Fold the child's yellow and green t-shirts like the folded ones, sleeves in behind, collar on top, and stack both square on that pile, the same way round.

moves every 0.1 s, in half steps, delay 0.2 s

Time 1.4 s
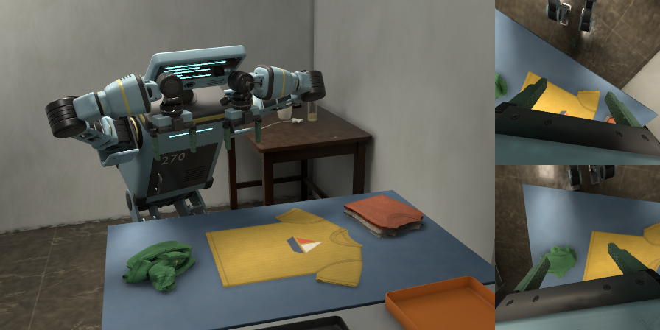C520 R441626627499600500584501555110e368588608 L491634675500600500584500554110e554593718

hold
B500501499
B501504497
B502509494
B504514490
B505518487
B505522485
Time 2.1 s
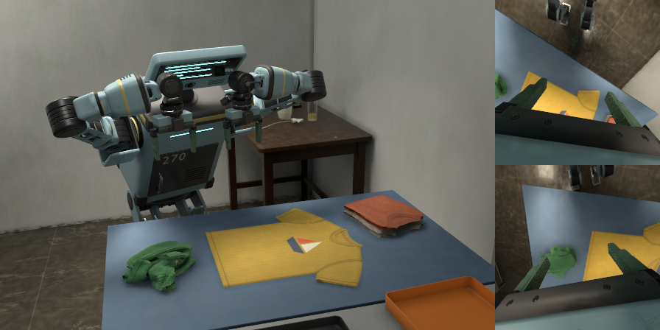C520 R441626627499600500584501554110e369588609 L492634675500600500585500553110e556593717

B506525482
B507528480
B508530478
B509533476
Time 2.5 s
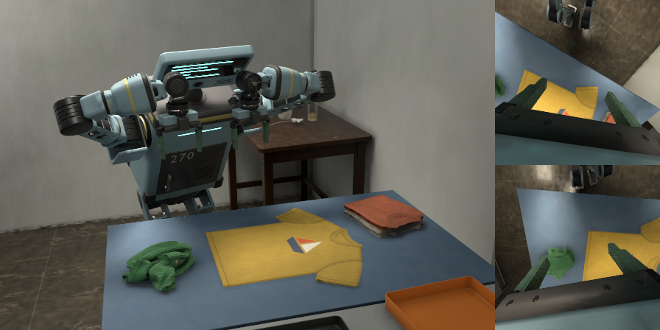C520 R445626629499600500586501551110e372588615 L498634675500600500587500550110e564593714

B509535475
B510536474
B510536473
B510536473
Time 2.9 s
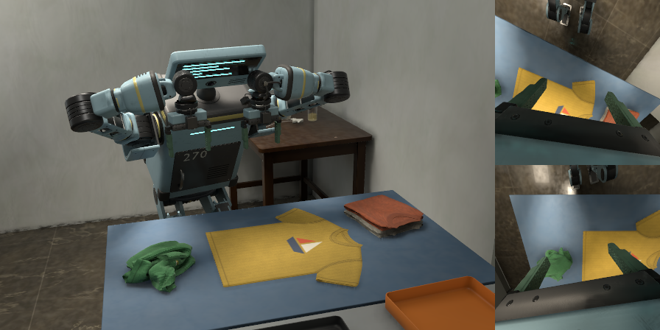C520 R451626632499600500590501545110e378588623 L507634674500600500590500544110e577593708

B509536474
B509536475
B509534476
B509532477
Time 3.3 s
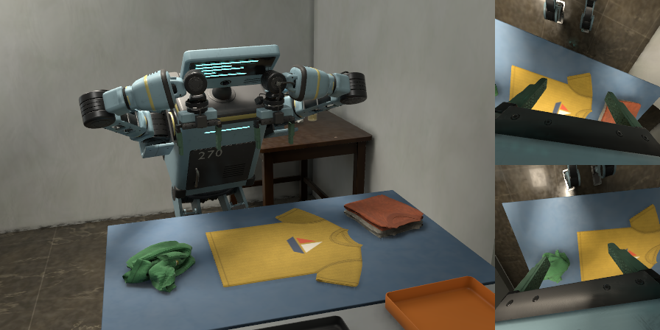C520 R460626635499600500593501536110e385588632 L519634672500600500594500535110e590593700

B508529478
B507526481
B506523483
B505520486
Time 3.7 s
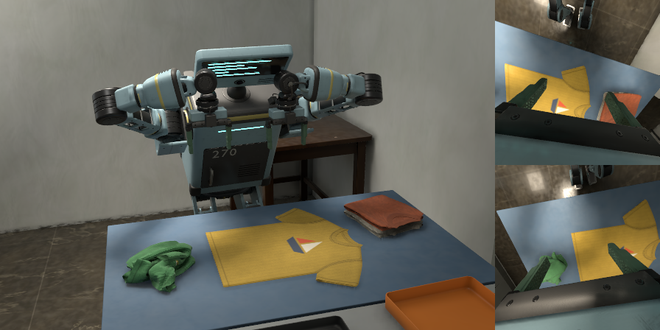C520 R467626637499600500596501529110e392588639 L529634669500600500596500528110e602593693

B503516489
B502511492
B502507495
hold
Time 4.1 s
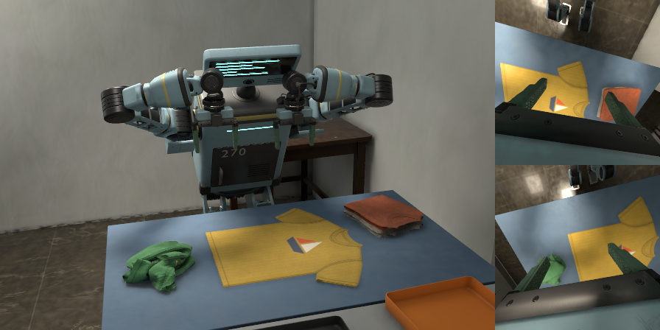C520 R472626638499600500597501525110e397588644 L535634667499600500597500524110e608593688

hold
hold
hold
hold
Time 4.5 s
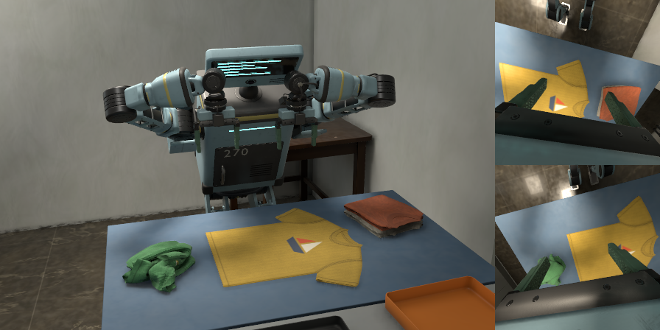C520 R472626638499600500597501524110e398588645 L536634667500600500597500523110e610593687

hold
R499500494500506500500 L507500493500506500500
R496502487500514500493 L515500484500514500493
R495504481500522500500 L522504477500522500500
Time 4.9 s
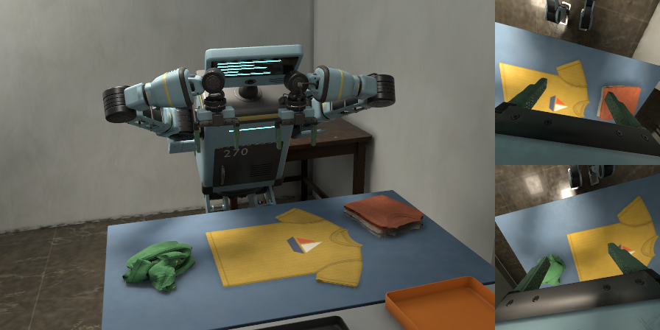C520 R472626638499600500597501524110e398588645 L536634667500600500597500523110e610593687

R495506477500526500490 L525506471500526500493
R496508475500530500500 L527506470500528500500
R496512475500532500495 L529508470500532500495
R494516475500532500500 L527512468500532500500
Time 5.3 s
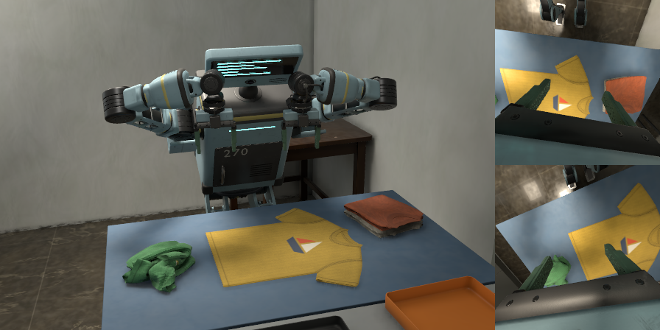C520 R471626635499600500599501512098e397588645 L539634663499600500599501511098e612596687

R494518475500532500495e498500502 L527516470500532500495
R495520477500532500500 L525516471500532500500
R497522479500532500495 L524518473500532500495
R495528479500532500500 L522522475500532498500
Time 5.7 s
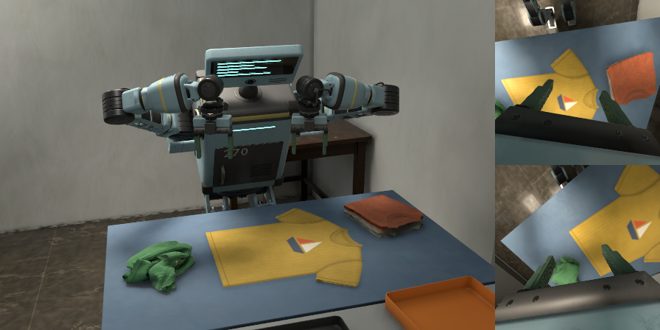C520 R470630629499600500599501484088e397589644 L546637655499600500599501484088e614602687

R495530479500532500494 L522524475498532498494
R497532481500532500500 L522526475498532500500
R499534482498532500495 L520526477500532500495e509514505
R497536481498532500500 L517528478500532500500
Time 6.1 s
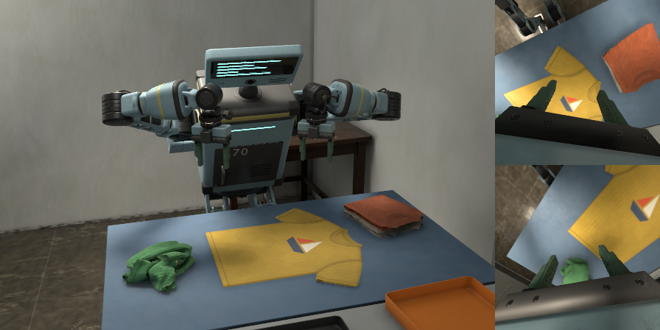C520 R469636624499600501592501461077e396591644 L551642649500600500592500460077e616607687

R497538483500532500495 L517530480500532500495
R496542485500532498500e498510498 L515534482500532500500
R498542486500532498495 L515534482500532500495
R498542488500532500500 L513536484500530500500
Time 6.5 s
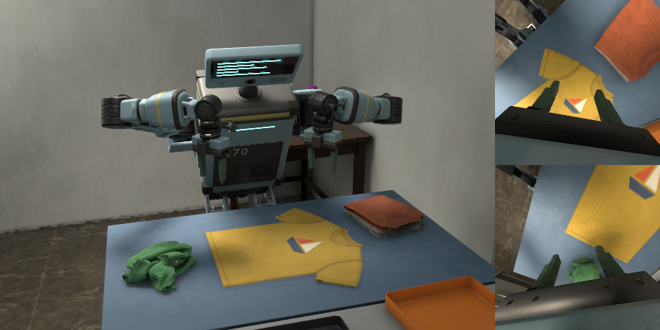C520 R469642621499600500581501442067e396594643 L555647645500600500581500441067e617611688

R498546488500532500495 L512538486500530500495
R500548488500532500500 L512540486500532500500
R500548488500530500495 L510540487498532500495
R500550490500530500500 L508542489498532500500
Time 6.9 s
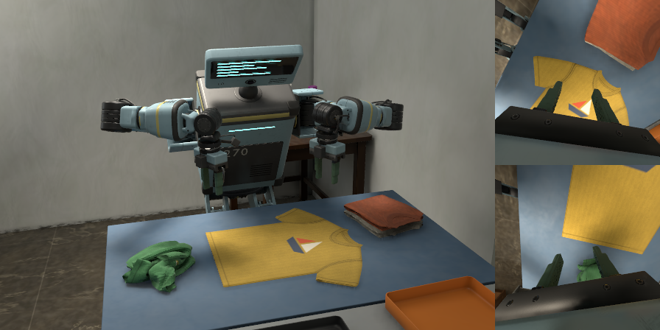C520 R468654617500600500562500421057e395597642 L558656641500600501562501422057e618616688

R499550492500532500494e503512494 L505544491500532500495
R499552494500532500500 L503544490500532500500
R501552492498530500500 L503548492500530500500
R501560494498522500500 L503554494500522500500e500520500
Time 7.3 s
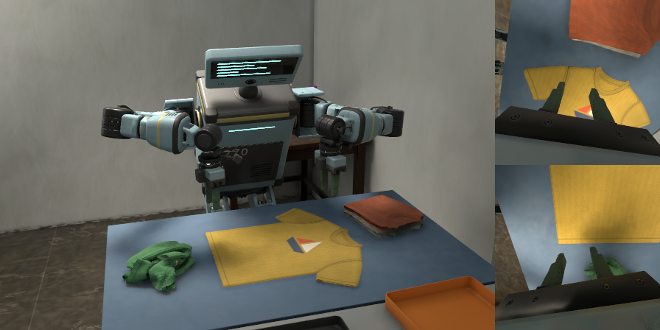C520 R468663615500600501544501410046e396601640 L560664639500600500543500410047e619621688

R503564496500512500500 L503560494500512500500e502518502
R501566496500506500500 L503564496e500528502
R501564496 L500564498e496532499
R500552498 L500554498e500524502
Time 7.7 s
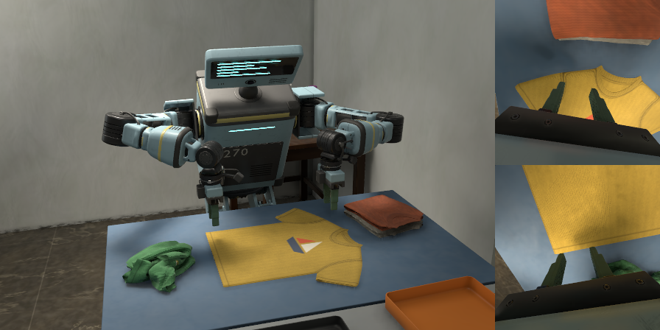C520 R468676614500600500525500403046e397606638 L561676637500600500525500403047e619626688

R500536498 L500538498
R500520500 L500518500
hold
hold
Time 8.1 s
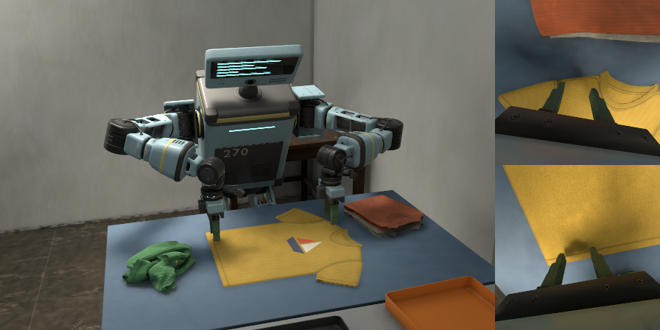C520 R468689613500600500524500403046e398611636 L561689636500600500524500403047e619632688

R500500500 L500502498
R500502500 L500504498
R500504498 L499506496
R500504498 L499506494
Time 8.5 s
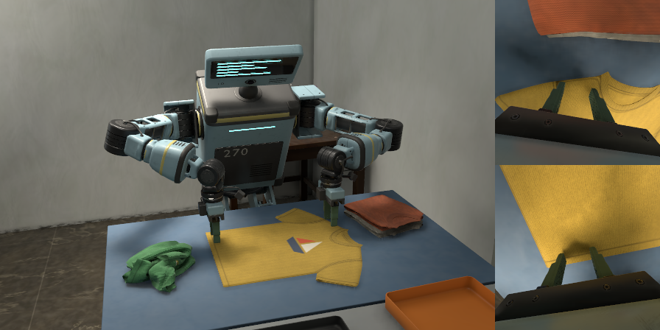C520 R468690613500600500524500403046e399612636 L561690636500600500525500403047e619632688

R500506500 L499506494500502498500
R500506500 L499506494
R500504500
R500502498 L500502498
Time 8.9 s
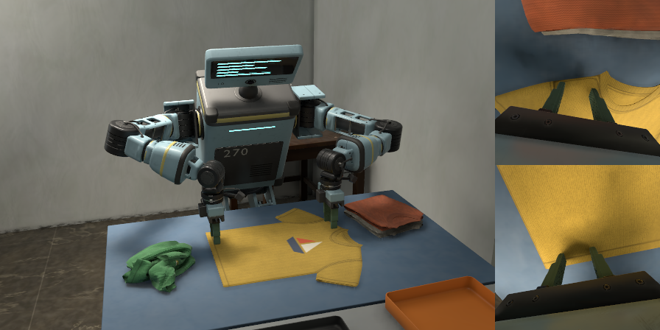C520 R469691613500600500524500403046e399612636 L561691635500600500524500403047e618633687

hold
hold
L500500498500500500497
hold
hold
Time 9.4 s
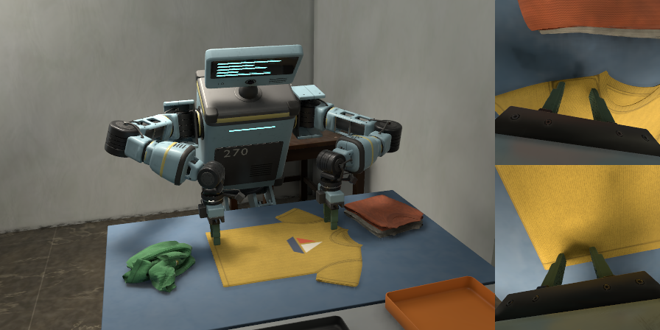C520 R469692613500600500524500403046e399613636 L561692635500600500524500403047e617633687

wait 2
R500502500
R500504500 L500504500
R500506500 L500506500
R500508500 L500508500
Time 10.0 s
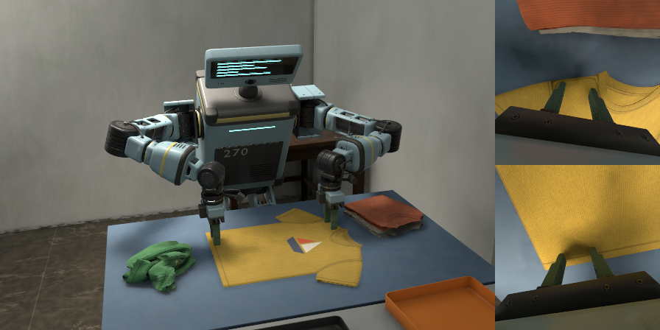C520 R469692613500600500524500403046e399613636 L561692634500600500524500403044e617633687

R500508500500498500497 L500508500
R500506500
R500508500
L500506500
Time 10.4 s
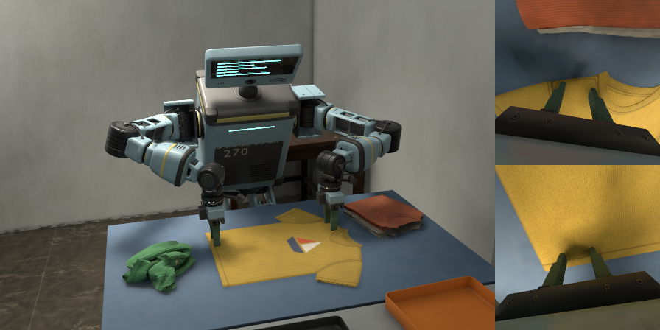C520 R469693613500600500524500403043e399613636 L561693634500600500524500403044e617633687

R500506500502500500497 L500506500500500500497
hold
hold
L500508500
hold
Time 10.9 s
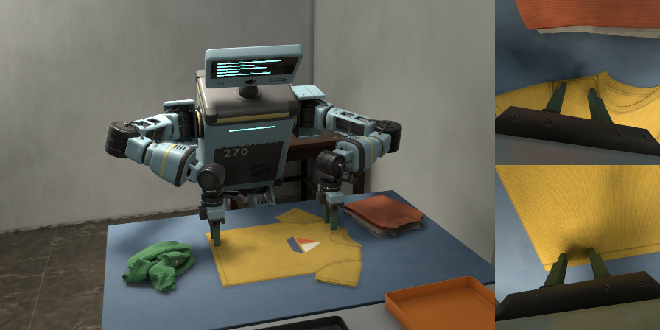C520 R469693613500600500525500403040e399614636 L561693634500600500524500403041e617633687

L500506500
hold
hold
hold
L500508500
hold
L500506500
hold
R498508500
L500508500
R498506500
hold
L500506500
hold
hold
R500508500
L500508500
R498506500500500500500
hold
L500506500
hold
R500508500
hold
L500508500
R498506500
hold
hold
R500508500
L500506500
hold
hold
R498506500 L500508500
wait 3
L500506500
R500508500
hold
L500508500
hold
R498506500
hold
hold
R500508500 L500506500
hold
R498508500500500500496 L500508500500500500495
hold
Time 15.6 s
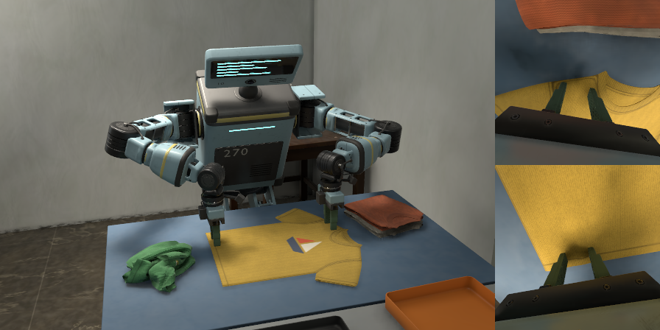C520 R469693613500600500525500403040e399614636 L561693634500600500524500403041e617633687

R498506500
hold
R500508498
L500506500
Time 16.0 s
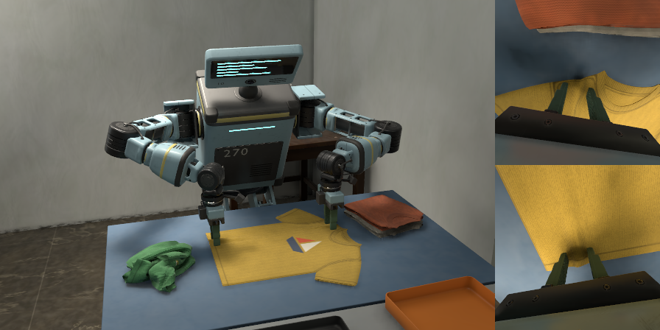C520 R469693613500600500525500403036e399614636 L561693634500600499524499403036e617634687

hold
R498506500 L500508500
hold
hold
hold
R500508500
hold
hold
L500506500
hold
R498506500 L500508500
hold
hold
hold
R500508500
hold
hold
hold
L500506500
hold
R498506500 L500508500
hold
hold
R500508500
hold
hold
hold
hold
hold
R498506500 L500506500
hold
L500508500
R500508500
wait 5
R498506500
L500506500
hold
R500508500 L500508500
hold
hold
R498506500500500500495 L500508500502500500495
hold
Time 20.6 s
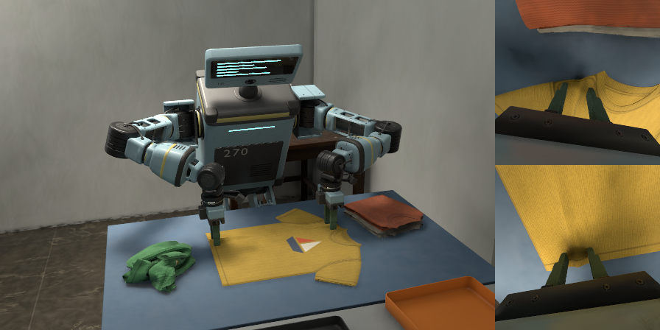C520 R469693613500600500525500403036e399614636 L561693634500600499524499403036e617634687

R500508498
hold
R498508500500500500496 L502506500500500500496
R498506500 L502508500
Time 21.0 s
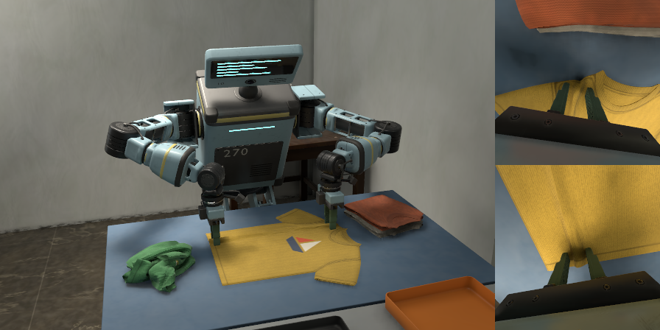C520 R469693613500600500524500403031e399614636 L561693634500600500524500403031e617634687

R498506500502500500497
hold
R500508498
hold
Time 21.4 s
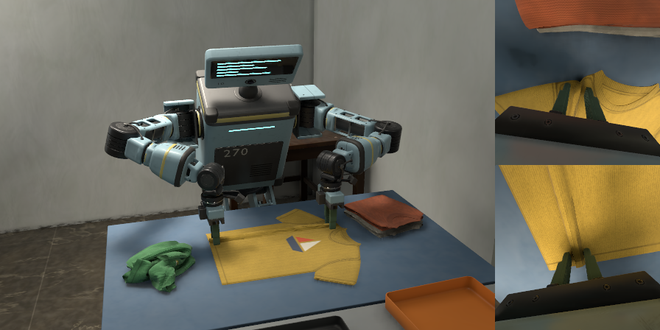C520 R469693613501600501524500403025e399614636 L561693634500600499524499403028e617634687

R498508500
hold
R498506500500500500503
hold
R498508500
hold
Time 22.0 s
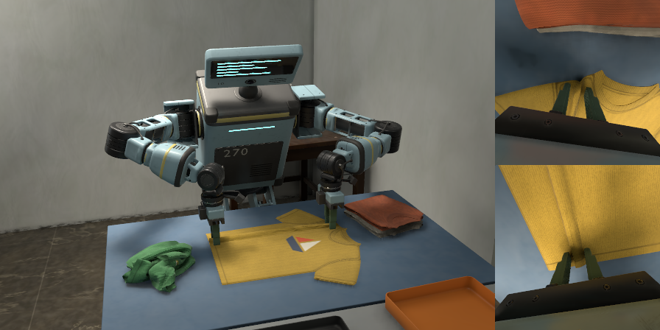C520 R469693613501600500525500403026e399614636 L561693634500600499524499403028e617634687

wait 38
R498508500500500502495 L502508500502498498495
hold
hold
hold
R498506500500500500495 L500508502500500500495
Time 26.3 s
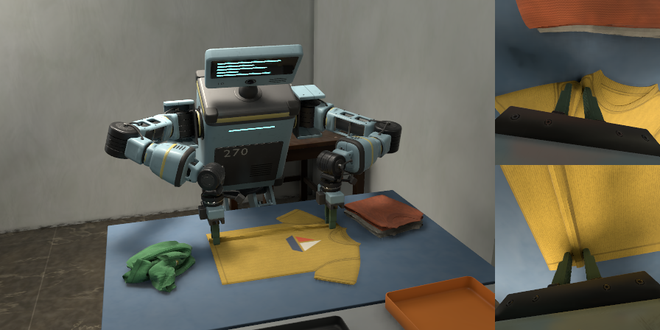C520 R469693613500600500525500403023e399614636 L561693634500600500524500403023e617634687

hold
hold
R500508500
R500508500502500500496 L502508500502500498496
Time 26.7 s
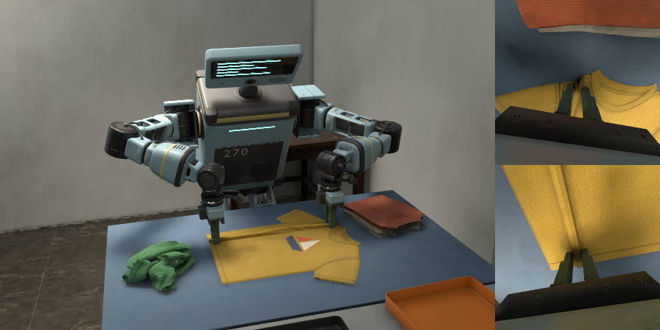C520 R469693613500600500525500403018e399614636 L561693634500600499524499403018e617634687

hold
R498508500500500500497 L502508500500500500497
hold
R498506500500500500497 L500508502502500500497
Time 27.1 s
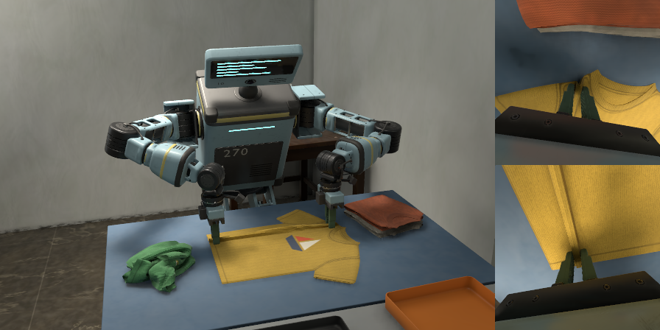C520 R469693613501600500524500403012e399614636 L561693634500600500524500403012e617634687

hold
R498508498
hold
R498508500500500502497 L502508500500500498497
hold
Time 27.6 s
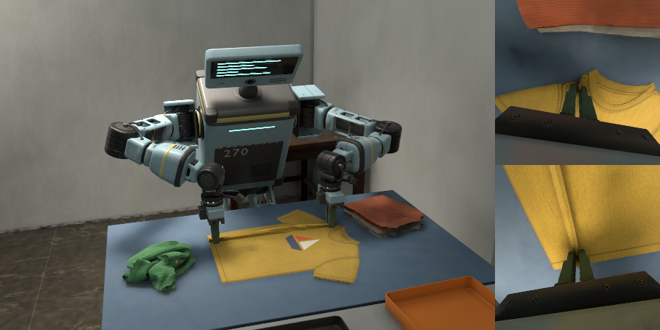C520 R469693613501600500524500403009e399614636 L561693634500600500524500403008e617634687

R498508500502500500503 L502508500502500500503
hold
R498506500500500500495 L502508500500500500495
hold
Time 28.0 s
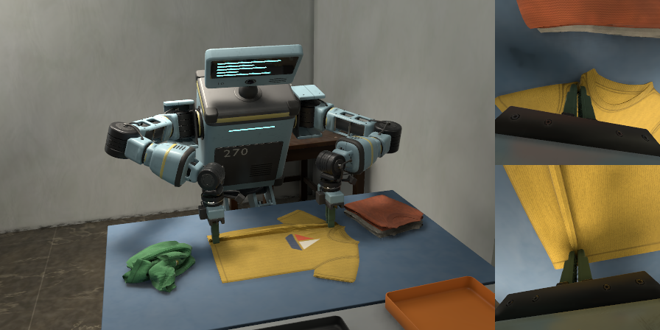C520 R469693613500600500524500403004e399614636 L561693634500600500524500403005e617634687

R498508500
hold
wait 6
R498498498 L502498500
R499486496502500502500 L502486498502500498500
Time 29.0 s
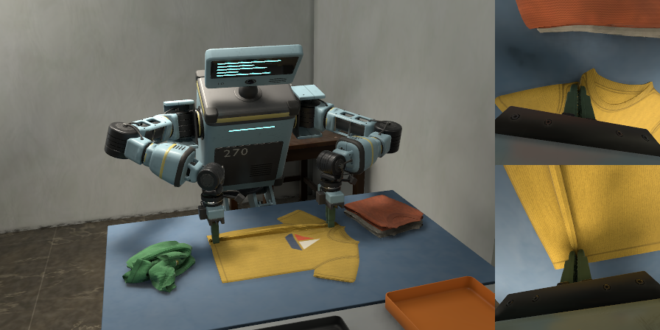C520 R469693613501600500524500403003e399614636 L561693634500600499524499403004e617634687

R499470494 L503472496
R499460494 L503462494
R499456492498500500500 L503458492
R502456490 L503456490
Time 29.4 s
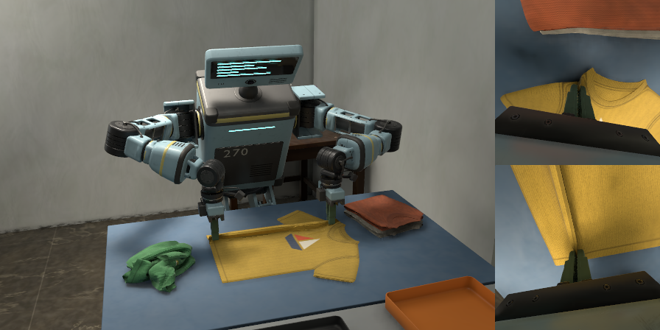C520 R468688612500600501524501403003e399613636 L561688634500600500524500403004e617632687

R502452486498500500500 L502454488498500500500
R504452484496500499500 L502454484494500497500
R505454483494500499500e503472505 L505454483494500497500
R505456481494500499500 L505454481496500499500
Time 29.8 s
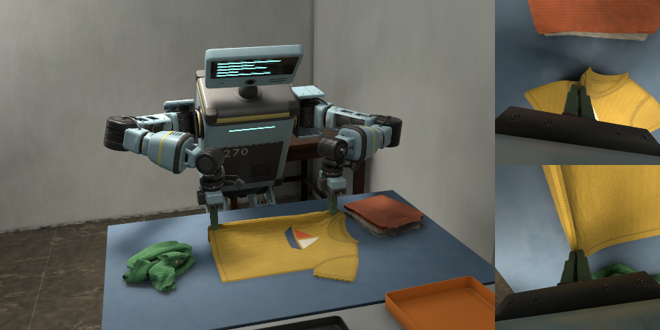C520 R469678609500600499524499403003e398609637 L562678631501600499524499403004e617628686

R505454479494500499500 L505454479494500499500
R505456479494500499500 L506456477494500499500e493472493
R506458477494500499500 L506458477494500497500
R506460475494500499500 L506460477494500497500
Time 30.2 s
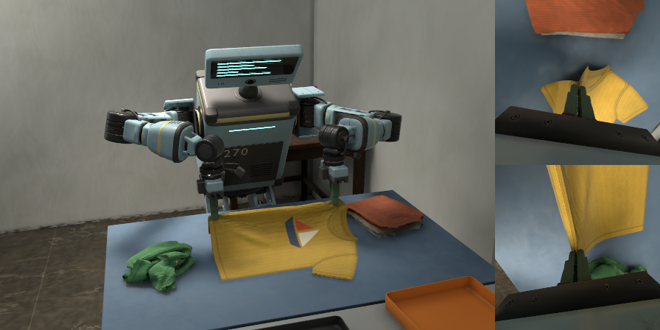C520 R470669606501600495524495403003e399604638 L562669627502600495524495403004e616624685

R508460473494500499500 L508460473494500499500
R509462471494500499500 L509460471494500499500
R507464469492500499500 L507462469492500499500
R507464469492500499500 L507466467492500497500
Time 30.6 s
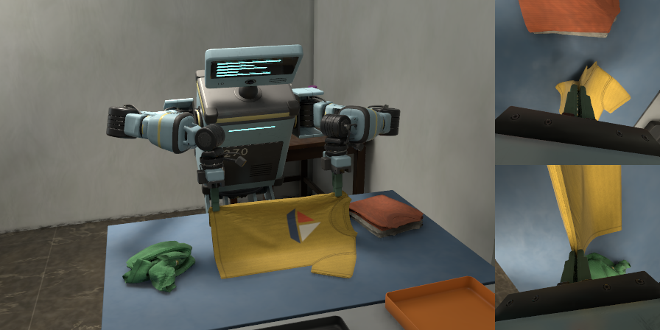C520 R472659599502599490524490403003e401600638 L564659621503599490524490403004e614618683

R509468469494500497500 L509470469494500497500
R508476473494500497500 L508476473494500499500
R505484479 L505482479
R504488484496500499500 L504486484496500499500
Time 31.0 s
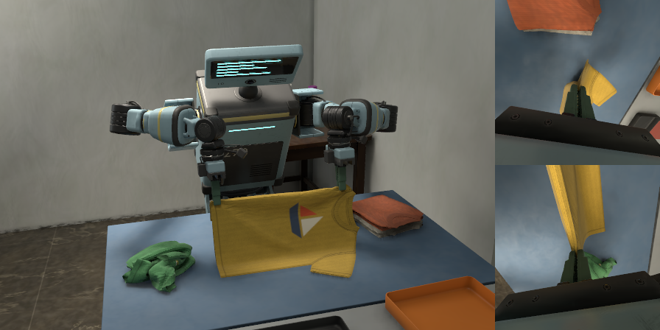C520 R473652592503599485524485404003e404598638 L566652614504599486523485404004e611615681

R501494492 L501492492
hold
hold
hold
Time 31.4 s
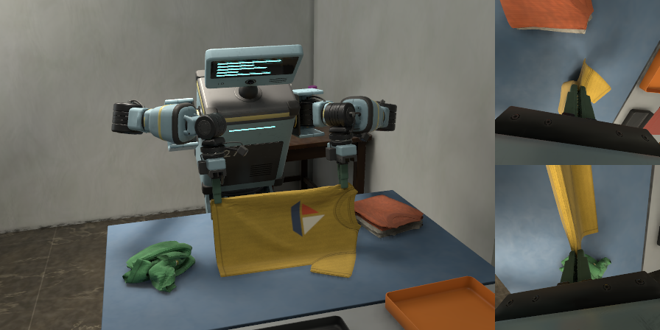C520 R474649590504599483524483404003e405597637 L566649611504599484524483404004e610614680

hold
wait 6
R499504508498500500500 L499506506498500500500
R496510514496500499500 L498512514496500499500
R495514519494498499500 L497516520494500497500
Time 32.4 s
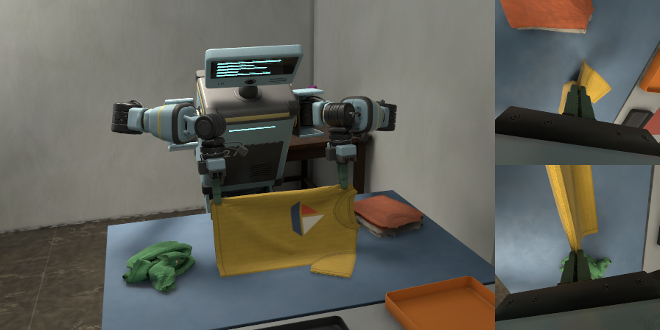C520 R474649590504599483524483404003e405597637 L566649611504599484524483404004e610614680

R494518523492500499500e476498510 L496518524492498497500e519504519
R492524527492500497500 L494524525492498499500e523508522
R491524529492500497500 L494526527492500499500e523514522
R492526527492500499500 L494528527492500497500e519512519
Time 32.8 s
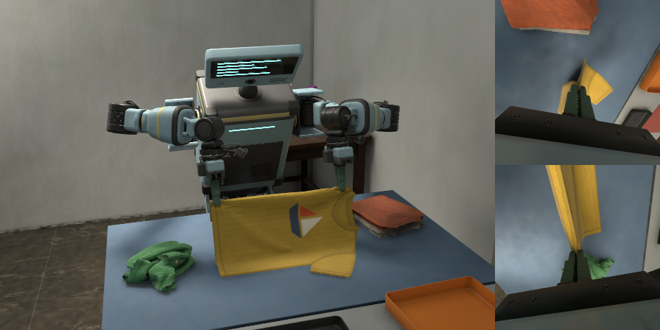C520 R473653594505598479524479405003e401597639 L566653615506598479524478405004e614615683

R494526525490500498500 L494526527490500497500
R494530527490500498500 L494530527492500499500
R492528527492500497500 L494530527492500499500
R492528525492500497500 L494528527492500497500
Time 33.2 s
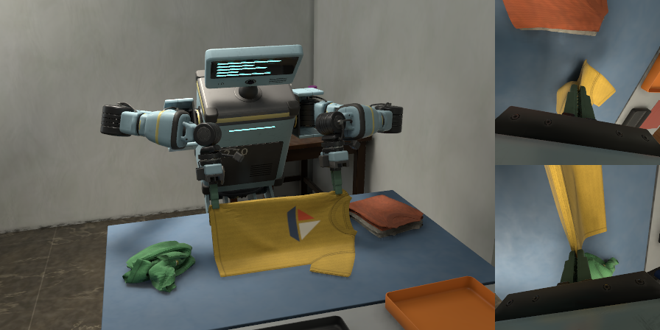C520 R471658600507596473523472407003e395599641 L564659621508596473524472407004e618618687

R492530525492500499500 L494528525492500497500
R494530525492500499500 L494528525492500499500
R494530525492500499500 L494530525492500499500
R494530525492500499500e489506504 L494530525492500497500
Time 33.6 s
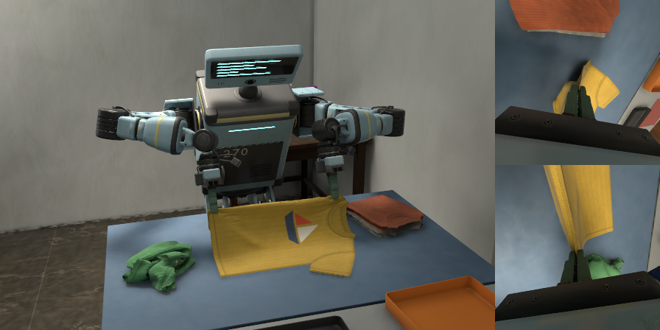C520 R470666607509594466523465409003e391602642 L563666628509594466523465409004e621621690

R492530525492500499500 L494530525492500497500
R492530525494500499500 L494530525494500499500
R494532525494500499500 L494532523494500499500
R494530523494500499500 L494532523494500497500
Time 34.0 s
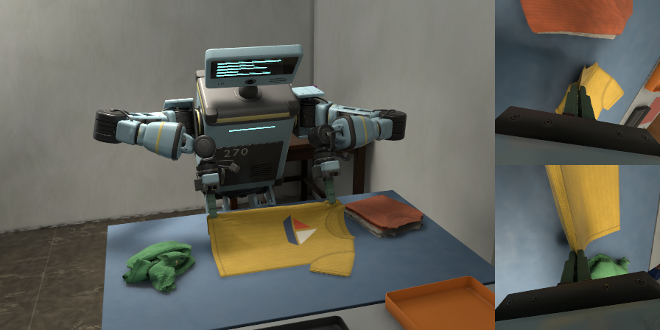C520 R468672612510591461523460411003e389604643 L561672634510591461523459411004e623625693

R492530523494500499500 L494530523494500497500
R492532525494500497500 L494532525494500499500
R494532525492500497500 L494532525494500499500
R494532525494500499500 L494530525494500497500
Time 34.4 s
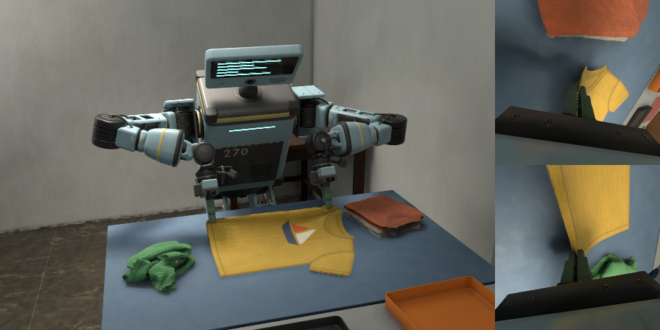C520 R467679618511590457522456413003e387608643 L560679639511590457522455413004e624629695

R492530523496500499500 L494530525494500497500
R493526521496500499500e502512498 L495526521
R495522519 L497522520498500500500
R498516514498500500500 L498518514e503506505
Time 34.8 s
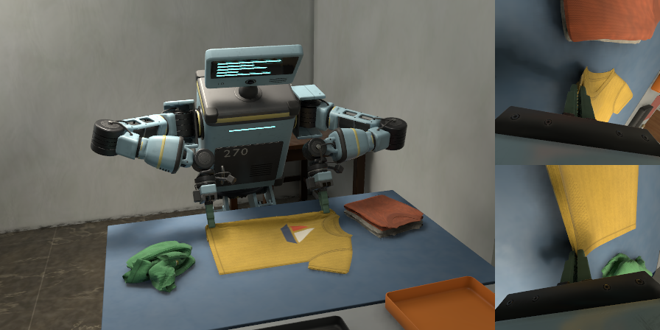C520 R465686623512588453521452415003e386613643 L558686645512588453522452415004e624634696

R498512510498500500500 L498512510498500500500e500504502
R497506506 L497506506e500502500
R498502502
hold
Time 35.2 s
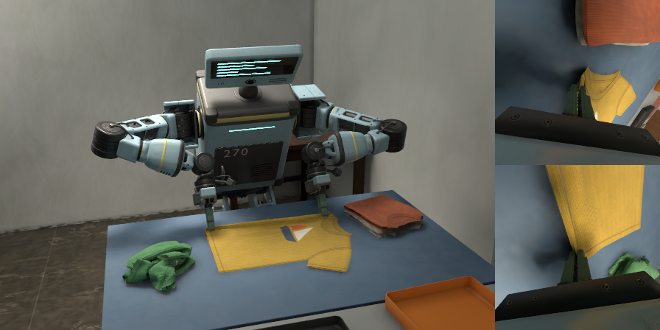C520 R465689626512587452521451416003e386615643 L558689648512587452521451416004e625636697

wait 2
R500498498498502500519 L502496500498500500519
R502496498 L502494500
hold
L498500500500502500500
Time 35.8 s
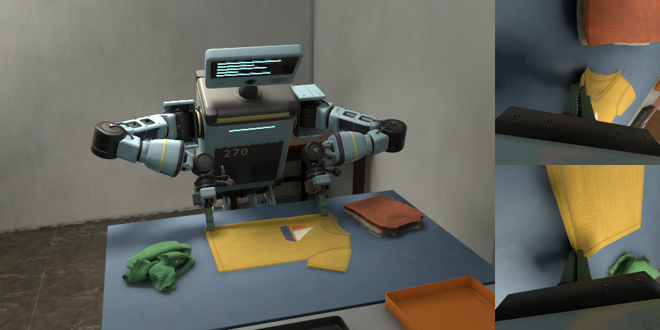C520 R465689626512587452521450416008e386616643 L558689648512587452521450416004e625636697

hold
L500500500
hold
hold
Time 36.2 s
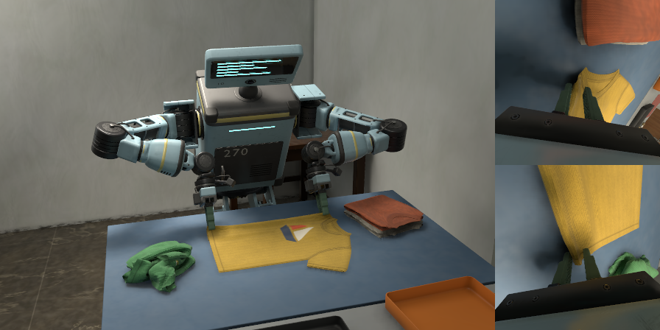C520 R465689626512587451521450416022e386615643 L558689648512587451521450416023e625635698

hold
R497490508506500503503 L497490506506500501500
R496478514514500504508 L496478512514498502508
R498464512519500505500 L496464512519498505500
R499456506523500506506 L497456506523500506508
R501460496525498506500 L501460494523500506500
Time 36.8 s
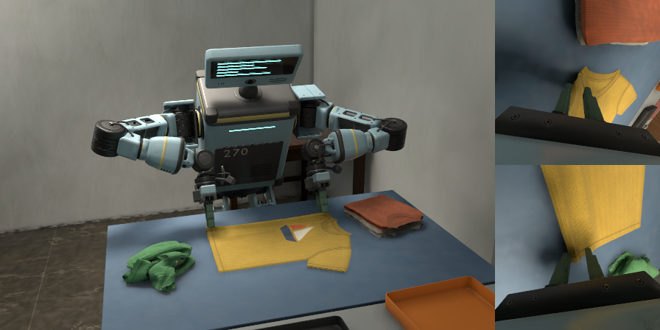C520 R464687627511588454521453414029e386613643 L557687649512588454521453414023e625634697

R504468484523498506500 L502470484523500506503
R509480469520500503500 L507480471519500505500
R513492457516500502505e522486489 L510490459516500504500
R514496446514500504500 L514496450514500504500
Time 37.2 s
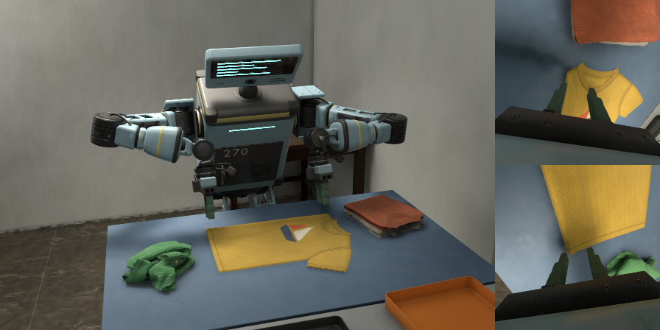C520 R464679627507595470524469408036e386607644 L557679649508595470523469408039e624628695

R516496438512500504500 L515498442512500504504e485490479
R516498434514500502500 L516498438512500504500
R516500434514500502504 L516498438514498504500
R516502438512500504500 L515500440512498504500
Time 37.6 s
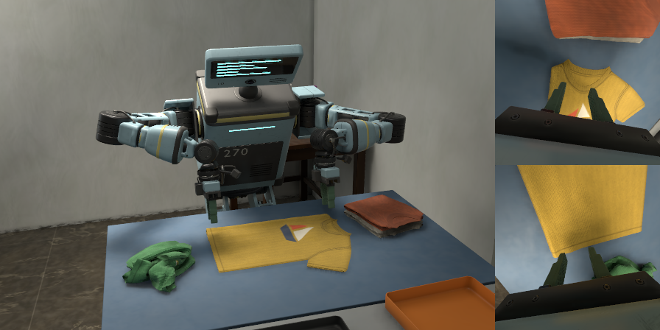C520 R468677615504598483524483405041e392605641 L560677637504598483524483404043e621626691

R515502442510500503500 L515500442510500502500
R515508444508500501500 L517508440510500502500
R513518443508500501500 L518516438506500501503
R512528445506500503500 L515528442506500501500
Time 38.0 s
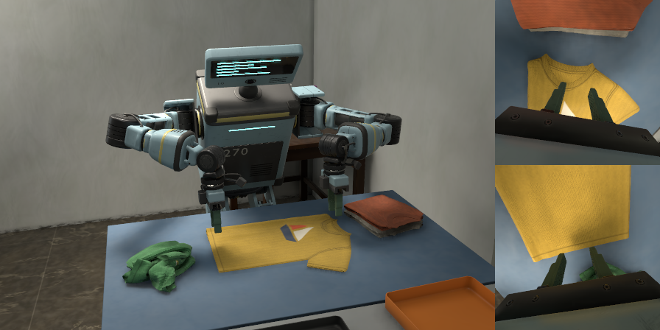C520 R471677601502600493525493403045e401607636 L563677624502600493524493403043e615626684

R511534455506500503500 L514534450506500501500
R506536473504500501500 L509536469
R502532488502500500500 L504532486502500500500e489510492
R501528496 L501528496e496504497
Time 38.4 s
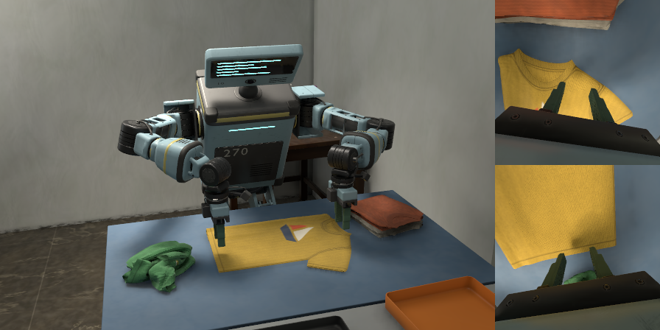C520 R474682590500600499525499403045e411612632 L567682611501600499524499403046e608629677

R500522498e506504499 L500522498e500510502
R500514500 L500514500e502506502
Le500502500
hold
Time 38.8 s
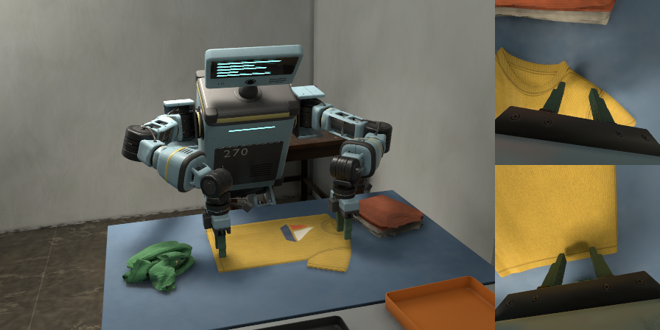C520 R474689588500600500525500403045e413615631 L567689609500600500524500403046e606631676

hold
R500502500 L500502500
R500504500 L500504498
R500506500 L498506498
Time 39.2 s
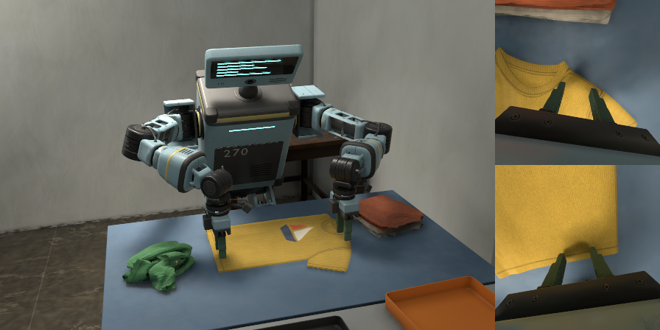C520 R474689588500600500525500403045e413615631 L567689609501600500524500403046e606631676

R502508500500502500500 L498508500
R502508500 L498508500
R500508500 L498508498500500502500
R500506500
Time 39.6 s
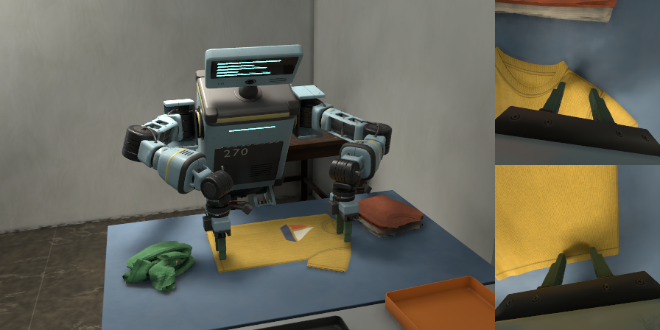C520 R474690588500600500524500403045e414616631 L567690609501600500524500403046e606632676

R500504500500500498500 L500502500
L500502500
hold
hold
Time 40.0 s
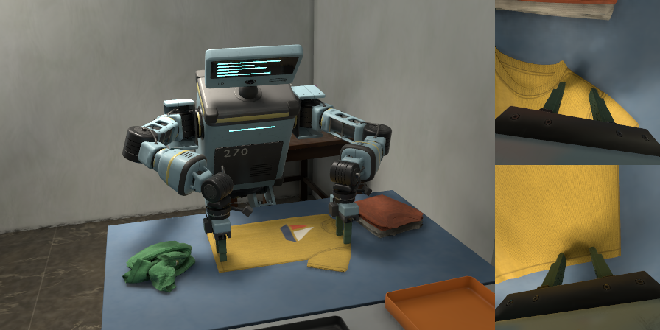C520 R475692588500600500524500403045e414616631 L567691609500600500524500403046e606633676

hold
L500502500
R500504500 L500504500
R500506500 L500506500
R500508500 L500506500500500500497
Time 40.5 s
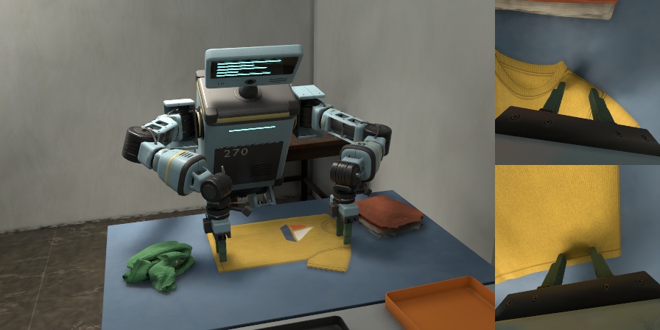C520 R475692588501600500524500403045e413617631 L567692609500600500524500403046e606633676

R500508500 L500506500
R500508500 L500508500
R500508500500500500490 L500508500500500500490
hold
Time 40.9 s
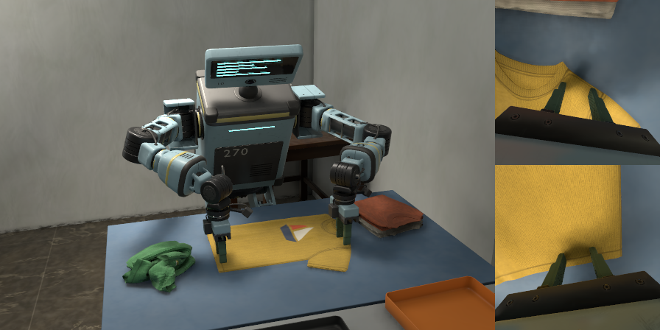C520 R475693588501600500524500403045e414617631 L567693609500600500524500403043e606633676

R500508498500500500497
hold
R500508500500500500497
hold
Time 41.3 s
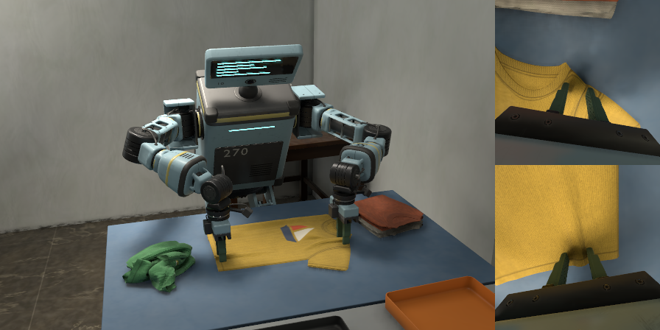C520 R475693588501600500524500403034e414617631 L567693609499600500524500403033e606633676

R500508500500500500490 L502508500500500500490
hold
hold
L500506498500500498497
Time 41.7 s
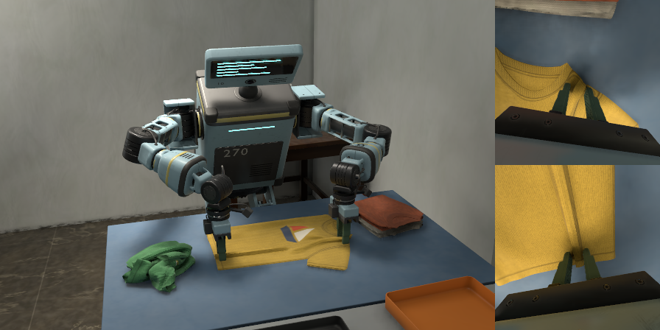C520 R475693588501600500524500403022e414617631 L567693609499600500524500403023e606633676

hold
L500508500
R498508498500500500490 L500508500500500500490
hold
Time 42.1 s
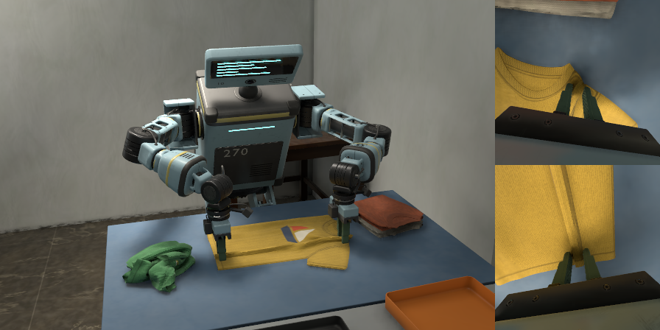C520 R475693588500600500524499403022e414617631 L567693609500600500524500403021e605633676

hold
R500508500502500500497
hold
hold
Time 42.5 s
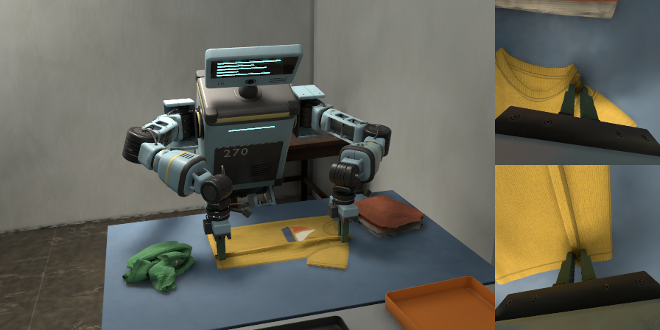C520 R475693588501600500524499403010e414617631 L566693609500600500524500403011e605633676

R500508500500500500495 L502506500500500500495
R500510500500500500495 L502508500500500500495
L502508498500500500495
R498508500
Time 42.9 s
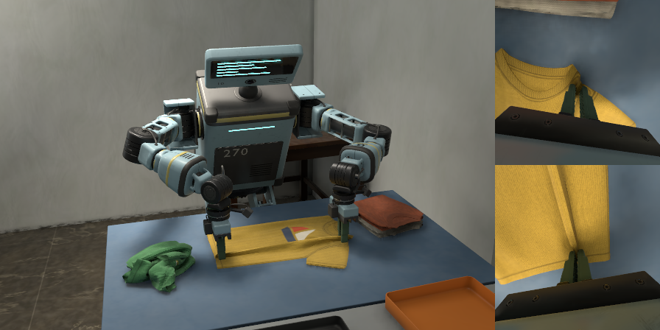C520 R475693588501600500524500403004e414617631 L567693609500600499524500403005e606633676

hold
hold
L500508500500500500490
hold
hold
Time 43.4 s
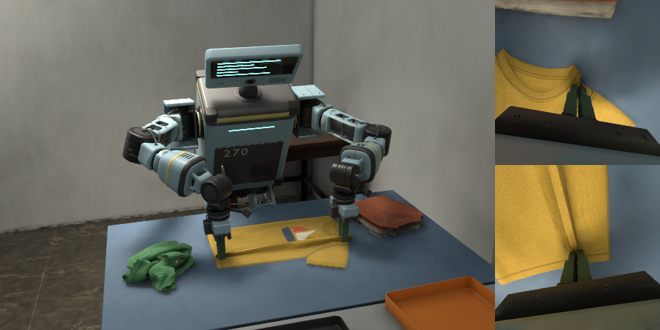C520 R475693588501600500524500403004e414617631 L567693609500600499524499403005e606633676

hold
L500506500
hold
L500508500
hold
hold
hold
R500510500
hold
hold
R498508500
hold
hold
hold
hold
hold
hold
hold
hold
hold
R500510500
hold
R498508500
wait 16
R500510500
hold
R498508500
hold
hold
hold
R498496502 L500496502
R497484504 L501484504502500500500
R497470508 L501468508
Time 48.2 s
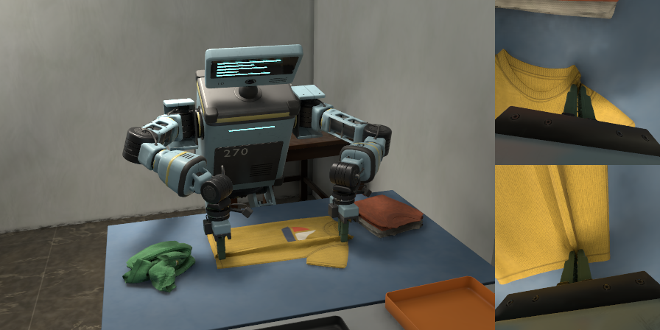C520 R475693588501600500524500403004e414617631 L567693609500600499524499403004e606633676

R494458511500500502500 L498458512
R494452513 L498454514502500498500
R496452516502500500500 L498452516
R495454519 L495452521504500501500
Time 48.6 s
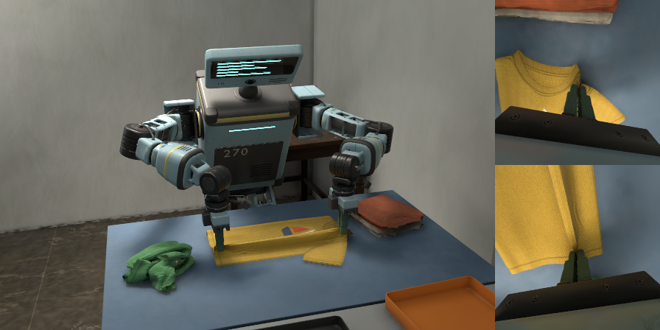C520 R474685590500600500524500403004e412614631 L566685611500600500524500403004e607631677

R494454525504500501500 L494454523
R492454527 L492456527
R491456529502500502500 L491456529504500501500e509474507
R493458531504500503500 L491458531
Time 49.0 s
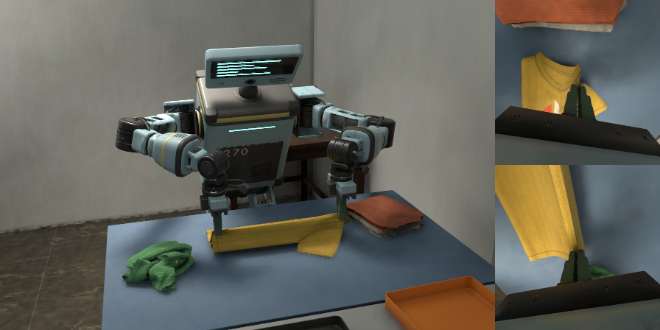C520 R472675594500600502524502403004e408609633 L565675616500600502524502403004e609627678

R493458531504500501500 L493460533504500501500
R493462535504500501500 L493462535
R490462537504500501500e484474514 L491462535504500503500
R490464539504500501500 L490462537506500501500
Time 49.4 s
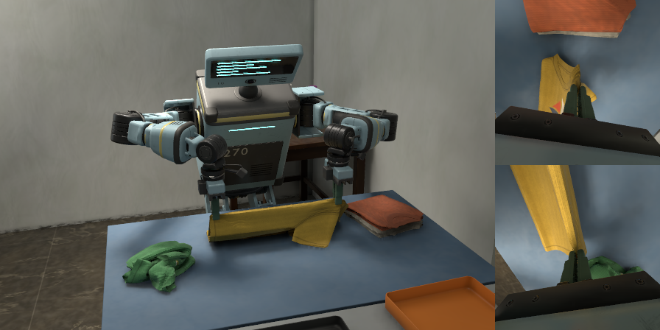C520 R471666601499600504524504403004e404604635 L564666623500600504524504403004e612622680

R490464541506500501500 L490464541506500501500
R490468541506500501500 L487468543504500501500e514470516
R489472543504500503500 L489472543506500501500e513460518
R489476547506500503500 L489474545508500503500
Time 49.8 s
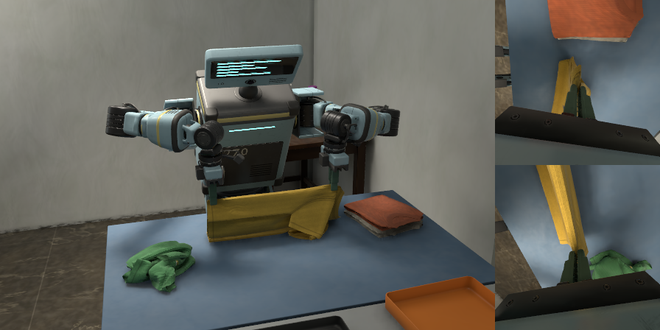C520 R469658609498600506524507403004e400600639 L562658630499600507524507403004e614619683

R489476545506500501500 L487478545506500503500
R490486541508500501500 L489486543506500501500
R492488537506500501500 L490486537506500501500e506482513
R493492529504500501500 L494490527506500501500e504476511
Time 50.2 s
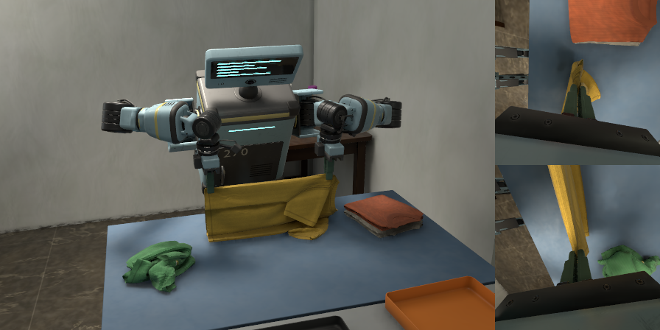C520 R466653619497599510523510403004e396597641 L559653640498599510524511404004e616613686

R495494519504500501500 L495496519e503480509
R497498510 L497500510
L500498502
hold
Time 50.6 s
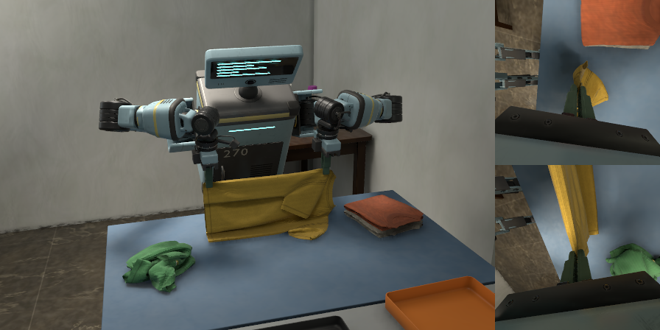C520 R465651626497599513523514404004e394597643 L558651647497599514524514404004e618609688

hold
hold
hold
hold
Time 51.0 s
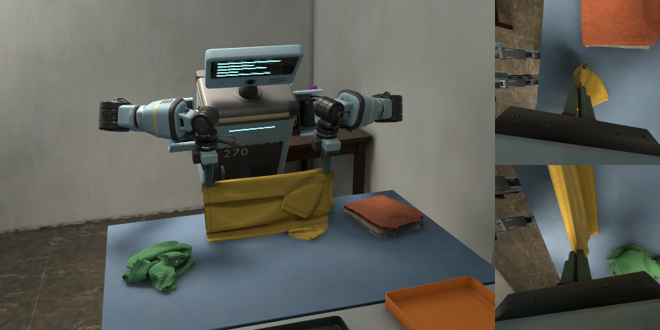C520 R465651626497599514523514404004e393597643 L557650647497599514524514404004e618609688

hold
hold
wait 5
R500508498504498501500 L500508498504502503500
R501516494506498503500 L501518496508502503500
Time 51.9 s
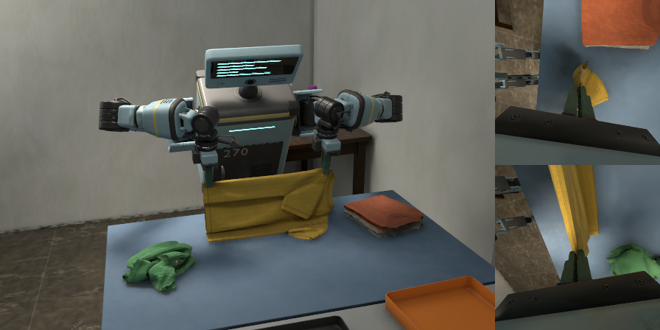C520 R465651626497599514523514404004e393597643 L557650647497599514524514404004e618609688

R503524490508500503500 L503524492510500503500
R504526486510500502500 L504528488510500503500
R503528480512500502500 L505530483512500504500
R504528476512500504500 L505528479512500502500
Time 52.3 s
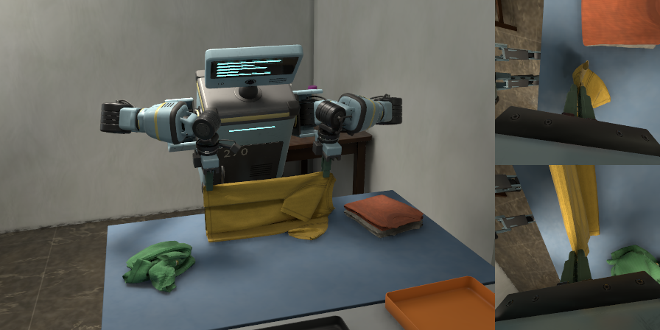C520 R465654625495598517524518405004e395598641 L558654646495598518523519405004e617611687

R506528475510500503500e527512484 L506528475510500502500
R508526475510500502500e526508486 L506526473508500503500
R508524475508500501500 L506524473508500503500
R506524473508500503500 L506524473508500501500
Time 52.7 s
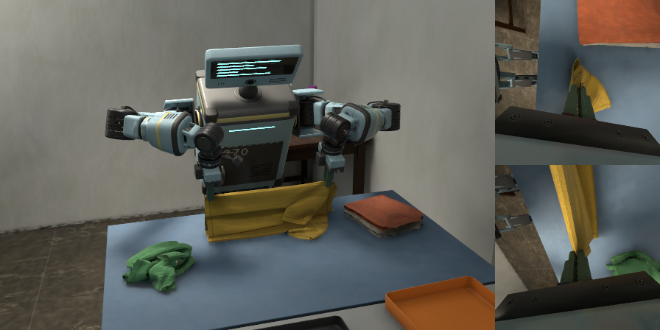C520 R466660620493596526523527407004e400602638 L559660642493596527523527407004e615615684

R507526471508500503500 L506524473508500501500
R507524471508500501500 L509524471508500501500
R506524473508500501500 L509524471508500501500
R508524473506500501500 L506524473506500501500
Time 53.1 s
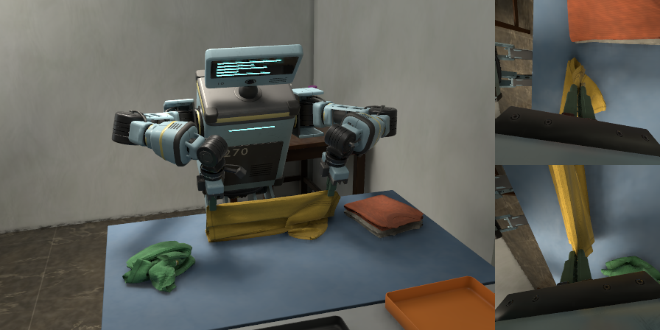C520 R468665614491594532523533409004e406605635 L560665635492594533522534409004e611618680

R508526473506500501500 L508524473506500501500
R506526473506500501500 L508526473506500503500
R506528473506500503500 L506528473508500503500
R506528475506500503500 L506526475508500501500e469508477
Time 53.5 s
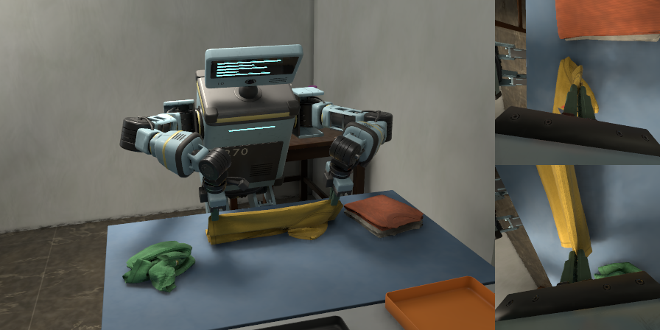C520 R469671608491592538522539411004e413609632 L562671629491592538522539411004e606621675

R506528475508498501500 L506528475506500501500e472506484
R506528475508498501500 L506526475506500501500
R508528475506500503500 L506528475506500501500
R506530477504500503500 L506528477506500501500
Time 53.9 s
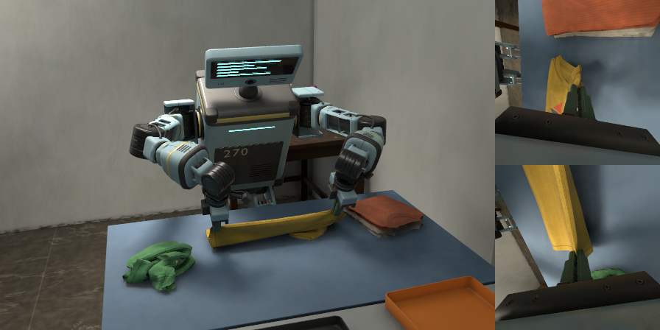C520 R471676602489590542522543412004e421614630 L563676624489590542521544413004e600624671

R506530477504500501500 L508528477504500501500
R506528477504500501500 L506528477504500501500
R505526479 L505526479
R505524483502500500500 L505522483502500500500
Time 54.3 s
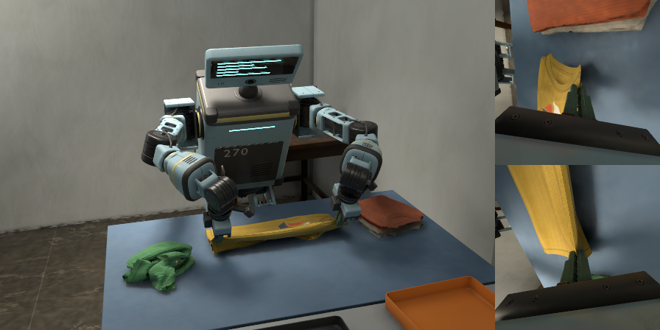C520 R472683596488588546522548415004e430620628 L565683618488588547521548415004e591628667

R504516488502500500500 L504518488
R501512492 L501512492
hold
L500500498502500500500
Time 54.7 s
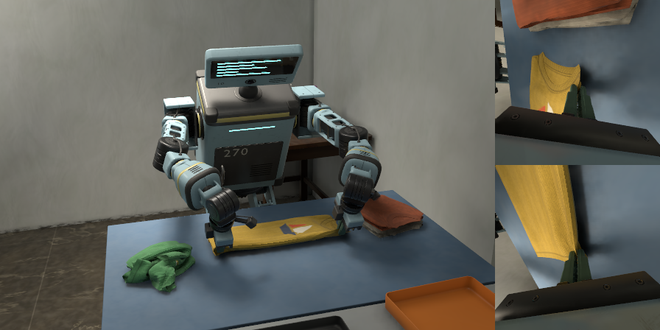C520 R473688592488587548522550416004e437625628 L565688614487587548520550416004e583631663

R500500500
hold
hold
hold
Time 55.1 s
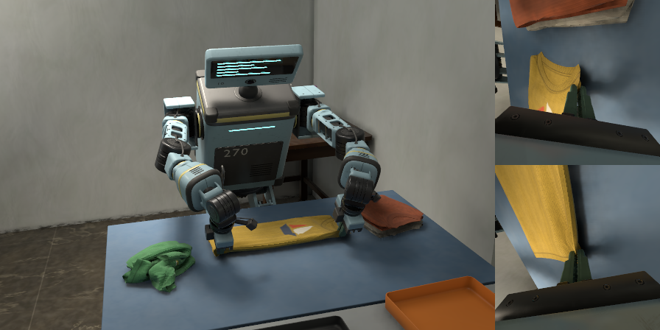C520 R473689592488587548522550416004e438626629 L566689613487586549520551416004e581631663

R500498498502502500518 L500498498500500500518
R500496498 L501496496498500498500
R500496498 L500496498
hold
hold
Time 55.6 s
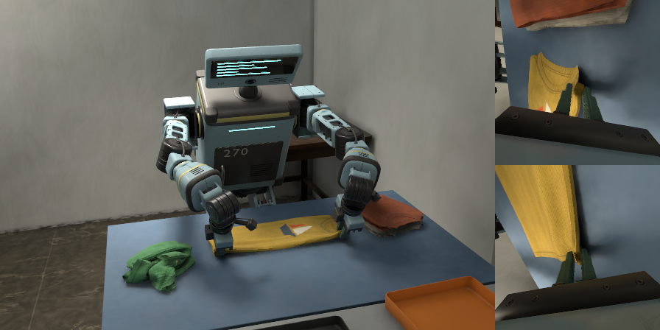C520 R473689591488586549521550416020e439626629 L566689613488587548521550416022e581631663

hold
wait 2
R501490494494500499503 L503488492494500499503
R502478488486500498507 L504476486488500498507
R502466488480502497500 L504466488483498495500
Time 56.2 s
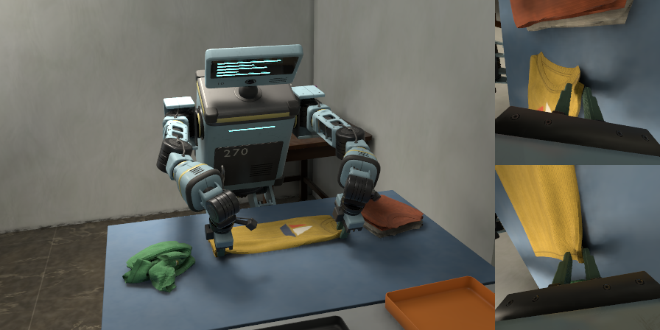C520 R473688591488587548521550416022e440626629 L566688613488587548521549416022e581631663

R503460492478506497507 L503462492479494493506
R501456496476510498500 L503458496477490490500
R500458498474514498500e446448508 L498460502477486490503e553464524
R502462502478520499500 L495462505481480491500
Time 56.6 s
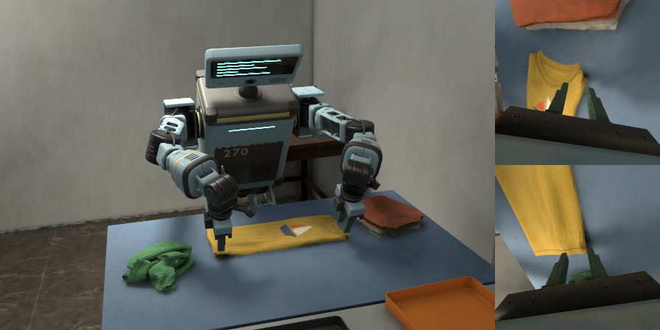C520 R474682589490592537520538410036e432619628 L567682610491593537524538411035e589626666

R505464505484524500505 L493464509487476494503
R510468503488526500500 L488468512489474494500
R512470502488528500503 L486472514489472494503
R514472504486528500500 L481472517489472494500
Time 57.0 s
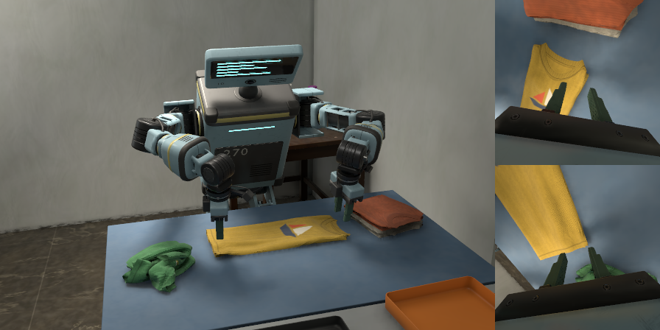C520 R474673589495597522507522403041e422609630 L566673611493597522539523411041e599619671

R517474505486526500503 L477474519487474492503
R519476505486526500500 L472478522487474492500
R521480505486526500500 L470480524489474494500e512476512
R521484505488524500500 L470486522491476495500
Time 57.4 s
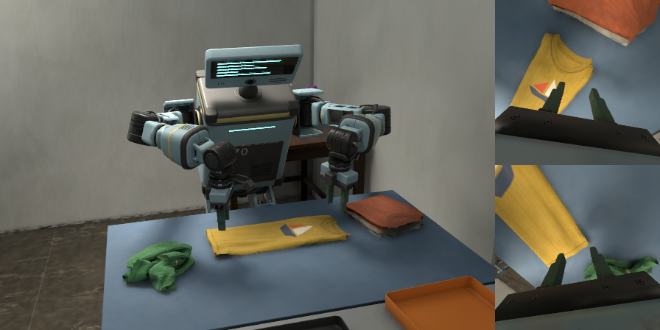C520 R478666590499599511484510402047e419604632 L561666616496599509560510421047e605615675

R520490503490520500503 L475490520493480495503
R516494502494514501500 L481494517494484497500
R510498502496510501500 L486496512494490497500
R506498501 L491498507498494500500
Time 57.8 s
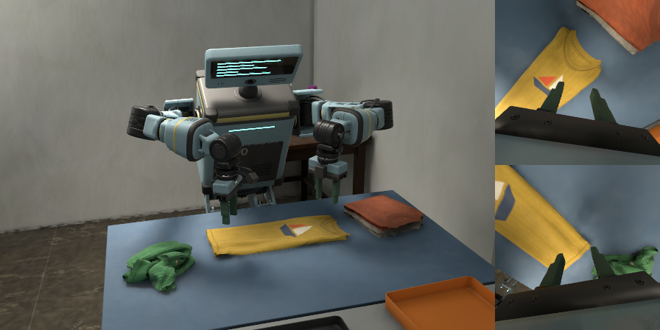C520 R482663591500600502467502406050e419600633 L555663621499600502573502432050e607611677

L496500501500498500500
hold
hold
R508500503500508500500 L491500507500494500500
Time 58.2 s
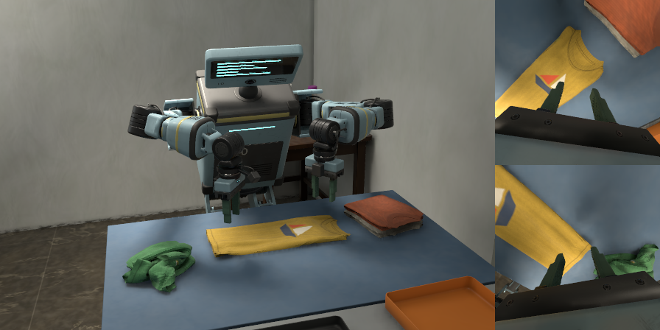C520 R483663592499600500464500407050e419599633 L553663622500600500576500435050e607611678

R517502505502514500500 L479502515498486500500
R527504506502520500500 L470502522496480501500
R533504509502526502500 L464504525496474501500
R537506512504530503500 L460508526498470500500
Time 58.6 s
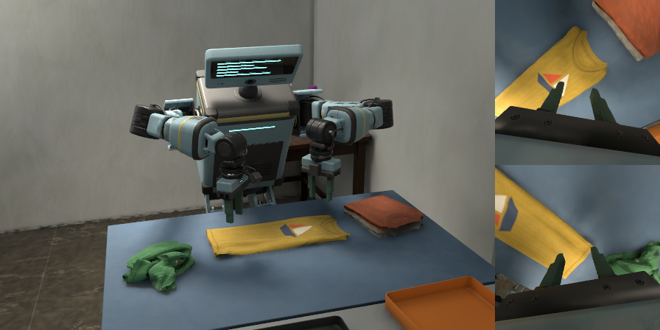C520 R486663592499600501457501410050e421599633 L550663624500600499580499440050e607610678

R539510512504530501500 L455510528498470500500
R541514512504532503500 L454512525496470501500
R543516513504532503500e545500499 L452514521496468501500e481494489
R545516513504532503500 L455518519496468501500e476494484
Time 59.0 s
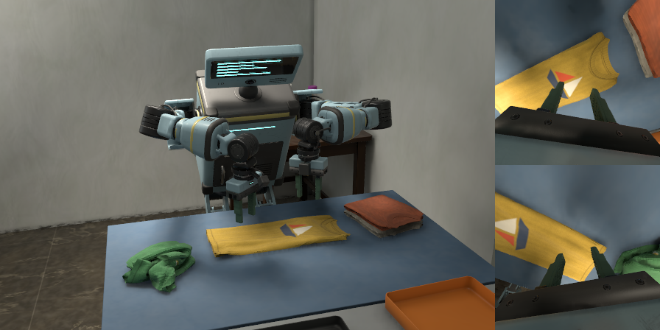C520 R493664594499600503440502420050e428599632 L542664629500600497590498457050e605610676

R545516513502532500500 L453520517496468499500
R542520515502530500500 L453522513496468499500
R542522515504530503500 L452522509496468501500
R546526515504532503500 L450524507496468501500
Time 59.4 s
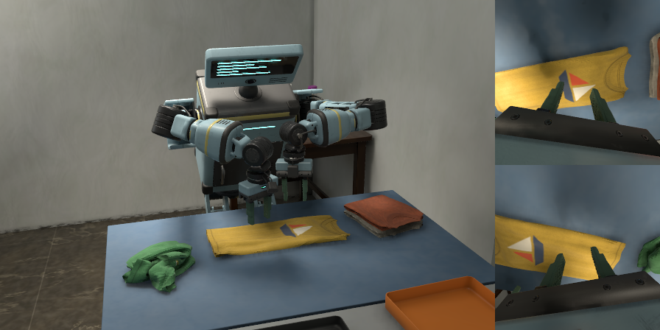C520 R503668597498600506422502437050e438600632 L532668634501600494598498480050e600609673

R550532518504532503500 L448530506496468501500
R550540520504532503500 L445540502494468501500
R547546523503530505500 L447548500493470503500e453518477
R532546517501524504500 L466548499495476503500e470518485
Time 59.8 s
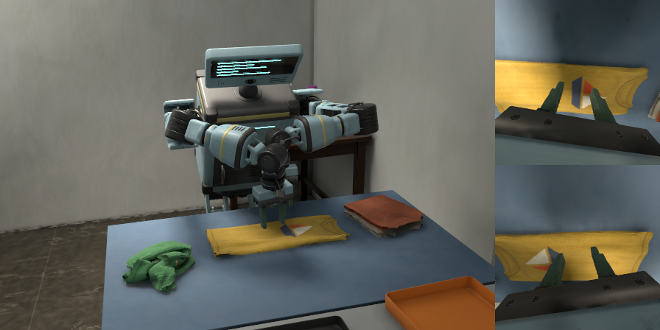C520 R514675601498600510408502461050e448604632 L519675636503600491600498508050e592612668

R515544508502516502500 L484542500498484502500
R504536501 L494536499
R500530500 L498528500
R500516500 L502516500
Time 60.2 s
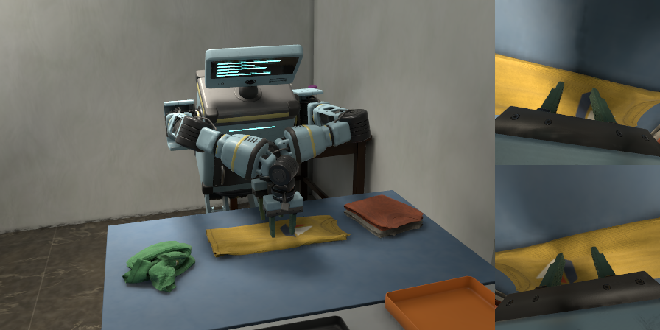C520 R520685604497599512403500476050e456610633 L512685636503599489597500524050e584616664

hold
L500500500
hold
R500500500
R500502498 L500502500
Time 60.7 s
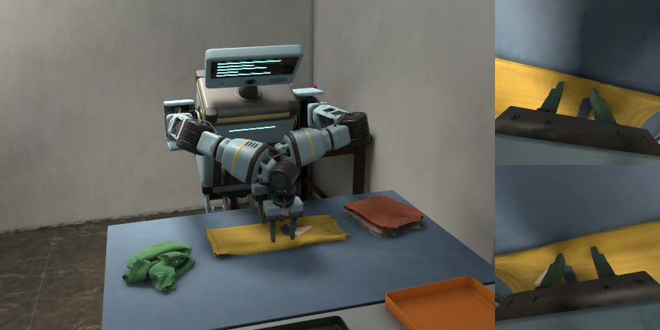C520 R520688604497599512403500476050e456612632 L512688636503599489597500524050e584618664

R500504498 L500504500
R501506496 L498506500500498500500
R499508494500502500500 L498508498
R499510494 L498510498
R499510494 L498510500498500500500
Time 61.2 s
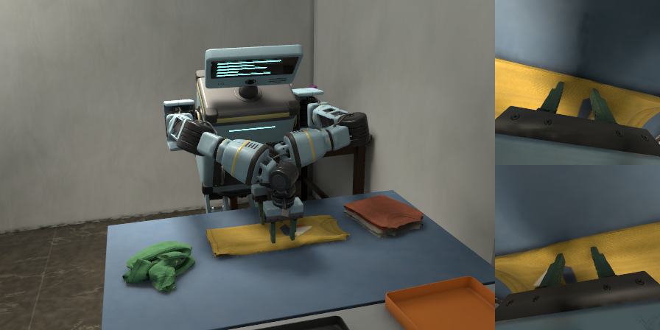C520 R520689604497599512403500475050e457613632 L512689636503599489597500524050e584619663

R501506496 L498506500
R501504496 L498504500
hold
hold
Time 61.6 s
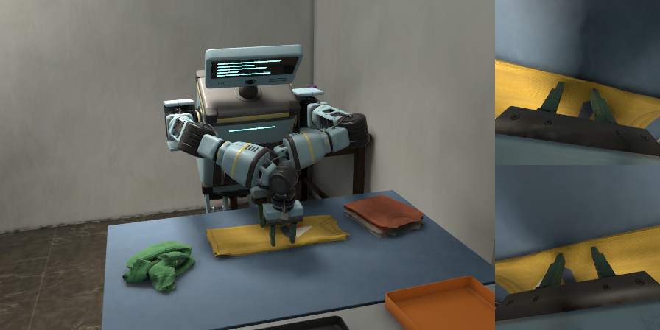C520 R520690603497599512403500476050e457615632 L512690635503599488597500524050e583620663

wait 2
R498502500 L500502500
R498504500 L500504500
R500506500 L500506500
R500506502 L500508500
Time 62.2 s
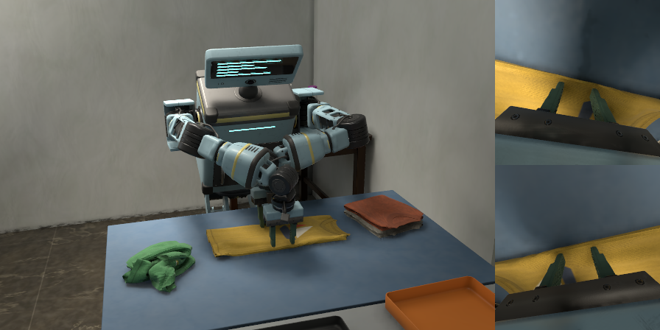C520 R520691602497599512403500476050e457615632 L512691635503599488597500524050e583620663

R500506502 L500508498
R500508500500500500490 L500506498500500500490
R500508500 L502506500
R500506500 L502506500
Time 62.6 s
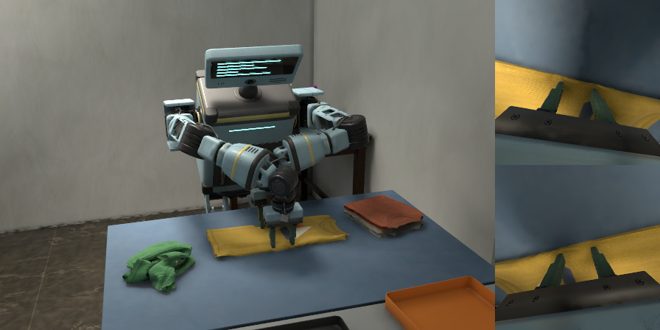C520 R520692603497599512403500476049e457615632 L512692635503599488597500524050e583621663

R500508500
R500508500500500500490 L502508500502500500490
hold
R500508500502500500490 L502506498500500498490
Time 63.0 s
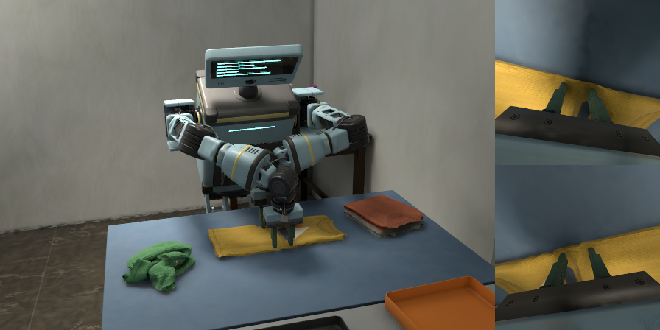C520 R520692603497599511403500476033e457616632 L512692635502599487597501524034e583621663

hold
L502508498500500498497
hold
R498508500500500500490 L502506500500500500492
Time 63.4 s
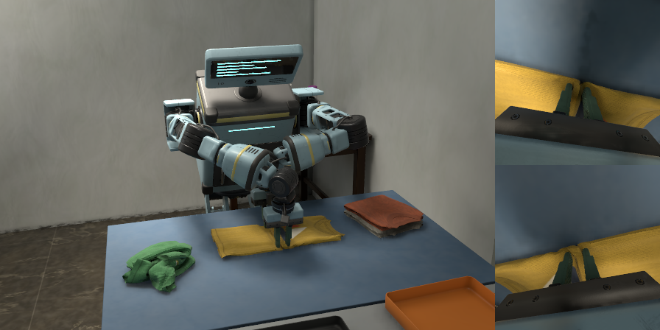C520 R520692603497599512403500476021e457616632 L512692635503599488597500524018e583621663

hold
R500508500500500500494 L502508498500500500494
R500508500500500500494 L502508500500500498494
hold
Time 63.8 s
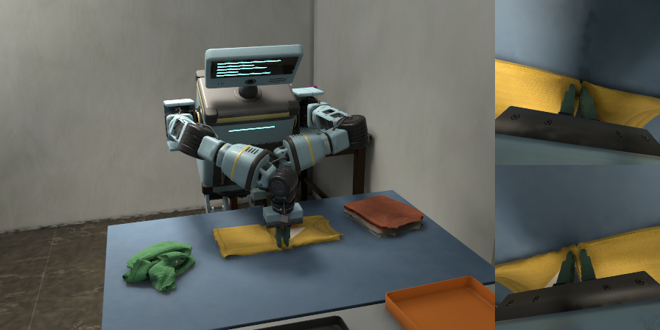C520 R520692603498599511403500476007e457616632 L512692635502599487597501524007e583621663

hold
L502506500502500500500
hold
L502508498
hold
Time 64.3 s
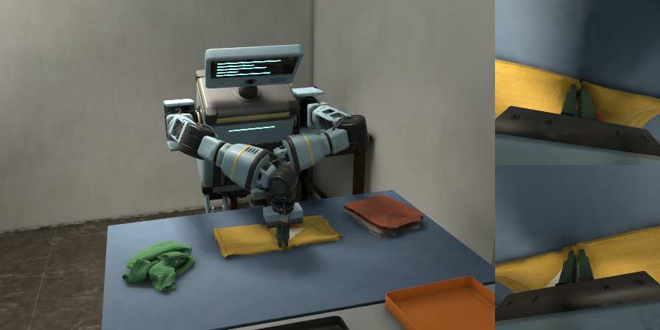C520 R520692603498599511403500476007e457616632 L512692635503599488597501525007e583621663

R500506500
hold
R500508500
L502506500
hold
hold
L502508500
hold
hold
hold
hold
hold
hold
hold
hold
hold
L502506500
hold
L502508500
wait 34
R500494500 L502494500
R500480500502500502500 L504478501
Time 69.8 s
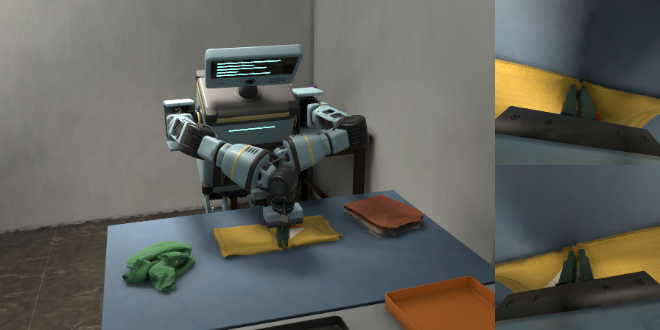C520 R520692603498599511403500476007e457616632 L512692635502599488597501525007e583621663

R500460500 L502460500
R500446500502498500500 L502448502
R498438500 L502442502
R500438498 L500438500
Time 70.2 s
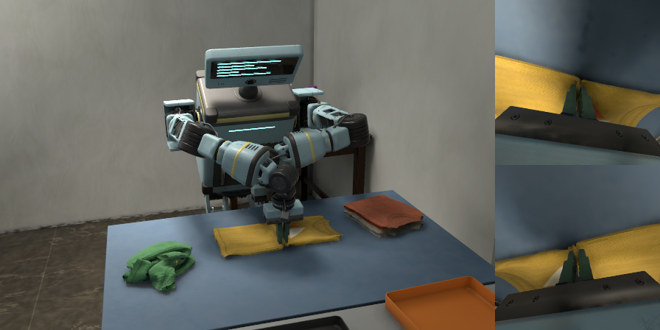C520 R520688603497599512403500476007e457613633 L512687635503599488597500525007e584619663

R502436498 L498434500e497458504
R502434500 L500434500
R500434502 L498434502
R500436500 L500436500
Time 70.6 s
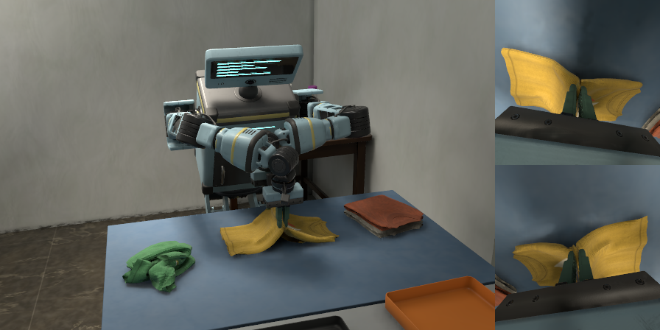C520 R520674602497599512403500476007e456606633 L512673635503599488597500525007e585611664

R500436498 L500436500502502498500
R500434500500502500500 L500434500502504498500
R498432500500506500500 L500430500500506500500e497462510
R496428499500508500500 L502428500500508500500e498460512
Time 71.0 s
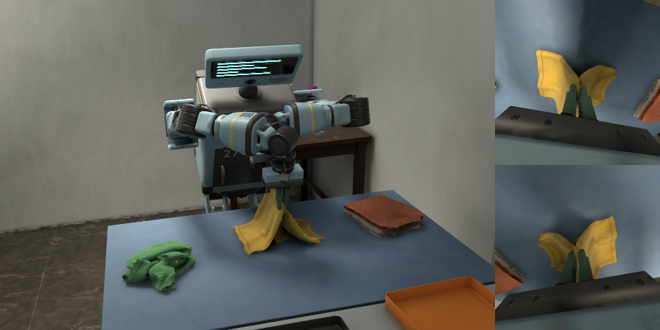C520 R520659602497599512403500476007e456600635 L512659635503599488597500524007e584604666

R496430499500508500500 L504430503500508500500
R494438499500510500500 L506438503500510500500
R492452497500514500500 L508450501500514500500
R492462497502518500500 L510462500500518500500
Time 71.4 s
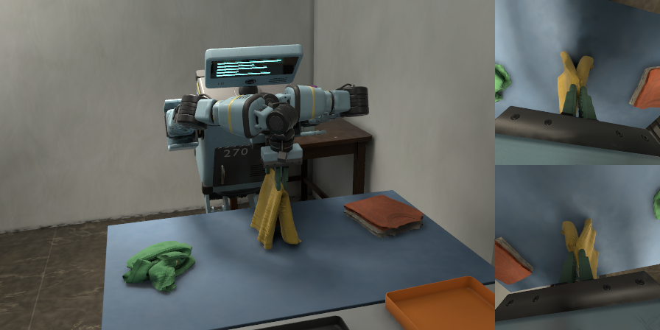C520 R520644602498599512402500481007e457593638 L513643635503599488598499519007e584596668

R492470499502522502500 L514470498500522500500
R490474498500526502500 L516474500500526500500
R488476498500528500500 L520478499500526500500
R486478500500526500500 L522480499502526500500
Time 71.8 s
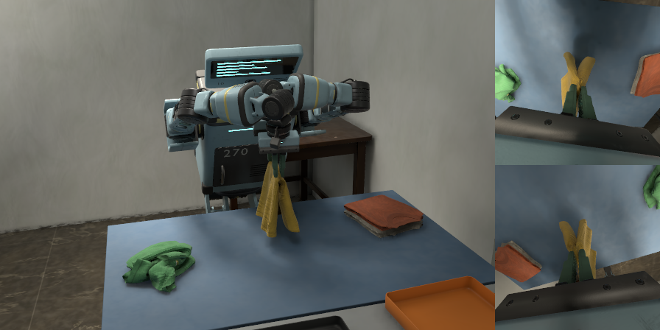C520 R518635602499599513400500492007e457589639 L515635635501599488600500508007e585593670

R488482500500526500500 L523482497502526500500
R488484500500526500500 L523484495500526500500
R488486500500526500500e483482505 L521486497500526498500e515496508
R490490500500526500500 L519488497500526498500
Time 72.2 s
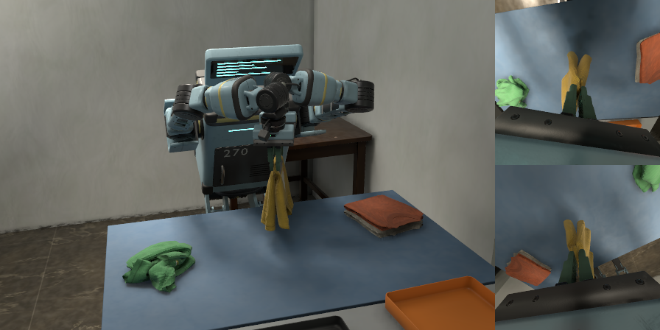C520 R515629602501599513401500514007e453586640 L520629635498599488599500485007e590594672

R490490502498526498500 L517490495498526498500
R488490502498526498500 L517492493498526498500
R488490502498526498500 L515492492498526498500
R487490504498526498500 L517492493499526496500
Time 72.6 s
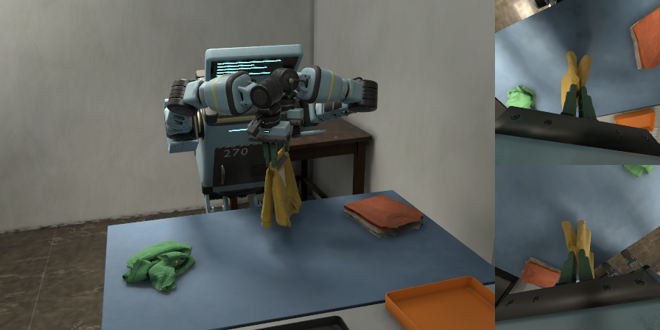C520 R513627602504599512405500531007e449583641 L524627634497599488595499468007e592594673

R489492506498526498500 L518492491499526496500
R489492506498526498500 L516492490498526498500e507488509
R489494508499526496500 L514494490498526498500e510478516
R489494508499526496500 L516494490499526496500e507490509
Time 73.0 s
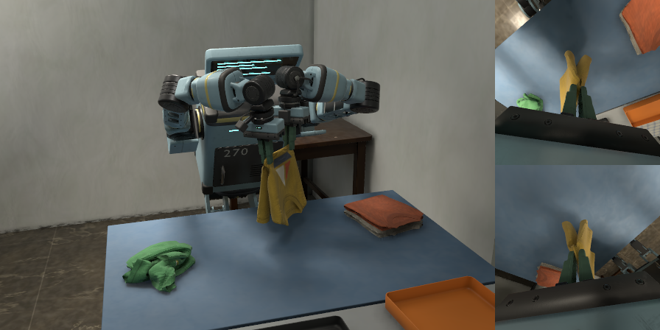C520 R510625603508599509415503552007e442579641 L528625632497599487585496448006e594595674

R491496509498526498500e474498500 L514498490499526496500e506502503
R495500507498526498500e476502498 L512500488498526498500e506504501
R495500507498526498500e476500498 L512498486498526498500
R495498509498526500500e476504498 L512500488498526498500
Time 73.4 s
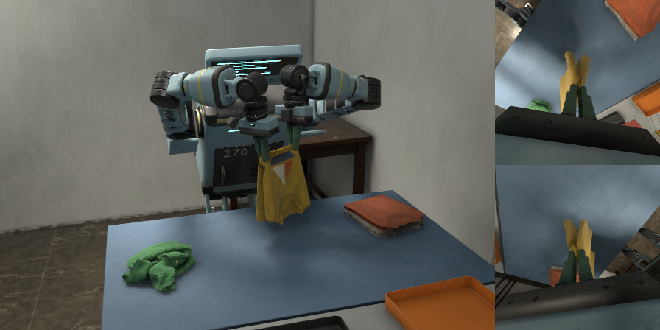C520 R508624605512599505427506568006e436577642 L531624630497599487573493432006e596593676

R494500511498526500500e479508495 L512500488496526497500
R494500511498526498500e479508495 L512500486496526497500
R494500511496526497500e478508497 L510500485496526499500
R494500511496526499500e482508497 L510500485498526500500
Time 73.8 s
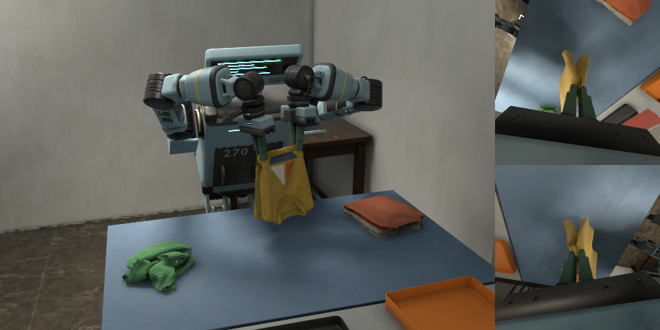C520 R507624607514599500442508581006e431578641 L534624627496599486558491419006e597594676

R496498512498526500500e486500502 L510498485498526498500
R496498512498526498500 L508500485496526497500
R496500512498524500500 L506502487496524497500
R497500510498520500500 L506500489498520500500
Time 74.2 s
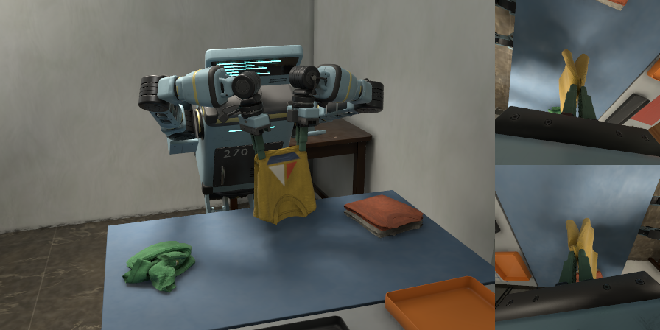C520 R506624609515599495459511591006e427579641 L536623623493599485540489409006e598595676

R497500508498514500500 L505498491498514500500
R497500506498510500500 L505500493498510498500
hold
hold
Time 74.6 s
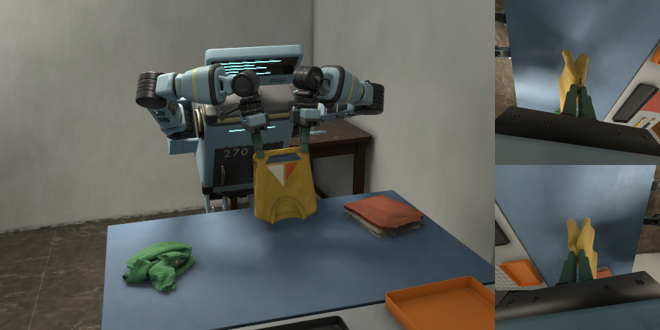C520 R505624611515599491473512595006e425577643 L537623621492598484527487405006e598597675

hold
hold
hold
hold
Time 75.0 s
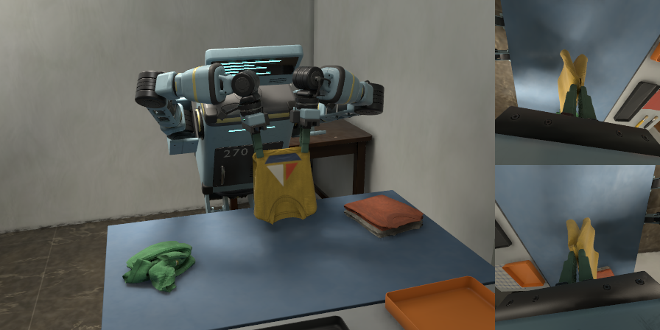C520 R505624612514598490476513596006e425577643 L538624620492598484524486404006e598597675

hold
hold
hold
hold
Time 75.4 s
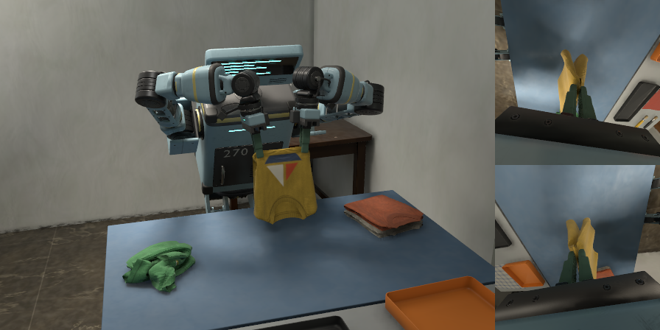C520 R505624612514598490475513596006e425577643 L538624620492598484524486404006e598597675

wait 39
B500504503
B501509506
B502514510
B502519513
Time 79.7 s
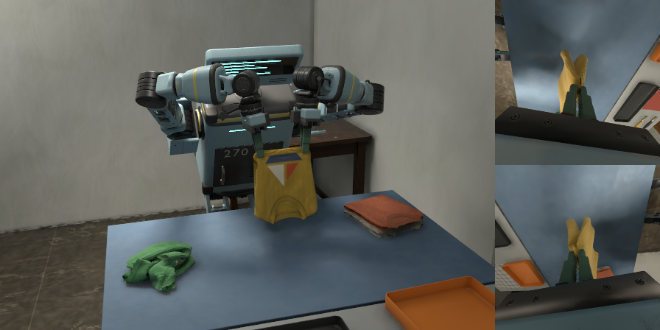C520 R506624612515598490475513596006e425577643 L539624621493598484524486404006e599597676

B502524516
B503528519
B503531521
B503533523
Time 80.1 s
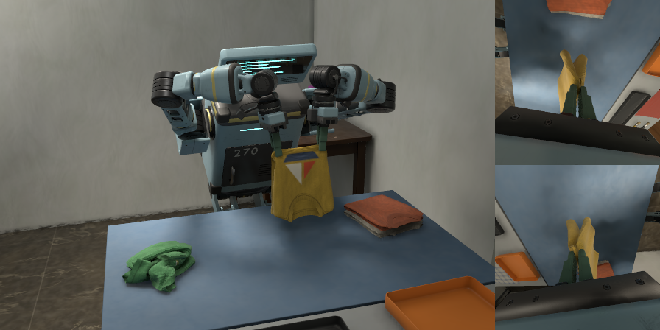C520 R519624614515598491471513595006e437577642 L551624624493598484528486405006e609597681

B503535524
B503536524
B503536524
B504535524
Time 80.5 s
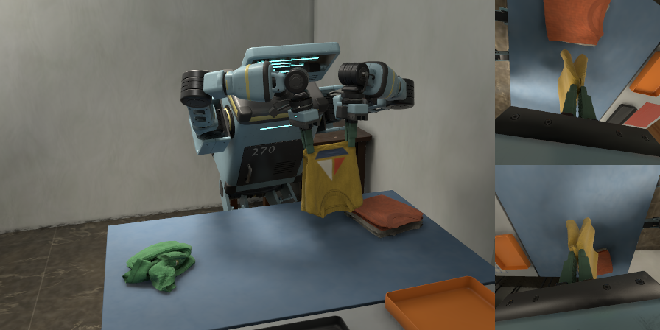C520 R545624619516598492464513592006e459577641 L577624632494598483535486407006e628597692

B504533523
B503531521
B502528520
B502525517
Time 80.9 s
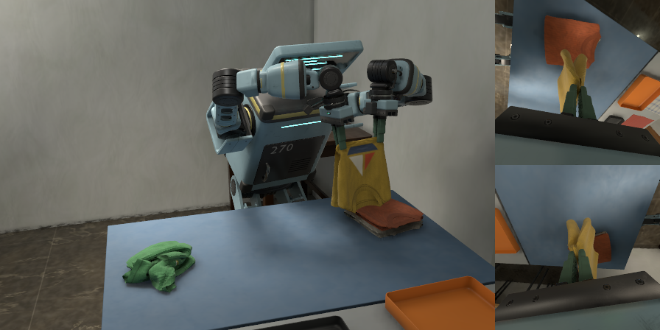C520 R570624626516599493457513590006e482577641 L600624641495598483542486410006e647597705

L498500500500500500500 B502521514
B502516511
B501511508
L498498500 B501505504
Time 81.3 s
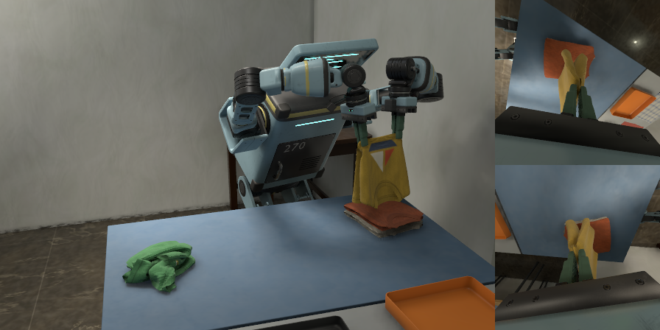C520 R586624632516599494453513587006e499577643 L616624648496598482546486412006e660597715

hold
hold
hold
hold
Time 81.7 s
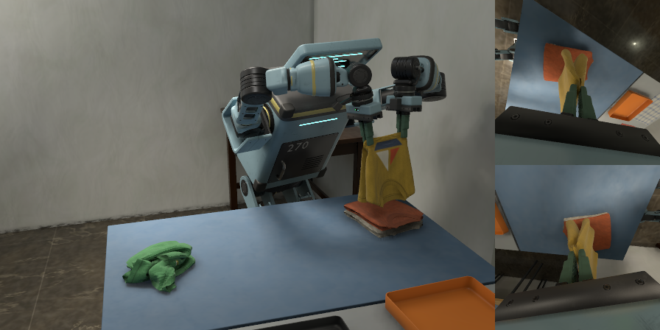C520 R589624633516598494452513587006e504577643 L619623650496598482547486413006e664597718

hold
L500500500
hold
hold
hold
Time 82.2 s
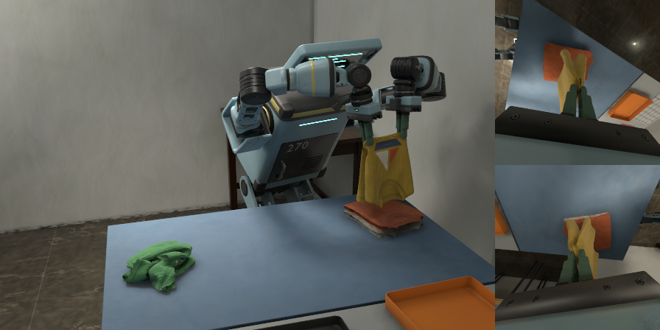C520 R589624633516598494452513587006e504577643 L619624650496598482547486413006e663597718

hold
hold
hold
hold
hold
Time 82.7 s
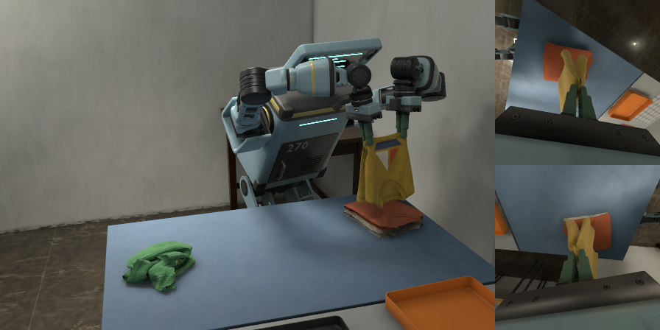C520 R589624633516598494452513587006e504577643 L619624650496598482547486413006e663597718

hold
hold
hold
R505500493 L507500493
R511500483498500500500 L513500484498500500500
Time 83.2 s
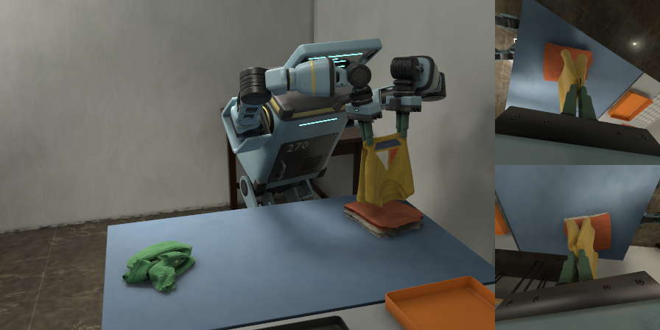C520 R589624633516598494452513587006e504577643 L619624650496598482547486413006e663597718

R518502476496500497500 L518500476
R520500473 L522502473496500497500
R521500469496502497500 L525502469
R521502467 L525502467496502497500
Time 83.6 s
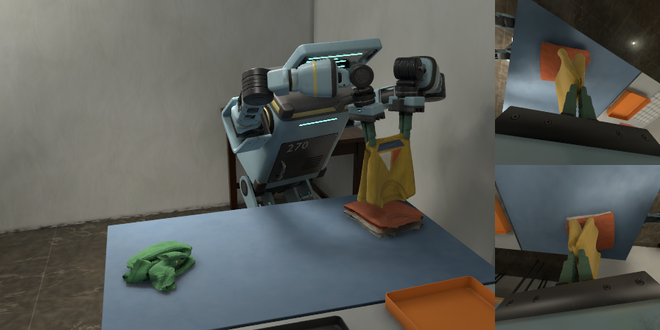C520 R592624630517598493452515587006e506577643 L621623646496598482547485413006e663597717

R521504467496502497500 L524504465496502497500
R521504467494500497500 L524504465496500497500
R521504467494500497500 L523504467496500499500
R521504467496502497500 L521504467494500499500
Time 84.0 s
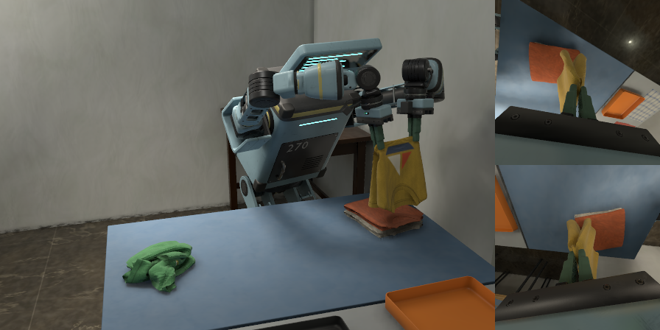C520 R596624624518598491453517587006e511579643 L626624640498598479546483413006e661598715

R522506465496502497500 L522506465494500497500
R520508463494500497500 L522510465494500497500e488496488
R520516461494500497500 L520514463496500497500
R518520460494500497500 L520516463494500497500
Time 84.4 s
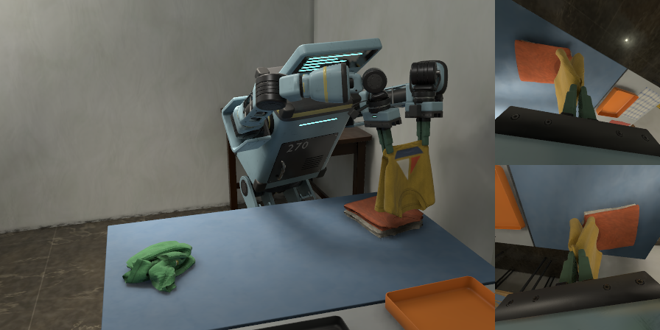C520 R601625617520597488454520587006e516582643 L630625632498597476546480413006e659599712

R515524468 L517522468494500497500
R512526477496500497500 L514528478496500497500
R505532491494500497500 L505534491496500497500
R498536500 L500538500496500497500
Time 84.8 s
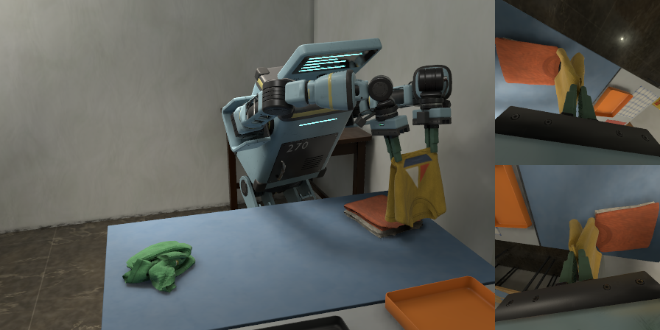C520 R605629608522596485454524586006e521586642 L635629624500596473545476414006e656601709

R495534507496500499500 L497536508496500497500
R494532511496502497500 L494530513496500497500
R489526521496500497500 L491526521494500497500
R484520526494500497500 L486522526494500497500
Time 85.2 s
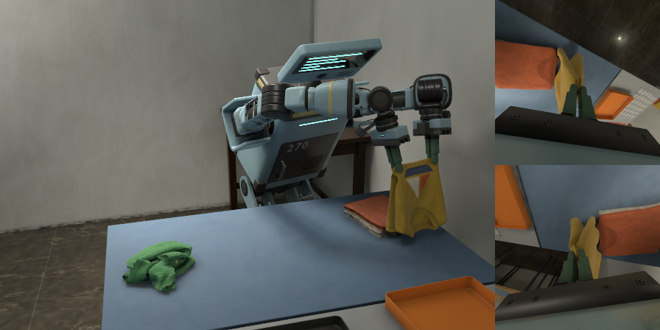C520 R606636607523596482455527585006e519588640 L636636623501596471545473415006e659605710

R486512528 L486514528
R486508528496500499500 L486510528498500498490e517498519
R486506522 L488506523498500498500
R489502517498500500500 L491502517498500500500
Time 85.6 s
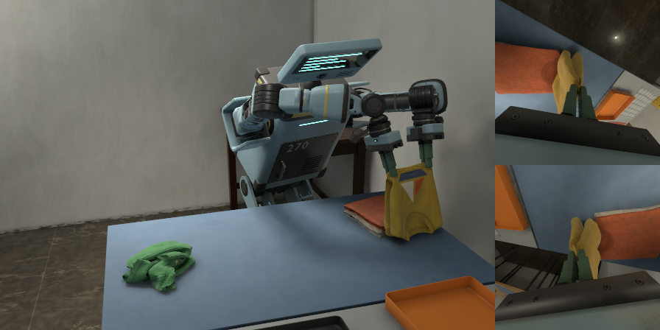C520 R603642612525594479456531584006e513587639 L633642628503594467544469416006e664608714

R495500509 L495500509
L499500504
hold
hold
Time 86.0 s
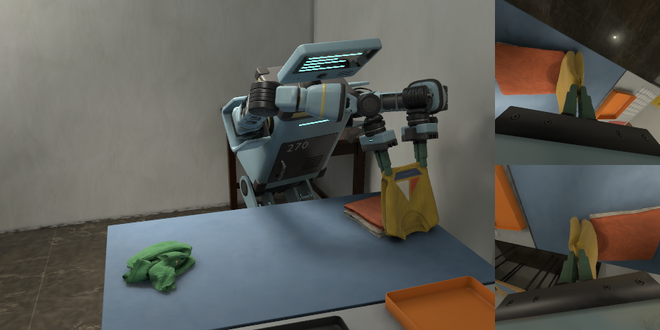C520 R601643616526594477456533584006e510586639 L631643632504594466544468416006e666608716

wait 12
R500500500
Re499508496
Re494526487
Re497534483
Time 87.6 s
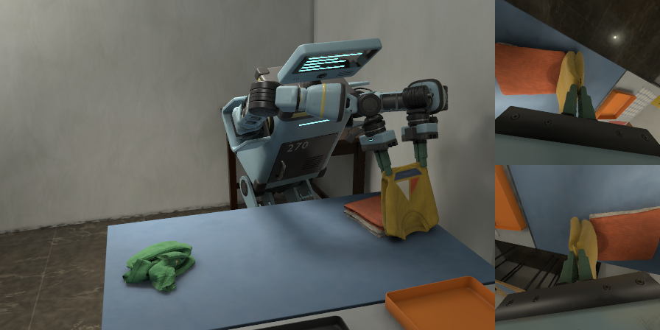C520 R601643616526594477456532584006e511586639 L631643632504594466544468416006e666608717

Re496534485
R498500500e498534486
R495504505 L497504506
R492508511498500498500 L494508513498498498500
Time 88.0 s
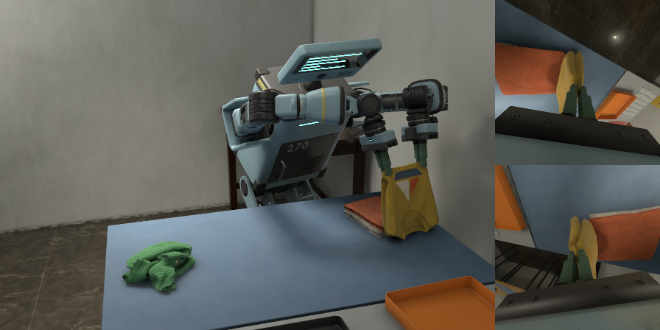C520 R601643616526594477455532583006e510592636 L631643632504594466544468416006e666608717

R489512519496500497500 L491512519496498497500
R486512522 L488512523496500497500
R486514526496500499500 L486516526496500497500
R486516526496500497500 L486518526496500497500
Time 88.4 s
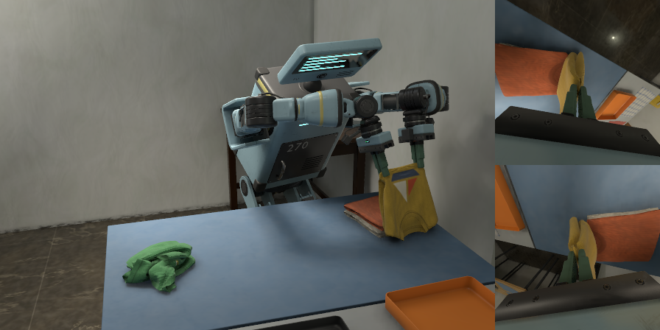C520 R599645619527593476456534583006e508595634 L629645635505593464544466417006e668608718

R486518526496500497500 L486518526496500497500
R484518526496502499500 L486518526496500497500
R486520528496502499500 L486520526496500497500
R486520526496500497500 L486520526
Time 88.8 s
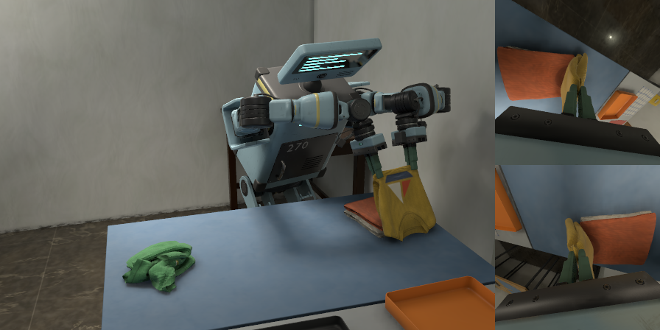C520 R596648624528592474456537582006e504595634 L626648640507592462544463418006e670610721

R486520524 L488520526498500498500
R486522524498500500500e493560481 L488520524496500497500e511502510
R488522524496500499500e501624468 L488520523e509500509
R487524520496500499500e504644474 L488522523496500499500
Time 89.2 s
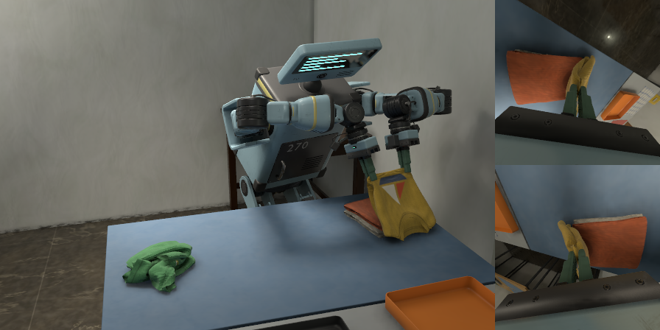C520 R593653631529591471457540581006e501595633 L623653647508591459543460419006e672612723

R485522518e506624489 L488522523496500497500
R486522522496500499500e508600499 L488522524
R486522524496502497500e505584505 L488522524496500497500
R486528524496502497500e507578509 L486528524
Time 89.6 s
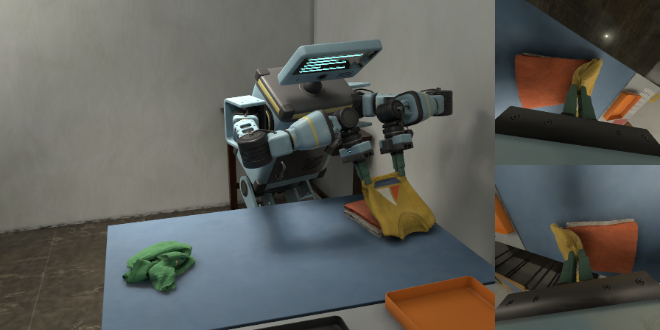C520 R590657636530590469457542580006e502623628 L620657652509590457542457420006e674614725

R486526522e506568511 L488524523496500497500
R486526522496500499500e506560513 L488524524
R488526524496500499500e506556515 L488526524498500498500
R488524524496500499500e504550515 L488524523498500498500
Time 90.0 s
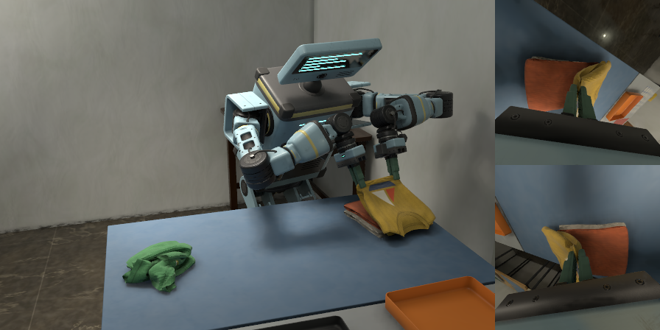C520 R587663641532589467459545579006e503640630 L617663657511588455542455421006e675616726

R488526523e502548514 L488526523496500497500
R488526523498500500500e500546516 L488526523
R489524521498500500500e498538514 L491524521498500500500
R489520517498500500500e498530512 L491520517498500500500
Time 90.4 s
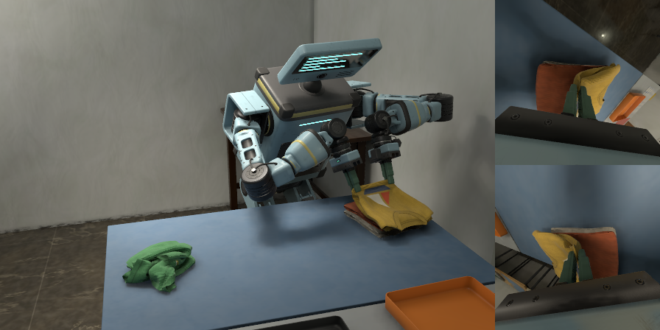C520 R585669647533588465459547578006e504651634 L614669662512587453541452422006e675619726

R492516513498500500500e498524510 L494516513
R495512509e499516508 L495512509
R497508506498500500500 L497508506
hold
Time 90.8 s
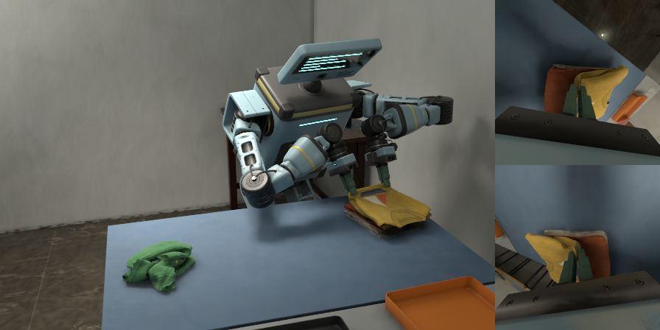C520 R583673650533587464459548578006e504659636 L613673666512587452541452423006e676621727

hold
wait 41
R498504502 L497502504
R495508505500498502500 L495506507
R493510509499494504500 L493510509
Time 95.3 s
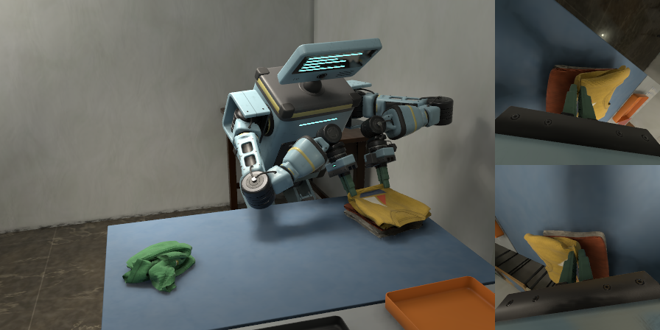C520 R582673651534587463459549577006e504660637 L612674666512587452541452423006e676622726

R492514511499494504500 L492512511
R492516511499494504500 L492514513502500500500
R492516511499494504500 L494516511
R492516511499494504500 L494518511
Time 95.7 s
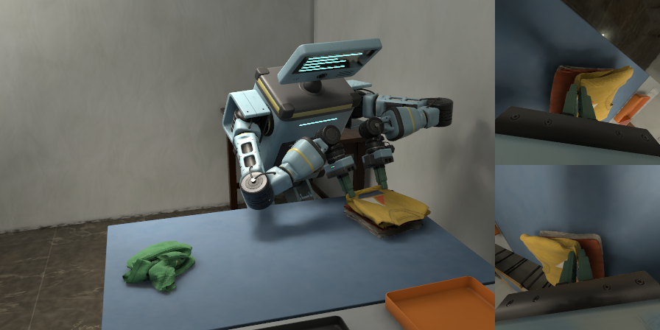C520 R581676652533587464456548576006e503661637 L611675668512587452541452423006e675623726

R494516511497494504500 L494516511
R497512508498496502500 L497512508
R497508504 L499510506
R498506502
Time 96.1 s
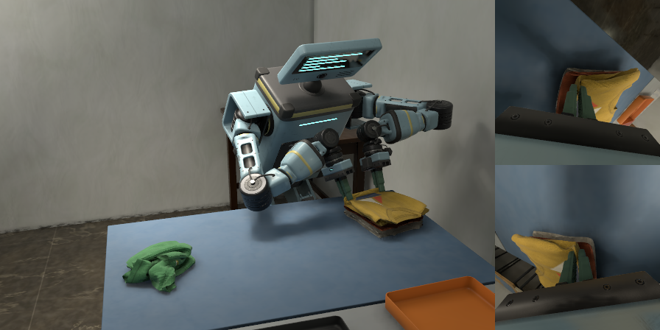C520 R580679655532588465451548573006e502662638 L609679670511587453541452422006e675625725

hold
hold
hold
R500492500500498502503 L500496500504502501510
R500482500500498502517 L500488502504502501518
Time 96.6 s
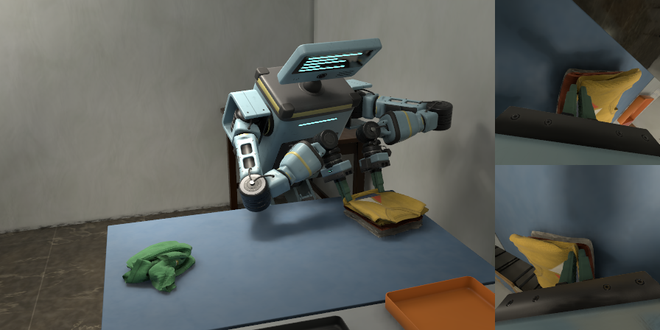C520 R579680655533587464451548573006e501663638 L609680671512587452541452423006e675626725

R500484500 L500488500502500502500
L500492500
hold
hold
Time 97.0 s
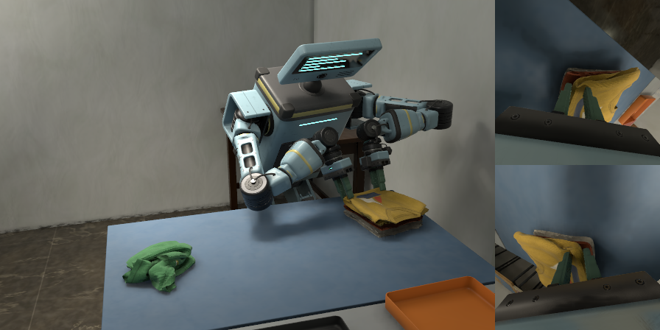C520 R579677655532588464450548572023e502661638 L609678671511588453541453422024e675625726

hold
R497490506504498503503 L495490503504500501503
R495480509508498503505 L493478507508500503505
R494470511511498506500 L492468511509500505500
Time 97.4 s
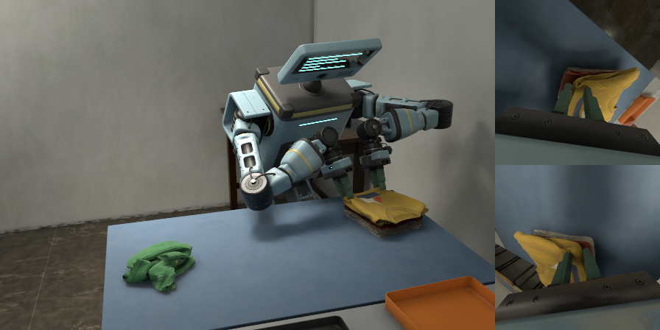C520 R579677656532588465449547572025e502661638 L609677671510588454541454421025e675625726

R494462513513496508504e516466486 L494462513513498506503
R494456511515494510500e512446477 L500458514515498508500
R493454507515494510506e509442479 L502454512517500509507
R495452503512492512500e507436479 L505452507517500507500
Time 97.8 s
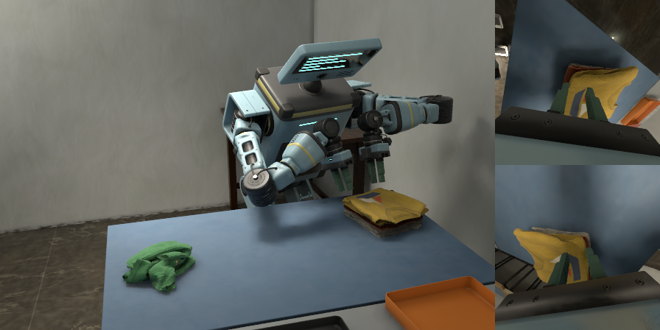C520 R578670658528592473445538574032e505657636 L608670674507592462543463418032e675620725

R498452498510490512507e505434481 L508452501516498504507
R499454492510488512500e500434484 L510456498516498504500
R500454486510488512507e498436488 L513456492516500504507
R501456480508488511500e499438492 L516456486514500502500
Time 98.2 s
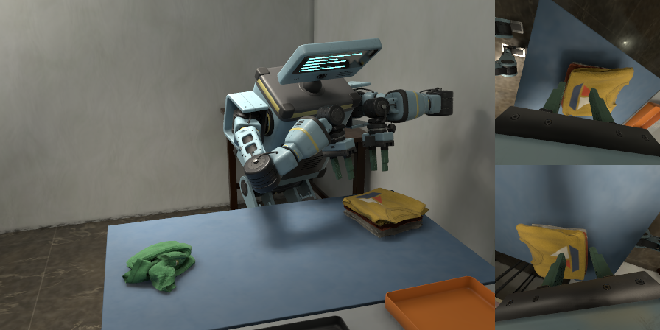C520 R577660658521596484437526573045e507643631 L609659675503596474545475414046e675614727

R504458474508488511505e497440493 L517456484514500502505
R504464472506490511500e497442495 L517462482514500502500
R504468474507492509500e496448497 L517470480510498502500
R503476480505494507500e498460500 L513478484508498501500
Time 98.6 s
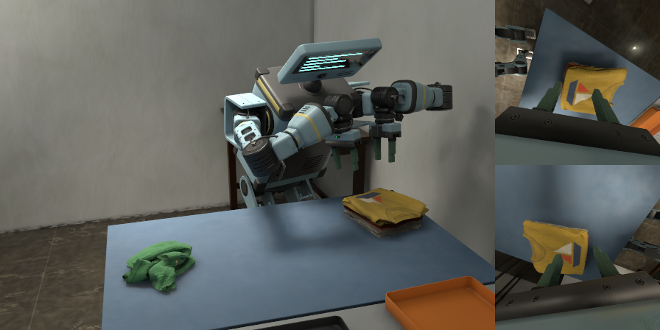C520 R578650653513599492429515569057e506629629 L613650672500599485546486412058e674609726

R502484484e496476499 L510484489506500501500
R502492490502498500500e496488499 L505492493
R500498498502500500503 L502498498500500500503
L500498500
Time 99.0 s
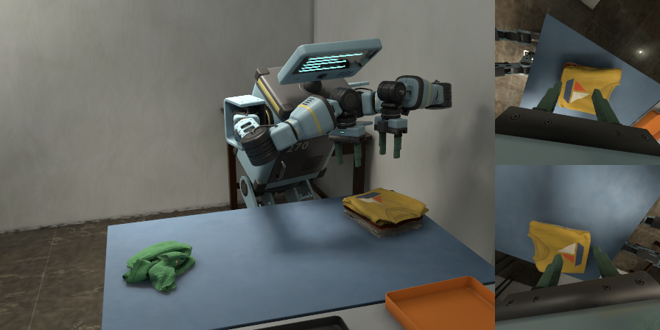C520 R578646649509599495426510567057e506620629 L615646669500600490546492412058e672607725

hold
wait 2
B500499500
B500497499
B500494497
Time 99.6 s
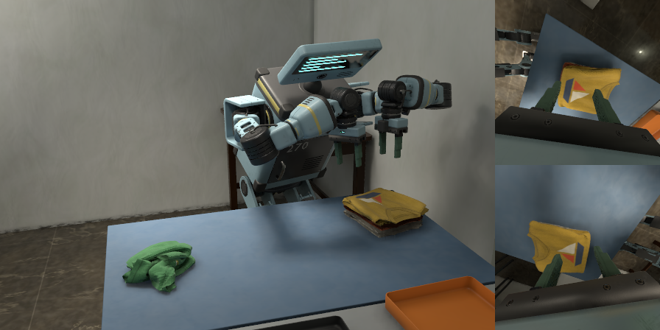C520 R578645649509600496426509567060e506620629 L615645669500600490546491412061e672607724

B499490496
B499487495
B499484494
B499481493
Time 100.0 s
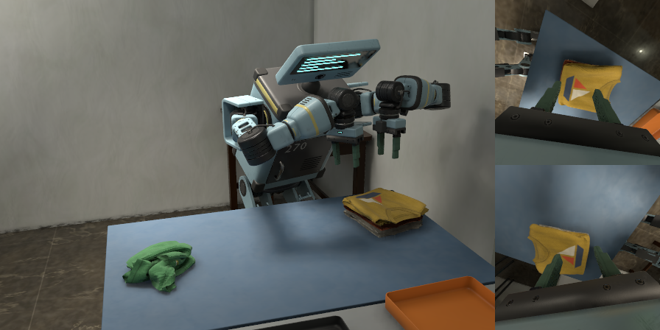C520 R575645648509600496427509567060e502620628 L613645667499600490546491411061e670607722

B499478492
B499475491
B499473491
B498471490
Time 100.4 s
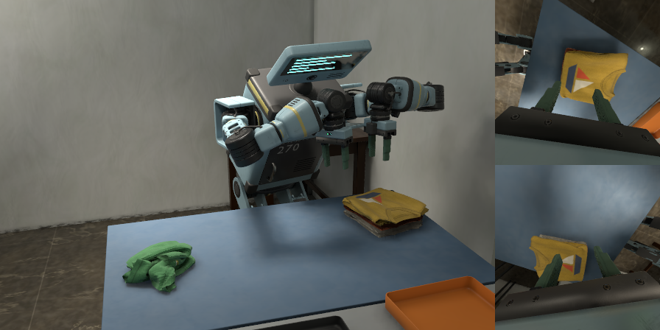C520 R567645644509600495428509569060e492620626 L605645663499600490544491411061e661607716

B498469488
B498467487
B498466487
B498464487
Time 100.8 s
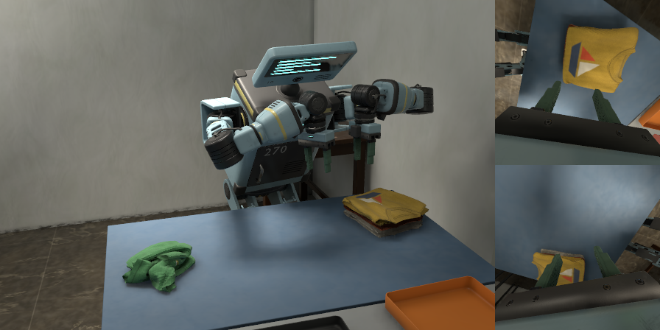C520 R552645638508600495430509571060e476620622 L591645656499600490541491409061e648607707

B498463487
B497462486
B497462486
B498462486
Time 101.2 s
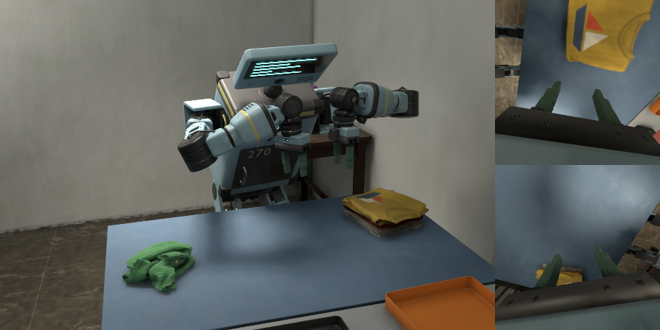C520 R530645631508600495433509574060e456620618 L570645647499600490537491408061e632607696

B498462486
B498462486
B498463486
B498464487
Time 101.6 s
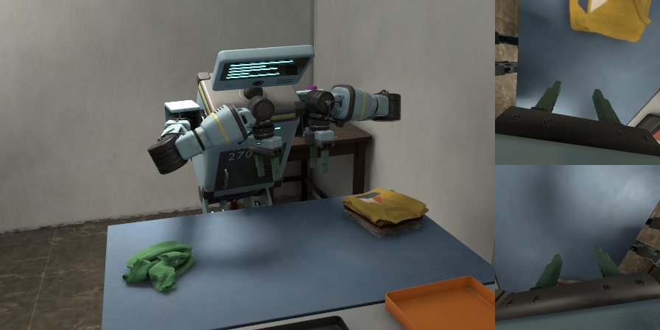C520 R509645624508600494437509577060e435620615 L549645638498600490533491406061e613607685

B498465487
B498466488
B498468488
B498470489
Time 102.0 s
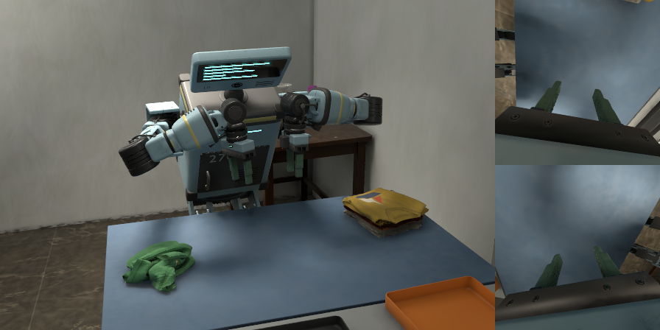C520 R491645620508600494439509579060e414620613 L532645632498600490530491405061e595607675

B498472490
B498474491
B499477491
B499480492
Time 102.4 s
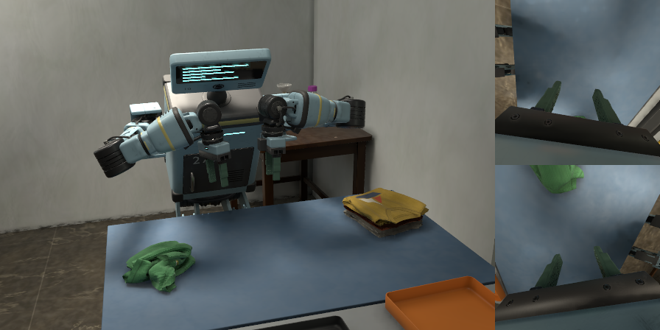C520 R474645616508600494442509581060e397620612 L514645627498600490526491404061e580607668

B499483494
B499486495
B499489496
B500492497
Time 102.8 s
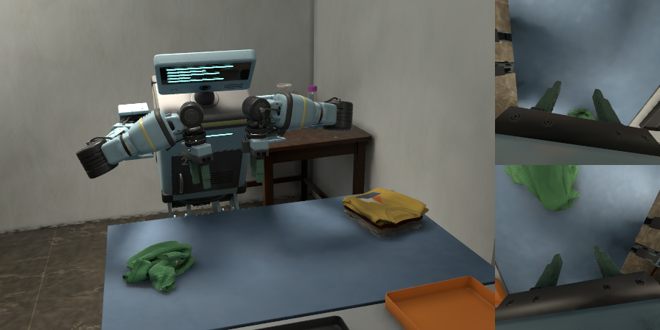C520 R461645613508600494444509583060e385620611 L502645623497600491524491403061e570607663

hold
B500499499
hold
hold
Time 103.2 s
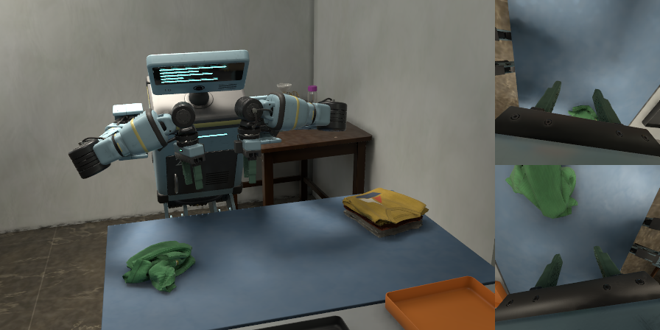C520 R455645612508600494445509583060e380620611 L496645622497600491523491403061e565607661

hold
hold
hold
hold
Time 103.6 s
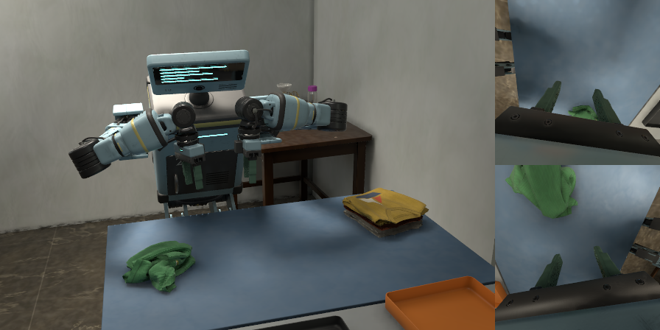C520 R455645612507600494445509583060e380620611 L496645622497600491523491403061e565607661

R486500488500502500500e481488503
R472502473502504502496e465476507
R461502462504506503500e458468510
R454504455504508503496e453464513
R447506447504508503500e449464516 Le500500500
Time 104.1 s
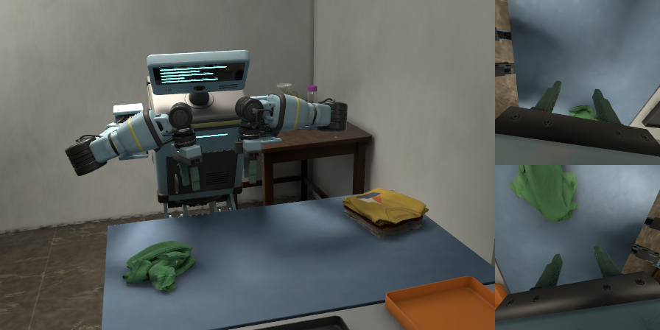C520 R452646610507600494447509584058e376617612 L496645622497600491523491403061e565607661

R444508445503508505500e455478515
R444512443503510505500e466498511
R446514443503510505496
R446516443503510505500
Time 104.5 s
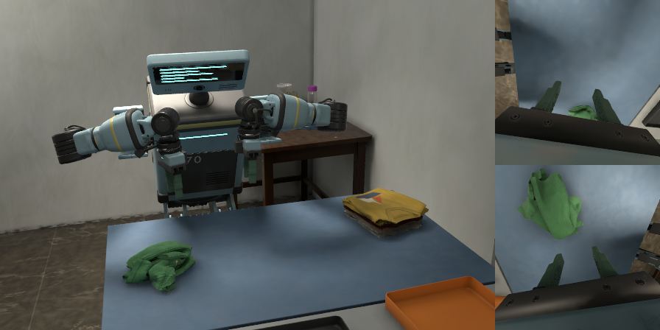C520 R441647599504600497452504587054e366611615 L496645622497600491522491403061e565607661

R448516443504510503500
R450520444502512502500
R452526444500514502500
R454532444500514500500
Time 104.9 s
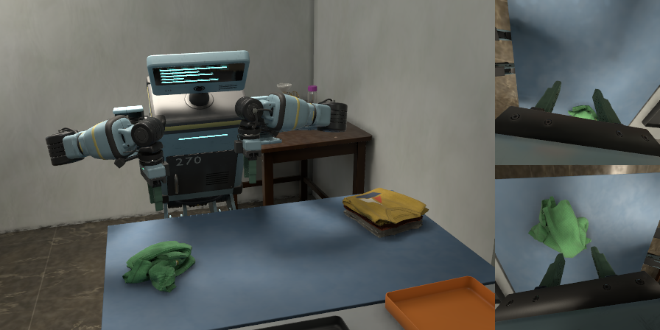C520 R431650587501600499458501591050e360613617 L496645622497600490523491403061e565608661

R456534445500514500500
R461534451500514500500
R470532459498510500500
R478526470498508500500
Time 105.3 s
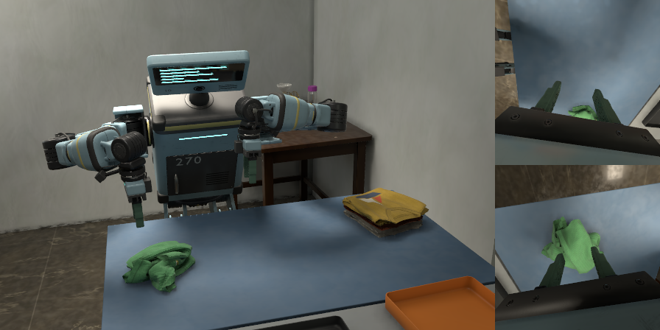C520 R419657573500600501468500595050e357617617 L496645622497600491523491403061e565608661

R483518479500506502500
R492508489
R498502498
hold
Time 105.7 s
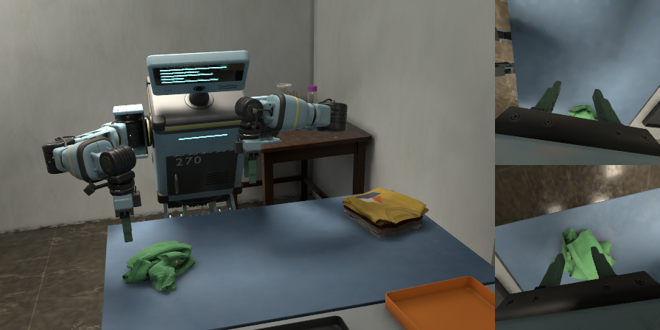C520 R413663566500600500475500597050e357619617 L496645622497600491523491403061e565608661

hold
R498500498499494496500
R496500497499488494500
R494500497498482490500
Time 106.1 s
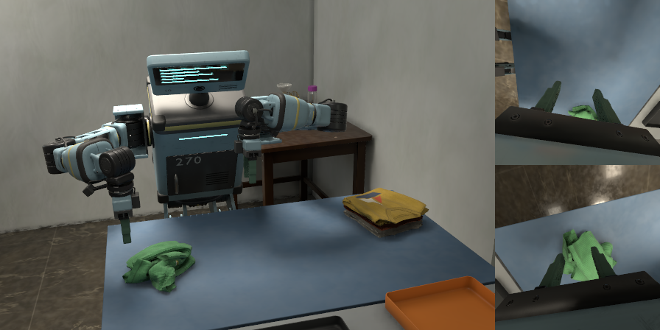C520 R413663566500600500475500597050e357619617 L496645622497600491523491403061e565608661

R495500495498478488497
R493500495498474488500
R493500495498472488500
R493502495498472486500
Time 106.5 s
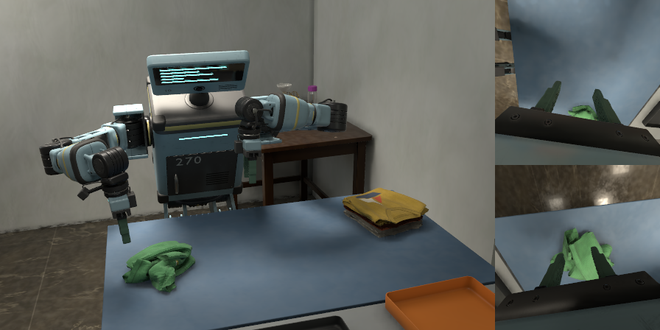C520 R412663565507600499463503593048e354621619 L496645622497600491522491403061e565608661

R493502495498474486500
R493502495496474485500
R493502495496472485500
R493502495498472486500e491502505
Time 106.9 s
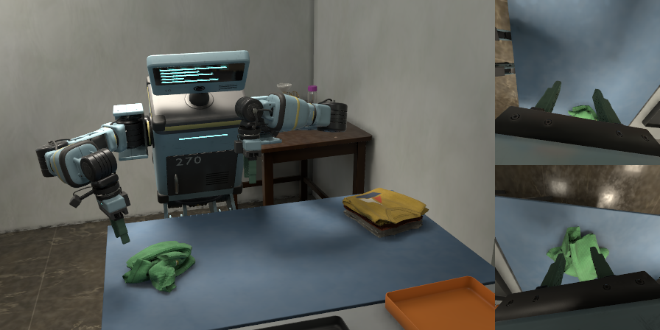C520 R411663564516599500447508584047e350623620 L496645622497600491523491403061e565608661

R492502497498472486497
R494502497496472485497
R494502497496472487500
R494502497498474488500
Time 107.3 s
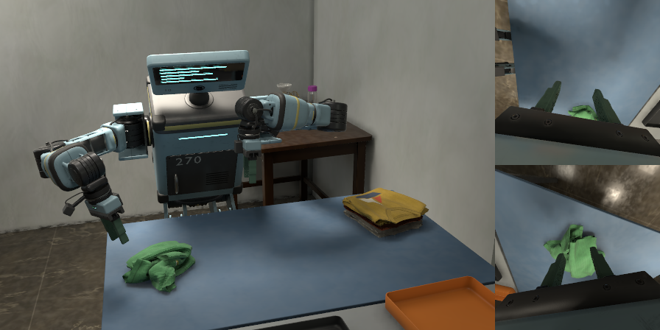C520 R409663563528596504430518569044e348624622 L496645622497600491523491403061e565607661

R494502497496474485500
R495502495492474485500
R495504495488476484500
R495504495488478484500
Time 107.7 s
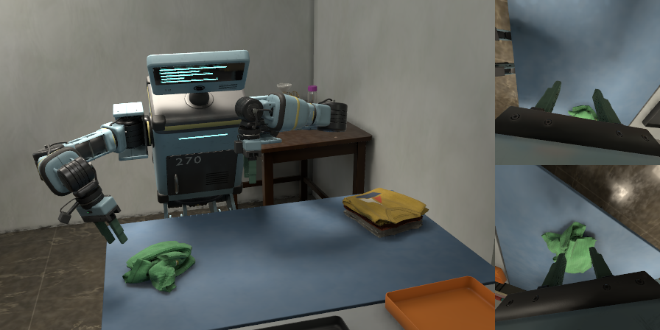C520 R408664562537593508419528552044e347626622 L496645622497600491523491403061e565608661

R495504495489476482500
R495506495489476482500
R496506497488478484497
R496506497486478484500
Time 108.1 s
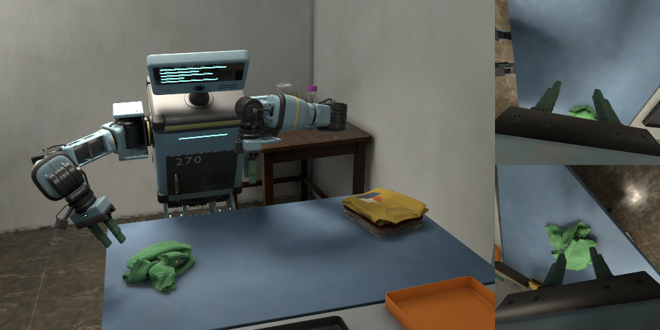C520 R407665561547588508416542534044e345629624 L496645622497600491523491403061e565608661

R496506497487476482500
R494508497489476482500
R496508497488476484500
R498508498488478484500
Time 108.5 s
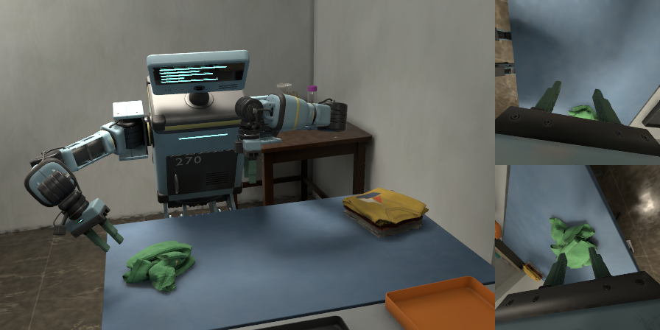C520 R406666561557582510418555514041e343632625 L496645622497600491523491403061e565608661

R496508497488478484500
R496508497490480484500
R498506498492482489500
R498504500493486491500
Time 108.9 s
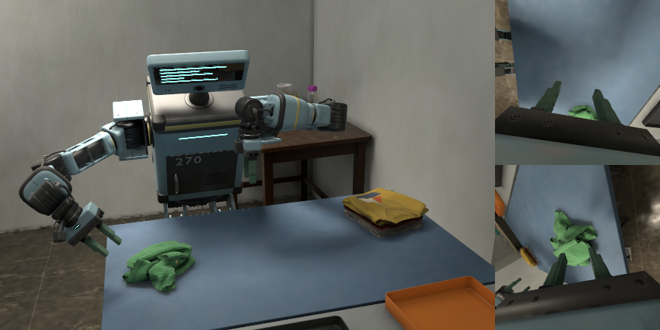C520 R405668560564576513424565497041e344635625 L496645622497600491523491403061e565608661

R500502500495492493500
R500502500
hold
R500500500500500500500
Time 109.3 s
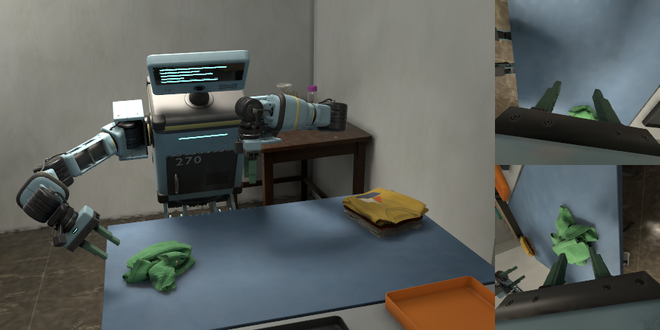C520 R404669560569571517431571483041e346637624 L496645622497600491523491403061e565608661

hold
R500502500500500500496
R500506500501500494500
R502510500504500488493
R504514499504498484500
R508514499505498481495
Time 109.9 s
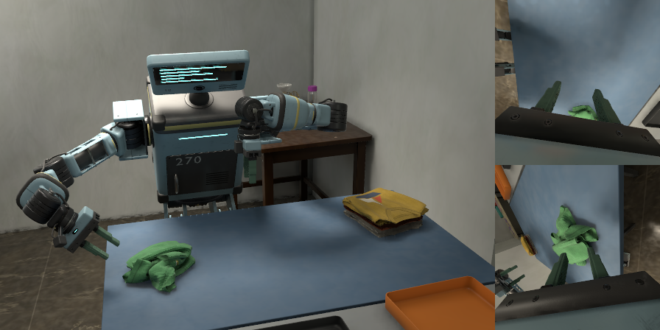C520 R405669560570569517433572483037e346638624 L496645622497600491523491403061e565608661

R510518502505500479500
R510518502505500479500
R512516502505500481500
R516516504504500484500
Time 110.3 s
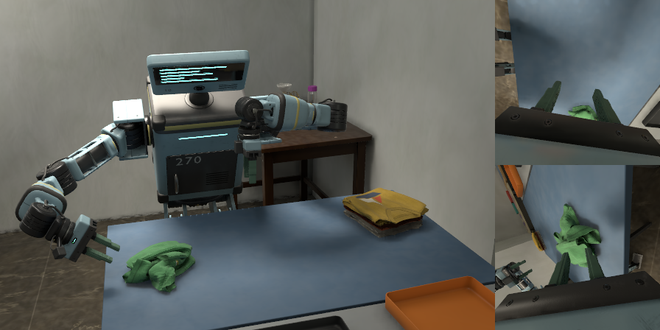C520 R406673560579558520444581485029e347642624 L496645622497600491523491403061e565608661

R521514505502500490500
R521512505501500494497
R517508505501500496500
R514506504501500496500
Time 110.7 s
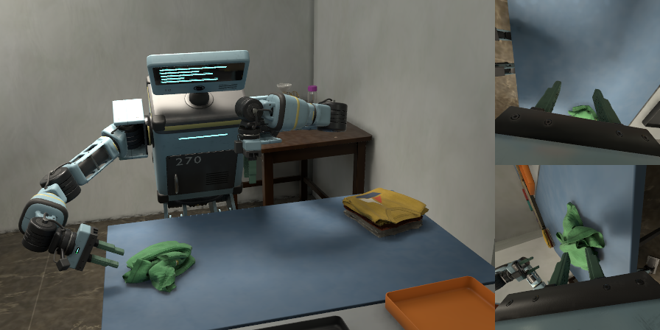C520 R410676561585548522454588488029e349647625 L496645622497600491523491403061e565608661

hold
R502500500
hold
hold
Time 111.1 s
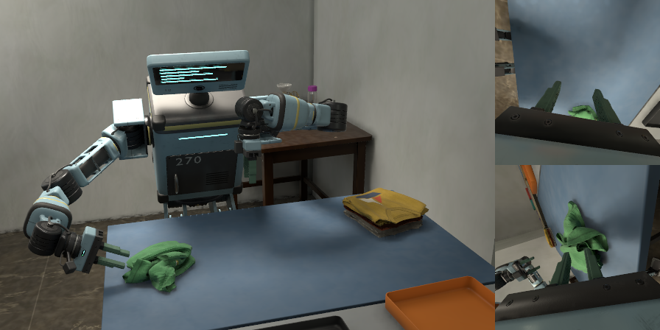C520 R413678562586545522456589488026e350648625 L496645622497600491523491403061e565608661

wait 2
R502502500
R506504499
R510504500
R512502500
R512502500
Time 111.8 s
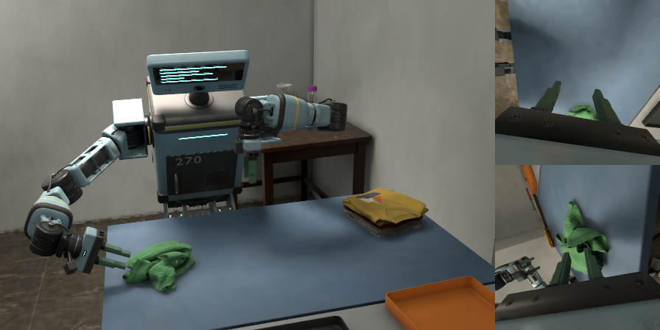C520 R413678561586545522456589488026e350649625 L496645622497600491523491403061e565608661

R512502500502500502500
R512502500
R514500502500502500500
R512496504
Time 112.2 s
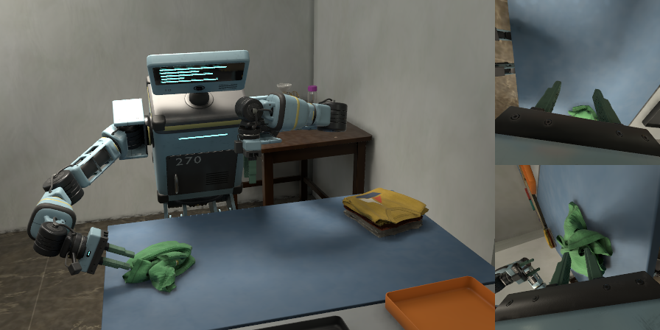C520 R416678561586546523456589489026e351649624 L496645622497600491523491403061e565608661

R510494503500500500500
R512492502
R514494502
R510494502
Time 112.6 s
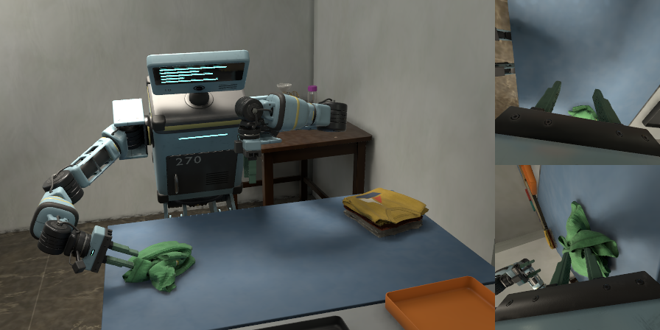C520 R419678562586546522456589489026e351649624 L496645622497600491523491403061e565608661

R506494501
R506494501
hold
hold
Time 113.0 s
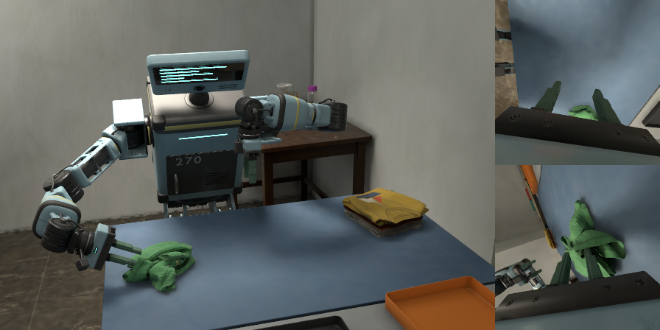C520 R421676562586546522456589489026e352649624 L496645622497600491523491403061e565608661

R500500500
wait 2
R504502503500500500494
R505504505500500500486
R503504505
R504504503500500500494
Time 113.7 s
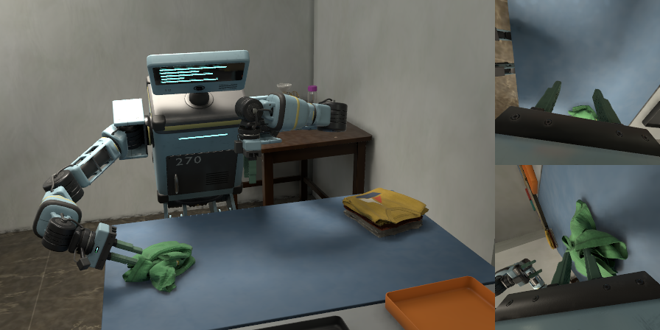C520 R421676563586546522456589489024e351649624 L496645622497600491523491403061e565608661

R504506501500500500494
R506506501500500500495
hold
hold
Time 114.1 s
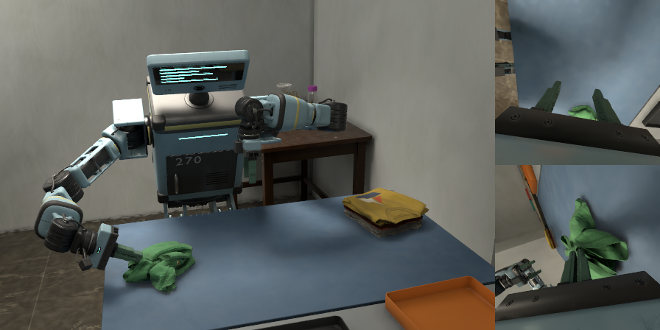C520 R422677563586546522456589489003e351650624 L496645622497600491523491403061e565608661

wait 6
R500494500
R500488502500500502500
R500480502497500506500
R500476502497500508500
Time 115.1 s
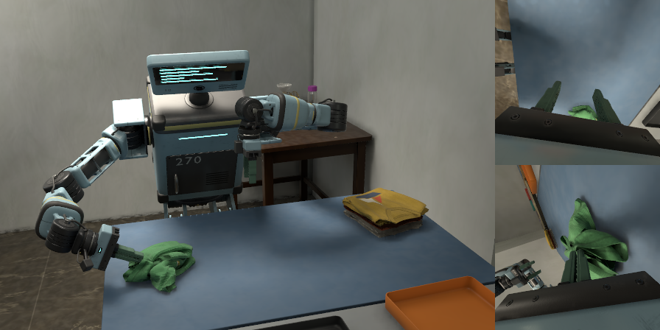C520 R423677563586546522456589489002e351650624 L496645622497600491523491403061e565608661

R498472502499500506500
R498470502499500506500
R500468502497500508500e490474498
R500470502497498508500
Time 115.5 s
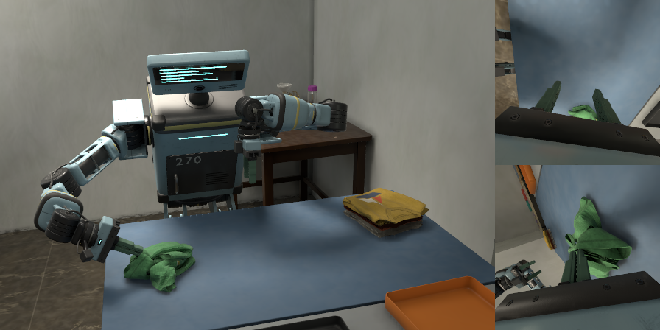C520 R423672564584550521452587488002e350647624 L496645622497600491523491403061e565608661

R500474502499498508500
R500478502499500506500
R498484502499500504500
R498490502
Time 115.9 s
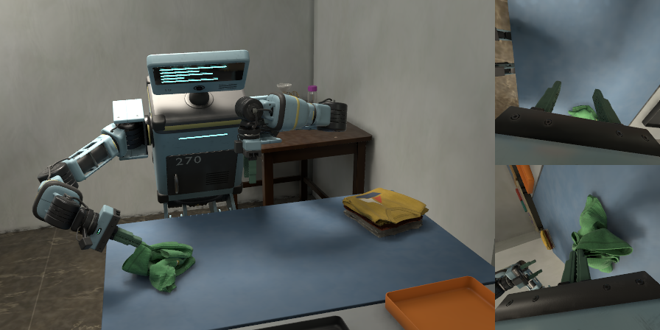C520 R423666564581555521447584486002e348642624 L496645622497600491523491403061e565607661

R500494500500500502500
hold
hold
hold
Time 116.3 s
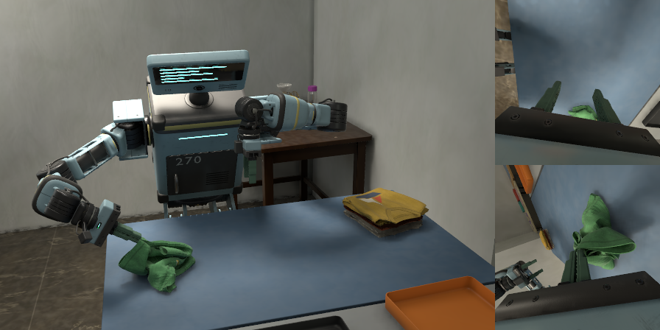C520 R422663565580557521445582486002e348640624 L496645622497600491523491403061e565608661

hold
hold
R502484502 L502494500499500504500
R504466503 L506488499501500508496
R504450503 L510482500500500512500
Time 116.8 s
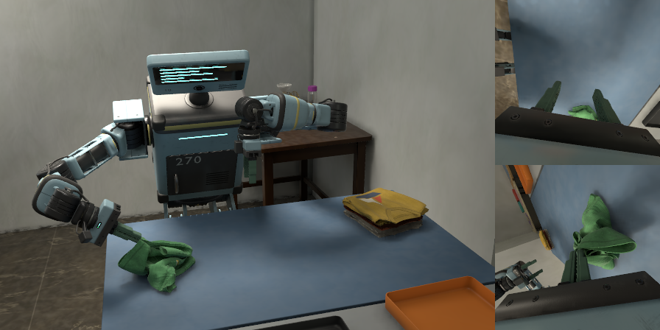C520 R422663565580557521445582486002e348640624 L496645622497599491523491403061e565608661

R506440503 L512478498500500514500
R509432507 L512474498500500516500
R511426508 L511474496502500516496
R511426508 L511472496502498516500
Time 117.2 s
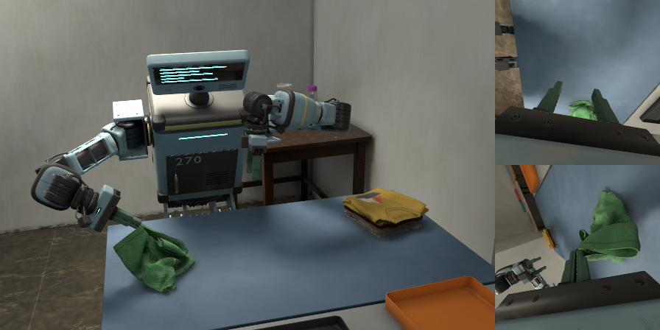C520 R423653565580557520445582486002e348636623 L498641622489599491523493403057e569608664

R511428510 L511472496501500518500
R513428510 L511470496501500518500
R515428510 L511470494500500516500
R517428511 L509470491497500518500
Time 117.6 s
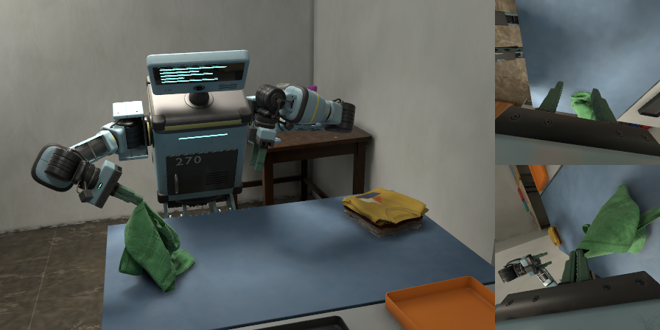C520 R426637567579557520445582486002e349630621 L501635621476597491524497403053e573610668

R517430511500500498500 L509470491497500520497
R518430513 L509468491497500520500e515502519
R520430515501500496500 L507468491495500521500
R522430517 L507466491495500521500
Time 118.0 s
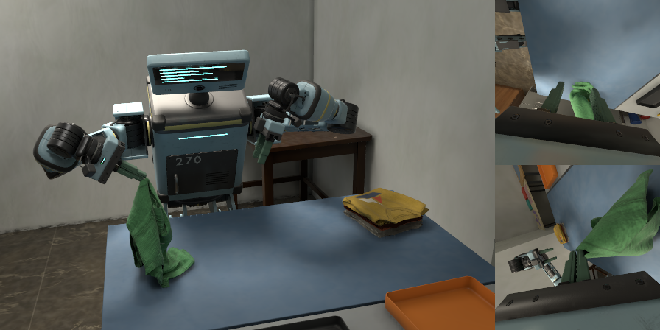C520 R429619570580557520445582486002e352623619 L503628619461592490524500403050e576611671

R524430518e514462498 L508466489495500521500
R526432518500500498500 L506466489495500521500
R523432520501500496500 L506466489495500521500
R523432520 L508464487495500521500
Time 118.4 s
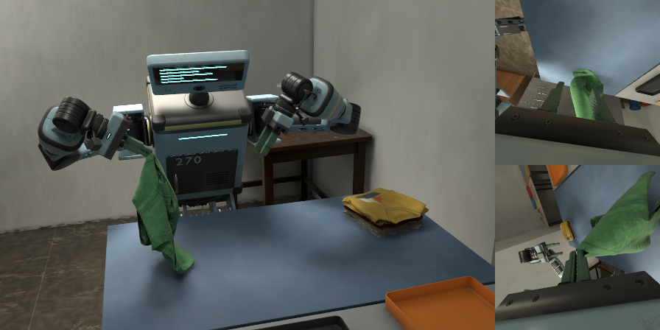C520 R435603573581555520446583486002e356615618 L505620617447583487524500403050e579612674

R523432520501498496500 L506464487495500521500
R526430518 L506464485492498523500
R524430518501500496500 L504462484492500525500
R521430519501500496500 L504460484494500527500
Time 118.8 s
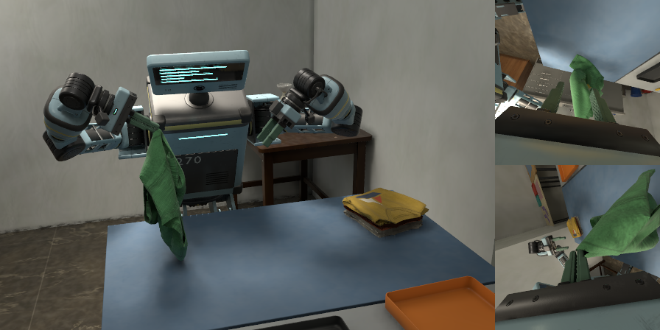C520 R440588578582553521449585486002e361608617 L507612614433573483524500403050e580614676

R519432519501500494500 L502458484493500529500e504510503
R522430517501500494500 L505456483491500531500e504512503
R522432517501500494500 L505456481491500531500e500516498
R520438517501500496500 L505460483492500527500e499514496
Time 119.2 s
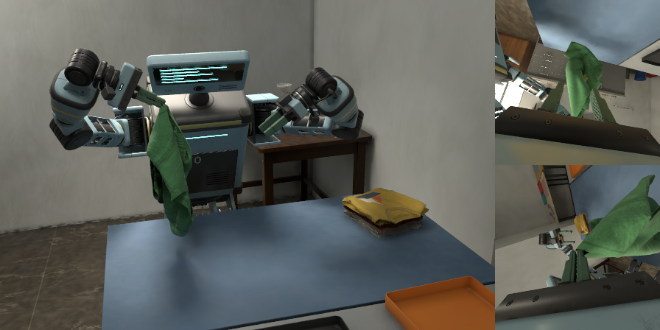C520 R444573582584550521451586487002e367599618 L508603610420556480525500403050e581617676

R516450515503500496500 L502468486494500523500e499510496
R510464512 L502474490495500517500
R507474507 L501482492496500512500
R504486503500502498500 L501492496499500506500
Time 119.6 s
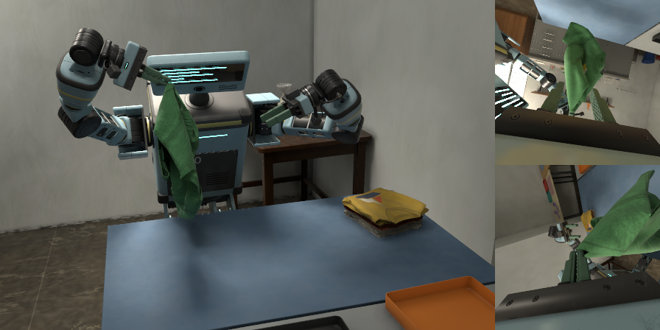C520 R448561585585548522454588488002e374590619 L508595607411540478524500403050e581620676

hold
hold
R500500500
L500500500
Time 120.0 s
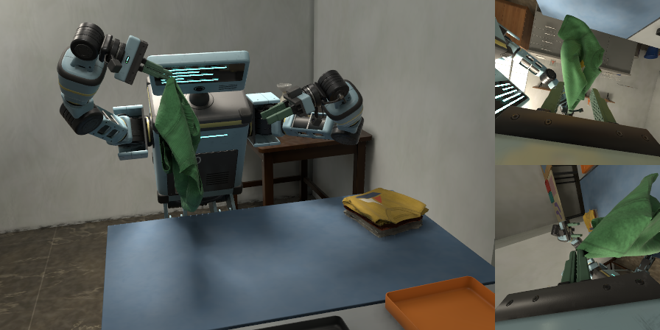C520 R449558586586547521455588489002e376588620 L509593606409534477524500403050e581621676

hold
hold
hold
hold
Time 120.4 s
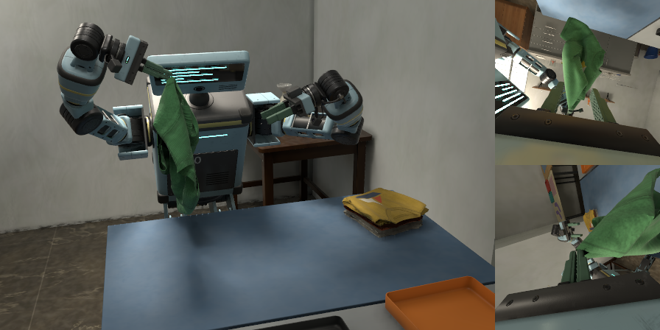C520 R449558586586547521455588489002e375588620 L509593606409534477525500403050e581621676

hold
hold
hold
hold
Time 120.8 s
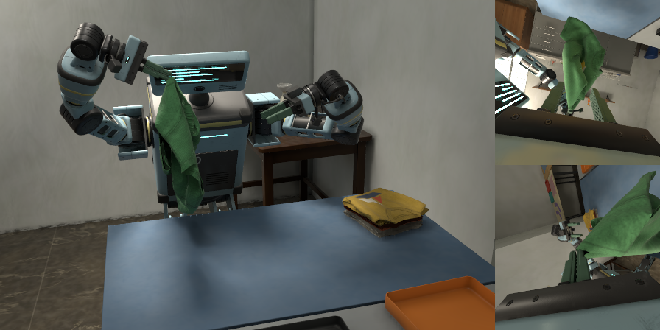C520 R449558586586547521455588489002e375588620 L509593606409534477525500403050e581621676

hold
hold
hold
hold
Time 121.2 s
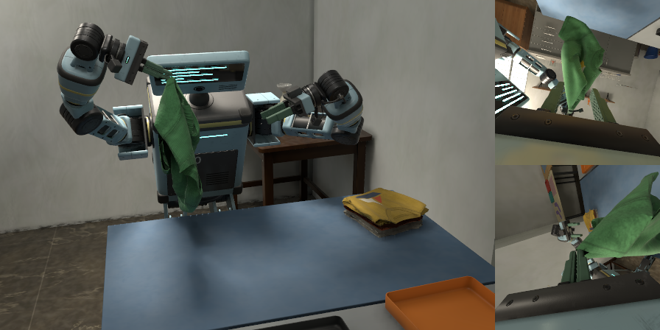C520 R449558586586547521455588489002e375588620 L509593606409534477525500403050e581621676

hold
hold
hold
hold
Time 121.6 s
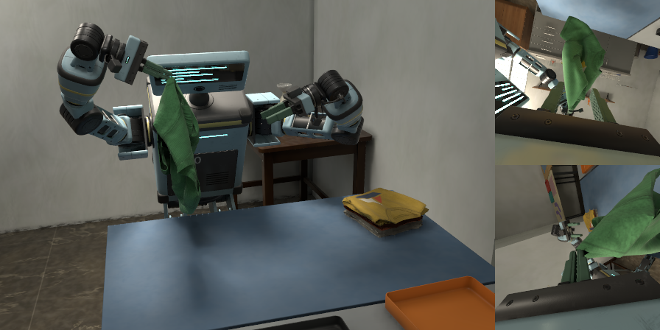C520 R449558586586547521455588489002e375588620 L509593606409534477525500403050e581621676

hold
hold
hold
hold
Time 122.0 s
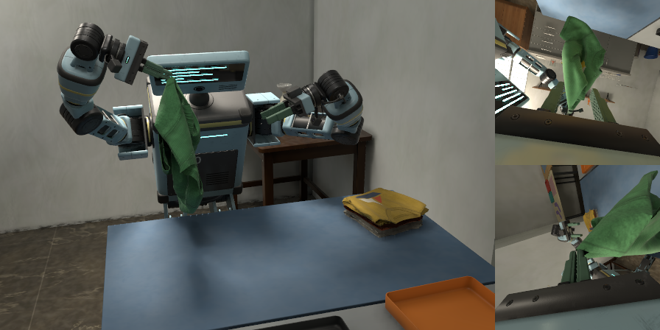C520 R449558586586547521455588489002e375588620 L509593606409534477525500403050e581621676

hold
hold
hold
hold
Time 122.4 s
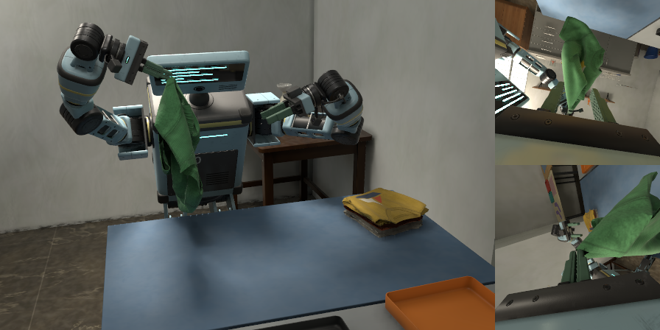C520 R449558586586547521455588489002e375588620 L509593606409534477525500403050e581621676

hold
hold
hold
hold
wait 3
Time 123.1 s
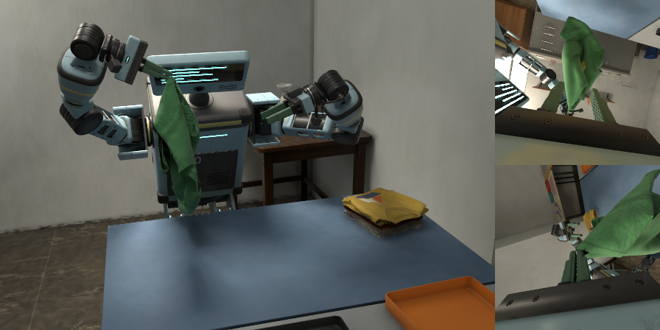C520 R449558586586547521455588489002e375588620 L509593606409534477525500403050e581621676

hold
hold
R500500500498498500500
R498500500494496499500 L500506500
R498498500492494499500 L500512500500500502503
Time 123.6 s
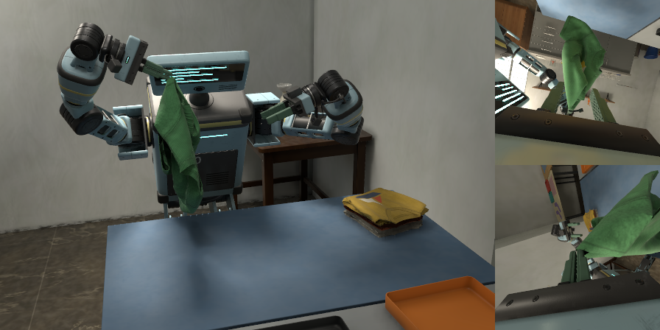C520 R449558586586547521455588488002e375588620 L509593606409534477525500403050e581621676

R496498501486492500500 L498518500
R494498501482490499500 L498522500500500502500
R494498501480488499500 L498524500499500504500
R494498501480488499500 L498526498
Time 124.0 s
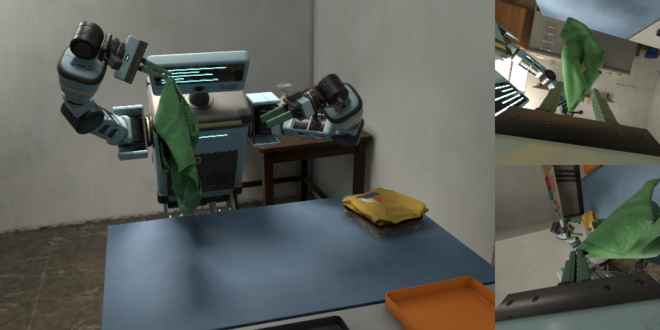C520 R449558586585548522456587478002e376588620 L508596606409533477524500403053e581623676

R494498501480488499500 L496528499497500504500
R494498501478486497500 L496528499497500504503
R494498501478486497500 L494526499499500504500
R494500501478488499500 L494526497
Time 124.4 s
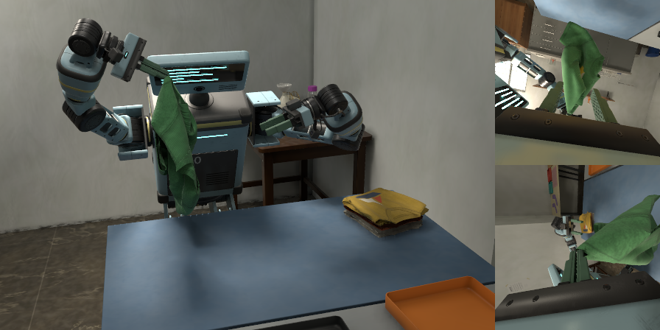C520 R447557586583551522460583461001e378586621 L508602606408530476525500403056e582627678

R494500501478488499500 L494528497500500502500
R496498501478486499500 L494528499499500504500
R496498501480486499500 L494528499
R496498501480488499500 L494526497499500504503e503512509
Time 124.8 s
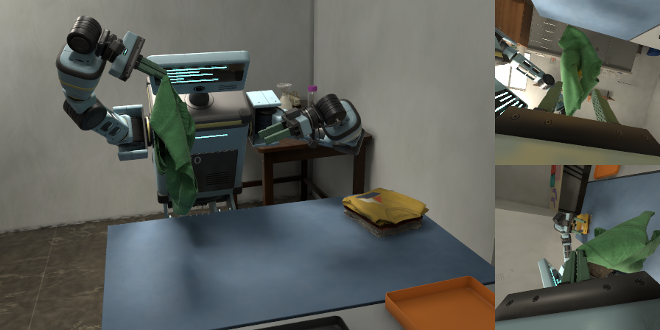C520 R446557586582553522466575444001e378585621 L506608605407528476525500403056e583632679

R494498501478488499500 L492528497
R494498501478488499500 L490528498500500502500
R496500501478486497500 L492528499499500504500
R496498501478486497500 L492526497
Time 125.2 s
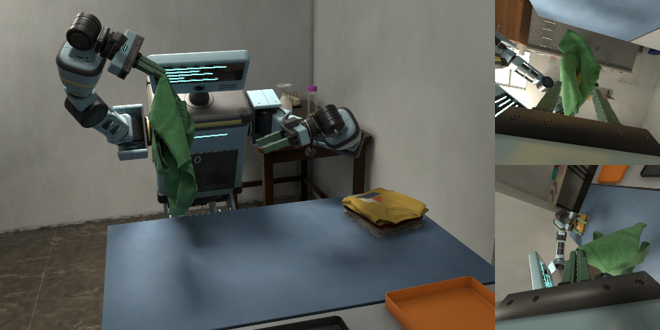C520 R444557586580556521473565429001e379583622 L505614605406526476525500403059e583635681

R496498499480486497500 L492528499498500502500
R496498501480486497500 L490528498497500504500
R496500501480486497500 L490526497
R496500501480486497500 L488528496499500504500
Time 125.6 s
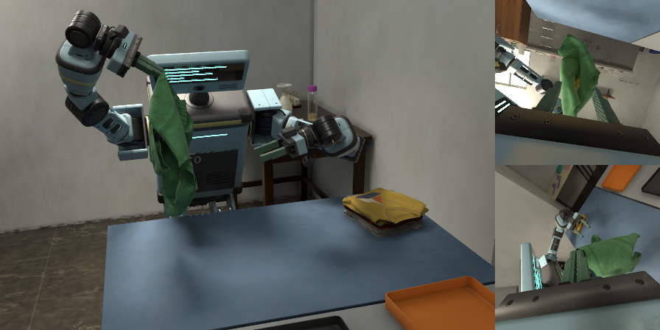C520 R444556587579558521483554417001e380582622 L503620604406523476525500403059e583639681

R496498501480486497500 L486528496
R498498502480486497500 L486528498500500502500
R497498504481484495500 L484528498499500504500
R495498503481484495500 L484528496e496514501
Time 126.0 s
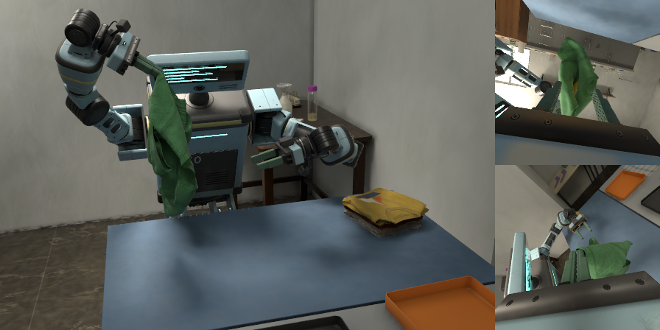C520 R443556587578559521492542410001e380582622 L501625604405521476525500403059e582644682

R496498501480486497500 L483528495500500502500e496510499
R496498501480486497500 L483526495499500504500
R497498504480486497500 L483528495
R498498502480486497500 L483528493500500502500
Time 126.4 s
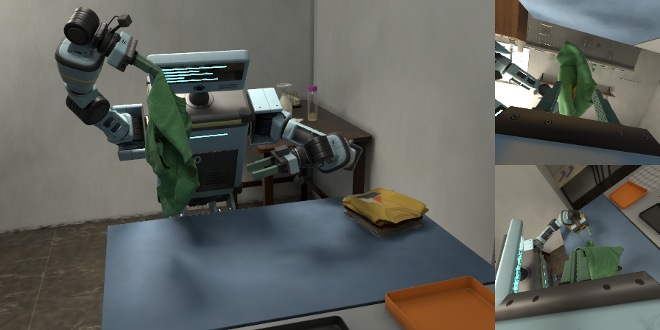C520 R442556587577560521505526404001e381581623 L497632603405518475525500403059e581647682

R498498502479484495500 L481528495499500504500
R498500502481484495500 L481528495
R498500502482488497500 L483524495498500502500
R498498502486490498500 L484520496498500502500
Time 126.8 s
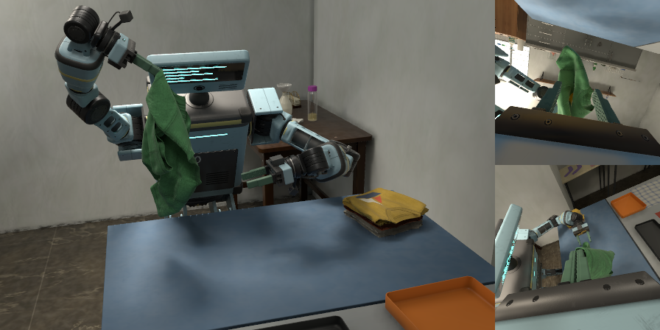C520 R441555588577561520517511402001e381581623 L493638602404515476525500403059e578652681

R497498504490492498500 L488514498500500502500
R500500502492494499500 L492512499
R500500500
hold
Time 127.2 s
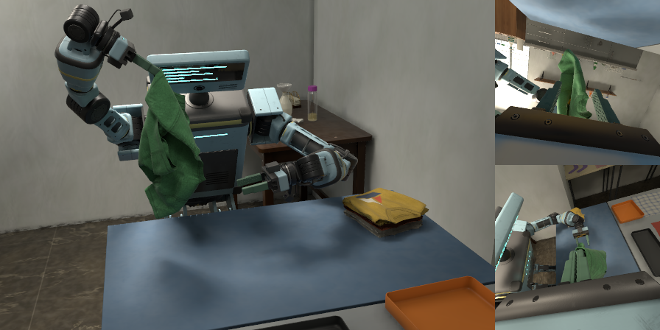C520 R441555588576562520524502403001e381581623 L490642601404514475525500403059e576655680

hold
hold
hold
hold
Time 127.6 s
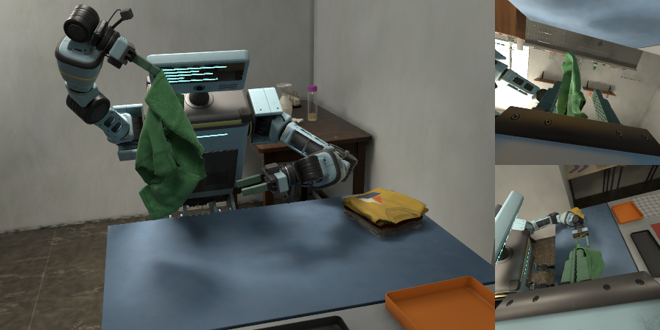C520 R441555588576562520525500403001e381581623 L489643601404514475525500403059e576656680

hold
hold
hold
hold
hold
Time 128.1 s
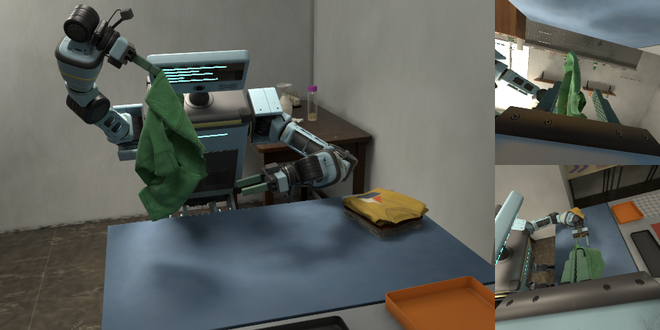C520 R441555588576562520525500403001e381581623 L489643601404514475525500403059e576656680

hold
hold
hold
hold
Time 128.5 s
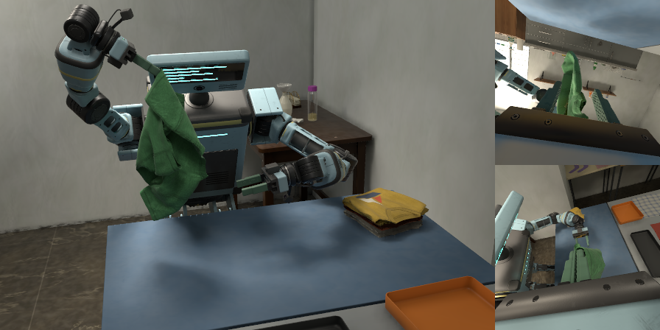C520 R441555588576562520525500403001e381581623 L489643601404514475525500403059e576656680

hold
hold
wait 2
L493500495500502500500
L483502489500506500500
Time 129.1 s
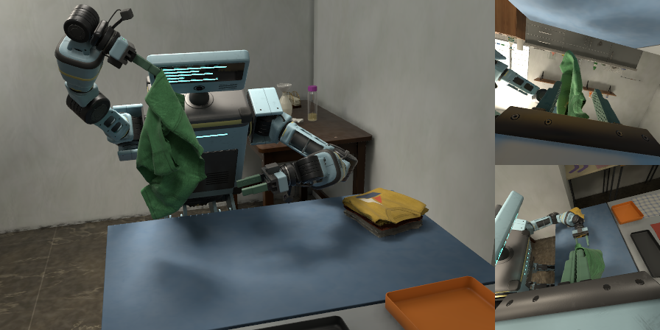C520 R441555588576562520525500403001e381581623 L489643601404514475525500403059e576656680

L476502486500508500500
L472502486500510498500e479494468
L468502483500510498500e475490464
L467502481500512498497
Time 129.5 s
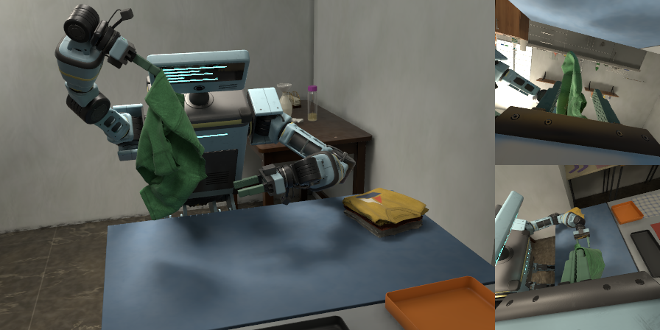C520 R441555588576562520525500403001e381581623 L487643599403514478522500402059e573656676

L467502479500512498500
L467502481500512498500
L470504483500510498500
L476502486500508498500
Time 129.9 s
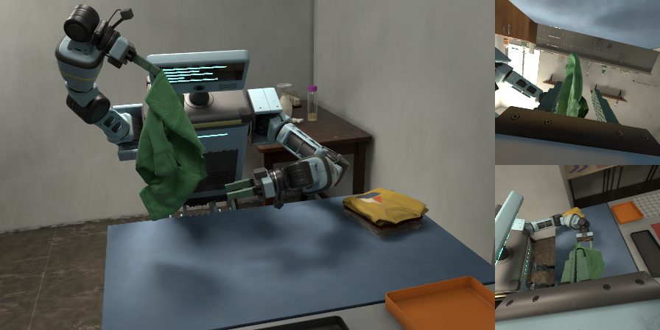C520 R441555588576562520525500403001e381581623 L479643595402515488512500401056e566655668

L481502489500506498500
L487500492500504498500
L493500495
hold
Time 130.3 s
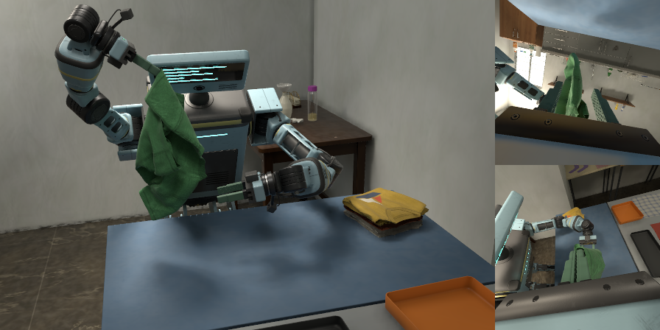C520 R441555588576562520525500403001e381581623 L474644592402517494506500400056e560654662

hold
hold
L494500499
L486500500500500500497
L476498498
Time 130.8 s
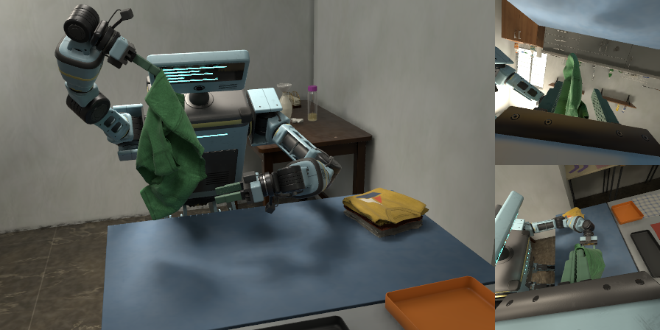C520 R441555588576562520525500403001e381581623 L472644591402517495505500400056e559653661

L472498498
L470500499e487496490
L466500499e486494488
L464498498e484496487
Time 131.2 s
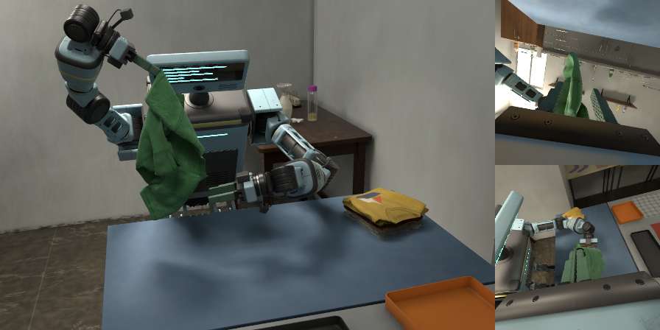C520 R441555588576562520525500403001e381581623 L467644590402517496505500400053e556654659

L466498497498500500496e482500487
L466500497e481500489
L466500497e481498489
L466500499e480498487
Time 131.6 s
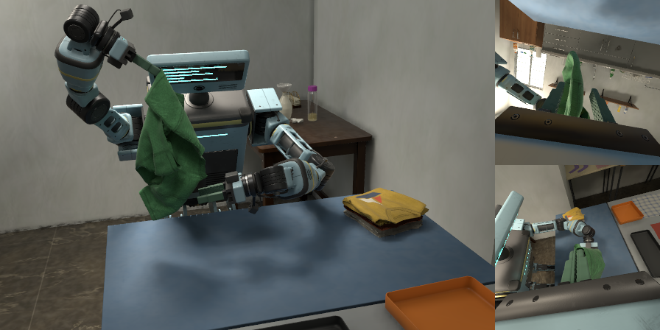C520 R441555588576562520525500403001e381581623 L459643590402517496504499400049e553653657

L468500499500500500496e481500489
L470500497e481498489
L474500498
L482500499
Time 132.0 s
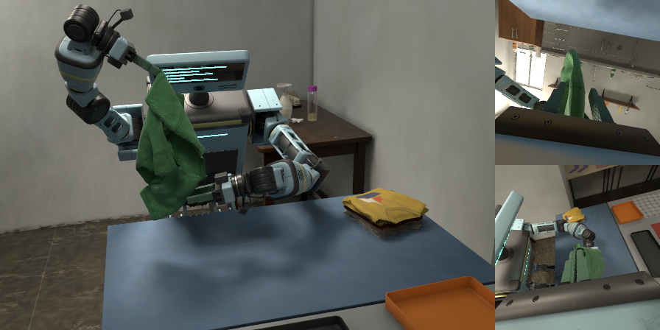C520 R441555588576562520525500403001e381581623 L452643589402517496504499400045e548653654

L488500500
L494500499
hold
hold
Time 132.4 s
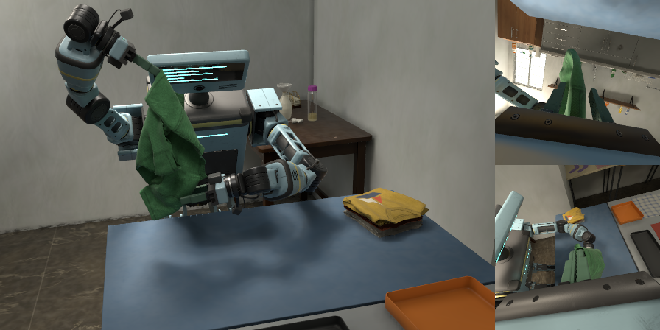C520 R441555588576562520525500403001e381581623 L448643589402517496504500400045e546653653

hold
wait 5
L496500499
L492500499500500500497
L488498500
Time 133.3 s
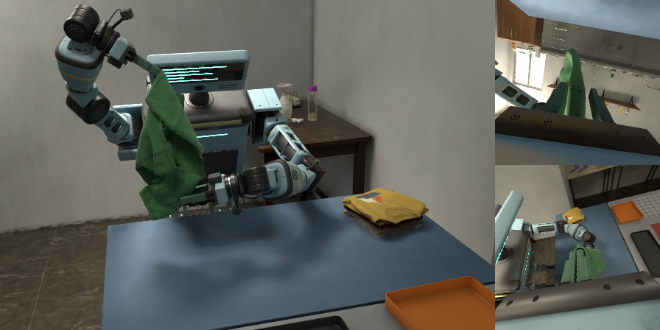C520 R441555588576562520525500403001e381581623 L448643589402517496504499400045e546653653

L486498500500500500497
L484500500
L486500500
L490498500
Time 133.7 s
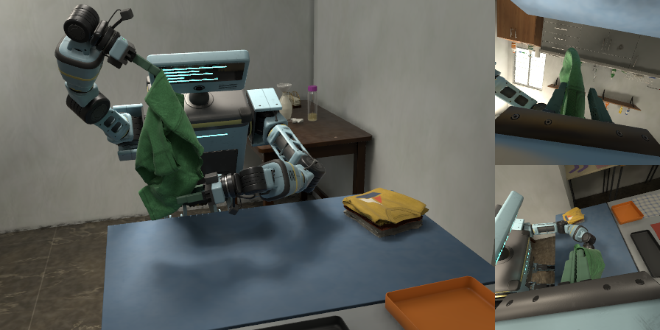C520 R441555588576562520525500403001e381581623 L445643589402517496504499400041e544652652

L494500501502500500500
L496500499
hold
hold
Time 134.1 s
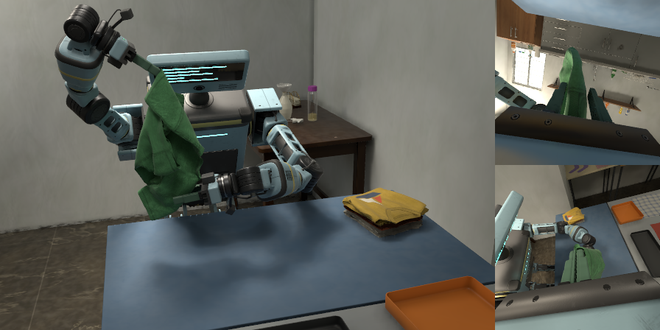C520 R441555588576562520525500403001e381581623 L443643589402517496504500400041e543652651

hold
hold
hold
hold
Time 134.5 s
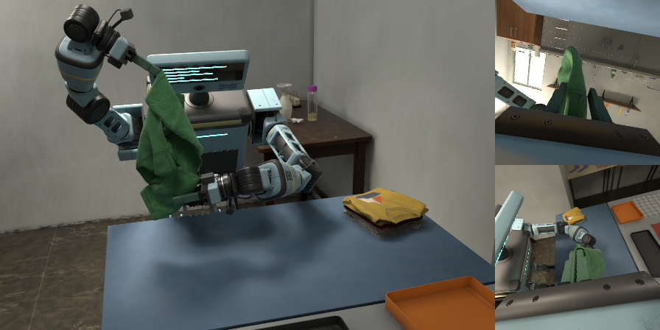C520 R441555588576562520525500403001e381581623 L443643589402517496504500400041e542652651

hold
L500500500500500500460
hold
hold
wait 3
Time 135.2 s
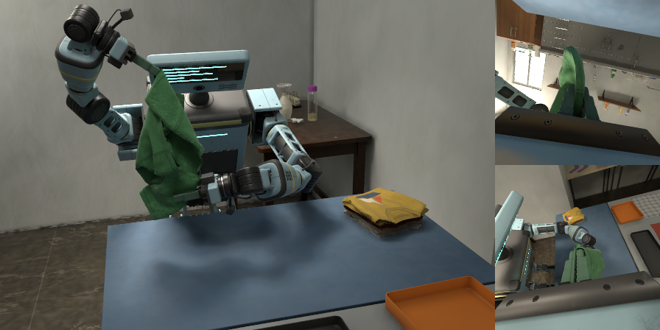C520 R441555588576562520525500403001e381581623 L443643589402517496504500400013e542652651

hold
hold
hold
hold
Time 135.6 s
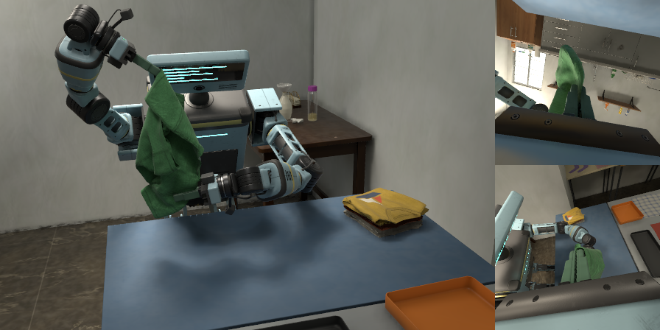C520 R441555588576562520525500403001e381581623 L443643589402517496504500400003e542652651

hold
hold
hold
hold
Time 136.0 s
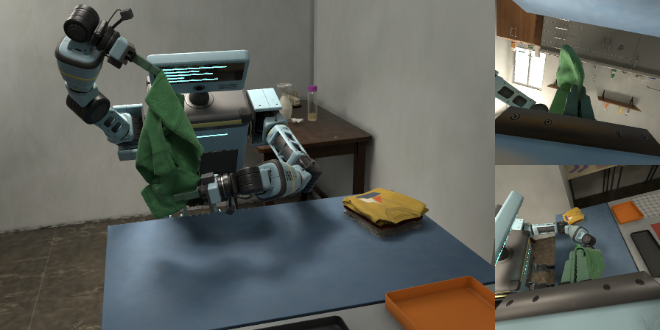C520 R441555588576562520525500403001e381581623 L443643589402517496504500400003e542652651

hold
hold
hold
R498504502 L513498506501500496500
R495510503498500502500 L529496510499498492500
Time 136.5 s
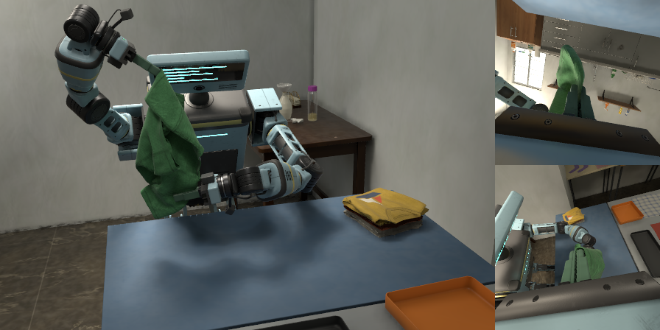C520 R441555588576562520525500403001e381581623 L443643589402517496504500400003e542652651

R491514503497500506500 L540492514500498488500e543474511
R491518503499500506500 L548490517502498486500e549468514
R491522505499500506500 L554486520502496484500e552468518
R489524504497500508500 L555488523502496484500e551470522
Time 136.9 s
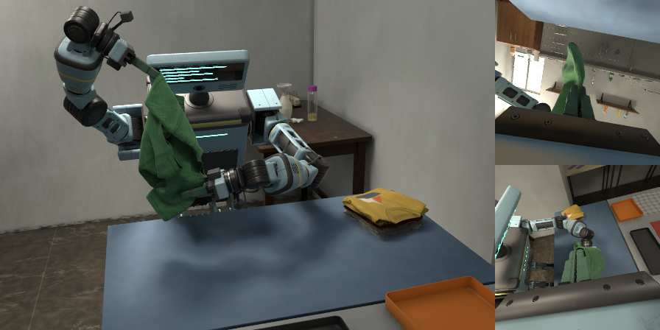C520 R440558589575564519525500403001e379583622 L450642592403524495506500400003e548649653

R487524504497498508500 L555484523500496484500e549464522
R489526506499498508500 L556482521500496484500
R491528507499500508500 L556484521503496482500
R491528507497500508500e474512500 L553484522503496482500
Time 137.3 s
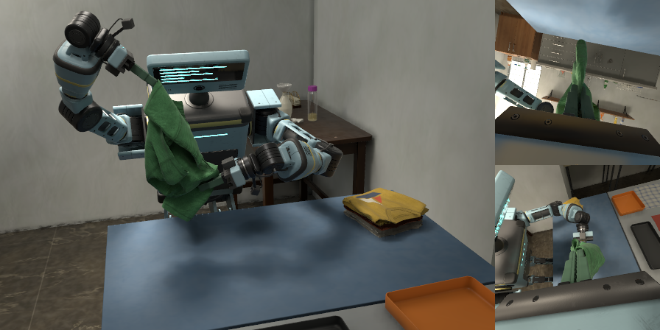C520 R437563590571568518526499403001e375586621 L462639596407536491509500400003e559642657

R491528505499500508500e469506507 L549480522501496482500
R493528507499500508500 L549480522501496482500
R493530507497500508500 L549480522503496482500
R493532507497500508500 L549480522503494480500
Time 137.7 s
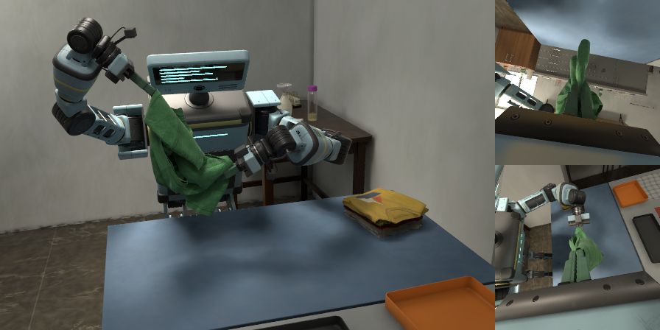C520 R435570591567573517525500403001e370589621 L473635601413548489513500401003e568634662

R493534507498500510500 L549476522504494476500e520448517
R495534509498500512500e481508503 L549470524506496473500e516444515
R495536509496500514500e476502509 L551466526506496473500e510446514
R492538511496500512500e477504507 L551466526506496473500e510448516
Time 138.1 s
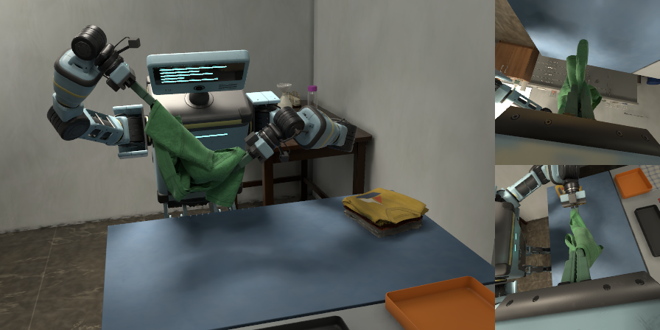C520 R434577593561577516525500403001e365592621 L485630606423562487516500401003e574625667

R492540511496500512500 L549466526506496473500
R493540509496500512500 L549466524506496473500
R495540509498500512500 L547466523506496473500
R495542509498500514500 L543470523506496473500
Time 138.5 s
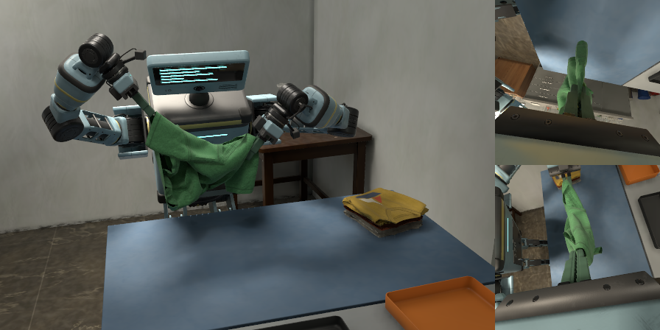C520 R433586595554583513525499403001e360594622 L496622612438578488519501402003e576614670

R495542509496500514500 L537476522506496473500
R495542509496500512500 L533480519504496472500
R495544509496500512500 L529488519505496470500
R493544509496500514500 L524496518507496471500e488466500
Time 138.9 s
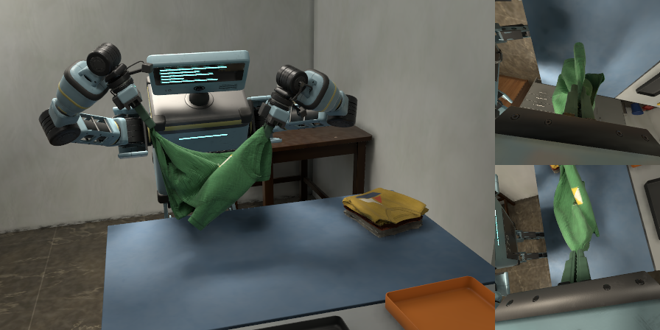C520 R432594597546588512525500403001e357597622 L504617616454588490522501402003e575605672

R495544509495500517500e489498506 L520502515508498473500e488472498
R497544510497500518500e491488509 L518506513508500473500e486476496
R499540508498500516500e495492505 L514508512506500477500e486478496
R499534506496500514500 L511508510505500481500e490478500
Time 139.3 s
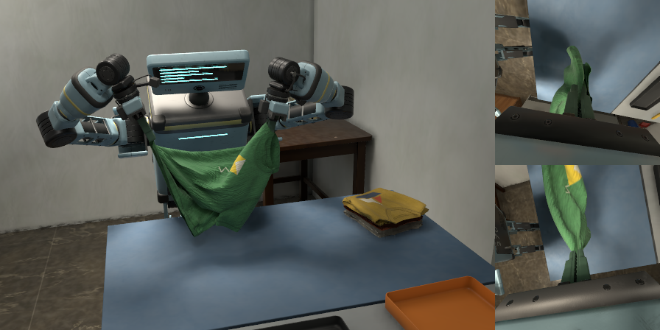C520 R430605600535593508525499403001e355599622 L510616620476597494524500403003e573598672

R499526504497500510500 L507508507504500484500e491478503
R500518502497500508500 L503504505502500488500e493482503
R500510502 L502502502
hold
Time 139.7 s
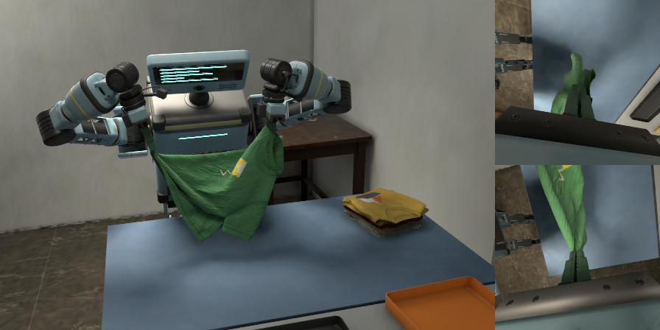C520 R430612601526596506525500403001e354598623 L512617622490599497524500403003e570593672

hold
hold
L500500500500498500500
hold
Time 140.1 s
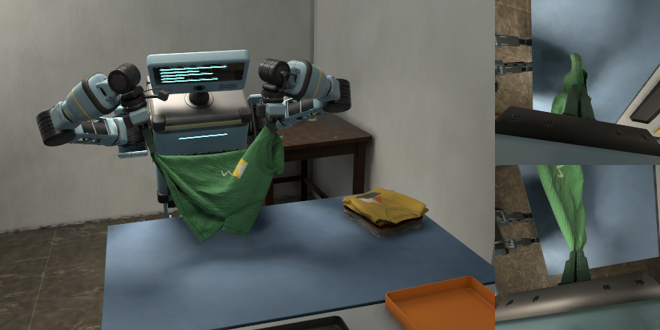C520 R430613601525597506525499403001e354598623 L512618622492600497524499403003e570592672

hold
hold
hold
hold
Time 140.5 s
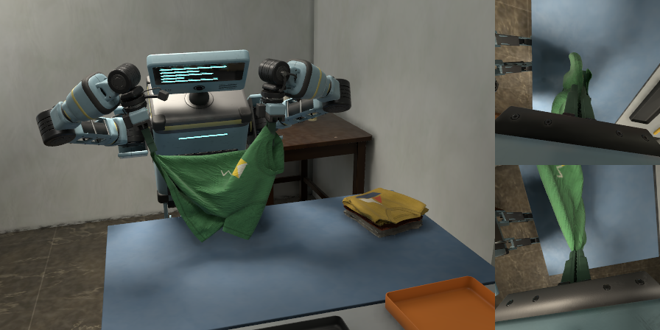C520 R430613601525597506525499403001e354598623 L512618622492600497525499403003e570592672

hold
hold
hold
hold
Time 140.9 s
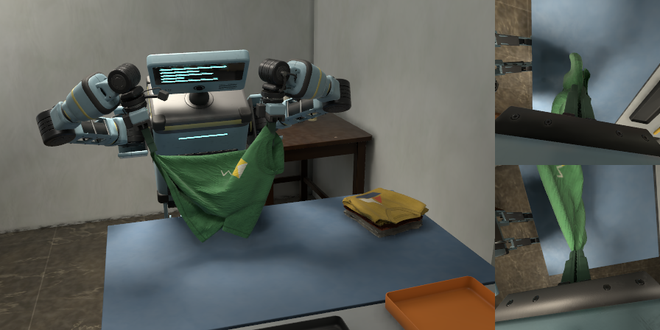C520 R430613601525597506525499403001e354598623 L512618622492600497525499403003e570592672

hold
hold
hold
hold
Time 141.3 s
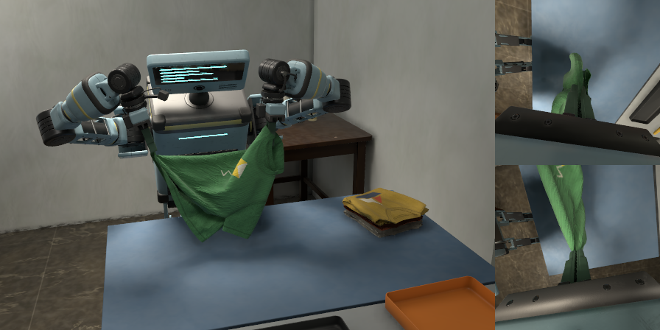C520 R430613601525597506525499403001e354598623 L512618622492600497525499403003e570592672

hold
R505510497503500494500 L497488495499500504500
R507520493503500490500 L494474489499500506500
R510530489504500486500 L490462484498500510500
R512538490505500483500 L487454482496500512500
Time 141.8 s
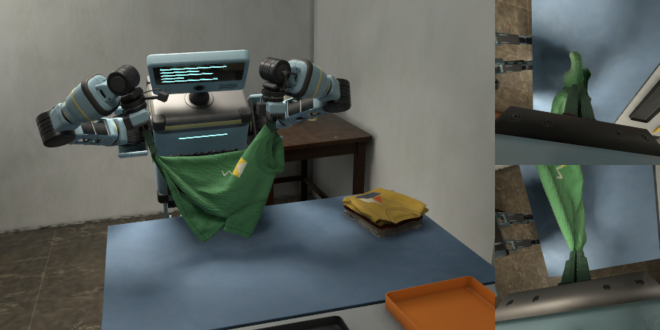C520 R431614601528596507525500403001e354599623 L512616622490599497525500403003e570592672

R516542488505500479500 L485450479496500514500e483480495
R520544487505500479500 L483448479496500514500
R522544487505500479500 L481450479496498514500
R524542490506500477500 L481452477496498516500
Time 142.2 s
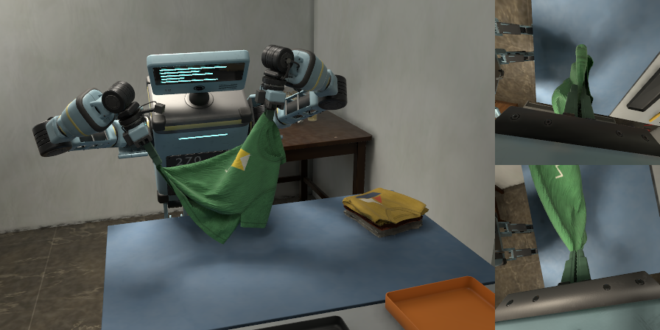C520 R434623598541591511525500403001e350607623 L509606617481598495525500403003e566589670

R524542490505500479500 L479458477496500516500
R526544490505500481500 L477460478496500514500
R528544490503500482500 L475462476496500512500
R530542490502500484500 L473464476496500512500
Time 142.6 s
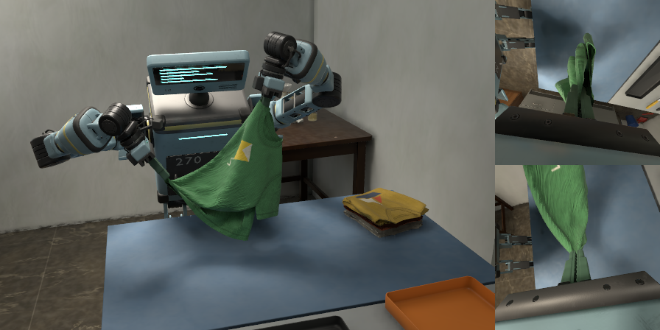C520 R439632596555582515525501403001e347616623 L505596612470595492525500403003e562586668

R531540493504500484500e505526497 L473466478496500512500
R535540493504500484500 L471468477496498512500
R539540494502500484500 L469470477496498512500
R541540494502500486500 L469472477496500512500e469484489
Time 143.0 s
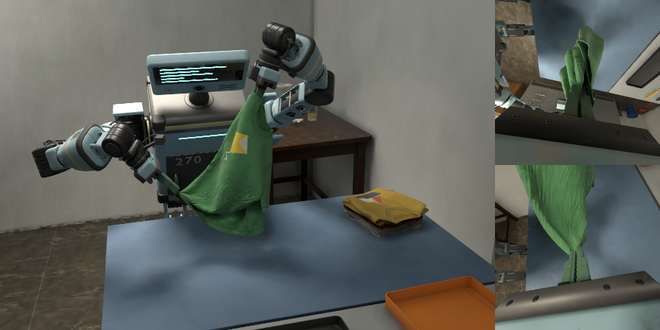C520 R446642594565574517525500403001e347623622 L499588607462592490525500403003e555583665

R537534496504500488500 L471476477496500512500
R533528497504500488500 L474482482497500510500
R526520500501500492500 L480486487499500508500
R518514501501502494500 L485490490
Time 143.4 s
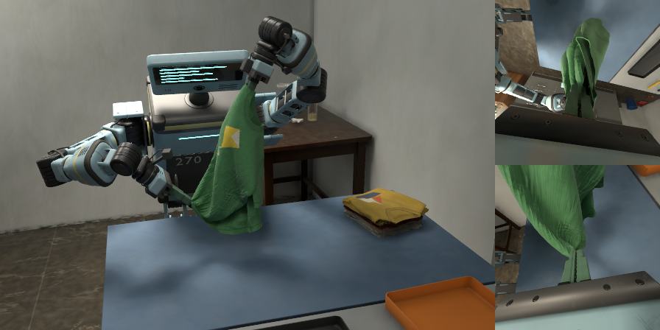C520 R455650593572567519526501403001e350630621 L492582602454588488525500403003e549581662

R508508499
hold
hold
hold
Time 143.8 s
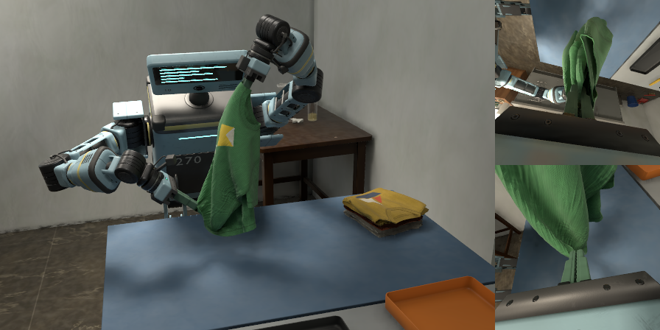C520 R458653593574564519525501403001e352633620 L489580601452587488525500403003e545580661

R500500500
hold
R500500500500500500519
hold
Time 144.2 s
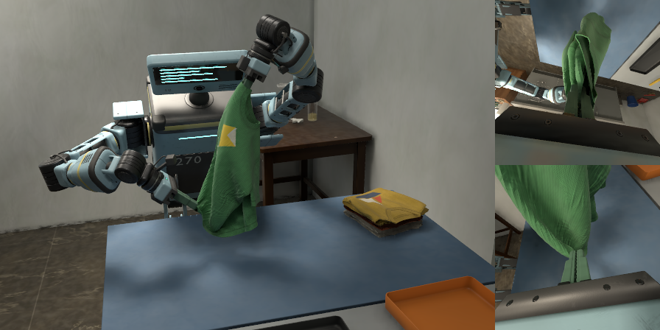C520 R458653593574564519525500403001e352633620 L490580601452587488525500403003e546580661

R500500500498498500532
hold
R500502500
hold
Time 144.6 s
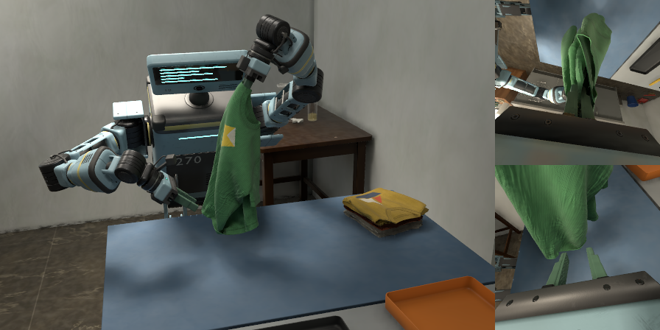C520 R458653593574564519525500403040e352633620 L490581601452587488525500403003e546580661

hold
hold
R490494498500500500503
R479490495500502498509
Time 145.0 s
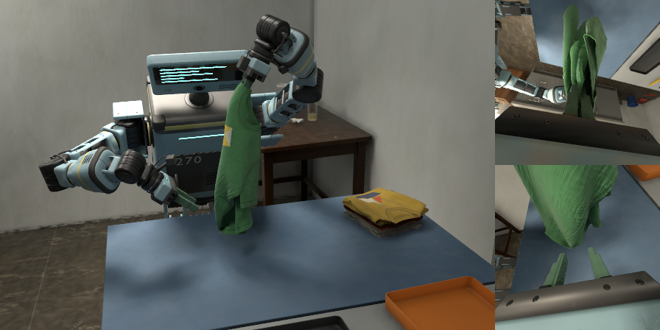C520 R458653593574564519525500403040e352633620 L490581601452587488525500403003e546580661

R469484491503502496500
R463480490503500494503
R459474490503500490500
R459472490504500484500
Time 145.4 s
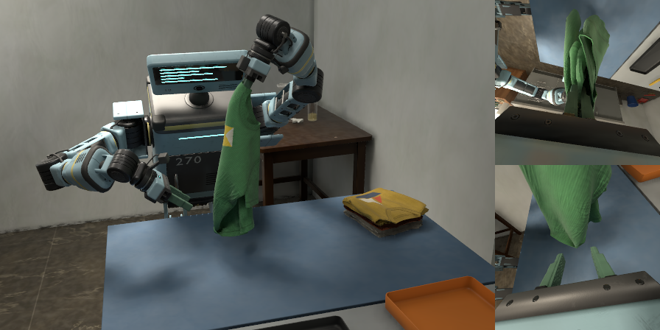C520 R453650592576562519525500403052e349633622 L490580601452587488525500403003e546580661

R459468490505500481500
R459466490505500481505e470504522
R461464490505500481500e473500520
R463464490505500481500
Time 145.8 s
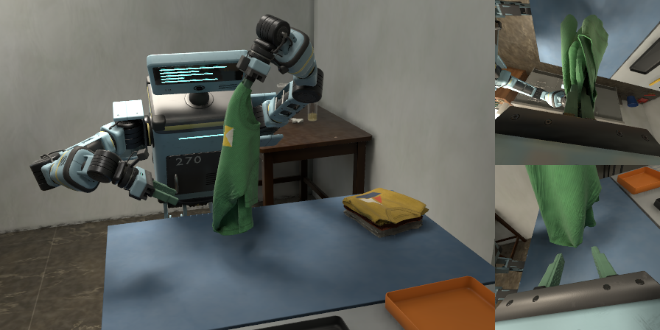C520 R444643589583552521524501403057e343634626 L490580601452587488525500403003e546580661

R467466493505500483500
R473468494502500484500
R481476495502500488500
R486484496501500492503
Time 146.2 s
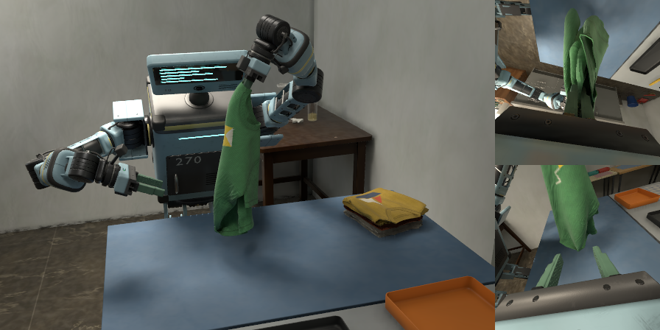C520 R437637588588541522524500403057e338635630 L490581601452587488525500403003e546580661

R494492499
hold
hold
hold
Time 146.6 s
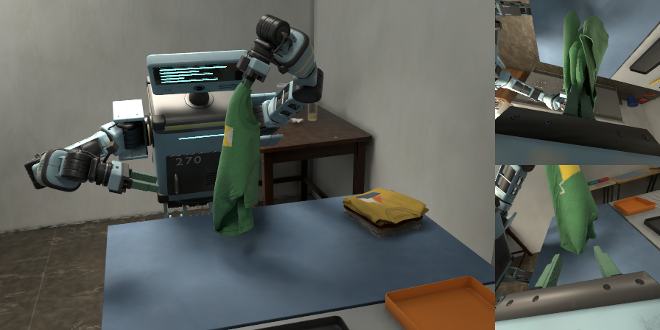C520 R434633587591535523524500403060e336635631 L490580601452587488525500403003e546580661

hold
hold
hold
hold
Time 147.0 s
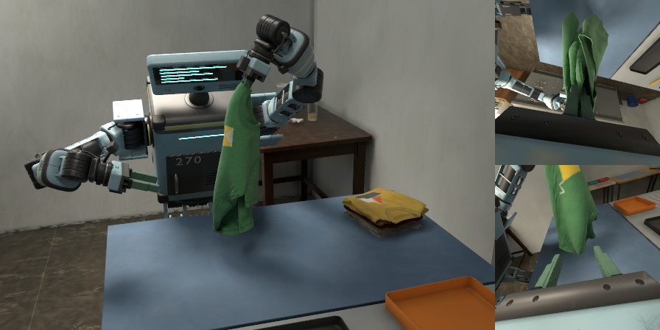C520 R434633587591535523524500403060e336635631 L490580601452587488525500403003e545580661

hold
hold
hold
hold
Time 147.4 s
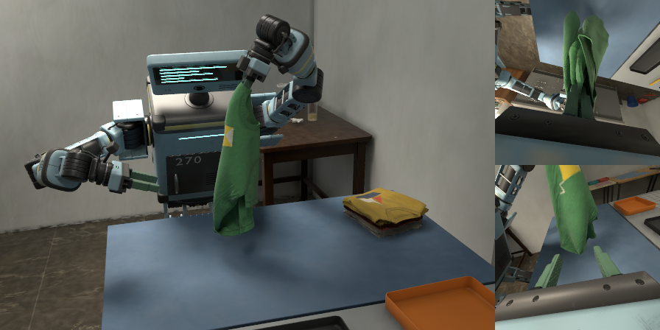C520 R434633587591535523524500403060e336635631 L490581601452587488525500403003e545580661

hold
hold
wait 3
L500500500502494502500
R500500502502502498500 L500500500506488503500
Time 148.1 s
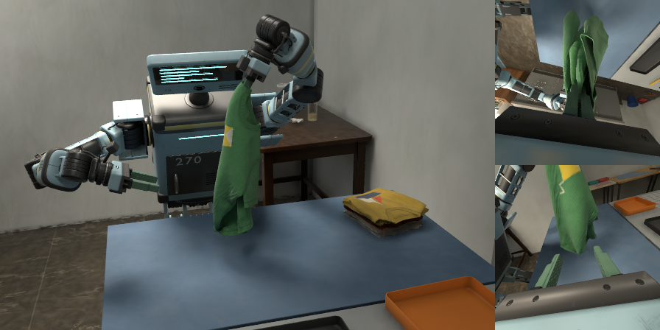C520 R434633587591535523524500403060e336635631 L490581601452587488525500403003e545580661

L500500500508482501500
R497500504500502498500 L498500500510478502500
R499500504500504498500 L500500500510476502500
R499500504500504498500 L500500502512476504500
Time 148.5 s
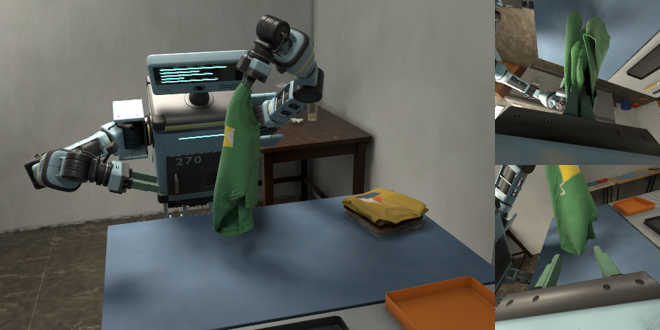C520 R434633587591534522523501403060e336636631 L489581601452587487535505406003e546580661

R499500506500504498500 L500500502512474504500
R499500506500504498500 L500502500512474502500e501490506
R499500506500504498500 L500500500514474502500
R499500506500504498500 L500500500514474502500
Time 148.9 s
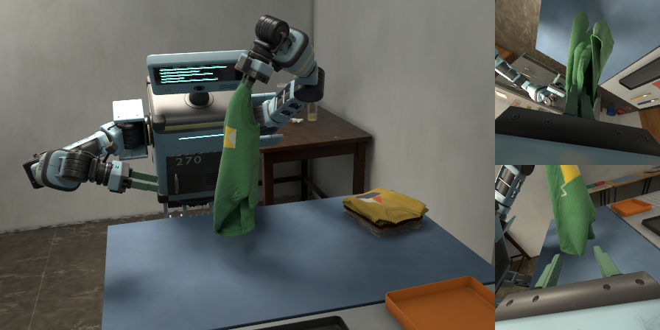C520 R434633588593532519520500402060e334636633 L489581601453587485552514416003e547580662

R501502504500504498500 L500502500512474502500
R501502506500504498500 L500500500512474502500
R501500506500504498500 L500500500512474504500
R499498506500504498500 L500500502512474504500
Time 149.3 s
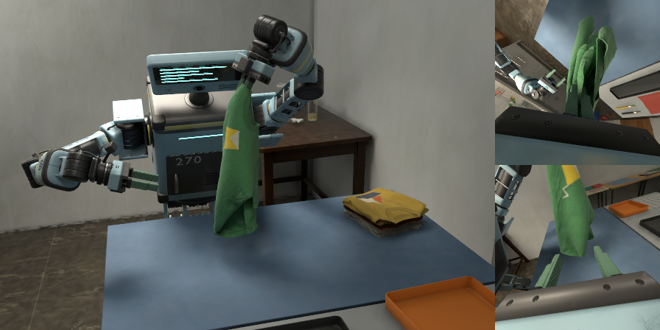C520 R434633589594531517517500402060e332636635 L489581601455588485567522430003e547578663

R499500506500504498500 L500502502512474502500
R501500508500504498500 L500502500512476502500
R501500508500504498500 L500502500512476502500e497490506
R499500508500504498500 L500500500512474504500
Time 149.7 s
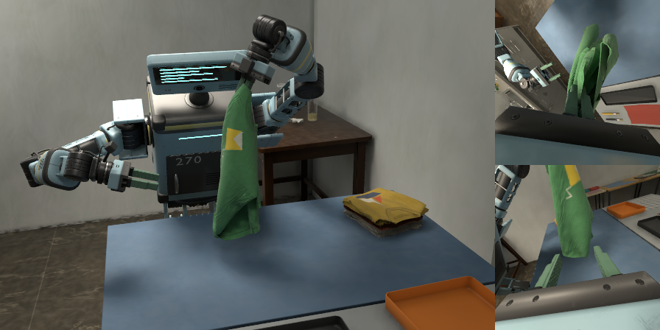C520 R434633591595529514514500401060e330636637 L489581601456589484579530447003e547577663

R499498508500504498500 L500500500512472504500
R501498508500504498500 L500500500512474504500
R501498508500504498500 L500502500512474504500
R502498510500504498500 L500502500512474504500
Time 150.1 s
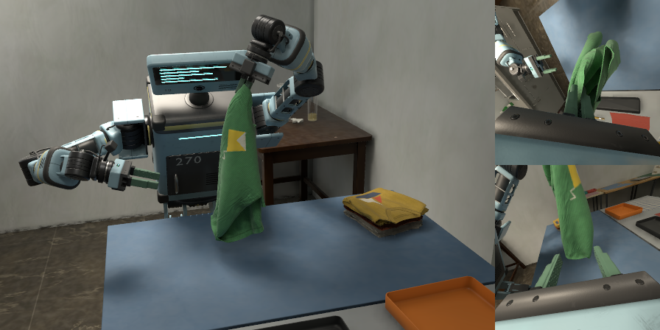C520 R434633593595528511511500401060e328636639 L489582601457589484587536466003e547576664

R502498510500504498500 L500500500512474504500
R502500510500504498500 L500500500512474504500
R501498508500504498500 L500502500510474503500
R500498510500504498500 L500502500510474503500e501490508
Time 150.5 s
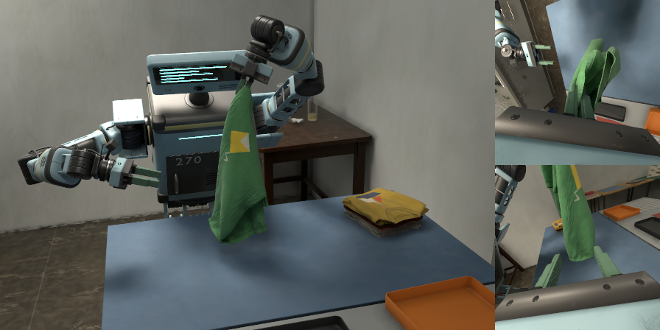C520 R434632595596527508508500400060e326636641 L489582601458589483591540485003e547575665

R502498510501504496500 L502500500512474504500
R502498512 L500500500512474504500
R502498510500504498500 L500502500512472504500
R503498509500504498500 L500502500512472504500
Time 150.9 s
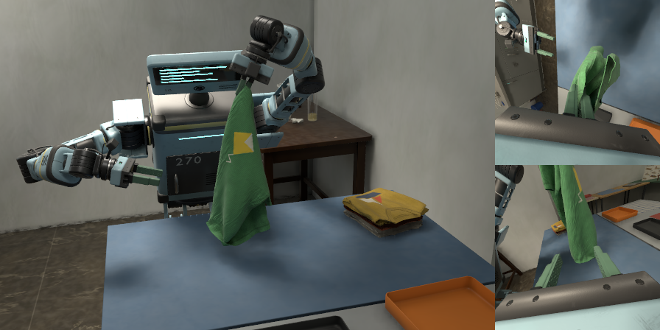C520 R434632597597524505505501400060e324635643 L489582601459590483590543509003e547574666

R503500509500504498500 L502500500512474504500
R505498509500504498500 L500500500510474503500e499502494
R503498507500504498500 L500500500510474503500
R503498507498504498500 L500502500512474504500
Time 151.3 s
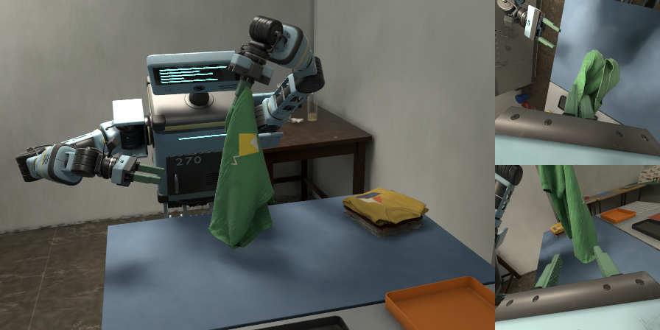C520 R435632599597523502502501400060e323635645 L489583601461590482584543532003e546573667

R505500507498504498500 L500502500512474504500
R505498507500504498500 L500500500512474504500
R505498507 L500500500511474506500
R505498507500502498500 L500502500511474506500
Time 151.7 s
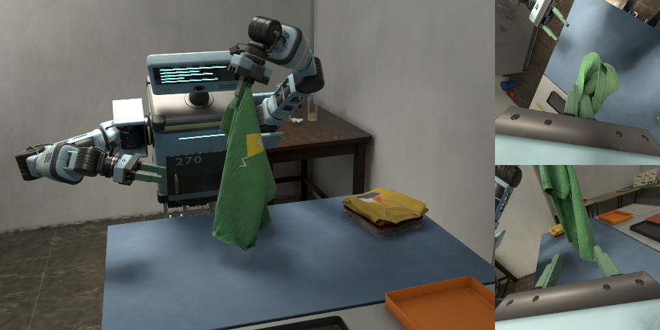C520 R436631601598521499499500400060e322634647 L489583601462591482575542551003e546573666

R505500507500504498500 L500502500512474504500
R505500507500504498500 L500500502512474504500e499506494
R505498507500504498500 L500500502509474505500
R505498505 L500502498511474506500
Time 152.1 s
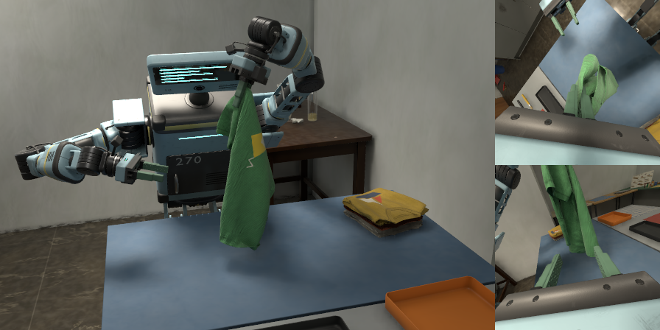C520 R437631602598520496496501400060e321634648 L489583601462591482561539569003e546573667

R507498505498502498500 L500502498512474504500
R507498505498504498500 L500502500512474504500
R505500507500504498500 L500502502511474506500
R507498505500504498500 L500500500509476505500
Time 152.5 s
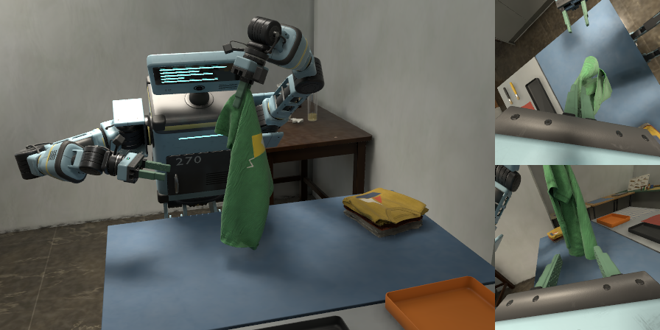C520 R439630604598518494494500400060e321634648 L489584601462591483545534583003e546574666

R508498503 L500500500510478503500
R506498503500502500500 L500500500508480503500
R504500503 L500500500506486503500
R504500503500502500500 L500500500504490503500
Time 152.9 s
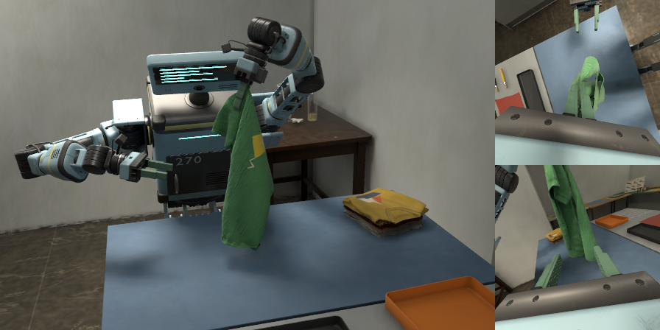C520 R440630605598518492492500400060e321633648 L489584601462591483530529591003e546573666

L500500500502494500500
hold
hold
hold
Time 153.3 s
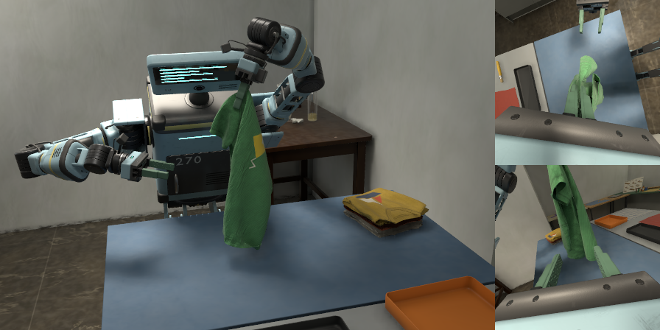C520 R441630605598518491490501400060e321633648 L489584601462591483522527594003e546573667

hold
hold
hold
hold
hold
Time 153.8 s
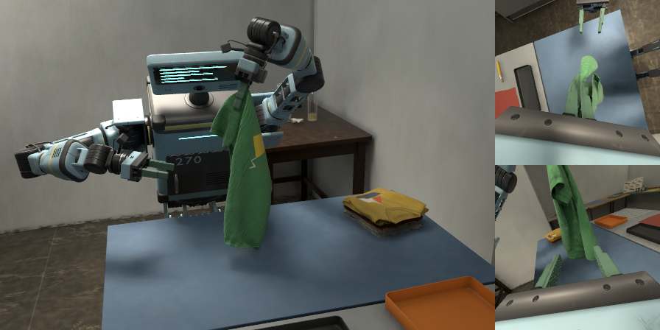C520 R441630605598518491490501400060e321633648 L489584601463591482522527594003e546573667

hold
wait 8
R510498502500498498500
R522498503501494496497
R534498505499492496500
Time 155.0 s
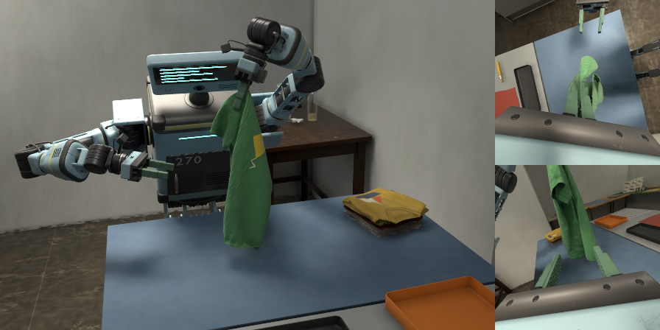C520 R441630605598517491490501400060e321633648 L489584601463591482522527594003e546573667

R542496506499490496496
R545494507499488496500
R547494507499488494500e536512461
R550494506501490494500
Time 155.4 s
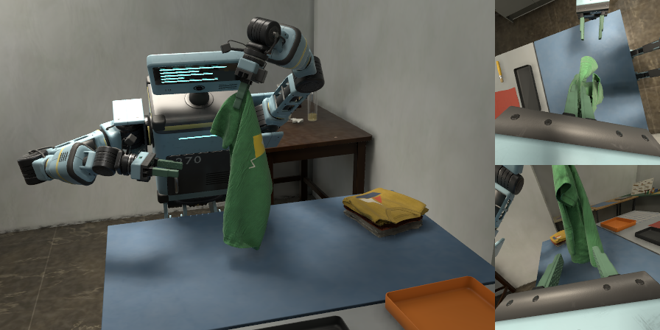C520 R447629606599515496496500400056e325636642 L489584601463591482522527594003e546573667

R550496506501492496496
R549496508500492498500
R547498507500492498500
R544498505499494496500
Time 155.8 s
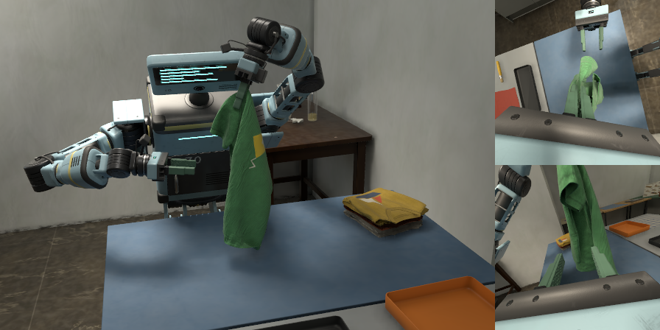C520 R458628608599511504504500400052e334639634 L489584601463591482522527594003e546573667

R536498503500494498500
R526498504500496498500
R518498503500498498500
R510500502
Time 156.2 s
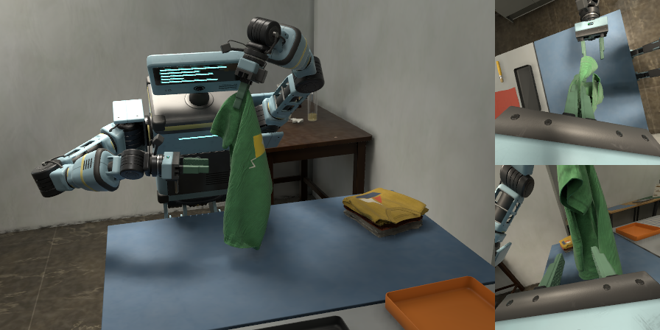C520 R468628609599509510510500401052e342641627 L489584601463591482522527594003e546573667

hold
hold
R506500501500500500497
R516498500
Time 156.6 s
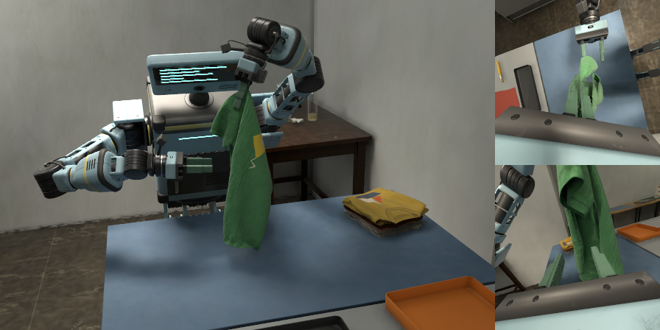C520 R470628609599508511511500401052e344641626 L489584601463591482522527594003e546573667

R524498500
R528498502
R530496503
R532496503500500502497
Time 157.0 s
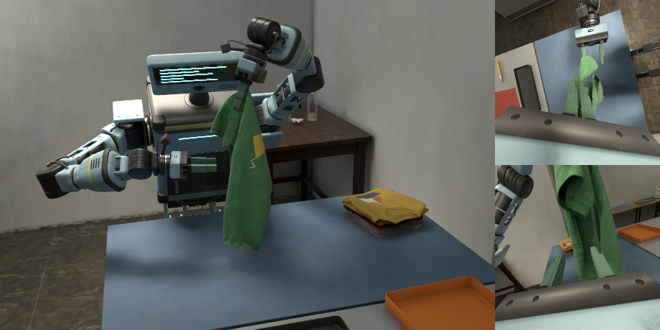C520 R474627609599508511511500401049e347640624 L489584601463591483522527594003e546573667

R534496503
R534498503
R534498503
R534498505498500500497
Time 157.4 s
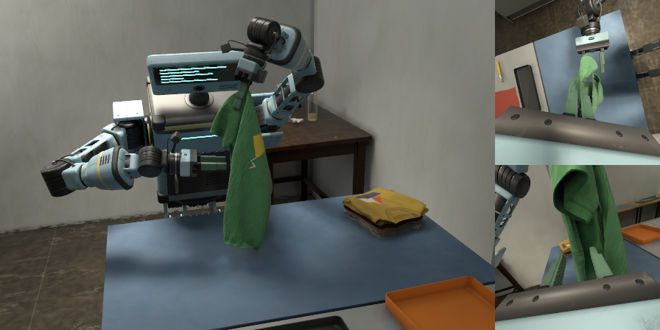C520 R481627610599509511511500401046e353638620 L489584601463591483522527594003e546573667

R530498505
R524498504
R518500503
R512498502
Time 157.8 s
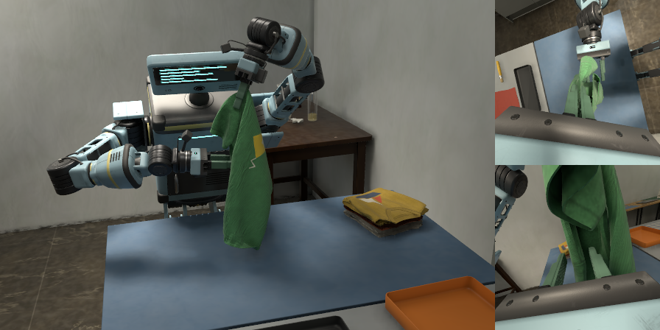C520 R488626611599509511511499401043e359635617 L489584601463591482522527594003e546573667

R506500501
hold
R500500500
hold
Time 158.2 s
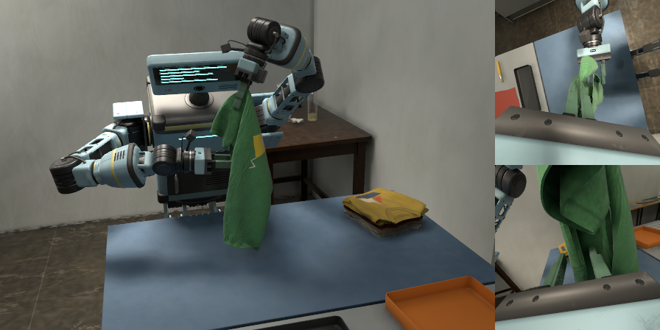C520 R491626611599509511511499401043e361634616 L489584601463591482522527594003e546573667

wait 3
R500500500500500500460
R500500500500500500460
R500500500500500500461
hold
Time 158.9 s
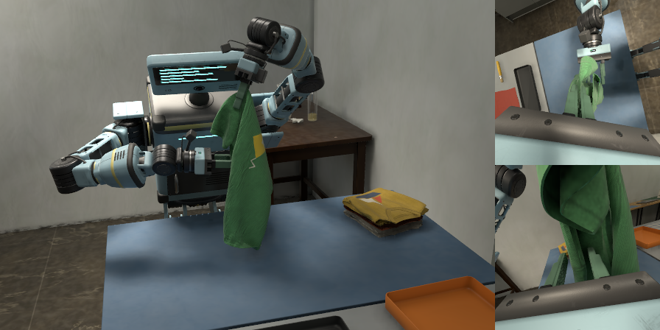C520 R491626611599509511511499401032e361634616 L489584601463591482522527594003e546573667

hold
hold
hold
hold
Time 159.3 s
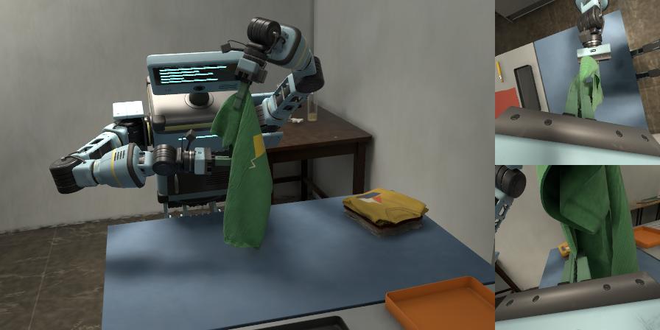C520 R491626611599509511511499401002e361634616 L489584601463591482522527594003e546573667

hold
hold
hold
hold
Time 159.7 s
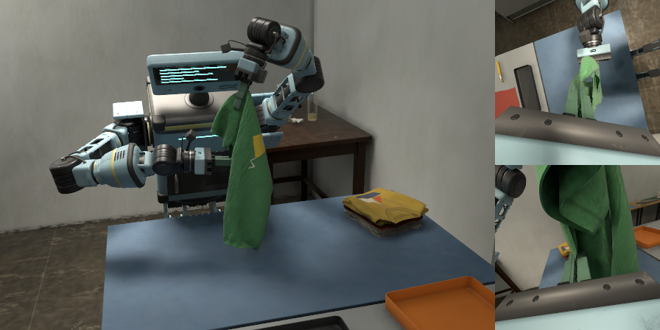C520 R491626611599509511511499401002e361634616 L489584601463591482522527594003e546573667

R492498499502500502500 L500500500498506500500
R484496496501500504500 L500500500496512497500
R479492495499498506500 L502498500494516497500
R475490494499498508500 L500498500492522497500
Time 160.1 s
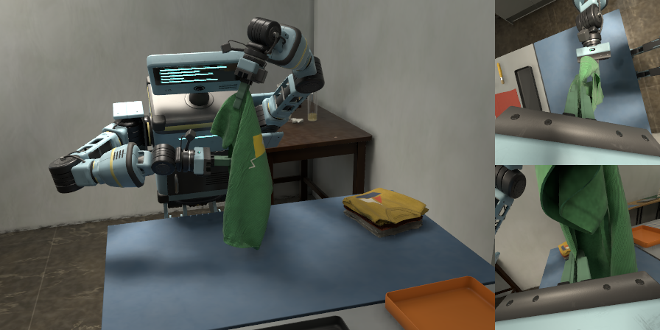C520 R490626611599510511511500401002e360633616 L489584601462591483525528593003e546573667

R473488492499498508500e479480507 L500498500491526495500
R471488491499498508500 L500498500489526494500
R471488491498498510500 L502498502489526494500
R471488491498498510500 L504498501489528494500
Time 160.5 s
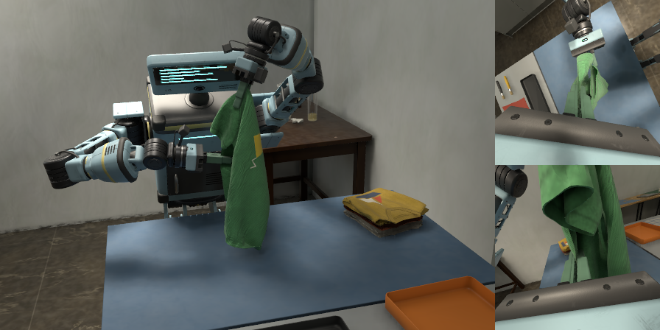C520 R485624610598515512512500401002e356630618 L489584601462591483539532586003e546574666

R473488492498498510500 L504498501489528494500
R475488490498498510500 L502498500489528494500
R477486492500498510500 L502498500489528494500
R477486492500498510500 L502498500491528495500
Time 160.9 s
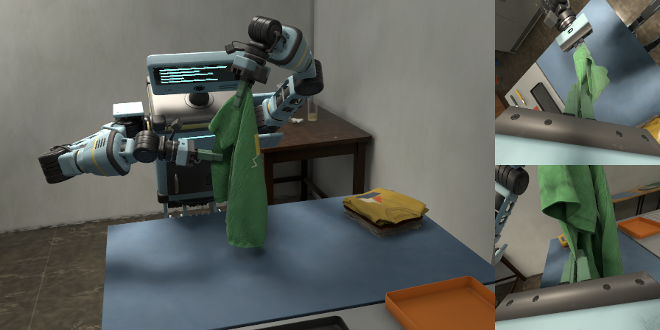C520 R478621607596523513513500401002e353627619 L490583601463591483559537571003e546575665

R477486492498498510500 L502498502491528495500
R479486493498498510500 L502500500489528494500
R483484495499498508500 L504498501488528496500
R485484494499498508500 L506498501488528496500
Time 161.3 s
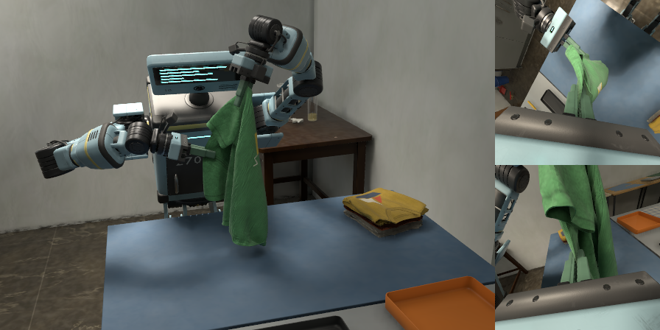C520 R473618606594530514515500401002e351623620 L490583601463591484573539556003e546576664

R483486493499498508500 L506498501488526496500e506500503
R483484493499498508500 L504498503488528496500
R485484494499498508500 L504498503488528496500
R485484494498498510500 L506498501488528496500
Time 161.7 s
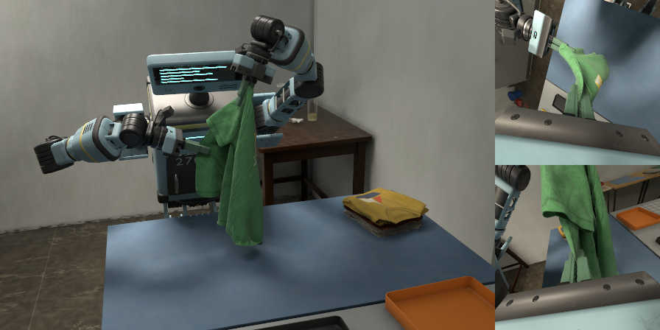C520 R469615604592537515516500401002e350620621 L491583601462591483585541533003e547577664

R485484494498498510500 L508498501490528497500
R487482492499498508500 L508498501490526497500
R487484492499498508500 L508498501488526496500
R487484492499498508500 L508498501488528496500
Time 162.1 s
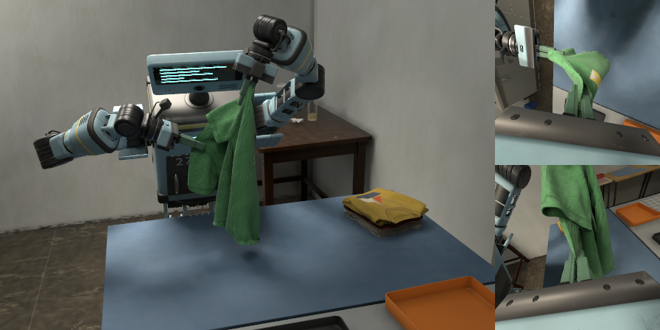C520 R466611603589542516517500401002e350616621 L492582602461591484590541513003e547578663

R487482494499498508500 L508498503488528496500
R487482494497500508500 L508498503488528496500e506500503
R487482492497500510500 L510498502488528496500e505498505
R487482492498498510500 L508498503488528496500
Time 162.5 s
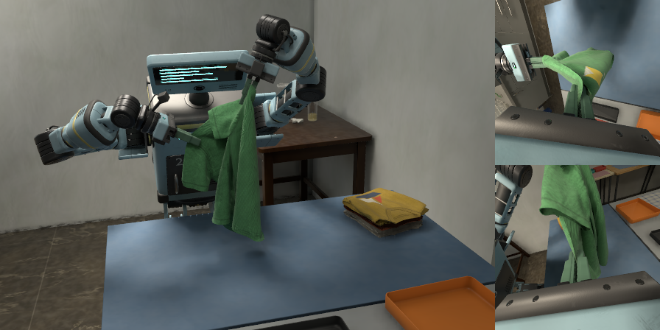C520 R463607601586548516518501402002e351613621 L494582602460590484591539490003e548579663

R487480492499498508500 L508498503489528494500
R487480492499498508500 L510498502489528494500
R487480492498498510500 L510498502488526496500
R489480492498498510500 L510498502488526496500
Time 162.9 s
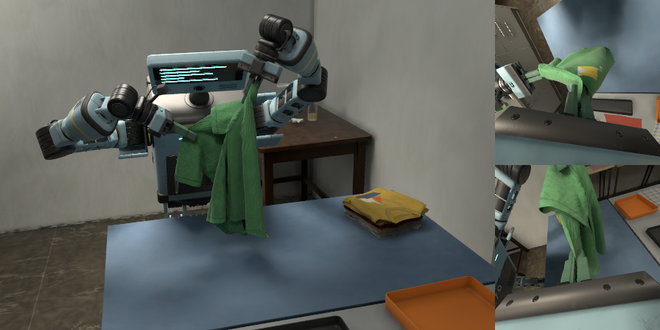C520 R460603599582554516519500402002e353608621 L496582603459590485587534465003e549580663

R489480492498498510500 L512498502488528496500
R487480492498498510500 L512498502488528496500
R485478492496498512500 L512498504488526496500
R487478492496498512500 L512498504488526496500
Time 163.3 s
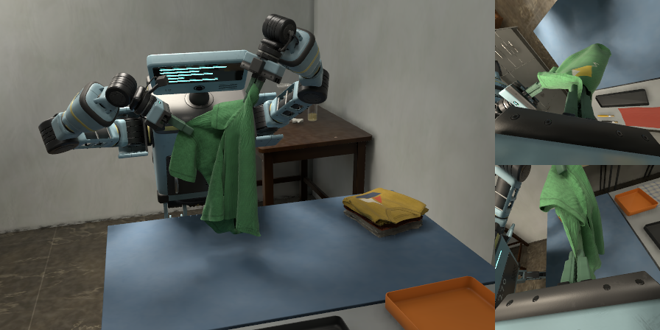C520 R458598597578561517520501402002e356604620 L497581603457589486578529444003e550581663

R487476490498498512500 L514496502488526496500
R485476490498498512500 L516496502489526494500
R485476490497498510500 L516498502489526494500
R485476490497498510500 L516498502489528494500e503500505
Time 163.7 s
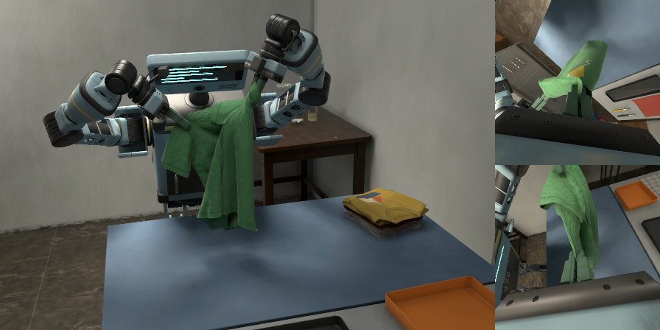C520 R456593596572568517522500402002e361598620 L498581603456589487565522427003e551583662

R485474490498498512500 L518498503489526494500e505498507
R485472490498498512500 L517498505487526494500
R485472490496500512500 L517498505486526496500
R489474490496498512500 L510498503488526496500
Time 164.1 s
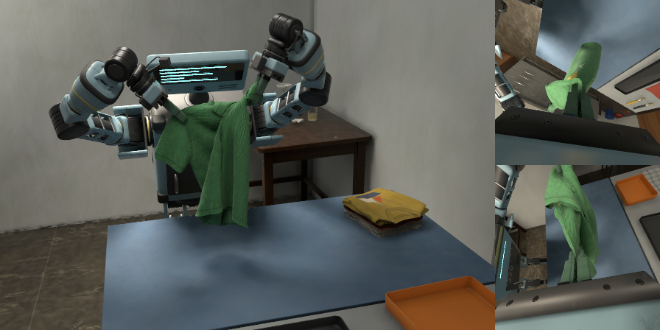C520 R455589594567573516524500403002e366593620 L500581604455588488550514415003e552583662

R493478491498498510500 L510500502490524497500
R495482493499498508500 L508500501492520499500
R495484495497500506500 L508498501494516499500
R495488495497500506500 L506498503496510499500
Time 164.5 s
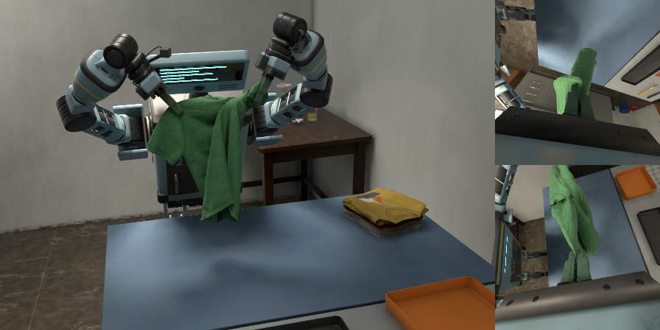C520 R453583592560578516525501403002e372587621 L503580604455588488533504406003e552584662

L502500502498504498500
L502500500498502498500
hold
hold
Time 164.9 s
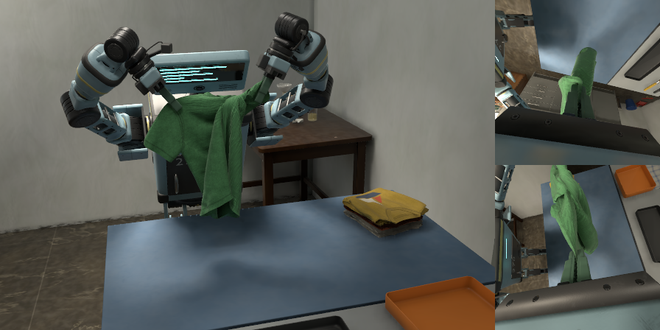C520 R452580591557581515525500403002e375584622 L504580605455588489525500403003e553584662

hold
hold
hold
hold
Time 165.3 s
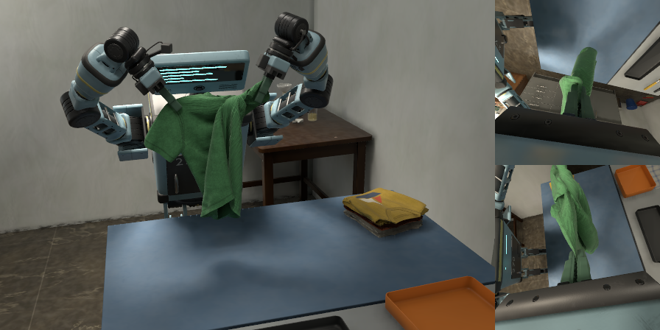C520 R452580591557581515525500403002e375584622 L504580605455588489524500403003e553584662

hold
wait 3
R502506502501500496500e488500502 L500498500504492501500
R505512507503500494500e480510501 L498498500508486501500
R507514509503502492500 L494498499508482501500
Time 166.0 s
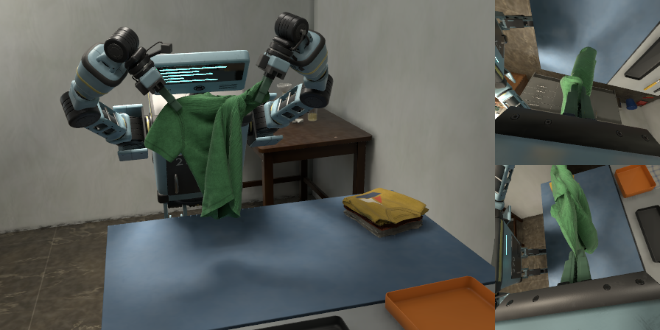C520 R452581591557581515525500403002e375584622 L504580605455588489525500403003e553584662

R511518510502502490500 L492498497510478503500
R512522512502502488500 L490498497512474504500
R512524512504502486500 L490498498514472502500
R514524512504502486500 L490498498514472502500
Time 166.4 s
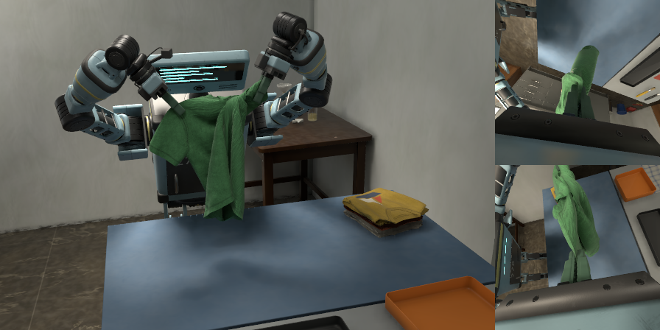C520 R454584593562577515524500403002e370587622 L502580604455588488539507408003e552584662

R516524513504502486500 L490496497514472504500e495490505
R514522512502502488500 L490496497512472504500
R514520512502502488500 L492498499512472504500
R514520512504502486500 L492498499514472504500
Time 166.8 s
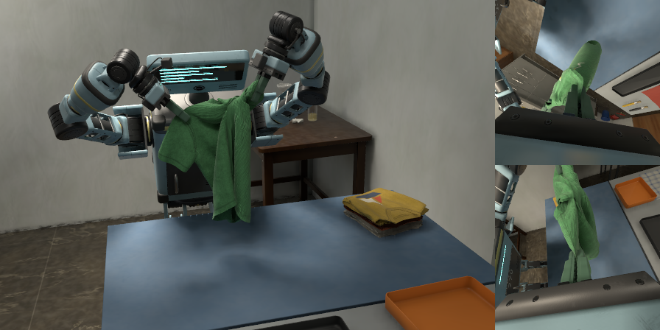C520 R457590596569570516522500402002e365593621 L500579603455589488557517420003e550582662

R515520510504502486500 L494498497514472502500
R515520508502502488500 L492498499512472502500
R515520508502502490500 L492498499512472504500
R515520508502502490500 L496498499511472506500
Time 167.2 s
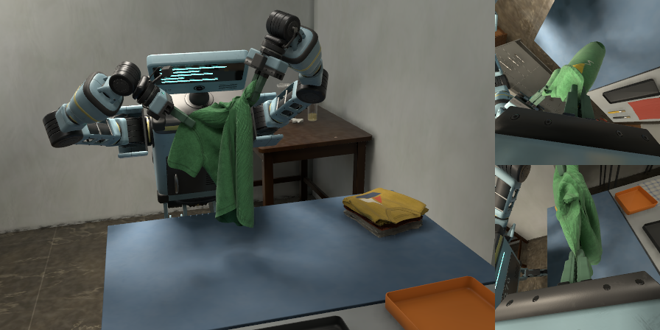C520 R461594598576563516520500402002e360599620 L499579603457589487572526436003e549581662

R517518509502502490500 L496498499511472506500
R517518509502502490500 L494498499514472504500
R515520508501502492500 L494498499514472504500
R513520508501502492500 L494498497512472504500e499490508
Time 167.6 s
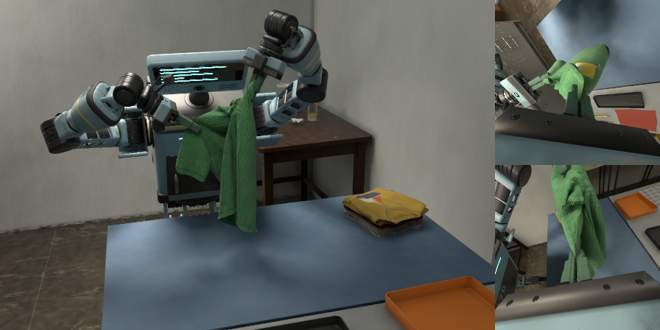C520 R464598600580558515519500402002e358603620 L498579603456589486582533453003e549580663

R515518508502502490500 L496498497512472504500
R517518509502500490500 L496498499511472506500
R515518508501500492500 L494498499511472506500
R515518506501502492500 L496498497512472504500
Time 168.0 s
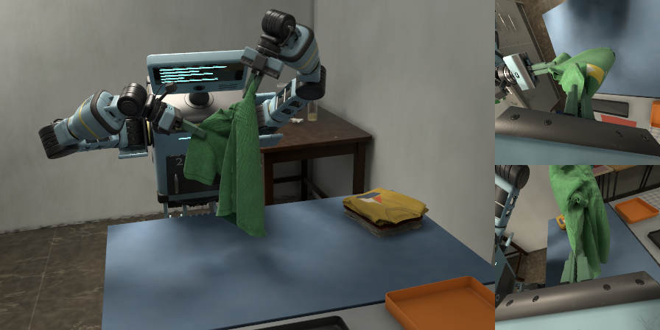C520 R467603602585551515517500402002e356607619 L496578603457589485589539478003e548578664

R515516506502502490500 L496498499512474504500
R515514508503502490500 L496498499512474504500
R515514508503502492500 L498498500512472504500
R515514506501502492500e496506501 L498498500511472506500
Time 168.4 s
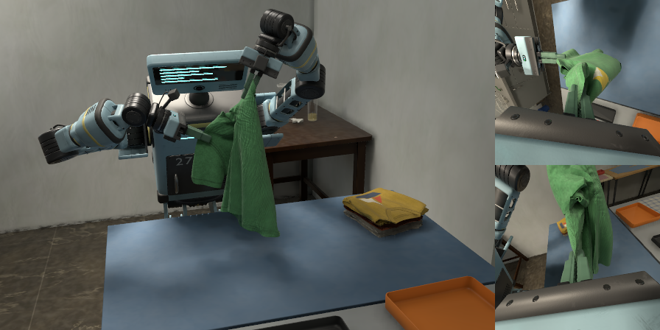C520 R471606604588545515516500401002e355611619 L495578602457589484590543500003e548578664

R516512504502502490500 L498500500511472506500
R513512506501502492500 L500500500512472504500
R513512506501502492500 L500498500514472504500
R514510504501500492500 L500498500513474506500e499490506
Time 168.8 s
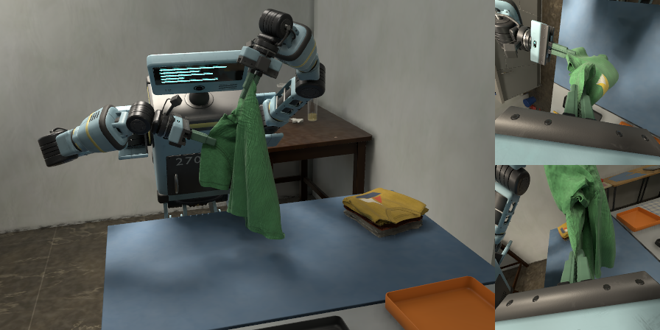C520 R474609606591539514515500401002e355614619 L495578602458589483586545523003e548577664

R514510504501500494500 L500498500511474506500
R515510506501500496500 L500496500511472506500
R515510506501500496500 L500498500511472506500
R514508504501500496500 L500498500511472506500
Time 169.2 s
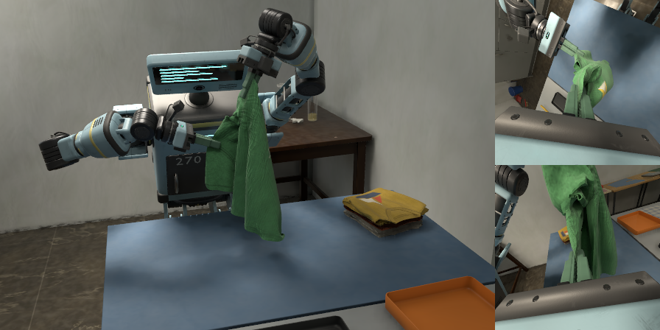C520 R477612607593534514514500401002e355617618 L495577602458589482577545545003e548575666

R512508504501500494500 L500498500513474506500
R511510506 L500498500513474506500
R514508504501500496500 L500500500511472506500
R514506504501500494500 L500498500511472506500
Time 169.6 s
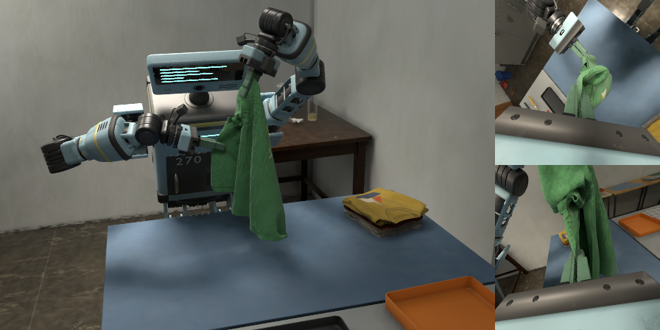C520 R480614608594531514515500401002e357619618 L495577602457589482564543564003e548575666

R514508504501500494500 L500498500511472508500
R512508504501500496500 L500498500513474506500
R512506504501500496500 L500498500513474506500
R510504503501500496500 L500498500509476505500e501492508
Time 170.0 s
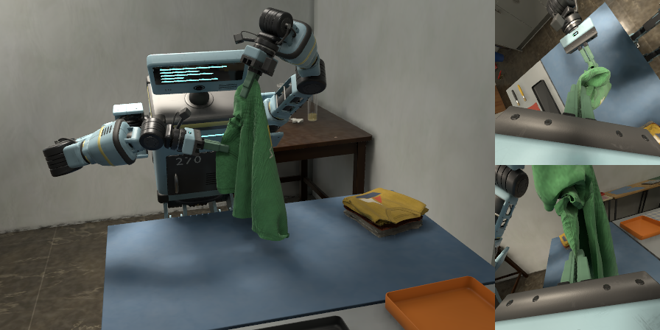C520 R483615609595527514515501401002e358621617 L495577602457588481546540580003e548574667

R510502502501500496500 L500498500508480503500
R508502501 L500498502508484503500
R504502501500500498500 L500498500506490503500
L500500500502494502500
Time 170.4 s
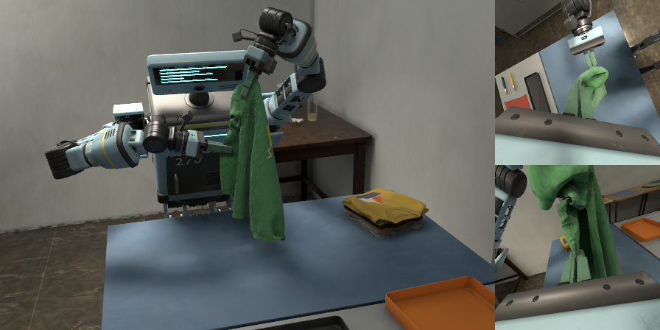C520 R486616609596525515515501401002e359622616 L495576602457588481531534589003e548573668

L500500500
L500500500500500500500
hold
hold
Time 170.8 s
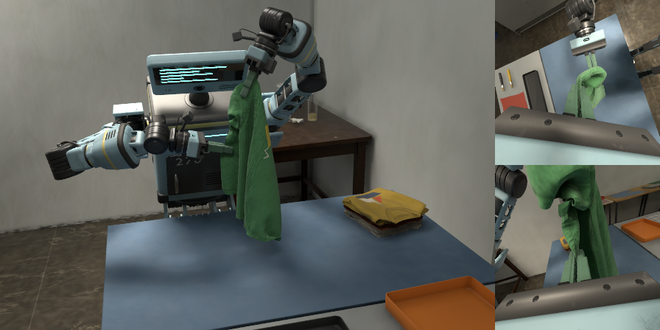C520 R486616610596524515515501401002e360623616 L495576602457588480527533590003e548573668

R500500500498502500515
R500500500498502500532
hold
hold
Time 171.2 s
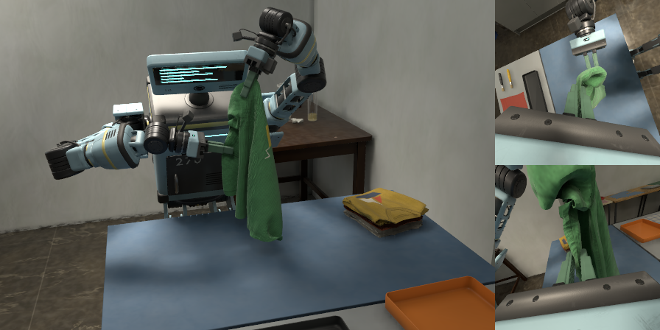C520 R486616609596524514514500401019e360623616 L494576602457588481527533590003e548573668

hold
R486500500500500500504
R472502498500500500509
R458504496
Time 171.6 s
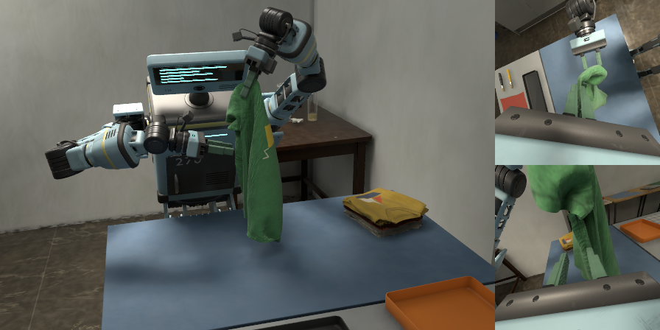C520 R485616610596524514514500401039e360622616 L495577602457588481527533590003e548573668

R451506492500498502500
R447510490500496502500
R448516486500496502504
R450526482500494502500
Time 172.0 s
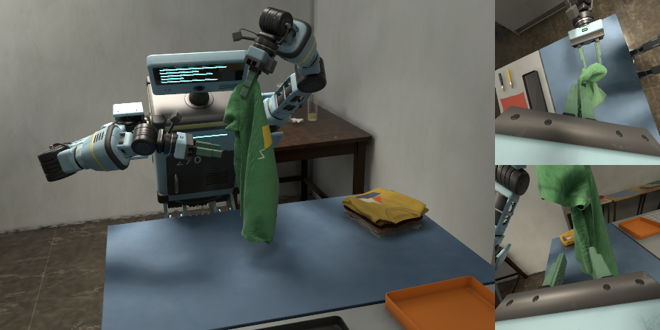C520 R476618608596525514515500401043e353625619 L494576602457588481527533590003e548573668

R451532476500492502500
R454538473500492502500
R458542471500492502500e484520514
R462544472499492504500
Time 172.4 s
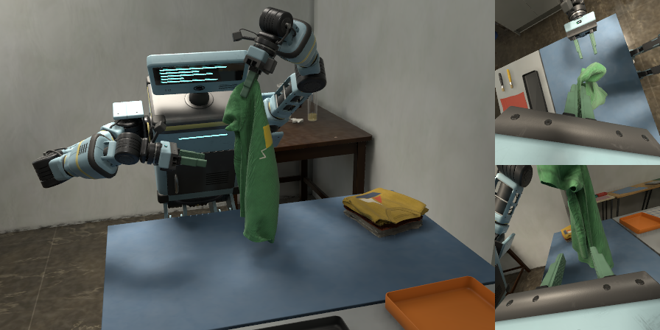C520 R465623604595526519519500402047e346632623 L494576602457588481527533590003e548573668

R466544472499494504503
R470544473500494502500
R472544471499494504500
R474544472499496504500
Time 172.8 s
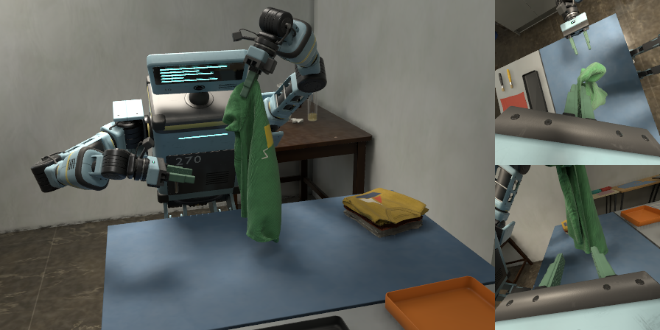C520 R457632598593528523524500403050e343636626 L494576602457588481527533590003e548573668

R476544470499496504500
R477548468499496504500
R479550466499496504503
R481550467499496504500
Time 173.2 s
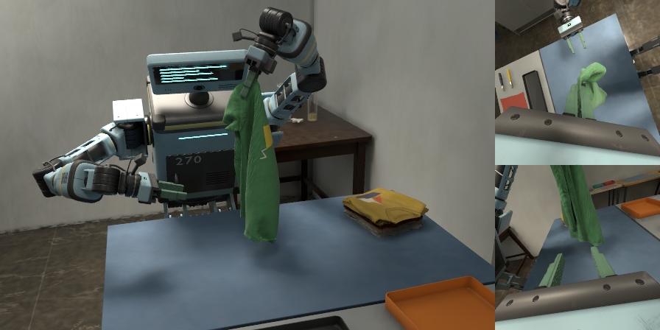C520 R451643591591530527528500404050e344640626 L494576602457588481527533590003e548573668

R485550467497496504500
R488548470497496504500
R492540474
R497530481500498502500
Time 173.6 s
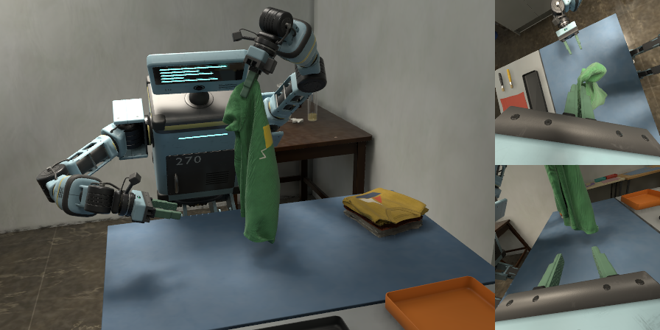C520 R447654584590533530532500405053e347644625 L494576602457588481527533590003e548573668

R498522486
hold
hold
R500500500
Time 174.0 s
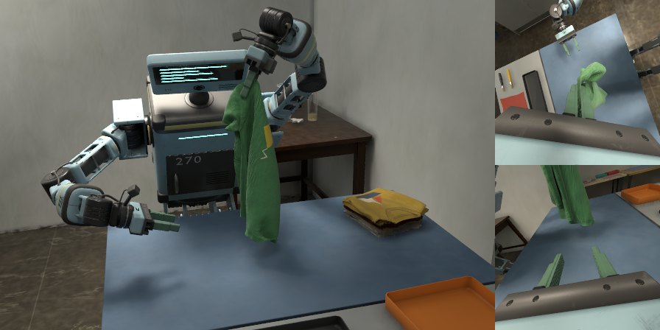C520 R446660580589534531533500406053e350646624 L494576602457588481527533590003e548573668

hold
hold
hold
hold
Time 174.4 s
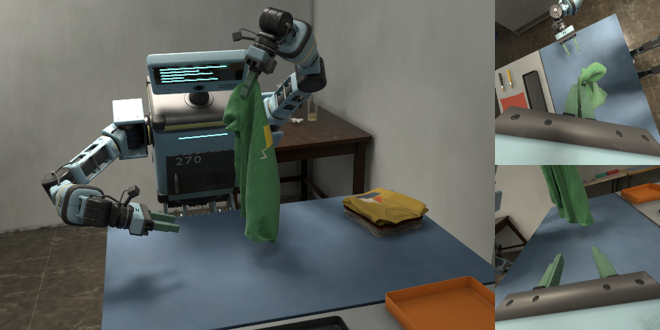C520 R446660580589534531533500406053e350646624 L494576602457588481527533590003e548573668

hold
R507500507
R516500515502502498500
R525502520503502496500e495504503
R531502523501502494497e497506504
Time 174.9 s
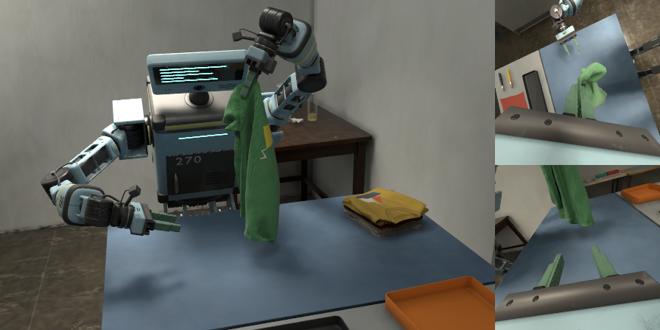C520 R447660581589534531533500406053e350647624 L494576602457588481527533590003e548573668

R536502526501504492497e499512504
R540502528503504492500
R540504528503504492500
R543502525501504492500
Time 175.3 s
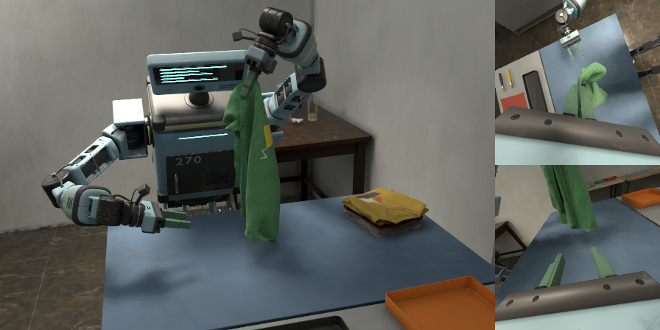C520 R454661586591529529530500405050e350648625 L494577602457588481527533590003e548573668

R543502525501504492500
R543500523503504494497
R543500521503504494500
R543502521501502494500
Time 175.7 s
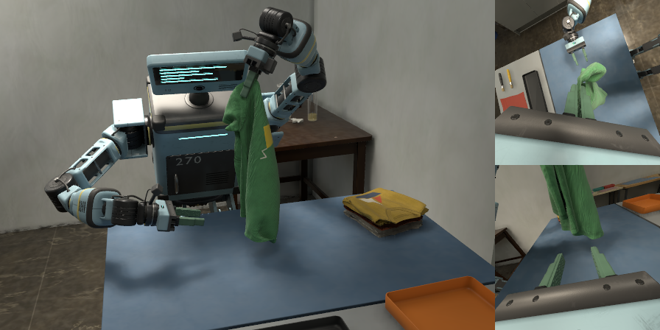C520 R464661592593523527528500404047e352652625 L494576602457588481527533590003e548573668

R540502518501502494500
R534500515
R525500510500502498500
R517498505500502498500
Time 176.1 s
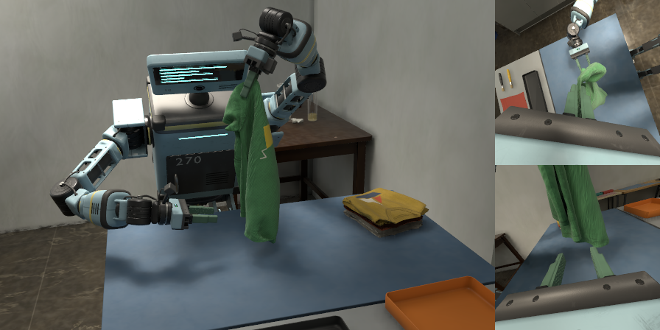C520 R472661596595519525526500403047e356655625 L494576602457588481527533590003e548573668

R510500503
hold
hold
R506500503
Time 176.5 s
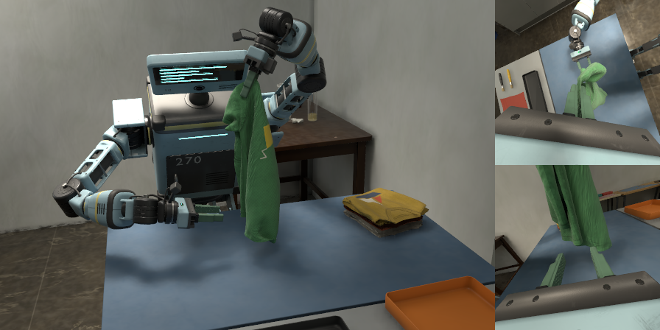C520 R476661597595518525525500403047e358656624 L494576602457588481527533590003e548573668

R515498506
R523496508500500498500
R527498508500500498497
R531498509e518494491
R533498511500500500497
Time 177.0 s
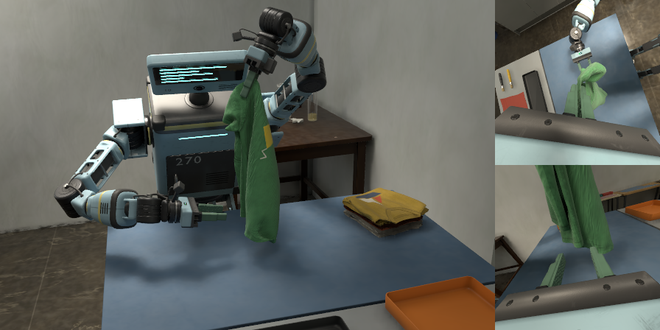C520 R479661598595518525525500403047e360656623 L494576602457588481527533590003e548573668

R533498509
R535500509
R535500509
R533500509500500500497
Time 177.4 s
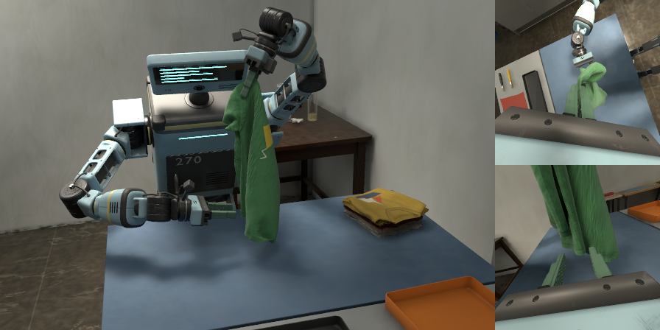C520 R486660601595517525525500403044e365656621 L494576602457588481527533590003e548573668

R529500507
R525502506
R517502505
R512500504
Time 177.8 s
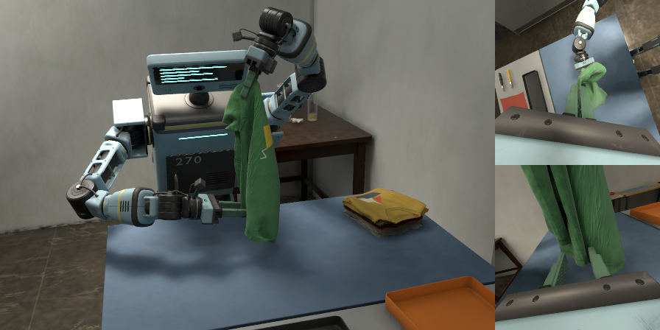C520 R493660603595517525525500403041e370656619 L494576602457588481527533590003e548573668

R506500501
hold
hold
hold
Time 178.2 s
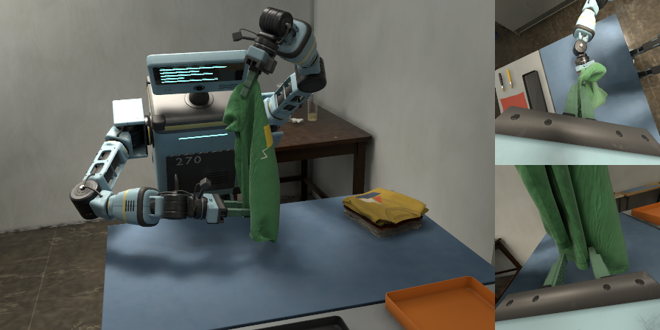C520 R496661603595517525525500403041e373656619 L494576602457588481527533590003e548573668

hold
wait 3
R500500500500500500460
hold
hold
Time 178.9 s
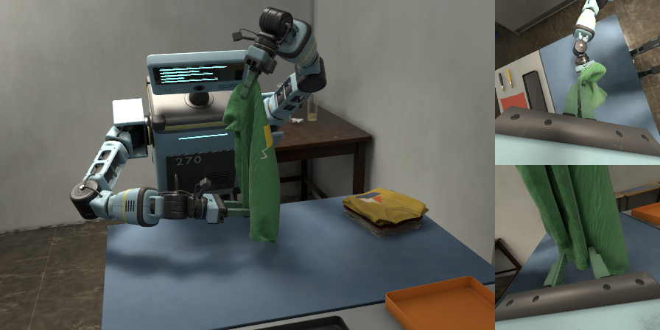C520 R496661603595517525525500403041e373656619 L494576602457588481527533590003e548573668

hold
hold
hold
hold
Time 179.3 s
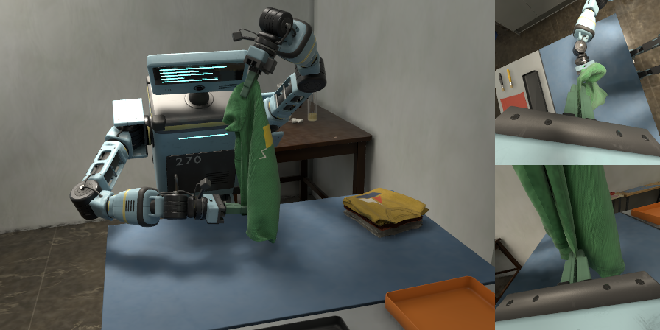C520 R496661603595517525525500403002e373656619 L494576602457588481527533590003e548573668

hold
hold
hold
hold
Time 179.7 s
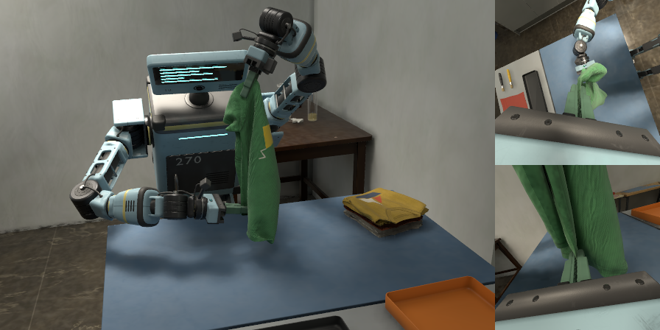C520 R496661603595517525525500403002e373656619 L494576602457588481527533590003e548573668

hold
R494498499 L502500500498506498500
R486496496500500502500 L502500500494512497500
R477496494499500504500 L502500502491516495500
R473496494499500506500 L504500503489520492500
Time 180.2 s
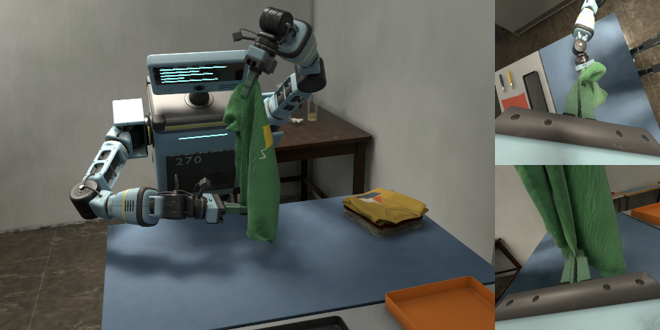C520 R495660603595517525525500403002e372656619 L495576602457588481530534589003e548573668

R471494493499500506500 L506500503489524492500
R471492491499500506500 L506502501487524492500
R471490491497500508500 L506502501487526494500
R469488493497500508500 L506502503487526494500
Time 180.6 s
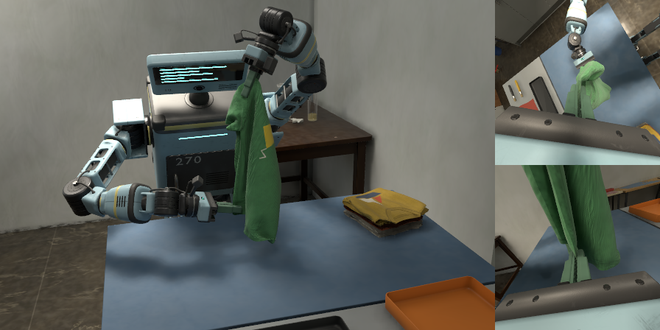C520 R490660602595521524525500403002e368653619 L495577603458589480544538581003e549574668

R469488493499500506500 L506502503487526492500
R471488491499500506500 L506502501487526492500e503498505
R473488492499500508500 L506502501487526492500
R473488492499500508500 L508500503487526492500
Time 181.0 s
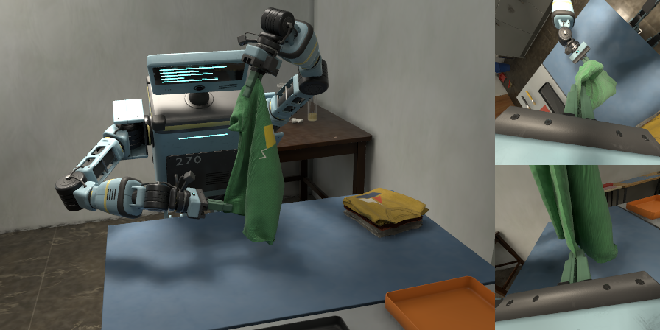C520 R483657600593527524524500403002e362649619 L497577603459589479562544565003e550575668

R473486492499500506500e482474501 L510502502487526492500
R475486492497500506500 L508504501487526492500
R475484492495500507500 L508502501487526490500
R475484492495502509500 L510502502488526488500
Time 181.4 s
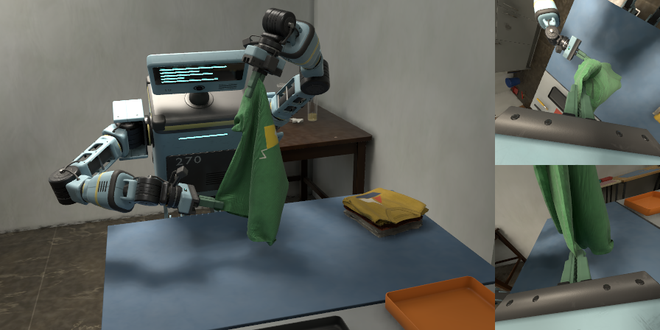C520 R477654598592531523524501403002e358644619 L498577603460589478575545549003e552575668

R475484490494504511500 L510504502488524488500
R475484490492504511500 L512504502488524488500
R475482490492502511500 L514504500488524488500
R475478490492504511500 L514506498488524488500
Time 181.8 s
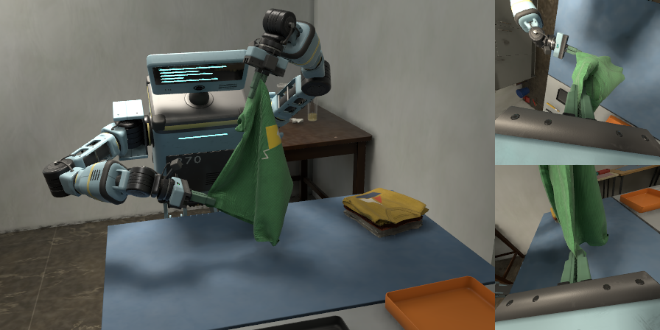C520 R471650596590540520522498403002e354638620 L501578604464590477587542526003e553576668

R475478490490504511500 L514506498488524488500
R475478490490504511500 L514504500488524486500
R477476488492504511500 L514504498488524486500
R477474488492504513500 L514504498488524488500
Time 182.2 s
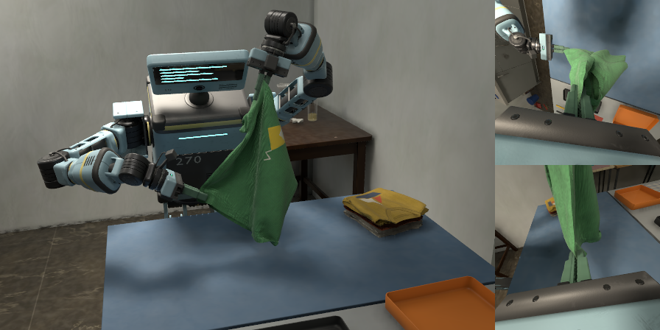C520 R465646593587548514520493402002e351631621 L504580603467591475594535505003e554577668

R478474486492504513500 L516506498488524488500
R479472489492504511500 L516506498488526488500e511502508
R481472489490504511500 L517506497488526486500
R483472489490502511500 L517506497486524486500
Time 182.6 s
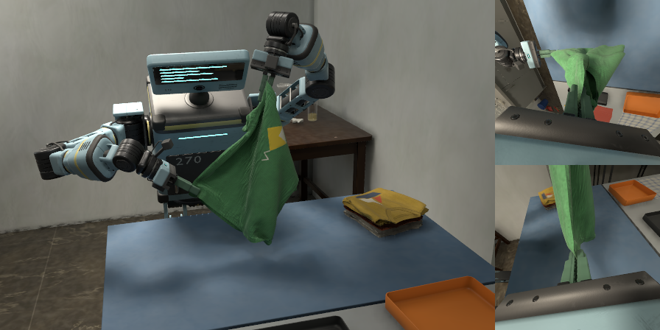C520 R461640591582557508518488402002e349625621 L507581603471591472595525484003e556578669

R483470489492504511500 L515506496486524488500
R485470490492504511500 L515506496488524488500
R487470490492504513500 L517506497490524486500
R491470491490504513500e508464501 L517506497490524484500
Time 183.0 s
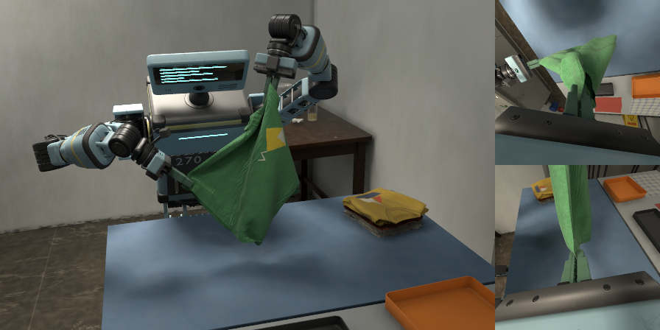C520 R457635589578563503517484403002e348619622 L510582602474591468593515467003e559579670

R491468491490504515500e508462501 L515506496492524485500
R489466490489504517500e512462500 L514506498495522483500
R490466488489506517500e514462500 L517508497495522481500
R490464488487506516500 L517508497493522481500
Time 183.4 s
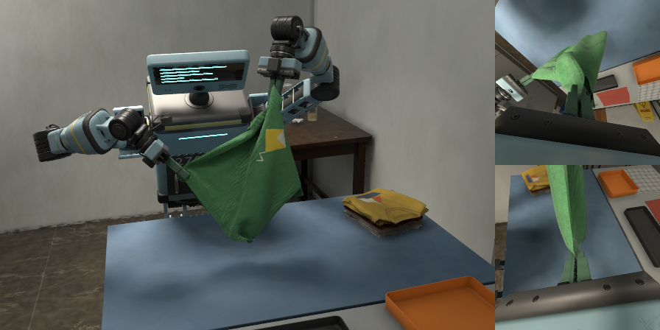C520 R454627586570571495516478404002e350611622 L514583601479591466585500448003e560581671

R492462489489506517500 L519508495493522481500
R492460489489504517500 L517506495495522481500
R492460489489504519500 L517508495495522481500
R492458487487506518500 L517508495493524481500
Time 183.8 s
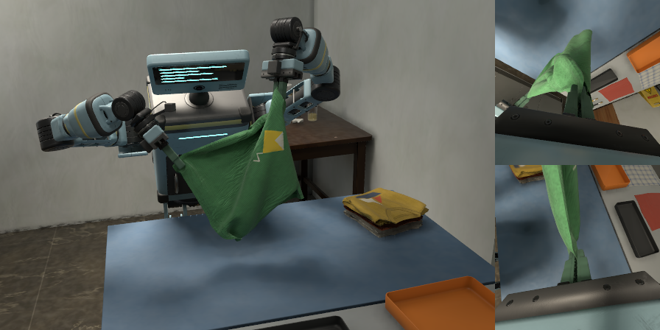C520 R452619583560579486515472405002e353603622 L518585600486592464574485434003e561581671

R494456487487506516500 L519508493493524481500
R494456487489504517500 L517508493495522481500e505498507
R494456487489504517500 L517508493495522481500
R494454487487506516500 L517506493493522481500
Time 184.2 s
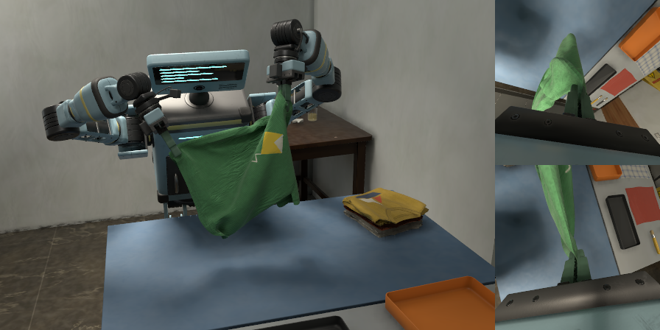C520 R450609580548584477515466407002e359595622 L522587599493592462558472423003e562582671

R494452487487506516500 L517508493493522481500
R496452487489506517500 L517508493495522481500
R498456490492504515500 L517508493495520483500
R498462490492504513500 L513506492496516487500
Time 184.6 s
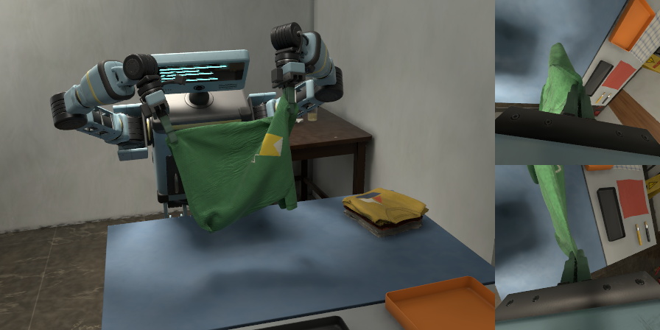C520 R449599577536587467516460410002e365586623 L526589597500591458539461417003e563582672

R497472491493502509500 L509504493498512490500
R499480496495502507500 L507502497497510491500
R498490498 L502502498
hold
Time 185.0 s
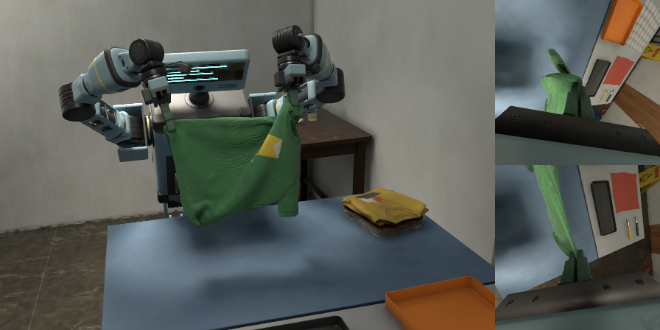C520 R449592575528588462518457412002e372580625 L528590596503590456527456414003e565583672

hold
hold
hold
hold
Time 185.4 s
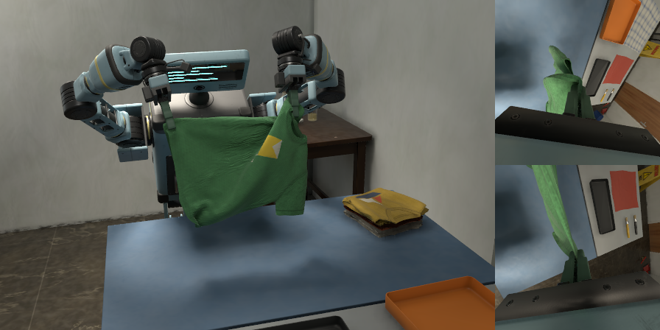C520 R449590575526588461518456412002e373579625 L529590595504589455524455414003e565584673

hold
hold
hold
hold
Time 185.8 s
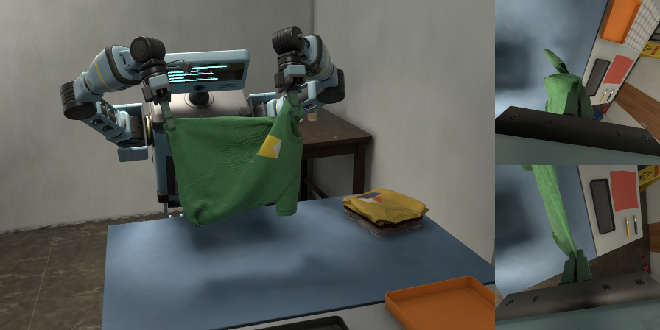C520 R449590575526588462518456412002e373579625 L529590595504589455524455414003e565584673

hold
hold
hold
hold
hold
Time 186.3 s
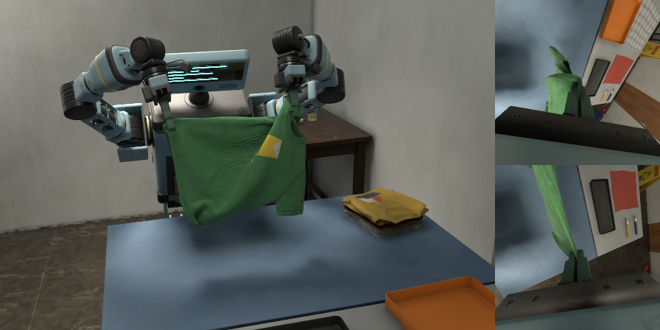C520 R448590575526588462518456412002e373579625 L529590595504589455524455414003e565584673

hold
hold
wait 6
R504500486496500501500e506494503 L506500489496500497500
R509500471491502503500 L510500473493500495500
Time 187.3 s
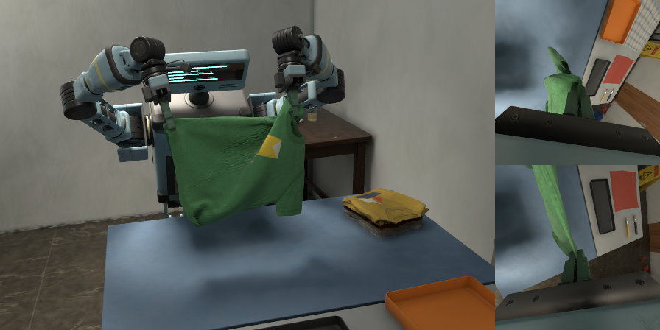C520 R448590575526588462518456412002e373579625 L529590595504589455524455414003e565584673

R514502460488502502500 L514502460491500495500
R518504450483502503500 L518502450489498494500
R517504442481504505500 L519504444487498492500
R517504440481504505500 L519506442485498490500e488502488
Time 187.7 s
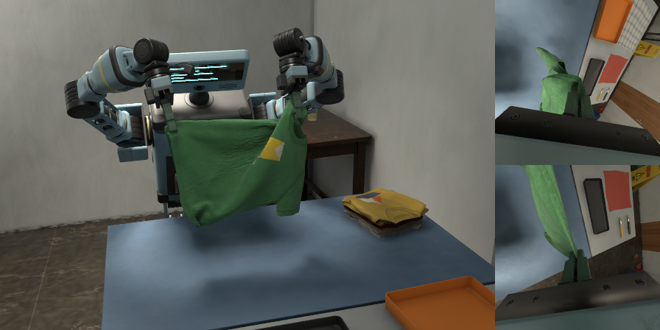C520 R451591568525586455518451415002e376578625 L531590589506586450523450416003e564584671

R517504440481504505500 L521506441483498491500e490502488
R517506440481502505500 L521504441483498491500
R517506440481502505500 L519506440485498492500
R515508440481504503500 L517506440485498492500
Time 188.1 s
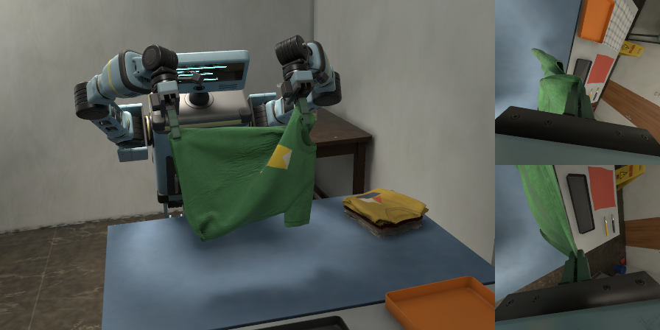C520 R455592555520580443518440422002e383579624 L535592576512580441521440423003e561585668

R514508435482504499500 L518506436483500491500
R517508430482500497500 L519508430483500493500
R517508426483500495500 L519510428483500495500
R517512428483500495500 L519510430483500495500
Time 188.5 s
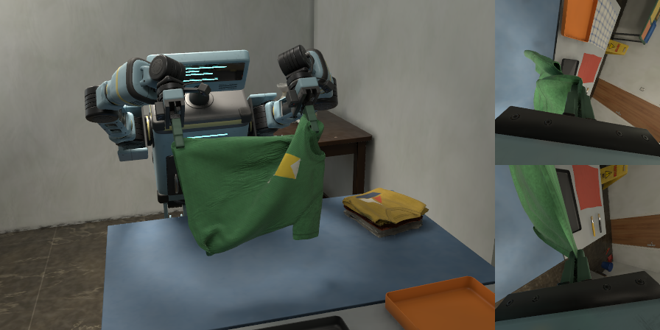C520 R458593541517572433518431430002e391582622 L539593562517572433517431430003e557588663

R515514440483500495500 L517512440483500495500e483512481
R511518455484500496500 L513516453483500495500
R505530479490500498500 L505528479
R500542498 L500544500
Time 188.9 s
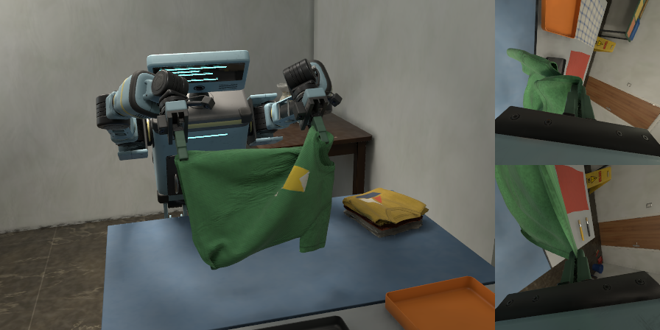C520 R462596527520562424516422440002e399587620 L543596547519563425515422439003e552592658

R496550514502500500500 L498552514502500500500
R493554521506500501500 L495556521506500503500
R491552529508500501500 L491552529510500503500
R490548537510500502500e466500499 L490548537510500502500
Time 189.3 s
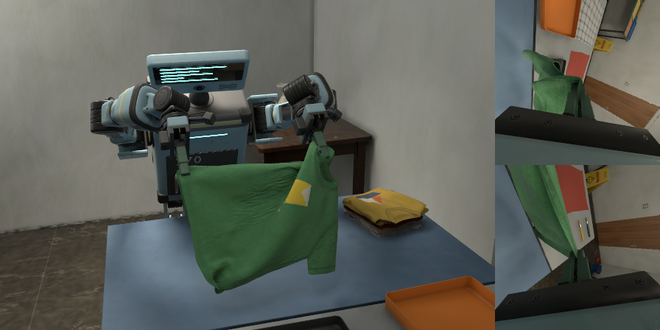C520 R462606527520561423516421441002e395591617 L543606548520561423515421441003e557597658

R489544543510500503500 L489544543510500502500e531506523
R488540549510500503500 L488542549510500503500
R486540549510500502500 L488540551510500503500
R486542549510500502500 L488544549510500502500
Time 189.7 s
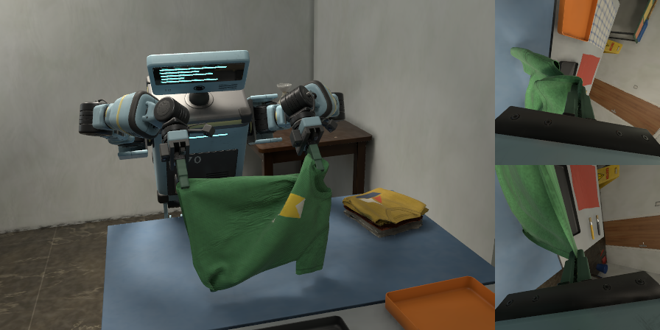C520 R460617535519566428517425436002e387592617 L541617556518567428516426435003e563600662

R489542547510500503500 L487542547510500502500
R489542545510500503500 L489542545510500503500
R489542545510500502500 L489542545508500503500
R489542545508500501500 L487544543508500501500
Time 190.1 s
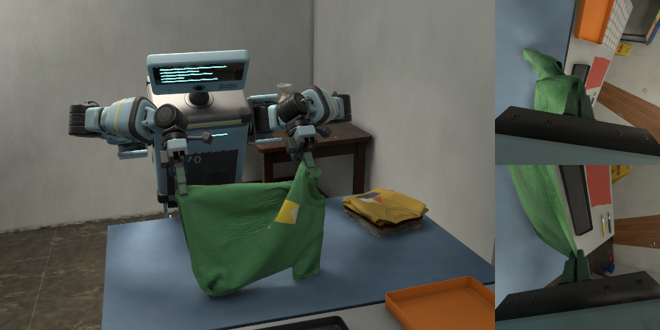C520 R457626546518571432518430431002e379593617 L538626567517572433518430430003e570603667

R489544543508500503500 L487544543510500502500
R487544543510500503500 L489544543510500502500e516506517
R489544543510500503500 L489544543508500503500
R489542543508500501500 L489542543508500503500
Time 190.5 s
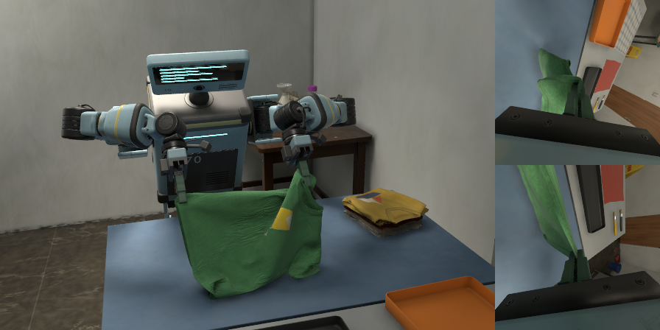C520 R455634555517575436519434427002e374595617 L536634576516575436519434427003e574606670

R489542543508500501500 L489542543510500502500
R487544543508500503500e486504502 L489544543510500502500
R487544543508500503500 L489546545510500502500
R489542543508500501500 L489544545508500501500
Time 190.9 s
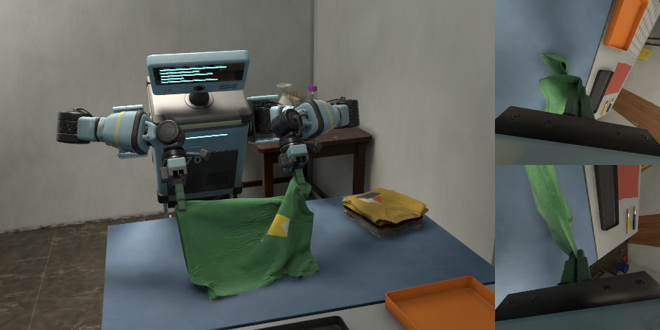C520 R452645566516580442520439423002e370598617 L533645586515580442520440423003e578608674

R489544543510502502500 L489544543508500501500
R490544541508500503500 L490544541508500503500
R490544541508500503500 L490544541508500503500
R489544543508500501500 L487544543508500501500
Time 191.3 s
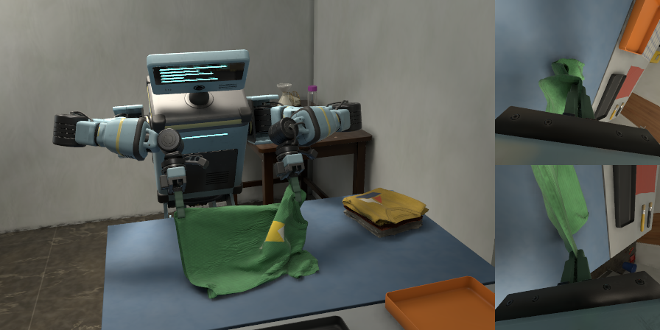C520 R450655575514583446520444419002e367600617 L530655596514583446520445419003e580612677

R489544543508500501500 L489542543508500501500e507508509
R487544543508500503500 L489544543508500501500
R489542543508500503500e494508499 L489542545508500501500
R489542543508500501500 L489542545508500501500
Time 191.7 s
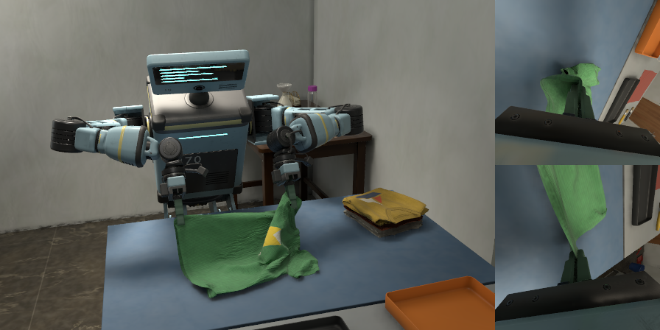C520 R447664585513586451521449417002e365603617 L528664606513586451521449416003e583615679

R489542545506500501500 L489542545508500503500
R489542545506500503500 L487542545508500503500
R489540545508500503500 L487540545506500501500
R487540547508500501500 L489540547506500501500
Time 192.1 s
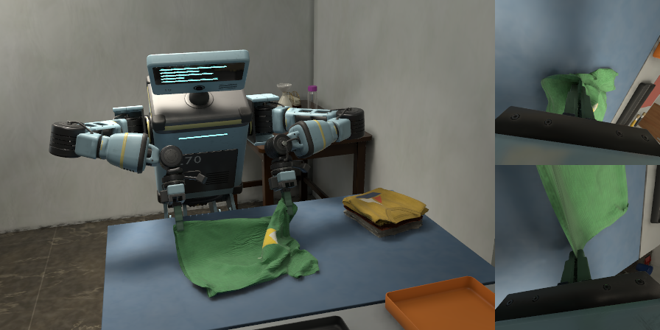C520 R445674594512588455522453414002e363607617 L525674616511589456522454414003e584619682

R486538549508500501500 L488536549508500501500
R488534549508500501500e502508498 L486532549508500501500
R489526545506500503500e502504500 L487526545508500501500e503508505
R490520539506500503500 L490520539506500503500e503502507
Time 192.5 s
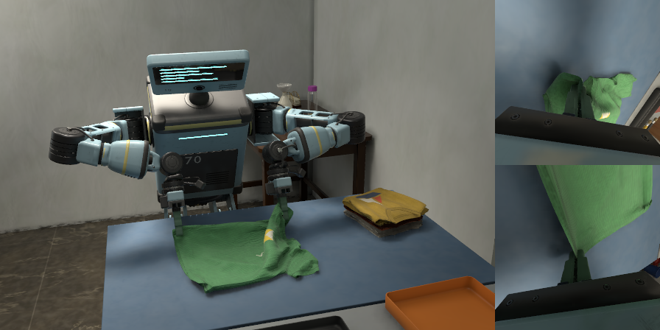C520 R442682605511591460523459412002e363611616 L523682626510591460523459412003e585623683

R491514529 L493514529504500503500
R495508521504500501500 L495510521504500501500
R496504512 L498504512
L499500504
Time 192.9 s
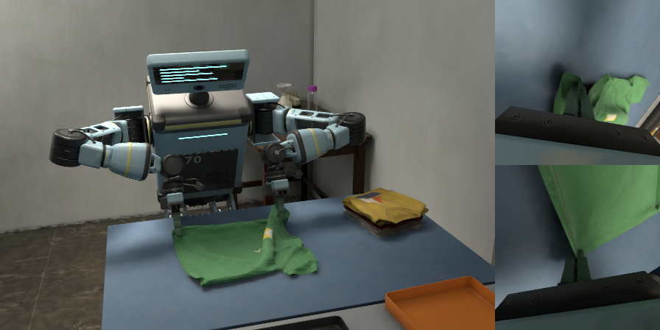C520 R440686613510592463523462411002e363612616 L521686634509593463523462410003e586624685

hold
hold
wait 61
L500500502499496504500
R500500502 L499498504501490508500
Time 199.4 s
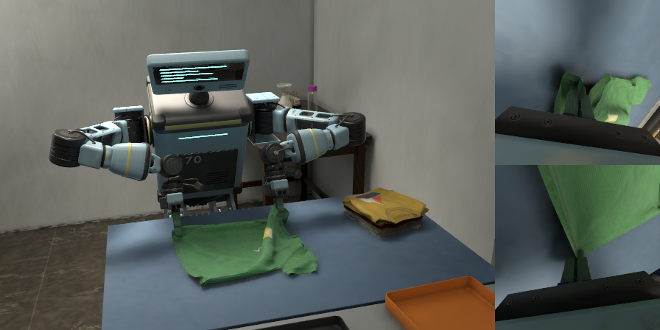C520 R440687614510593464523462410002e363613616 L521686635509593464523463410003e586625685

R501500504 L499498506500484512500
R501500504502500500500 L499498506500482516500
R499500504 L499496506499480518500
R499500504502500500500 L499496506499478520500
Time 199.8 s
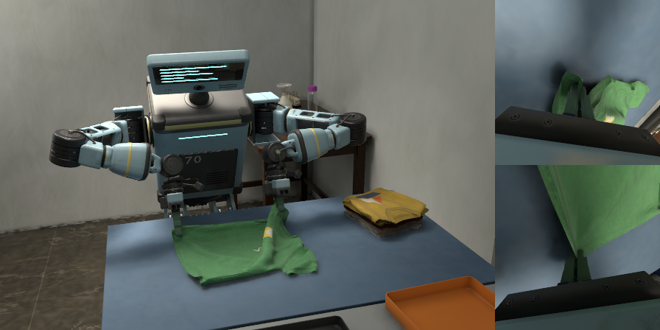C520 R440687614510593464523462410002e363613616 L520686635507593464531464412003e587625687

R499500504 L499496506499478520500
R499500504502500500500 L499496506501478520500
R499502504 L499496506501478518500
R499502504502502500500 L499498506499478518500
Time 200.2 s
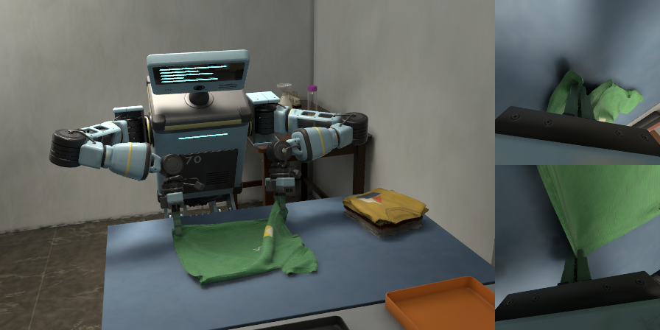C520 R440687615509593465523464410002e363613616 L520685637498593464552471420003e590626692

R499500504 L499498506499478520500
R499500504502500502500 L499498508499478520500
R499500504 L499498508501478520500
R497500504502500500500 L499498506503478521500
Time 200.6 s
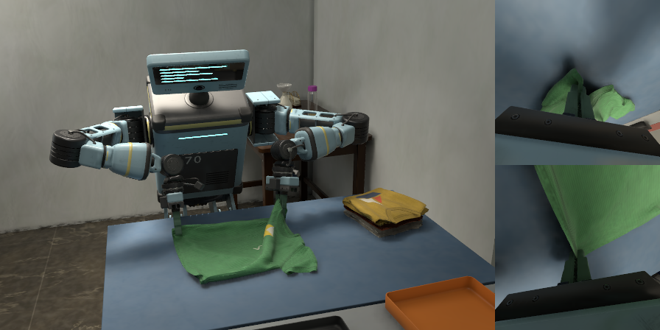C520 R439687616509594466523465409002e363613616 L520684638490592463569480430003e592628698

R497500506 L499500506505478519500
R499500506502500500500 L499500506507480519500
R499500504504500501500 L499500508509482522500
R499500504 L501500508509482522500
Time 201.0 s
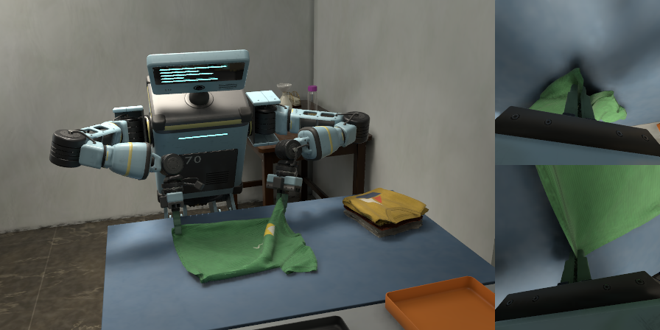C520 R439687617508594467523466409002e363613616 L520684640482591464581493442003e593629703

R499502504502500500500 L499500508509480520500
R499502506 L499500508509480520500
R497502506502500500500 L499500506511482522500
R497500506504500501500 L499500506511482522500
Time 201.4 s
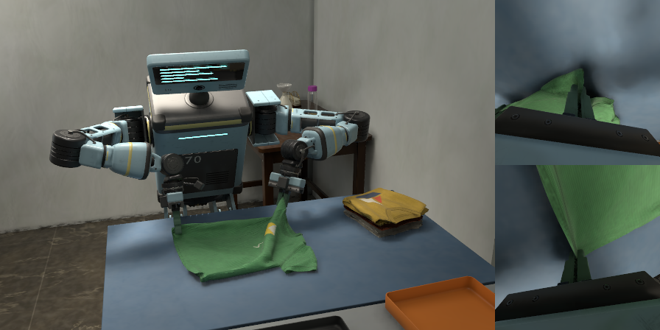C520 R439687618508595469523468408002e363613616 L520684642473590467589510455003e594629708

R499500506 L499500508509480522500
R499500504502500502500 L499500508509480520500
R499502506502500502500 L499500508509482520500
R499502506502500500500 L499500508509482522500
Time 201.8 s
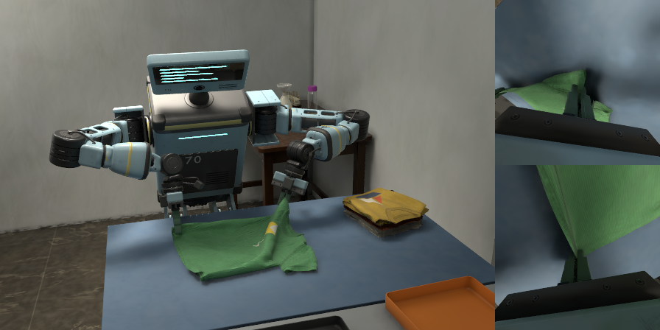C520 R439687619508595470523469408002e363613616 L519684643463588469591528470003e595629714

R497502506502500500500 L499500508511482520500
R497500506502500500500 L498502510513482518500
R497502508504500501500 L497504510515482519500
R499502508 L498504512517484519500
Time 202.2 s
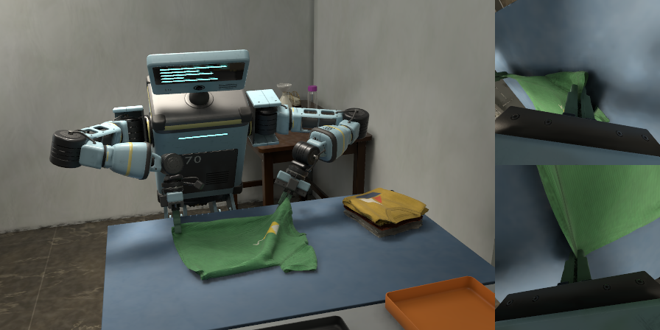C520 R438687620507596471524470407002e363613616 L519684645454584470589543485003e595629718

R499502508 L498504512517484519500
R499502508502500500500 L498506512515484519500
R497502508 L498508512518484517500
R497502508502500500500 L498508512518484517500
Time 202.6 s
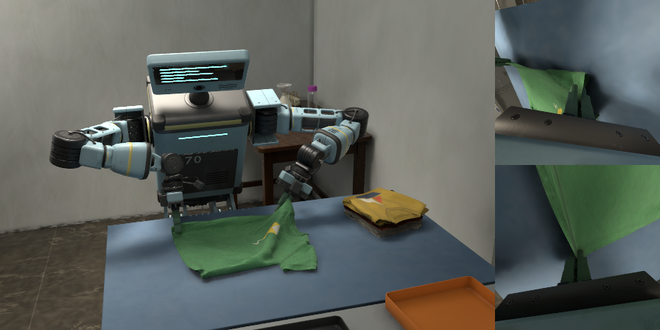C520 R438688622507596473524472407002e363614616 L519685647446580474583556503003e596629721

R497502508502500502500 L496508512514486516500
R499502506 L498506510512488514500
R499502504502500500500 L499504506509490509500
R499502504 L499502504507492507500
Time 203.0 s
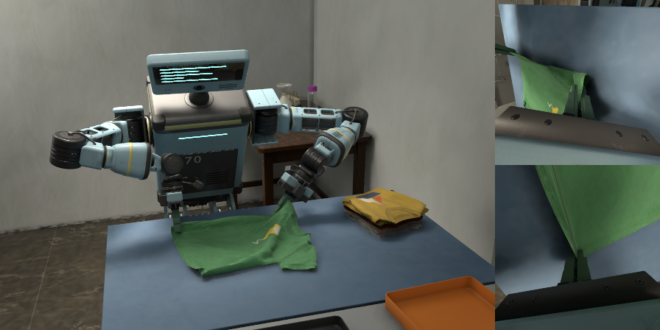C520 R437688624506596474524473407002e363614615 L518687650439576477574565519003e596630724

hold
hold
L500500500
hold
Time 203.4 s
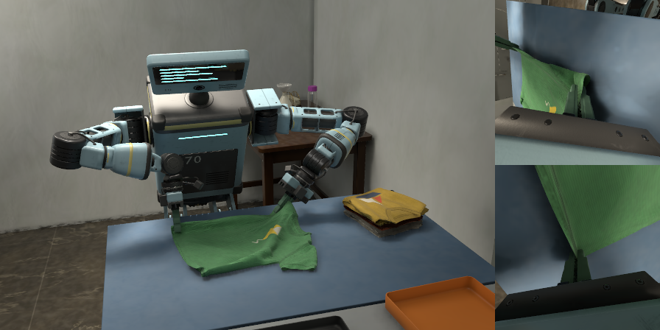C520 R437688624506597475524474406002e363614615 L518687651437574478570567525003e596630725

hold
R498498500500500500519 L502500500500500498517
L504498503
L504498503
L502500500
hold
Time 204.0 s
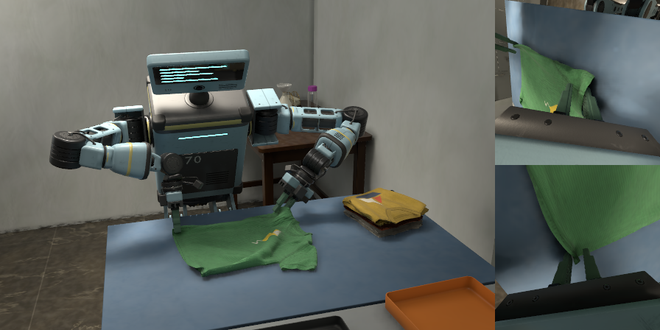C520 R437688624506597475524474406021e363614616 L518687651437575478570567525020e596630726

hold
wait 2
R497496504502500500500 L510494503
R497490510504500501503 L519488507
R496484514506500501500 L527484510500500502500
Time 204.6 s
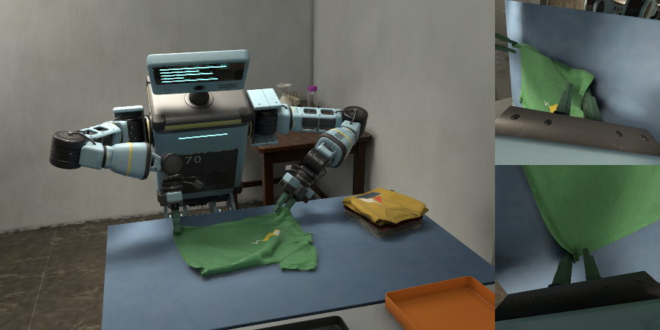C520 R437688624506597475524474406021e363614616 L518687651437575478570567525020e596630726

R498480514506500503500e499480504 L531482511500502502503e499492518
R498476510508500503503e497478504 L535476511500502500500e497486532
R497472506510500502506e493480507 L541470512499502496504
R496468501510500502500 L544470515499504492500
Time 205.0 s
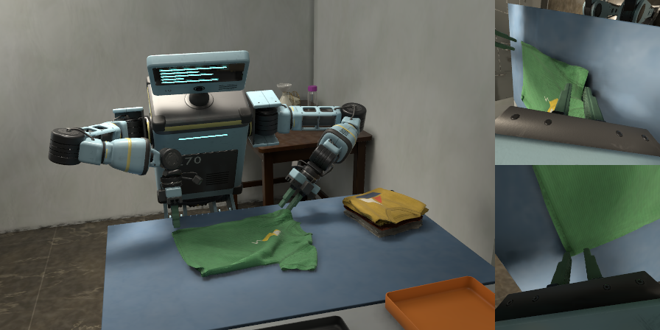C520 R436685627505598479524479405028e362612616 L525684653437574478570567524023e595627731

R496466501508500503504 L546470515500506490503
R496464499508500503500 L543470513500506490500
R496464497508498501500 L533470509498508490500
R494470497508498501500 L519474505496514485500
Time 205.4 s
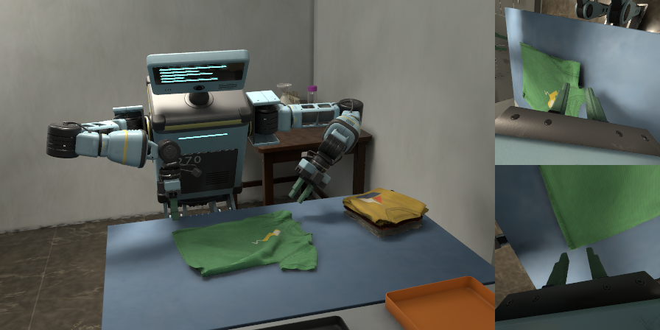C520 R435678627504599485524485404034e361607618 L534677656440577479574563522030e594625739

R494474497506498501500 L508476501496518485503
R497476495506498501500 L502478498494522485500
R497478493504498501503 L502480498495524483500
R497478493504498503500 L503480496495524483500
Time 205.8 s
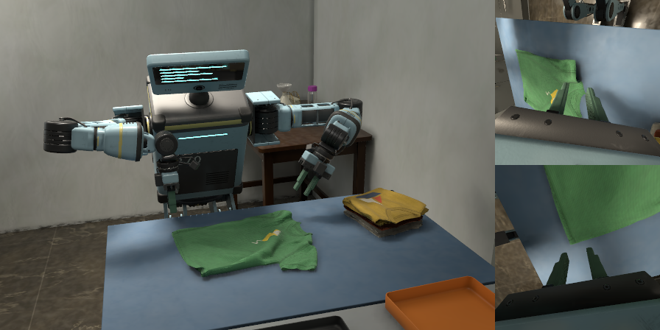C520 R434671627503600491526491404034e358605619 L539671657447583483583555510033e594624740

R497478491504498503500 L503480494495524483503
R497480491504498501500 L503482492494524485500
R497482491504496501500 L502482490492524485500
R498484490e497486506 L502482488493524483500
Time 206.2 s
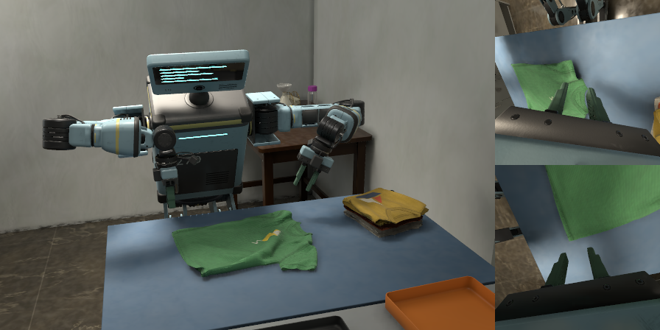C520 R434666625502600494528494404037e357603620 L539666656456589488590544492036e595623734

R498486490504498501503e495488505 L502484488495524483503
R498486490504498501500e500498502 L500486486494524485500
R498488488504498503500 L498488484494522485500
R498492488504498503500 L496492485494520485500
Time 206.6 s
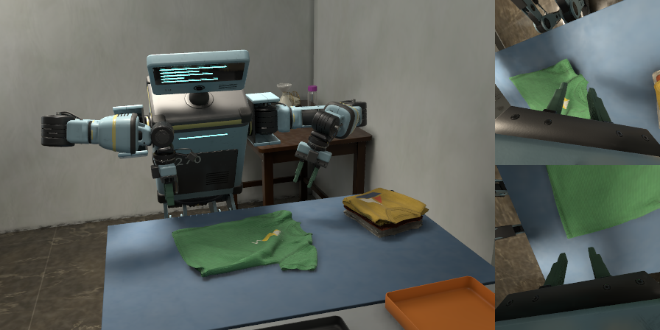C520 R433662623501600497530497405040e356601621 L540663654465593491591532473039e596622727

R497496491 L498494486496518487500
R499498494502498500500 L498494490497514491500
R499498494 L497496491497508493500
hold
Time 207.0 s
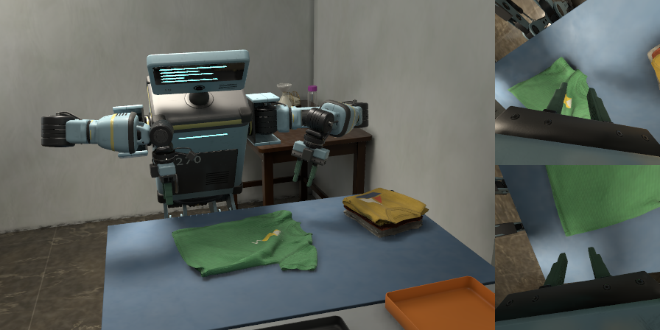C520 R433660621500600499531499405040e356601621 L539661650473596492589521459039e596621719

L500500500500502500500
hold
L500500500500500500500
R502500498 L500500498
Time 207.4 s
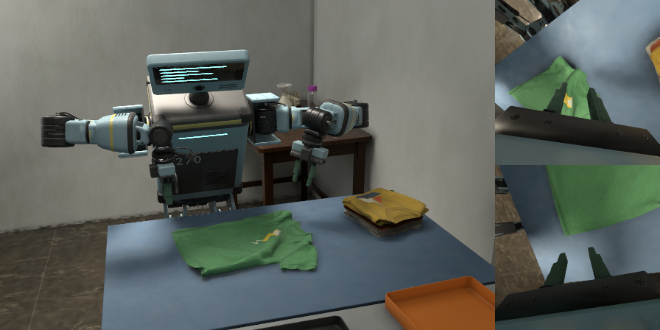C520 R433660620500600500532500405040e356601621 L539660650475596492588519456039e596621717

R508500487500498500500 L502502488501506496500
R514502474500498500503 L502502474501512494503
R520506463500498500500 L502504462501518492500
R525508455500498500500 L503508454500522490500
R530510450500496500500e532502487 L506512450500524488500
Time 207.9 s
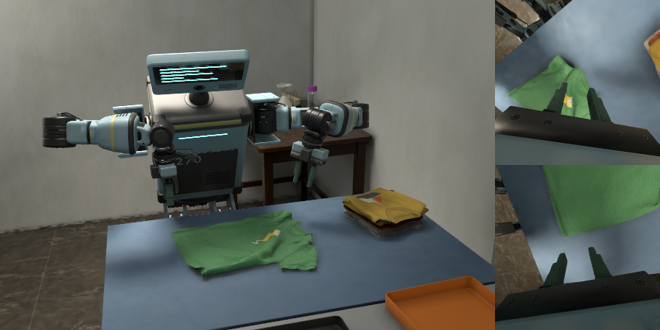C520 R434660617500600500532500405043e357602620 L539660647477597493586517452040e595621713

R533514446 L504514446500526486500
R533516444500498500500 L504516446500528486500
R531520446500496500500 L502518448500528486500
R530522448 L502522450500526486503
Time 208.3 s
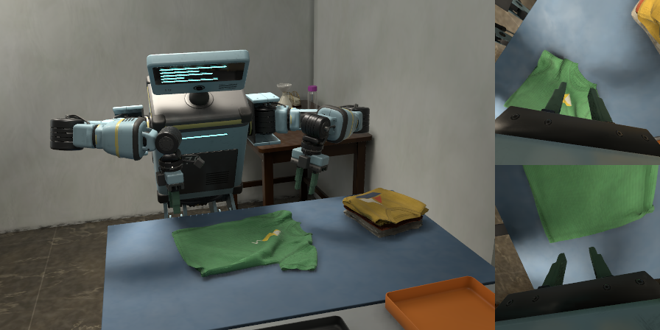C520 R440662608500600500534500406043e365603617 L540662638483599496578511439042e592621700

R532524448498496498500 L501524452500526486500
R532524448 L501524452500526486500
R532526448500498500500 L501524452500526488500
R535530445500498500500 L498530449499522494500
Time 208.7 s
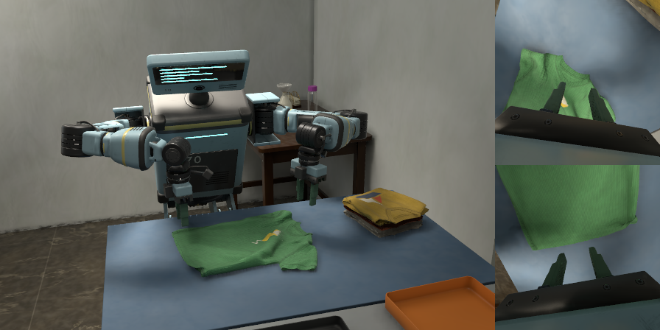C520 R448667595500600500537500407043e373607614 L540668625495600500562503422045e588623687

R537534443 L496538447498520498500
R536538447e554520492 L495546451500518500500e479512468
R531544456 L496548461500518500500
R518546474 L497546477498514500500
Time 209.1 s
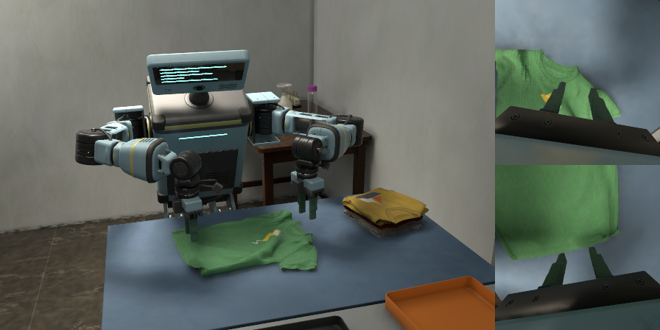C520 R455674582500600501538501408043e385612611 L540674613500600500548500412045e582625678

R506542489 L497544491498508500500
R501534496 L498534498
R500526500 L500524500
R500516502 L502514500
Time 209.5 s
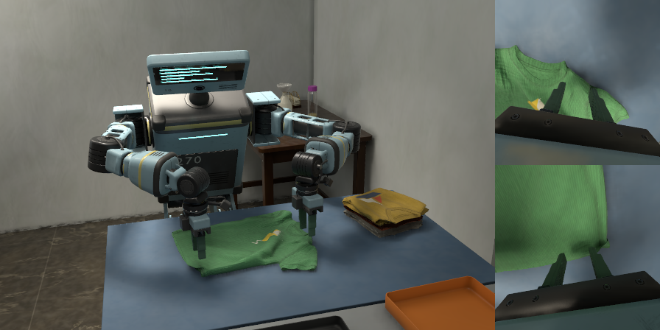C520 R460684576500600501538501408043e392618611 L539685608500600500538500408045e579629674

hold
L500500500
hold
hold
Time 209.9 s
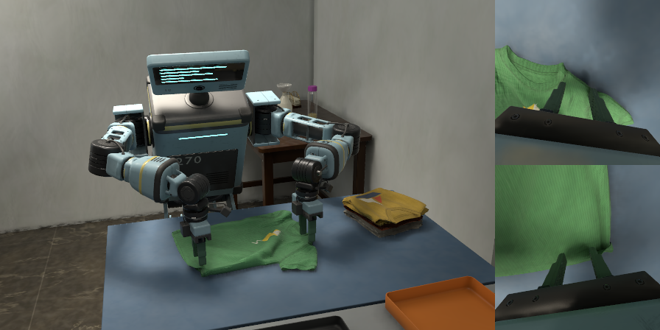C520 R460687576500600500538500408043e392619611 L539688608500600500538500408045e579630674

R500502498 L498502500
R500506498 L498504500
R500510500 L496506499
R500512500 L496508497
R498514498 L494510499502500500500
R498514498 L496510499
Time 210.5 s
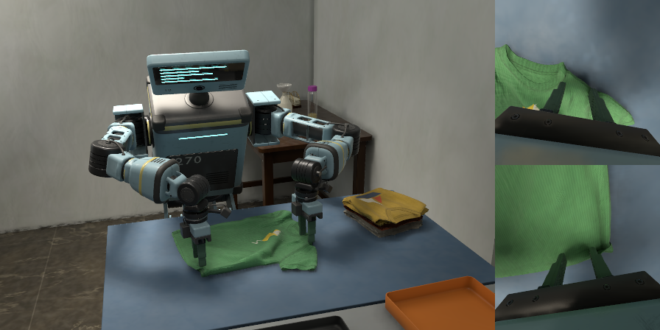C520 R460689576500600500538500408043e392620611 L539689607500600500538500408045e579631674

R500510500 L496508499
R500506500
hold
hold
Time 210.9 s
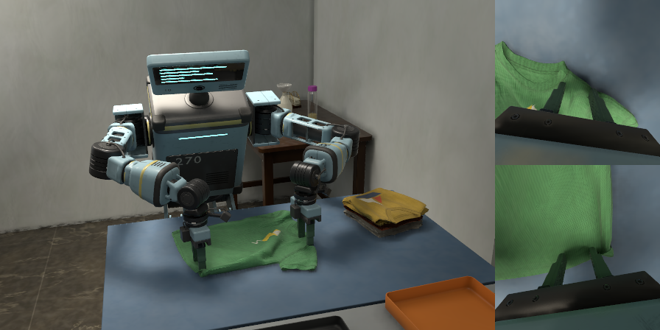C520 R460691575500600500538500408043e393622611 L538691607500600500538500408045e578632673

hold
L500502500
R500502500
R500504500 L500506500
R500506500 L500506500
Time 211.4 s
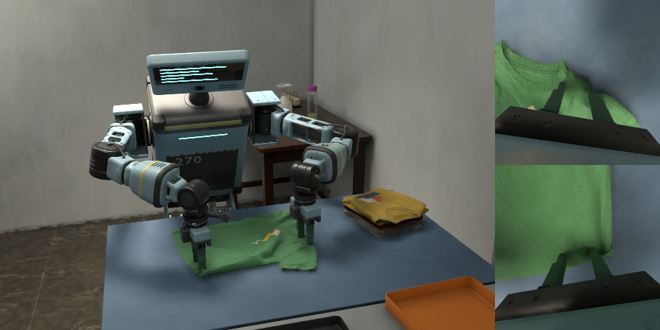C520 R460692575500600500538500408043e393622611 L537691607500600500538500408045e578632673

R500508500 L500506500
R500508500 L500508500
R500508500500502502492 L500508500500500500490
L500508500
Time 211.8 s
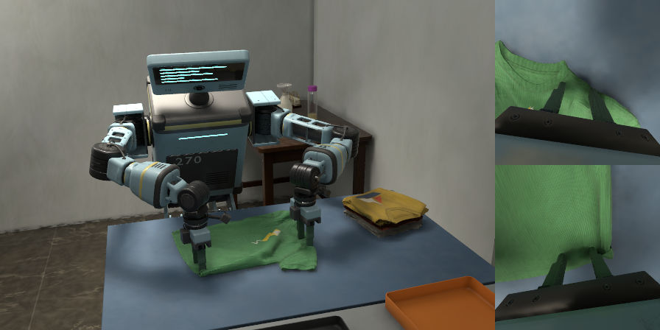C520 R460692575500600500538500408043e393622611 L537692607500600500538500408045e578632673

hold
hold
R500508500502500500490 L500508500502500500492
hold
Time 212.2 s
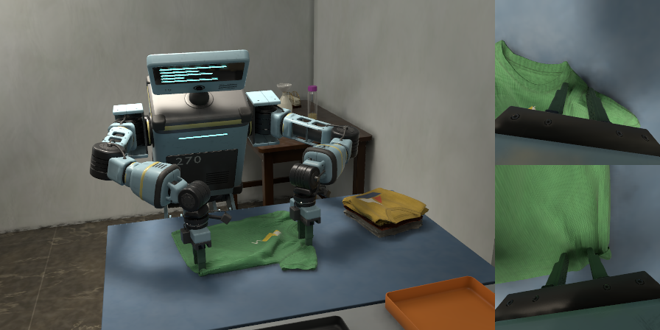C520 R460693575500600499538499407036e393622611 L537693607500600500538500408035e578633673

R500508502502500500492 L500506502500500500490
hold
R498508502502500500491 L502508500502500500491
hold
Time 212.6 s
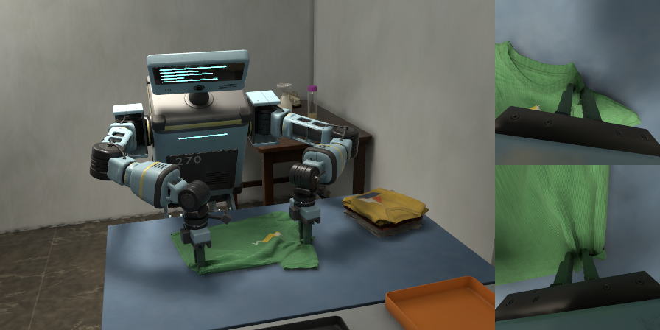C520 R460693575500600499538499407018e393622611 L537693607500600500538500408018e578633673

R498506500502500502495 L502508500502500500495
R498508500
R500508500 L502506500
R500508500500500500500
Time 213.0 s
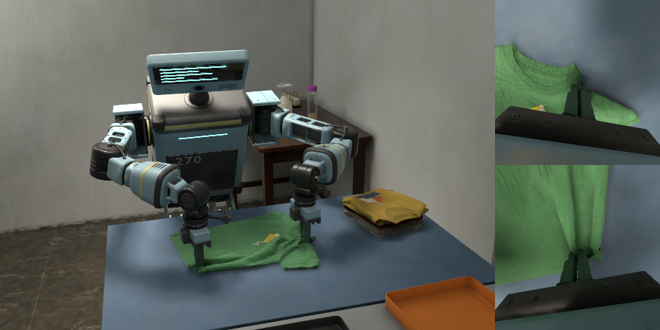C520 R460692575500600500538500407005e393622611 L537693607500600500538500408004e578633673

L500508500
hold
hold
hold
R497496504 L501496504
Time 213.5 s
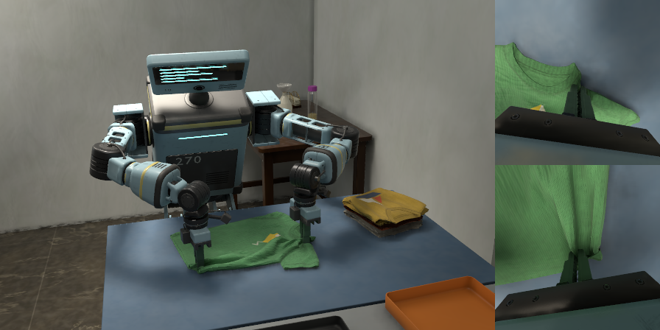C520 R460693575500600499538499407005e393622611 L537693607500600500538500408004e578633673

R497486508 L501486506500500500500
R497472510 L501472508
R494460513502498500500 L500462512
R493456517 L500456516
R495456519502500500500 L498454516
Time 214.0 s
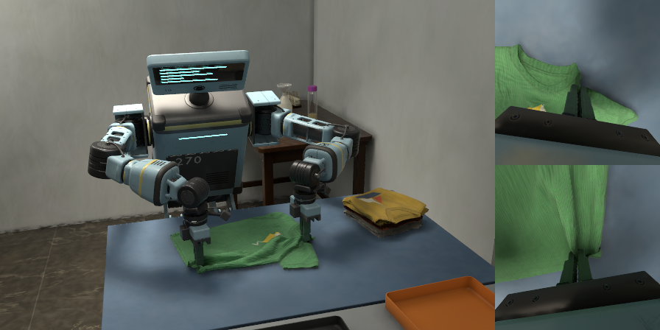C520 R459689577500600500538500407005e391620611 L537689608500600500538500408004e579631674

R493456521502502500500 L497456518502502500500
R493454521502502500500 L497456520
R492456525504502501500 L497458522504502501500
R492458527504504503500 L495458521504504501500
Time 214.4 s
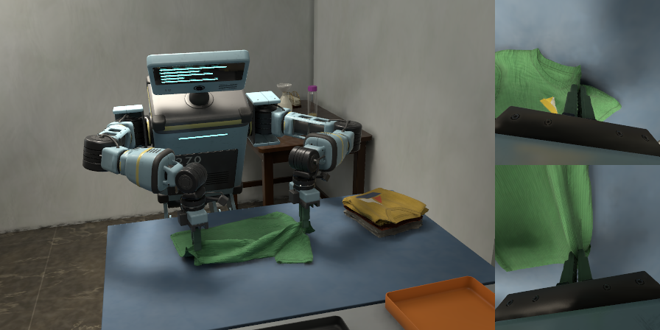C520 R458679581500600501538501407005e388615611 L537680612500600500538500407004e581628676

R492460527 L495458521e505476507
R491460529502502500500 L494460523504502501500
R489460531504502501500 L494462525504502503500
R491460531506504501500e489472506 L494462527504504503500
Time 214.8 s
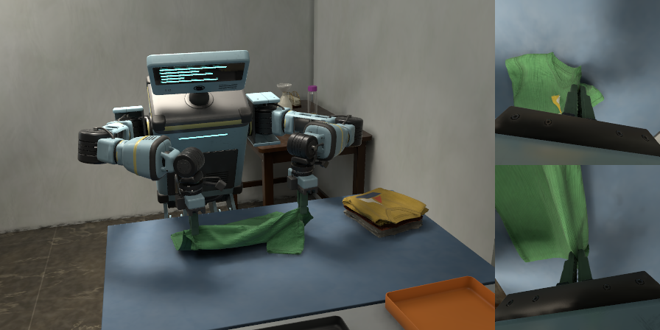C520 R456670586499600503536503407005e385610612 L536670617500600502536502407004e582623678

R493464533 L494464527504504501500
R491464535504502501500 L493462529506502501500
R488466537506504501500 L493466529506502501500
R488468539506504503500 L493470531504504501500
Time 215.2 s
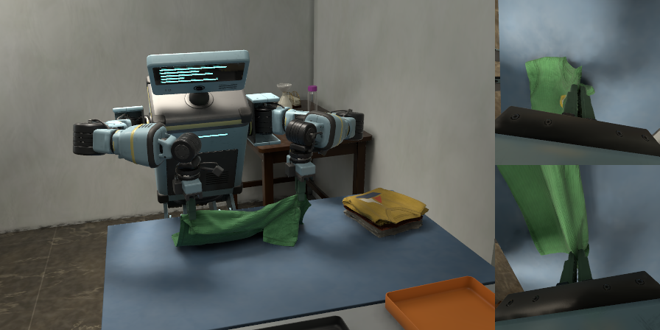C520 R454661594499600505534505406005e381605613 L535662623499600505533505406004e583620680

R490474541506502503500 L495474532506504503500
R489478543506502501500 L493478531508502503500e506480511
R488484539508502501500 L494484527506502501500e504478511
R489488535508502503500e496496501 L494488523506502501500e504482511
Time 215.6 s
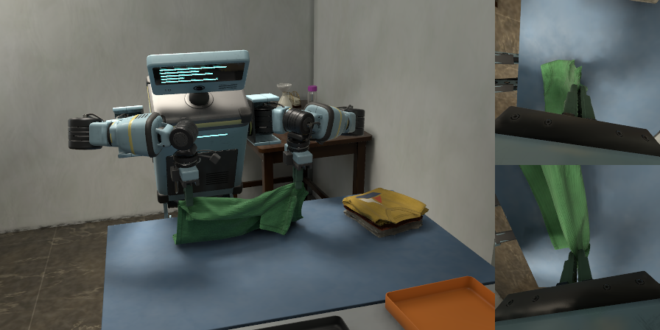C520 R452655601498600508532509406005e378601614 L534655629498600508531508405004e584617682

R494492527e493492503 L497494520e500488510
R495498519 L498498514504500503500
R497498510502502500500 L497498508
R500500502 L498498502
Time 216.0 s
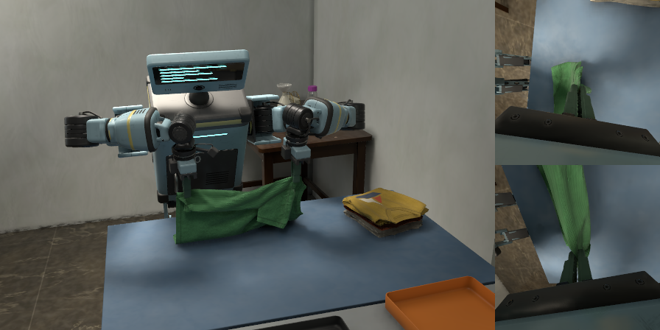C520 R449652610496599513530514406005e375600615 L532652635497599513530513406004e585613684

hold
hold
hold
hold
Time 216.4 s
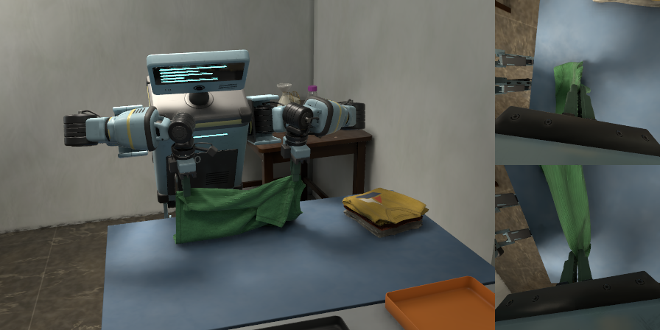C520 R449651611496599514529515406005e375599616 L532652636496599514530514406004e585613684

hold
hold
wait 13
R500498502502500500500 L502498500502502500500
R498496502504500501500 L502496500504502501500
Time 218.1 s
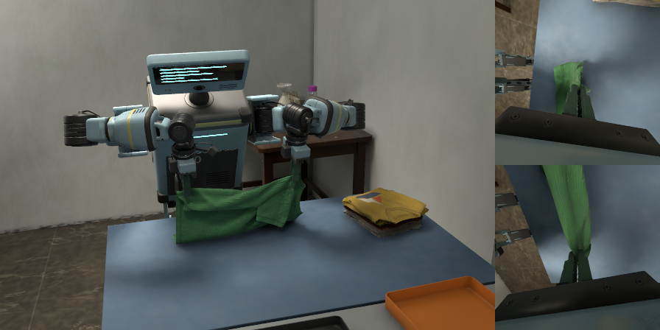C520 R449651611496599514529515406005e375599616 L532652636496599514530514406004e585613684

R498494502506498501500 L502494502506500501500
R498494500508498501500 L502492502508500501500e496488497
R498494502510500503500 L502492500510500503500e495484495
R496492501510500503500 L502492500510500503500e496486497
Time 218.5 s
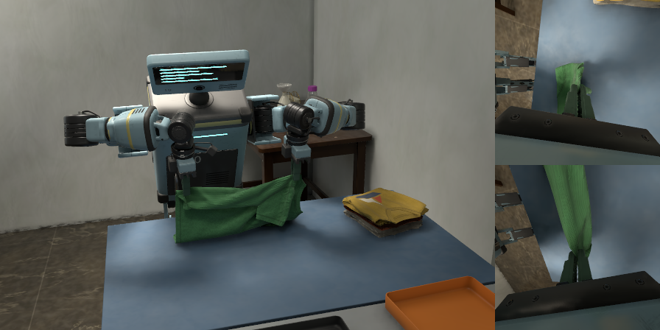C520 R449651611496599517530517406005e375600615 L532651636496599516529517406004e585613684

R498494500506500501500 L502494502
R498498502504500501500 L502498502504500501500
hold
L500498500
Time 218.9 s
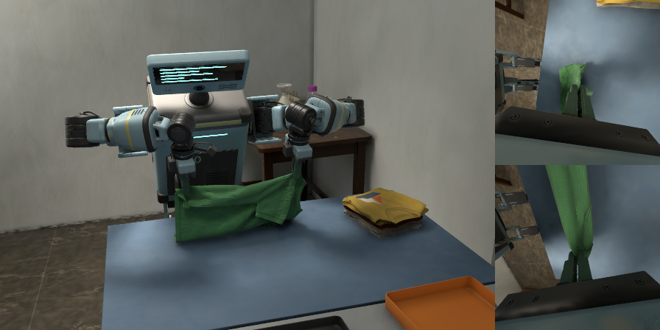C520 R448649611494597523530524408005e376600615 L533649636494597522529523407004e584610683

hold
hold
hold
hold
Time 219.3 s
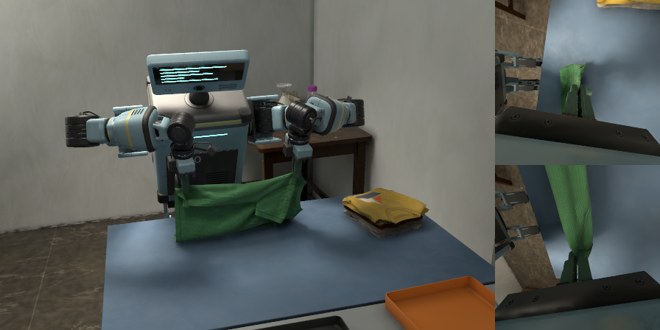C520 R448649612494597523530524408005e376600615 L533649636494597523529524407004e584610683

hold
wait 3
R496502512504502501500 L498504512504500501500
R492506525506502501500 L496508524506502501500
R490512529508502503500 L498512526508502503500
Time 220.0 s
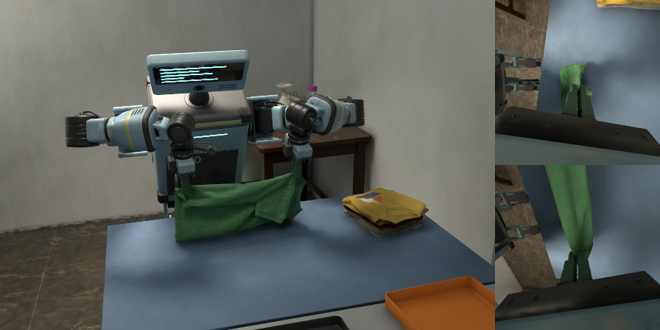C520 R448649612494597524530524408005e376600615 L533649637494597523529524407004e584610683

R492518527510504503500 L498516524510502503500
R496528514510502503500 L498528512512502504500
R500534500510502503500 L500536498510500503500
R504534488508502501500 L504534488508500501500
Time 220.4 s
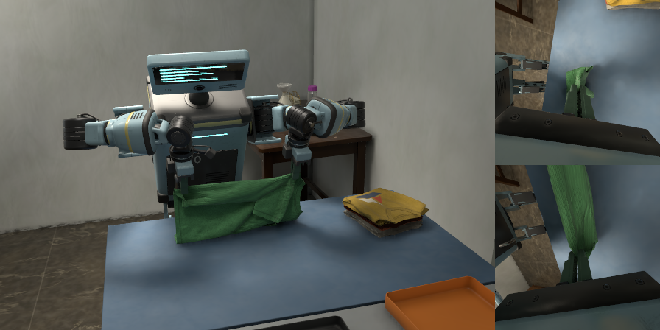C520 R446652617493596529527529408004e374602615 L532652642493596528527529408004e585612685

R505528481506500501500 L505528481506500501500
R506520473504500503500 L506520473504502503500
R507516467504502503500e519506495 L510516463504502503500e490498476
R508514463504502501500e521504495 L512514459504502501500e486488474
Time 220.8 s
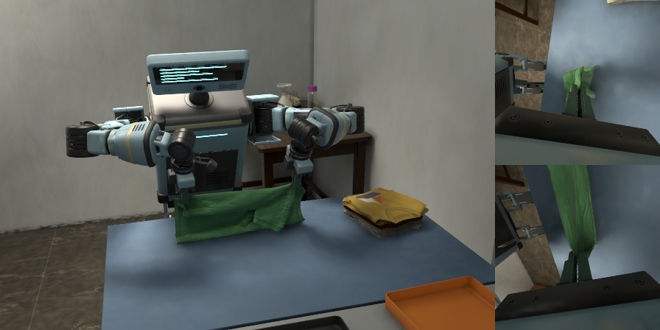C520 R447659615491593535526536410004e376607613 L533659639491593535526536410004e584616682

R510514461504502501500 L513512457e482486473
R510516463 L510514459502500500500e482494475
R509518465502500500500 L510516463504500503500e482502475
R507520467502502498500 L509520465504502503500
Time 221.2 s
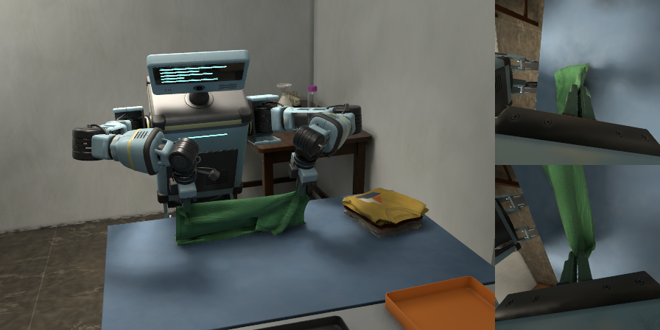C520 R449662606491592538524539411004e381609612 L536662630491592537525539411004e581614677

R507522469503502496500 L509524467504502501500
R507526471503502496500 L509526469504500501500
R509526471503502496500 L509524469504500501500
R509526471503502496500 L509526469504502501500
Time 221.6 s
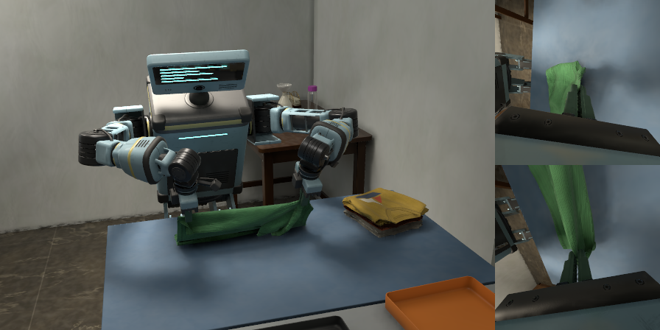C520 R450667599493592540524540412004e385612611 L537667622490591541524542412004e576616671

R507526471503502496500 L507526469504502501500
R506528473503502496500 L507526469504500503500
R506528473503502496500 L509526469504500503500
R506528473503502496500 L509528471
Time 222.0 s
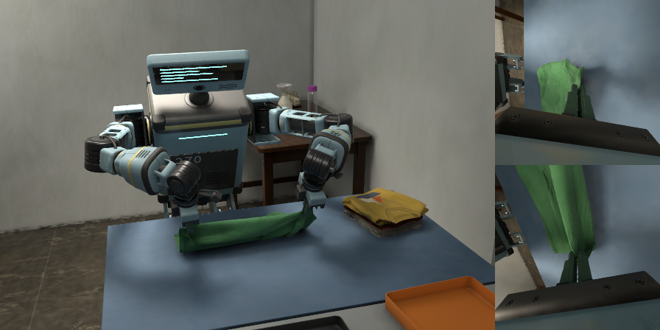C520 R452672593495591542524541412004e389617611 L539672616489589543523545413004e572619665

R506528473 L509528471502502500500
R506528473502500498500 L509528471502500500500
R506530475503500496500 L507530471502500498500
R506530475503500496500 L507530471502500498500
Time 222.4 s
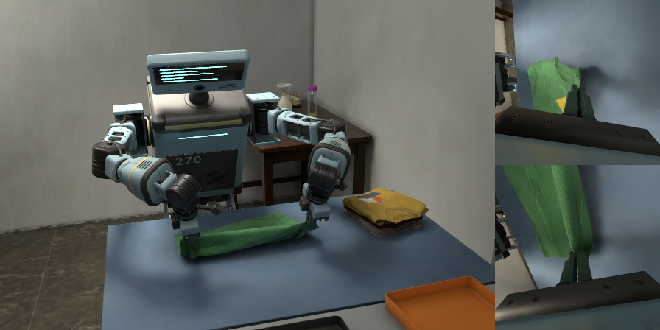C520 R454679587498590544524543413004e394621611 L541679609488588546521547415004e566623659

R506530475502502498500 L506528473502500500500
R507526479502502498500 L508526477502500500500
R505522483502500498500 L507522481502500500500
R502518486 L504516486
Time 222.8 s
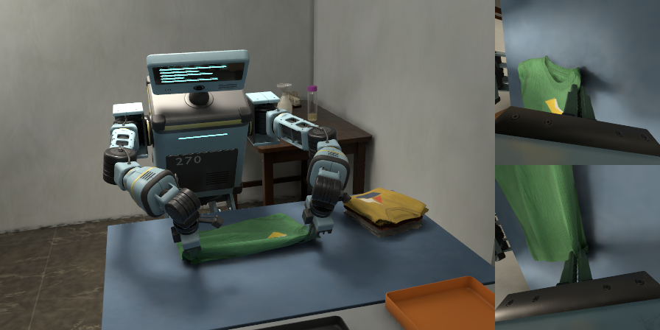C520 R455685581500589546524544414004e401626611 L542685603488587547522549416004e557627653

R502514490 L502510490
R501506494500500500500 L501506494
hold
R500500500 L500500500502500500500
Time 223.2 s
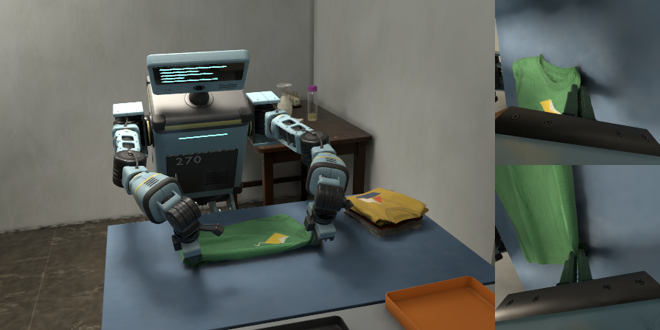C520 R456689578501588547525545414004e408630613 L543689600488587548522550416004e551630650

L500500500
hold
hold
hold
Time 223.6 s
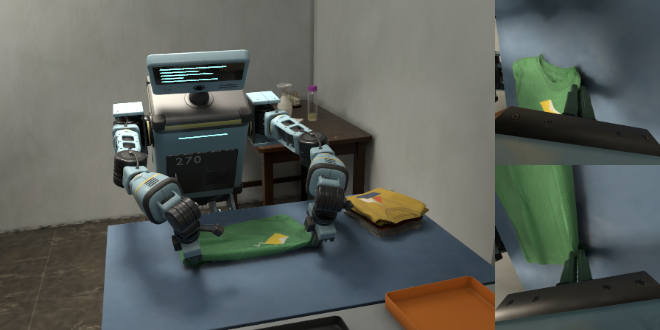C520 R456689578501588547525545414004e408630613 L543689599488586549522550416004e549630649

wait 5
R502498498500500498517 L500496498500500500518
R502496498 L501494496
L500496498498502500500
hold
L500500500500500500500
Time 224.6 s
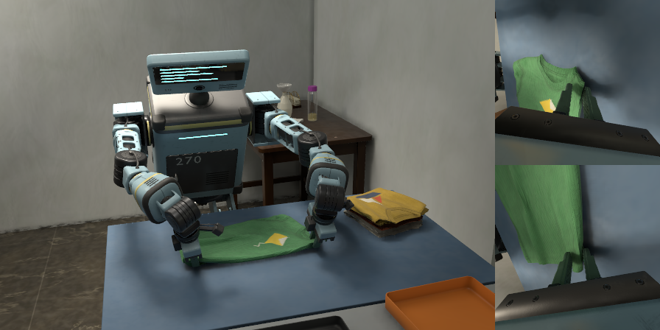C520 R456689578502588547525545414022e409630613 L543688599488586549522550416021e549630649

hold
hold
hold
hold
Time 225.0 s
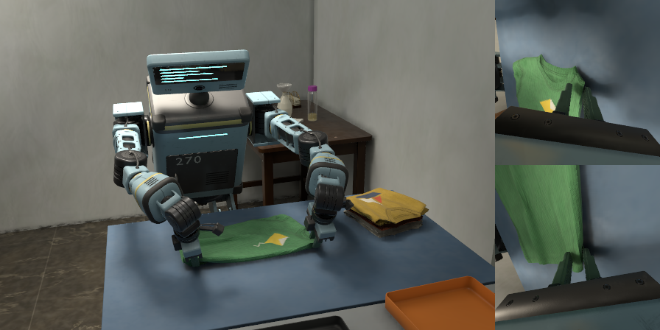C520 R456688578502588547525545414021e409630613 L543688599488587548521550416022e549630649

R501488492494500501503 L503488492494500499503
R500474484488500502508 L505476483486500498508
R500460484482500501500 L504462484481498495500e538462518
R502454490477500503507 L503456492477498494506
R498456500475500502500 L502458502475500494500
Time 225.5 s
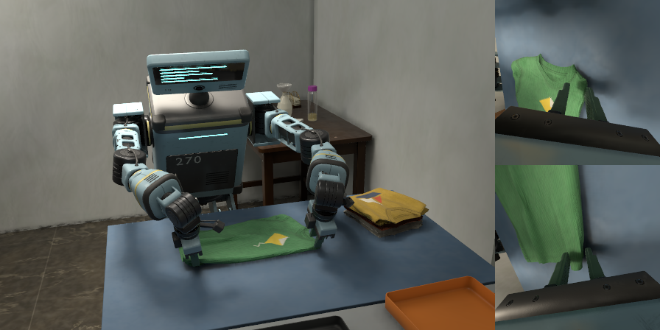C520 R456686576501591542525541412029e408627612 L544686597489589544522545413030e551628650

R497466510478500501500 L498466512477500494500
R492480525482500501500 L492480525483500495500
R490490539488500500506e450470498 L486492538486500496503
R486496550490500500500 L484496552488500498500
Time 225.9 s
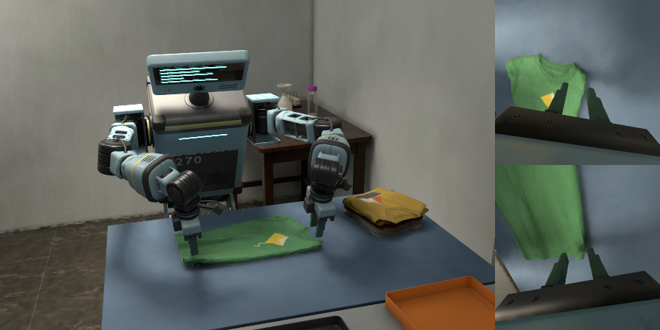C520 R456677576500597526525525406036e397618611 L544677597493596527524528407036e564620658

R483496560490500502503 L482498562488500498500
R479496568488500502500 L479498568488500498500e548490558
R479498570488498500500 L477498569488500498503e540490553
R482500566490498500500 L478500565488500496500e535494550
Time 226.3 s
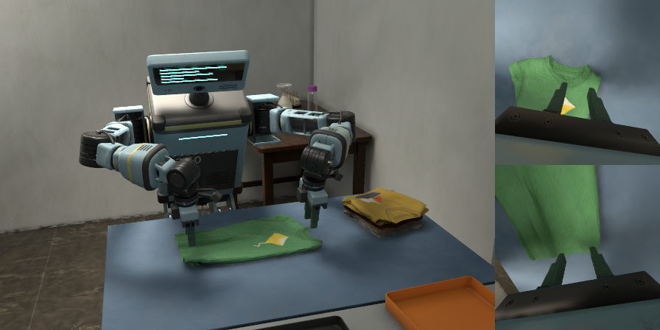C520 R453676585499598517524517405046e385613611 L541675606495598518525518405039e576618669

R482502564491500503500 L480504564490500497500e529502545
R484504562492500501500 L480504564492502499500e528502545
R482516564494500499503 L482518566494502499500e524506542
R483526560494500499500 L483526560494500499500
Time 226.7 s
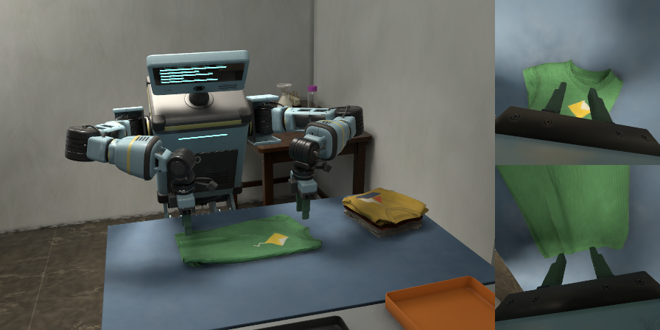C520 R448675601498600507525507403045e375608613 L536675622498600507525507404042e584617681

R488532549494500499500 L484532548494500499500
R491536529496500499500 L491538529496500499500
R497532510 L496536512498500500500
R500528502498500500500 L500530502
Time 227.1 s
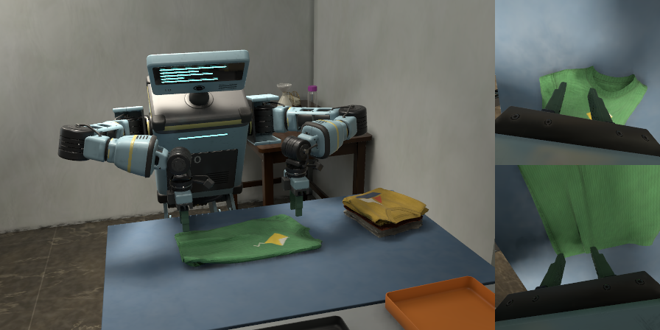C520 R445679613499600502525502403048e370609614 L533679635499600502525502403042e588619689

R500522500 L500524500
R500512500 L500514500
R500504500
hold
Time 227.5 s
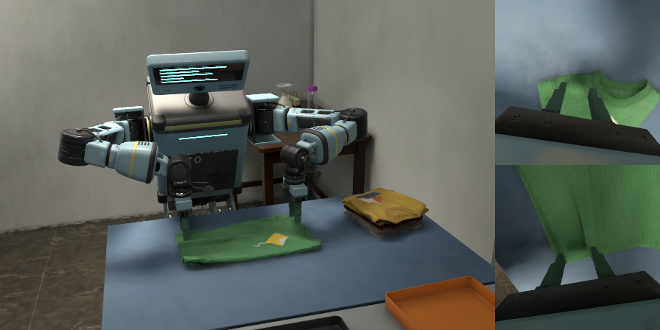C520 R444686616499600500525500403048e370612614 L532687637499600500525500403042e588622690

hold
R500502500 L500502500
R500506498 L502506502
R498512498 L502510502
R498514498 L503512505498500498500
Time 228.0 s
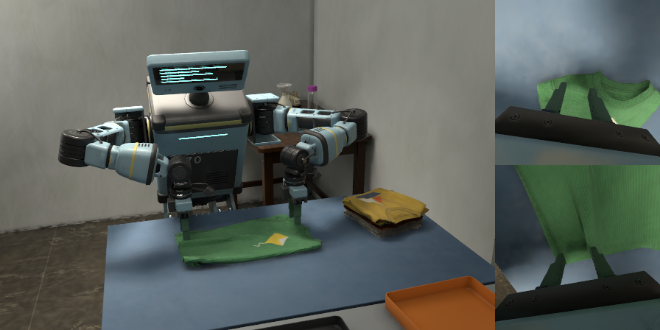C520 R444687616499600500525500403048e370612614 L532688637499600500525500403042e588622689

R498514498500500498500 L503512505
R498514498 L501510504
R498510498 L502508502
R498506498
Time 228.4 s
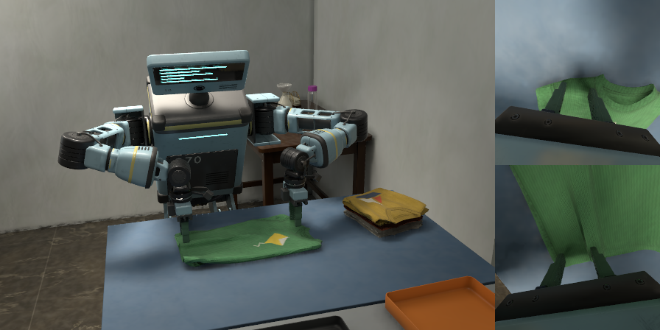C520 R444690615500600500525500403048e370614613 L533691638500600500525500403042e589623690

L500502500
hold
hold
hold
hold
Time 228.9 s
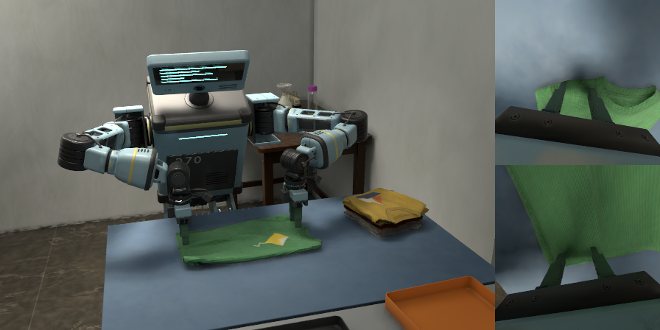C520 R444691615500600500525500403048e370615613 L533691638500600500525499403042e589624690

R500504500 L500502500
R500506500 L500506500
R500506500 L500506500
R502506500500500500497 L500506500
R502506500 L500506500
R500508500500500500493 L500508500500500500492
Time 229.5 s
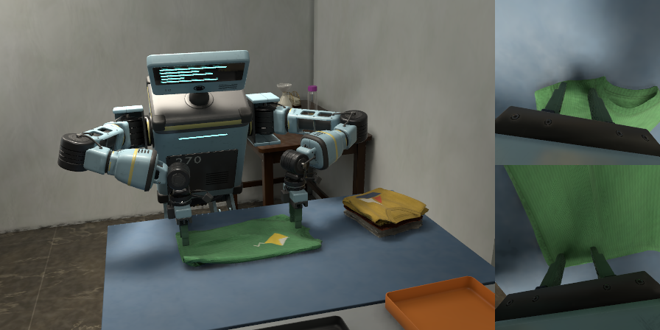C520 R444692615500600500525500403048e370615613 L533692638500600500525500403042e589624690

hold
L500506500
hold
R500506500500500500490 L502506500500500500490
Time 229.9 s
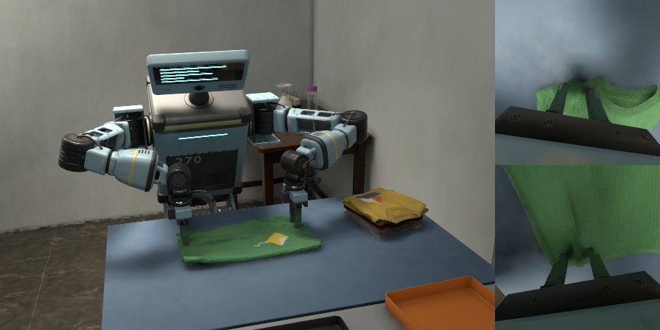C520 R444693615500600500525500403038e370616613 L533693638500600499525499403034e589624690

hold
hold
hold
R498506500502500500490 L502506500502500500492
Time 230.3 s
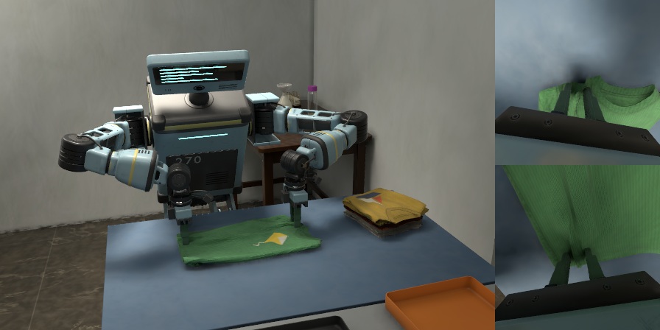C520 R444693615500600500525500403029e370616613 L533693638500600499525499403024e589624690

hold
hold
L500506500500500498500
R500506500500500500490 L500506500500500498493
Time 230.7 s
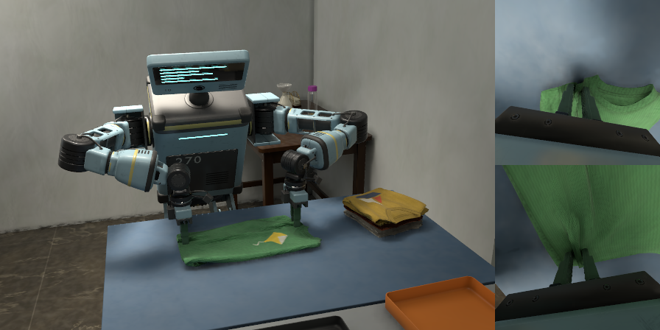C520 R444693615501600501525500403019e370616613 L533693638500600500525500403016e589624690

hold
hold
hold
R500506500500500500495 L502506500500500500495
R500506500500500500495 L502506500500500500495
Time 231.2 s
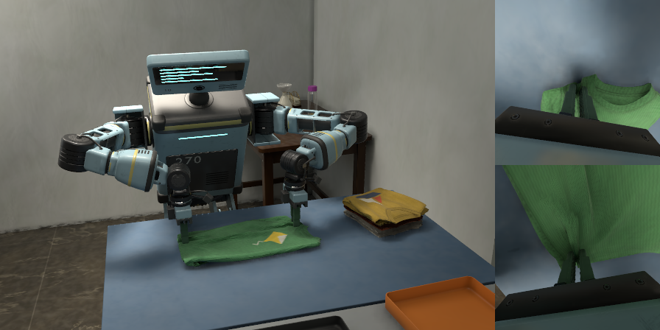C520 R444693615501600500525500403009e370616613 L533692638501600500525499403009e589624690

hold
hold
hold
R498506500500500502490 L502506500502500500490
hold
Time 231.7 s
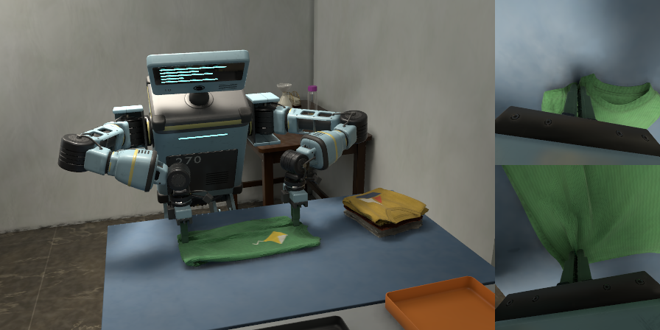C520 R444693615501600500525500403004e370616613 L533692638500600499525499403004e589624690

hold
R500508500502500500500
hold
R498506500
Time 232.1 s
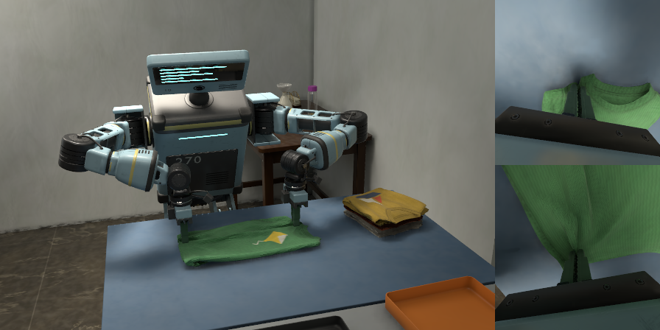C520 R444693615500600500525500403003e370616613 L533692638500600500525500403004e589624690

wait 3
R498496498 L502496498
R499482496 L503484496
R501468494 L503470492
R501460492498500500500 L504462488
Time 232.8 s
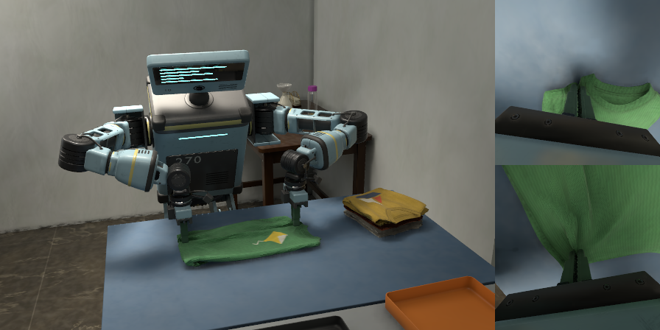C520 R444693615500600500525500403003e370616613 L533692638500600500525500403004e589624690

R502456488 L504458484
R502454484 L505454483498500500500
R505454481498500500500 L505454481
R505454479496500499500 L506454477496500499500
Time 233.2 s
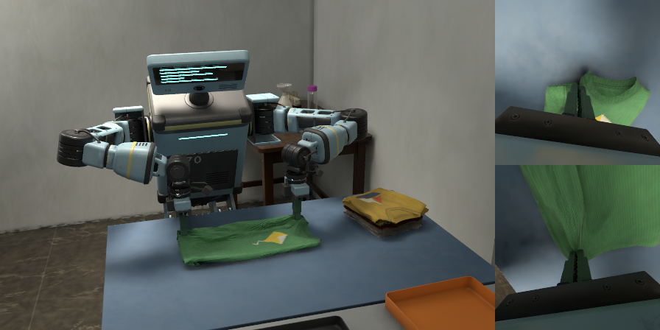C520 R444684613500600500525500403003e369612614 L534684636500600500525500403004e589622690

R506456475496500499500e503472505 L506456473e494476489
R507456471496500499500 L506458473496500497500
R507458469496500499500 L507460471496500497500
R509462469496500499500 L507460469496500499500
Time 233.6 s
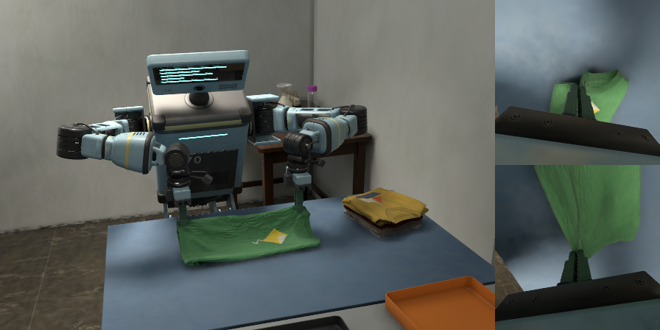C520 R445674608501600498525498403003e369607615 L535674631500600498525498403004e588617688

R509462467494500499500 L509460467494500499500
R509462465492500499500 L509462465492500499500
R509462465492500497500 L509464465492500497500
R510464463492500497500 L510464463492500497500
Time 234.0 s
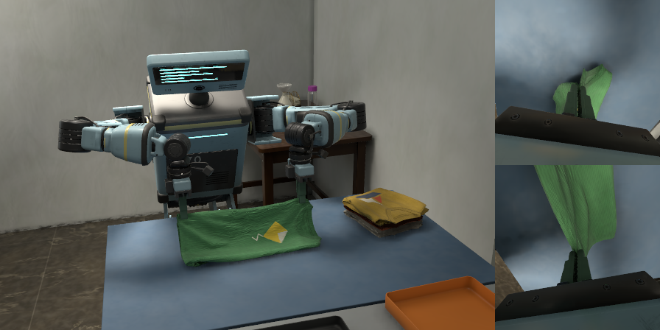C520 R447665601501600494525494403003e371603615 L537665624502600494525494403004e586614686

R510468459492500499500 L510468459492500499500
R511472457492500499500 L513472457492500499500e488486484
R511476457492500499500 L513476455490500497500e488482486
R511480455490500497500 L511478455490500497500
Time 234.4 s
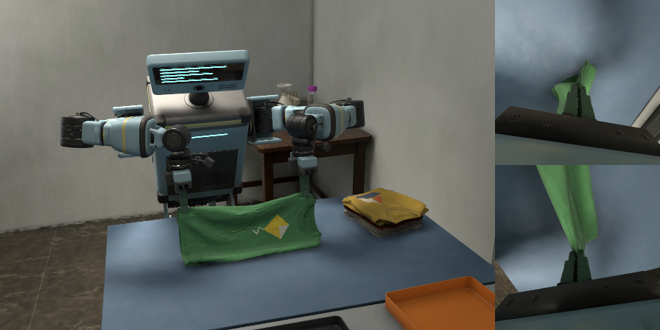C520 R449657592503599489525489404003e373600616 L539657615503599489525489404004e584611683

R508486459490500497500 L510484459492500499500
R508488463492500499500 L510488463492500499500
R509494471494500499500e512494500 L508494473494500497500
R505496481496500499500e508492501 L505496481494500497500
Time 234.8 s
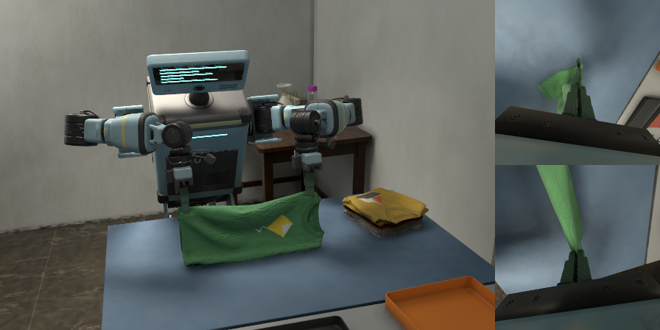C520 R452653583505598483524482405003e376599615 L541653606504598483524482405004e581608679

R502496490 L502498490496500499500
R500498498498500500500
hold
R500500500
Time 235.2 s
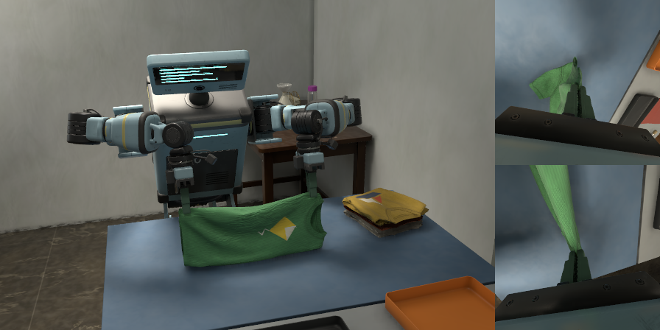C520 R453651578505598480524480405003e378598616 L542652601506598480524479405004e580608678

hold
hold
hold
hold
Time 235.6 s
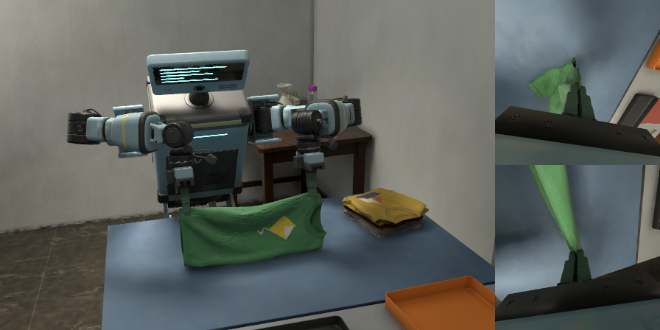C520 R453651578505598480524479405003e378598616 L542652601506598479524479405004e580608678

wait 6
R500508502498500500500 L500506502498500500500
R499518504494500497500 L499516504496500499500
R498526510492500497500 L499524508492500499500
R496528514492500497500 L498528514492500499500
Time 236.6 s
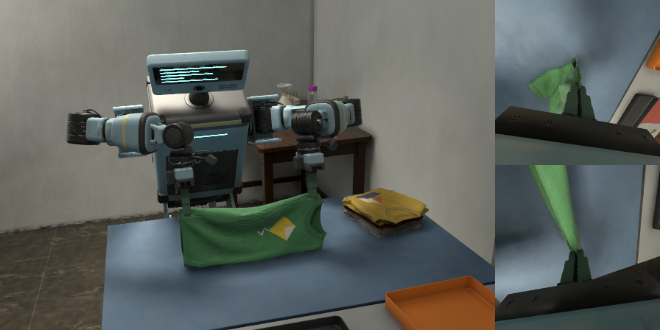C520 R453653579505598479524478406003e377598615 L542653601506598479524478406004e580609678

R495528519490500498500 L497528520492500499500
R494528523490500498500 L492528523490500498500
R494528527492500497500 L492530527492500497500
R493528529494500497500 L493528529492500497500
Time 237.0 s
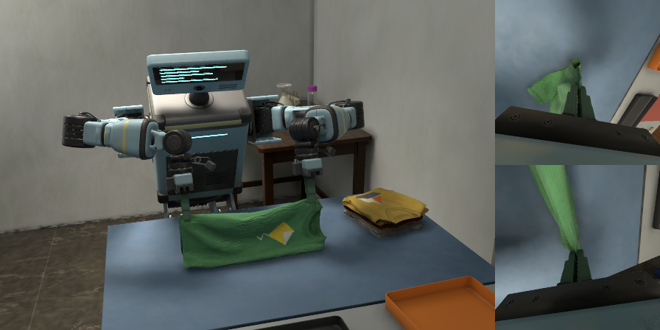C520 R452659582507596472524471407003e374600616 L542659605507596473524472407004e583612682

R491528529494500499500 L493526529492500499500
R493526529492500499500 L493526529494500499500
R493526529492502499500 L491528529494500499500
R491526529492502499500 L491526529492500499500e511506522
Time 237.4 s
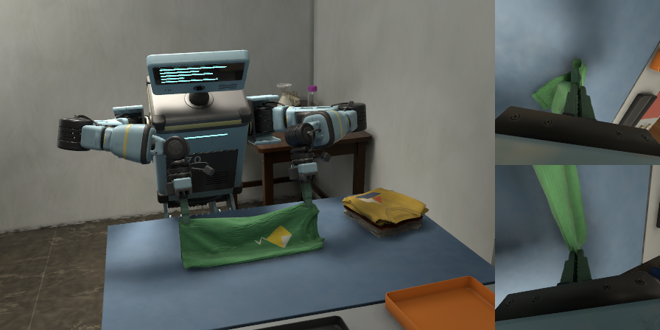C520 R451664588509594468523467409003e370602616 L540664610508594467524466409004e587615687

R492526527494500499500 L491526529492500497500
R494526527494500499500e494506499 L493526529494500497500
R493528529494500499500e494504499 L493528529496500499500
R493530529494500499500e496510497 L493530529496500499500
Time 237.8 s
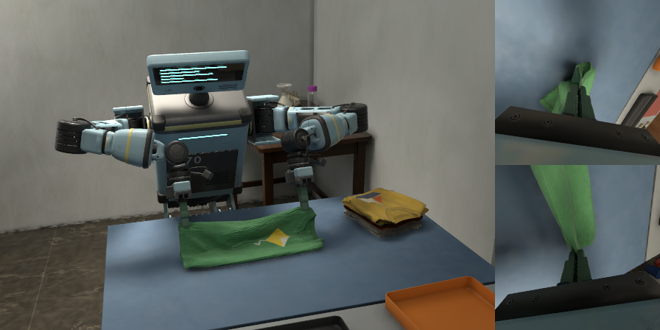C520 R449670594510592463523461411003e368604616 L538670617510592462523461411004e589617691

R494530527496500499500e496510497 L492528527494500499500
R492528527496500497500 L492528527494500499500
R494528527494500499500 L494530527496500497500
R494528525494500499500 L494528525494500497500
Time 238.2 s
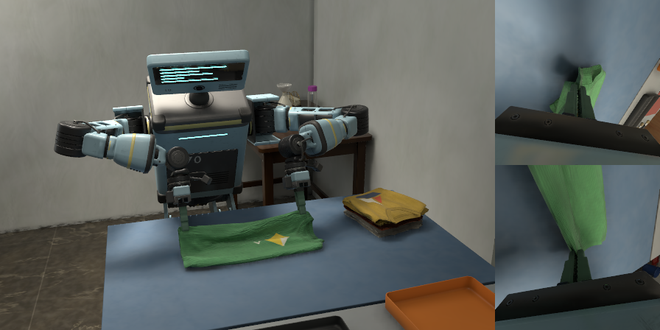C520 R447677601511590459522457412003e368606615 L537677624510590459523457413004e591620695

R494532525496500499500 L494532527
R492530525496500499500 L494530525496502499500
R495528521496500499500 L495526521496500499500
R495524517496500499500 L495524517496500499500
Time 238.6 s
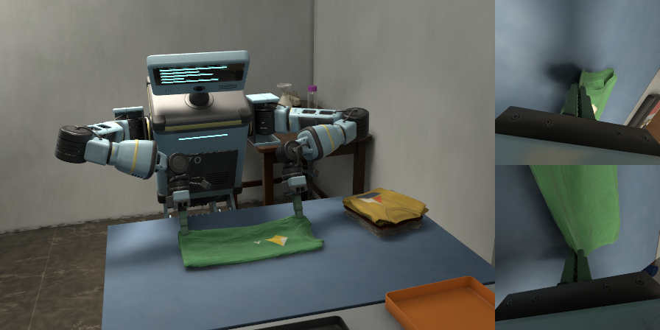C520 R446684607512589455522454414003e368610615 L535684630511589456522454414004e592624698

R496518514 L496518514
R499512508498500500500 L498512510498500500500
R499506504 L499506504
hold
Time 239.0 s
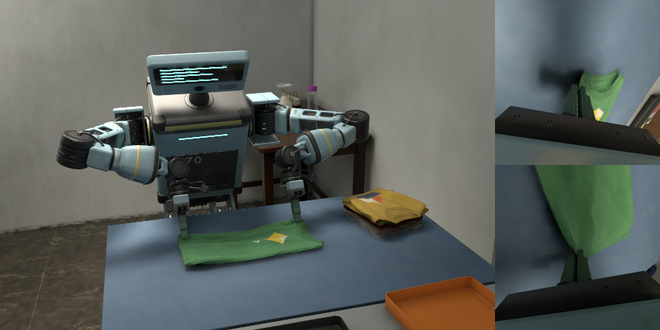C520 R445688611512588454521452415003e369613614 L534688634512588454522452415004e592627700

hold
L500500500
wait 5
R500500500500500500519 L500500500500500500518
R500498502 L498498502
R498496502 L498496502500500498500
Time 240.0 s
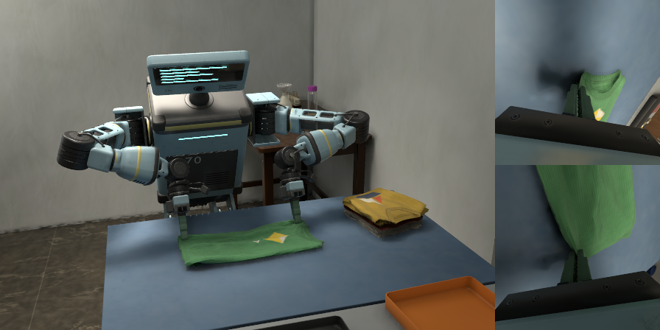C520 R445689611512588453522452415003e370614614 L534689634512588453522452415004e592627700

hold
hold
hold
hold
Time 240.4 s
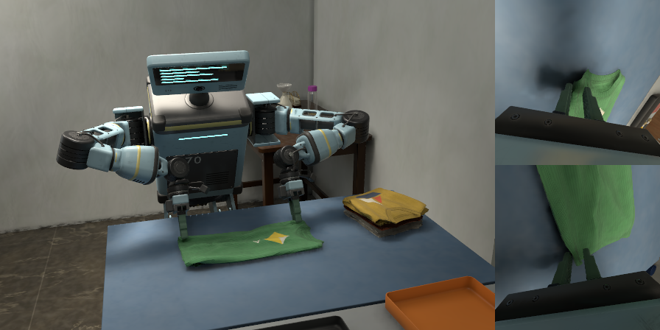C520 R445688611512588453521452415022e369614614 L534688634512588454521452415022e592627700

hold
R498488510506500501503 L497488508506500503503
R498474516514500504508 L496476516512500504509
R498460514520502503500e491464509 L498462514517496507500e502490502
R499452508522506503514 L499452506521492509505e499466494
R500452498522514501500 L498452500521486511500e493458483
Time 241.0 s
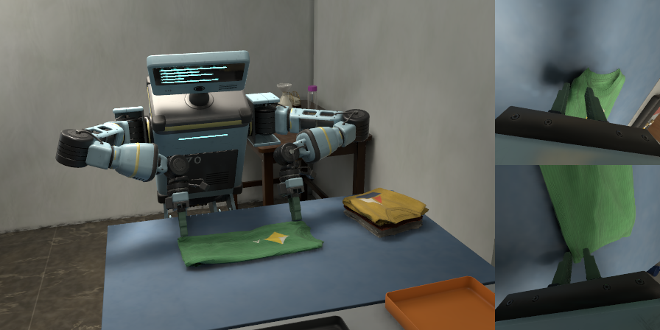C520 R444687613511589456522455414022e369612614 L534686635511589456522455414030e592625700

R501458492522520499511 L497458495519482511503
R506468485518524499500 L493470493511476510500
R513476480512528498500 L489476490505472509500
R520482475509530497500 L485480492503470509500
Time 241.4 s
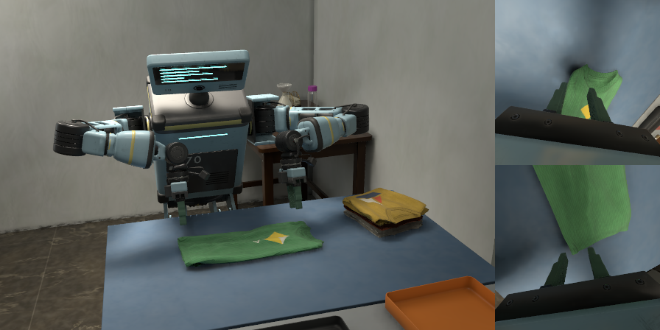C520 R444677613507595471515470406039e367605616 L533677636508595470532469410039e591619698

R523484471509530495505 L483482491501470508505
R527486468511530496500 L479486491501470506500
R529486466510530498500 L476488488501470506500
R534490465509530497500 L474490488501470508500
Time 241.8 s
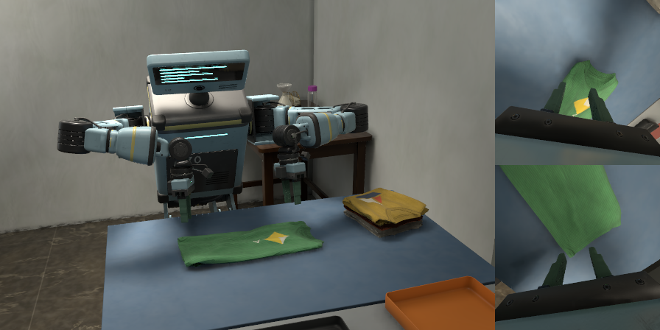C520 R447672609503598479494479402044e370604615 L530671635506597476552476418044e590617693

R536492465509530497505 L471492490501470508505e484488469
R535492467509530497500 L469494489501470508500e483490467
R537494469509530495500 L469494489501472508500e483494469
R536498473509530497500 L471498491503472509500e483496469
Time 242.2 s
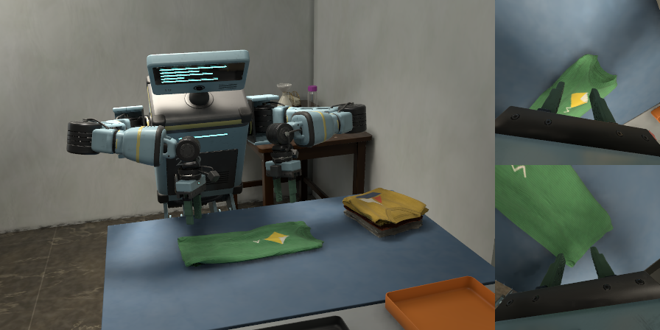C520 R455669600501599487468488406049e378604614 L524669632506597479573481434049e586615685

R536498475509530497500 L471498491501470508500e480494473
R538502477508530499500 L469502491501470506500
R540504478506530501500 L467504489501470506500
R546506477506532501500 L467506489499470506500
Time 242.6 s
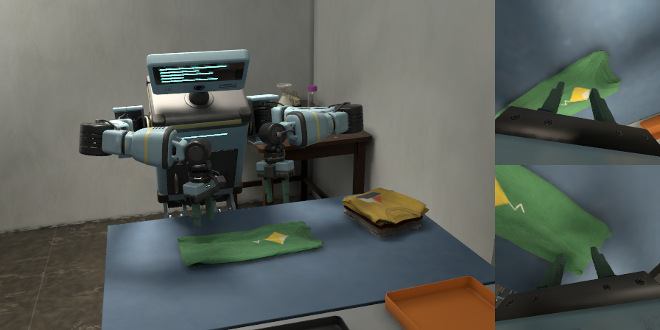C520 R464668594501600493447495415049e388606612 L517668630505598481587487453049e582614679

R550508479506532501500 L465506491499470506500
R551510482506530501500 L463508488499470506500
R551512486506530501500 L463512488501470506500
R550512490506532501500 L461514490501468506500
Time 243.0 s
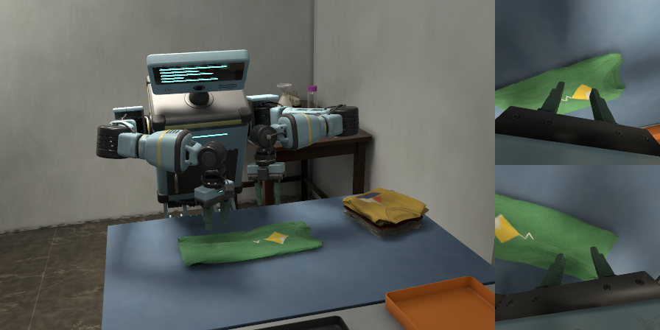C520 R472669589500600498430498428049e401608613 L511669628505598482595490471049e577614672

R549514495506532501500 L461514490499470506500
R552518502504530501500 L459518490499472506500e466502469
R554524506504528503500 L455522487499472506500
R553532510504528503500 L455530487497472504500
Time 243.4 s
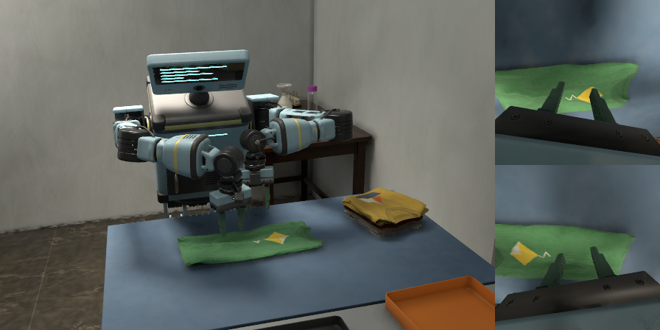C520 R483671586499600503415500447049e415612615 L502671626504599484600495495049e570616664

R551540512504526503500 L457540489497474504500
R533542509502520502500 L471542493499480504500
R514538504502512500500 L488538496500488502500
R504532499500506500500 L496532497500494502500
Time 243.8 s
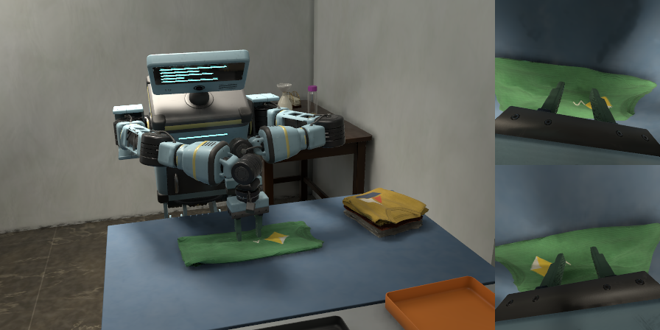C520 R497678588498600507405500469049e430618621 L491679623504599484598499519049e562619657

R502526500 L498524500
R500512500 L502514502
hold
R500500500
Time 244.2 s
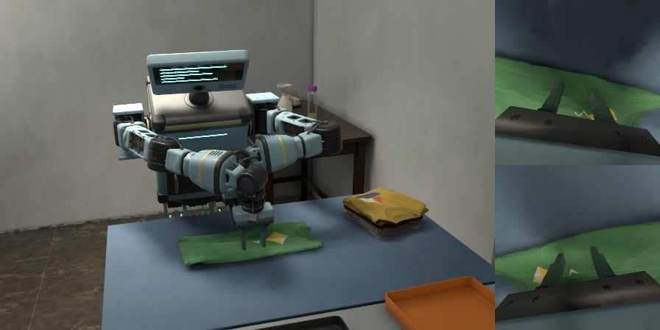C520 R498685589498600508403500475049e433623623 L490685622504599485597500525049e561623656

hold
hold
R498504498 L498502498
R498506498 L496506497
R497510495 L496510499
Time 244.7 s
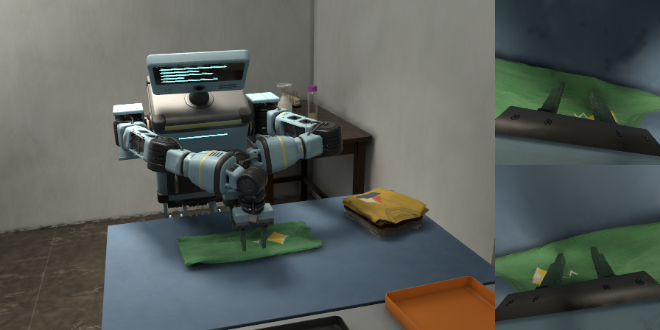C520 R498686589498600508403500475049e433623623 L490686623503599485597500525049e561624656

R497514493 L496512499500500498500
R497514493 L496514499
R497512493502500500500 L496514499
R497510495 L496510501
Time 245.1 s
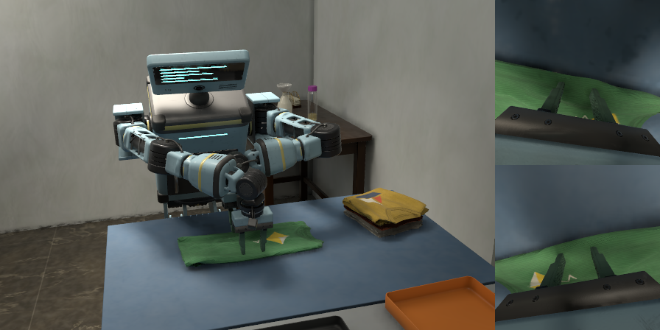C520 R498689588498600508403500475049e433624623 L489689622504599485597500525049e560625655

R498508498
L498502500
hold
hold
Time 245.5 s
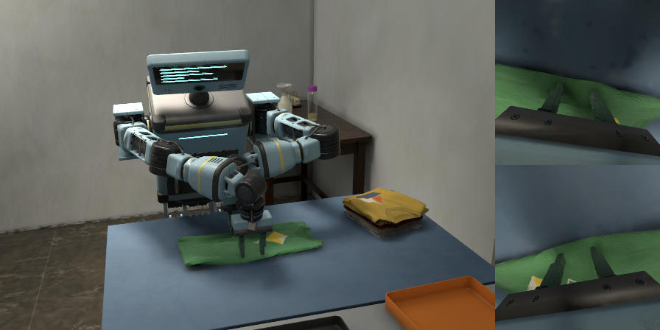C520 R497691587498600509403500475049e434626623 L488690622504599485597500525049e559626654

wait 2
R500502500 L500502500
R500506500 L502504500
R500508500 L502506498
R500508500 L500508498
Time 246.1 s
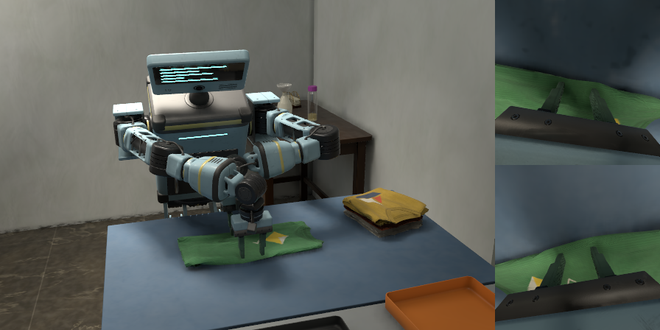C520 R497691587498600509403500475049e434626623 L488691622504599485597500525049e559626654

R500508502 L500508500
R500508502500500500490 L500506500500500500490
R500508500 L500508500
hold
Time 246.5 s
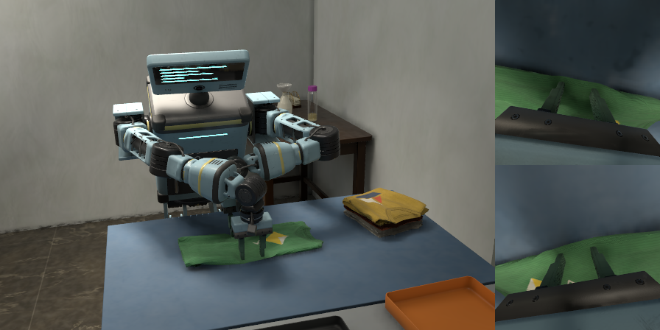C520 R497692587498600509403500475049e434627623 L488692622504599485597500525049e559627654

hold
R500508500500500500490 L500508498500500500490
hold
L502506500
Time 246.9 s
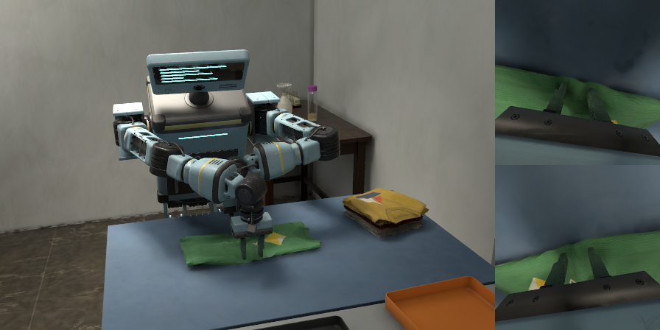C520 R497692587497600508403500475032e434627623 L488692622504599484597500525032e559627655

hold
R500506500500500500490 L502508500502500498490
hold
R500508500502500500490 L502508500500500500490
L502508500500500500500
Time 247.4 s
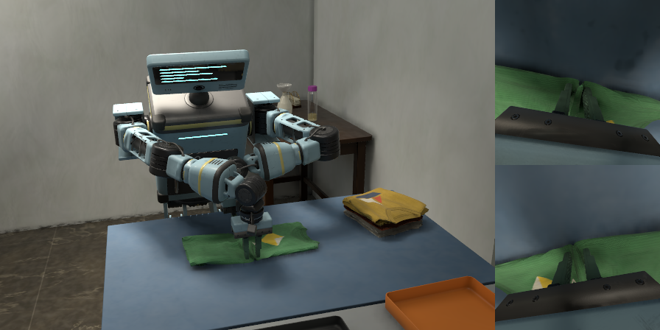C520 R497692587498600508403500475020e434627623 L488692622504599484597500525020e559627654

R500508500500500500495 L502508500502500498495
R500508500500500500495 L502508500502500498495
hold
hold
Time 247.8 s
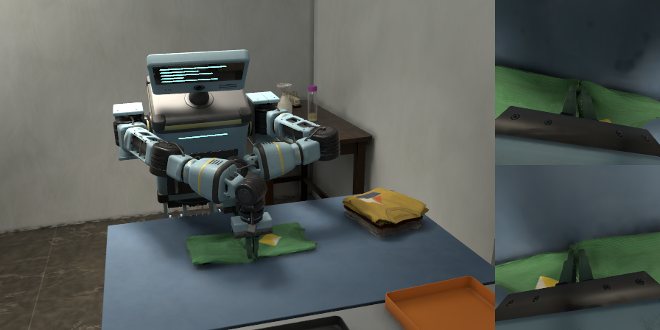C520 R497692587498600508403500475006e434627623 L488692622504599484597500525007e559627654

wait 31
R500510500
R500508500
hold
hold
hold
hold
hold
hold
hold
hold
hold
hold
hold
hold
hold
hold
hold
hold
hold
hold
hold
hold
hold
Re496516499
hold
R500498500 L502498500
R500484500 L502484500
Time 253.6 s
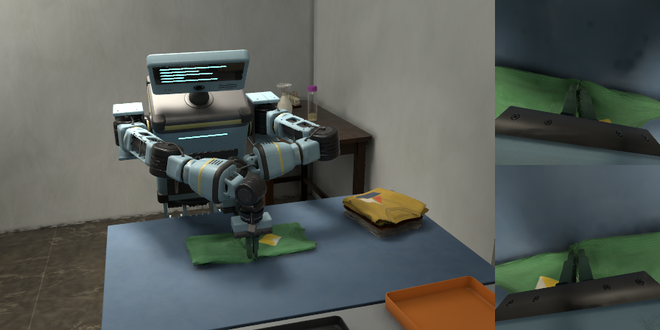C520 R497692587498600508403500475006e434628623 L488692622504599484597500525007e559627654

R500464500 L502466498
R498448500500500498500 L500450500500500502500
R498440500 L500442500
R498438500 L500438500502500500500
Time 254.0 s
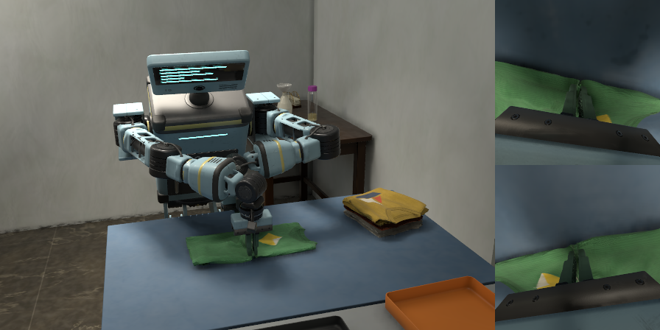C520 R497688587497600509403500475006e433626623 L488688622504599485597499525007e559625655

R500436500 L498436500e496460499
R498434500 L498434500
R496434499 L498434500
R496434499 L496434497
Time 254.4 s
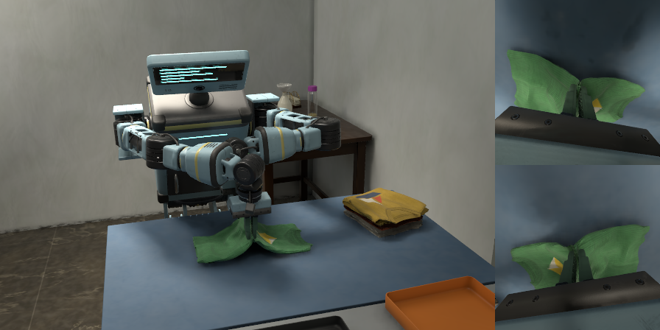C520 R497676587498600509403500475006e432619622 L488676622504599485597500525007e560618655

R496436499500502500500 L496436499500504500500
R494436499500506500500 L498436500500508500500
R488436498502512500500 L500434500500512500500e495464505
R481434495502514500500 L500434500500516500500e499464508
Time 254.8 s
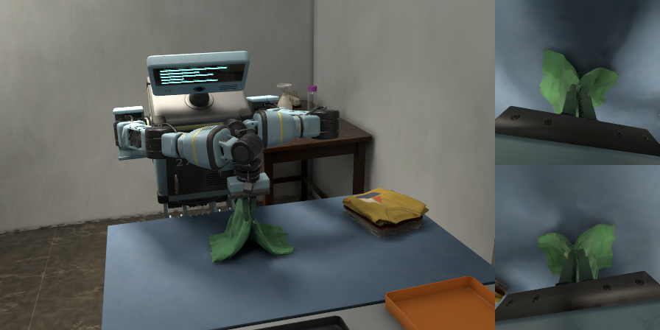C520 R496662587498600509403500476006e432612623 L488662622504599485597500524007e559611655

R477436494500516500500 L498438498500516500500e499466508
R474444496500516500500 L498444498500516500500
R476450496500520500500 L500450498500520500500
R477456494500524498500 L502456498500524498500
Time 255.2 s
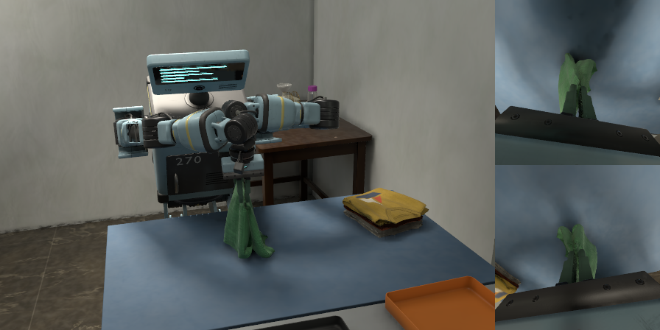C520 R492646586499600509401500486006e430604623 L488646621502599485599500513007e558603657

R478462497500524498500 L507462495501524496500
R476464496500526498500 L507464495501526496500
R476466498501526496500 L509466495500526498500
R476468500501526496500 L511468494498526498500e504482511
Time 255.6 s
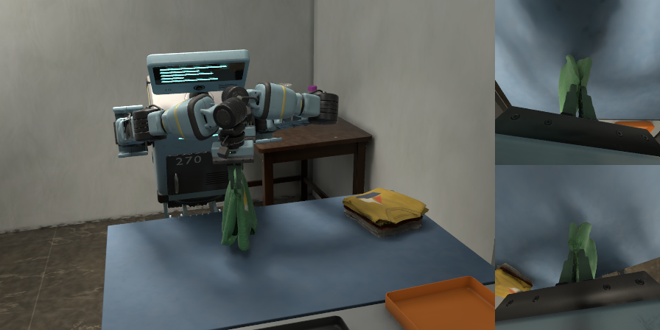C520 R487635585502600509400502503006e424598622 L488635621501599485600499497007e558599658

R476472500500526498500 L511472494499526496500e505470517
R478474501500526498500 L511474494501526496500e502476512
R478476501501526496500 L509476491500526498500e501488506
R478480501501526496500 L510480489498526498500
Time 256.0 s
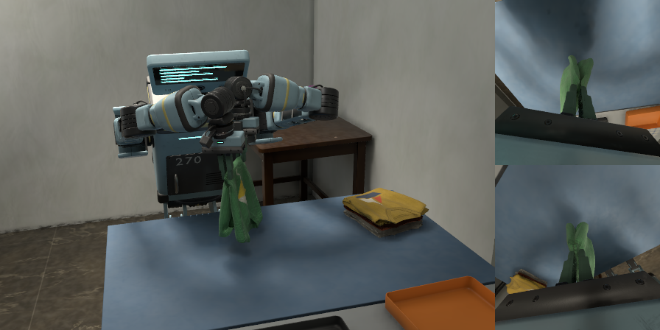C520 R482628585506600508403504523006e416595620 L491628619500599484597496477007e558595660

R478482501498526498500 L507482491498526498500
R479482503498526498500 L507482491499526496500
R479482505498526498500 L510484489497526495500
R479484505498526498500 L508484489496526497500
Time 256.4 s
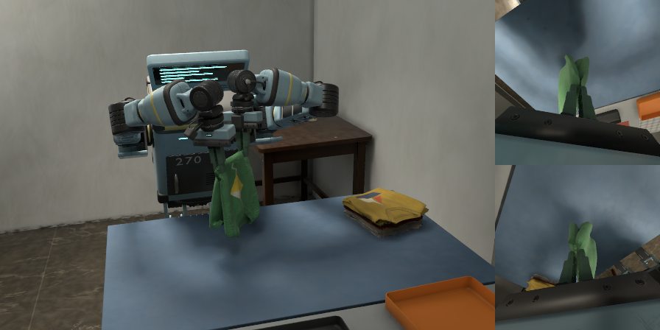C520 R477624585510599505409507542006e408592619 L493624617498599484590494458007e558593661

R479486505498526498500 L508486487498526498500
R479486507498526498500 L508488487499526496500
R481488507499526496500 L506490487499526496500
R483490507499526496500 L504490486498526498500e497488504
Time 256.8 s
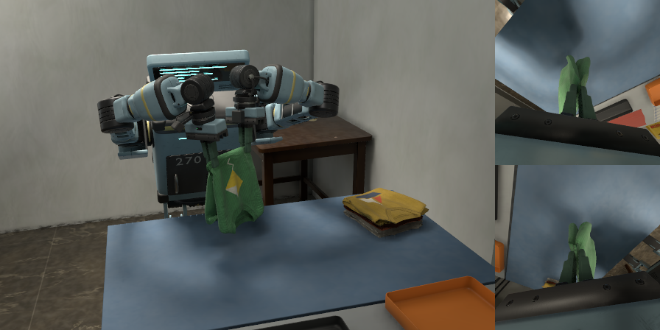C520 R473621586512599502418509557006e400590619 L494620615498598482581492443007e558594661

R484492510498526498500 L504490486496526497500e500480510
R486492510498526498500 L504490486496526497500e501486508
R486492510498526498500 L504494484498526500500e500496502
R487492508498526500500 L504494484498526500500
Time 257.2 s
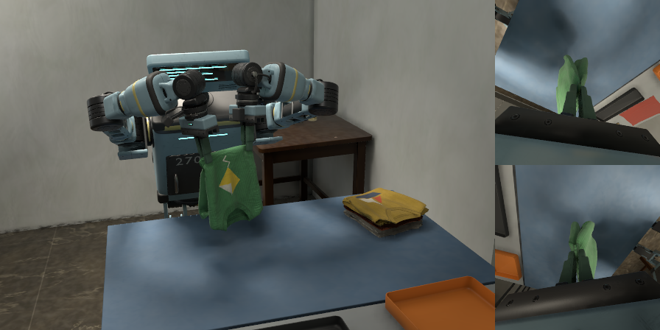C520 R468618588515599497434512574006e393588619 L495618612496598481566488426007e558592662

R487494508498526500500 L502494484496526497500
R486494512498526500500 L503494482496526497500
R488494512498526500500 L503494482498526500500
R488496512498526498500 L502496484498526500500
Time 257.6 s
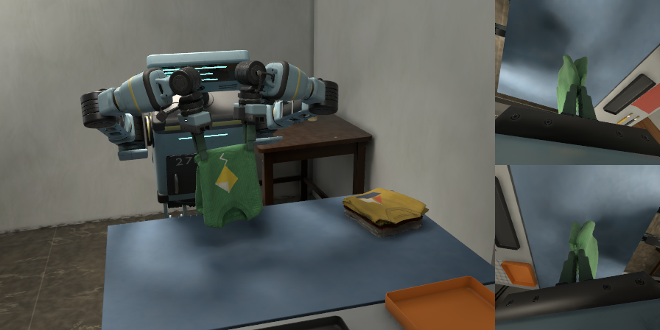C520 R466616590515599493448514584006e388585620 L496617609493598480552487416006e558592662

R490496511498522498500 L504498484496524497500
R493498509498518500500 L502498486498520498500
R495498509500516500500 L502498490498514500500
R497500506500512500500 L501500492498510500500
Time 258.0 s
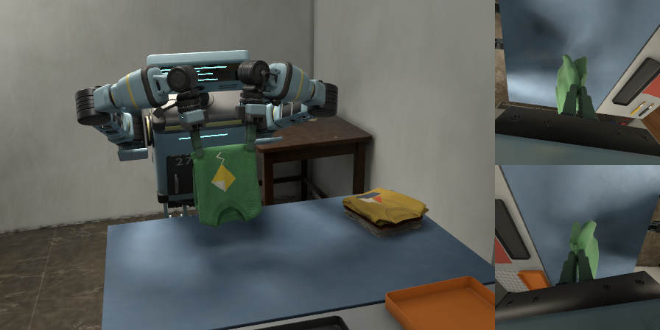C520 R463615593514598488467517593006e384583621 L497615605490597480532484407006e557593660

R497500504500506500500 L503500496500506500500
hold
L500500500
hold
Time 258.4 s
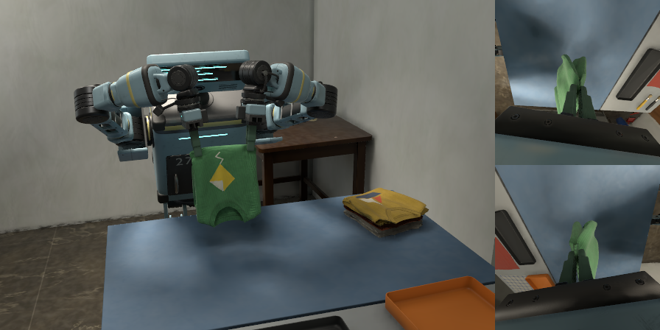C520 R462615594513598486475517595006e383582622 L497615603489597480525483405006e557594660

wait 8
B500502501
B500505502
B500509502
B500512503
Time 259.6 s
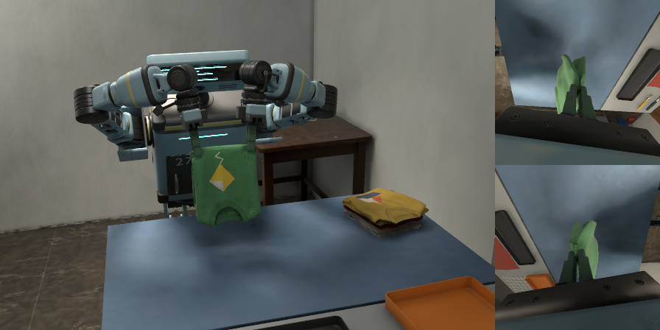C520 R462615594513598486475517595006e384582622 L497615603489597480525483405006e557594660

B499515505
B499517506
B499520506
B500523507
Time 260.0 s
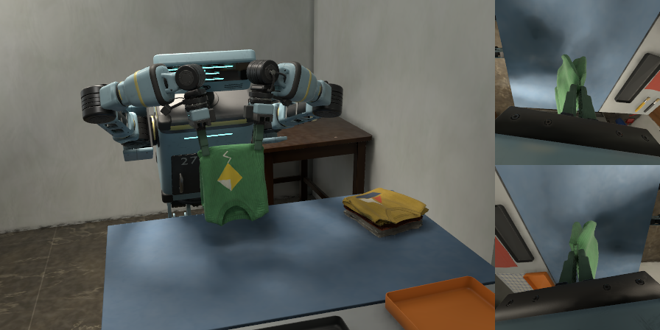C520 R468615596513598486474517595006e389582623 L504615605489597480526483405006e563594662

B500525508
B499528508
B499530509
B499532510
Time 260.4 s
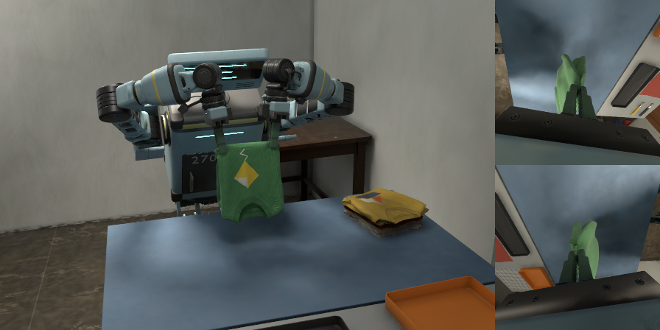C520 R481615599514598487472517595006e401582624 L516615609490597480528483405006e574594667

R502500500 B499533510
B498535510
B498536511
B499537512
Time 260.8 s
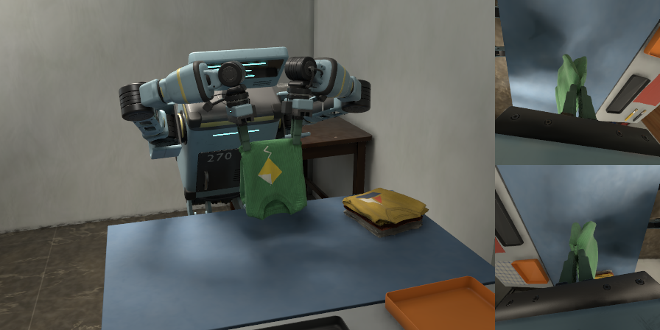C520 R498615604514598487469517594006e418582626 L533615615490597479531483406006e589594675

B499537512
B499538512
B499539512
B498539512
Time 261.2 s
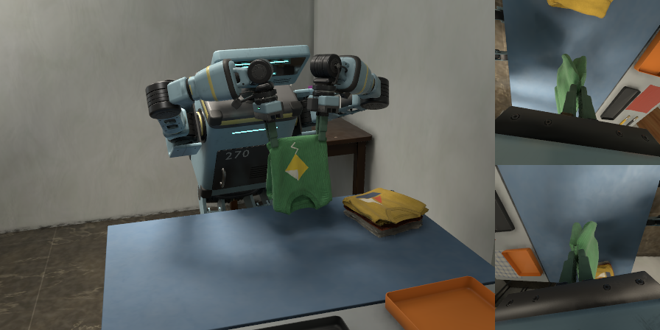C520 R518615610514598487466517593006e437582630 L553615622491597479534483407006e606594685

B498538511
B499537511
B499536511
B499536511
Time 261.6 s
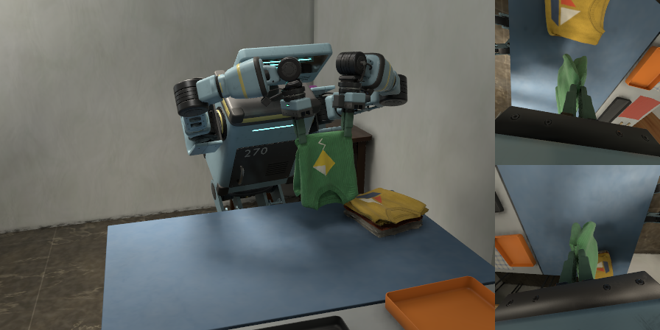C520 R539615618515598488463517591006e457582635 L573615631492597479537483409006e624594696

B499535511
B499533510
B499531510
B499529509
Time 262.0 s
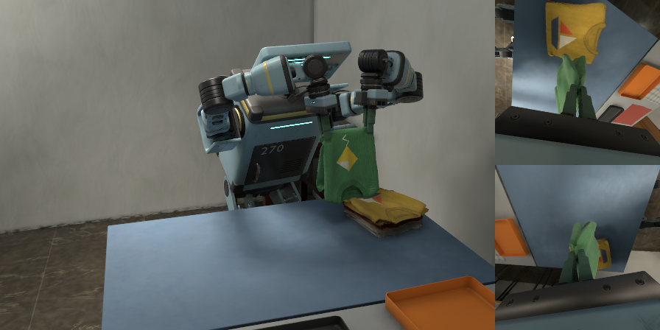C520 R558615625515598488460517590006e476582639 L592615640492597479540483410006e641594706

B499526508
B499524507
B499522507
B499519506
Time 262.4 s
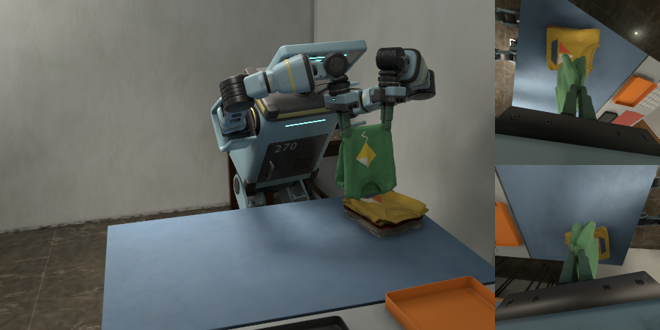C520 R573615632515598489457517589006e491582644 L607615648493597478543483411006e654594715

B500516505
B500513504
B500510503
B500507502
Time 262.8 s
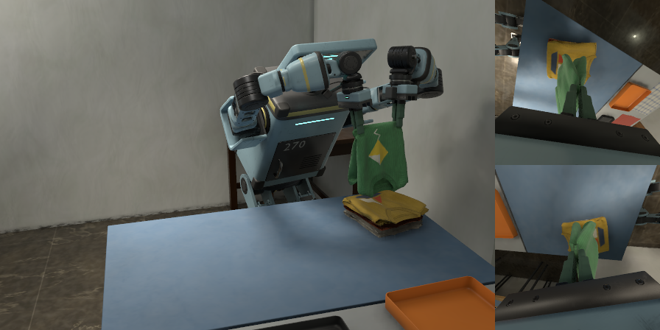C520 R583615637516598489456517588006e501582647 L615615653493597478544483412006e662594721

B500504502
hold
hold
hold
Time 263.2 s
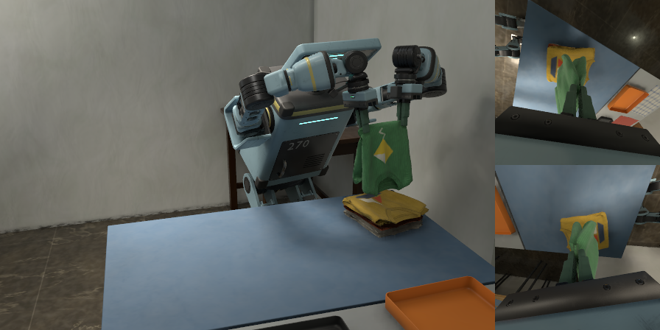C520 R588615639516598489455517588006e505582648 L620615655493597478545483412006e666594724

hold
hold
hold
hold
hold
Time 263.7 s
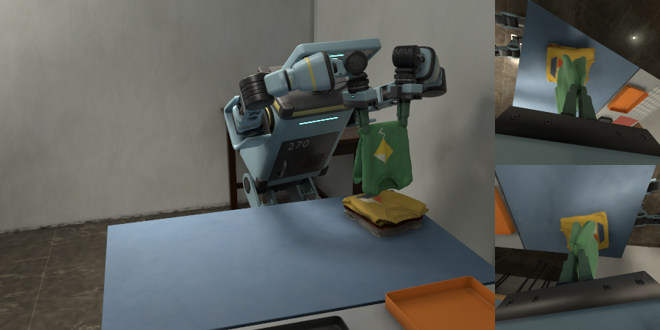C520 R587615639516598489455517588006e505582648 L620615655494597478545483412006e666594724

R503500490 L503500492
R509500481498500500500 L509500483498500500500
R514502474496500499500 L514502474496500497500
R517500468496500497500 L517500468
R518500464496498497500 L518500464496498497500
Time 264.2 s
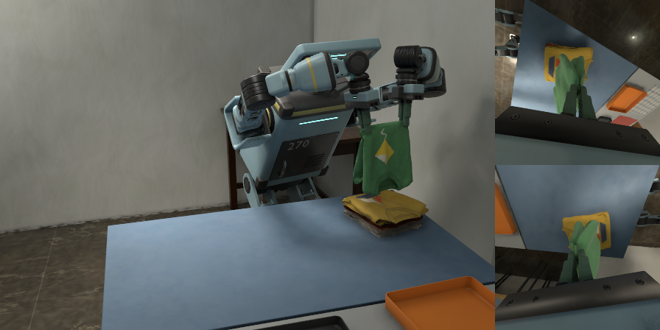C520 R588615637516598489455517587006e506583648 L621615653494597478545483412006e665594723

R520502463496498497500 L518502464494498497500
R520504463496500497500 L520502465
R520504463494500499500 L518502464496500499500
R518504464494500499500 L518504464494500497500
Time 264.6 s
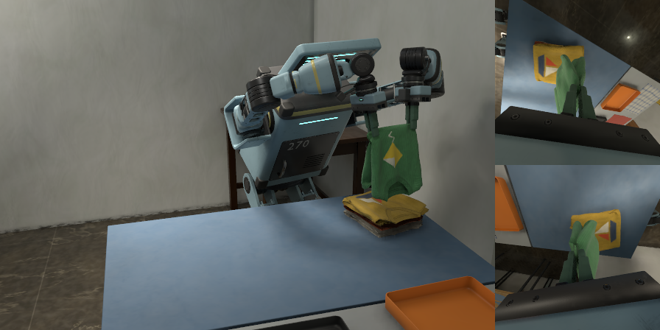C520 R593616628518597486454521587006e510584648 L625616645496597475545479413006e663595720

R518504464496500497500 L519504467494498497500
R520506463496500497500 L520506465494498497500
R520510463494500497500 L520510463494500497500e488500488
R520516463492500497500 L520516461494500497500e489504490
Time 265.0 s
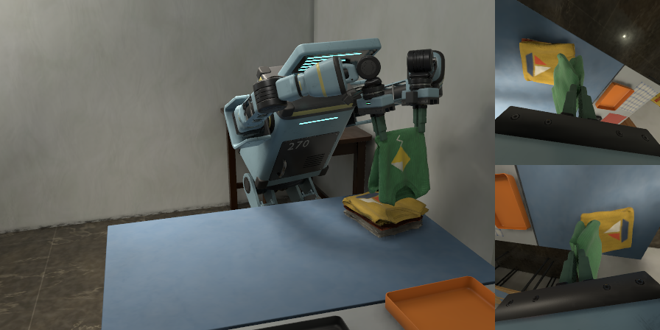C520 R597617620519597483454524586006e515585648 L629616637497596472546476414006e660595717

R520522463492500497500 L520520463494500497500e490510486
R517526468494500497500 L517526468494500497500e496514489
R512528476494500497500 L514528476494500497500e503514496
R506532487494500497500 L506534487494500497500e510514502
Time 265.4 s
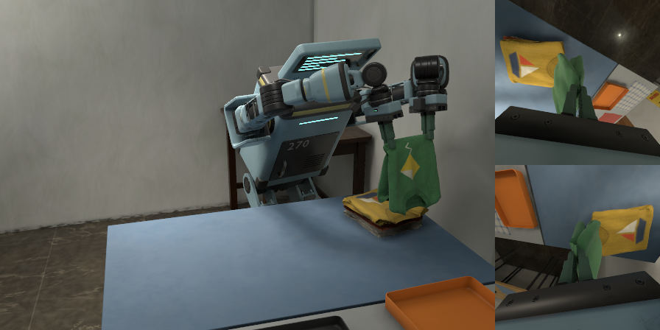C520 R602621612521596479455528584006e520588649 L634621629499595468545472415006e657597715

R500536498496500497500 L500538498e516520504
R497538504498500498500 L499538504496500497500e519522507
R497538506496500497500 L497536508
R494534513 L494534515496500497500
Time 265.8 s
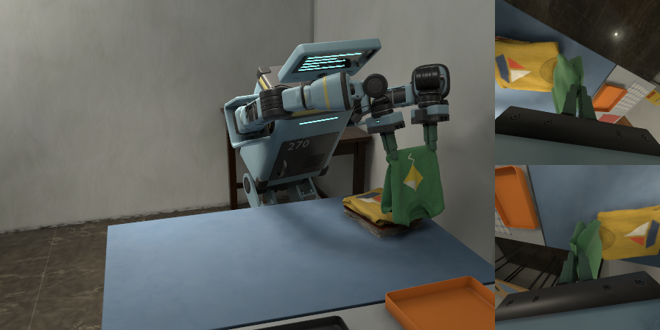C520 R603628610523594476455532584006e519592647 L635628626501594465545469416006e659600714

R489526521496500497500 L489528519
R486518524 L486522524496500499500
R486514524498500500500 L486514524
R489510521498500500500 L489508521498500500500
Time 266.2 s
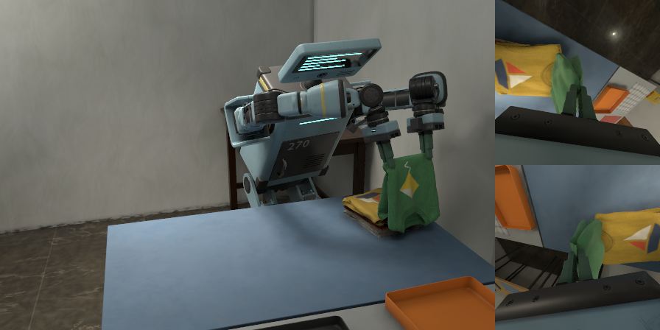C520 R601635612524594474456534583006e514594644 L633635629502593463544466417006e664604717

R491506517 L492506515
L497504510
hold
hold
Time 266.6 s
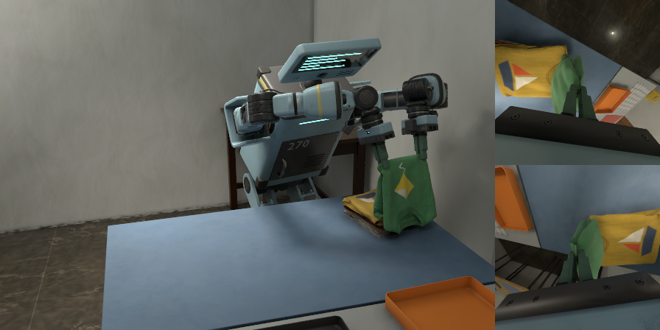C520 R599637617524593473456536582006e509594643 L631637634502592461544464418006e667606720

hold
hold
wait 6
R497504506498500500500 L497504506498500498500
R494508513 L492508511
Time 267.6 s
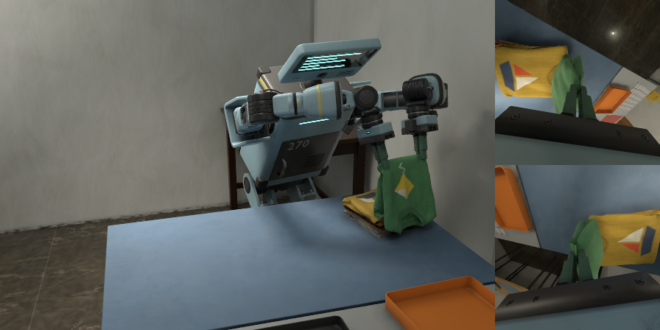C520 R599637617524593473456535582006e510594643 L631637634502592462544465418006e667606720

R489512519496500497500 L489514517498500498500
R487516520496498497500 L489516521496500497500
R486518522496498499500 L486518524e514500516
R488520524496498499500e482496499 L486520526498500500500
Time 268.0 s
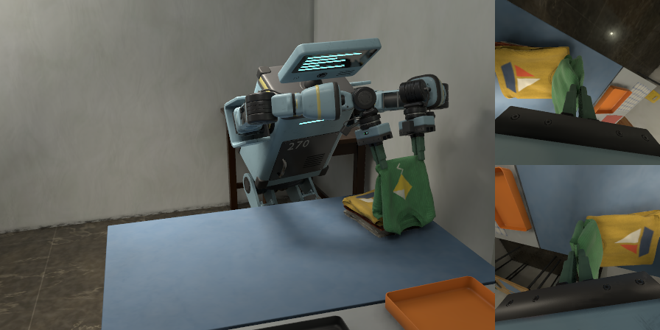C520 R598638619525593472456536582006e507594643 L630638636503592461544463418006e668607721

R486520526496498499500 L486520526496500497500
R486518526496498499500 L486520524
R486524526498498500500 L486524526498502498500
R488522526498498500500 L486522526
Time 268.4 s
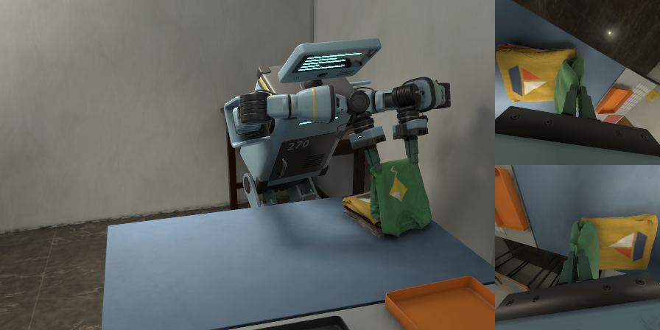C520 R594643625526591469455540580006e503594642 L626643642505591458543460419006e671607724

R486522526498498500500 L486522526498500500500
R486520524498498500500 L486520526
R486520524498498500500 L486522526498500500500
R486522526496498499500 L488522524498500498500
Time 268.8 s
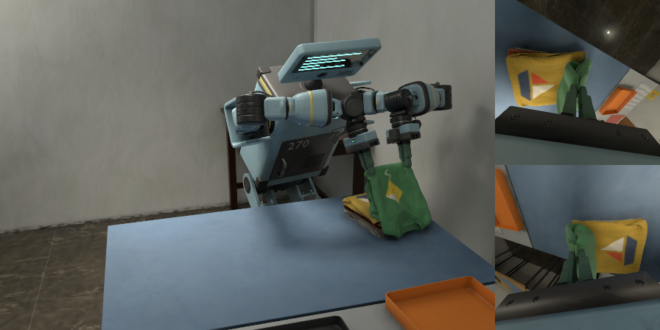C520 R591648631527591468454542578006e500595642 L623648648506590457542459419006e674609726

R486522526 L488522524498500498500
R488522526498498500500 L486522526
R488522526 L486522526498500500500
R488524526498498502500e495554483 L486522524
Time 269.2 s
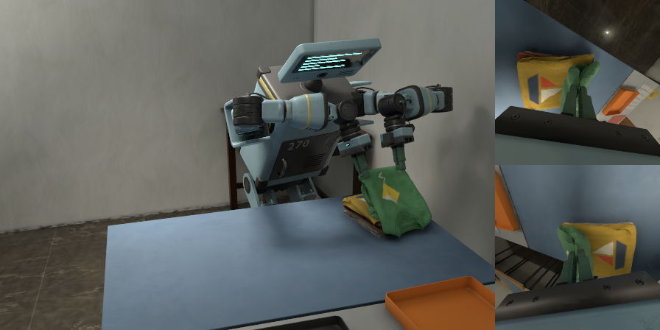C520 R589652636528590466453543577006e497596641 L621652653506589456542457420006e675612728

R486524524e496602473 L488524524498500498500
R485526520498498500500 L488524524498500498500
R487524520496498499500e500592488 L486522524496500499500
R488522524494498499500e505604491 L486524524
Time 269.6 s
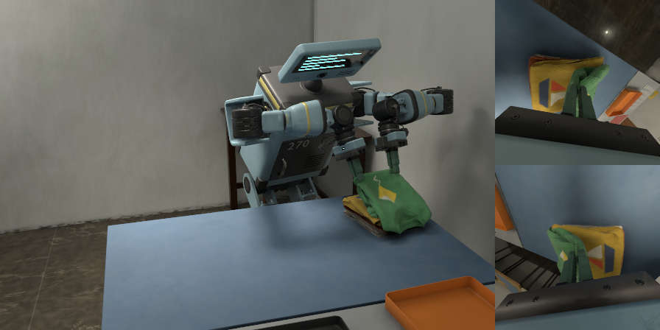C520 R585658643528590466452544576006e497608638 L617658659507589454542456421006e676614729

R486526524496498499500e506584499 L488526523498500498500
R488524523496498499500e504562503 L488524523
R488526523498496500500e503558505 L488524524498500498500
R488526523498496502500e501552504 L488526523
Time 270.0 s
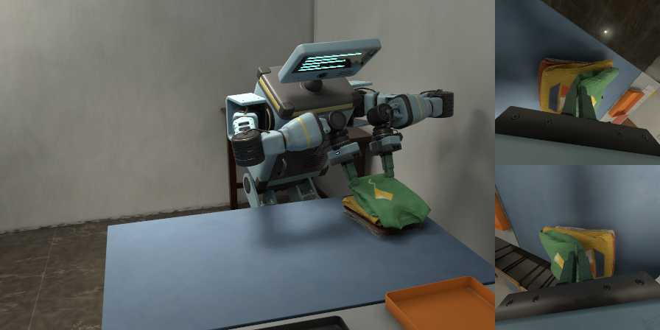C520 R583662647529588463451547574006e497626636 L615663664508588453542454422006e677616730

R489524521e501540504 L489524519
R491520517e503534507 L491518517
R494516513e501526504 L494514513
R497510508e500514502 L495512507
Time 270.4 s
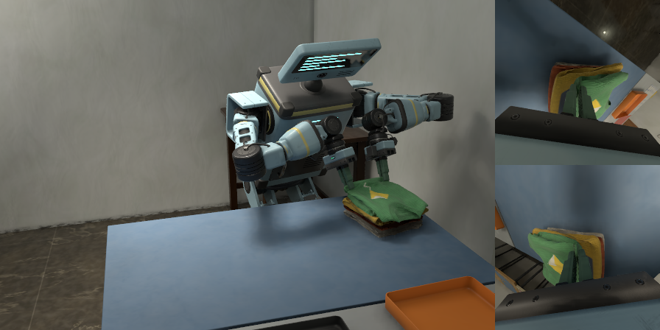C520 R580668652530588462449548572006e497637637 L612669669509587452541453422006e677619729

R497506504e500508502 L497508504
hold
R500500502500498500500
hold
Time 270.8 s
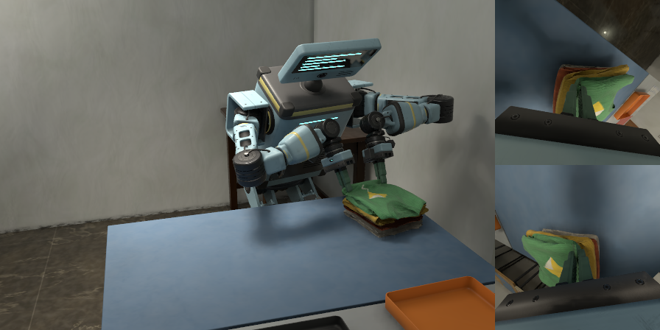C520 R579671654530588462449548572006e497641638 L611671671509587452541453422006e677621729

hold
hold
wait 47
R498500500500500500506 L500498502500500500506
R498500502500500502518 L497498504500500502518
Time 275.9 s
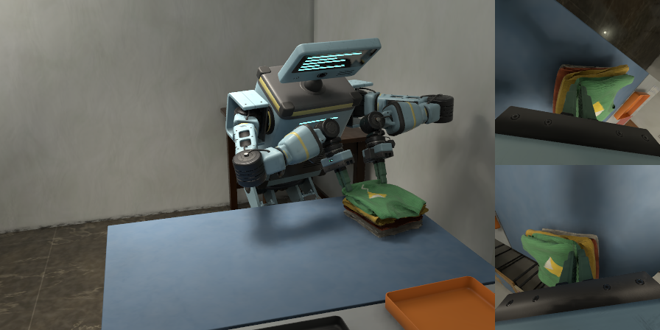C520 R579671654530588463449548571006e497641638 L611671671509587452541453422006e677620729

R498500502 L497498504
R498498502 L499498504
L500498502
hold
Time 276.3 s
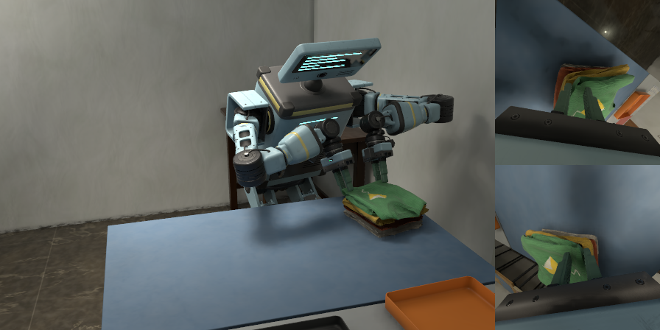C520 R579671655529588463448547571024e497641638 L610671672508587452542453422024e677620729

hold
R499490506504498503503 L497490504504500503503
R496480512507496505506 L495480509507500505506
R494468513511496506500 L492468513511500506500
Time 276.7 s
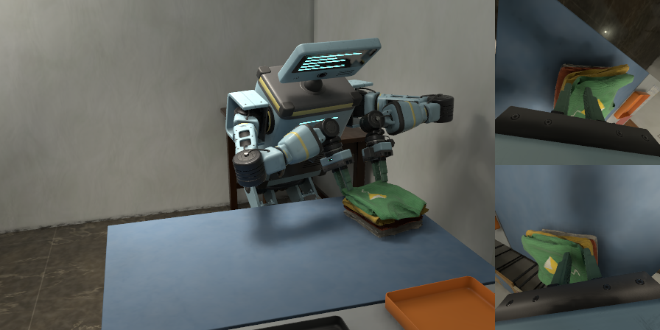C520 R578670655529588463448547571024e497641638 L610670672508587452542454422024e677620729

R492460513513496508504 L494460513513500506504
R492454511515496508500 L496454512515500508500
R493452507515494510515e505452495 L498452510517500509515
R493450503513492508500e499436496 L501450506515500508500
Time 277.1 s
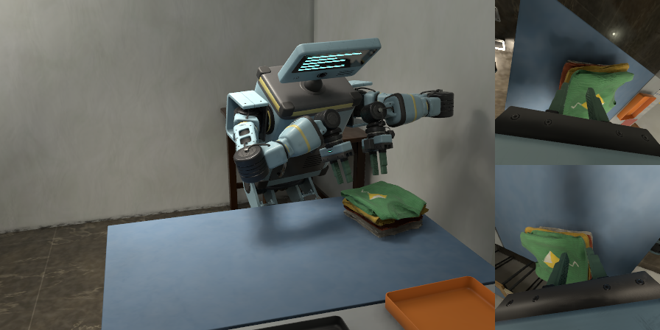C520 R577663658525593472443538573034e499637638 L609663675504592460543462418034e677616730

R494448499511492508516e491438495 L504450503511500506516
R495450495509494505500e492440499 L506450501509500505500e501472508
R497450491509494505516e490442500 L508450499509502505516
R498450488509492507500e491444503 L513450496511500506500
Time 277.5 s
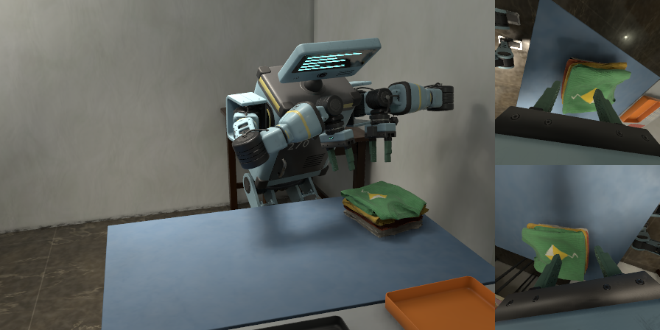C520 R575652658520596482437527573064e499625637 L610652676498595470545474415064e677611731

R498452484509492507516e493444505 L513452492511500506516
R499452480509494505500e493446507 L516452490509500505500e498486502
R499454478509494505512e495450509 L518454489509500505512e494488497
R501458480507494505500e497454510 L518458487510500503500e494486497
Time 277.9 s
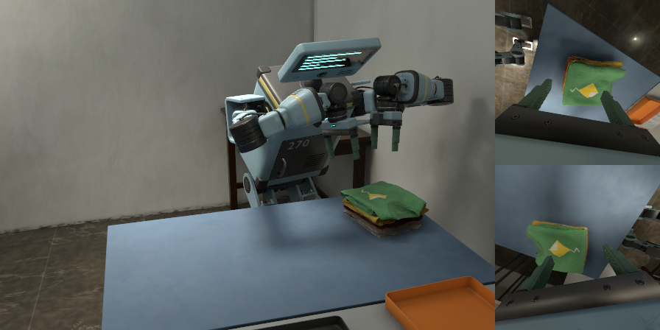C520 R575642655517598488433520571093e497613637 L612642675494597477546482413093e676605732

R503464480505494505505e498458510 L516464486508500503505e493486495
R500474484504496503500e499468508 L512474490506500503500e494490497
R502482488504498503500e499478506 L509482493
R501490492 L505492497
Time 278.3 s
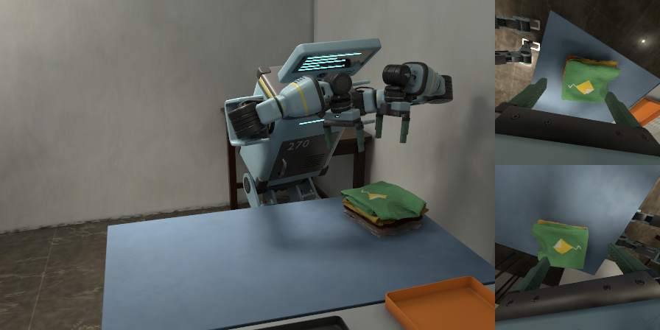C520 R575632650512599496429512569110e496602639 L616632672491598484546490412110e675603731

L502498498
hold
hold
hold
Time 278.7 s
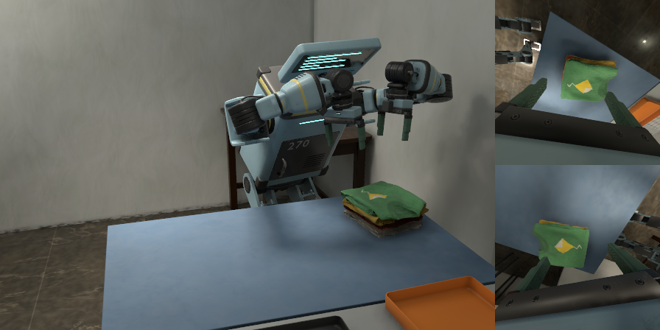C520 R575630649511599497428510569110e496599640 L617630671490598484546491412110e675601731

hold
hold
hold
hold
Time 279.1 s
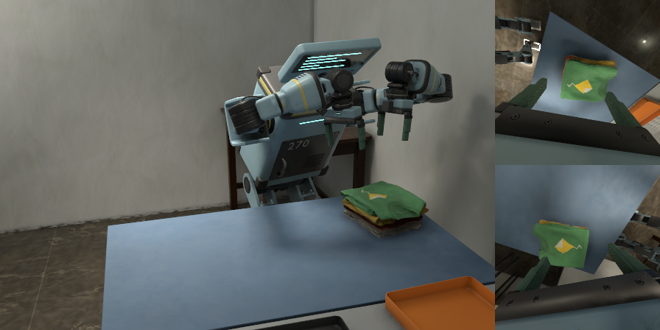C520 R575630649512599497428511569110e496599640 L617630671490598484546490412110e675601731

hold
hold
hold
hold
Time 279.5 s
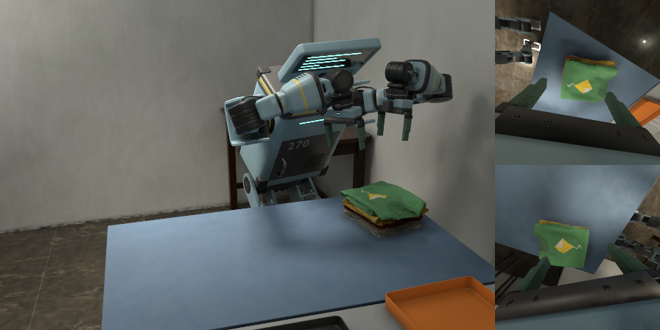C520 R575630649512599497428511569110e496599640 L617630671491598484546490412110e675601731

done
